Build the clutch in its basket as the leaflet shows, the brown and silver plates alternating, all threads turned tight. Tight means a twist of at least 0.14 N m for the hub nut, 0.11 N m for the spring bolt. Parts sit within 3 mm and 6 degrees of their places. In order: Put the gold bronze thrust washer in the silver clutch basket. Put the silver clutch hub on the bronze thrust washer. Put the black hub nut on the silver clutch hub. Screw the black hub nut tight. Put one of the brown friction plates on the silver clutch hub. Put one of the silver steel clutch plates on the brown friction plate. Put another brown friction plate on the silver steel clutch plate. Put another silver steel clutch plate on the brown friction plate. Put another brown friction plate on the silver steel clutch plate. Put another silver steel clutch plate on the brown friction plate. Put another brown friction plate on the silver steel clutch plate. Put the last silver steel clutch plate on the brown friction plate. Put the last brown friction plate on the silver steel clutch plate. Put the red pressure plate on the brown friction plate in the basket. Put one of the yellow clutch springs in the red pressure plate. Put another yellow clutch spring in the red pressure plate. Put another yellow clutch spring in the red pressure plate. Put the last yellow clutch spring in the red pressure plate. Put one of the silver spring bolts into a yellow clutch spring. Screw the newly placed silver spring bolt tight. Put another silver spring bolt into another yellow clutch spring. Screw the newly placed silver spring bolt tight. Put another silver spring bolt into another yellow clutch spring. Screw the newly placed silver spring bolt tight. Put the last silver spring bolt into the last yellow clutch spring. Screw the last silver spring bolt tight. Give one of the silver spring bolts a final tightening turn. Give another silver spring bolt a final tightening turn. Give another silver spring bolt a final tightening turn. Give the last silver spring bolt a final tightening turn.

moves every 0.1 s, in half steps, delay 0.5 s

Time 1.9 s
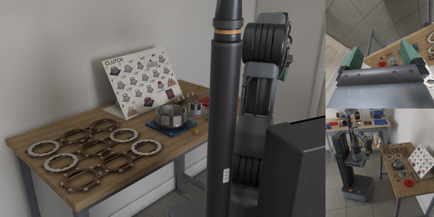C524 R588595508500600501406500467094e556544429

hold
R500496500
R500484500e500484500
R500470500e500468500
R500458500e500458500
R500448500e500458500
R500448500e500458500
R500456500e500458500
R500460500e500458500
R500462500e500458500
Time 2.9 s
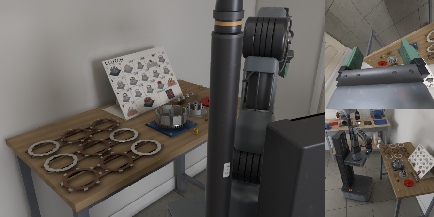C524 R588588508500600501406500467094e556539429

R500460500e500458500
R500458500e500458500
R500458500e500458500
R500462500e500458500
R500472500e500460500
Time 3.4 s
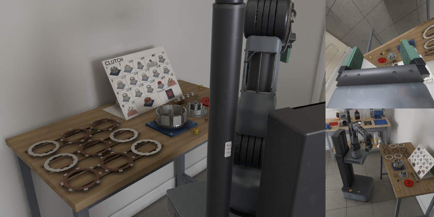C524 R588576508500600501406500467094e556527429

Re500476500
hold
hold
hold
hold
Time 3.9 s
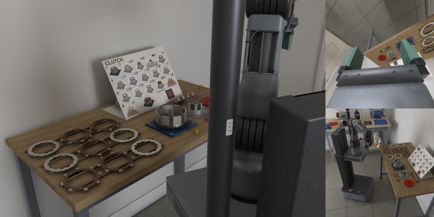C524 R588566508500600501406500467094e556516429

B501500499
R500498500 B503500493
B507500483
B512500472
R501500502 B516499463
B520499455
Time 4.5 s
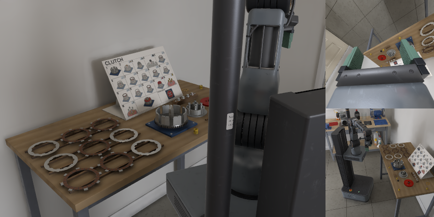C524 R588565508500600501406500467094e556515430

R502500499 B524499447
B527499441
R501500502 B529498434
B532498428
B534498425
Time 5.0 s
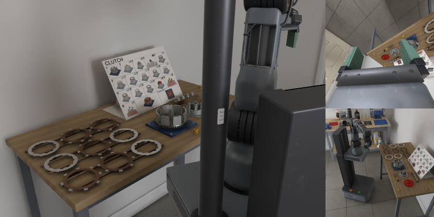C524 R596565511500600501403500475094e556515436

B535497423
R502500499 B536497419
B536497420
B536497421
B535497422
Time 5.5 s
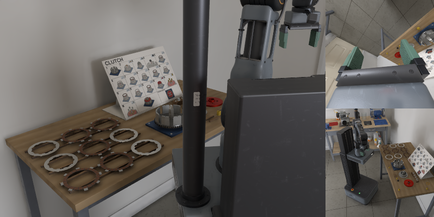C524 R616565514500600501400500499094e560515452

B534497426
B532497431
B530498436
B527498442
B523498448
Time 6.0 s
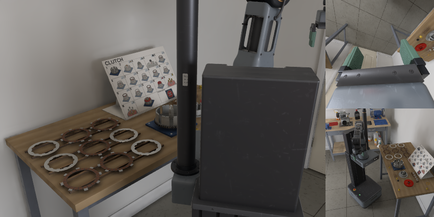C524 R642565510501600501405500530094e570515468

B520498455
B516499465
R499500503 B512499474
B508499482
hold
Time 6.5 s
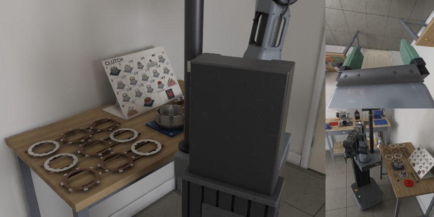C524 R662565502501600501415500553094e580515479

B505499503
B513499515
R501500504 B524500530
B534501547
R499500504 B542502560
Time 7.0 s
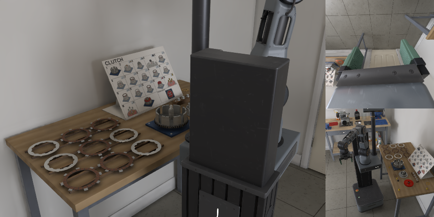C524 R669565497501600501421500561094e585515482

R499500504 B549503569
B555504576
B559505579
B561505580
B560505578
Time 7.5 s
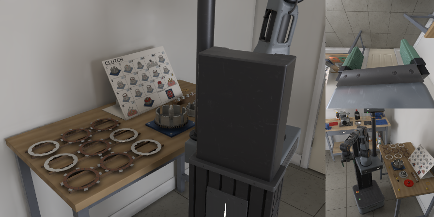C524 R673565515501600501416500554094e591515496

B558505574
B553504567
B547504558
B538503547
B528502533
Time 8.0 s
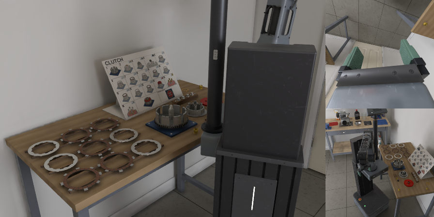C524 R672565569500600501404500529094e599515528

B517502518
R502500495 B507502507
hold
hold
hold
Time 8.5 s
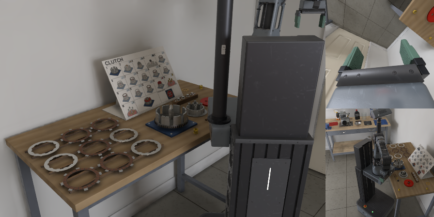C524 R660565612500600501400500507094e599515553

hold
R487508507500498500461 B500500500
R471520514
R449534529500494500500
R431544539500492500500
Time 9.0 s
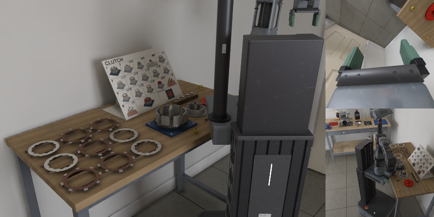C524 R659565615500600501400500505094e599515555

R419552546500490500500
R413558548500486500500
R411560549500484500500
R410560551501484502500
R410558551501484502500
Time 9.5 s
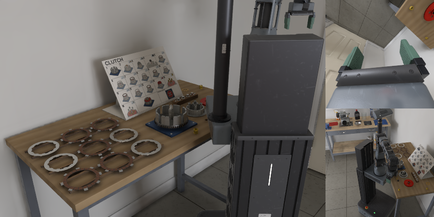C524 R651571620500600501400500502085e597515554

R410558551500482500500
R410560551500482500500
R410560551501482502500
R410560551501480502500
R410558551501480502500
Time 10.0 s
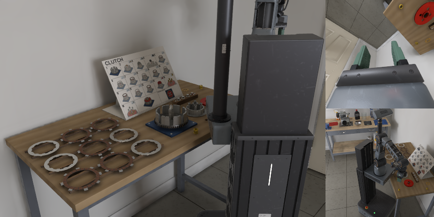C524 R627587633500600500401500489055e596515557

R410558551501480502500
R410560551500480500500
R410560551500480500500
R411560553501480502500
R411560553503480501500
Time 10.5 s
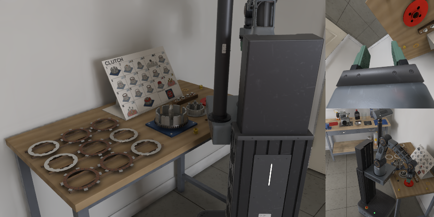C524 R602603646500600500404500472055e595518571

R411560553503480501500
R410558551501480502500
R411560553500482500500
R411560553500484500500
R408560552501484502500
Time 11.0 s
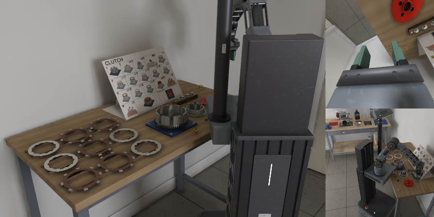C524 R578619660500600500411500454055e587526590

R409560554501484502500
R411560553501486502500
R419560548503488501500
R431556539502490499500
R453546529500494500500
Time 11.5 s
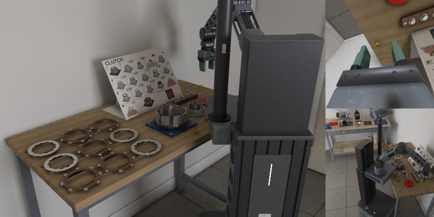C524 R553635673501600499420500440055e574542606

R474534518
R490518508
hold
hold
R503500501
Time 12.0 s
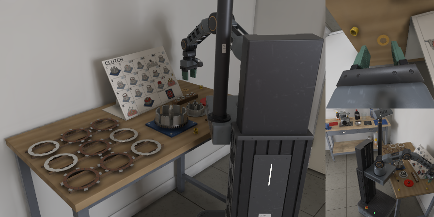C524 R532650685501600500427500431055e563565616

hold
hold
R500516500
R500534500500498500500
R497548499
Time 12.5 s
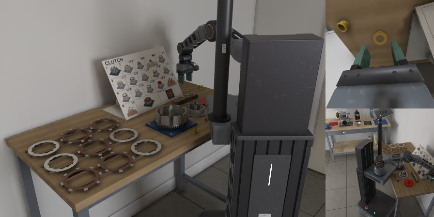C524 R529654686500600500427500431055e562568617

R497550499
R500540500
R500526500
R500512500503500501500
hold
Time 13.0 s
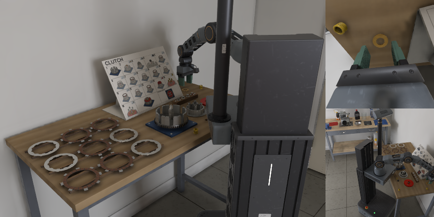C524 R529660686500600499428500431055e562572618

R500500500500500500500
R500500500498500501483
R500500500500500500500
hold
hold
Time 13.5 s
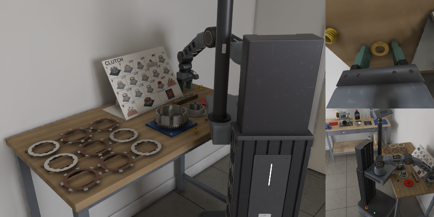C524 R529666686500600501428500431055e561576619

hold
hold
hold
R500500500500500500497
hold
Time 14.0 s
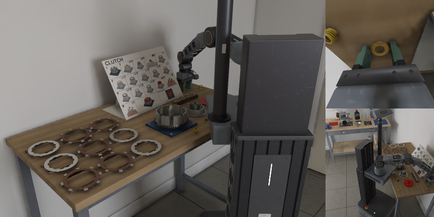C524 R529666686500600500428500431041e561576619

hold
R500482500
R502460499
R503428497
R505406496
R509388490
R516382484
R522380477
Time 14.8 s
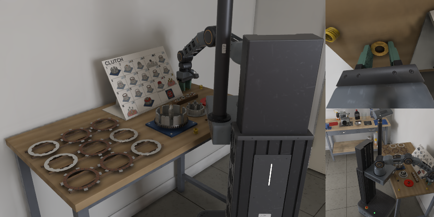C524 R529662686500600500428500431040e562573618

R530384472497498499500
R540390463
R547396454500498500500
R556406444500498500500
R564416435
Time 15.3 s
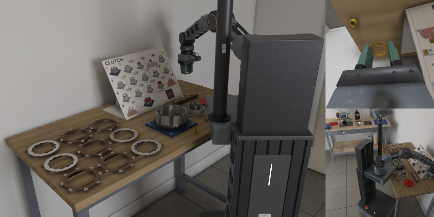C524 R533633683500600501428500431040e566552610

R572432428
R579444423
R581456418498498501500
R584466415
R586476412499498498500
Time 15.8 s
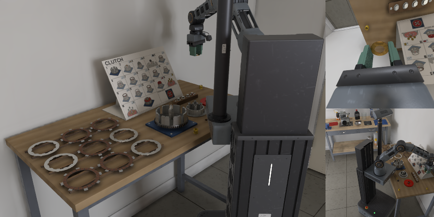C524 R546606670500600501429500429040e576531594

R584480409499498498500
R576482403
R566482398497498499500
R548480396
R526478395
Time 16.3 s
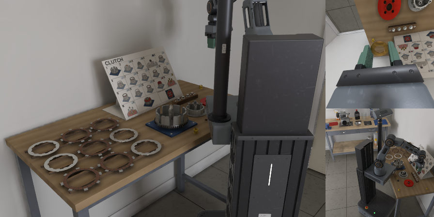C524 R568595648499600501430500429040e588517569

R500478398
R474478403500498500500
R448478412
R424478419497498499500
R407478429497498499500
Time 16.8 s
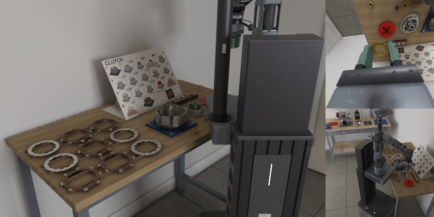C524 R583589620500600500431500428040e594515539

R396480439
R388484448498498501500
R384490454
R382500455501498502500
R382512455501498502500
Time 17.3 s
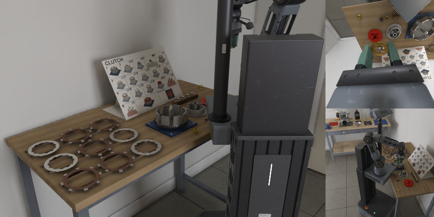C524 R568583597501600501432501427040e607520523

R387528455
R390544460
R403562465499498503500
R417580468
R431596473
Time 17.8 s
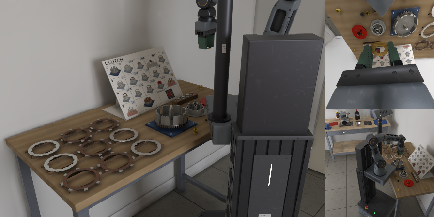C524 R538582583501600501433501426040e609517539

R443608478501498502500
R456616484
R468618488
R480614492
R490604495
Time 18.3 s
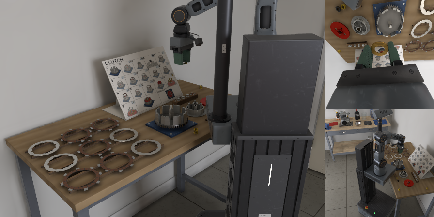C524 R514600574501600500434500425040e588515551

R495578498498498501500
R497550499
R500524500
R500508500
hold
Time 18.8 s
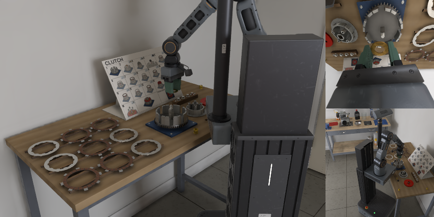C524 R507630571500600500434501425040e565520556

hold
R494510500
R489522500
R489530500
R493532498
R497532499501500502500
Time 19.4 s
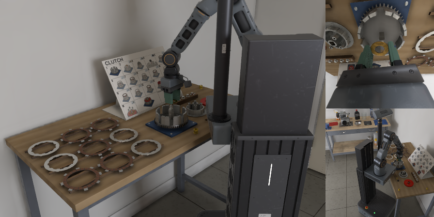C524 R506637571500600500435500424040e560522558

R500532500
R502532499
R500532500
R500532500
R500532500
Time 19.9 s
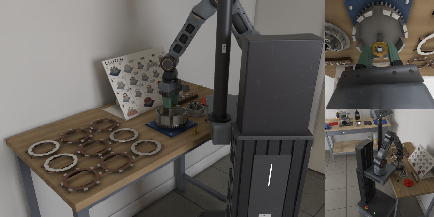C524 R504644571500600500435500424040e553526559

R500528500
R500522500500500500514
hold
hold
hold
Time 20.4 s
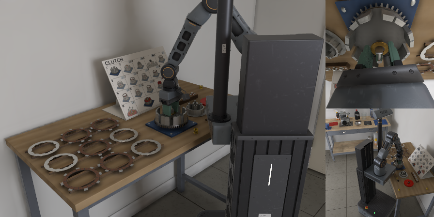C524 R504653571500600500435500424040e547531561

hold
hold
hold
hold
R500480500
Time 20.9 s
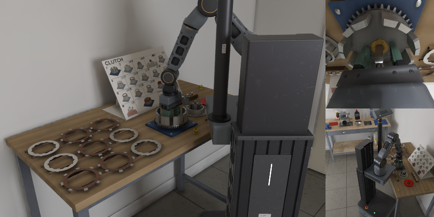C524 R504656571500600500435500424054e545532561

R500458500
R502434499
R503422501
R511428507
R527446516500502500530
R554468534500504500500
R581484550499504498500
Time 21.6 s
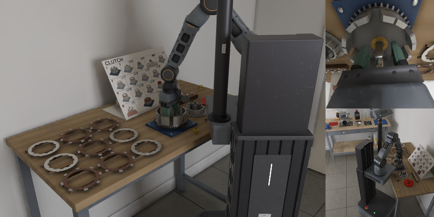C524 R504650571500600500435500424054e551528560

R597498559499506498500
R605506563500506500500
R607508564502506499500
R608508566502508499500
R608508566499508498500
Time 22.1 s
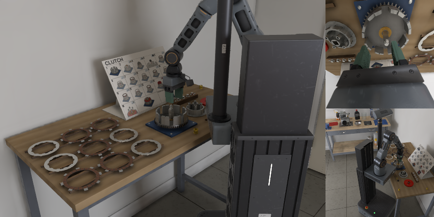C524 R513635576499600500434499425057e567520559

R606510564499508498500
R606510564502510499500
R606508564502510499500
R606508566501510497500
R606510566501510497500
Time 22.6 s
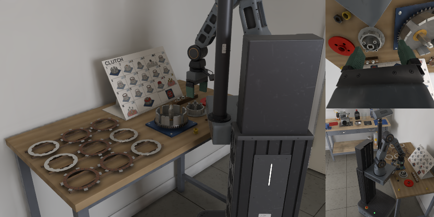C524 R541636593499600500429499430084e579517562

R608510566502510499500
R608508566502510499500
R606508566501510497500
R606508566499510498500
R609510567499508498500
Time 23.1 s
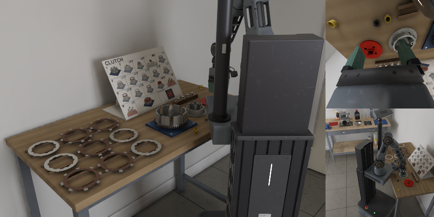C524 R570639611499600500423499436084e587517569

R609510567501508497500
R609510567501510497500
R606508566502510499500
R609508567502508499500
R609510567499508498500
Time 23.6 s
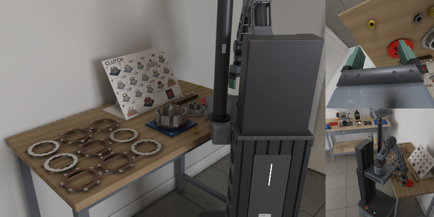C524 R598641628499600500417499444084e597522582

R609510567499506498500
R606510566501506497500
R601512562502506499500
R588516556
R563522539499504498500
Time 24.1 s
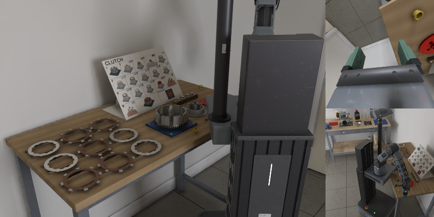C524 R627643646499600500413499451084e610531594

R538524523
R517514511
R504506505502500499500
hold
R500500500
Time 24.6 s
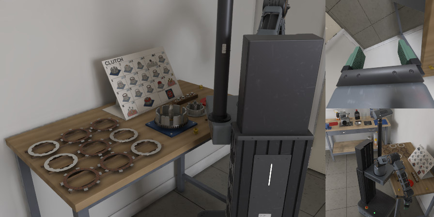C524 R653646662499600500411499455084e623545603

hold
R500500500 B498500505
B495500513
B492500524
B488500533
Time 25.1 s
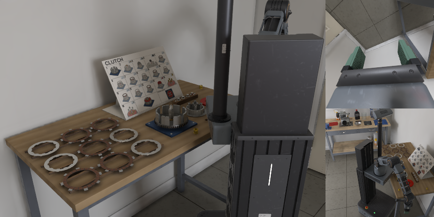C524 R656649664500600500410500456084e624547605

R498500501 B485499541
B482499549
B479499556
R498500501 B476499562
B475498568
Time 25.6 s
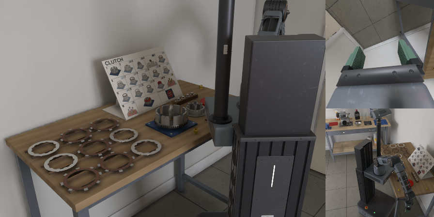C524 R648649664500600500413500450084e620547603

B473498574
B471498576
B470498578
B470498581
R498500501500498500500 B470497582
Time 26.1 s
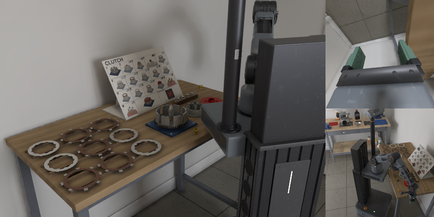C524 R618649662500600500426500433084e604547596

B470497581
B470497578
B471498574
B473498570
B475498567
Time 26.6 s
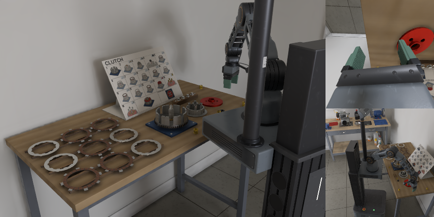C524 R580649648500600500450500413084e587547581

B477498562
R502500499 B479498555
R503500501 B482499547
B485499539
R501500502 B488499531
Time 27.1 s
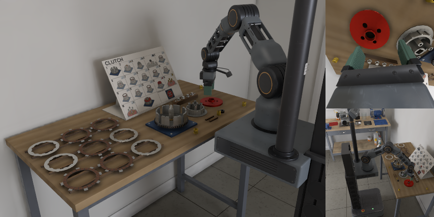C524 R550649624500600500476500403084e575547562

R501500502500502500500 B492499523
B495499514
R501502502
hold
hold
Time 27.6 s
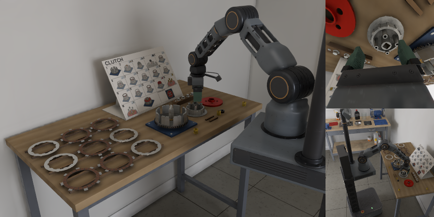C524 R536649607500600500493500400084e571547549

hold
hold
R501512502500502500500 B500500500
R501526504
R501534504500502500500
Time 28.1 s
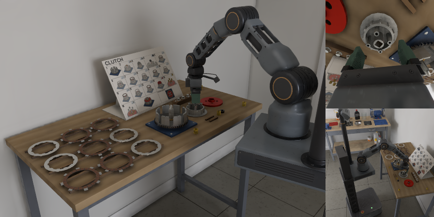C524 R535649605500600500495500400084e571547548

R501532502
R500528500
R500520500
R500510500
hold
hold
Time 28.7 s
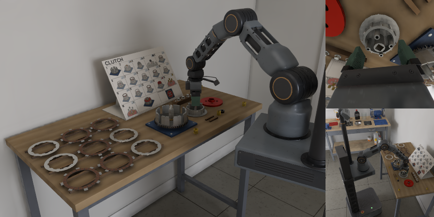C524 R535654605500600500493500400084e570551550

R500500500500500500472
hold
hold
hold
hold
hold
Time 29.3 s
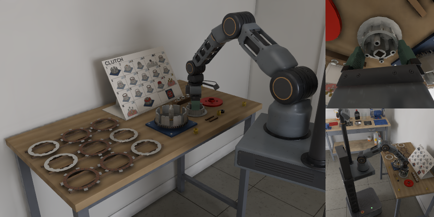C524 R535658605500600500493500400084e570552551

hold
hold
hold
hold
R500484500
R497462499
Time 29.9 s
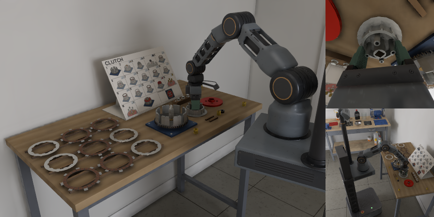C524 R535658605500600500493500400070e570552551

R490434489
R481414477
R468402465500498500500
R458402453
R452406447500498500500
R450410443
R446414438500498500500
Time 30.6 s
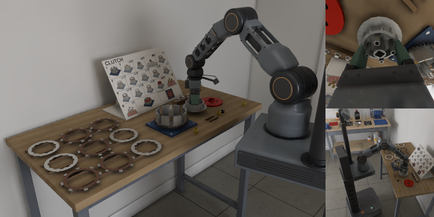C524 R533646603500600500493500400070e571545546

R443420435500496500500
R441436434
R441458436
R451498445
R462534458500498500500
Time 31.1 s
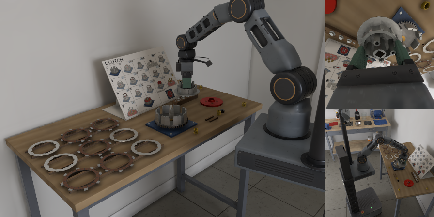C524 R520621588500600500495500400070e571533531

R475566473
R486578484
R495564493
R499542498498498501500
R500518500
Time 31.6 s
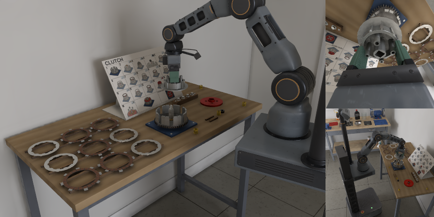C524 R506615573500600500497500400070e567531524

R500504500500500500500
hold
hold
R498510501
R496522501
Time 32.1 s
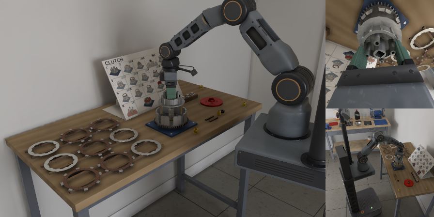C524 R505630570500600499498499400070e562536526

R498530501
R500530500
R502530499
R500530500
R500530500
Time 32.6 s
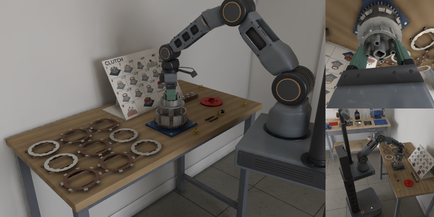C524 R504632570500600500498500400070e561537527

R500532500
R500530500
R500528500
R500522500
R500516500
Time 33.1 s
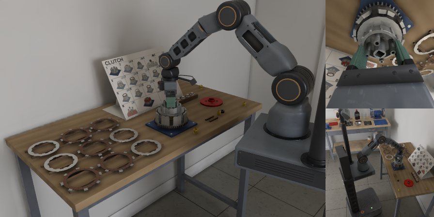C524 R504641570500600500498500400070e558541529

R500508500
hold
hold
R500500500500500500511
hold
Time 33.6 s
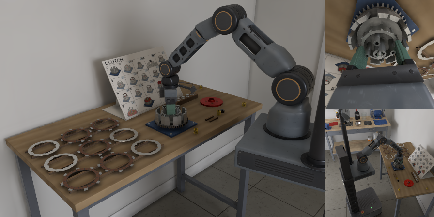C524 R504649570500600500498500400070e556544531

hold
hold
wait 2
R500492500
R500474500
R502456499500498500500
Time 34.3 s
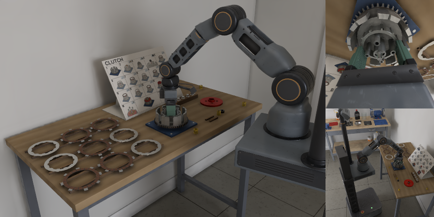C524 R504649570500600500498500400081e556544531

R504446501
R522450501500494500460
R549470500500484500460
R577492500500474500460
R596508502500466500460
R605516503499458498464
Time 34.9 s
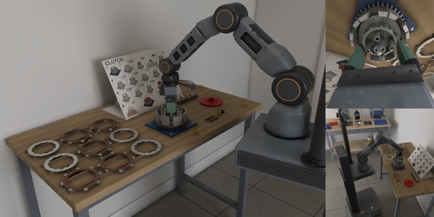C524 R504642570500600500499500400081e559540529

R605522509499454498500
R600524520500452500500
R596524532500448500500
R590524544500448500500
R582526558500448500500
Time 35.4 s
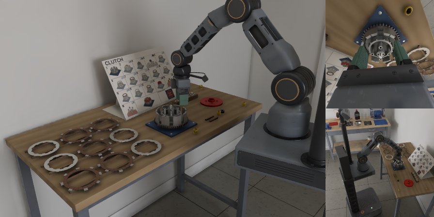C524 R522638571500600500520500402056e570531527

R575526569499450498500
R570524579499452498500
R562524580500458500500
R556528575500466500500
R544528559500474500500
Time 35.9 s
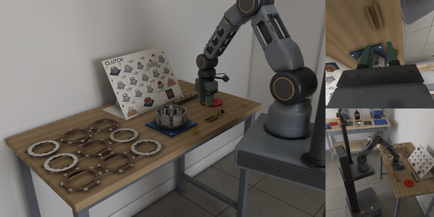C524 R549645579499600500563501422034e580531534

R526526537502484499500
R511518519502492499500
R505510507
R501502502
hold
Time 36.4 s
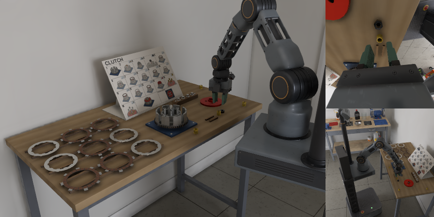C524 R566652599500600499587500451034e586539548

hold
hold
R500514500500498500500
R500528500
R500536500500498500500
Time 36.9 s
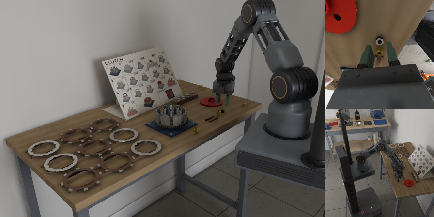C524 R569655603500600500590500456034e587541550

R500536500500498500500
R499530498500498500500
R500522500
R500510500
hold
hold
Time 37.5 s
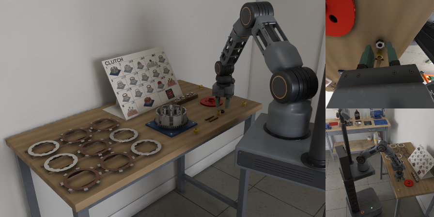C524 R569661603500600500591500458034e586545553

R500500500500500500476
hold
hold
hold
hold
hold
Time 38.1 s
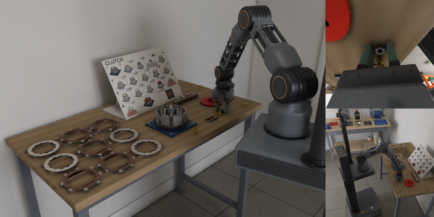C524 R569665603500600500591500458034e585547554

hold
hold
hold
hold
R498480501
R493458505500498500500
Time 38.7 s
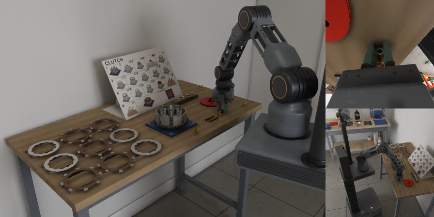C524 R569665603500600500591500458020e585547554

R474438516500492500500
R450426533500488500500
R426426548500486500500
R412436557500482500500
R405446561500478500500
R401454563500478500500
R402458560500478500500
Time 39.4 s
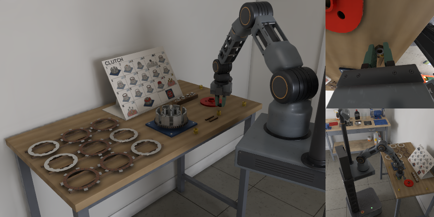C524 R563653607500600500593500463020e584543550

R402458554501476502500
R405456538501476502500
R408454522501478502500
R413450495503478501500
R423446462503478501500
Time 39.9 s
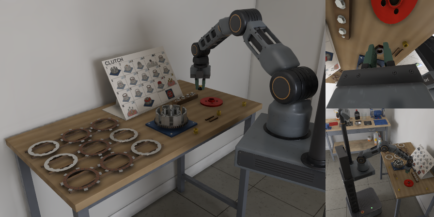C524 R537638622501600499598499481020e573554554

R437442431501476502500
R456446405500474500500
R472454391500474500500
R484462383498474501500
R489476379498476501500
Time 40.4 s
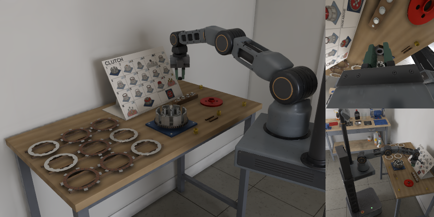C524 R513626624500600500600500503020e562567554

R491492378500476500500
R492518388500478500500
R494548405497482499500
R493574432497484499500
R495592457500486500500
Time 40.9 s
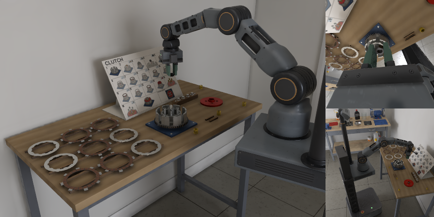C524 R506614594500600500596500527020e563541536

R498584477500490500500
R499560492498494501500
R499534498
hold
hold
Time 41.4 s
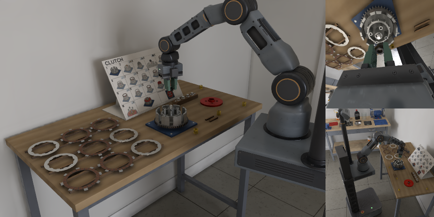C524 R504629572500600500590500543020e562536527

hold
hold
R501510502
R503518501
R503522501
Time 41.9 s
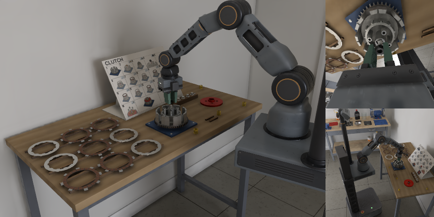C524 R504638571500600500589500546020e560539529

R500518500
hold
hold
hold
R500502500
R501504502502506499500
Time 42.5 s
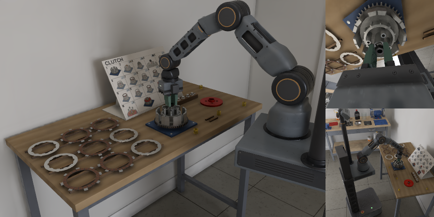C524 R504642571500600500589500546020e558541530

R501504502502546499500
R501502502502590499500
R502502499502610499500
R502502499502614499500
R502502499502612499500
R502502499502612499500
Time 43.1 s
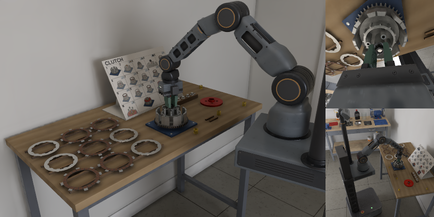C524 R504642571500600500595500533020e558541530

R502502499502614499500
R501502497501614497500
R501502497501614497500
R501502497502614499500
R499502498500612500500
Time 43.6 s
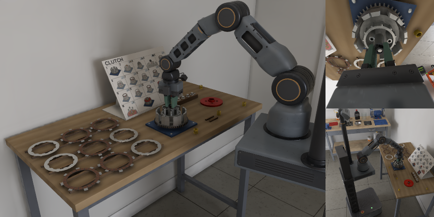C524 R505642571500600500576500435020e558541530

R499500498500614500500
R499500498502614499500
R499500498502614499500
R499500498502614499500
R497500499499614498500
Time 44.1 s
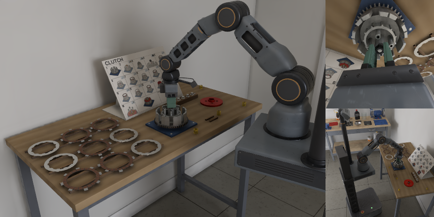C524 R505642570500600500480500402020e558541530

R497500499499612498500
R497500499502612499500
R498500501502614499500
R498500501502614499500
R498500501502614499500
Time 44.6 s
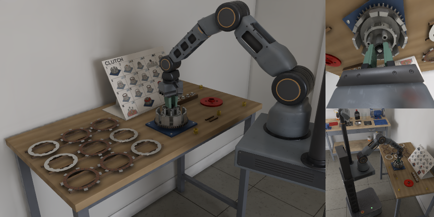C524 R504643570500600500404500470020e558541530

R498500501502612499500
R498500501502614499500
R499500503502614499500
R499500503502614499500
R499500503502606499500
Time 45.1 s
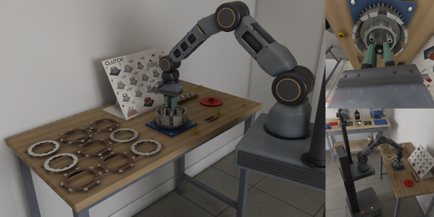C524 R504643570500600500427500569020e558541530

R499500503500566500500
R498500501500524500500
hold
hold
R498500501502500499510
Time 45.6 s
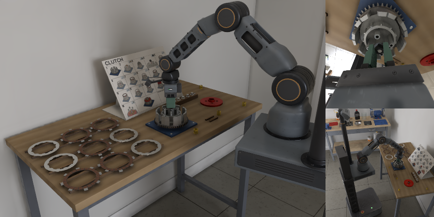C524 R504643571500600500522500597020e558541530

R498500501500500500509
R498500501500498500500
hold
hold
hold
R502500499500492500500
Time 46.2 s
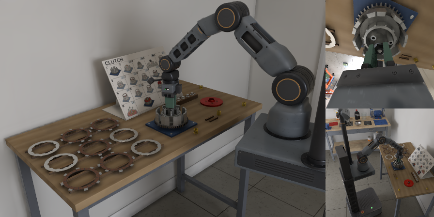C524 R504643571500600500533500594020e558541530

R502498499500452500500
R502496499500408500500
R502498499498388501500
R502500499498384501500
R500500500500384500500
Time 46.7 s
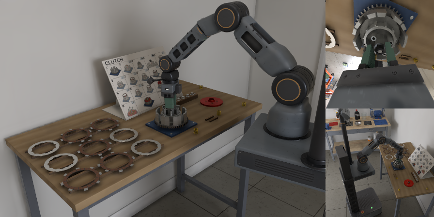C524 R504643571500600500532500595029e558541530

R500500500500384500500
R500500500498382501500
R500500500498382501500
R500500500500384500500
R500500500500384500500
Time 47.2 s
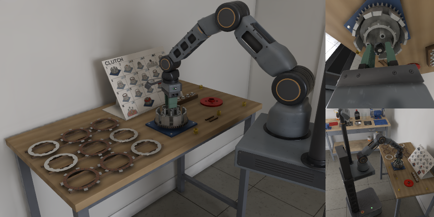C524 R504642570500600500447500585029e558541530

R500500500498384501500
R500500500498384501500
R500500500500384500500
R500500500500384500500
R500500500500382500500
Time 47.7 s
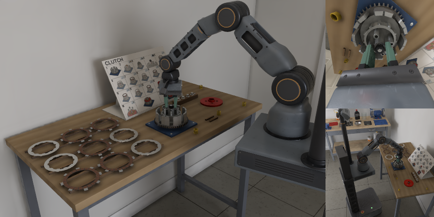C524 R504642570500600500400500492029e558541530

R500500500500384500500
R500500500498384501500
R500500500498384501500
R501500502500382500500
R500500500500382500500
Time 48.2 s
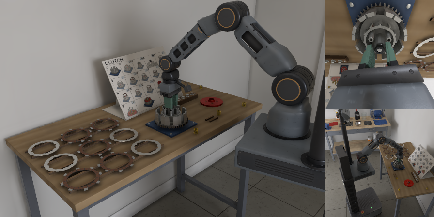C524 R504642570500600500461500408029e558541530

R500500500500384500500
R500500500500384500500
R500502500498384501500
R500502500498392501481
R500502500500432500500
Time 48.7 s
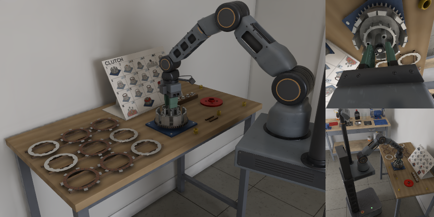C524 R504642571500600500564500423029e558541530

R500500500500474500500
R500500500500496500500
hold
hold
R500500500500508500500
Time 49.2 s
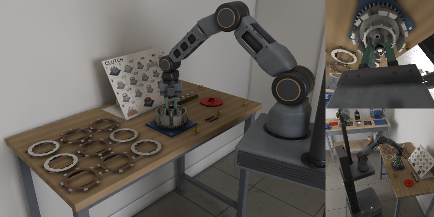C524 R504643571500600500599500515029e558541530

R500500500500548500500
R500500500502592499500
R500500500502612499500
R500500500502616499500
R500500500502618499500
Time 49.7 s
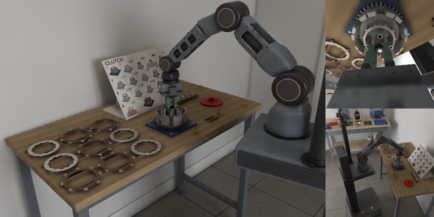C524 R504643570500600500598500519020e558541530

R500500500502618499500
R500500500500616500500
R500500500500616500500
R500500500502618499500
R500500500502616499500
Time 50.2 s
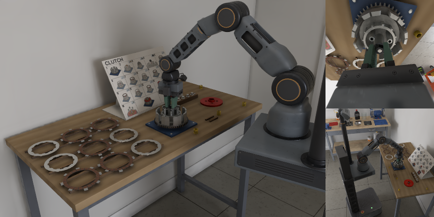C524 R504643570500600500577500436020e558541530

R500500500502616499500
R500500500502616499500
R500500500502616499500
R500500500502616499500
R500500500502616499500
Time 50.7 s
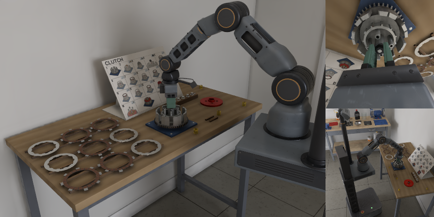C524 R504643570500600500478500402020e558541530

R500500500501616497500
R500500500501618497500
R500500500502618499500
R500500500502616499500
R500500500500616500500
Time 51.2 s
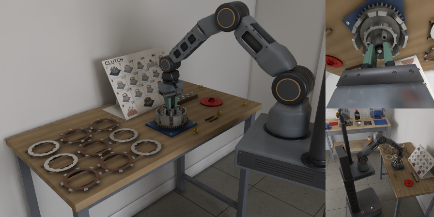C524 R504643571500600500403500474020e558541530

R500500500502618499500
R500500500502616499500
R500500500500616500500
R500500500500610500500
R500500500502568499500
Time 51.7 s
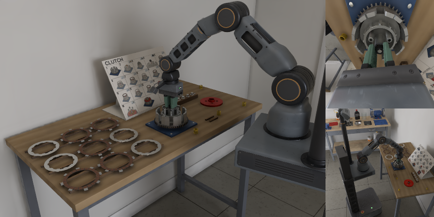C524 R504643571500600500433500574020e558541530

R500500500502524499500
hold
hold
R500500500500500500510
R500500500500500500509
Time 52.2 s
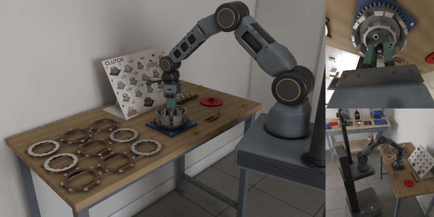C524 R504643570499600500528500596020e558541530

hold
hold
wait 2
R500500500500492500500
R500498500500452500500
R500498500500408500500
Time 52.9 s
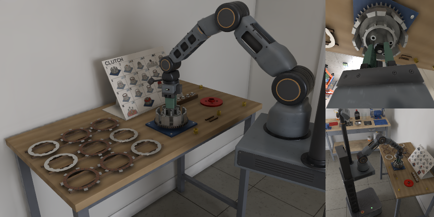C524 R504643570499600500533500595029e558541530

R500498500500386500500
R500498500500384500500
R500500500498384501500
R500500500498384501500
R500500500500384500500
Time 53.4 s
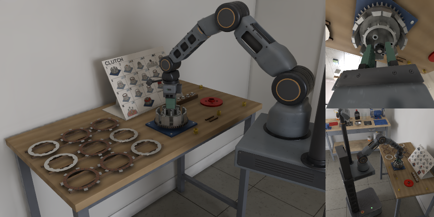C524 R504643570500600500498500600029e558541530

R500500500500382500500
R500500500498382501500
R500500500498384501500
R500500500500384500500
R500500500500384500500
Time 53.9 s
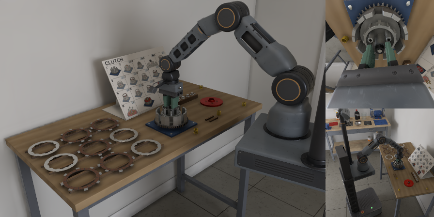C524 R504643570500600500411500545029e558541530

R500500500500384500500
R500500500500384500500
R500500500498384501500
R500500500498384501500
R501500502500382500500
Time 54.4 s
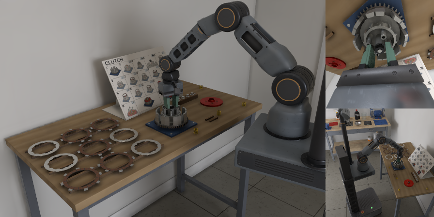C524 R504643570500600500419500441029e558541530

R500500500500382500500
R500500500500384500500
R500500500500384500500
R500500500500384500500
R500500500498384501500
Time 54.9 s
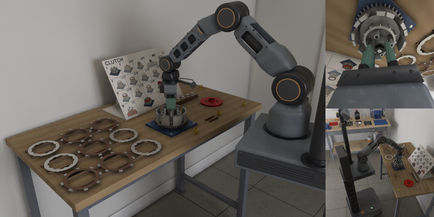C524 R504643571500600500515500401029e558541530

R500500500498384501500
R500502500500392500481
R500502500500432500500
R500500500500476500500
hold
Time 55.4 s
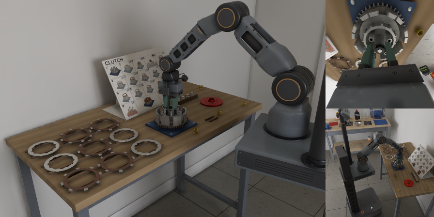C524 R504643570500600500595500468029e558541530

R500500500
hold
R500500500500508500500
R500500500500548500500
R500500500500592500500
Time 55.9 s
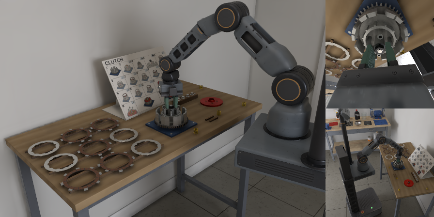C524 R504643571500600500598500519022e558541530

R500502500500612500500
R500502500502616499500
R500502500502616499500
R500502500502616499500
R500502500500618500500
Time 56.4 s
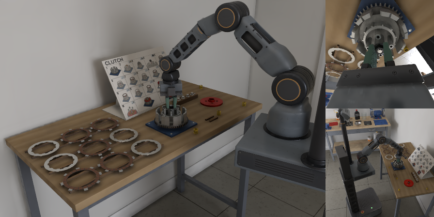C524 R504643571500600500599500484020e558541530

R500502500500618500500
R500502500500616500500
R500500500501616497500
R500500500501616497500
R500500500502616499500
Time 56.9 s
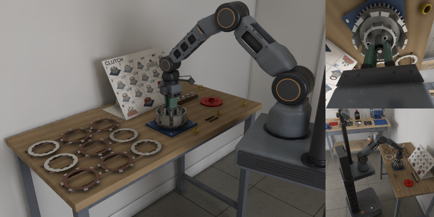C524 R504643571500600500532500405020e558541530

R500502500502616499500
R500502500502618499500
R500502500502616499500
R500502500502616499500
R500502500502618499500
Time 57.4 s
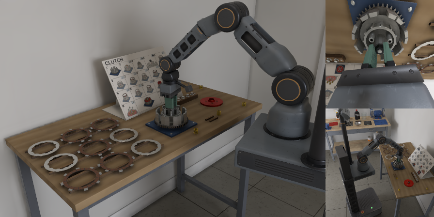C524 R504643570500600500431500428020e558541530

R500502500502616499500
R500500500501616497500
R500500500501616497500
R500500500502616499500
R500500500502616499500
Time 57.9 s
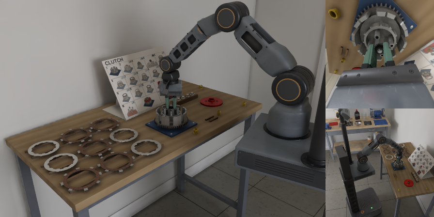C524 R504643570500600499404500528020e558541530

R500500500502618499500
R500502500502608499500
R500500500502568499500
hold
R500500500502504499500
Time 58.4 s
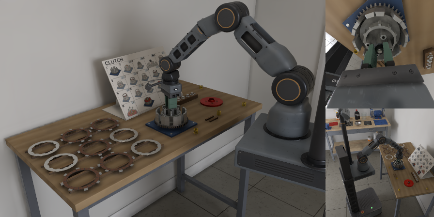C524 R504643570500600500481500598020e558541530

hold
hold
R500500500500500500510
R500500500500500500509
hold
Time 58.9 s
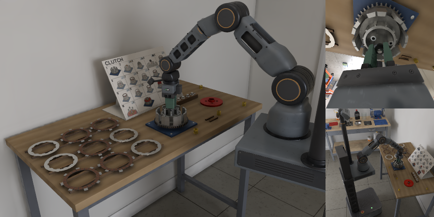C524 R504643571499600500533501595020e558541530

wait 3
R500500500500492500500
R500500500500454500500
R500498500500412500500
R500498500500392500500
R500498500500388500500
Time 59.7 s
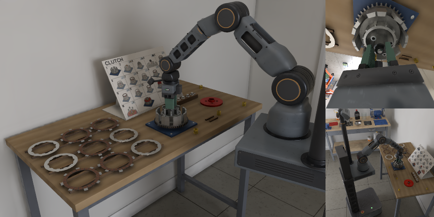C524 R504643570499600500532500595029e558541530

R500500500498388501500
R500500500498388501500
R500500500500388500500
R500500500500388500500
R500500500498388501500
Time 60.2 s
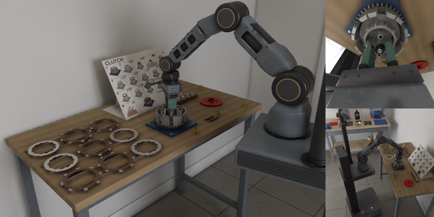C524 R504643570500600500459500591029e558541530

R500500500498388501500
R500500500500388500500
R500500500500390500500
R500500500500390500500
R501500502498388501500
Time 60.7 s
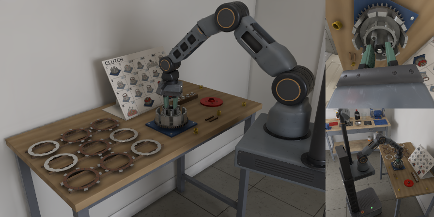C524 R504643570500600500400500510029e558541530

R500500500498388501500
R500500500500388500500
R500500500500388500500
R500500500500388500500
R500502500500388500500
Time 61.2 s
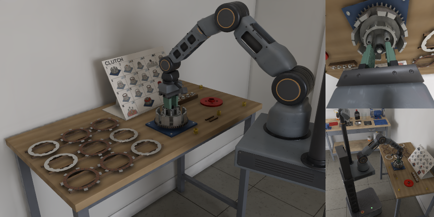C524 R504643570500600500442500419029e558541530

R500502500500396500481
R500502500500436500500
R502500499500478500500
hold
R500498500500500500500
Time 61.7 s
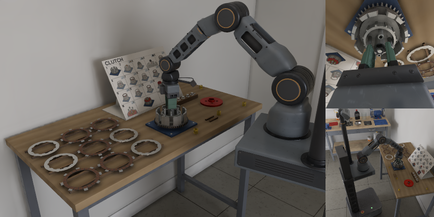C524 R504643571500600500542500409029e558541530

hold
R500498500500508500500
R500500500500542500500
R500500500500580500500
R500500500500600500500
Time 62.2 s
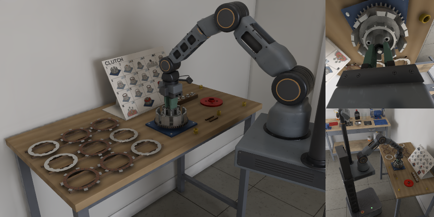C524 R504644570500600501566500425020e558541530

R500500500500602500500
R500500500500604500500
R500500500502604499500
R500500500502602499500
R500500500502602499500
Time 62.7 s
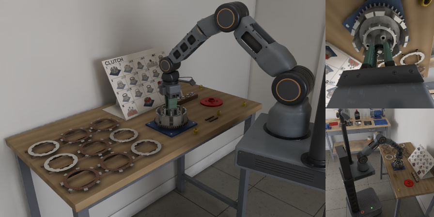C524 R504644570500600500522500402020e558541530

R500500500502602499500
R500500500502602499500
R500500500502602499500
R500500500501602497500
R500500500499594498500
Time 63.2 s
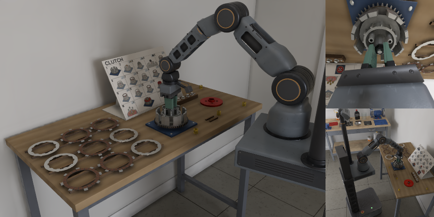C524 R504644571500600500432500427020e558542530

R500500500500580500500
R500500500500550500500
R499500498500522500500
hold
hold
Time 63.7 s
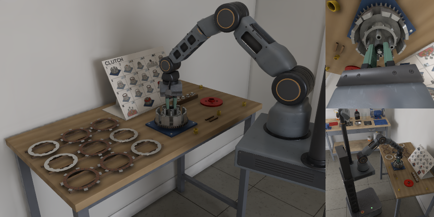C524 R504644571500600500400500510020e558542530

R500500500500504500510
R500500500500504500508
hold
hold
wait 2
R500496500
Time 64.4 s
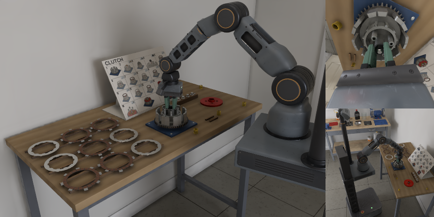C524 R504644570500600500405500530022e558542530

R500482500
R499468496500498500530
R487464481500494500500
R473472461500490500500
R456490437500482500500
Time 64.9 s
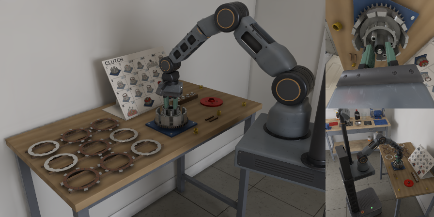C524 R504644570500600500405500532030e558541530

R443504418500474500500
R436514410500470500500
R435520406500466500500
R435522406500462500500
R436522408500460500500
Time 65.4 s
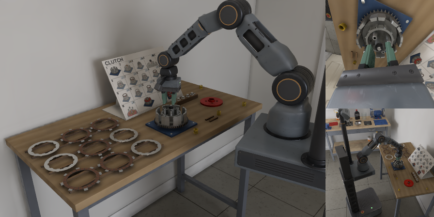C524 R500637564500600500404500526033e558538525

R438522409500460500500
R438522409498458501500
R438522408498458501500
R436522408498460501500
R436522408500464500500
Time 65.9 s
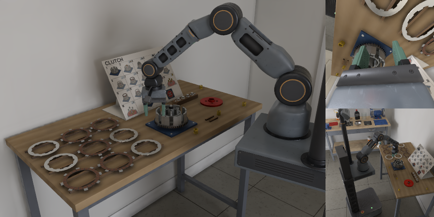C524 R483641539500600500400500495060e547543514

R436522408501468502500
R440524413499470503500
R447526423498476501500
R465526449500486500500
R479524471500492500500
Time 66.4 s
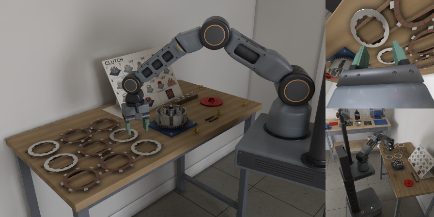C524 R466647514501600500409501458060e537555503

R490514489
hold
hold
hold
hold
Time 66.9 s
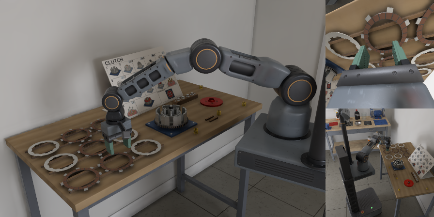C524 R453654495501600500420501439060e530569494

R498514501
R496528501
R496538499
R496538499
R496528499
R498518501501500502519
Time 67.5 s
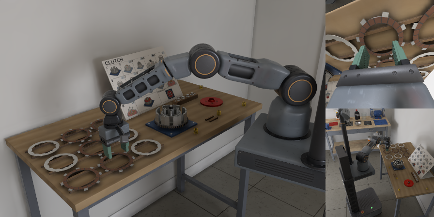C524 R452655494500600500421500439060e529571494

R500510500
hold
R500502500
hold
hold
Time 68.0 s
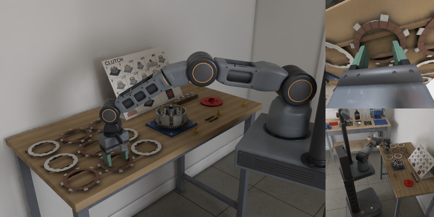C524 R451664494500600500421500439060e528578494

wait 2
R501482502
R505460507500498500500
R517436524500496500500
R530422542500494500500
R544420563500492500500
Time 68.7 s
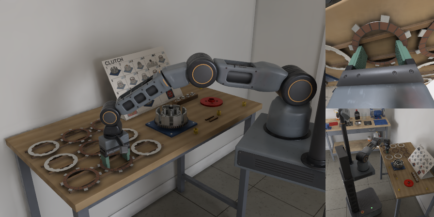C524 R451665494500600500421500439073e528578494

R555424576499490498500
R560430585499488498500
R563436588499486498500
R564442590500486500500
R564444592500486500500
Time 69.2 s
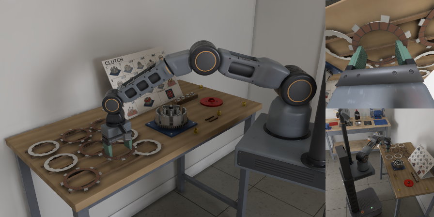C524 R456651500499600500423500436073e533561498

R565446594499486498500
R565448594499486498500
R565454594500486500500
R568458597500486500500
R569472599499486498500
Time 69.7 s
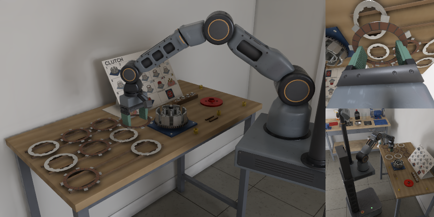C524 R472633524499600500431499427073e547542508

R568488597501486497500
R560512587502488499500
R551538573500492500500
R536564553500494500500
R523580534500494500500
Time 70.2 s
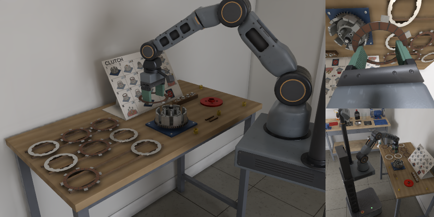C524 R490620549499600499441499419073e560533517

R510568516502494499500
R504546505
R500522500
R500506500500500500500
hold
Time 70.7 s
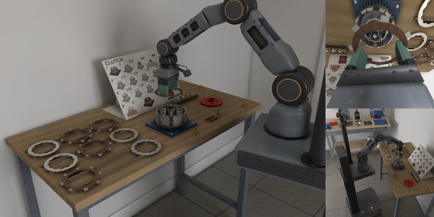C524 R503630569500600499449499414073e561537527

hold
R498514501
R498530501
R500544500
R500546500
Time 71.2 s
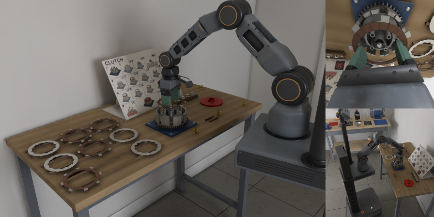C524 R504638570500600500451500413073e560539529

R500536500
R500522500500500500490
R500508500500500500490
R500500500500500500490
hold
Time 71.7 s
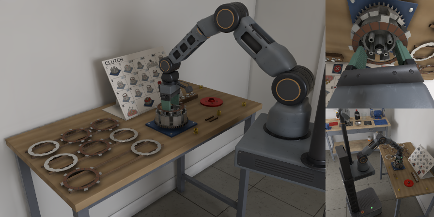C524 R504647570500600500451500413073e557543531

hold
hold
hold
hold
R500500500500500500503
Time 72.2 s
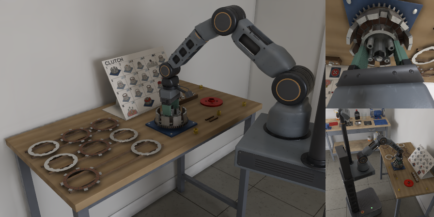C524 R504649571500600500451500413063e556545531

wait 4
R500480500
R500460500
R499444496
R496442489500500500487
R480454462500502500500
R465472432500504500500
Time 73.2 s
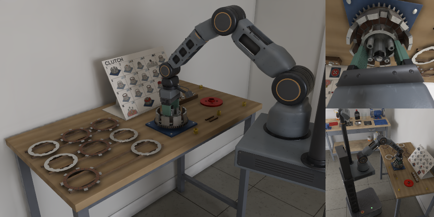C524 R504649571500600500451500413066e556544531

R450488407500506500500
R445498392500510500500
R442506389500510500500
R442512389500510500500
R443526393500510500500
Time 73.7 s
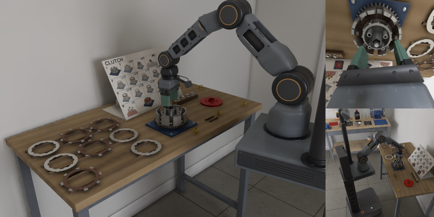C524 R501636565500600500450500413064e559537524

R448542402498510501500
R459564421498510501500
R471576442
R482566468501504502500
R493548487
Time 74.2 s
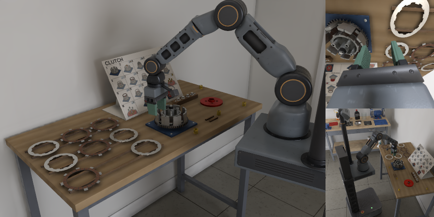C524 R486637536500600501443501418053e551539511

R499524498
R501506502498500501500
R501500502
hold
R500502500
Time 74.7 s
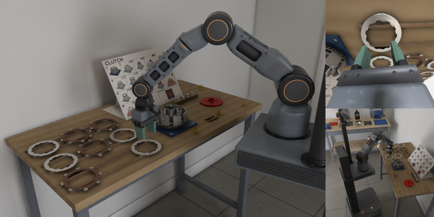C524 R478653519500600500437500422053e541549507

R500514500
R498526501
R498536501
R500538500
R500530500500502500500
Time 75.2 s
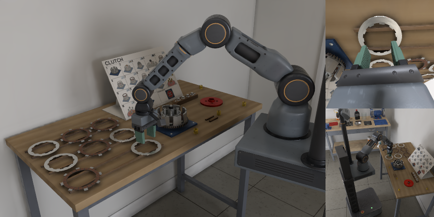C524 R478655519500600500437500422053e541549507

R500518500500502500520
R498508501
R500504500
hold
hold
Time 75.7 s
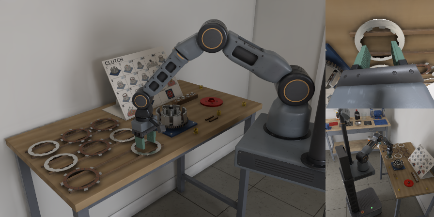C524 R478663519500600500437500422053e538555508

hold
R501500502
hold
hold
hold
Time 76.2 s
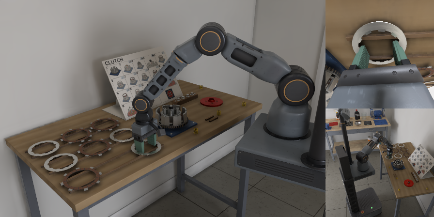C524 R477665519500600500437500423065e537556508

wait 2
R500482500
R501460504
R511434519
R522416537500502500500
R528406556500504500500
R537408568499506498500
R542414576499506498500
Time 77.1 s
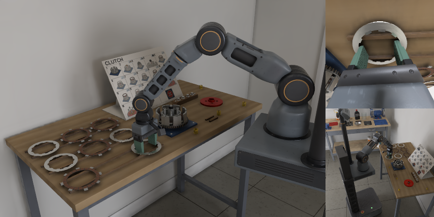C524 R478663519500600500437500423066e539553508

R544418582500506500500
R545422586502506499500
R546428588502506499500
R547440591500506500500
R548458593499506498500
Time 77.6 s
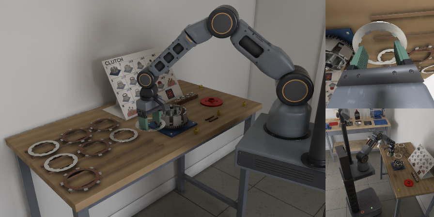C524 R485640533500600499434499425066e552538513

R542494583499506498500
R534530566
R522566545502504499500
R514582527
R506570511500502500500
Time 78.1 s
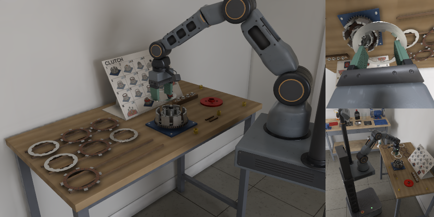C524 R497621557499600500430499428066e563532520

R503548503
R500522500
hold
hold
R500500500
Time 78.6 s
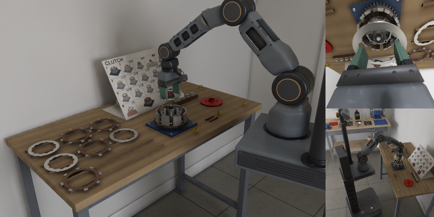C524 R504634570500600500428500431066e560538528

hold
hold
hold
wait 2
R500514500
R500532500
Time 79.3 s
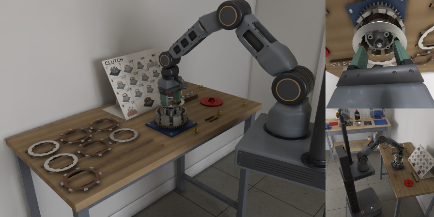C524 R504638571500600500427500431066e559539529

R500544500
R500544500
R500534500
R500522500500498500490
R500510500500498500490
R500502500500500500490
R500498500
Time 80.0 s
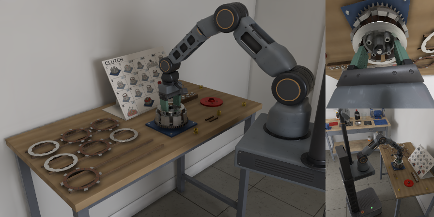C524 R504647571500600500427500431066e557543531

hold
R500500500500500500503
R500500500
hold
hold
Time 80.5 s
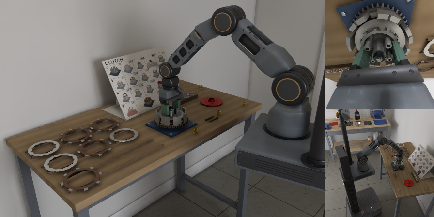C524 R504649571500600500428500431056e556545532

R500484500
R500464500
R502448499
R508444504500502500500
R526456518500506500500
R547474532500512500500
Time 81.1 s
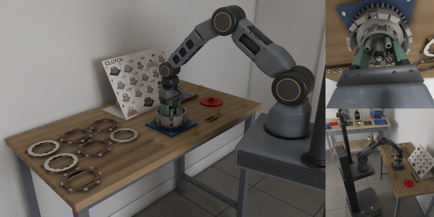C524 R504648571500600500428500431059e556544531

R570494547500518500500
R584506557500524500500
R590514562500528500500
R590518563500530500500
R590520562499532498500
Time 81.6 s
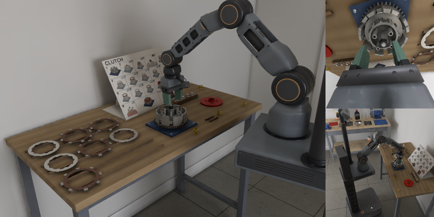C524 R510637574500600500425500434059e563537530

R590520562501532497500
R590522562502530499500
R589524560500528500500
R581530554500524500500
R568534548502520499500
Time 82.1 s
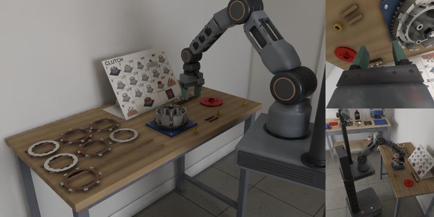C524 R533640591500600499410499456059e573537538

R543532531502512499500
R521528516500506500500
R506516506
R502506499
hold
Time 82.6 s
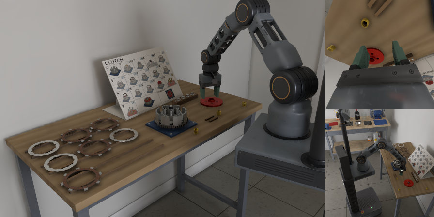C524 R556648606500600500402500480059e582541548

hold
hold
B505500506
B513500517
B522501531
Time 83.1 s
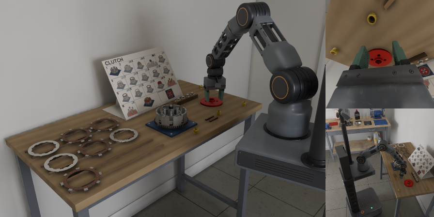C524 R559651608500600500402499482059e582544551

B531501543
R496500499 B539502552
B546502560
B551503567
B555504572
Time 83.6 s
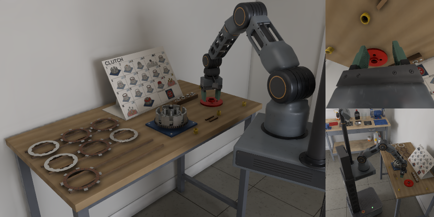C524 R549651608499600500403499478059e575544551

B558504576
B559504576
B559504575
R499500498 B556504573
B553504568
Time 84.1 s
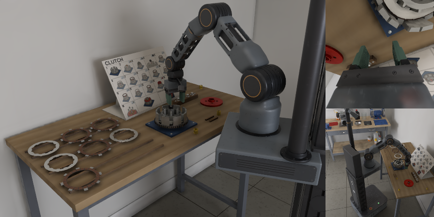C524 R499651600499600500410499456059e538544551

B548503562
B542502553
R503498501 B535502544
B526501534
R503500501 B517501522
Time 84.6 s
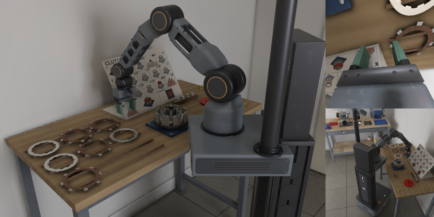C524 R443652574500600500426500432059e494544538

B508501509
R503500503
hold
hold
hold
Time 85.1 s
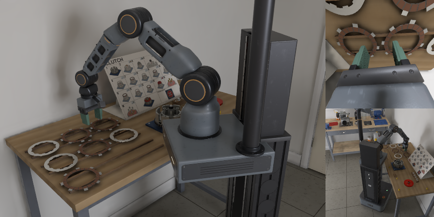C524 R416652555500600500438500422059e473544527

hold
R500498500
hold
hold
hold
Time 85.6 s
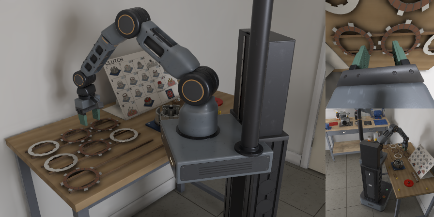C524 R416652555500600500438500422059e472544527

R505490507500502500500 B500500500
R512484517500506500500
R526492537500512500500
R537506557500518500500
R539516563500520500500
R537522557502518499500
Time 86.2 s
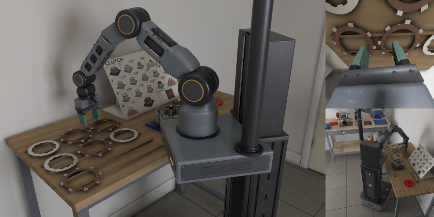C524 R416651555500600500438500422059e473543527

R527524541502512499500
R517520524500508500500
R506510511
R501504502
hold
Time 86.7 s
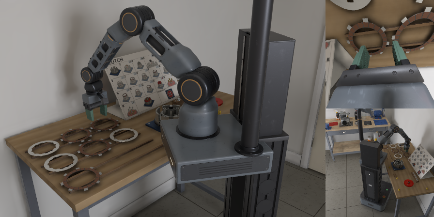C524 R424652567500600500428499431059e476544534

hold
R501512502
R499526504
R499536504
R499538504
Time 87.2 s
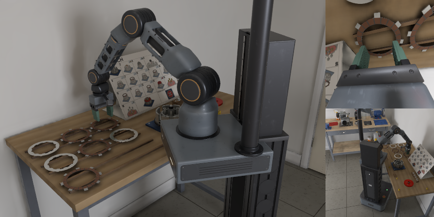C524 R427655572500600500424500435059e477546536

R499530504
R501520502500500500519
R500510500
hold
hold
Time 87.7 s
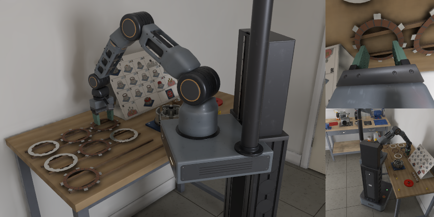C524 R427662573500600500424500435059e474550538

R500500500
hold
hold
hold
hold
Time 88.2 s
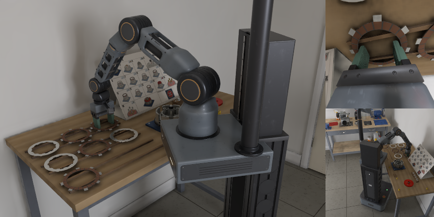C524 R427665573500600500424500435070e473552539

hold
R502482499
R505462496
R519436489500498500500
R538418480
R561414470500496500500
R580422461499494498500
R591430457499494498500
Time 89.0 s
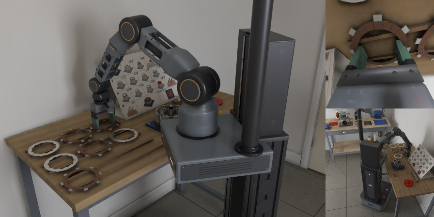C524 R428663573500600500424500435072e475549538

R595438458500494500500
R602440464500494500500
R605440473499494498500
R606438488499492498500
R605440503499492498500
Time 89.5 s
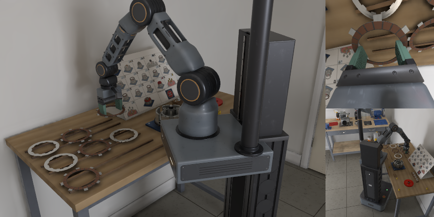C524 R442642566500600500427500432072e491529528

R605440516499494498500
R605444526499494498500
R599460535499494498500
R594484539499494498500
R578526534499494498500
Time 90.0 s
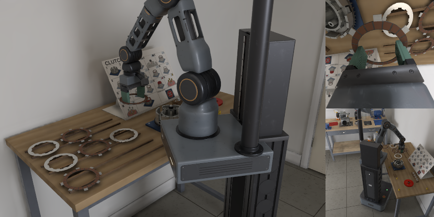C524 R470625559499600501431500428072e515516512

R560562525
R538586518499496498500
R521592512500496500500
R510576505
R503550501
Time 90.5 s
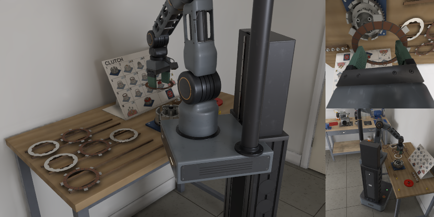C524 R497616567500600500435500424072e524515506

R500522500
R500506500
hold
hold
R499514504
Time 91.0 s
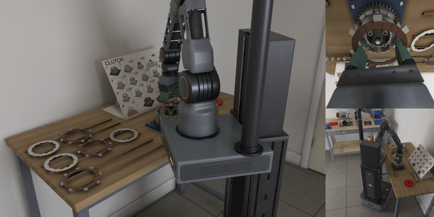C524 R504636570500600500437500422072e519519523

R501530508
R500542506
R501546502
R499536498
R500522500500500500490
R500510500500500500490
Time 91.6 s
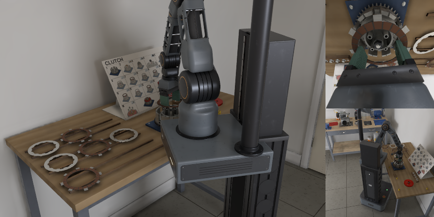C524 R504640571500600500437500422072e518520527

R500502500500500500490
hold
R500498500500500500503
hold
hold
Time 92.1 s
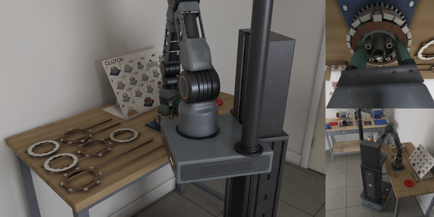C524 R504649571500600500437500422071e516524535

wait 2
R500480500
R499460498
R497446497
R487442494500500500488
R462454482500504500500
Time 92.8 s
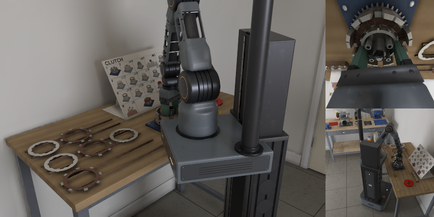C524 R504649572500600500437500422065e516524534

R431472467500506500500
R406490455499508498500
R393500449500512500500
R387506445500514500500
R387512445500516500500
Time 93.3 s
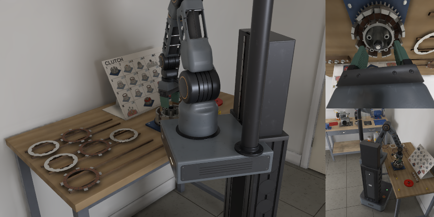C524 R502637570500600500437500422065e518518522

R390528448500514500500
R396544452499514503500
R416564460499512503500
R441576470501510502500
R467568484
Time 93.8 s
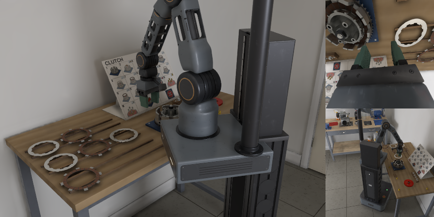C524 R475636557501600500429501429053e508519518

R485548495499504503500
R497526499
hold
hold
hold
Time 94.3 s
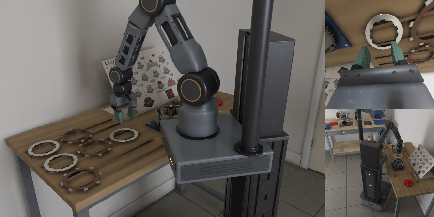C524 R453650546501600500422501438053e489528523

R498514501
R499528503
R499536503
R501538502
R501530502
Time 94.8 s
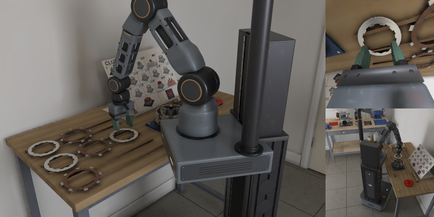C524 R453655546500600500421500439053e487530525

R500520500500500500520
R500510500
hold
hold
R500500500
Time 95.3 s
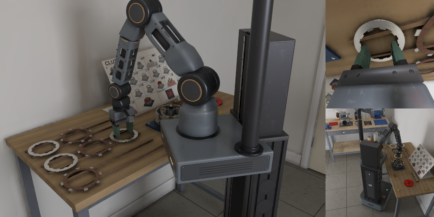C524 R452664546500600500421500439053e481536528

hold
hold
hold
hold
hold
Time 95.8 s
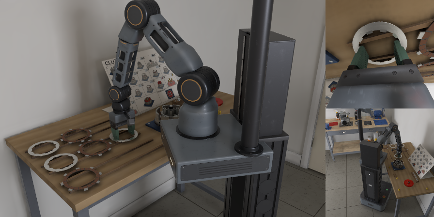C524 R452665546500600500421500439066e481537529

hold
R500482500
R505460502
R520434510500498500500
R538416518500496500500
R556408525500496500500
R571410532499494498500
R578414536499492498500
R584418538500492500500
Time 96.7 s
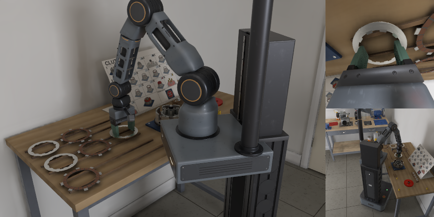C524 R454657547500600500421500438066e487531526

R589422541500492500500
R591428542499494498500
R593440546501494497500
R594460545501492497500
R584496540499494498500
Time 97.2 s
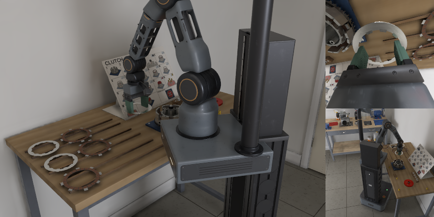C524 R473633556499600500425499434066e511518516

R567530534499496498500
R545564524500496500500
R526582514500496500500
R513572506
R505548502501498497500
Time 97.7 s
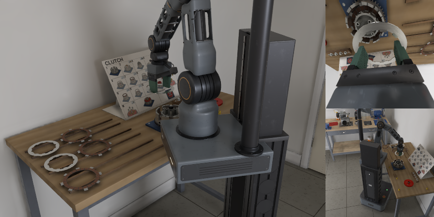C524 R497620568500600500429500429067e523515508

R502524499
hold
hold
hold
hold
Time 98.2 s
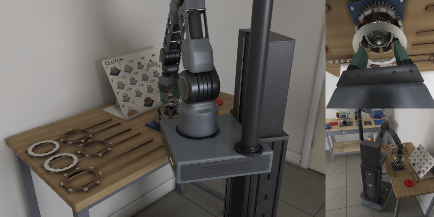C524 R504637571500600500432500427067e519519523

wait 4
R500514500
R500532500501502502500
R500544500
R500544500500502500500
R500536500
R500522500500500500490
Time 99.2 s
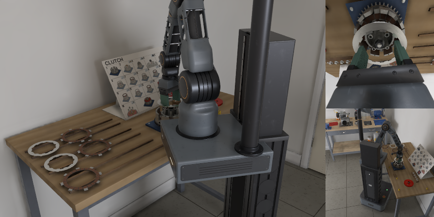C524 R504639571501600500432501427067e519519525

R500508500500500500490
R500500500500500500490
hold
hold
R500500500500500500490
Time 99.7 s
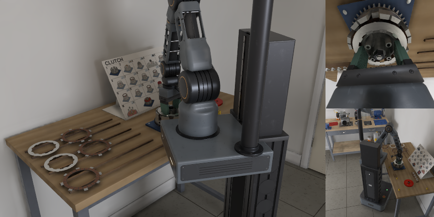C524 R504649571500600500431500428067e516524534

hold
hold
R499500498500500500505
hold
hold
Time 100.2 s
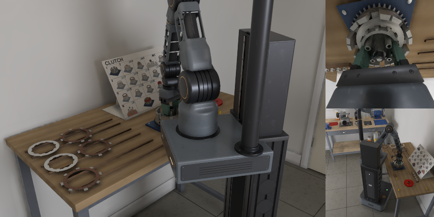C524 R504649571500600500431500428057e516524534

hold
R500498500
hold
hold
hold
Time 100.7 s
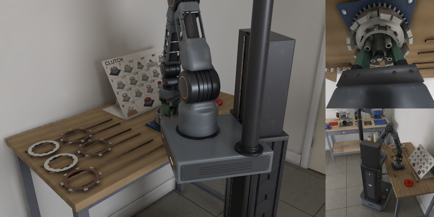C524 R504649571500600500431500428059e516524534

hold
R500482500
R500462500
R497446497
R489444493
R464460477500502500500
R437482459
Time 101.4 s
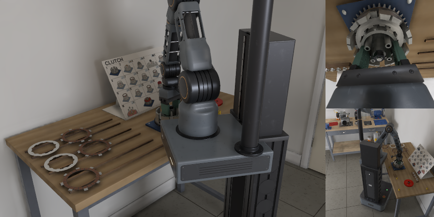C524 R504648571500600500431500428059e516523533

R413502446500504500500
R401516437500506500500
R396522433500506500500
R393524432498506501500
R391526433498506501500
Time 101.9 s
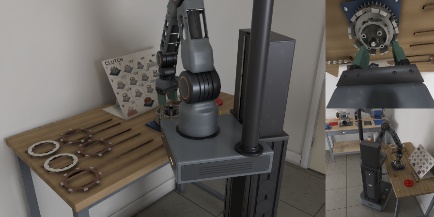C524 R497636566500600501430500429059e517518520

R391526433500506500500
R391526433501506502500
R393526432499508503500
R393526432499506503500
R393526432499506503500
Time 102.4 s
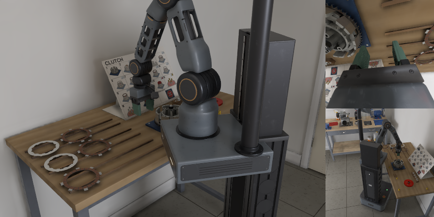C524 R469642549501600500426501433059e504520519

R399528436
R412530444500504500500
R437530461
R462528477
R484516491
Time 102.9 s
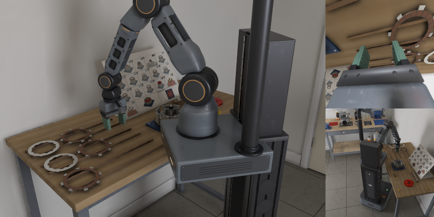C524 R441648530500600500422501437059e485528514

R495506498
hold
hold
R500514500
R501528502
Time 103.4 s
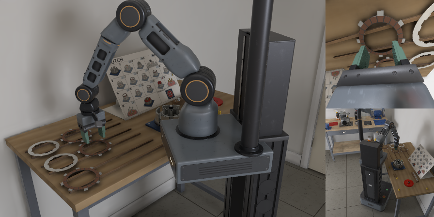C524 R426655521501600500421501439059e474536511

R501538502
R501538502
R500530500
R498518501500500500519
R498508501
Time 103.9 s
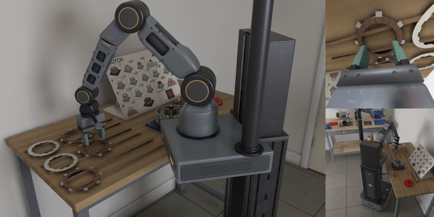C524 R426658521500600500421501438059e472538511

R500504500
hold
hold
hold
R500500500
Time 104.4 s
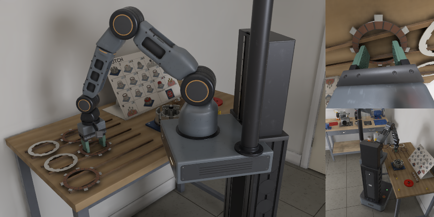C524 R426665521501600500421501438059e468542512

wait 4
R502482499
R505460502
R522438515501498502500
R544424529500496500500
R566420542500496500500
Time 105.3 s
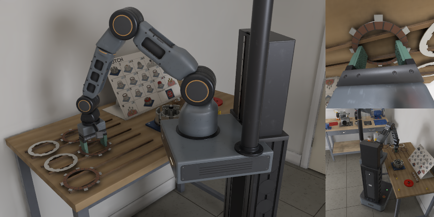C524 R426665521500600500421501438072e468542512

R581424550500494500500
R587432554499492498500
R590438557499492498500
R593442558499492498500
R595444560500490500500
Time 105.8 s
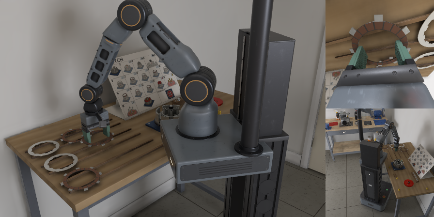C524 R433651525500600500422500437072e483529512

R595446560500490500500
R595450560499490498500
R596454561499490498500
R599460563501492497500
R601472564501492497500
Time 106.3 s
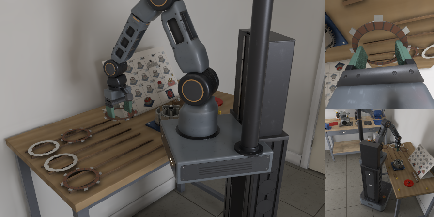C524 R457633541500600500427500431072e507518512

R601488564499492498500
R591512559500492500500
R575538550502494499500
R553564536501496497500
R535578521499496498500
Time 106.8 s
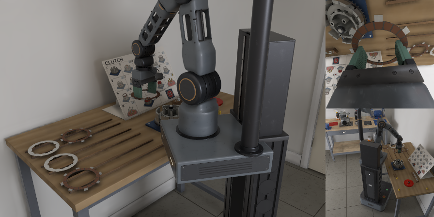C524 R483620557499600500434500425072e522515506

R519568510
R506548504502498499500
R501524502
R500508500
hold
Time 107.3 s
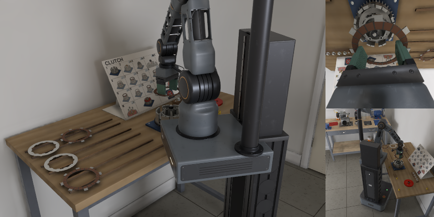C524 R503629570500600500438500421072e521517518

hold
hold
hold
hold
R501516502
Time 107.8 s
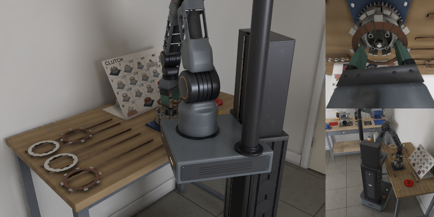C524 R504638571500600500439500421072e519519524

R499532503
R499542503
R500544500
R499536498
R500524500500500500490
R500510500500500500490
R500500500500500500490
hold
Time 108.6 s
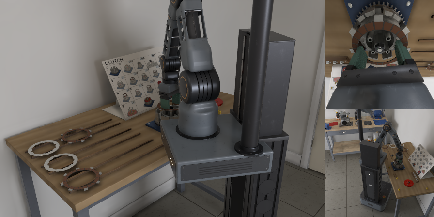C524 R504645572500600500439500421072e517522532

R500498500500500500503
hold
hold
hold
hold
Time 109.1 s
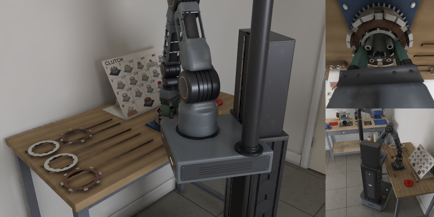C524 R504649572500600500439500421062e516524534

R500482500
R499462498
R499448496
R492444494500500500488
R469456479
R445476460
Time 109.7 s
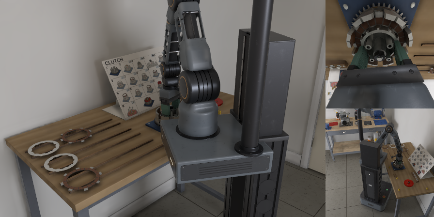C524 R504648572500600500439500421065e516523533

R421496445500502500500
R407508435
R401514429
R400518427498502501500
R401518429
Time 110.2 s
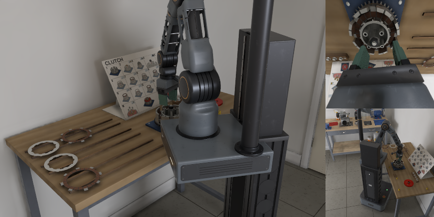C524 R498636567500600501439500421053e518518520

R399518430500502500500
R398518428
R398518428498502501500
R400518427499502503500
R400518427499502503500
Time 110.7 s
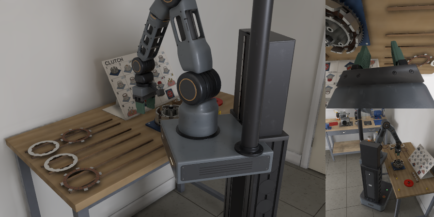C524 R472639548500600500438500422053e507519516

R398518428
R397518430500502500500
R399520430500502500500
R398520428
R398518428499502503500
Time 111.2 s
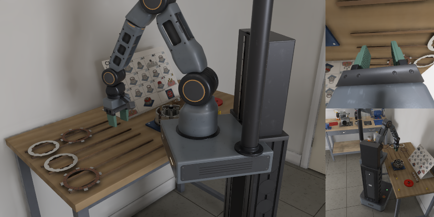C524 R445644528500600500436500423053e491524512

R399518432
R407522435
R418524442500502500500
R441526459
R467526478
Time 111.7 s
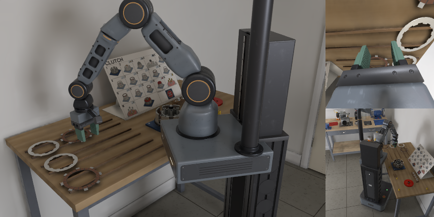C524 R418648509500600500435501424053e474535504

R487516492
hold
hold
hold
R500514500
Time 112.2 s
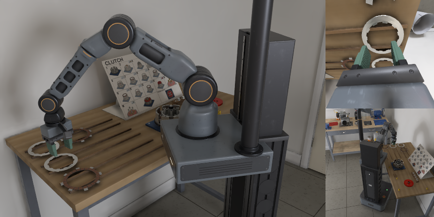C524 R400654496501600500434501425053e463547498

R500530500
R498538501
R498538501
R501530502
R500520500501500502520
R500510500
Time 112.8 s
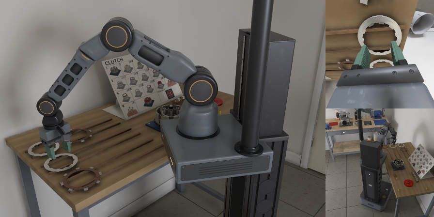C524 R400657496500600500434500425053e461550498

R502506499
hold
hold
hold
hold
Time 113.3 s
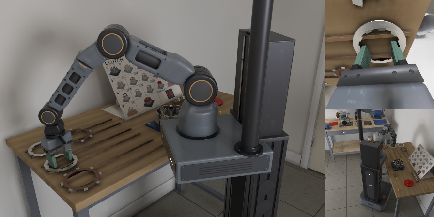C524 R399665496500600500434500425053e459554498

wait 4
R501482502
R506460506
R526436520
R551424535500502500500
R573424550
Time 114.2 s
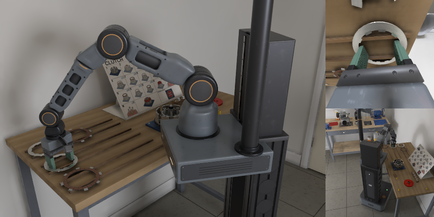C524 R399665496500600500434500425066e459554498

R585434561
R593442565499500498500
R596448568
R599452571499502498500
R601456570
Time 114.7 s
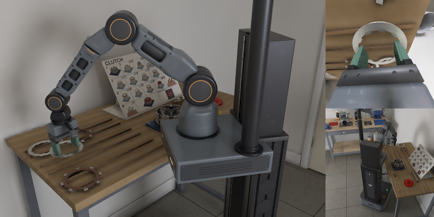C524 R409649503499600500434500425066e470539501

R601458570
R599458571
R599458571500502500500
R601460570
R601462570
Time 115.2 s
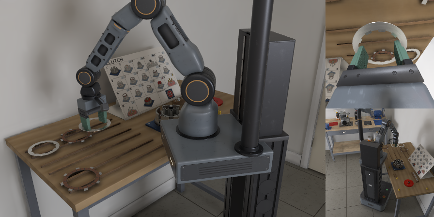C524 R435635522499600500433499426066e492523508

R602466572
R603472574501502497500
R603478574
R603488574
R603498574
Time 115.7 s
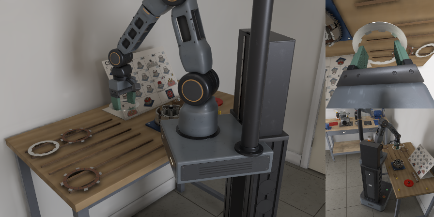C524 R462624541499600500432499426066e514516507

R594518568
R583540560500502500500
R560562544
R540574530
R521566516
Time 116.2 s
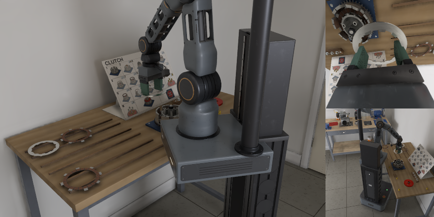C524 R490620561499600500432499427066e523515505

R509548507
R503526503
hold
hold
hold
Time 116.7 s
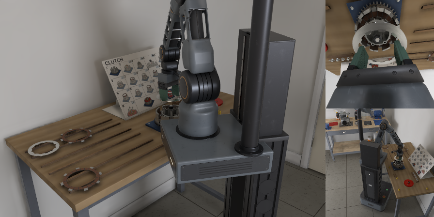C524 R504635571499600499431499428066e520518521

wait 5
R500514500
R500530500
R500542500
R500546500
R500536500
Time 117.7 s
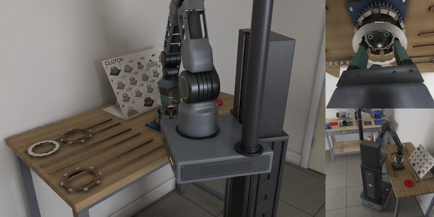C524 R505638572500600500431500428066e519519524

R500522500500500500490
R500508500500500500490
R500500500500500500490
hold
R499500498500500500503
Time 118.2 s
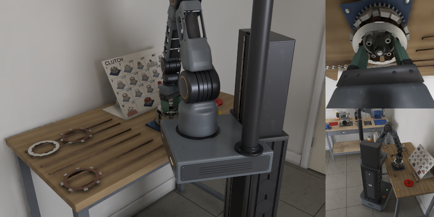C524 R505648571500600500431500428066e517523533

hold
R500500500
hold
hold
hold
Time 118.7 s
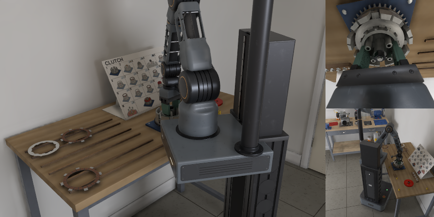C524 R505649572500600500431500428058e516524534

R500480500
R500460500
R497446499
R488444496
R459458491
R427480486499502498500
R402500480
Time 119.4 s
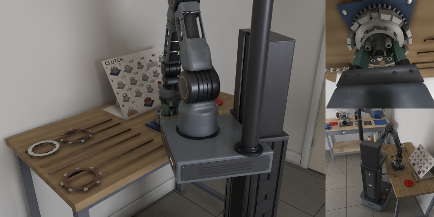C524 R505646572500600500431500428059e517522530

R385512475500502500500
R377520471
R375522472
R376522474501502502500
R378522473
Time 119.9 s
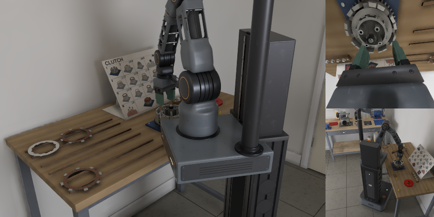C524 R493636569500600500430500428059e514519523

R378522473
R376522474500502500500
R376524474
R375524472501502502500
R375522472
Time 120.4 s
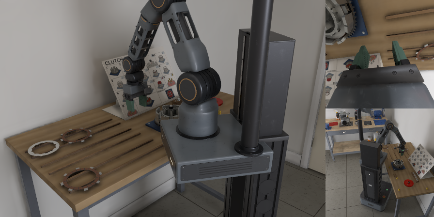C524 R460641561500600500429500429059e497525525

R378522473
R386526477
R399528479
R429528485499502503500
R459526491
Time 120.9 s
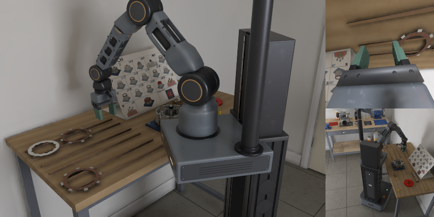C524 R427647554501600500428501430059e477538525

R482518498
hold
hold
hold
R501514502
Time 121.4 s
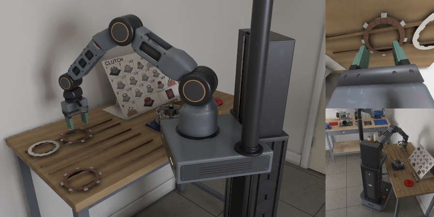C524 R402653548500600500428500431059e464552524

R500528500
R500538500
R500538500
R500530500
R500518500502500499519
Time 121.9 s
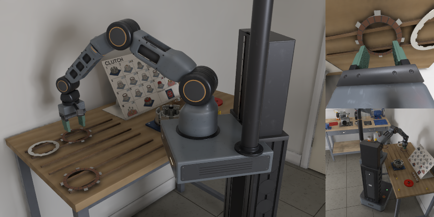C524 R401656548500600500428500431059e464554524

R500510500
R500504500500500500500
hold
hold
hold
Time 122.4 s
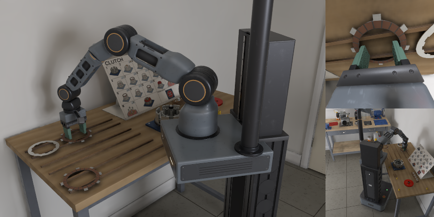C524 R401664548500600500428500431059e461559525

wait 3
R500484500
R507462502
R528438507500498500500
R551426512
R576424516500498500500
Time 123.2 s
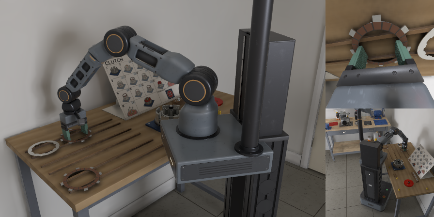C524 R401665548500600500428500431072e461559525

R592428520
R604436523499498498500
R608442523499496498500
R608448523
R611450524500496500500
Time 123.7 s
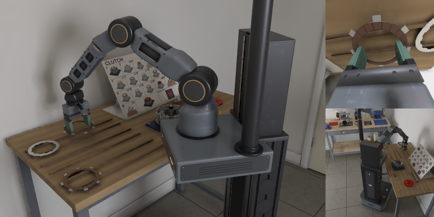C524 R409651549500600500428500430072e471544524

R611452526499496498500
R613452526499496498500
R612454524499496498500
R614458523499496498500
R615464525499496498500
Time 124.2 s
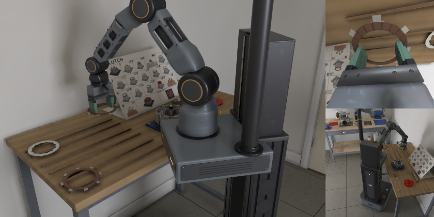C524 R437635556499600500430500428072e493526522

R616470527
R618482526500498500500
R615496525500496500500
R604520525
R588542522499498498500
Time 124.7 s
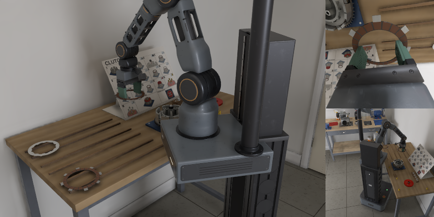C524 R467623563500600500433500426072e513517514

R563564516
R540574511501498497500
R521566505
R509546501
R502524499
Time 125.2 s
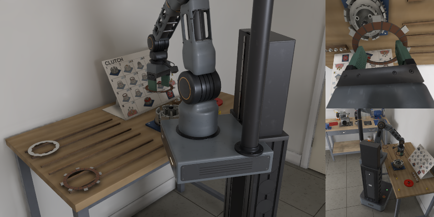C524 R497622569499600500435499424072e522516512

hold
hold
hold
R501514502
R501530502
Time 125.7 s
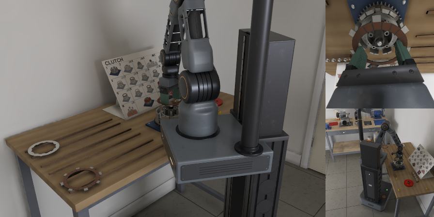C524 R505638571500600500436500423072e519519524

R500542500
R500544500
R500536500
R500524500500500500490
R500510500500500500490
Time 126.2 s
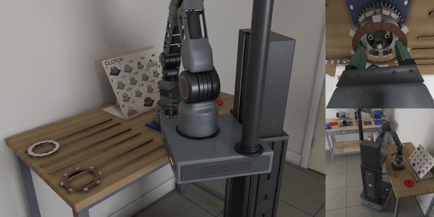C524 R505641572500600500436500423072e518520527

R500500500500500500490
hold
hold
R500500500500500500503
hold
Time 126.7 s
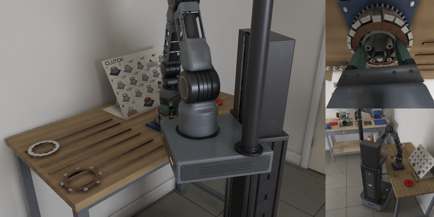C524 R505650572500600500436500423072e516524535

hold
hold
R500482500
R499462498
R497448499
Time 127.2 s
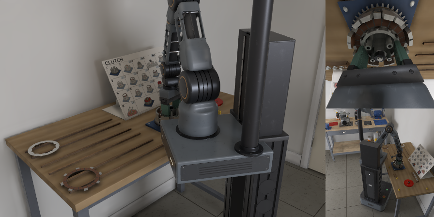C524 R505649572500600500436500423066e516524534

R490444497500500500487
R468456488500502500500
R441474478
R413492469500502500500
R396506463500504500500
R390514458498504501500
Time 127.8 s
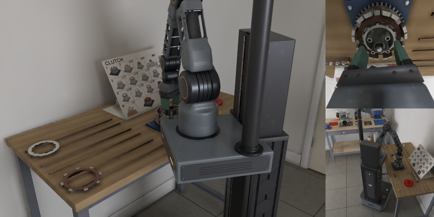C524 R504639571500600500436500423066e519519525

R388516459499504503500
R386516460501504502500
R385516458501506502500
R385516458498506501500
R385516458498506501500
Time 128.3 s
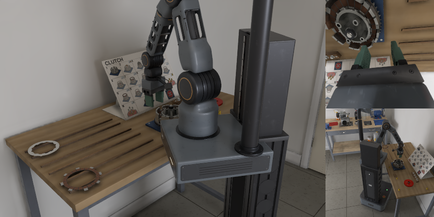C524 R481637562501600500434501425053e511519521

R386518460501506502500
R388518459501506502500
R385516458501506502500
R385516458
R385518458498504501500
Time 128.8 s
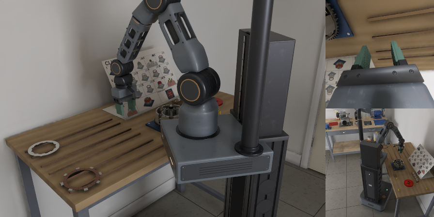C524 R450641551501600500430501429053e494525521

R386518460498506501500
R386518460501506502500
R385518458501506502500
R385518458
R388518459501504502500
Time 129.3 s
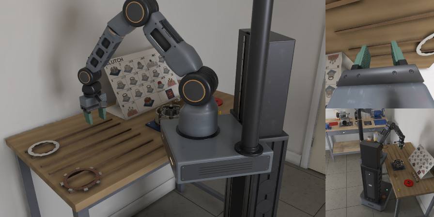C524 R420645539501600500427501432053e476536518

R396520463501504502500
R408522469
R435526478498502501500
R464526487
R485516495
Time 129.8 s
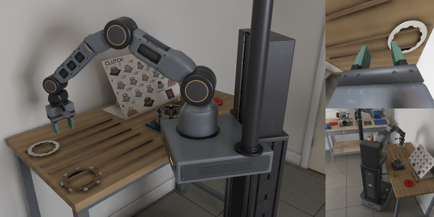C524 R389649528501600500423501436053e460555513

R496506499501500502500
hold
hold
R498514501
R498528501
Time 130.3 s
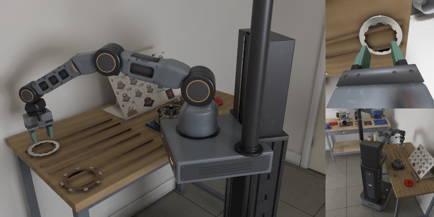C524 R375655522501600500422500437053e452572511

R500538500
R501540502
R501532502
R500520500500500500520
R500508500
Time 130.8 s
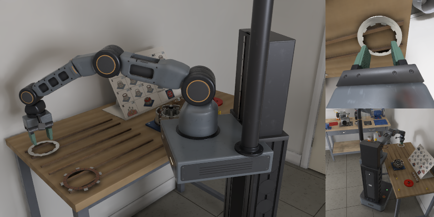C524 R374658522500600500422500437053e451574511

R500504500
R500502500
hold
hold
hold
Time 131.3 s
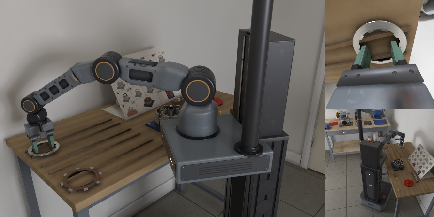C524 R374665523500600500422500437053e450579511

hold
hold
hold
hold
R500482500
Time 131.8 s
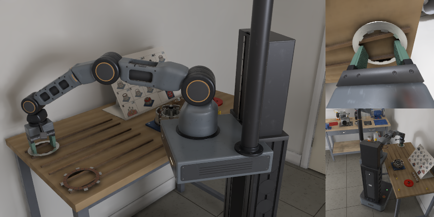C524 R374665523500600500422500437067e450579511

R507460502
R529440511
R556428520500498500500
R581428531500496500500
R597436535500496500500
R605444539500494500500
R610450540499494498500
R612456541499496498500
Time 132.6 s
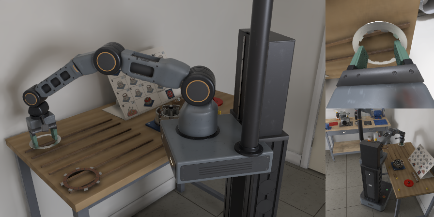C524 R380654525500600500423500437067e455564512

R613460543499494498500
R613460543499494498500
R613460543499494498500
R614462540499494498500
R614462540499494498500
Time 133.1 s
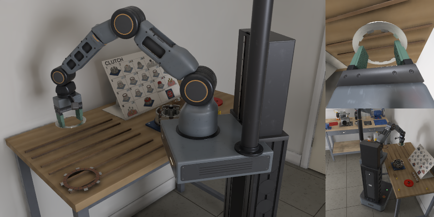C524 R408639535499600500426499433067e474538515

R613464543500494500500
R613466543500494500500
R615468542501494497500
R615470542501492497500
R615476544499494498500
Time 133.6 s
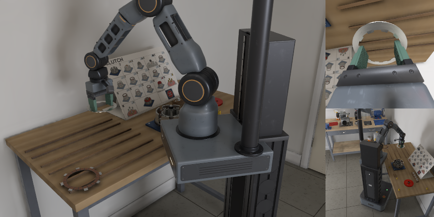C524 R439628547499600500430499429067e496523516

R615484544499494498500
R617494543499494498500
R615506542499494498500
R605524539
R591542536501496497500
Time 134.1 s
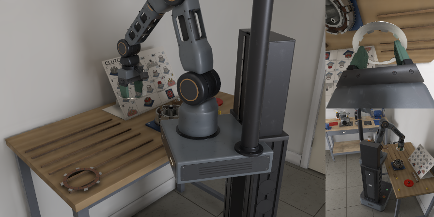C524 R469620558499600500434499425067e515516511

R567560527
R545572518500498500500
R523564511500498500500
R510546505
R503522501
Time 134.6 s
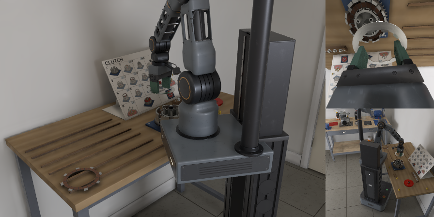C524 R498624569499600500438499422067e522516512

hold
R500500500
hold
hold
hold
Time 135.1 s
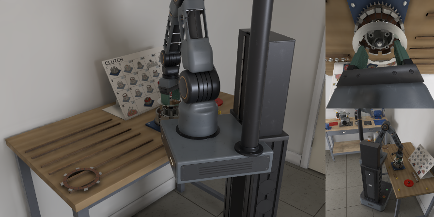C524 R505638571500600500439500421067e519519524

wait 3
R500514500500502500500
R500530500500504500500
R499542503
R498546501
R500538500
R500524500500500500490
R500508500500500500490
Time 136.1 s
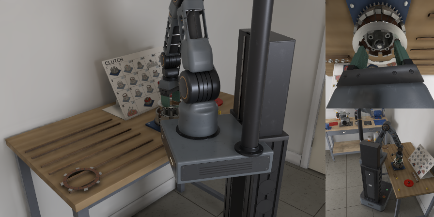C524 R505641571500600500438500422067e518520527

R500500500500500500490
hold
hold
hold
hold
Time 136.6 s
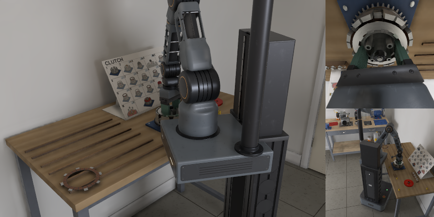C524 R504650572500600500437500422067e516524535

hold
hold
R500498500500500500503
hold
R500500500
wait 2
R500482500
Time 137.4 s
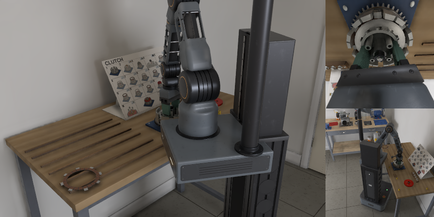C524 R504649572500600500437500422057e516524534

R499462498
R499446496
R491442493
R466456476500502500500
R440478457
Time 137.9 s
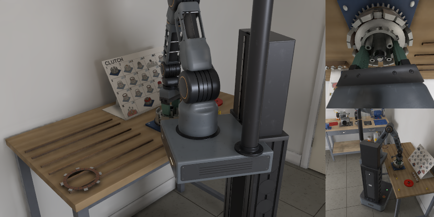C524 R504648572500600500437500422060e517523533

R419496440500504500500
R407508429500506500500
R402514427500506500500
R399518425500506500500
R402518422500506500500
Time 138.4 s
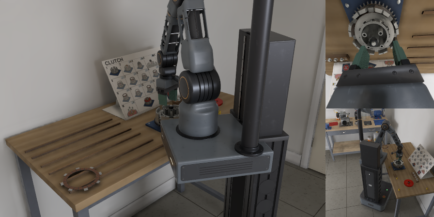C524 R497636566500600500437500423060e518518520

R405518417498506501500
R410518413499508503500
R413518410501508502500
R417518404501508502500
R424518400498508501500
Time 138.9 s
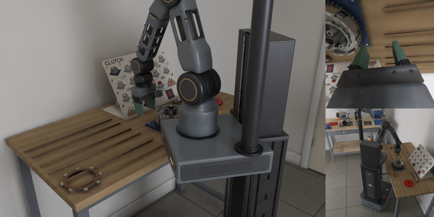C524 R472639546501600501432501426060e507519515

R431518395498508501500
R436518391499506503500
R441520387499506503500
R445520388498506501500
R447518387498506501500
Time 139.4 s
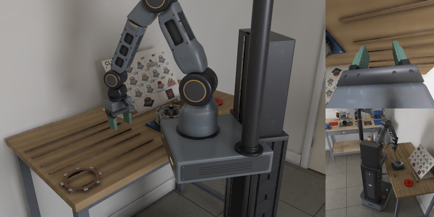C524 R449644521501600501427501431060e493522508

R449518386500506500500
R454520393500506500500
R460524404
R470526432499502503500
R482524462
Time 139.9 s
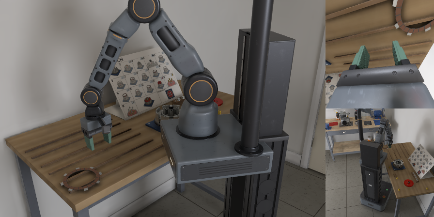C524 R434648491500600500423501436060e482529495

R492516484
hold
hold
hold
R498514501
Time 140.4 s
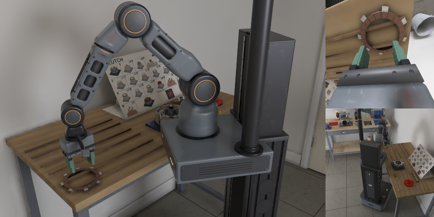C524 R425654470500600501421500439060e474536484

R500528500
R501536502
R501538502
R500530500
R500520500500500500518
R500510500
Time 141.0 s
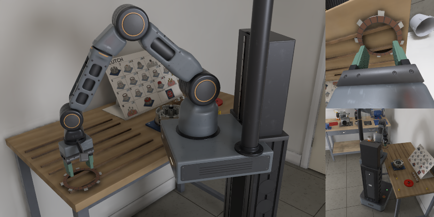C524 R425657469500600500421500438060e472539483

hold
hold
R500500500
hold
hold
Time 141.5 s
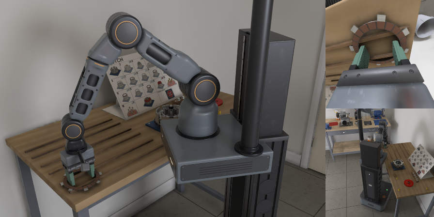C524 R425665469500600500421500438060e468543482

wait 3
R500498500
R501482502
R506460506
R522438526498498501500
R538426548500496500500
R554426570500496500500
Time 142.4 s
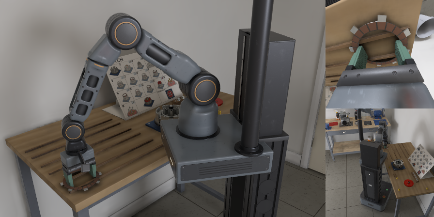C524 R425665469500600500421500438072e468543482

R565434583499494498500
R573442591499492498500
R573448593500492500500
R576454594502492499500
R576458596501490497500
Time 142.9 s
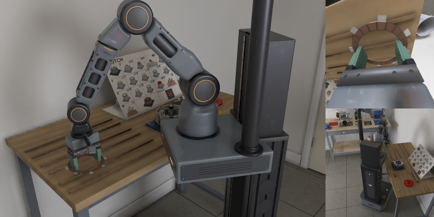C524 R432649479499600500423499437072e481530489

R576458596501490497500
R576458596500490500500
R576460596500490500500
R576460596502490499500
R575462597501490497500
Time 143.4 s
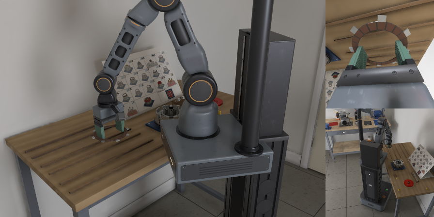C524 R452635504500600499428499431072e504518501

R575466599501490497500
R577472598502492499500
R578478600502492499500
R578486602501492497500
R578500602501492497500
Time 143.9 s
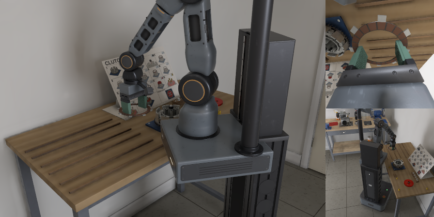C524 R472624530499600499435499424072e525514500

R571520594502492499500
R562540580502494499500
R547562562501494497500
R530574542
R515566524502498499500
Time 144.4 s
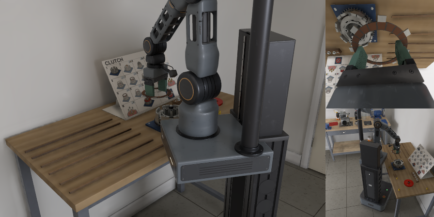C524 R493620557499600499441499419072e525514501

R506548511
R503524503500498500500
R500508500
hold
hold
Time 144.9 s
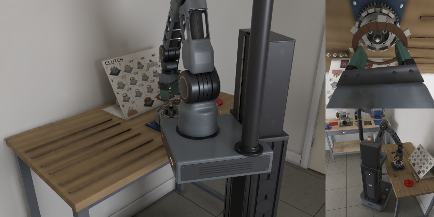C524 R504635571500600499444500417072e520518521

hold
R500516500
R500532500
R500542500
R500544500
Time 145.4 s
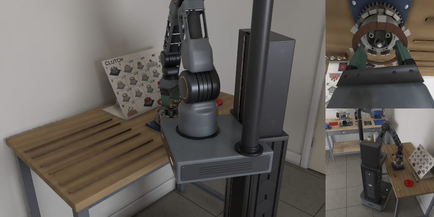C524 R504638571500600500445500416072e519519524

R500536500
R501524502502500499490
R500510500502500499490
R499500498500500500490
hold
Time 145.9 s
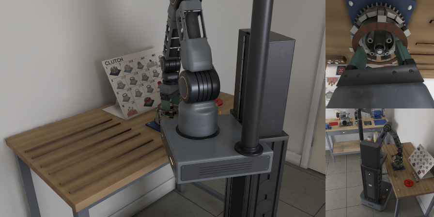C524 R505646571500600499445499416072e517522532

R501498502500500500503
R501500502
hold
hold
hold
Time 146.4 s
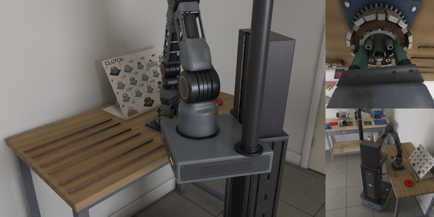C524 R504649571500600500445500416062e516524534

R499482498
R500460500
R498444501
R489440504500502500485
R461458516
R435484527
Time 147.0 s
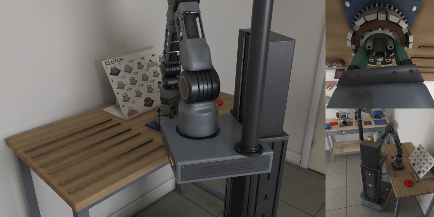C524 R505648572500600500445500416065e516523533

R416508545500502500500
R418522561
R446530581500504500500
R482532598
R511538602501504502500
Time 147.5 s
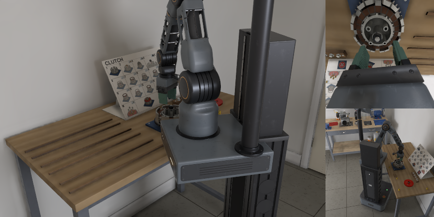C524 R497636575500600500444500417052e516520526

R524542591
R521542560
R513536529
R505520509
hold
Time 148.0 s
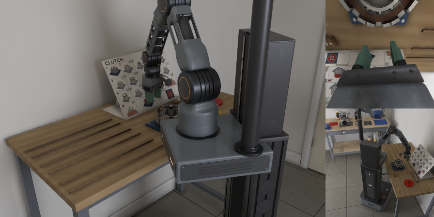C524 R486644596500600500442500419050e508531544

hold
hold
B494500499
B483500497
R504500501 B470500495
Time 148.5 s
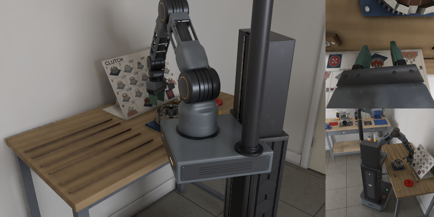C524 R489651605500600500442500419050e508538552

B459500493
B450500492
B443501491
B438501490
B435501491
B436500493
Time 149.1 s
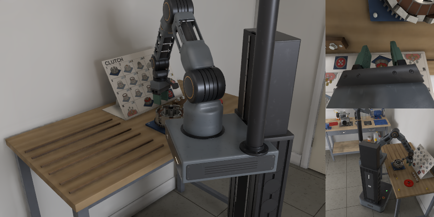C524 R498651607500600500441500419050e520538554

B438500492
B443501491
B450501491
B460500495
B470500498
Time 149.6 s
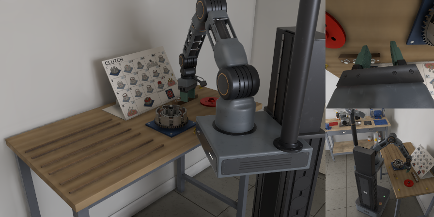C524 R534651613500600500438500421050e555538559

B482500498
hold
hold
R494492506 B500500500
R494484519
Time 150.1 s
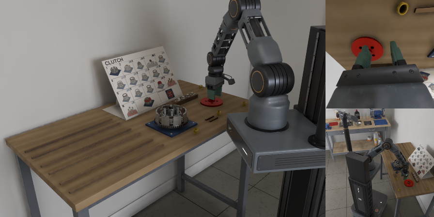C524 R564651617500600500436500423050e581538562

R486490539
R476506557500502500500
R472518565
R475522562
R482522545
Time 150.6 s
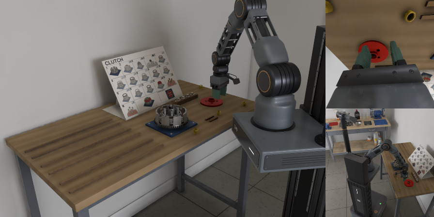C524 R567650618500600500436500423050e583538563

R490520525
R497512510
hold
hold
hold
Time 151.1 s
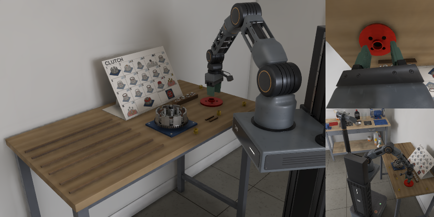C524 R561653633500600500435500424050e580549571

R500510500
R500520500499502498500
R500526500
R500524500
R500520500
R500516500
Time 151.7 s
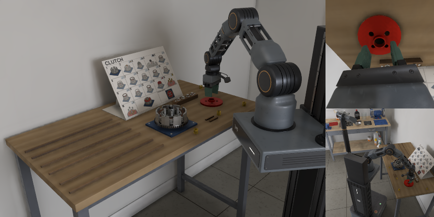C524 R560655635500600500435500424050e579551573

R500508500
hold
R500500500500500500470
hold
hold
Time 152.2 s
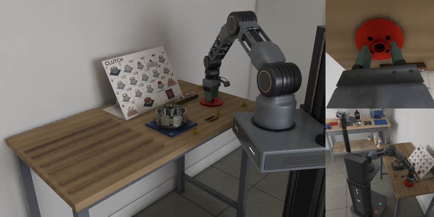C524 R560661635501600500434500424050e578555575

hold
hold
hold
hold
hold
hold
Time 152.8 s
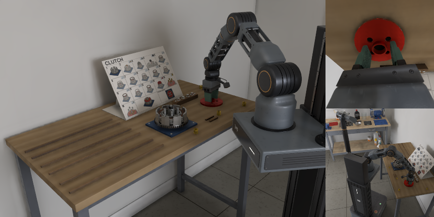C524 R560662635501600500434500424040e578555575

hold
R499484498
R496464495
R486438484
R472422468500498500500
R455418450
R444422437500498500500
R439426430500498500500
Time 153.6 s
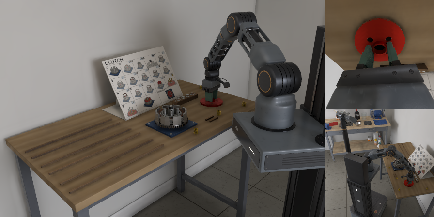C524 R560660635501600500434500424035e578553573

R435430425498498501500
R433436424498496501500
R430440423
R432444422500498500500
R430444421500498500500
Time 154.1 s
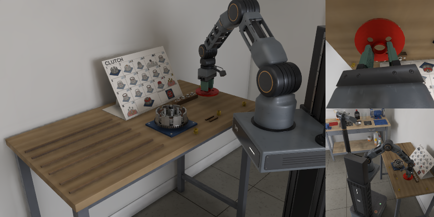C524 R549640623501600501436501424035e575537559

R427450420500496500500
R426458416
R426472416498498501500
R426488418498498501500
R434516428500498500500
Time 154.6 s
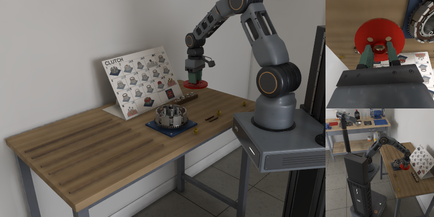C524 R531623602501600500438501422035e573527542

R445542441500498500500
R463564460
R477576476498498501500
R490566489
R496544495
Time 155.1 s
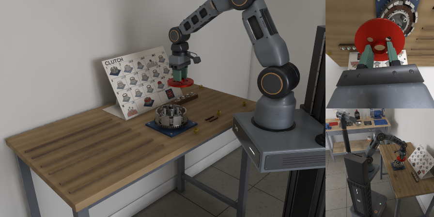C524 R512616580501600500440501420035e568524532

R499520498
hold
hold
hold
R499512498501498502500
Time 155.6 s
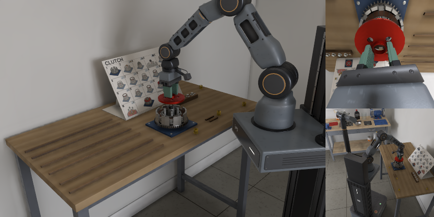C524 R504633572501600500441500420035e559530535

R498526494
R499532496
R499530498
R500524500
R500518500
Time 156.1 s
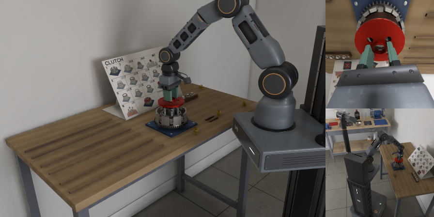C524 R504635571500600500441500419035e558530535

R500514500
R500518500
hold
hold
R500504500
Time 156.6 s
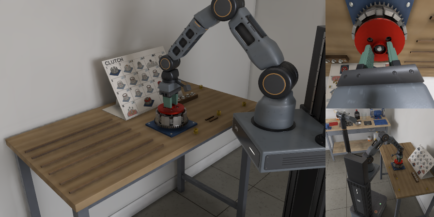C524 R504642571500600500441500419035e555533537

R500492500
R500488500
hold
hold
hold
R502506499
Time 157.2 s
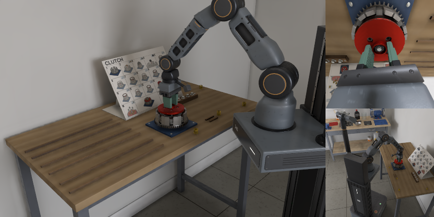C524 R504642571500600500441500419035e556533537

R502514499
R500518500
R500516500
R500508500
hold
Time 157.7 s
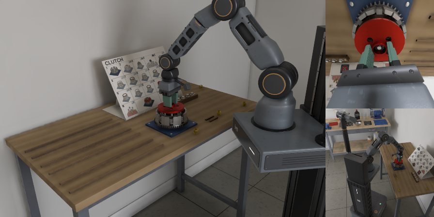C524 R504641571500600500441500419035e556533537

hold
R500500500500500500510
hold
hold
hold
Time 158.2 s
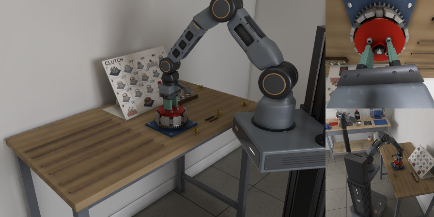C524 R504644571500600500441500419035e554534538

R500496500
R500482500
R504468499
R515460488500498500500
R529464475500498500489
R554478453500496500500
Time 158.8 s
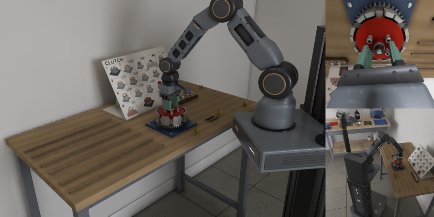C524 R504644571500600500441500419045e555534538

R575496437499494498500
R582520433500492500500
R573544438500492500500
R554568453499494498500
R532578472499494498500
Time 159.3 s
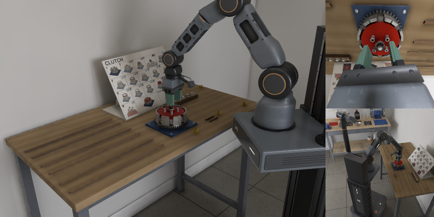C524 R511636565500600500443500418042e562527532

R516566486
R507544495
R502522499
hold
hold
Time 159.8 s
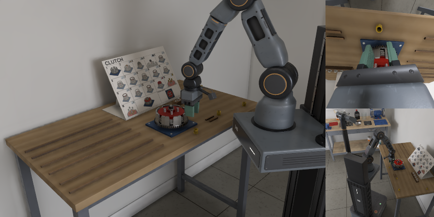C524 R527649551500600500448500415034e564525530

hold
R498512501
R498524501
R498528501
R500528500
R500524500
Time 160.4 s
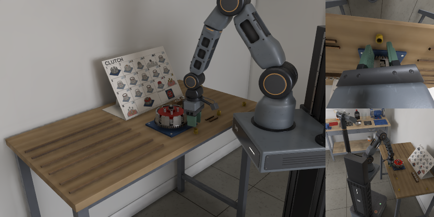C524 R528655551500600500449500414034e560528532

R500518500
hold
hold
hold
R500500500500500500475
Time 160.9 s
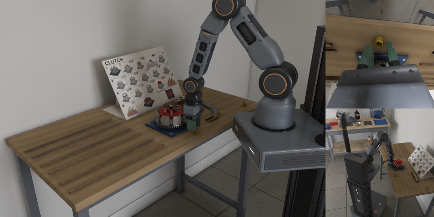C524 R528662551501600500449500414034e555533535

hold
hold
hold
hold
hold
hold
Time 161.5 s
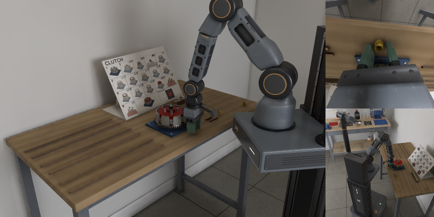C524 R528663551500600500449500414034e554534535

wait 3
R500482500500498500500
R498462501
R496436501500494500500
R491414505500490500500
R481398511500486500500
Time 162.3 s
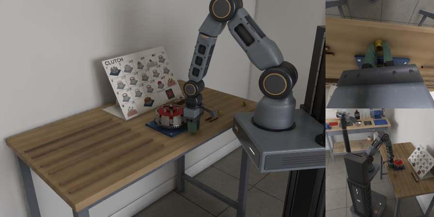C524 R528663551500600500449500414018e554534535

R471392519500482500500
R458394525500480500500
R447402531500478500500
R434412540499478498500
R427426545499478498500
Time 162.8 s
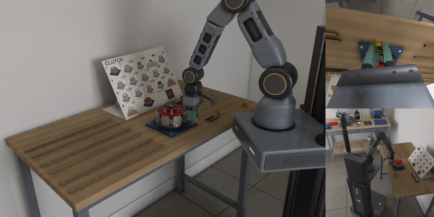C524 R526644552500600500455500411018e566523528

R423448546500480500500
R424476544500482500500
R435518538500482500500
R449556531501484502500
R469580520501486502500
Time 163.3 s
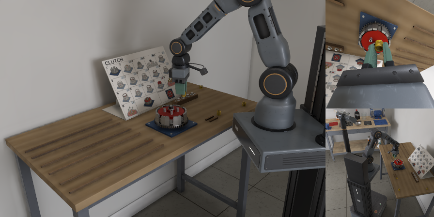C524 R511619561500600500474500403018e571521525

R484588510501488502500
R493572505
R498548501500496500500
R500522500
hold
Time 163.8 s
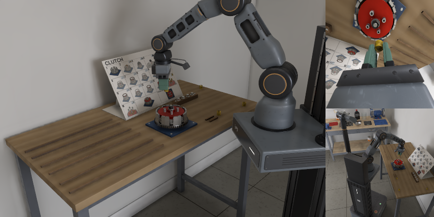C524 R496625570501600500489500401018e557530533

hold
hold
R499510498499492498500
R499520498499484496500
R499524498499486498500
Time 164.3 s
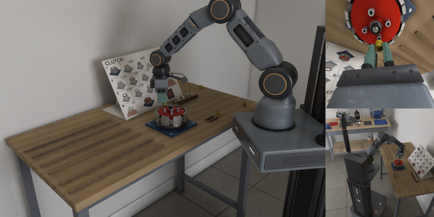C524 R495637571500600500494500400018e553535536

R500524500499492498500
R500522500
R500520500
R500518500
R500514500
R500508500
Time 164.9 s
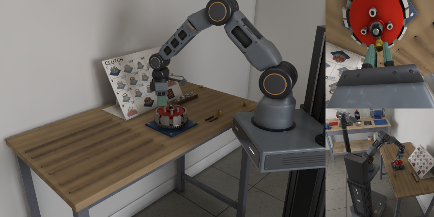C524 R495641570502600500503500400018e550537537

hold
hold
R500500500500500500510
R500500500500500500508
hold
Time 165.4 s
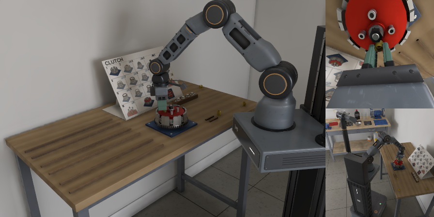C524 R494646570502600500503500400018e548539538

hold
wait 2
R500496500
R500482500
R501466502
R507458513500502500500
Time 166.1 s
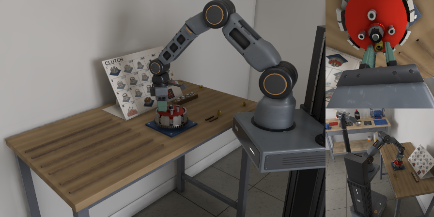C524 R495646570502600500503500400026e548539538

R512460528500506500508
R524476557500512500500
R538496584500518500500
R546510600500522500500
R549518603501526502500
R558522598501528502500
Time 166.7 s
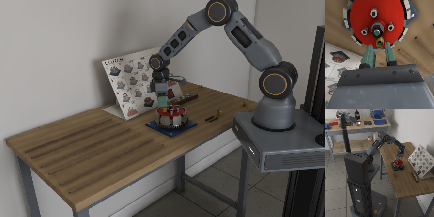C524 R495638572502600500502500400026e552536538

R569524588500530500500
R585526567502532499500
R598528542503532501500
R608526511503532501500
R611524484500532500500
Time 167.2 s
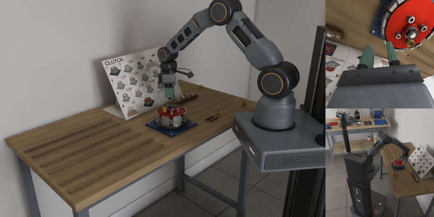C524 R507639596501600499482499402034e557540550

R609520466500530500500
R606520458502526499500
R600524458502522499500
R587526463500518500500
R560526472500512500500
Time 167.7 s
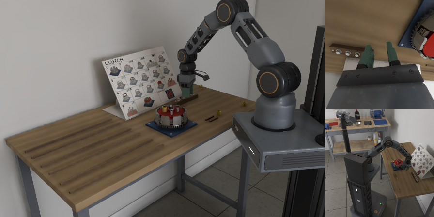C524 R532646608500600500454500411034e568538556

R533522484500506500500
R513514493
hold
R500500500499500498500
hold
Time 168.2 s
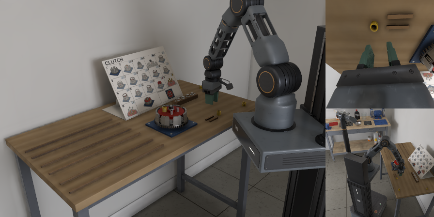C524 R558653598499600500436500423034e578532555

hold
R500512500
R501524502
R501530502
R500528500
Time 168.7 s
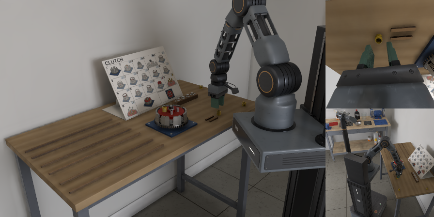C524 R561655597500600500435500424034e579533555

R500522500
R500518500
hold
hold
R500500500
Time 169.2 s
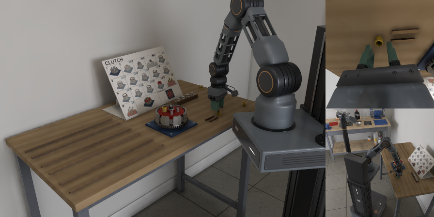C524 R561660597500600500435500424034e577536559

R500500500500500500475
hold
hold
hold
hold
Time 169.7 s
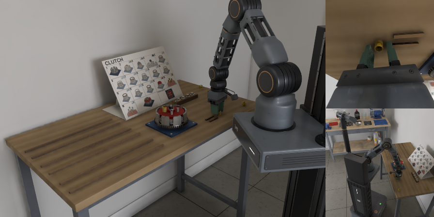C524 R561663597500600500435500424034e577538561

hold
hold
hold
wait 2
R498482501500502500500
R493458498500504500500
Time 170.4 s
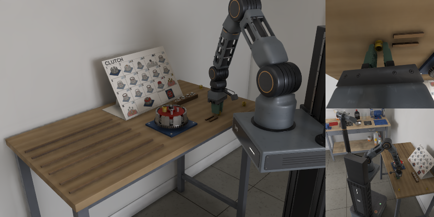C524 R561663597500600500435500424018e577538561

R478432493500510500500
R457414488500516500500
R436408480500522500500
R422412477500526500500
R415416475500530500500
R410420475500534500500
R408426473500534500500
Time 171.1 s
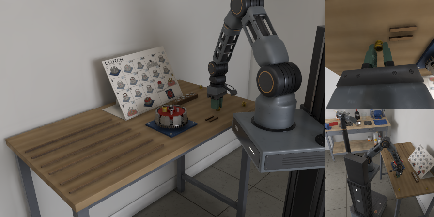C524 R558652596500600500431500428018e578530551

R403432473498534501500
R399442472498532501500
R399460472500530500500
R408494475500526500500
R422528479501524502500
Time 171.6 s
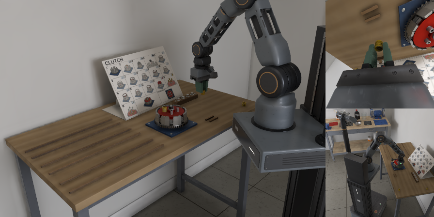C524 R536629589500600501414501449018e575523537

R447562487501520502500
R468582492501518502500
R486576496501512502500
R495552498500506500500
R500524500500504500500
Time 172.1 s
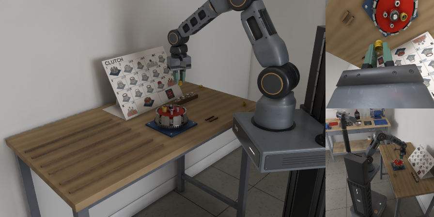C524 R510620582501600500403501475018e565527536

hold
hold
hold
R503510501500508500500
R503520501500516500500
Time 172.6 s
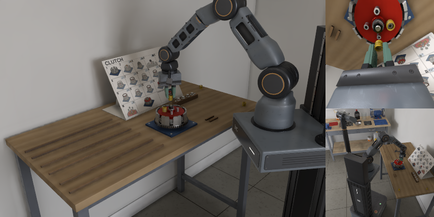C524 R504636580500600500401500487018e557534540

R503524501500514500500
R503524501500508500500
R500522500
R500520500
R500518500
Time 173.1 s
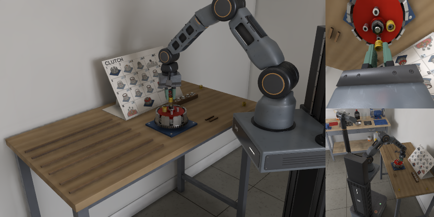C524 R504638580500600500400500492018e556534541

R500514500
R500508500
hold
hold
R500500500500500500510
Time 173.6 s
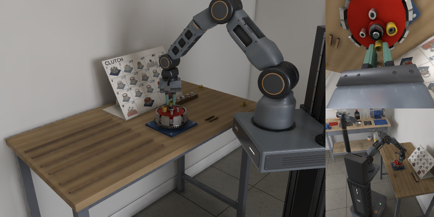C524 R504644580500600500400500497018e554537542

R500500500500500500508
hold
hold
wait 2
R500498500
R500484500
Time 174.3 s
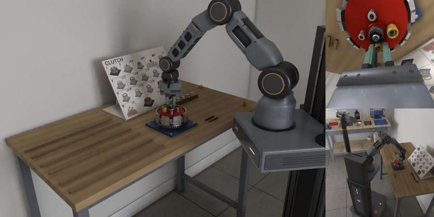C524 R504646580500600500400500497018e554537543

R502468499
R510458505
R525460510500500500508
R554474521
R581492531500502500500
R599508539
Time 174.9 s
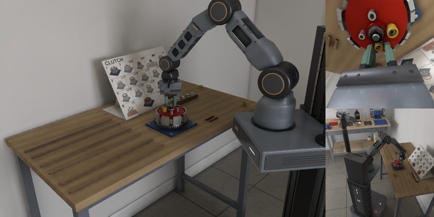C524 R504643580500600500400500497026e555536542

R606516543
R609520544500502500500
R608520542
R608520542
R611520543499502498500
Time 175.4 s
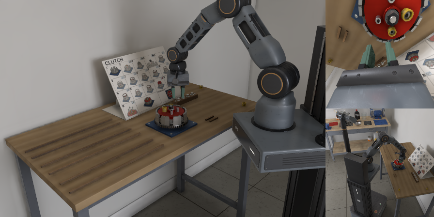C524 R518637586500600500400500498034e565530542

R611520543
R609520544
R607520545500502500500
R609522544
R609522544
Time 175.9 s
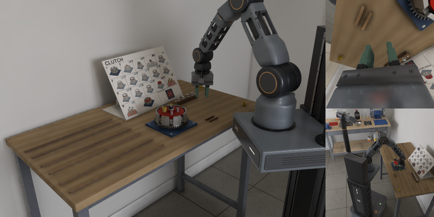C524 R548642598499600500400499499034e577529549

R606522543
R599522541
R587524535
R559526524502502499500
R533524514
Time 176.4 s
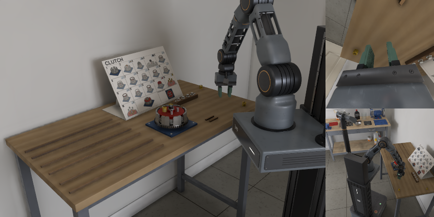C524 R577648610499600499400499500034e590532558

R513514508
R503506503499500498500
hold
hold
R500510500
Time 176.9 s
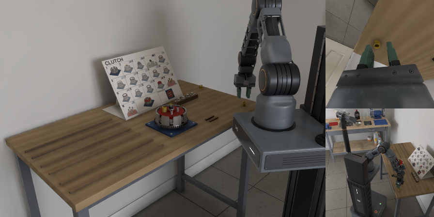C524 R599654618499600500400499501034e599538565

R501522502
R501528502
R500528500
R499524498
R500518500
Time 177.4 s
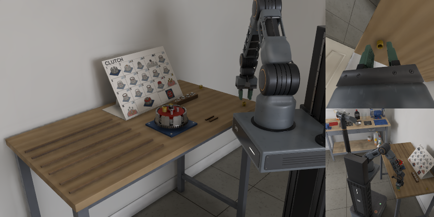C524 R600655619500600500400500501034e599539566

hold
hold
R500500500500500500475
hold
hold
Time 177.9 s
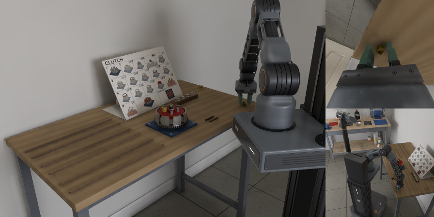C524 R600662619500600500400500501034e600544570

hold
hold
hold
hold
hold
R499480498
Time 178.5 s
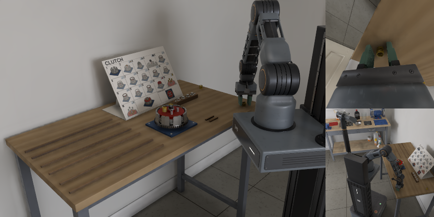C524 R600663619500600500400500501025e600544570

R494460496
R473438484
R449426471
R427424456500498500500
R413432446
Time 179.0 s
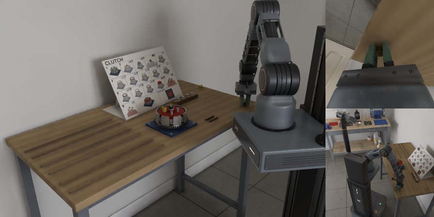C524 R600662619500600500400500501018e600543569

R405440442
R403444441
R400448440498498501500
R400452440
R398454441500498500500
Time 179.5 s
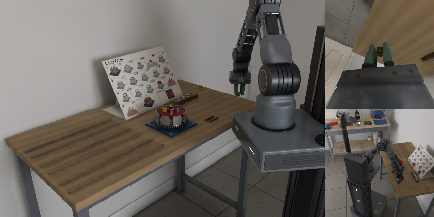C524 R585643610500600501400500501018e592529554

R398454441
R398456439
R398460439
R394464440498498501500
R391470439
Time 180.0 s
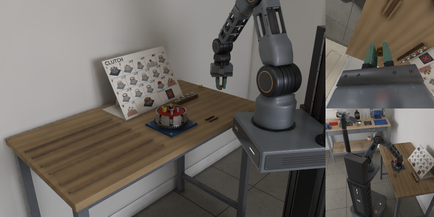C524 R559629594500600501400500499018e585521537

R393482436500498500500
R395498437
R404520445
R417540453
R439564464499498503500
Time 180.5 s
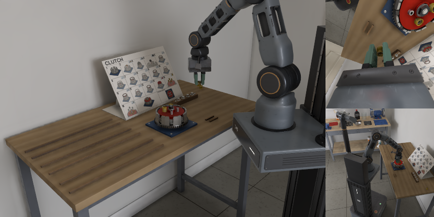C524 R531619577501600500400501498018e579519528

R458578477
R477568489
R490548497
R500524500
R500508500
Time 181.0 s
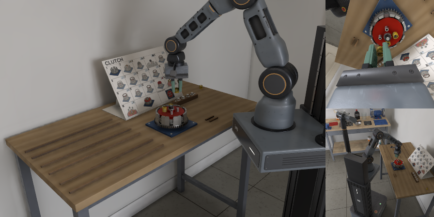C524 R508626563501600500400501497018e565524528

hold
hold
R500512500
R500526500
R500528500
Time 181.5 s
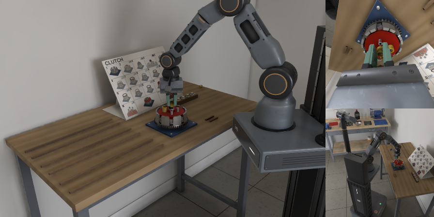C524 R505637561500600500400500497018e559528531

R500522500
R500518500
R500516500
R500516500
R500514500
R498508501
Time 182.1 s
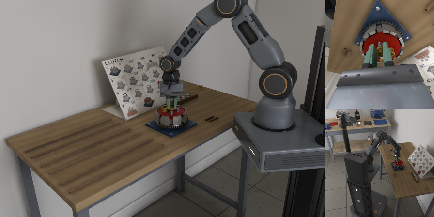C524 R505641561500600500400500497018e556531532

hold
hold
R500502500500500500510
R500502500500500500509
hold
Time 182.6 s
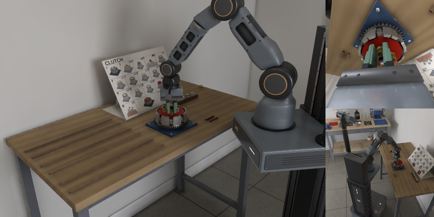C524 R505646561500600500400500497018e554532534

hold
hold
hold
R502496499
R500486500
R500472500
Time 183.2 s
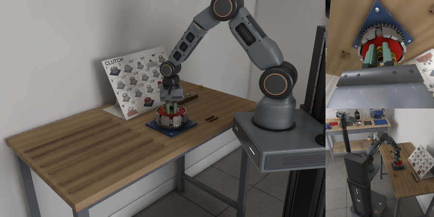C524 R505646561500600500400500497023e554533534

R498464501500496500500
R497462503500488500508
R486468509500474500500
R480478516500462500500
R479492514499468498500
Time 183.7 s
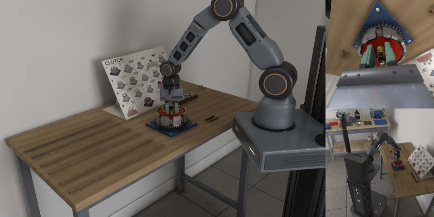C524 R505644561500600500400500497026e556531533

R484502510500478500500
R491504505
hold
R500500500500500500500
hold
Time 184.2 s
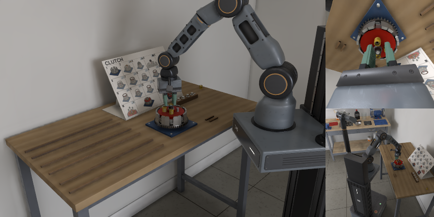C524 R501636563500600500403500476030e557530532

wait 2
B500500498
B502500491
B505500480
R501500502 B508500468
B510500458
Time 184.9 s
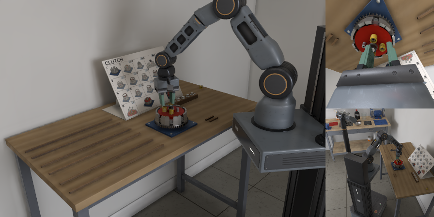C524 R500636564500600500405500469034e556531533

R501500502 B512499450
B514499442
B515499436
R501500502 B517499431
B518499425
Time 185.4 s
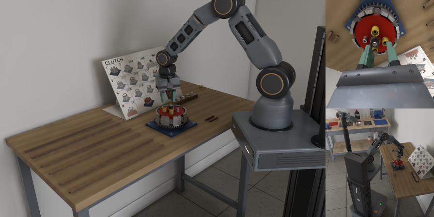C524 R502636574500600500402500478034e555531537

B519499422
B519498420
B520498419
B519498421
B519498425
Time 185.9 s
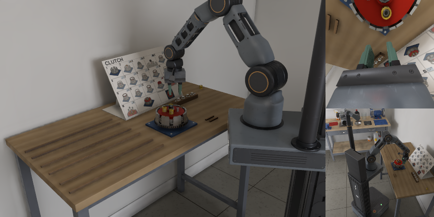C524 R513636599500600500400500502034e555531551

B518499428
B516499434
B514499439
B513499446
B511499454
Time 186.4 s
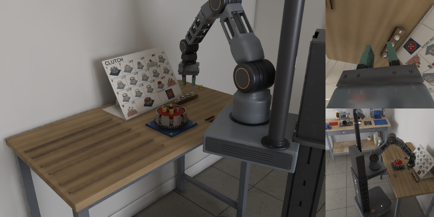C524 R533636626500600500405500532034e560531567

B509499464
R499500498 B507499474
B504499485
R496500499
hold
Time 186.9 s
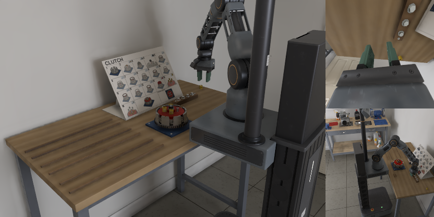C524 R553636640500600500415500552034e566531577

hold
hold
R499506515500494500500 B500500500
R498512535500484500500
R496520561500470500500
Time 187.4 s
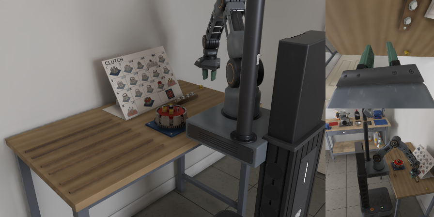C524 R557636643500600500417500556034e567531579

R494526579500456500500
R493530587500442500500
R492532592500434500500
R492532592500430500500
R494534591501432502500
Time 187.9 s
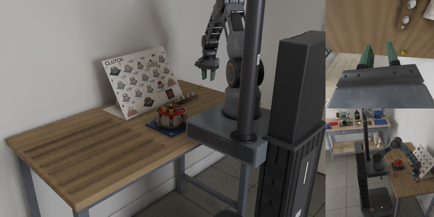C524 R557639651500600500411500546034e566536585

R495536587501440502500
R494536579500448500500
R495532557502464499500
R497528533502480499500
R498516513
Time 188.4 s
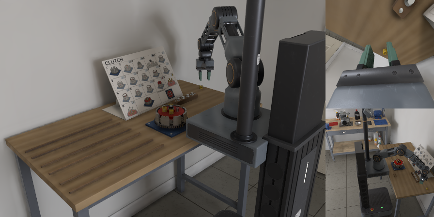C524 R555647675500600500401500488034e565557601

hold
hold
hold
hold
R501510502
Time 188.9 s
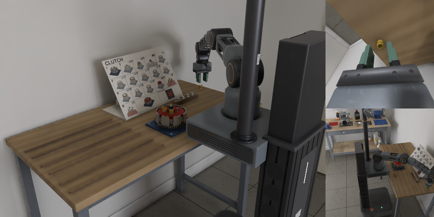C524 R554655688500600499408500460034e564578608

R501522502501498502500
R500530500
R500530500
R498524501
R500518500
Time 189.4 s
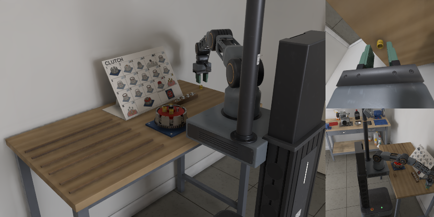C524 R554656688500600500408500460034e564578608

R500508500
hold
R500500500500500500475
hold
hold
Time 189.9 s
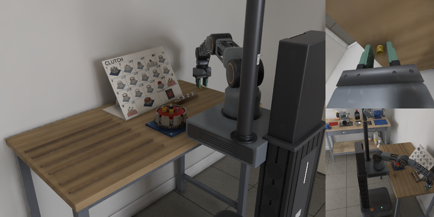C524 R554663688500600500409500459034e564583609

hold
hold
hold
hold
hold
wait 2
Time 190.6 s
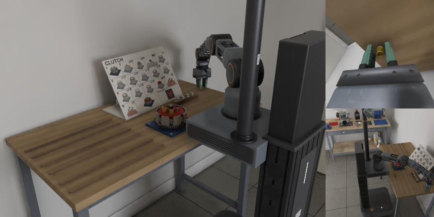C524 R554663688500600500409500459019e564583609

R499480498
R497460492500498500500
R489438470500492500500
R480426443500486500500
R471424419500482500500
R467434401497478499500
R464442394497474499500
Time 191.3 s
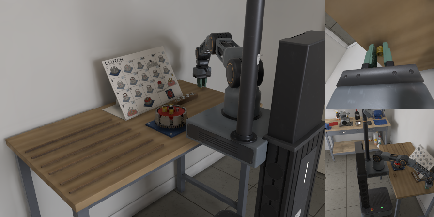C524 R553659687500600500409500459018e564579609

R464448392498474501500
R463454390498472501500
R461456389498470501500
R461458389498468501500
R463460390497468499500
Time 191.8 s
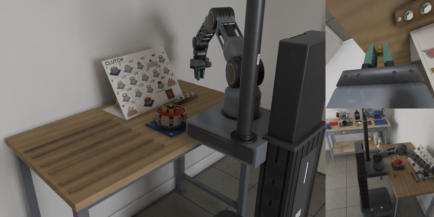C524 R546641666500600501418500443018e561547594

R464460392497468499500
R461460391498468501500
R461462389498468501500
R461466389498468501500
R461472389498468501500
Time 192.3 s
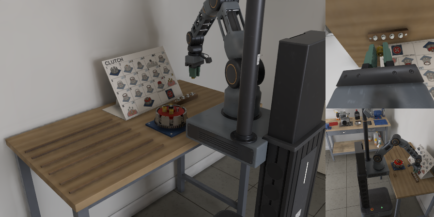C524 R536629636500600501437500423018e559527572

R462478386498470501500
R461488384497472499500
R460500387497472499500
R463520396498476501500
R469540411498480501500
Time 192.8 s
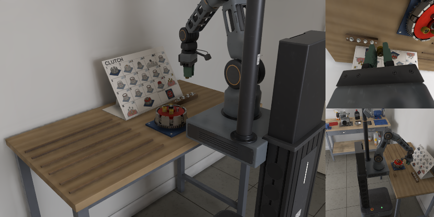C524 R526619606500600500462500407018e562517549

R474562433498482501500
R482576455500486500500
R489566476500490500500
R495546491498494501500
R499524498
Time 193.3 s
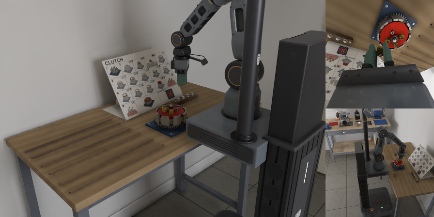C524 R516622577500600500485500401018e565515538

hold
hold
hold
R501508502500490500500
R501518502501482502500
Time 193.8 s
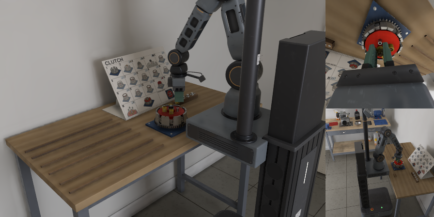C524 R514637571500600499493499400018e555518544

R501524502501486502500
R501522502500492500500
R501520502
R500518500
R500516500
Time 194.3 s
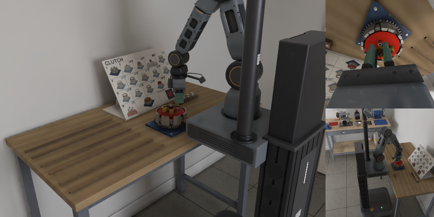C524 R514639571500600500499500400018e554518545

R500514500
R500510500
hold
hold
hold
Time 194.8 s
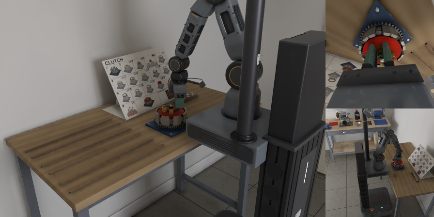C524 R514644571500600500503500400018e549520548

R500498500500500500510
R500498500500500500508
R500500500
hold
R500498500
R500482500
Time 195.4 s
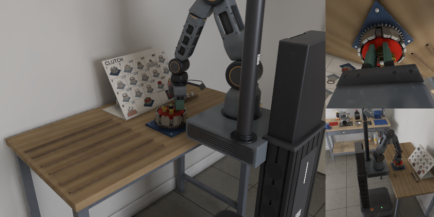C524 R514645571500600500503500400018e548521549

R501468502
R500460511500494500500
R500462525500488500500
R502476552500476500500
R504494577500464500500
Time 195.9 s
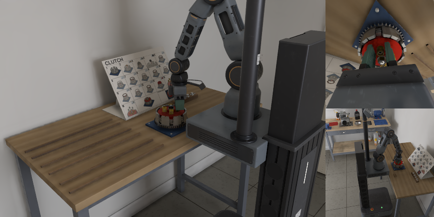C524 R514644571500600500503500400026e549520548

R502508590500454500500
R502514595500446500500
R504518594500440500500
R504520594500438500500
R504520594502438499500
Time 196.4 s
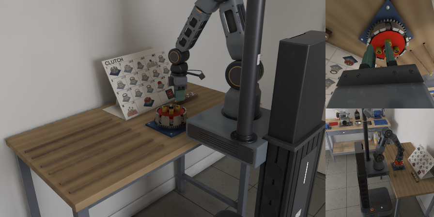C524 R514636582500600500520500402026e554519549

R503520592502438499500
R503524592501440502500
R504530594501442502500
R503536586500452500500
R502540571500462500500
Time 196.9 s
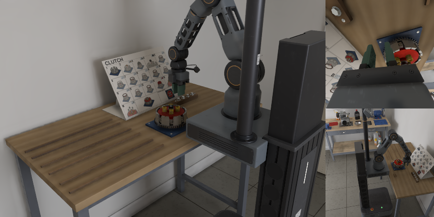C524 R515641607500600499568499427026e549526564

R502538546502474499500
R500530523503484501500
R499516509
hold
R500502500
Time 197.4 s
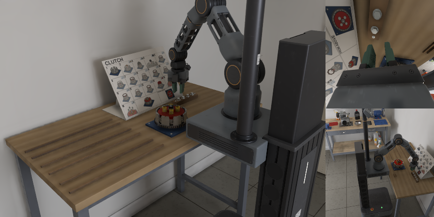C524 R516649630500600499594499467026e546538580

hold
R500502500
R502512499500502500500
R503524501
R501526502500502500500
R500520500
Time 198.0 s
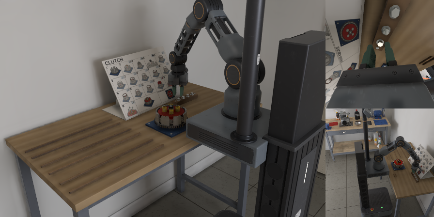C524 R516654634500600500597500474026e545541583

R499512498
R500504500
hold
R500498500500500500493
R500500500
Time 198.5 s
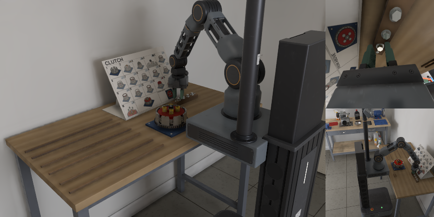C524 R516659634500600500596500472026e544544586

R500500500
hold
R500500500500500500493
R500500500
R500500500500500500495
hold
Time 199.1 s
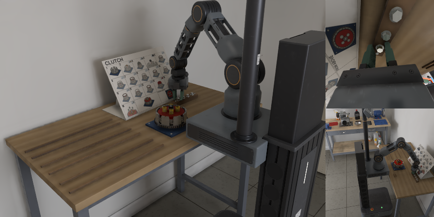C524 R516659634500600500596500472019e544544586

R500500500500500500496
hold
hold
hold
hold
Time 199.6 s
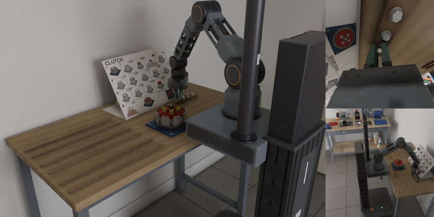C524 R516659634500600500596500472012e544544586

hold
R500482500
R499462498
R496436482500492500500
R489422464500482500500
R482416443499474498500
R478420427499468498500
R476426419498464501500
R474430414498460501500
R473436412498458501500
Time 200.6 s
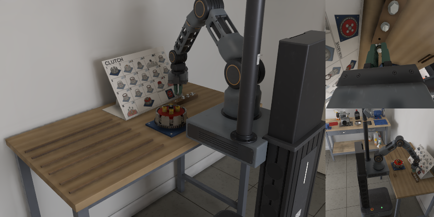C524 R515647630500600500598500479012e546536579

R472438410499458498500
R472442408499458498500
R471448406498456501500
R472462404498458501500
R472480404498460501500
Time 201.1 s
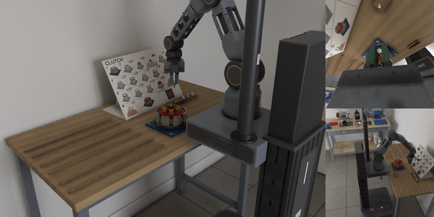C524 R509627608500600500599500513012e551522558

R472510415498464501500
R476542428498470501500
R483568451497474499500
R490580472500478500500
R496568489500486500500
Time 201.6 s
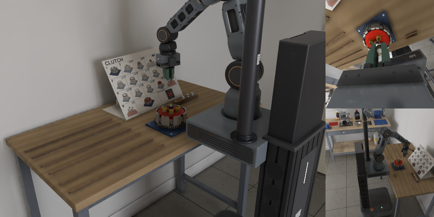C524 R501615583500600501587500550012e559517542

R501546496500490500500
R499520498
R500506500
R500500500
hold
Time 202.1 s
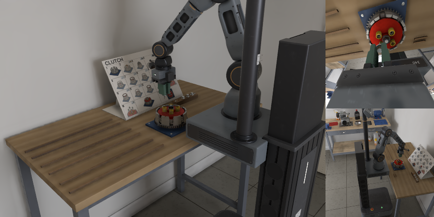C524 R497631571501600500574499568012e550519544

R500502500
R498512501
R499522503
R499522503
R500518500
R502514499
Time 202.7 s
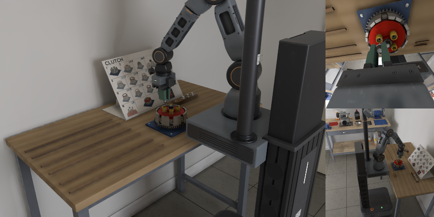C524 R497634570500600500572500569012e548520545

R500512500
hold
hold
hold
R500502500
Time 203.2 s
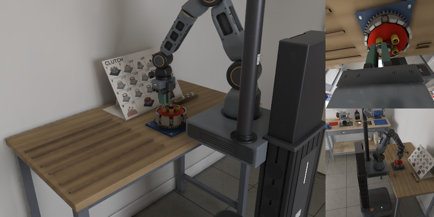C524 R497639571500600500572499569012e544522547

R500504500
R500504500
R501504502498508501500
R501502502500548500500
R501502502500592500500
R501502502502612499500
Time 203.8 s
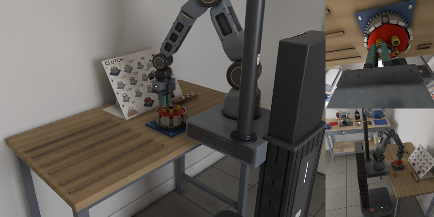C524 R497640571500600500572499569012e543522548

R500502500502616499500
R500502500502616499500
R500502500502616499500
R502502499502618499500
R502502499502618499500
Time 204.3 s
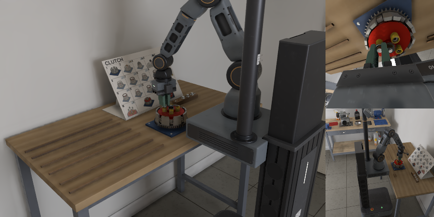C524 R497640571500600499595500530012e543523548

R502502499500618500500
R500502500500616500500
R499502498502616499500
R499502498502616499500
R499502498500614500500
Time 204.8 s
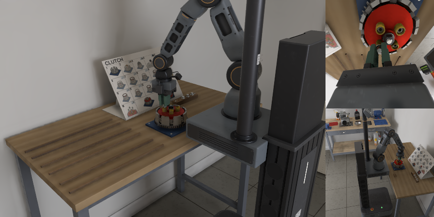C524 R497640571500600500572500430012e543522548

R499502498500614500500
R499502498502616499500
R497502499502618499500
R497500499500616500500
R497500499500614500500
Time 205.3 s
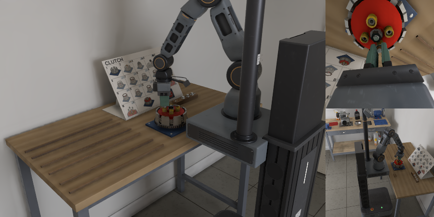C524 R498641570500600500472500404012e543522548

R498500501502616499500
R498500501502616499500
R498500501503614501500
R498500501503616501500
R498500501500616500500
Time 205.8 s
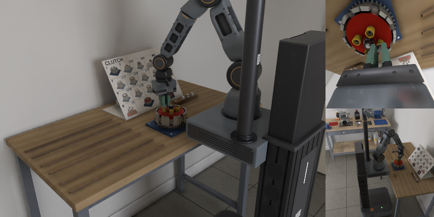C524 R497641570500600500402500480012e543523548

R498500501500616500500
R499500503503616501500
R499500503502608499500
R499500503500568500500
hold
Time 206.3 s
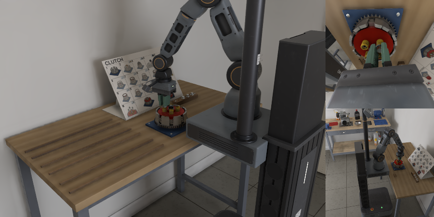C524 R497641570500600500436500577012e543523548

hold
R498500501502500499500
hold
hold
R498500501501498502510
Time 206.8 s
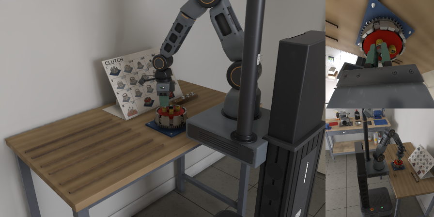C524 R497641571500600499514501599012e543523548

R498500501501498502509
hold
hold
hold
hold
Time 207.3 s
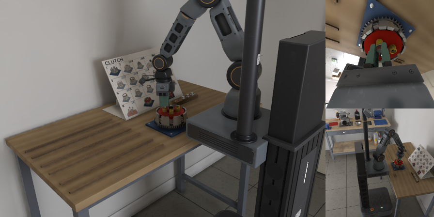C524 R497641571501600500515500599012e542523548

R502500499500492500500
R502498499500452500500
R502498499498408501500
R502498499497388499500
R502500499500384500500
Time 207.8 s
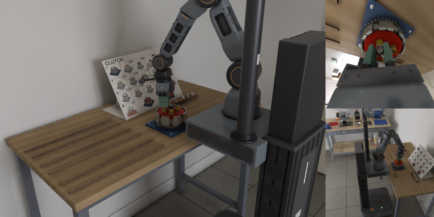C524 R497641571500600500515500599021e543523548

R500500500500382500500
R500500500498382501500
R500500500498384501500
R501500502500384500500
R500500500500384500500
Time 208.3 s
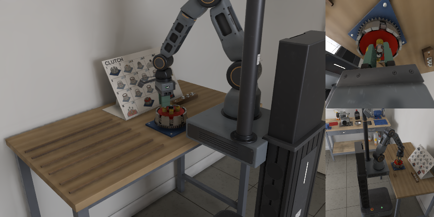C524 R497640571500600500450500587021e543522548

R500500500498384501500
R500500500498384501500
R500500500500384500500
R500500500500384500500
R500500500500382500500
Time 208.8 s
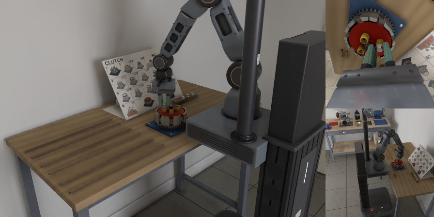C524 R497640571500600500400500495021e543522548

R500500500500384500500
R500500500500384500500
R500500500497384499500
R500500500497382499500
R500500500500384500500
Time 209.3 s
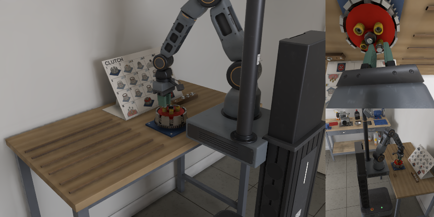C524 R497640570500600500458500409021e543522548

R500500500501384502500
R500500500498384501500
R501502502498384501500
R500502500500384500500
R500502500500390500493
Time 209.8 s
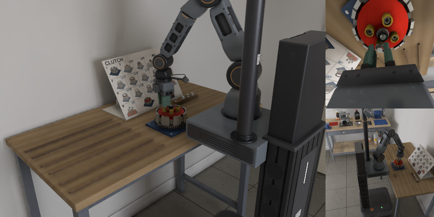C524 R497640570500600500562500421021e543522548

R500502500500430500500
hold
hold
R500500500500500500494
hold
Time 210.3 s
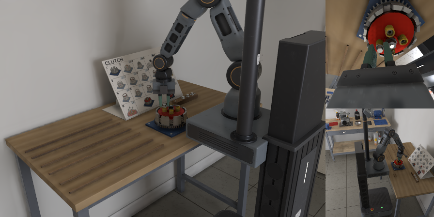C524 R497641570500600500599500517021e543523548

R500500500500500500495
hold
R500500500500508500500
R500500500500548500504
R500500500500592500500
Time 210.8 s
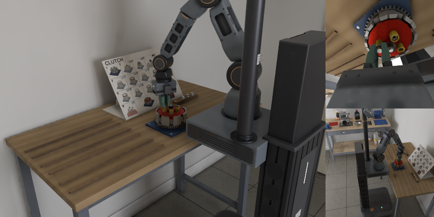C524 R497641571500600500593500537012e542523548

R500500500500612500500
R500500500502616499500
R500500500502616499500
R500500500500616500500
R500500500500618500500
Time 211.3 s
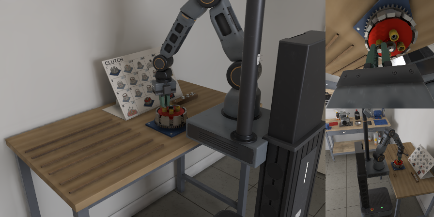C524 R497641571500600500599500513012e542523548

R498500501502616499500
R498500501502616499500
R498500501502618499500
R498500501502618499500
R498500501503616501500
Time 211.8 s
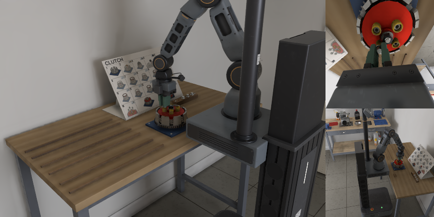C524 R497641571500600500558500419012e543523548

R498500501503616501500
R498500501500616500500
R498500501500616500500
R498500501502616499500
R500500500502618499500
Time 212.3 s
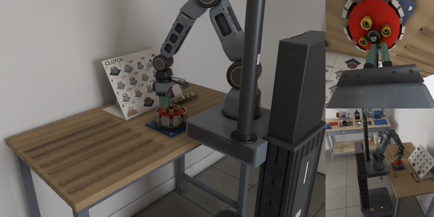C524 R497641570501600500454500411012e542523548

R500500500503616501500
R500500500503616501500
R500500500502618499500
R500500500500618500500
R500500500500616500500
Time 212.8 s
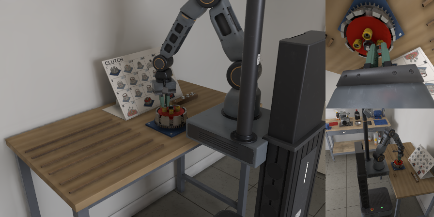C524 R497641570501600500400501499012e542523548

R500500500502616499500
R500500500502608499500
R500500500500568500500
R500500500500524500500
R500500500500504500500
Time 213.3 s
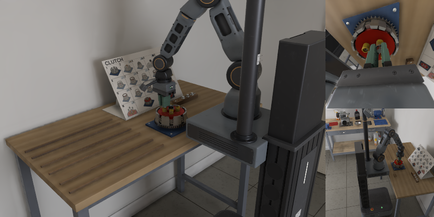C524 R497641570500600500454500589012e542523548

hold
R500500500500500500510
R500500500500500500509
hold
hold
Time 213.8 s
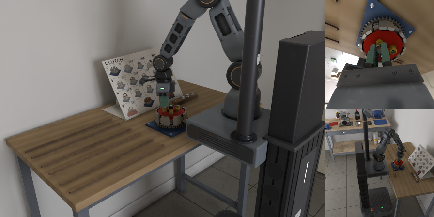C524 R497641571500600500514500599012e542523548

R500498500500492500500
R500498500500452500500
R500498500500408500500
R500498500498388501500
R500498500498384501500
R500500500498384501500
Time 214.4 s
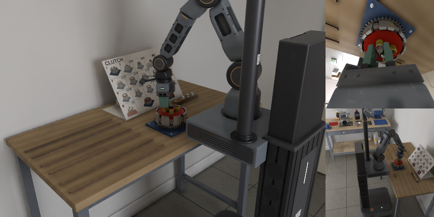C524 R497641570500600500514500599021e542523548

R500500500500384500500
R500500500500384500500
R500500500498384501500
R501500502498382501500
R501500502498384501500
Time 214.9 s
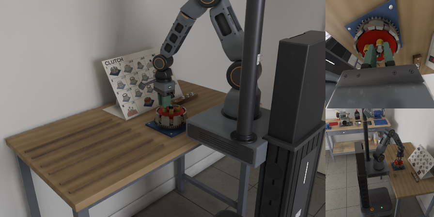C524 R497641570500600500432500573021e543523548

R500498500500384500500
R500498500500384500500
R500500500500382500500
R500500500498382501500
R500500500497384499500
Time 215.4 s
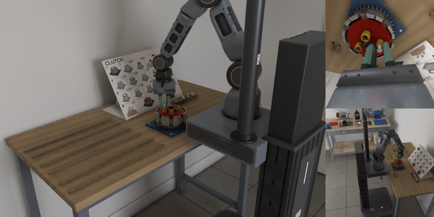C524 R497641571500600500404500473021e543523548

R500500500500384500500
R500500500500384500500
R500500500500384500500
R500500500498384501500
R500500500498384501500
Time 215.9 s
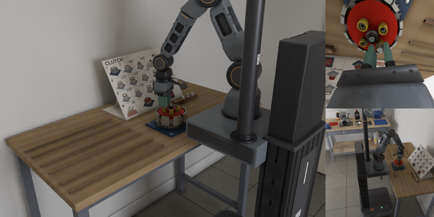C524 R497641571500600500480500402021e543523548

R500500500500384500500
R500500500500382500500
R500502500498384501500
R500502500498392501493
R500500500500432500500
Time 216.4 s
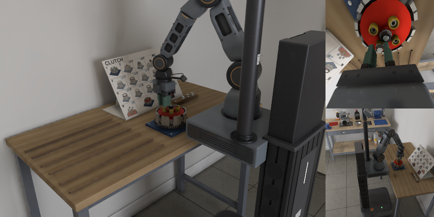C524 R497641570500600500577500436021e543523548

R500500500500476500500
R500500500500496500500
hold
R500500500500500500494
hold
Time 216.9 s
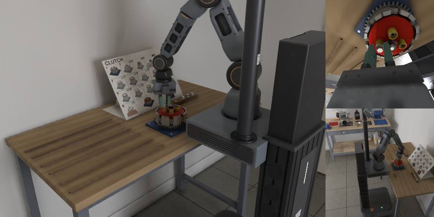C524 R497641570500600500595500533021e542523548

hold
R500500500500508500500
R500500500500548500496
R500500500500592500500
R500500500502612499500
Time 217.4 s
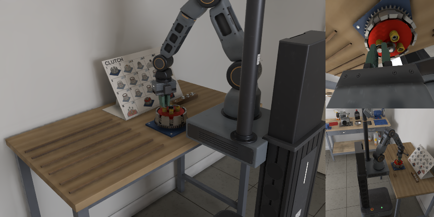C524 R497641571500600500593500537012e542523548

R500500500502616499500
R500500500502618499500
R500500500500616500500
R500500500502616499500
R500500500502616499500
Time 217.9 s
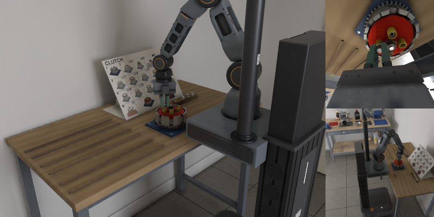C524 R497641571500600500600500492012e542523548

R500500500500616500500
R498500501500616500500
R498500501502618499500
R498500501502618499500
R498500501503616501500
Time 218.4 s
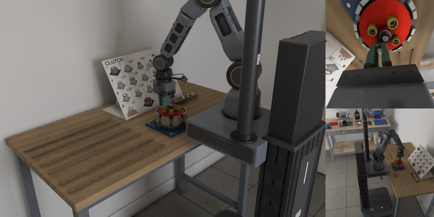C524 R497641571500600500539500408012e542523548

R498500501503616501500
R500500500502616499500
R500500500500618500500
R500500500500618500500
R500500500502616499500
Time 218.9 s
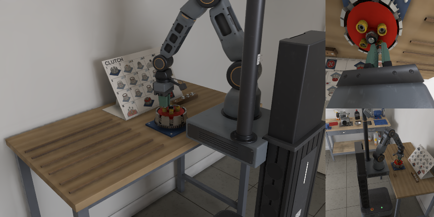C524 R497641570500600500436500423012e542523548

R500500500502616499500
R500500500502616499500
R500500500502616499500
R500500500502618499500
R500500500503616501500
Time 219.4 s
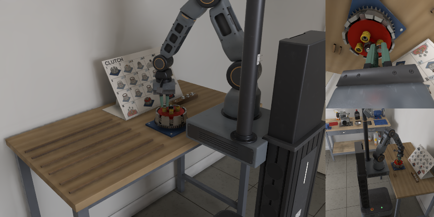C524 R497641570500600500402500521012e542523548

R500500500503608501500
R500500500500568500500
R500500500500524500500
R500500500500504500500
hold
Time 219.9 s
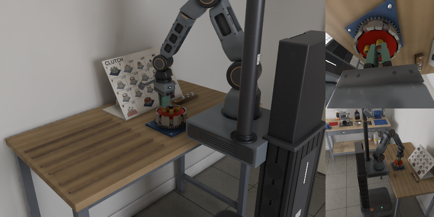C524 R497641570500600500473500596012e542523548

R500500500500500500510
R500500500500500500509
hold
hold
hold
hold
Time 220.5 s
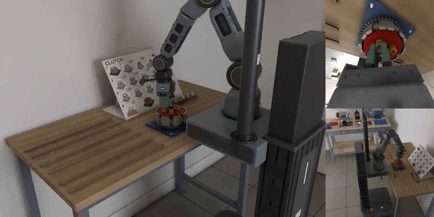C524 R497641571500600500514500599012e542523548

R500500500500492500500
R500498500500452500500
R500498500500408500500
R500498500498388501500
R500498500498384501500
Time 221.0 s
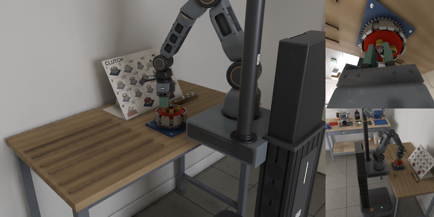C524 R497641570500600500514500599021e542523548

R500498500500384500500
R500500500500384500500
R500500500498384501500
R501500502498384501500
R500500500500384500500
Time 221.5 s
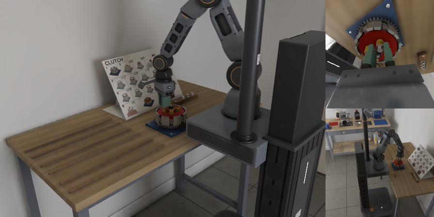C524 R497641570500600500440500580021e543523548

R500500500500382500500
R500500500500384500500
R500500500500384500500
R500500500499384498500
R500498500497384499500
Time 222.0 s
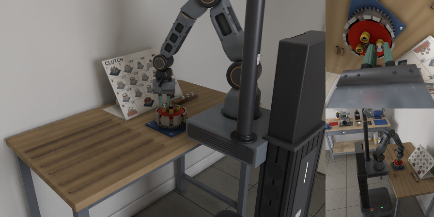C524 R497641571500600500401500484021e543523548

R500498500498384501500
R500500500498382501500
R500500500500384500500
R500500500500384500500
R500500500498384501500
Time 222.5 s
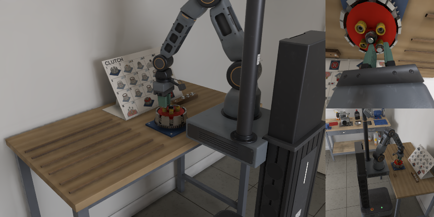C524 R497641570500600500468500405021e543523548

R500500500498384501500
R501500502500384500500
R500500500500384500500
R500502500498382501500
R500502500498390501493
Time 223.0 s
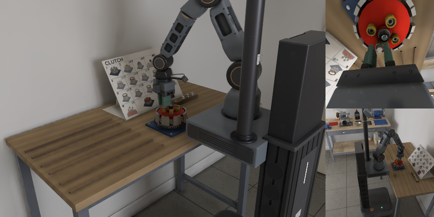C524 R497641570500600500570500428021e543523548

R500500500500432500500
R500500500500476500500
hold
R500500500500500500495
R500500500
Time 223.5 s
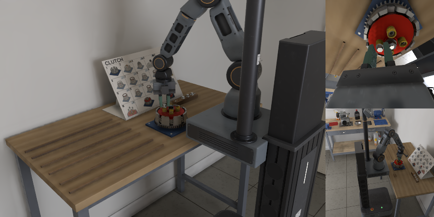C524 R497641571500600500596500527021e542523548

R500500500500502500495
hold
R500500500500508500500
R500500500500548500504
R500500500500592500500
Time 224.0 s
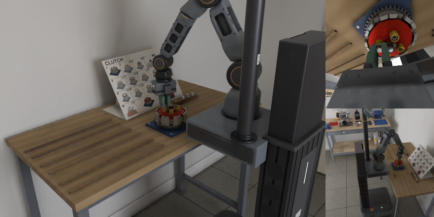C524 R497641571500600500593500538012e542523548

R500500500502612499500
R500500500502616499500
R500500500502616499500
R500500500502616499500
R500500500502616499500
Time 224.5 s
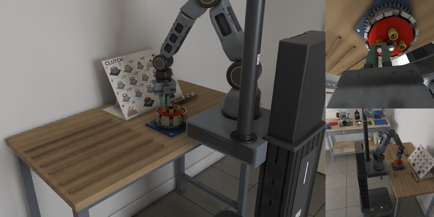C524 R497641571500600500600500503012e542523548

R500500500500616500500
R500500500501616502500
R498500501502616499500
R498500501502618499500
R498500501502618499500
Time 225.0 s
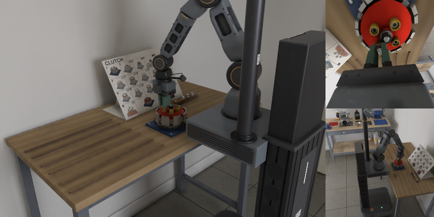C524 R497641571500600500549500413012e542523548

R498500501503616501500
R500500500503616501500
R500500500500616500500
R500500500500616500500
R500500500500616500500
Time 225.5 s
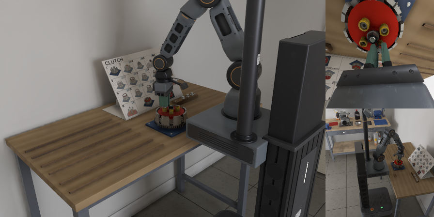C524 R497641570500600500445500416012e542523548

R500500500502618499500
R500500500502616499500
R500500500502616499500
R500500500502618499500
R500500500502616499500
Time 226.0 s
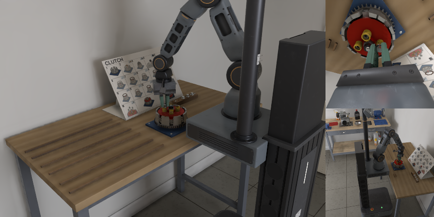C524 R497641570500600500400500510012e542523548

R500500500503616501500
R500500500503608501500
R500500500500568500500
R500500500500526500500
hold
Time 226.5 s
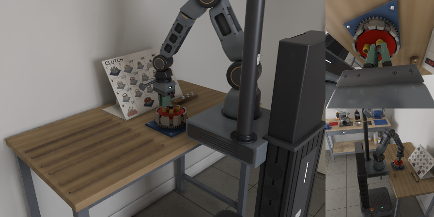C524 R497641570501600500463500593012e542523548

hold
R500500500500498500510
R500500500500500500509
R500500500500500500500
hold
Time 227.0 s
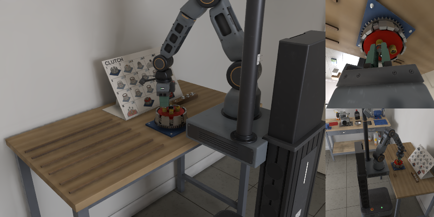C524 R497641571500600500515500599012e542523548

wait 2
R500500500500492500500
R500498500500452500500
R500498500500408500500
R500498500498388501500
R500498500498384501500
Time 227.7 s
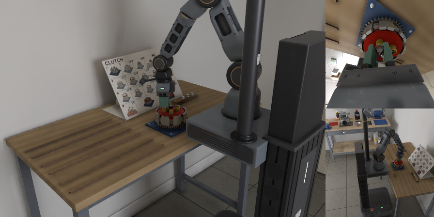C524 R497641570500600500514500599021e542523548

R500498500500384500500
R500500500500384500500
R500500500498384501500
R501500502498384501500
R500500500500384500500
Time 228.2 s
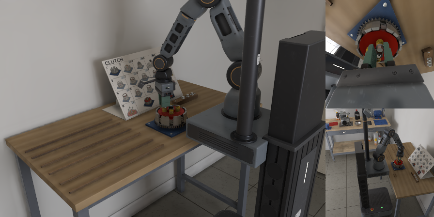C524 R497641570500600500449500586021e543523548

R500500500500382500500
R500500500499382498500
R500500500499384498500
R500500500498384501500
R500500500498384501500
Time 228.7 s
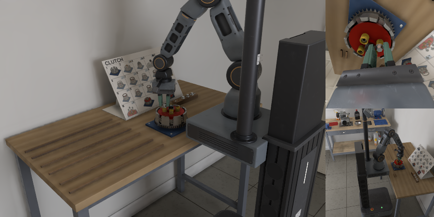C524 R497641571500600500400500495021e543523548

R501498502498384501500
R500498500500382500500
R500500500500384500500
R500500500498384501500
R500500500498384501500
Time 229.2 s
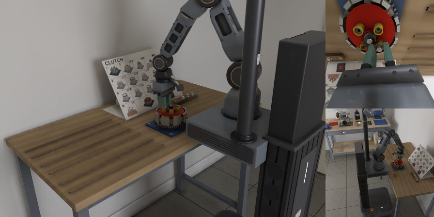C524 R497641570500600500458500409021e543523548

R500500500500382500500
R500500500500382500500
R500500500498384501500
R500502500498384501500
R500502500500392500493
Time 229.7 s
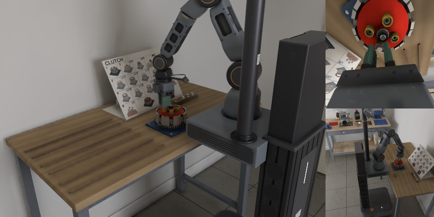C524 R497641571500600500561500421021e543523548

R500502500500432500500
R500500500500476500500
hold
hold
R500500500500500500495
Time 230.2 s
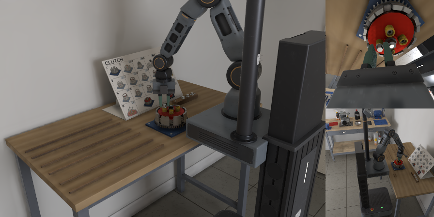C524 R497641570500600500598500518021e543523548

hold
hold
R500500500500508500496
R500500500500544500496
R500500500500584500500
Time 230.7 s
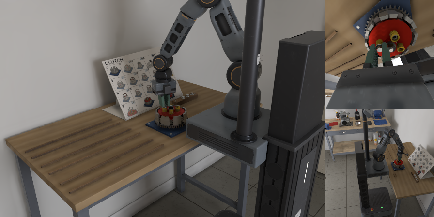C524 R497641571500600500593500537013e542523548

R500500500500604500500
R500500500502608499500
R500500500502608499500
R500500500502608499500
R500500500500608500500
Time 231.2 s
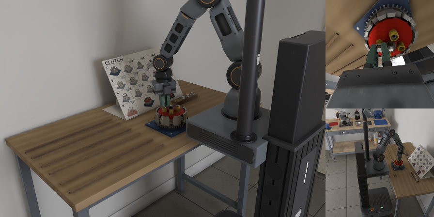C524 R497641571500600500599500516012e543523548

R500500500500608500500
R500500500502608499500
R500500500502608499500
R500500500502608499500
R500500500500608500500
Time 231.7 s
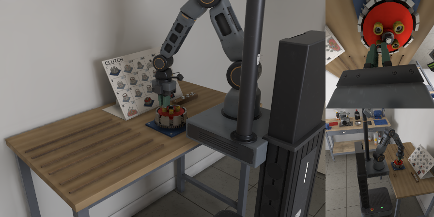C524 R497641571500600500566500425012e542523548

R500500500501608502500
R500500500502606499500
R500500500502608499500
R500500500500608500500
R500500500500608500500
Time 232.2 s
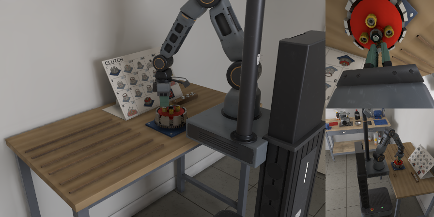C524 R497641571500600500471500404012e542523548

R500500500500608500500
R500500500502610499500
R500500500502608499500
R500500500502596499500
R500500500500582500500
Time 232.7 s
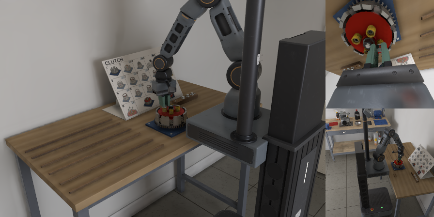C524 R497641571500600500404500472012e542523548

R500500500500550500500
hold
R500500500500504500500
hold
R500500500501510502500
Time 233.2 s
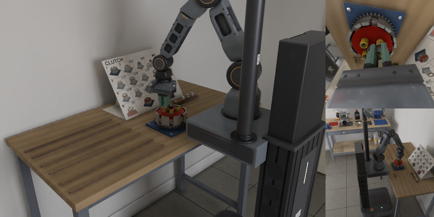C524 R497641571501600500421500561012e542523548

R500500500501546502500
R500500500502580499500
R500500500501562497500
R500500500500524500500
R500500500500504500504
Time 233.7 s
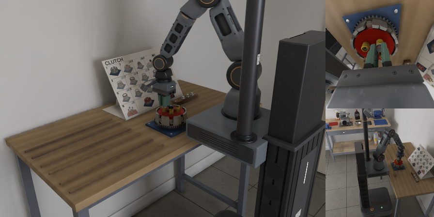C524 R497641571500600500431500572012e542523548

R500500500500502500500
hold
hold
hold
R500500500500500500510
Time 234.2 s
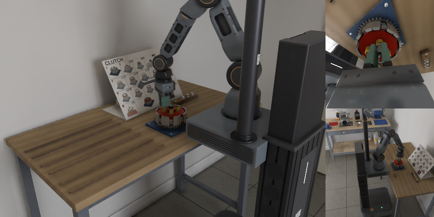C524 R497641570500600500465500594013e542523548

R500500500500500500508
hold
hold
R501492502500498500500
R502478506500496500500
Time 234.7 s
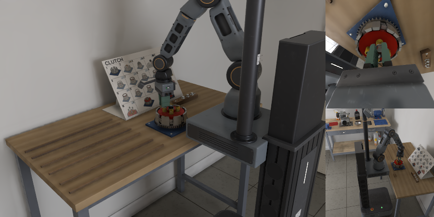C524 R497641570500600500465500594022e542523548

R507474521500486500504
R518480545500472500500
R524490568498458501500
R529500581498446501500
R532510584500436500500
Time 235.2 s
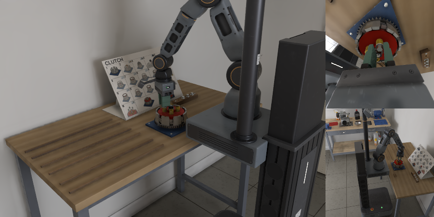C524 R497639571500600500464500593021e544522547

R531512582500430500500
R530514578500428500500
R527514577500426500500
R527514577500424500500
R529514577500424500500
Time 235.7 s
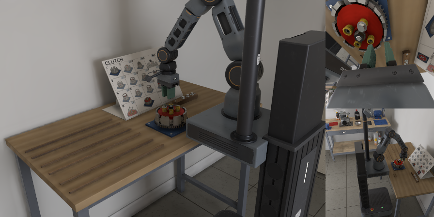C524 R504637589500600500429500570025e547523554

R529514577500426500500
R527516577501426502500
R529518581501428502500
R531520580502430499500
R530526578502436499500
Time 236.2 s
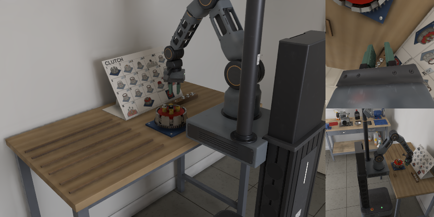C524 R512641610500600499400500509025e547527566

R525534572500446500500
R519536555500460500500
R511532530500474500500
R505522513502486499500
R501510504
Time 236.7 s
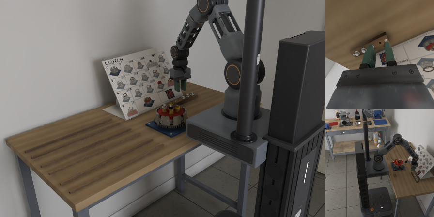C524 R520646632500600500416500446025e548536579

hold
hold
R499512498501502502500
R499526498501504502500
R502528499500504500500
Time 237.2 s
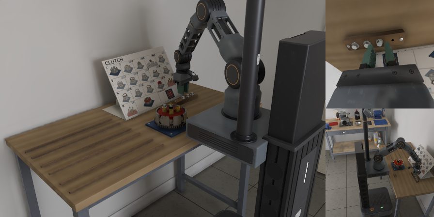C524 R523653640500600500429500429025e548543586

R500522500
hold
R500504500
hold
R500500500500500500493
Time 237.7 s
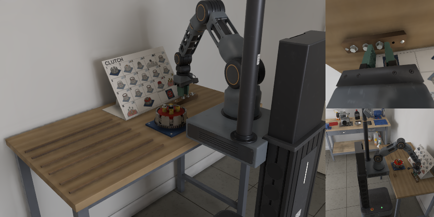C524 R523658640500600500428500431025e548545588

hold
hold
hold
R500500500500500500493
hold
R500500500500500500495
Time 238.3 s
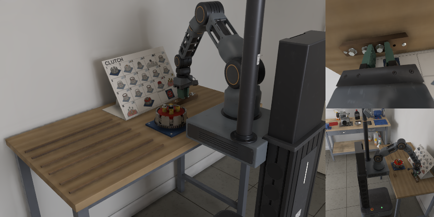C524 R523659640500600500428500431023e547545589

hold
hold
hold
hold
hold
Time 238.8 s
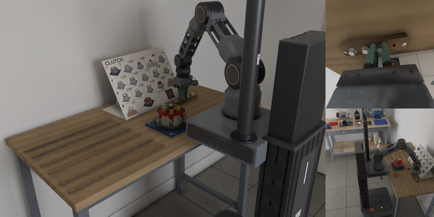C524 R523659640500600500428500431012e547545589

R500482500
R501464497500498500500
R499448490500486500500
R496440478498470501500
R494434460498452501500
R491434446500438500500
R491440438500430500500
R490446436497424499500
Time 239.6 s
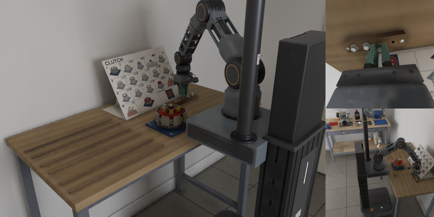C524 R523652639500600501431500428012e549541585

R490450436497422499500
R489452434500420500500
R489456434500418500500
R490460436498418501500
R489462438498416501500
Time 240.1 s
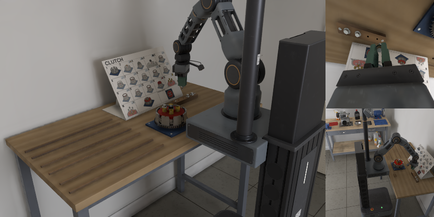C524 R521635625500600500482500402012e552528570

R489462438498416501500
R490462436498416501500
R489466434498416501500
R490470429500418500500
R489476427500418500500
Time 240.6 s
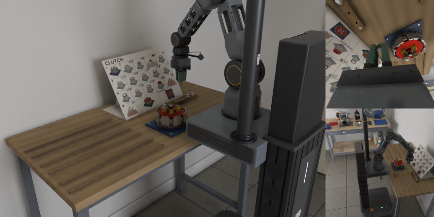C524 R518624607500600500556501417012e557520554

R488488426497420499500
R487504428497424499500
R487528434498428501500
R491550446498432501500
R494568464498440501500
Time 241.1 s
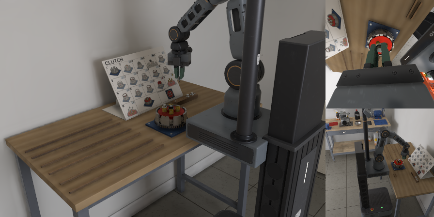C524 R515615588500600501598500481012e565515540

R495572479498448501500
R499558490500462500500
R501540496501478502500
R502520499501490502500
hold
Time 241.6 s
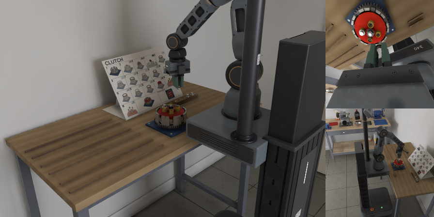C524 R512624572500600500589500545012e563515539

hold
hold
R498510501
R498522501
R498524501
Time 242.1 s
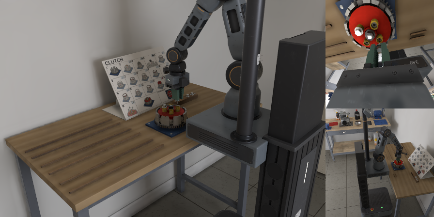C524 R512634571500600500578500562012e557517543

R500518500
R502514499
R500512500
hold
hold
hold
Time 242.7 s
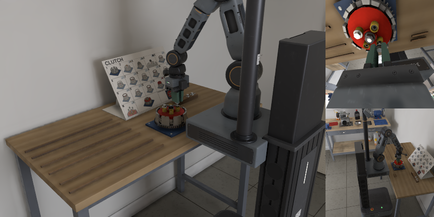C524 R512638571500600500579500562012e553518545

R500502500
R500504500
R500504500
R500504500500508500500
R498502501500548500500
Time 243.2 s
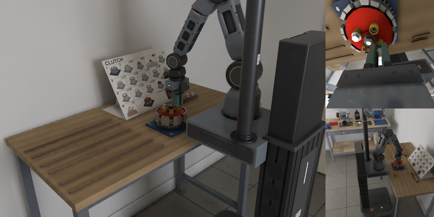C524 R512640571500600500579500562012e552519546

R498502501500590500500
R498502501500612500500
R500502500500616500500
R500502500500616500500
R500502500500616500500
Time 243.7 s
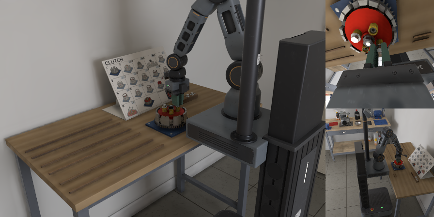C524 R512640571500600500587500550012e551519546

R500502500502618499500
R500502500501618497500
R500502500500616500500
R500502500500616500500
R500500500500614500500
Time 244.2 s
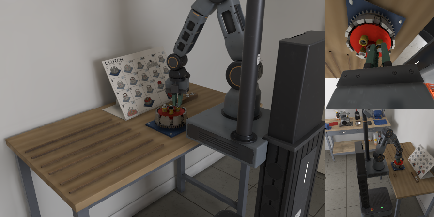C524 R512640571499600500586500449012e551519546

R499500498500614500500
R499500498500616500500
R499500498502616499500
R499500498501616497500
R499500498500616500500
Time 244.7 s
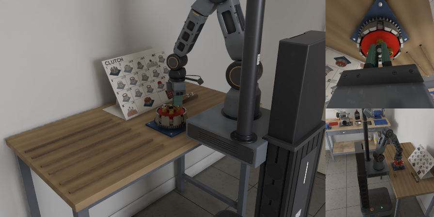C524 R512640571499600500495500400012e551519546

R497500499500616500500
R497500499500616500500
R497500499500616500500
R497500499502614499500
R497500499502616499500
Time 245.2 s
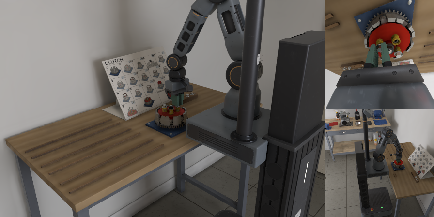C524 R512640571500600500409500458012e551519546

R498500501501616502500
R498500501501616502500
R498500501502614499500
R498500501502616499500
R498500501502608499500
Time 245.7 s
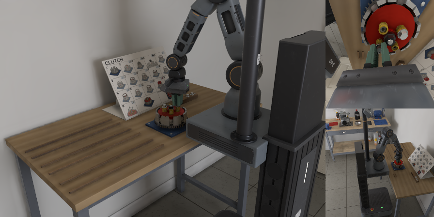C524 R512641571501600500420500560012e551519546

R498500501500566500500
R498500501501524502500
hold
hold
R498500501500500500510
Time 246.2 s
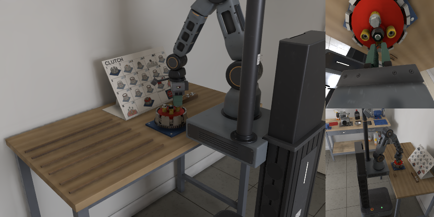C524 R512641571501600500513500599012e551519547

R498500501500500500509
hold
hold
R500500500500492500500
R500498500500452500500
R500498500500408500500
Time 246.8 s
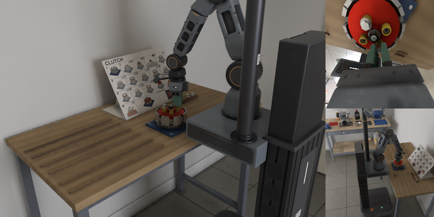C524 R512641571500600500524500597015e551519547

R502498499500386500500
R502498499498384501500
R500500500498384501500
R498500501500384500500
R500500500500384500500
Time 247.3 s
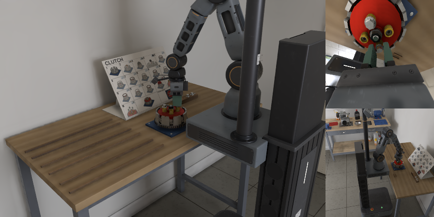C524 R512640571500600500489500599021e551519546

R500500500498384501500
R500500500498382501500
R500500500500382500500
R500500500500384500500
R500500500498384501500
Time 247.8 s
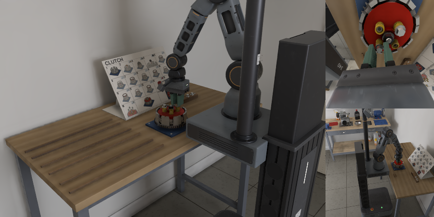C524 R512640571500600501407500537021e551519546

R500500500498384501500
R500500500500384500500
R500500500500384500500
R500500500500382500500
R500502500500384500500
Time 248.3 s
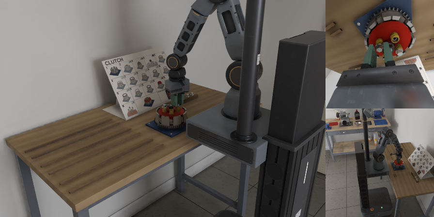C524 R512640571500600500425500434021e551519546

R500500500498384501500
R500500500497384499500
R501500502500384500500
R500502500500384500500
R500500500500384500500
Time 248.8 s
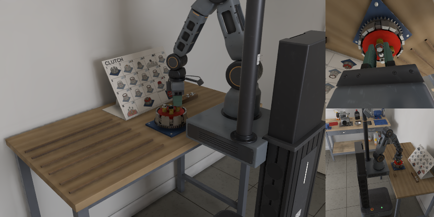C524 R512640571499600500524500403021e551519546

R500502500498382501500
R500502500498392501493
R500502500500432500500
R500500500500476500500
R502500499500496500500
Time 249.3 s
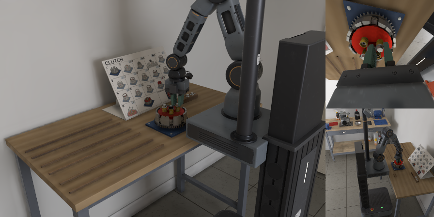C524 R512640571500600500597500476021e551519546

hold
hold
hold
hold
hold
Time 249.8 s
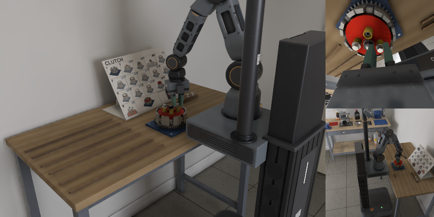C524 R512641571500600500596500528021e550519547

R500500500500500500495
hold
R498500501500500500495
hold
hold
R498500501500508500504
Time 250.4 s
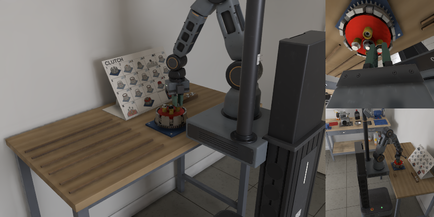C524 R512641571500600500596500528012e551519547

R498500501501548502500
R498500501501592502500
R498500501500612500500
R498500501500616500500
R498500501502618499500
R498500501502616499500
R498500501502616499500
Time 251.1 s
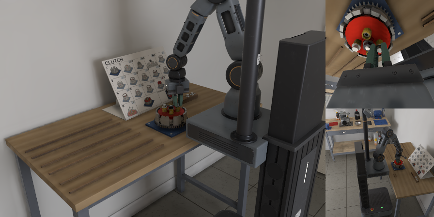C524 R512641571500600500600500504012e551519547

R500500500500616500500
R500500500500616500500
R500500500502616499500
R500500500502616499500
R500500500500616500500
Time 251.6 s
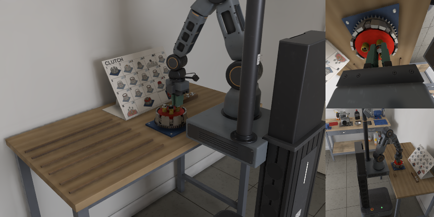C524 R512641571500600500550500413012e551519547

R500500500500616500500
R500500500502618499500
R500500500502616499500
R499500498502616499500
R499500498500616500500
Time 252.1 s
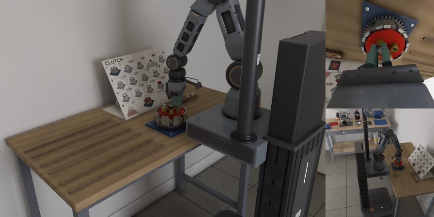C524 R512641571500600500446500416012e551519547

R497500499500616500500
R497500499502616499500
R497500499502616499500
R497500499501616502500
R498500501501618502500
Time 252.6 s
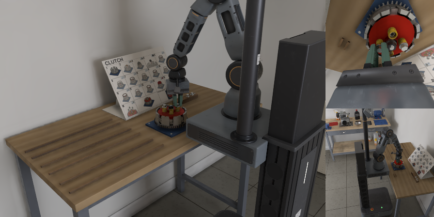C524 R512641571500600500400500509012e550519547

R498500501502618499500
R498500501502610499500
R498500501500568500500
R498500501500524500500
hold
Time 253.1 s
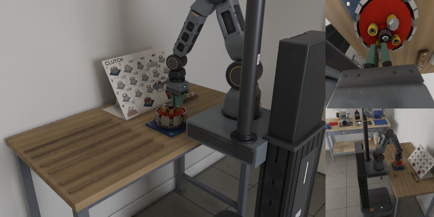C524 R512641571500600500462500592012e550519547

hold
R498500501501500502510
R498500501501500502509
hold
hold
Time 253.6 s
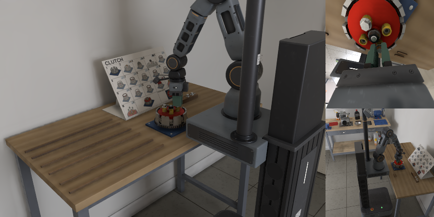C524 R512641571501600500524500597012e550519547

hold
hold
R500500500500492500500
R500498500500450500500
R500498500500408500500
R502498499500388500500
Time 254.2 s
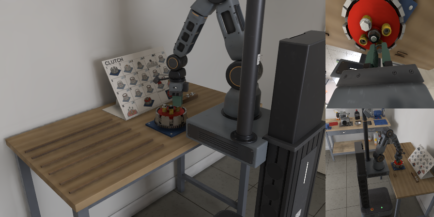C524 R512641571500600500524500597021e550519547

R500498500500384500500
R500500500498384501500
R500500500497384499500
R500500500500384500500
R500500500500382500500
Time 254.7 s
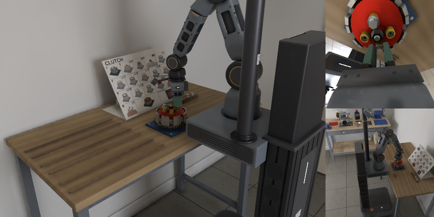C524 R512641571500600500479500598021e551519546

R500500500498382501500
R500500500498384501500
R500500500500384500500
R500500500500384500500
R500500500498384501500
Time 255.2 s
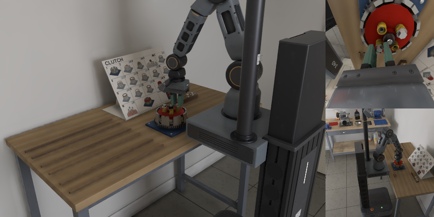C524 R512641571500600500403500526021e551519546

R500500500498384501500
R500498500500384500500
R500498500500384500500
R500500500500384500500
R500500500498384501500
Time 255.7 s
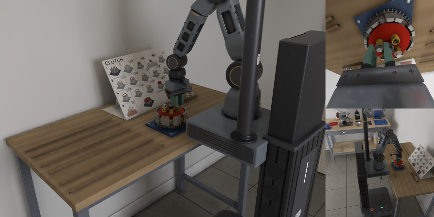C524 R512641571500600500432500426021e551519546

R500500500498382501500
R500500500500384500500
R500500500500384500500
R500500500500382500500
R501502502498382501500
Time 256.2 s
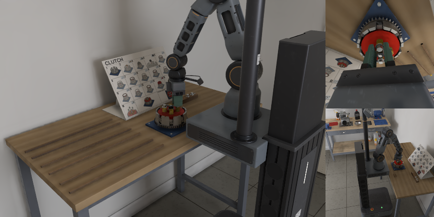C524 R512641571500600500534500406021e551519546

R500502500498392501493
R500502500500432500500
hold
hold
R500498500500500500495
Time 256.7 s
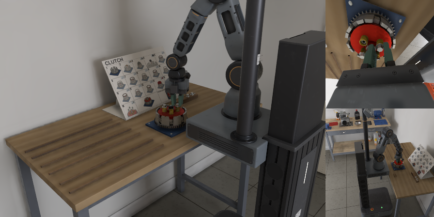C524 R512641571500600500599500487021e551519547

hold
R498498501500500500495
hold
R498498501501508502500
R498498501501548502504
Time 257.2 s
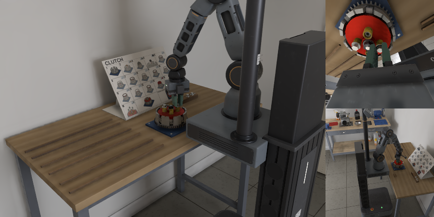C524 R512641571501600500596500528013e550519547

R498500501500592500500
R498500501500614500500
R498500501500618500500
R498500501502618499500
R498500501502616499500
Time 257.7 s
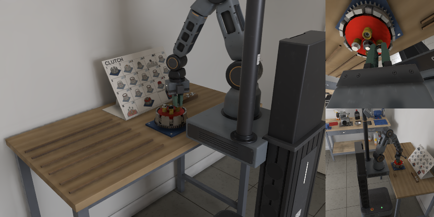C524 R512641571500600500599500514012e550519547

R498500501502616499500
R498500501500618500500
R498500501500618500500
R498500501502618499500
R498500501502618499500
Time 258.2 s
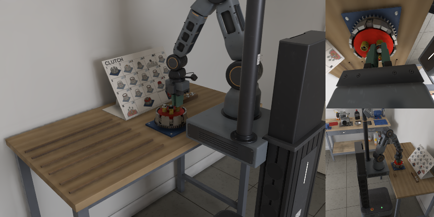C524 R512641571500600500560500420012e550519547

R498500501502616499500
R498500501503618501500
R498500501503618501500
R498500501500618500500
R498500501500618500500
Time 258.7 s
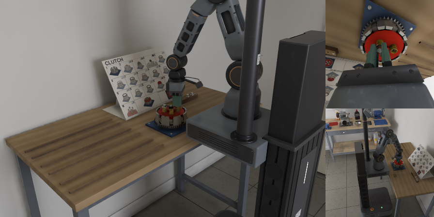C524 R512641571500600500456500410012e550519547

R498500501502618499500
R498500501502618499500
R498500501502616499500
R498500501502616499500
R498500501503618501500
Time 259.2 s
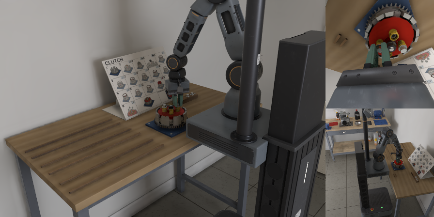C524 R512641571500600500400500498012e550519547

R498500501503618501500
R498500501502618499500
R498500501500608500500
R498500501501570502500
hold
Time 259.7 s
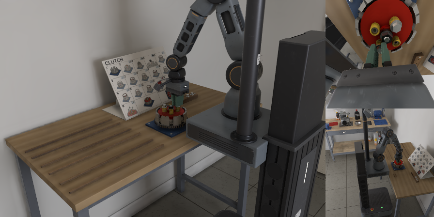C524 R512641571501600500452500587012e550519547

hold
R498498501500500500500
hold
hold
R498500501500500500510
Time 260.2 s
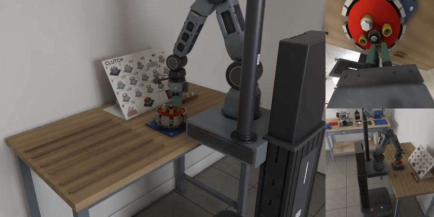C524 R512641571500600500524500597012e550519547

R498500501500500500509
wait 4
R502498499500492500500
R502498499500452500500
R500498500500408500500
R500498500500388500500
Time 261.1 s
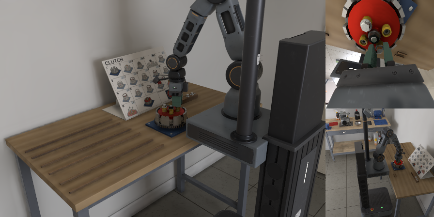C524 R511641571500600500524500597021e550520547

R500498500498384501500
R500500500498384501500
R500500500500384500500
R500500500500384500500
R500500500498384501500
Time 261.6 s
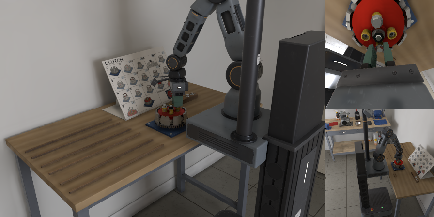C524 R512641571500600500468500595021e551519546

R500500500498384501500
R500500500500384500500
R500500500500384500500
R500500500498384501500
R500500500498384501500
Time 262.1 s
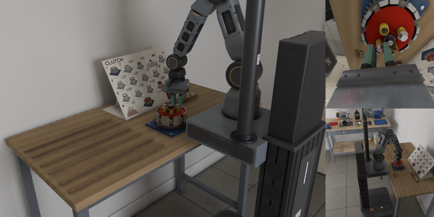C524 R512641571500600500401500515021e551519546

R500500500500384500500
R500498500500382500500
R500498500500382500500
R500500500500384500500
R500500500500384500500
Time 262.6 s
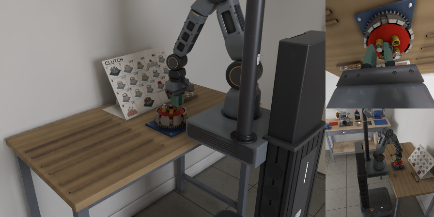C524 R512641571499600500440499420021e551519546

R500500500498384501500
R501500502498384501500
R501500502500382500500
R500500500500382500500
R499502498500384500500
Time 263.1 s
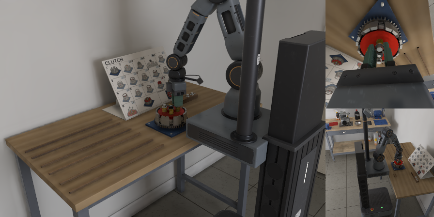C524 R512641571500600500544500410021e551519546

R500502500500392500493
R500502500500432500500
R500500500498476501500
hold
R501500502500500500500
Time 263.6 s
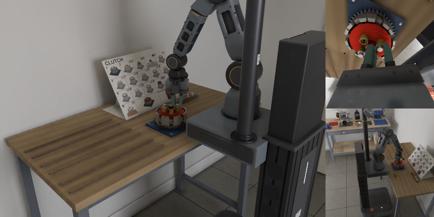C524 R512641571500600500600500498021e551519546

R500500500502500499494
hold
hold
R499500498500508500500
R499500498500550500496
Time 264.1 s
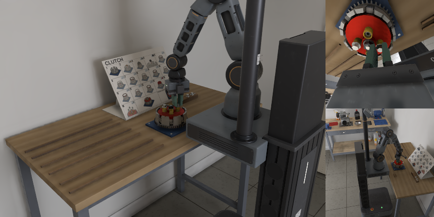C524 R512641571500600500596500528014e551519547

R499500498500592500500
R499500498500612500500
R499500498500618500500
R497500499502618499500
R497500499502618499500
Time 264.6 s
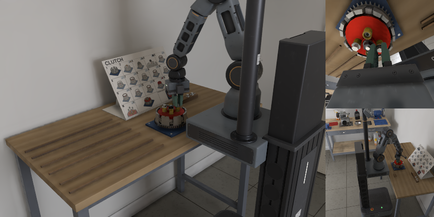C524 R512641571500600500599500513012e551519547

R497500499500620500500
R497500499501620502500
R497500499503618501500
R498500501502618499500
R498500501500618500500
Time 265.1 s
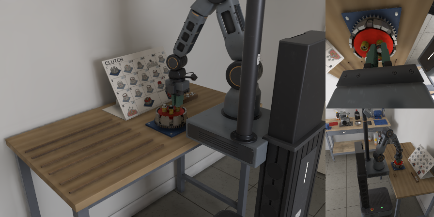C524 R512641571500600500560500420012e550519547

R498500501500618500500
R498500501500618500500
R498500501503618501500
R498500501502616499500
R498500501502616499500
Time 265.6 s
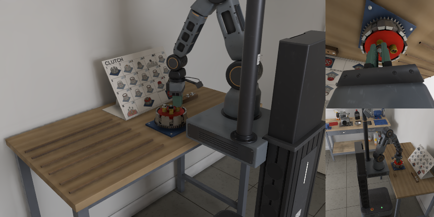C524 R512641571500600500456500410012e551519547

R498500501502618499500
R498500501502616499500
R498500501501616502500
R498500501503616501500
R500500500502616499500
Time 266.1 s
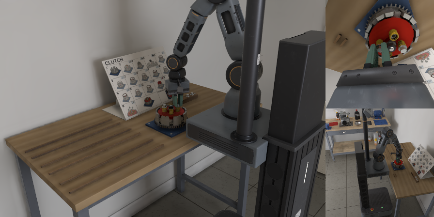C524 R512641571500600500400500498012e550519547

R500500500502616499500
R500500500500618500500
R500500500500610500500
R500500500502568499500
R500500500502524499500
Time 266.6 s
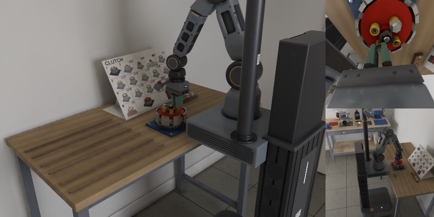C524 R512641571500600500452500588012e550519547

hold
hold
R500500500500500500510
R500500500500500500509
hold
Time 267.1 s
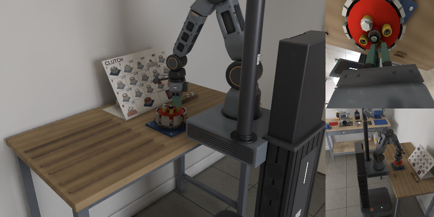C524 R512641571500600500524500597012e550519547

hold
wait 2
R500500500500492500500
R500498500500450500500
R500498500498408501500
R500498500498388501500
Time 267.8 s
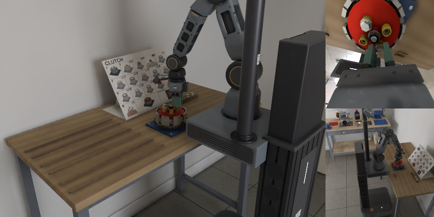C524 R512641571500600500524500597021e550519547

R500498500498384501500
R500498500500384500500
R500500500500382500500
R500500500498382501500
R500500500498384501500
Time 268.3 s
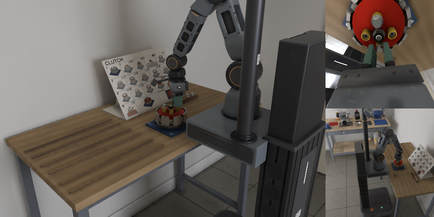C524 R512641571500600500468500595021e551519547

R501500502498384501500
R500500500500384500500
R500500500500384500500
R500500500498382501500
R500500500498384501500
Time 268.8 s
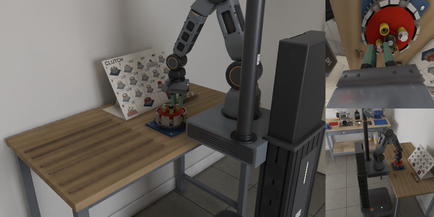C524 R512641571500600500401500515021e551519546

R500500500500384500500
R500500500500384500500
R500500500498384501500
R500500500498382501500
R500498500500382500500
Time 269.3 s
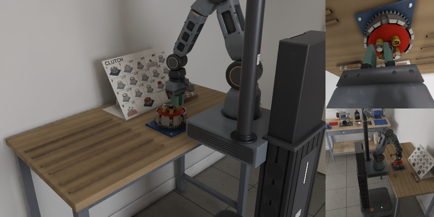C524 R512641571500600500441500419021e551519546

R500498500500384500500
R500500500500384500500
R500502500500384500500
R500500500498384501500
R500500500498382501500
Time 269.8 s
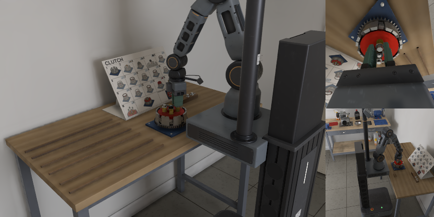C524 R512641571500600500545500410021e551519546

R501502502500392500493
R500502500500432500500
R500500500500476500500
R500500500500496500493
hold
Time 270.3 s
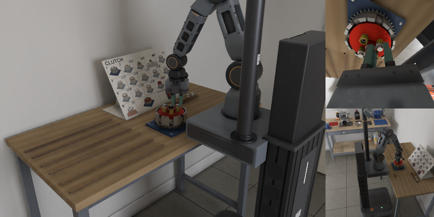C524 R512641571500600500600500498021e551519547

R498500501500500500495
hold
hold
R500500500500510500504
R500500500500548500500
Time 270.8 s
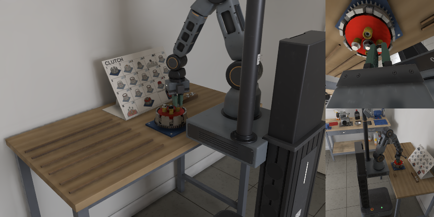C524 R512641571500600500596500528012e550519547

R498500501500588500500
R498500501500608500500
R498500501502610499500
R498500501502610499500
R498500501502612499500
R498500501503612501500
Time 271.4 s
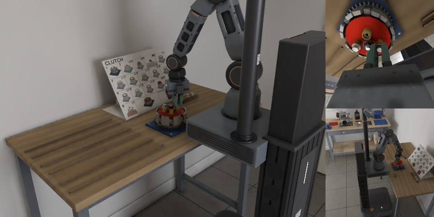C524 R512641571500600500600500504012e550519547

R498500501503612501500
R498500501500612500500
R498500501500610500500
R498500501502612499500
R498500501502612499500
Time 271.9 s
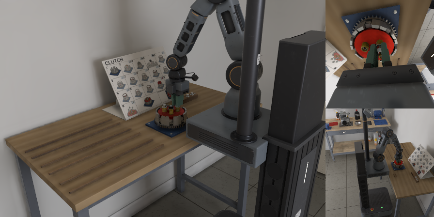C524 R512641571500600500554500416012e551519547

R498500501503612501500
R498500501503612501500
R498500501500612500500
R498500501500610500500
R498500501502610499500
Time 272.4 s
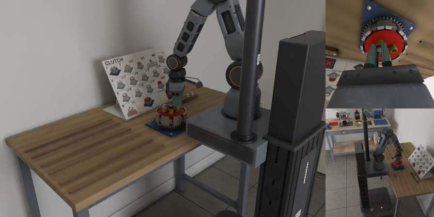C524 R512641571500600500454500411012e550519547

R498500501502612499500
R498500501501612502500
R498500501501612502500
R498500501502614499500
R498500501502612499500
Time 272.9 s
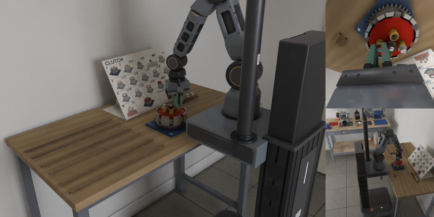C524 R512641571500600500400500494012e550519547

R498500501502598499500
R498500501500582500500
R500500500501550502500
hold
R500500500500504500500
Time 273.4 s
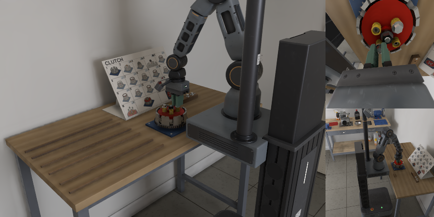C524 R512641571501600500445500584012e550519547

hold
R500500500500510500500
R500500500500546500500
R500500500500580500500
R500500500500562500504
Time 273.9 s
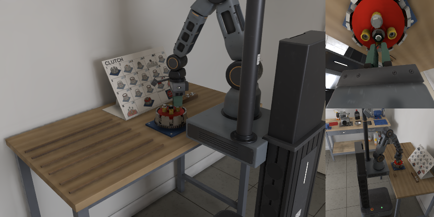C524 R512641571500600500490500600012e550519547

hold
hold
hold
hold
hold
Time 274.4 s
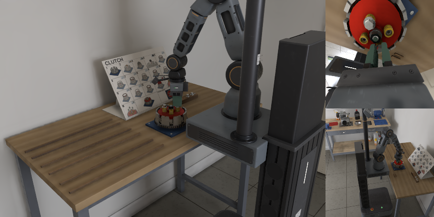C524 R512641571500600500527500596014e550519547

R500500500500500500510
R500500500500500500508
hold
hold
R501492502500498500500
R502478506500494500500
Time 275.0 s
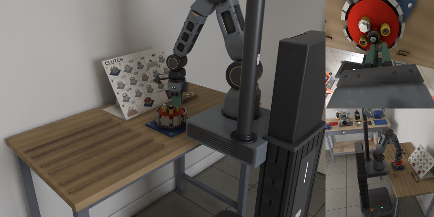C524 R512641571500600500531500595022e550519547

R505474521500482500504
R510480547500466500500
R516494569499450498500
R519504578499434498500
R519512578500424500500
R519514576500420500500
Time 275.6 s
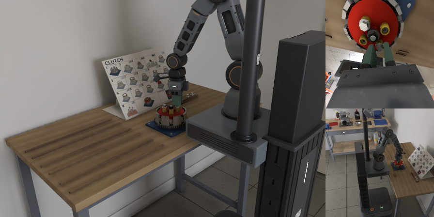C524 R512638572500600500527500596021e553518546

R518516574500418500500
R517516572500416500500
R517516571500414500500
R517514571500412500500
R517514571501412502500
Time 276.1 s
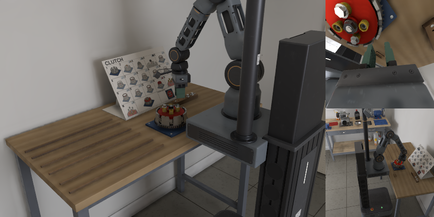C524 R516638591500600500472500596025e552521555

R516516569501414502500
R517516571500416500500
R517514572500416500500
R518516574500416500500
R519516576500420500500
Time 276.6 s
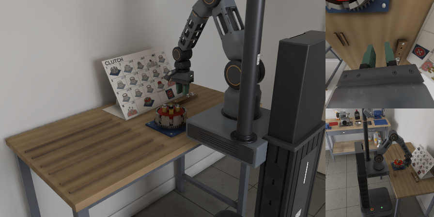C524 R521642610500600500412500547025e551527567

R519520576500426500500
R518524574500436500500
R514524559501452502500
R509524537501468502500
R505518520502482499500
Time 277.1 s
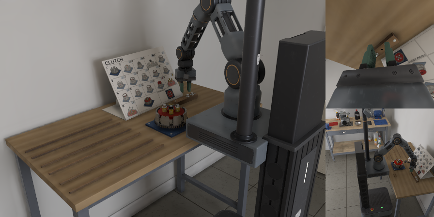C524 R526647630500600500404500471025e551535580

hold
hold
hold
hold
R498512501500502500500
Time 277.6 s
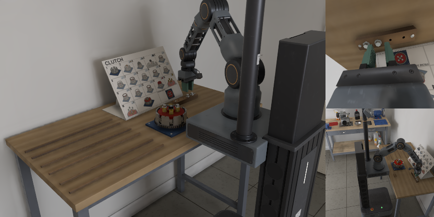C524 R529653645499600500428499431025e552544589

R500526500
R500528500500502500500
R500522500
hold
R499504498
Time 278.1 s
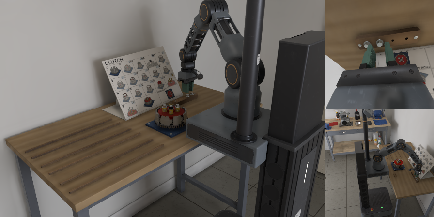C524 R529654646500600500428500430025e552545590

hold
R500500500500500500493
hold
hold
hold
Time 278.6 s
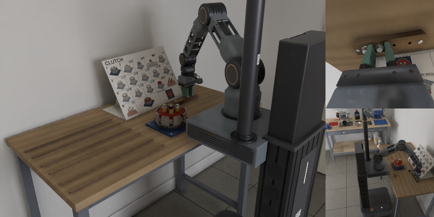C524 R529659646500600500428500431025e551547591

hold
R500500500500500500493
hold
R500500500500500500495
hold
R500500500500500500496
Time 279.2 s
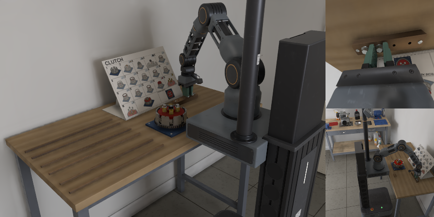C524 R529659646500600500428500431018e551547591

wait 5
R500482500
R499464498500498500500
R497448491500486500500
R492440477498470501500
R486432460498452501500
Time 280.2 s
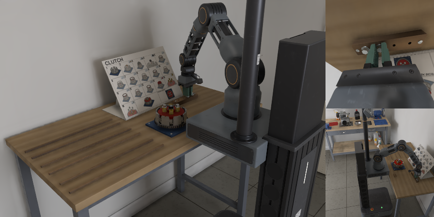C524 R529659646500600500428500431012e551547591

R481432445500438500500
R478438438500430500500
R475446437498426501500
R475452437498422501500
R477454436500420500500
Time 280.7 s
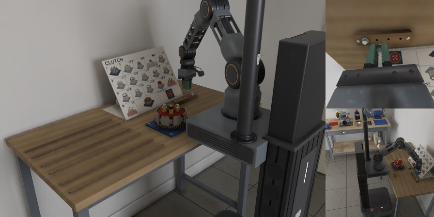C524 R528645641500600500444500417012e552538583

R477456436500418500500
R475458437498418501500
R476460438497418499500
R476462438498416501500
R477464436498416501500
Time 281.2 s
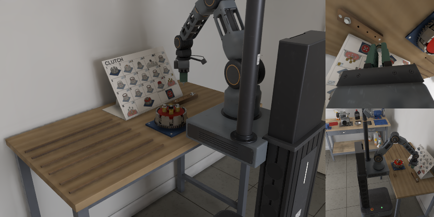C524 R521630624500600501511501401012e554526567

R477466434500418500500
R474470433500418500500
R473478431498418501500
R473490429498420501500
R474504426498424501500
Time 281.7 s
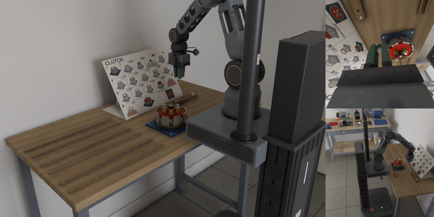C524 R515619606500600500578500438012e557519553

R477526434498428501500
R479548448498434501500
R485566465498442501500
R492574477500450500500
R496560489500464500500
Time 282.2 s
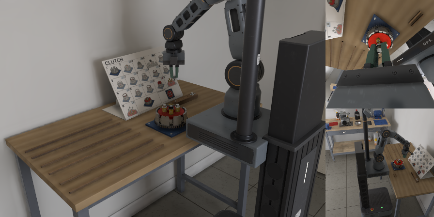C524 R508615587500600500600500509012e561516542

R499540496500478500500
R500518500501490502500
hold
hold
hold
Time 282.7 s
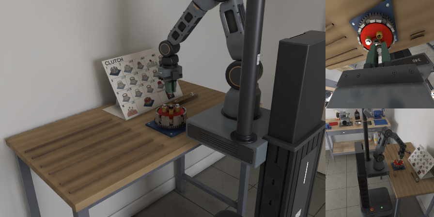C524 R504631578501600500583500556012e552519546

R501512502
R501524502
R501526502
R500520500
R500514500
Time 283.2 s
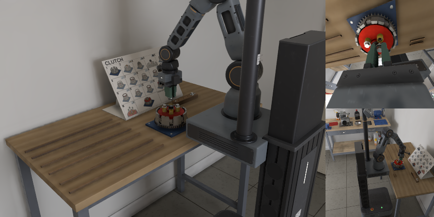C524 R504633578500600500580500560012e551519547

R500512500
hold
hold
hold
R500502500
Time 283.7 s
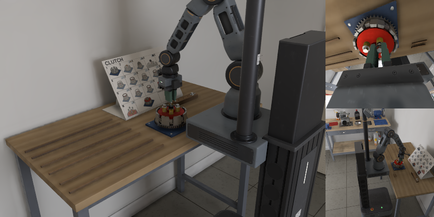C524 R504639578500600500580500560012e547521550

hold
R498504501
R500504500499508498500
R498502501500548500500
R498502501500592500500
R500502500500612500500
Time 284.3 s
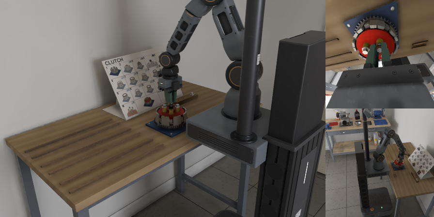C524 R504640578500600500580500560012e546522550

R500502500500616500500
R500502500502616499500
R500502500502616499500
R500502500500616500500
R500502500500616500500
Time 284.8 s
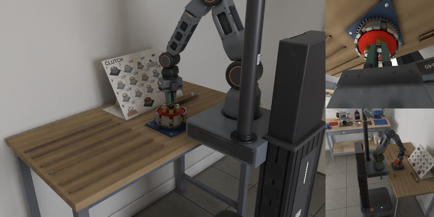C524 R504640578500600500598500519012e546522550

R500502500502616499500
R500502500502616499500
R499502498500618500500
R499502498500616500500
R497502499500616500500
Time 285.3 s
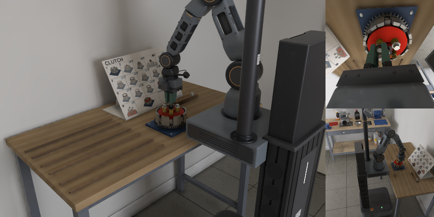C524 R504640578500600500563500422012e546522550

R497502499500618500500
R497502499500616500500
R497502499502616499500
R497500499502616499500
R497500499500616500500
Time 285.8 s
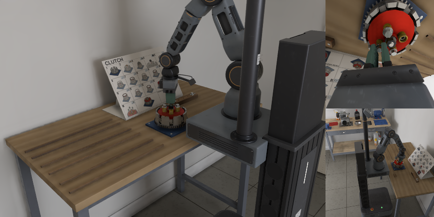C524 R504640578500600500461500408012e546522550

R498500501500618500500
R498500501500616500500
R498500501502616499500
R498500501502616499500
R498500501502616499500
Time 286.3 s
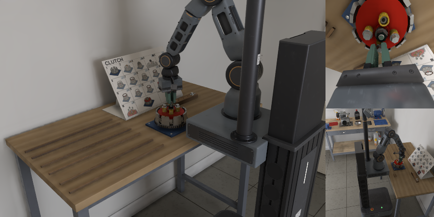C524 R504641578500600500400500491012e546522550

R498500501503616501500
R498500501503616501500
R498500501500610500500
R498500501500570500500
hold
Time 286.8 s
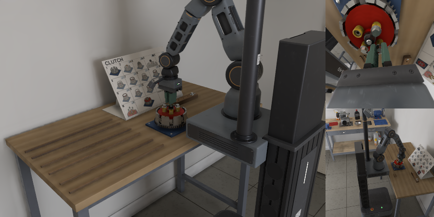C524 R504641578501600500445500584012e546522551

hold
hold
R498500501500500500510
R498500501500500500509
hold
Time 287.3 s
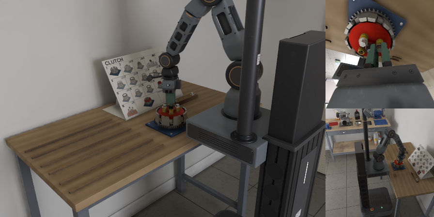C524 R504641578500600500526500597012e546522551

hold
hold
hold
R500500500500474500500
R500498500500428500500
R500498500500396500500
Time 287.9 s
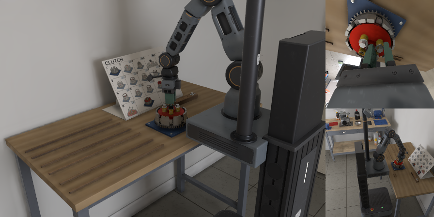C524 R504641578500600500526500596021e546522551

R502498499498386501500
R500500500498382501500
R500500500498384501500
R500500500498384501500
R500500500500384500500
R500500500501384502500
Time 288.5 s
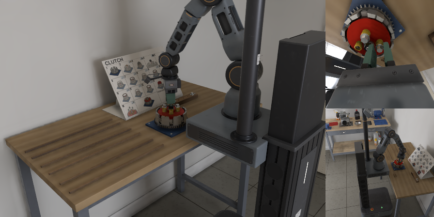C524 R504640578501600500470500596021e546522550

R500500500498384501500
R500500500498384501500
R500500500498382501500
R500500500500382500500
R500500500500384500500
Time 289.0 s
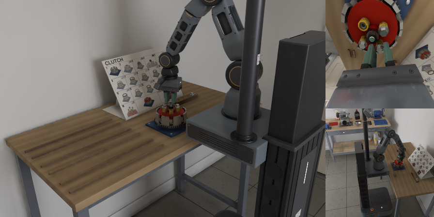C524 R504640578500600501402500518021e546522550

R500500500500384500500
R500500500498384501500
R500500500498384501500
R500500500500384500500
R502500499500384500500
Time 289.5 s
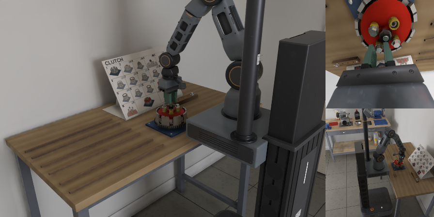C524 R504640578500600500439500421021e546522550

R502500499500384500500
R501500502500384500500
R500500500498382501500
R500502500498384501500
R500502500500384500500
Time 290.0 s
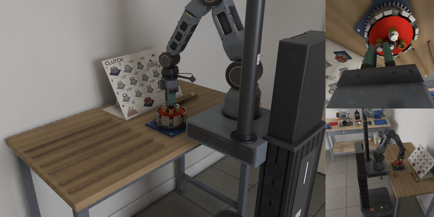C524 R504640578500600500542500409021e546522550

R500502500500410500493
R500502500500456500500
hold
hold
hold
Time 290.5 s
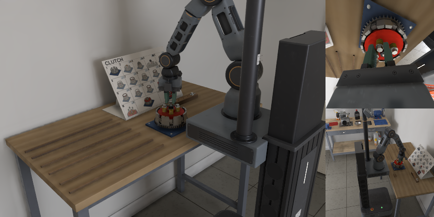C524 R504641578500600500600500495021e546522551

R500500500500500500494
hold
hold
R498500501500526500500
R498500501500572500496
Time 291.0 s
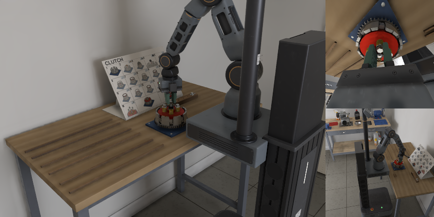C524 R504641578500600500597500525014e546522551

R498500501500606500500
R498500501502616499500
R498500501502618499500
R498500501502618499500
R498500501500618500500
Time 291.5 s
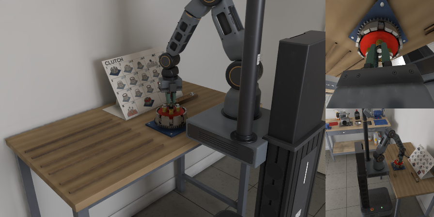C524 R504641578500600500599500511012e546522551

R498500501500618500500
R498500501502618499500
R498500501502618499500
R498500501502618499500
R498500501503618501500
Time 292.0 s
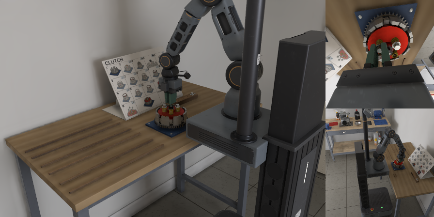C524 R504641578500600500558500418012e546522551

R498500501503618501500
R498500501500618500500
R498500501500616500500
R498500501502616499500
R498500501502618499500
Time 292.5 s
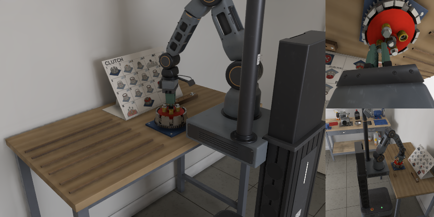C524 R504641578500600500454500411012e546522551

R498500501502618499500
R498500501502616499500
R498500501502616499500
R498500501503616501500
R498500501503616501500
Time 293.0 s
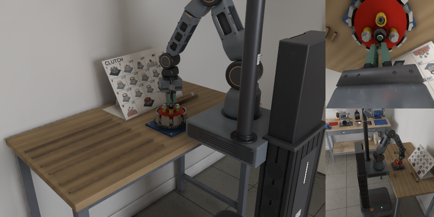C524 R504641578500600500400500500012e546522551

R498500501502616499500
R498500501500616500500
R498500501500590500500
R498500501502546499500
hold
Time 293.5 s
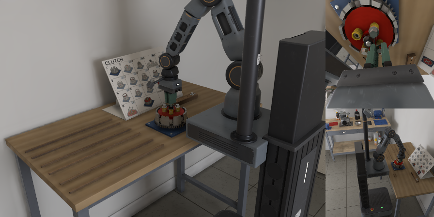C524 R504641578500600500454500589012e546522551

hold
hold
R498500501501498502510
R498500501501498502509
hold
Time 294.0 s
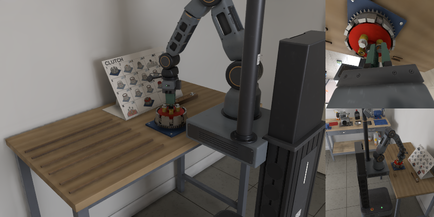C524 R504641578501600500527500596012e545522551

hold
hold
hold
R502498499500474500500
R502498499500428500500
R500498500498396501500
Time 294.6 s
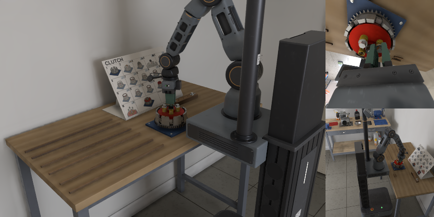C524 R504641578500600500526500596021e546522551

R500498500498386501500
R500498500500384500500
R500500500500382500500
R500500500498382501500
R500500500498384501500
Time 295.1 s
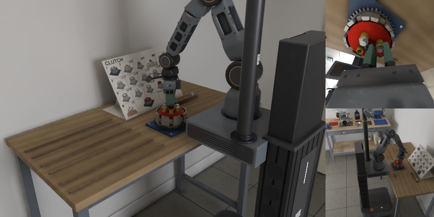C524 R504641578500600500491500600021e546522551

R500500500500384500500
R500500500500382500500
R500500500500384500500
R500500500498384501500
R500500500498382501500
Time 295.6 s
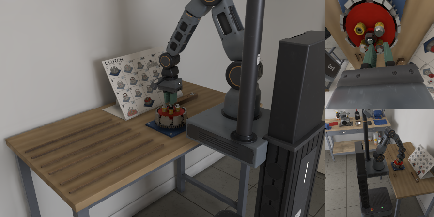C524 R504641578500600500408500539021e546522550

R501500502500384500500
R500500500500384500500
R500498500500384500500
R500498500500384500500
R500500500500382500500
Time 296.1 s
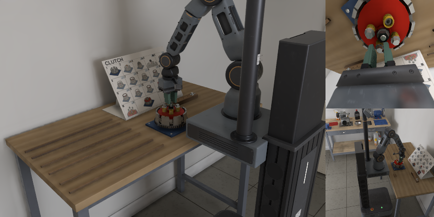C524 R504641578499600500423499436021e546522551

R500500500498382501500
R500500500498384501500
R500500500500384500500
R500500500500384500500
R500500500500384500500
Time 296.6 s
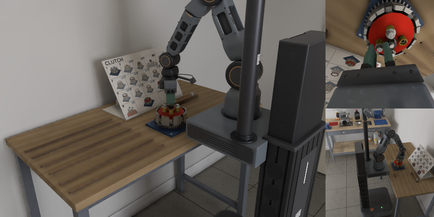C524 R504640578500600500521500402021e546522550

R500502500500384500500
R500502500500410500493
R500502500500456500500
hold
hold
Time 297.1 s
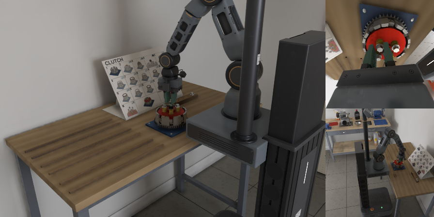C524 R504641578500600500596500474021e546522551

hold
R500500500498500501495
hold
R498500501500500500495
hold
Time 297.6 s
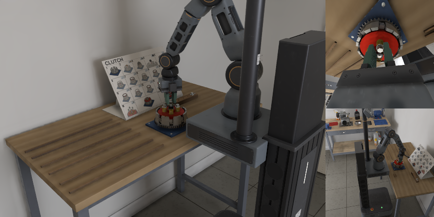C524 R504641578500600500597500526017e546522551

hold
R498500501500526500504
R498500501500572500500
R498500501502606499500
R498500501502618499500
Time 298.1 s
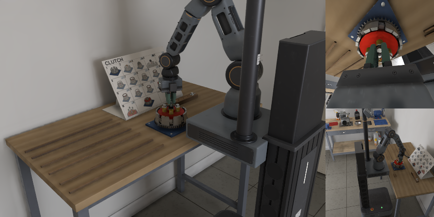C524 R504641578500600500597500526012e546522551

R498500501502618499500
R498500501500618500500
R498500501500618500500
R498500501502618499500
R498500501502618499500
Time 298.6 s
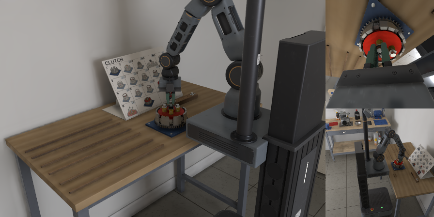C524 R504641578500600500595500470012e546522551

R498500501502618499500
R498500501500618500500
R498500501503618501500
R498500501503618501500
R498500501500616500500
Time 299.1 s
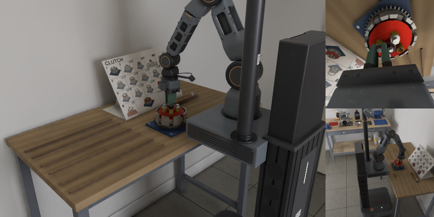C524 R504641578500600500518500402012e546522551

R498500501500616500500
R498500501502618499500
R498500501502618499500
R498500501502616499500
R500500500502616499500
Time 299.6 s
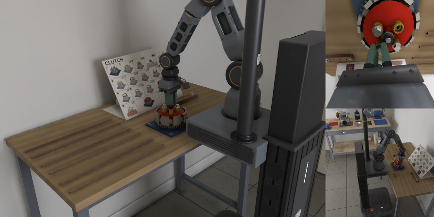C524 R504641578500600500420500439012e546522551

R498500501503616501500
R498500501503616501500
R498500501502616499500
R498500501500618500500
R498500501501618502500
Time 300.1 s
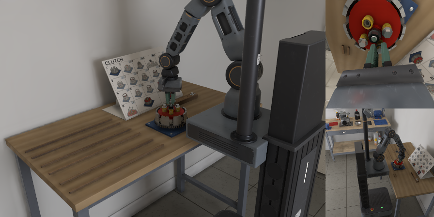C524 R504641578501600500409500543012e546522551

R498500501502590499500
R498500501502544499500
hold
hold
R498500501500498500510
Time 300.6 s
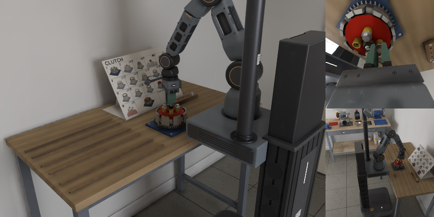C524 R504641578500600500496500600012e546522551

R498500501500498500509
hold
hold
hold
hold
R502498499501492502500
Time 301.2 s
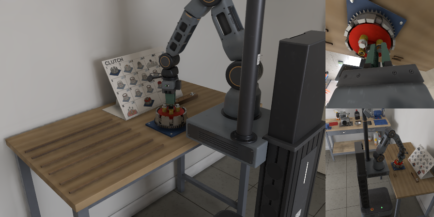C524 R504641578501600500527500596012e545522551

R502498499500452500500
R500498500498408501500
R500498500498388501500
R500498500500384500500
R500500500500384500500
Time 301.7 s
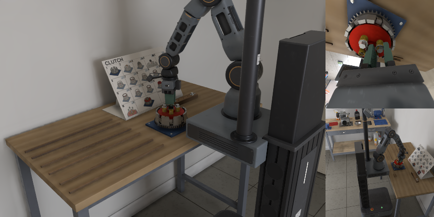C524 R504641578500600500524500597021e546522551

R500500500498382501500
R500500500498384501500
R500500500500384500500
R500500500500384500500
R500500500498382501500
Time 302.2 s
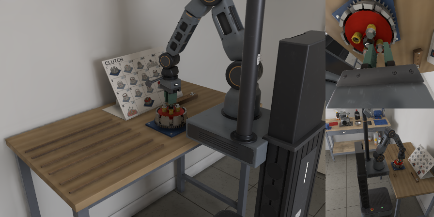C524 R504641578500600501433500574021e546522550

R500500500498382501500
R500500500500384500500
R500500500500384500500
R500498500500384500500
R501498502498384501500
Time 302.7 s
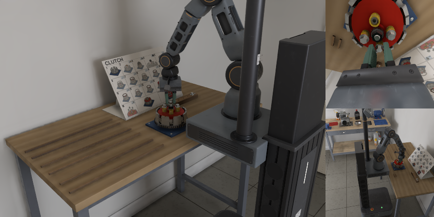C524 R504641578500600500403500474021e546522550

R500500500498382501500
R500500500500384500500
R500500500500384500500
R500500500500384500500
R500500500500384500500
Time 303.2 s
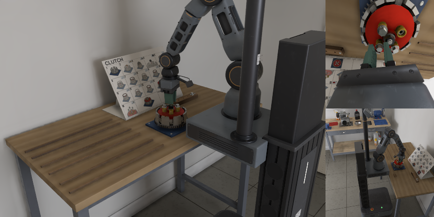C524 R504640578499600500478500402021e546522550

R500500500500384500500
R502500499498382501500
R500502500498382501500
R500502500500392500493
R500502500500432500500
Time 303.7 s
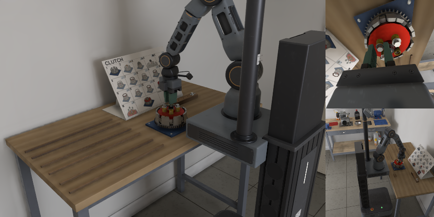C524 R504641578500600500576500435021e546522550

R500500500500476500500
R501500502500496500493
R500500500500500500495
hold
R498500501500510500496
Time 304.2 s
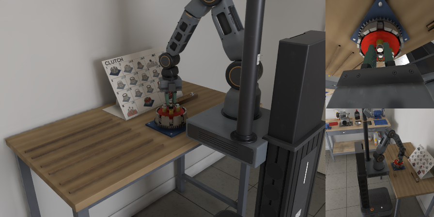C524 R504641578500600500597500524018e546522551

R498500501500550500496
R498500501500592500500
R498500501502612499500
R500500500502618499500
R500500500502618499500
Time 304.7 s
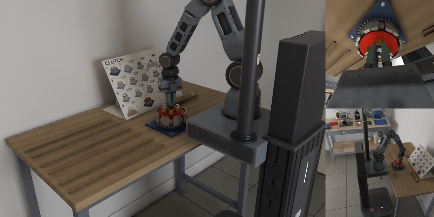C524 R504641578500600500597500524012e546522551

R500500500500618500500
R500500500500616500500
R500500500502616499500
R500500500502616499500
R500500500502616499500
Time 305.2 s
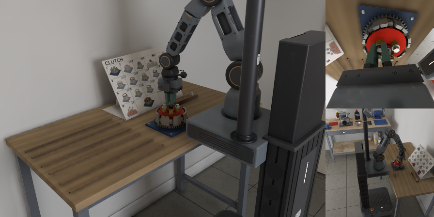C524 R504641578500600500573500432012e546522551

R500500500500618500500
R500500500500616500500
R500500500502616499500
R500500500502618499500
R500500500502616499500
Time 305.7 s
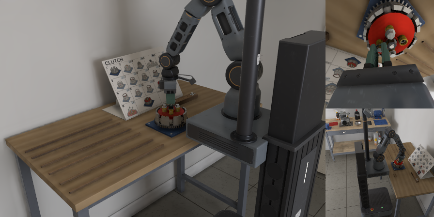C524 R504641578500600500474500403012e546522551

R500500500500616500500
R500500500500616500500
R500500500502616499500
R500500500502616499500
R500500500502616499500
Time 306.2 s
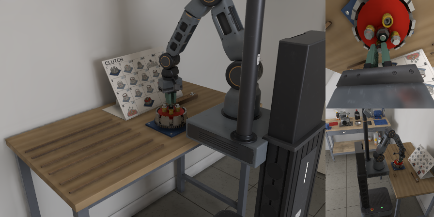C524 R504641578500600500402500479012e546522551

R498500501502618499500
R498500501502618499500
R498500501502616499500
R498500501503608501500
R498500501501568502500
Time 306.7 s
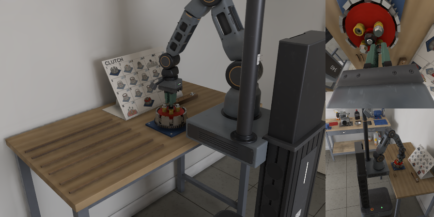C524 R504641578500600500436500577012e546522551

R498500501500526500500
hold
hold
R498500501501498502510
R498500501501498502509
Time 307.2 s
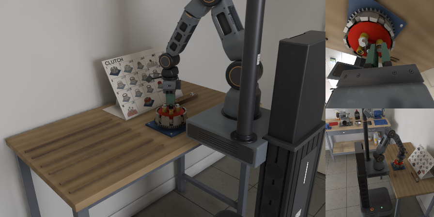C524 R504641578500600500524500597012e546522551

hold
R500500500
R502500499500492500500
R500498500500452500500
R500498500500408500500
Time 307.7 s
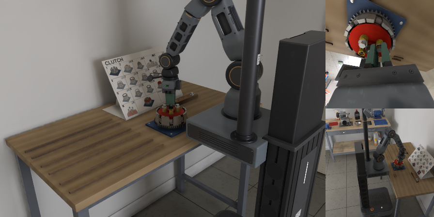C524 R504641578500600500527500596016e546522551

R500498500500386500500
R500498500498384501500
R500498500497384499500
R500500500500384500500
R500500500500382500500
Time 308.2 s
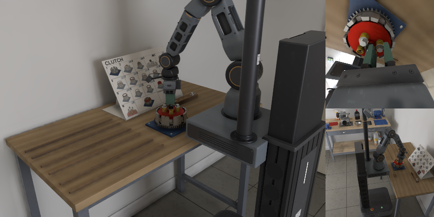C524 R504641578500600500491500600021e546522551

R500500500498384501500
R500500500498384501500
R500500500500384500500
R500500500500382500500
R500500500498384501500
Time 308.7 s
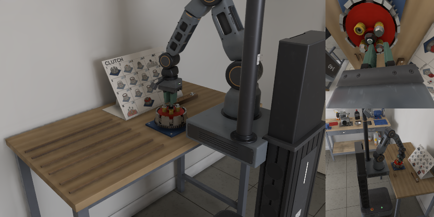C524 R504641578500600501408500538021e546522550

R501500502498384501500
R500500500500382500500
R500500500500384500500
R500498500500384500500
R500498500498384501500
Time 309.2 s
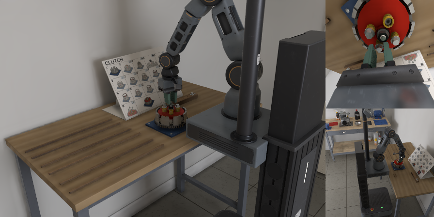C524 R504641578500600500423500436021e546522550

R500500500498384501500
R500500500500384500500
R500500500500384500500
R502500499500382500500
R500500500500382500500
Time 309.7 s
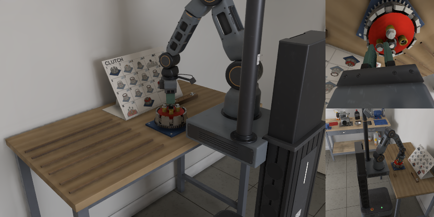C524 R504640578500600500521500402021e546522550

R500502500498384501500
R500502500498392501493
R500502500500432500500
R500500500
R500500500500496500500
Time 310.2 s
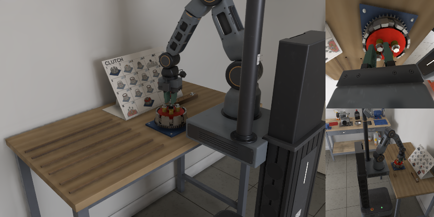C524 R504641578500600500597500474021e546522550

R500500500500500500494
R500500500
hold
hold
R500500500500508500496
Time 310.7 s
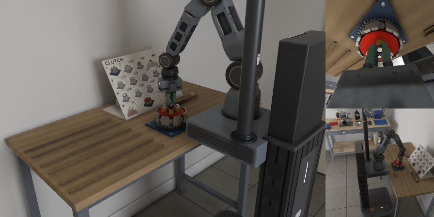C524 R504641578500600500597500526014e546522551

R500500500500546500500
R500500500500590500500
R500500500500608500500
R500500500502610499500
R500500500502612499500
R500500500502614499500
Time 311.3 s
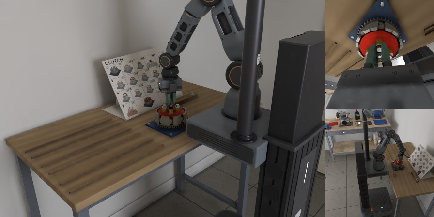C524 R504641578500600500599500511012e546522551

R500500500500612500500
R500500500500612500500
R500500500502612499500
R500500500502612499500
R500500500500612500500
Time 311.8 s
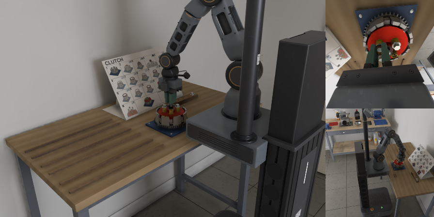C524 R504641578500600500560500420012e546522551

R500500500500612500500
R500500500502612499500
R500500500502612499500
R500500500502612499500
R500500500500612500500
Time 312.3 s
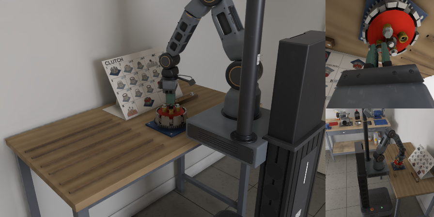C524 R504641578500600500461500408012e546522551

R500500500500612500500
R500500500502612499500
R500500500502614499500
R500500500502612499500
R500500500500612500500
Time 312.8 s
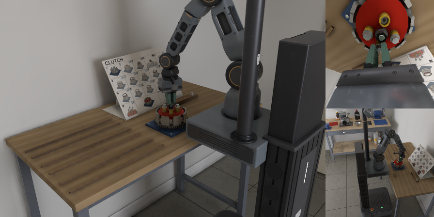C524 R504641578500600500401500488012e546522551

R500500500500612500500
R498500501502612499500
R498500501502610499500
R498500501502600499500
R500500500503584501500
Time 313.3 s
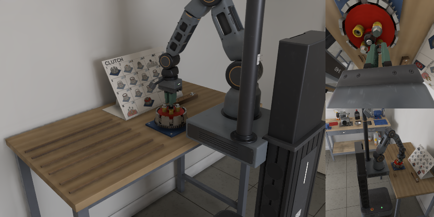C524 R504641578500600500440500580012e546522551

R500500500501550502500
hold
hold
R500500500500502500510
R500500500500500500509
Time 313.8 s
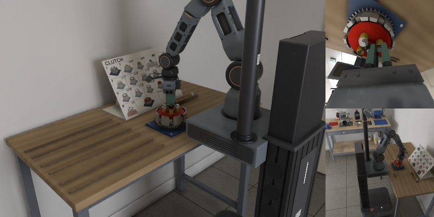C524 R504641578500600500529500596012e546522551

hold
hold
R500500500500494500500
R500498500500458500500
R500496500500418500500
R500498500500398500500
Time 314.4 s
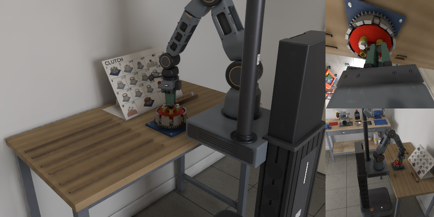C524 R504641578500600500536500593018e546522551

R500500500500396500500
R500500500497396499500
R500500500497396499500
R500500500498394501500
R500500500501396502500
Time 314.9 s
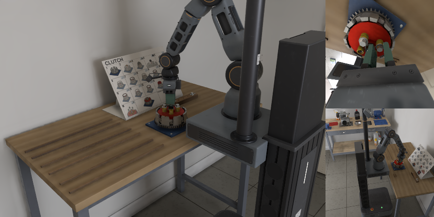C524 R504641578500600500496500600021e546522550

R500498500500396500500
R500498500500394500500
R500500500498394501500
R500500500498396501500
R501500502500396500500
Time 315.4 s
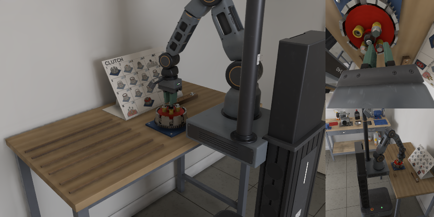C524 R504641578500600500415500552021e546522550

R500500500500396500500
R500500500498394501500
R500502500498402501493
R500502500500440500500
R500502500500478500500
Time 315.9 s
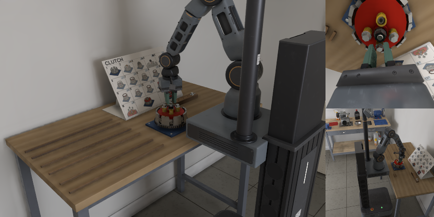C524 R504641578500600500409500458021e546522550

R500500500
hold
R500500500500500500495
R500500500
R500500500500502500495
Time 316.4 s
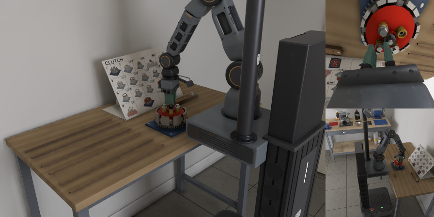C524 R504641578500600500463500407021e546522551

R500500500500508500500
R500500500502546499500
R500500500502580499504
R500500500500562500500
R499500498498524501504
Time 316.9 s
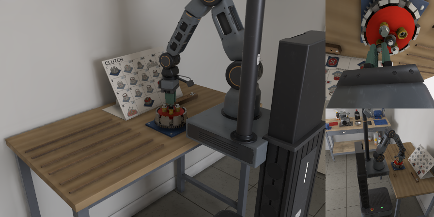C524 R504641578499600500464500407012e546522551

hold
hold
hold
hold
R499500498500498500510
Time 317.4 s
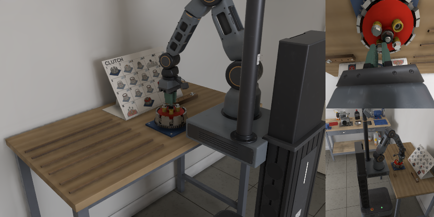C524 R504641578500600500429500429013e546522551

R499500498500498500508
R500500500500500500500
hold
R501492504500498500500
R505478507500494500500
R511474524500484500504
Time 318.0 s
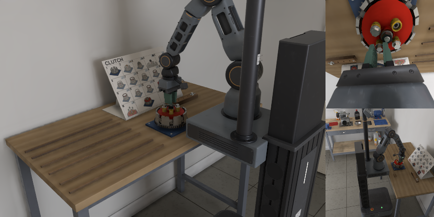C524 R504641578500600500429500429023e546522551

R522482550500470500500
R530496572500456500500
R536506585500444500500
R537514587500434500500
R536518585500428500500
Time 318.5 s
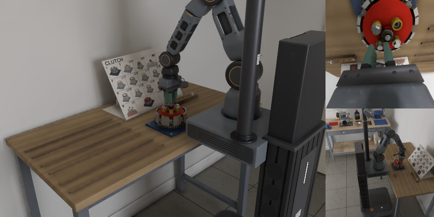C524 R505638579499600500432500427021e549521550

R535518581500426500500
R535518581500424500500
R534518579500424500500
R534518579502422499500
R534518579502422499500
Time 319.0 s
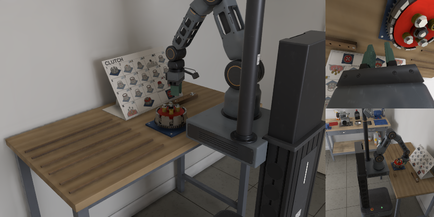C524 R513638600499600500475500403025e550524561

R533518582500424500500
R534518583500428500500
R536518585501430502500
R536520583501434502500
R535524581500444500500
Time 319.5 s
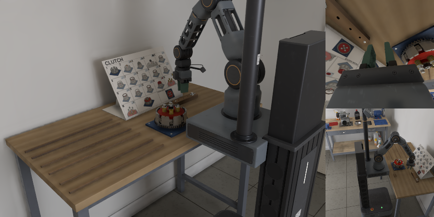C524 R523643621500600500544500410025e551531574

R527526565502458499500
R517526541502474499500
R509520520502486499500
hold
hold
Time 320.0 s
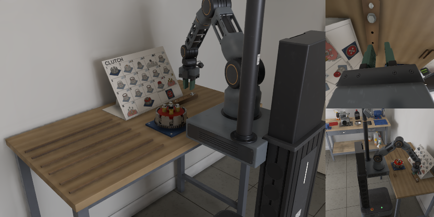C524 R533649644500600499589500455025e554541588

hold
hold
R499512503
R501526502
R500528500500498500500
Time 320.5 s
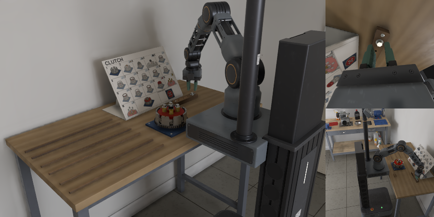C524 R536653652500600500596500472025e555546592

R500522500
hold
R500504500
hold
R500500500500500500493
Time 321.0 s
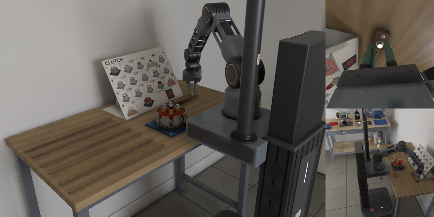C524 R536657652500600500596500472025e555549594

R500500500
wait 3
R500500500500500500493
hold
R500500500500500500495
hold
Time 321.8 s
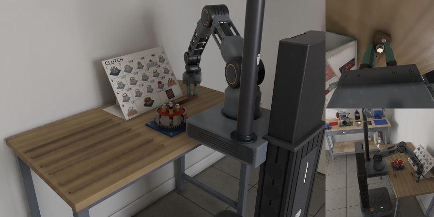C524 R536659652500600500596500473022e554550594

hold
hold
hold
R500482500
R499464496
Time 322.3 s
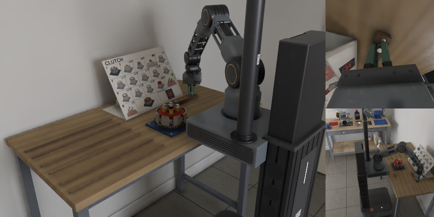C524 R536659652500600500596500473012e554550594

R493442481500494500500
R487426464498488501500
R479422440498482501500
R472430421500476500500
R468438410500472500500
R467444408498470501500
R467450406498468501500
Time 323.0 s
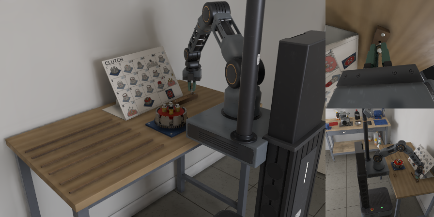C524 R535650650500600500597500475012e555541588

R466452404498466501500
R465454402497464499500
R466454404497464499500
R466456404498464501500
R465460402498464501500
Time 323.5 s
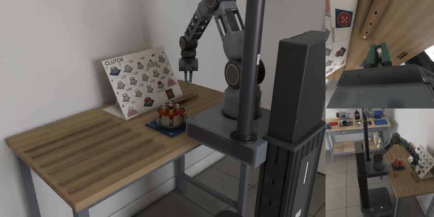C524 R527632627500600500600500499012e556525567

R465464400500464500500
R462470399500464500500
R461484397498466501500
R463500401498468501500
R467524412498472501500
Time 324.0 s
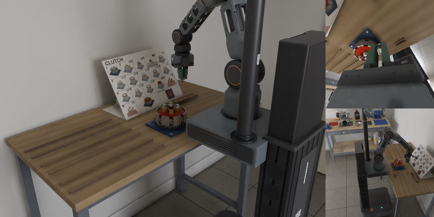C524 R518619601500600500595500532012e561517547

R473546425498476501500
R479566448498480501500
R487576469498484501500
R493566486498490501500
R498544494500494500500
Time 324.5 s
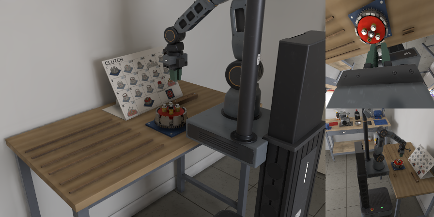C524 R508615574500600501580500560012e565515537

R501520497500496500500
R500506500
hold
R500500500
R500502500
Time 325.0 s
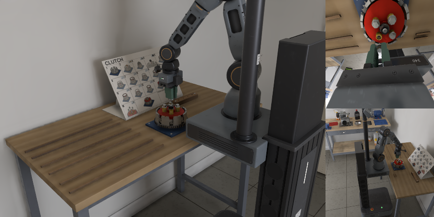C524 R504632564500600500570500571012e554517541

R500510500
R498520501
R498522501
R500520500
R500516500
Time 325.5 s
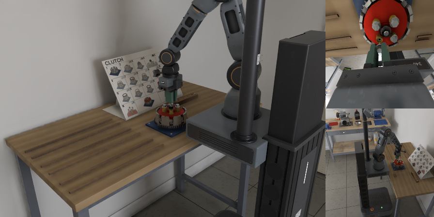C524 R505634563500600500569500572012e553518541

R500512500
hold
hold
hold
R500502500
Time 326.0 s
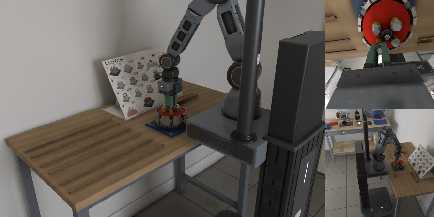C524 R504639564500600500570500572012e549519544

R500504500
R500504500
R498504501500508500500
R498502501502548499500
R499502503502592499500
R501502502501612502500
R500502500503616501500
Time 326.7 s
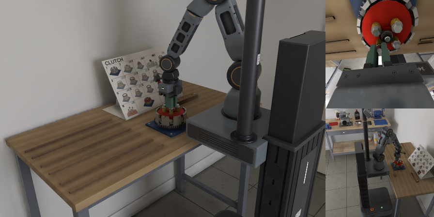C524 R504640564500600500570500572012e548520544

R500502500502616499500
R500502500500616500500
R500502500500618500500
R500502500502618499500
R500502500502616499500
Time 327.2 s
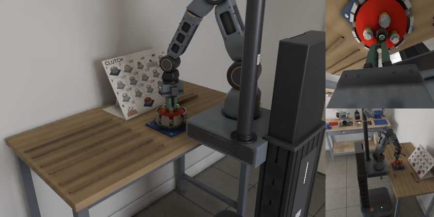C524 R505640564500600500599500513012e548520544

R499502498500616500500
R499502498500616500500
R499502498500616500500
R499500498500618500500
R497500499502618499500
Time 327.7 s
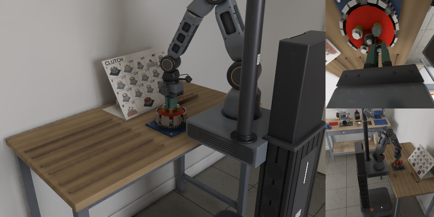C524 R505640563500600500558500419012e548520544

R497500499502616499500
R497500499500614500500
R497500499500616500500
R497500499502616499500
R497500499502614499500
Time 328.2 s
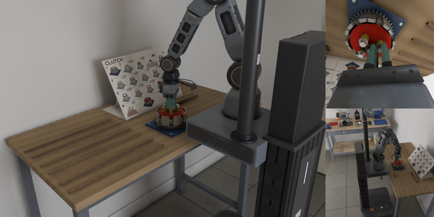C524 R505640563500600500455500411012e548520544

R496500499501616502500
R496500501501616502500
R496500501502616499500
R496500501502616499500
R498500501503616501500
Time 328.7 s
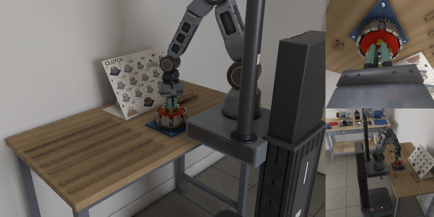C524 R505640563500600500400501497012e547520544

R498500501503616501500
R498500501501608502500
R498500501500568500500
hold
hold
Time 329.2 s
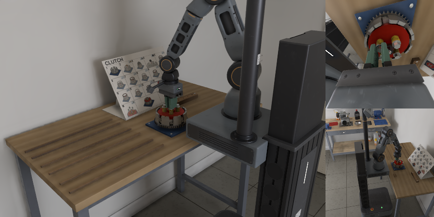C524 R504641563501600500450500587012e547520544

hold
R498500501500500500510
R498500501500500500509
hold
hold
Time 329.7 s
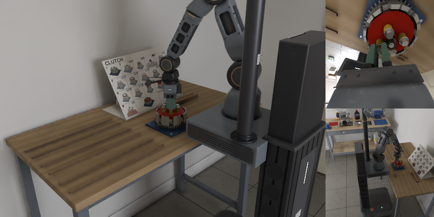C524 R504641563500600500511500599012e547520544

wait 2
R502498499500474500500
R502498499500428500500
R502498499500394500500
R500500500498384501500
R500500500498384501500
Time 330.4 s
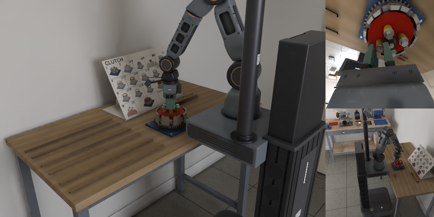C524 R504641563500600500511500599021e547520544

R501500502498384501500
R500500500498384501500
R500500500500384500500
R500500500500384500500
R500500500498384501500
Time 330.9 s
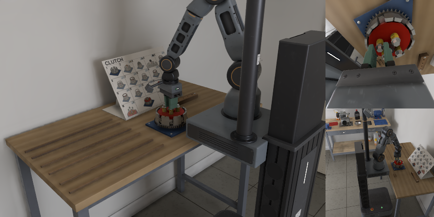C524 R504640563500600500429500571021e548520544

R500500500498384501500
R500500500500382500500
R500500500500384500500
R500500500498384501500
R501500502498384501500
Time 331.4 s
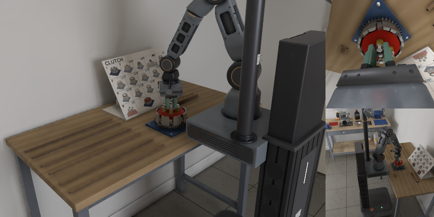C524 R504640563500600500405500470021e548520544

R500500500500384500500
R500500500500384500500
R500500500500382500500
R500500500500382500500
R500500500498384501500
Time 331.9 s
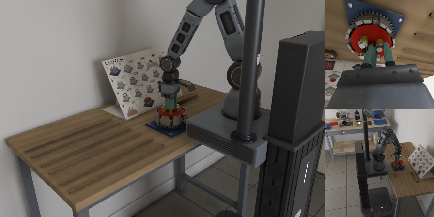C524 R504640563500600500483500402021e548520544

R500500500498384501500
R500502500500384500500
R500502500500384500500
R500502500500384500500
R501502502500410500493
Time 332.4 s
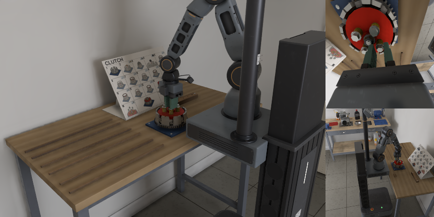C524 R504640563500600500580500439021e548520544

R500502500500456500500
R500500500
hold
hold
R500500500500500500495
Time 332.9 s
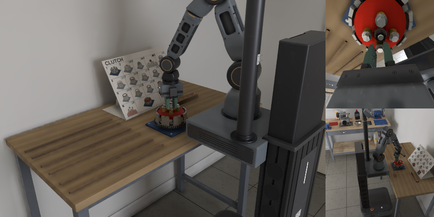C524 R504641563500600500593500536021e547520544

hold
R500500500500500500495
R500500500500526500500
R500500500500572500500
R498500501500606500504
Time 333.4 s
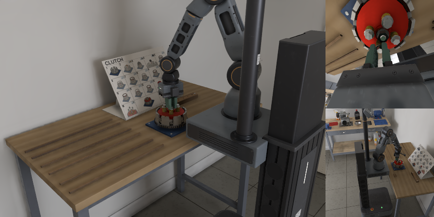C524 R505641563500600500592500540012e547520544

R498500501500616500500
R498500501502616499500
R498500501502616499500
R498500501500616500500
R498500501500616500500
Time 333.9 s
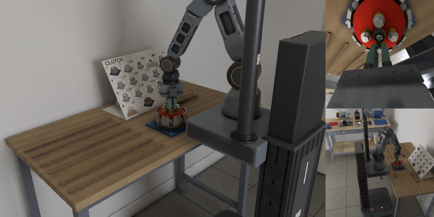C524 R505641563500600500600500495012e547520544

R498500501502616499500
R498500501502616499500
R498500501502616499500
R498500501503618501500
R498500501503616501500
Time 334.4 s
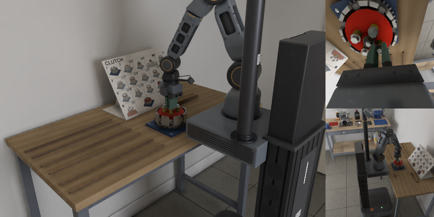C524 R505641563500600500542500409012e547520544

R498500501502616499500
R498500501500616500500
R498500501503618501500
R498500501503618501500
R498500501500616500500
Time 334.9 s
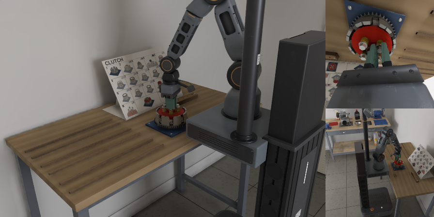C524 R505641563500600500439500420012e547520544

R498500501500616500500
R498500501502616499500
R498500501502616499500
R498500501503616501500
R498500501503616501500
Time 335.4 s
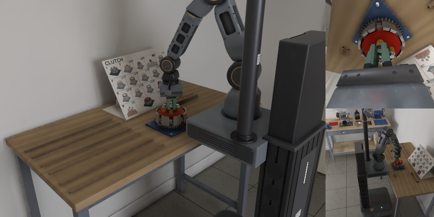C524 R505641563500600500401500517012e547520544

R500500500502616499500
R500500500500592500500
R500500500500544500500
R500500500500512500500
hold
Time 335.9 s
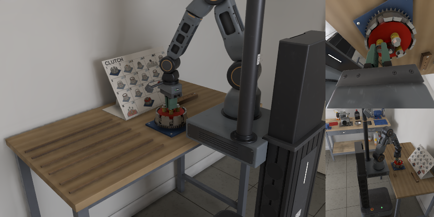C524 R505641563500600500469500595012e547520544

hold
R500500500500500500510
R500500500500500500509
hold
hold
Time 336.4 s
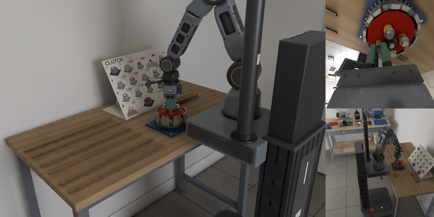C524 R505641563500600500511500599012e547520544

R500500500500474500500
R500498500500428500500
R500498500500394500500
R500498500498384501500
R500498500498384501500
R500498500498384501500
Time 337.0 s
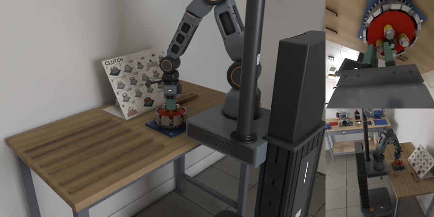C524 R504641563500600500503500600021e547520544

R500500500500384500500
R500500500500384500500
R500500500498384501500
R501500502498382501500
R501500502500384500500
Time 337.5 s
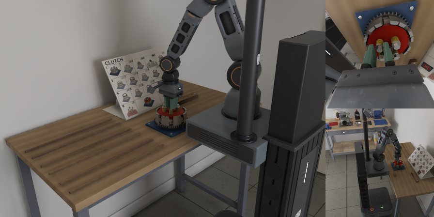C524 R504641563500600500415500553021e547520544

R500500500500384500500
R499500498498384501500
R500500500498384501500
R501500502500384500500
R500500500500382500500
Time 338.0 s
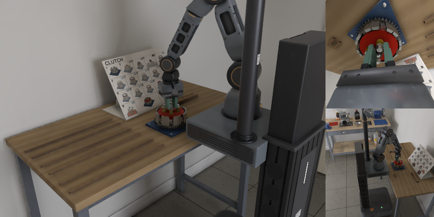C524 R505641564500600500414500449021e547520544

R500500500500382500500
R500500500500384500500
R500498500500384500500
R500498500498384501500
R500500500498384501500
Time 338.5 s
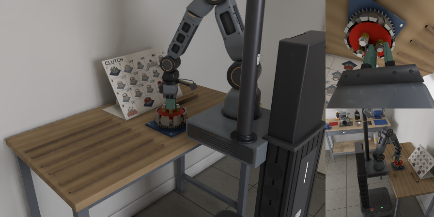C524 R504641563500600500505500400021e547520544

R500502500500384500500
R500502500500382500500
R500502500500382500500
R500500500500410500493
R500500500500456500500
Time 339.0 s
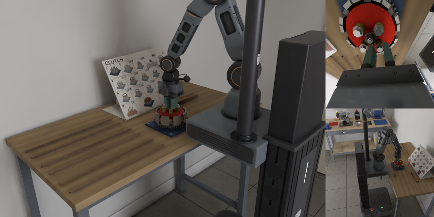C524 R504641563500600500591500458021e548520544

hold
hold
R500500500500502500495
hold
R498500501500500500495
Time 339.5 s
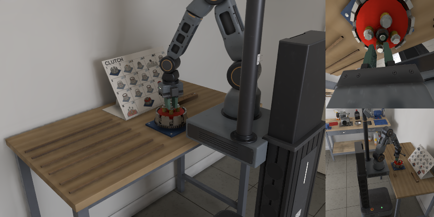C524 R504641563500600500591500541018e547520544

hold
R498500501500526500500
R498500501500572500504
R498500501500606500500
R498500501500616500500
R498500501502618499500
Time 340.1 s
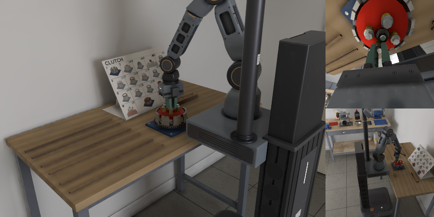C524 R505641563500600500591500541012e547520544

R498500501502618499500
R498500501502618499500
R498500501500618500500
R498500501501618502500
R498500501503620501500
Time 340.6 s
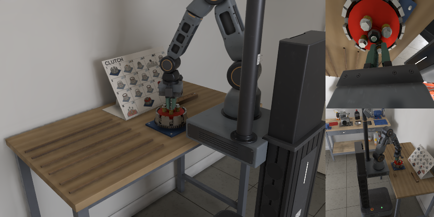C524 R505641563500600500589500455012e547520544

R498500501502618499500
R498500501500616500500
R498500501500618500500
R498500501502618499500
R498500501502618499500
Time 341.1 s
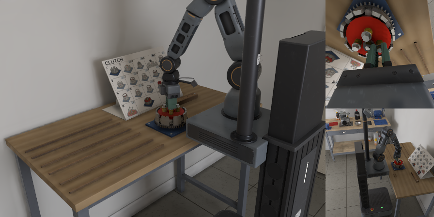C524 R505641563500600500500500400012e547520544

R498500501503618501500
R498500501503616501500
R498500501500616500500
R498500501500616500500
R498500501502618499500
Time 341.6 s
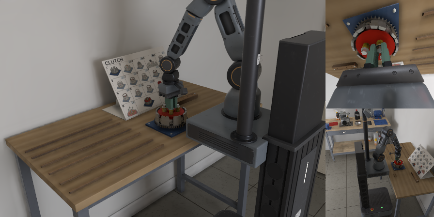C524 R505641563500600500411500454012e547520544

R498500501502618499500
R498500501503616501500
R498500501503616501500
R500500500502616499500
R500500500500592500500
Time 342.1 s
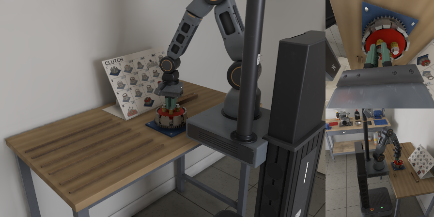C524 R505641563500600500418501557012e547520544

R500500500500544500500
hold
hold
R500500500500500500510
R500500500500500500509
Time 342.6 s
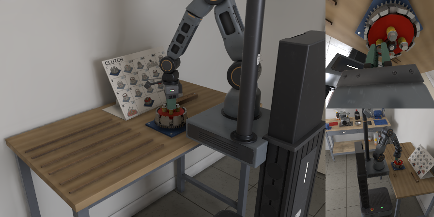C524 R505641563500600500506500600012e547520544

hold
hold
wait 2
R500500500500492500500
R500498500500452500500
R500498500500408500500
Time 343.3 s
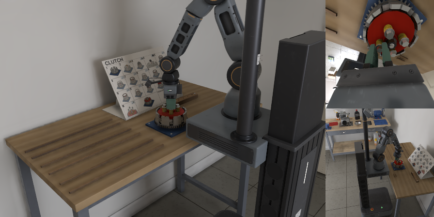C524 R505641563500600500511500599022e547520544

R500498500498388501500
R500498500498384501500
R500498500498384501500
R500500500500382500500
R500500500500382500500
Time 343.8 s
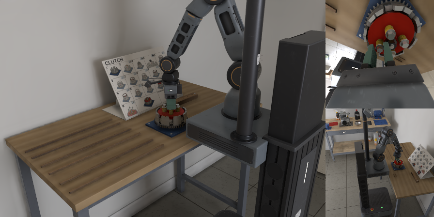C524 R504641563500600500486500599021e547520544

R500500500498384501500
R500500500498384501500
R501500502500384500500
R500500500500382500500
R500500500498382501500
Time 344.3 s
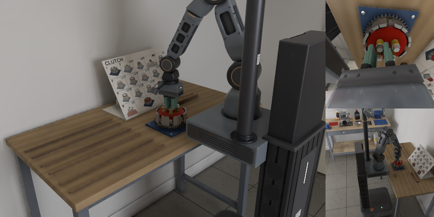C524 R504641563500600500406500534021e547520544

R500500500498384501500
R500500500500384500500
R500500500500384500500
R500500500500384500500
R501500502500384500500
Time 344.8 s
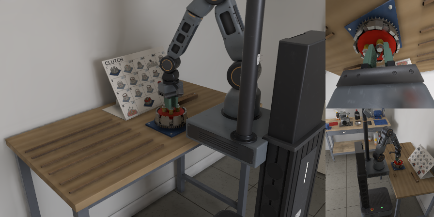C524 R504641563500600500427500432021e547520544

R500498500498384501500
R500498500498384501500
R500500500500384500500
R500500500500382500500
R500500500500382500500
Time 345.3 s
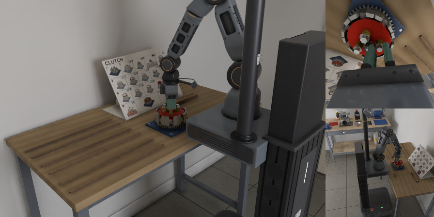C524 R504641563500600500526500404021e547520544

R500502500500384500500
R500502500500392500493
R500502500500432500500
R500500500500476500500
R500500500
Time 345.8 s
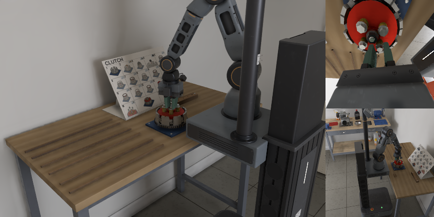C524 R504641563500600500598500479021e548520544

hold
R500500500500500500494
hold
hold
R498500501500508500500
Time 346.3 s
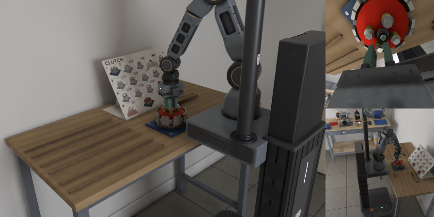C524 R504641563500600500591500541018e547520544

R498500501500548500496
R498500501500592500500
R498500501500614500500
R498500501500618500500
R498500501502618499500
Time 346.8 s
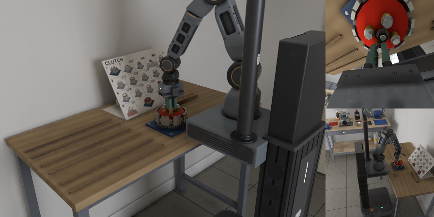C524 R505641563500600500592500540012e547520544

R498500501502618499500
R498500501502618499500
R498500501501618502500
R498500501503618501500
R500500500502618499500
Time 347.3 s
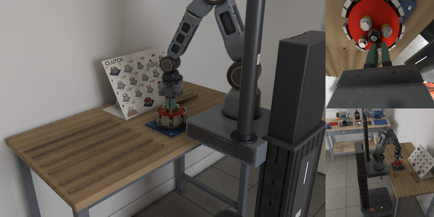C524 R505641563500600500589500455012e547520544

R500500500500618500500
R500500500500618500500
R500500500500616500500
R500500500502616499500
R500500500502616499500
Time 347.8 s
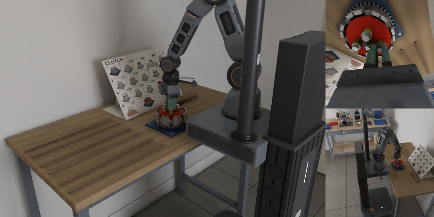C524 R505641563500600500501500400012e547520544

R500500500502616499500
R500500500502616499500
R498500501502616499500
R498500501500616500500
R498500501501618502500
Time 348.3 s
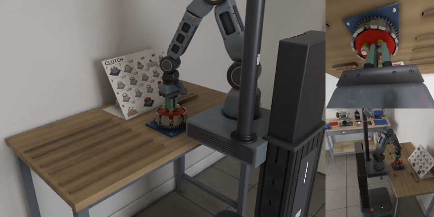C524 R505641563500600500411500454012e547520544

R498500501503616501500
R498500501502616499500
R498500501502616499500
R498500501503610501500
R498500501501570502500
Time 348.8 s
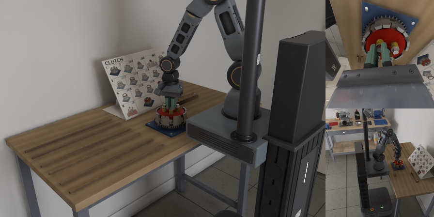C524 R505641563500600500418501557012e547520544

hold
R498500501500504500500
hold
hold
R498500501500498500510
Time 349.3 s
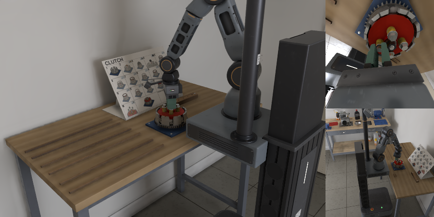C524 R505641563500600500506500600012e547520544

R498500501500498500509
hold
hold
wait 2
R502500499500492500500
R502498499500452500500
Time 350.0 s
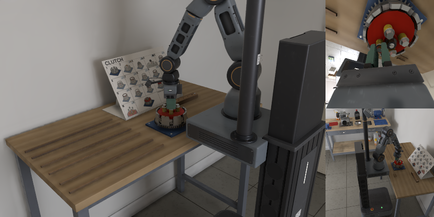C524 R505641563500600500511500599012e547520544

R500498500500408500500
R500498500498386501500
R500498500498384501500
R500500500500384500500
R500500500500384500500
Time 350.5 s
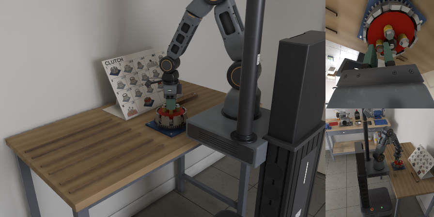C524 R504641563500600500504500600021e547520544

R500500500498382501500
R501500502498382501500
R500500500500384500500
R500500500500384500500
R500500500498384501500
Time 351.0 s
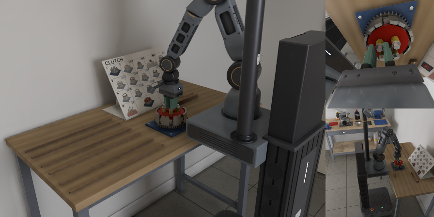C524 R504641563500600500416500554021e547520544

R500500500498384501500
R500498500500384500500
R500498500500384500500
R500500500500384500500
R500500500500384500500
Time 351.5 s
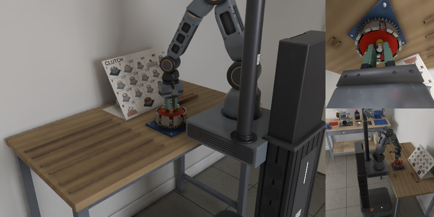C524 R504641563500600500414500449021e547520544

R500500500500382500500
R500500500500384500500
R500500500497384499500
R500500500497384499500
R501500502500384500500
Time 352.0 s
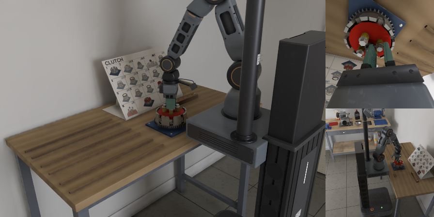C524 R504641563500600500505500400021e548520544

R500500500500384500500
R500502500498382501500
R500502500498390501493
R500502500500432500500
R500500500500476500500
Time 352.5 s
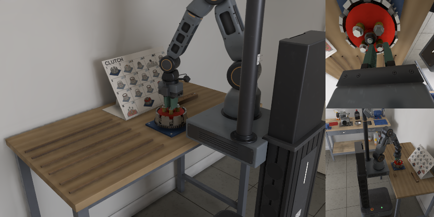C524 R504641563500600500591500458021e547520544

hold
R500500500500500500495
R500500500
R500500500500502500495
hold
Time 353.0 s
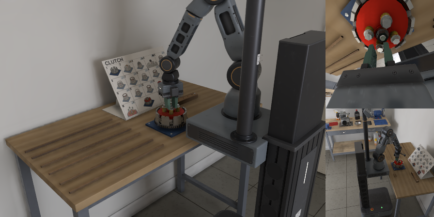C524 R504641563500600500591500541015e547520544

R500500500500508500500
R500500500500548500504
R500500500501592502500
R500500500503612501500
R500500500502616499500
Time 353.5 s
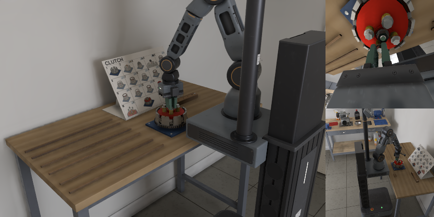C524 R505641563500600500591500540012e547520544

R497500499500616500500
R497500499500616500500
R498500501500616500500
R498500501500618500500
R498500501502618499500
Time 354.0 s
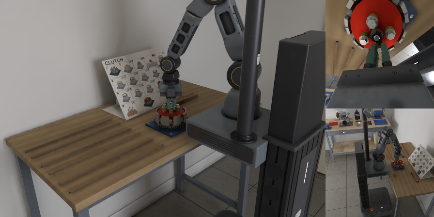C524 R505641563500600500597500475012e547520544

R498500501502616499500
R498500501502616499500
R498500501501616502500
R498500501503616501500
R498500501502618499500
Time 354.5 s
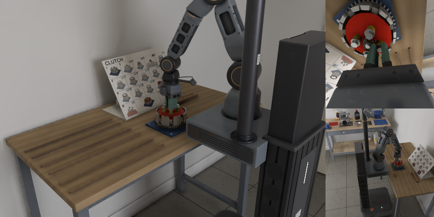C524 R505641563500600500522500402012e547520544

R498500501500618500500
R498500501500616500500
R498500501502616499500
R498500501502618499500
R498500501503618501500
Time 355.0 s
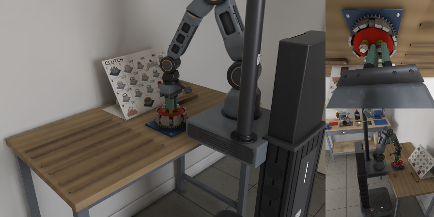C524 R505641563500600500424500435012e547520544

R498500501503616501500
R500500500502616499500
R500500500500616500500
R500500500501616502500
R500500500502610499500
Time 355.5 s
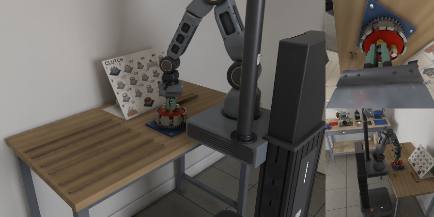C524 R505641563501600500408501538012e547520544

R500500500502570499500
R500500500500526500500
hold
hold
R500500500500502500510
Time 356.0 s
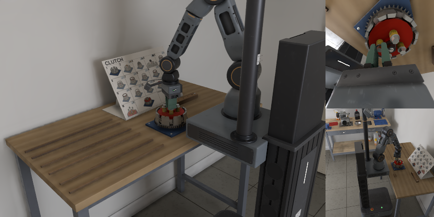C524 R504641563500600500489500599012e547520544

R500500500500502500509
hold
hold
hold
hold
R500500500500492500500
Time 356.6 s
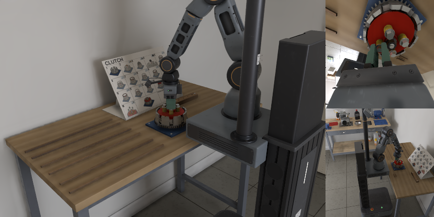C524 R504641563500600500510500600012e547520544

R500498500500456500500
R500496500500418500500
R500498500498400501500
R500500500498396501500
R501500502500394500500
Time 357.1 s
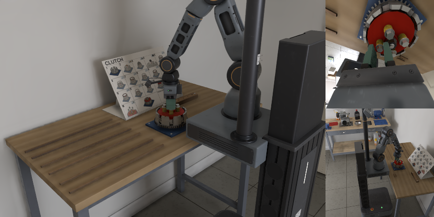C524 R504641563500600500508500600021e547520544

R500498500500394500500
R500498500498396501500
R500500500498396501500
R500500500500396500500
R500500500500396500500
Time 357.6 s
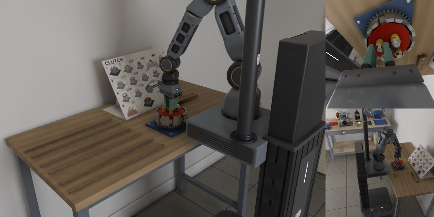C524 R504641563500600500428500570021e547520544

R500500500500396500500
R501500502500394500500
R500500500500396500500
R500500500497396499500
R500500500497394499500
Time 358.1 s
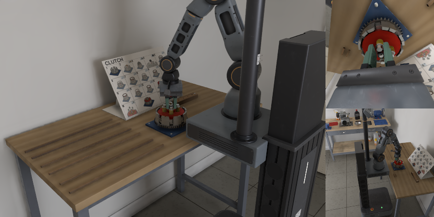C524 R504641563500600500402500479021e548520544

R500502500500402500493
R500502500500440500500
R500502500500478500500
hold
R502500499500500500495
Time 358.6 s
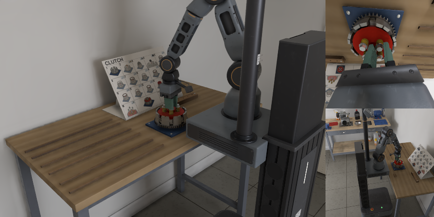C524 R504641563500600500463500407021e547520544

hold
R500498500500506500495
R500498500500532500500
R500498500500560500500
R502498499500574500504
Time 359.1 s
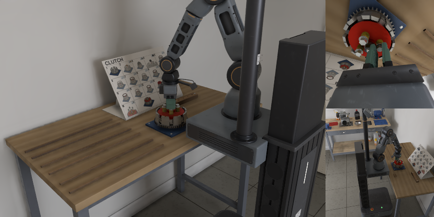C524 R504641563500600500490500400013e547520544

R504500499500572500500
R506500498499546498504
R505500496
hold
R503500497500500500500
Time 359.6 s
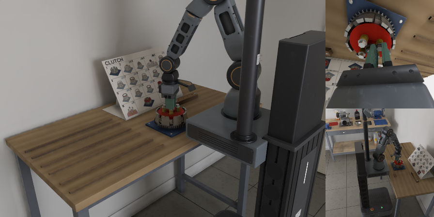C524 R504641564499600500456500410013e547520544

hold
hold
R503500497499500498510
R503500497499500498508
R500498500
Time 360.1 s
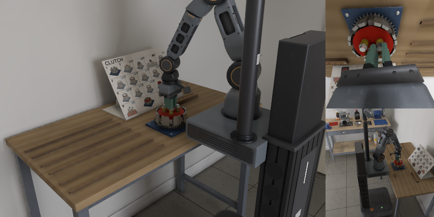C524 R504641564499600500438500421013e547520544

R501490502500494500500
R503482503500484500500
R510482509500464500500
R516486516500446500500
R520494520500430500500
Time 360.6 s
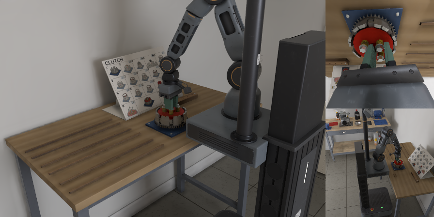C524 R504641563500600500438500421021e547520544

R523500524500422500500
R523508524498426501500
R519512519500440500500
R510516511500462500500
R504518505500482500493
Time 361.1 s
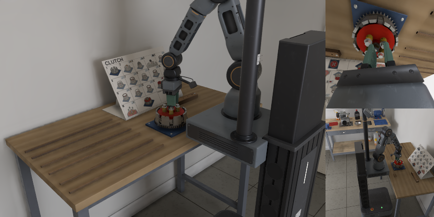C524 R507637567500600500473500404021e552518543

hold
hold
hold
R500500500500500500494
hold
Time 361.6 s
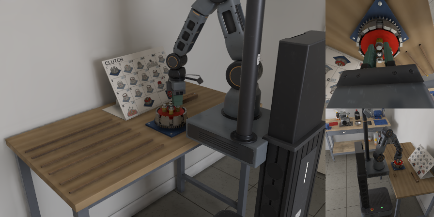C524 R511641571499600500519500402021e551519547

hold
hold
R500500500500508500496
R500500500500546500500
R500500500502586499500
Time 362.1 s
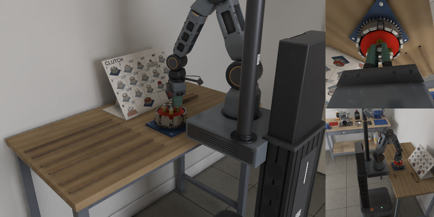C524 R512641571499600500519500402012e550519547

R500500500501608497500
R500500500500612500500
R500500500500612500500
R500500500500606500500
R499500498500566500500
R499500498500526500504
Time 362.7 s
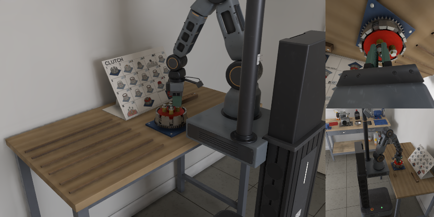C524 R512641571500600501466501406012e550519547

hold
hold
hold
hold
hold
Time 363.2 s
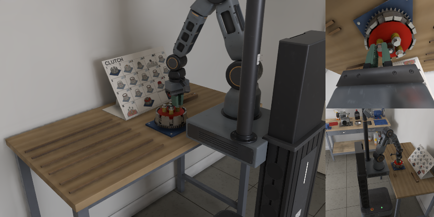C524 R512641571500600500413500450013e550519547

R499500498500500500510
R499500498500500500508
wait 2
R498496501500496500500
R498486501500492500500
R496480506500480500500
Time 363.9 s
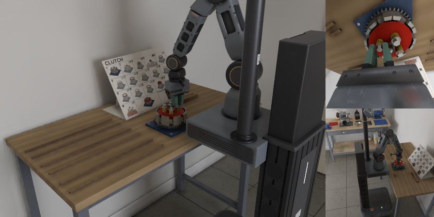C524 R512641571500600500413500451023e550519547

R489482512500462500500
R481490519498442501500
R475498524498428501500
R475504524500428500500
R478510521500438500500
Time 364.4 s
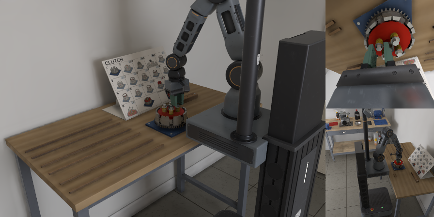C524 R511639571500600500415500447021e552519546

R484514516500456500500
R493518509500476500500
R499514503500490500493
R500506500501496502500
hold
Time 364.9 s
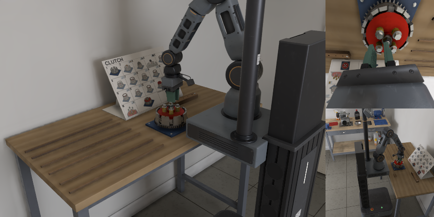C524 R506638576500600500457500410021e548521549

R500500500500500500493
hold
R499500498500500500495
hold
hold
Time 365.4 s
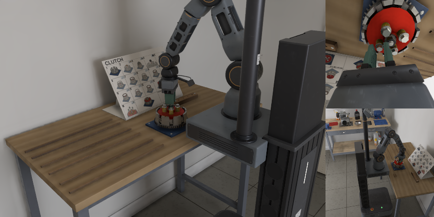C524 R504641578500600500474500404014e546522551

R499500498500520500500
R499500498500554500500
R499500498500576500500
R499500498500586500500
R501500497500588500500
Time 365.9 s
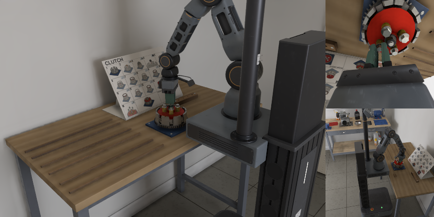C524 R504641578500600500473500404012e546522551

R499500498500588500500
R499500496500568500504
R499500496500536500500
hold
hold
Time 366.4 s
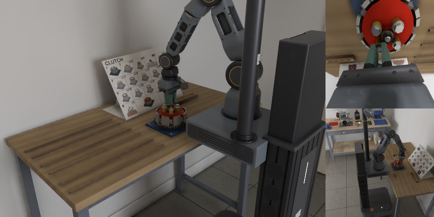C524 R504641578500600501421500439012e546522551

hold
hold
R499500496498502501510
R499500496498502501508
R500500500
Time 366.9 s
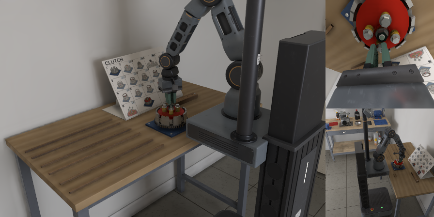C524 R504641578500600501406500465013e546522551

hold
R500494500500498500500
R499486498500492500500
R496480495500474500500
R487482488500454500500
R481490481500434500500
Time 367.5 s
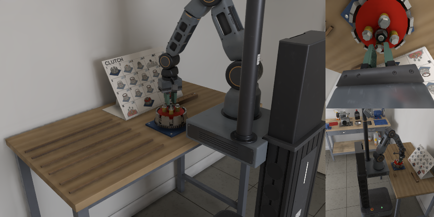C524 R504641578500600500406500466021e546522551

R477498476500418500500
R477504478498416501500
R478508480498426501500
R484514484500448500500
R492518490500470500500
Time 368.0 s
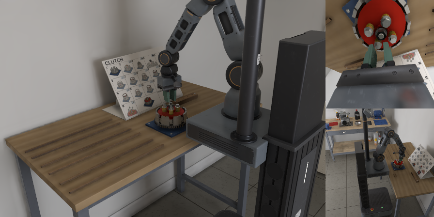C524 R502637576500600500417500444021e547521548

R499516496500486500493
R500508500
hold
R500500500500502500493
R500500500500502500495
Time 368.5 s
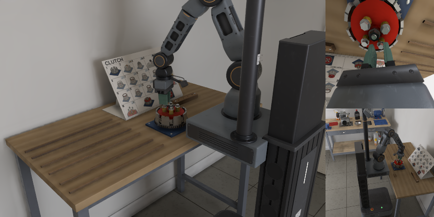C524 R497640571500600500467500406021e543522548

hold
hold
R499500498500500500496
R499500498500520500500
R499500498500558500500
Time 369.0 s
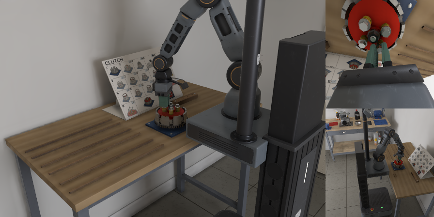C524 R497641571500600500470500405012e542523548

R499500498500586500500
R499500498500596500500
R499500498500596500500
R499500498500596500500
R499500498502596499500
R499500498502598499500
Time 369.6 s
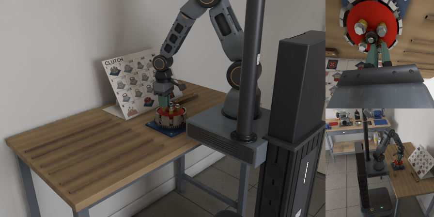C524 R497641571500600500438500422012e542523548

R499500498500598500500
R497500499501598502500
R497500499501576502500
R497498499500538500500
hold
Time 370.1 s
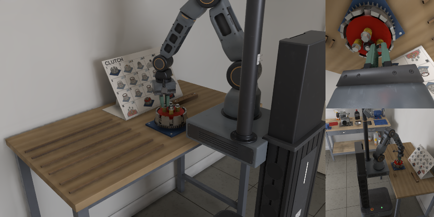C524 R497641571501600501400501499012e542523548

R498498501500504500500
hold
hold
R498498501501502502510
R498498501501502502508
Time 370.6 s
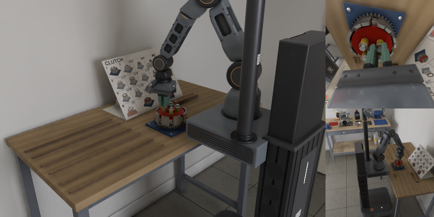C524 R497641570501600500412501548013e542523548

hold
hold
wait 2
R502496499500498500500
R502486499500492500500
R506480494500478500500
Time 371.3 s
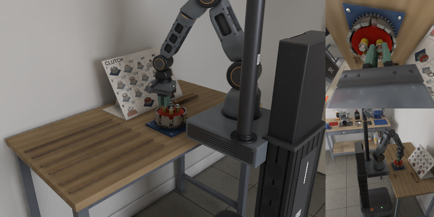C524 R497641571500600500413500549023e542523548

R512484487499458498500
R519490483499440498500
R522498479498426501500
R524504477498424501500
R522508477500434500500
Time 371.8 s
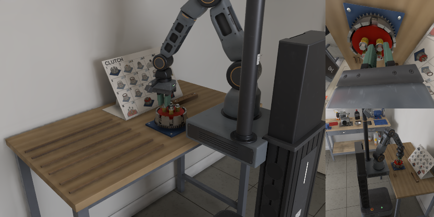C524 R497639570500600500411499545021e545522547

R516512484500454500500
R510518492500474500500
R504516499500488500497
R500508500
R500502500
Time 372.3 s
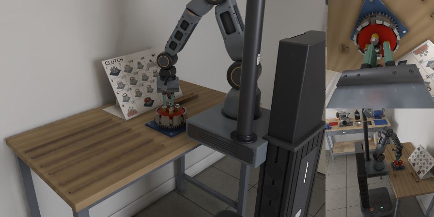C524 R503638565500600500401500487021e549519544

R500500500500502500497
hold
R500500500500500500497
hold
R500500500500500500497
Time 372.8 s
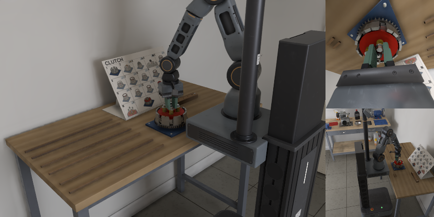C524 R504641563500600500405500469018e547520544

hold
R500500500500500500497
R498500501500526500500
R498500501500570500497
R498500501500600500500
R498500501500610500500
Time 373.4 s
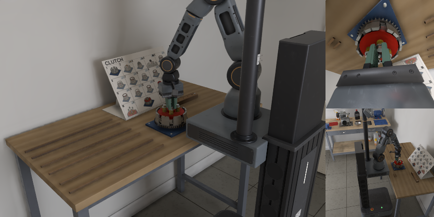C524 R505641563500600500405500469013e547520544

R500500500500586500500
R498500501500544500500
hold
hold
R498500501503498501510
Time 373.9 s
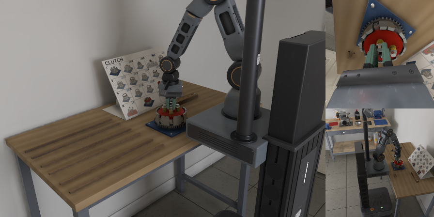C524 R505641563500600500405500533014e547520544

R498500501503498501508
hold
hold
hold
hold
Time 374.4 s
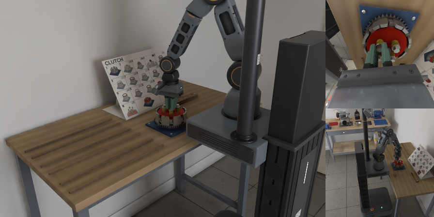C524 R505641563500600500414500550013e547520544

R502498499
R502484499498496501500
R500466500498490501529
R500446500500472500500
R500434500500452500500
R500424500499436498500
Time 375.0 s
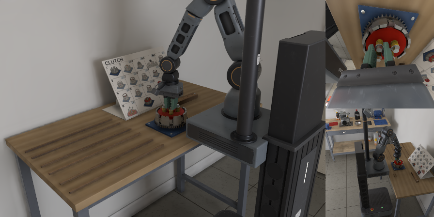C524 R504641563500600501413500550021e547520544

R500422500499430498500
R500426500500434500500
R500432500500444500500
R500448500500462500500
R500466500499478498500
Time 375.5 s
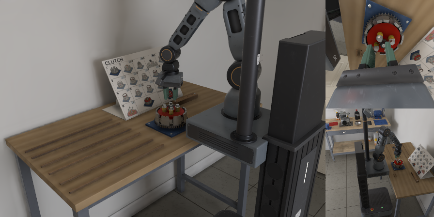C524 R504626563500600500402500518037e559516539

R500482500499490498500
hold
hold
hold
hold
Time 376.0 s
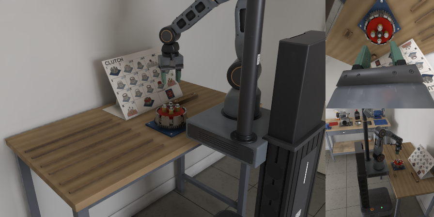C524 R505610563500600500403500474050e570515534

hold
hold
hold
hold
hold
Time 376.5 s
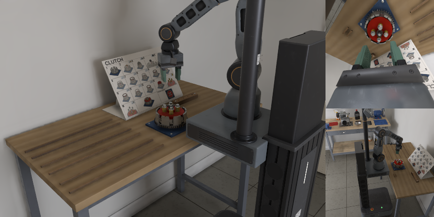C524 R504609563500600500404500473050e570514533

hold
hold
hold
hold
hold
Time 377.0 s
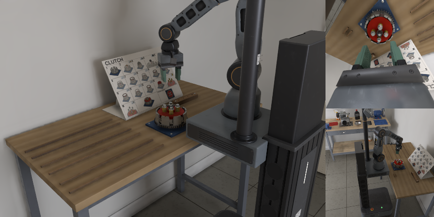C524 R504609563500600500404500473050e570514533

done
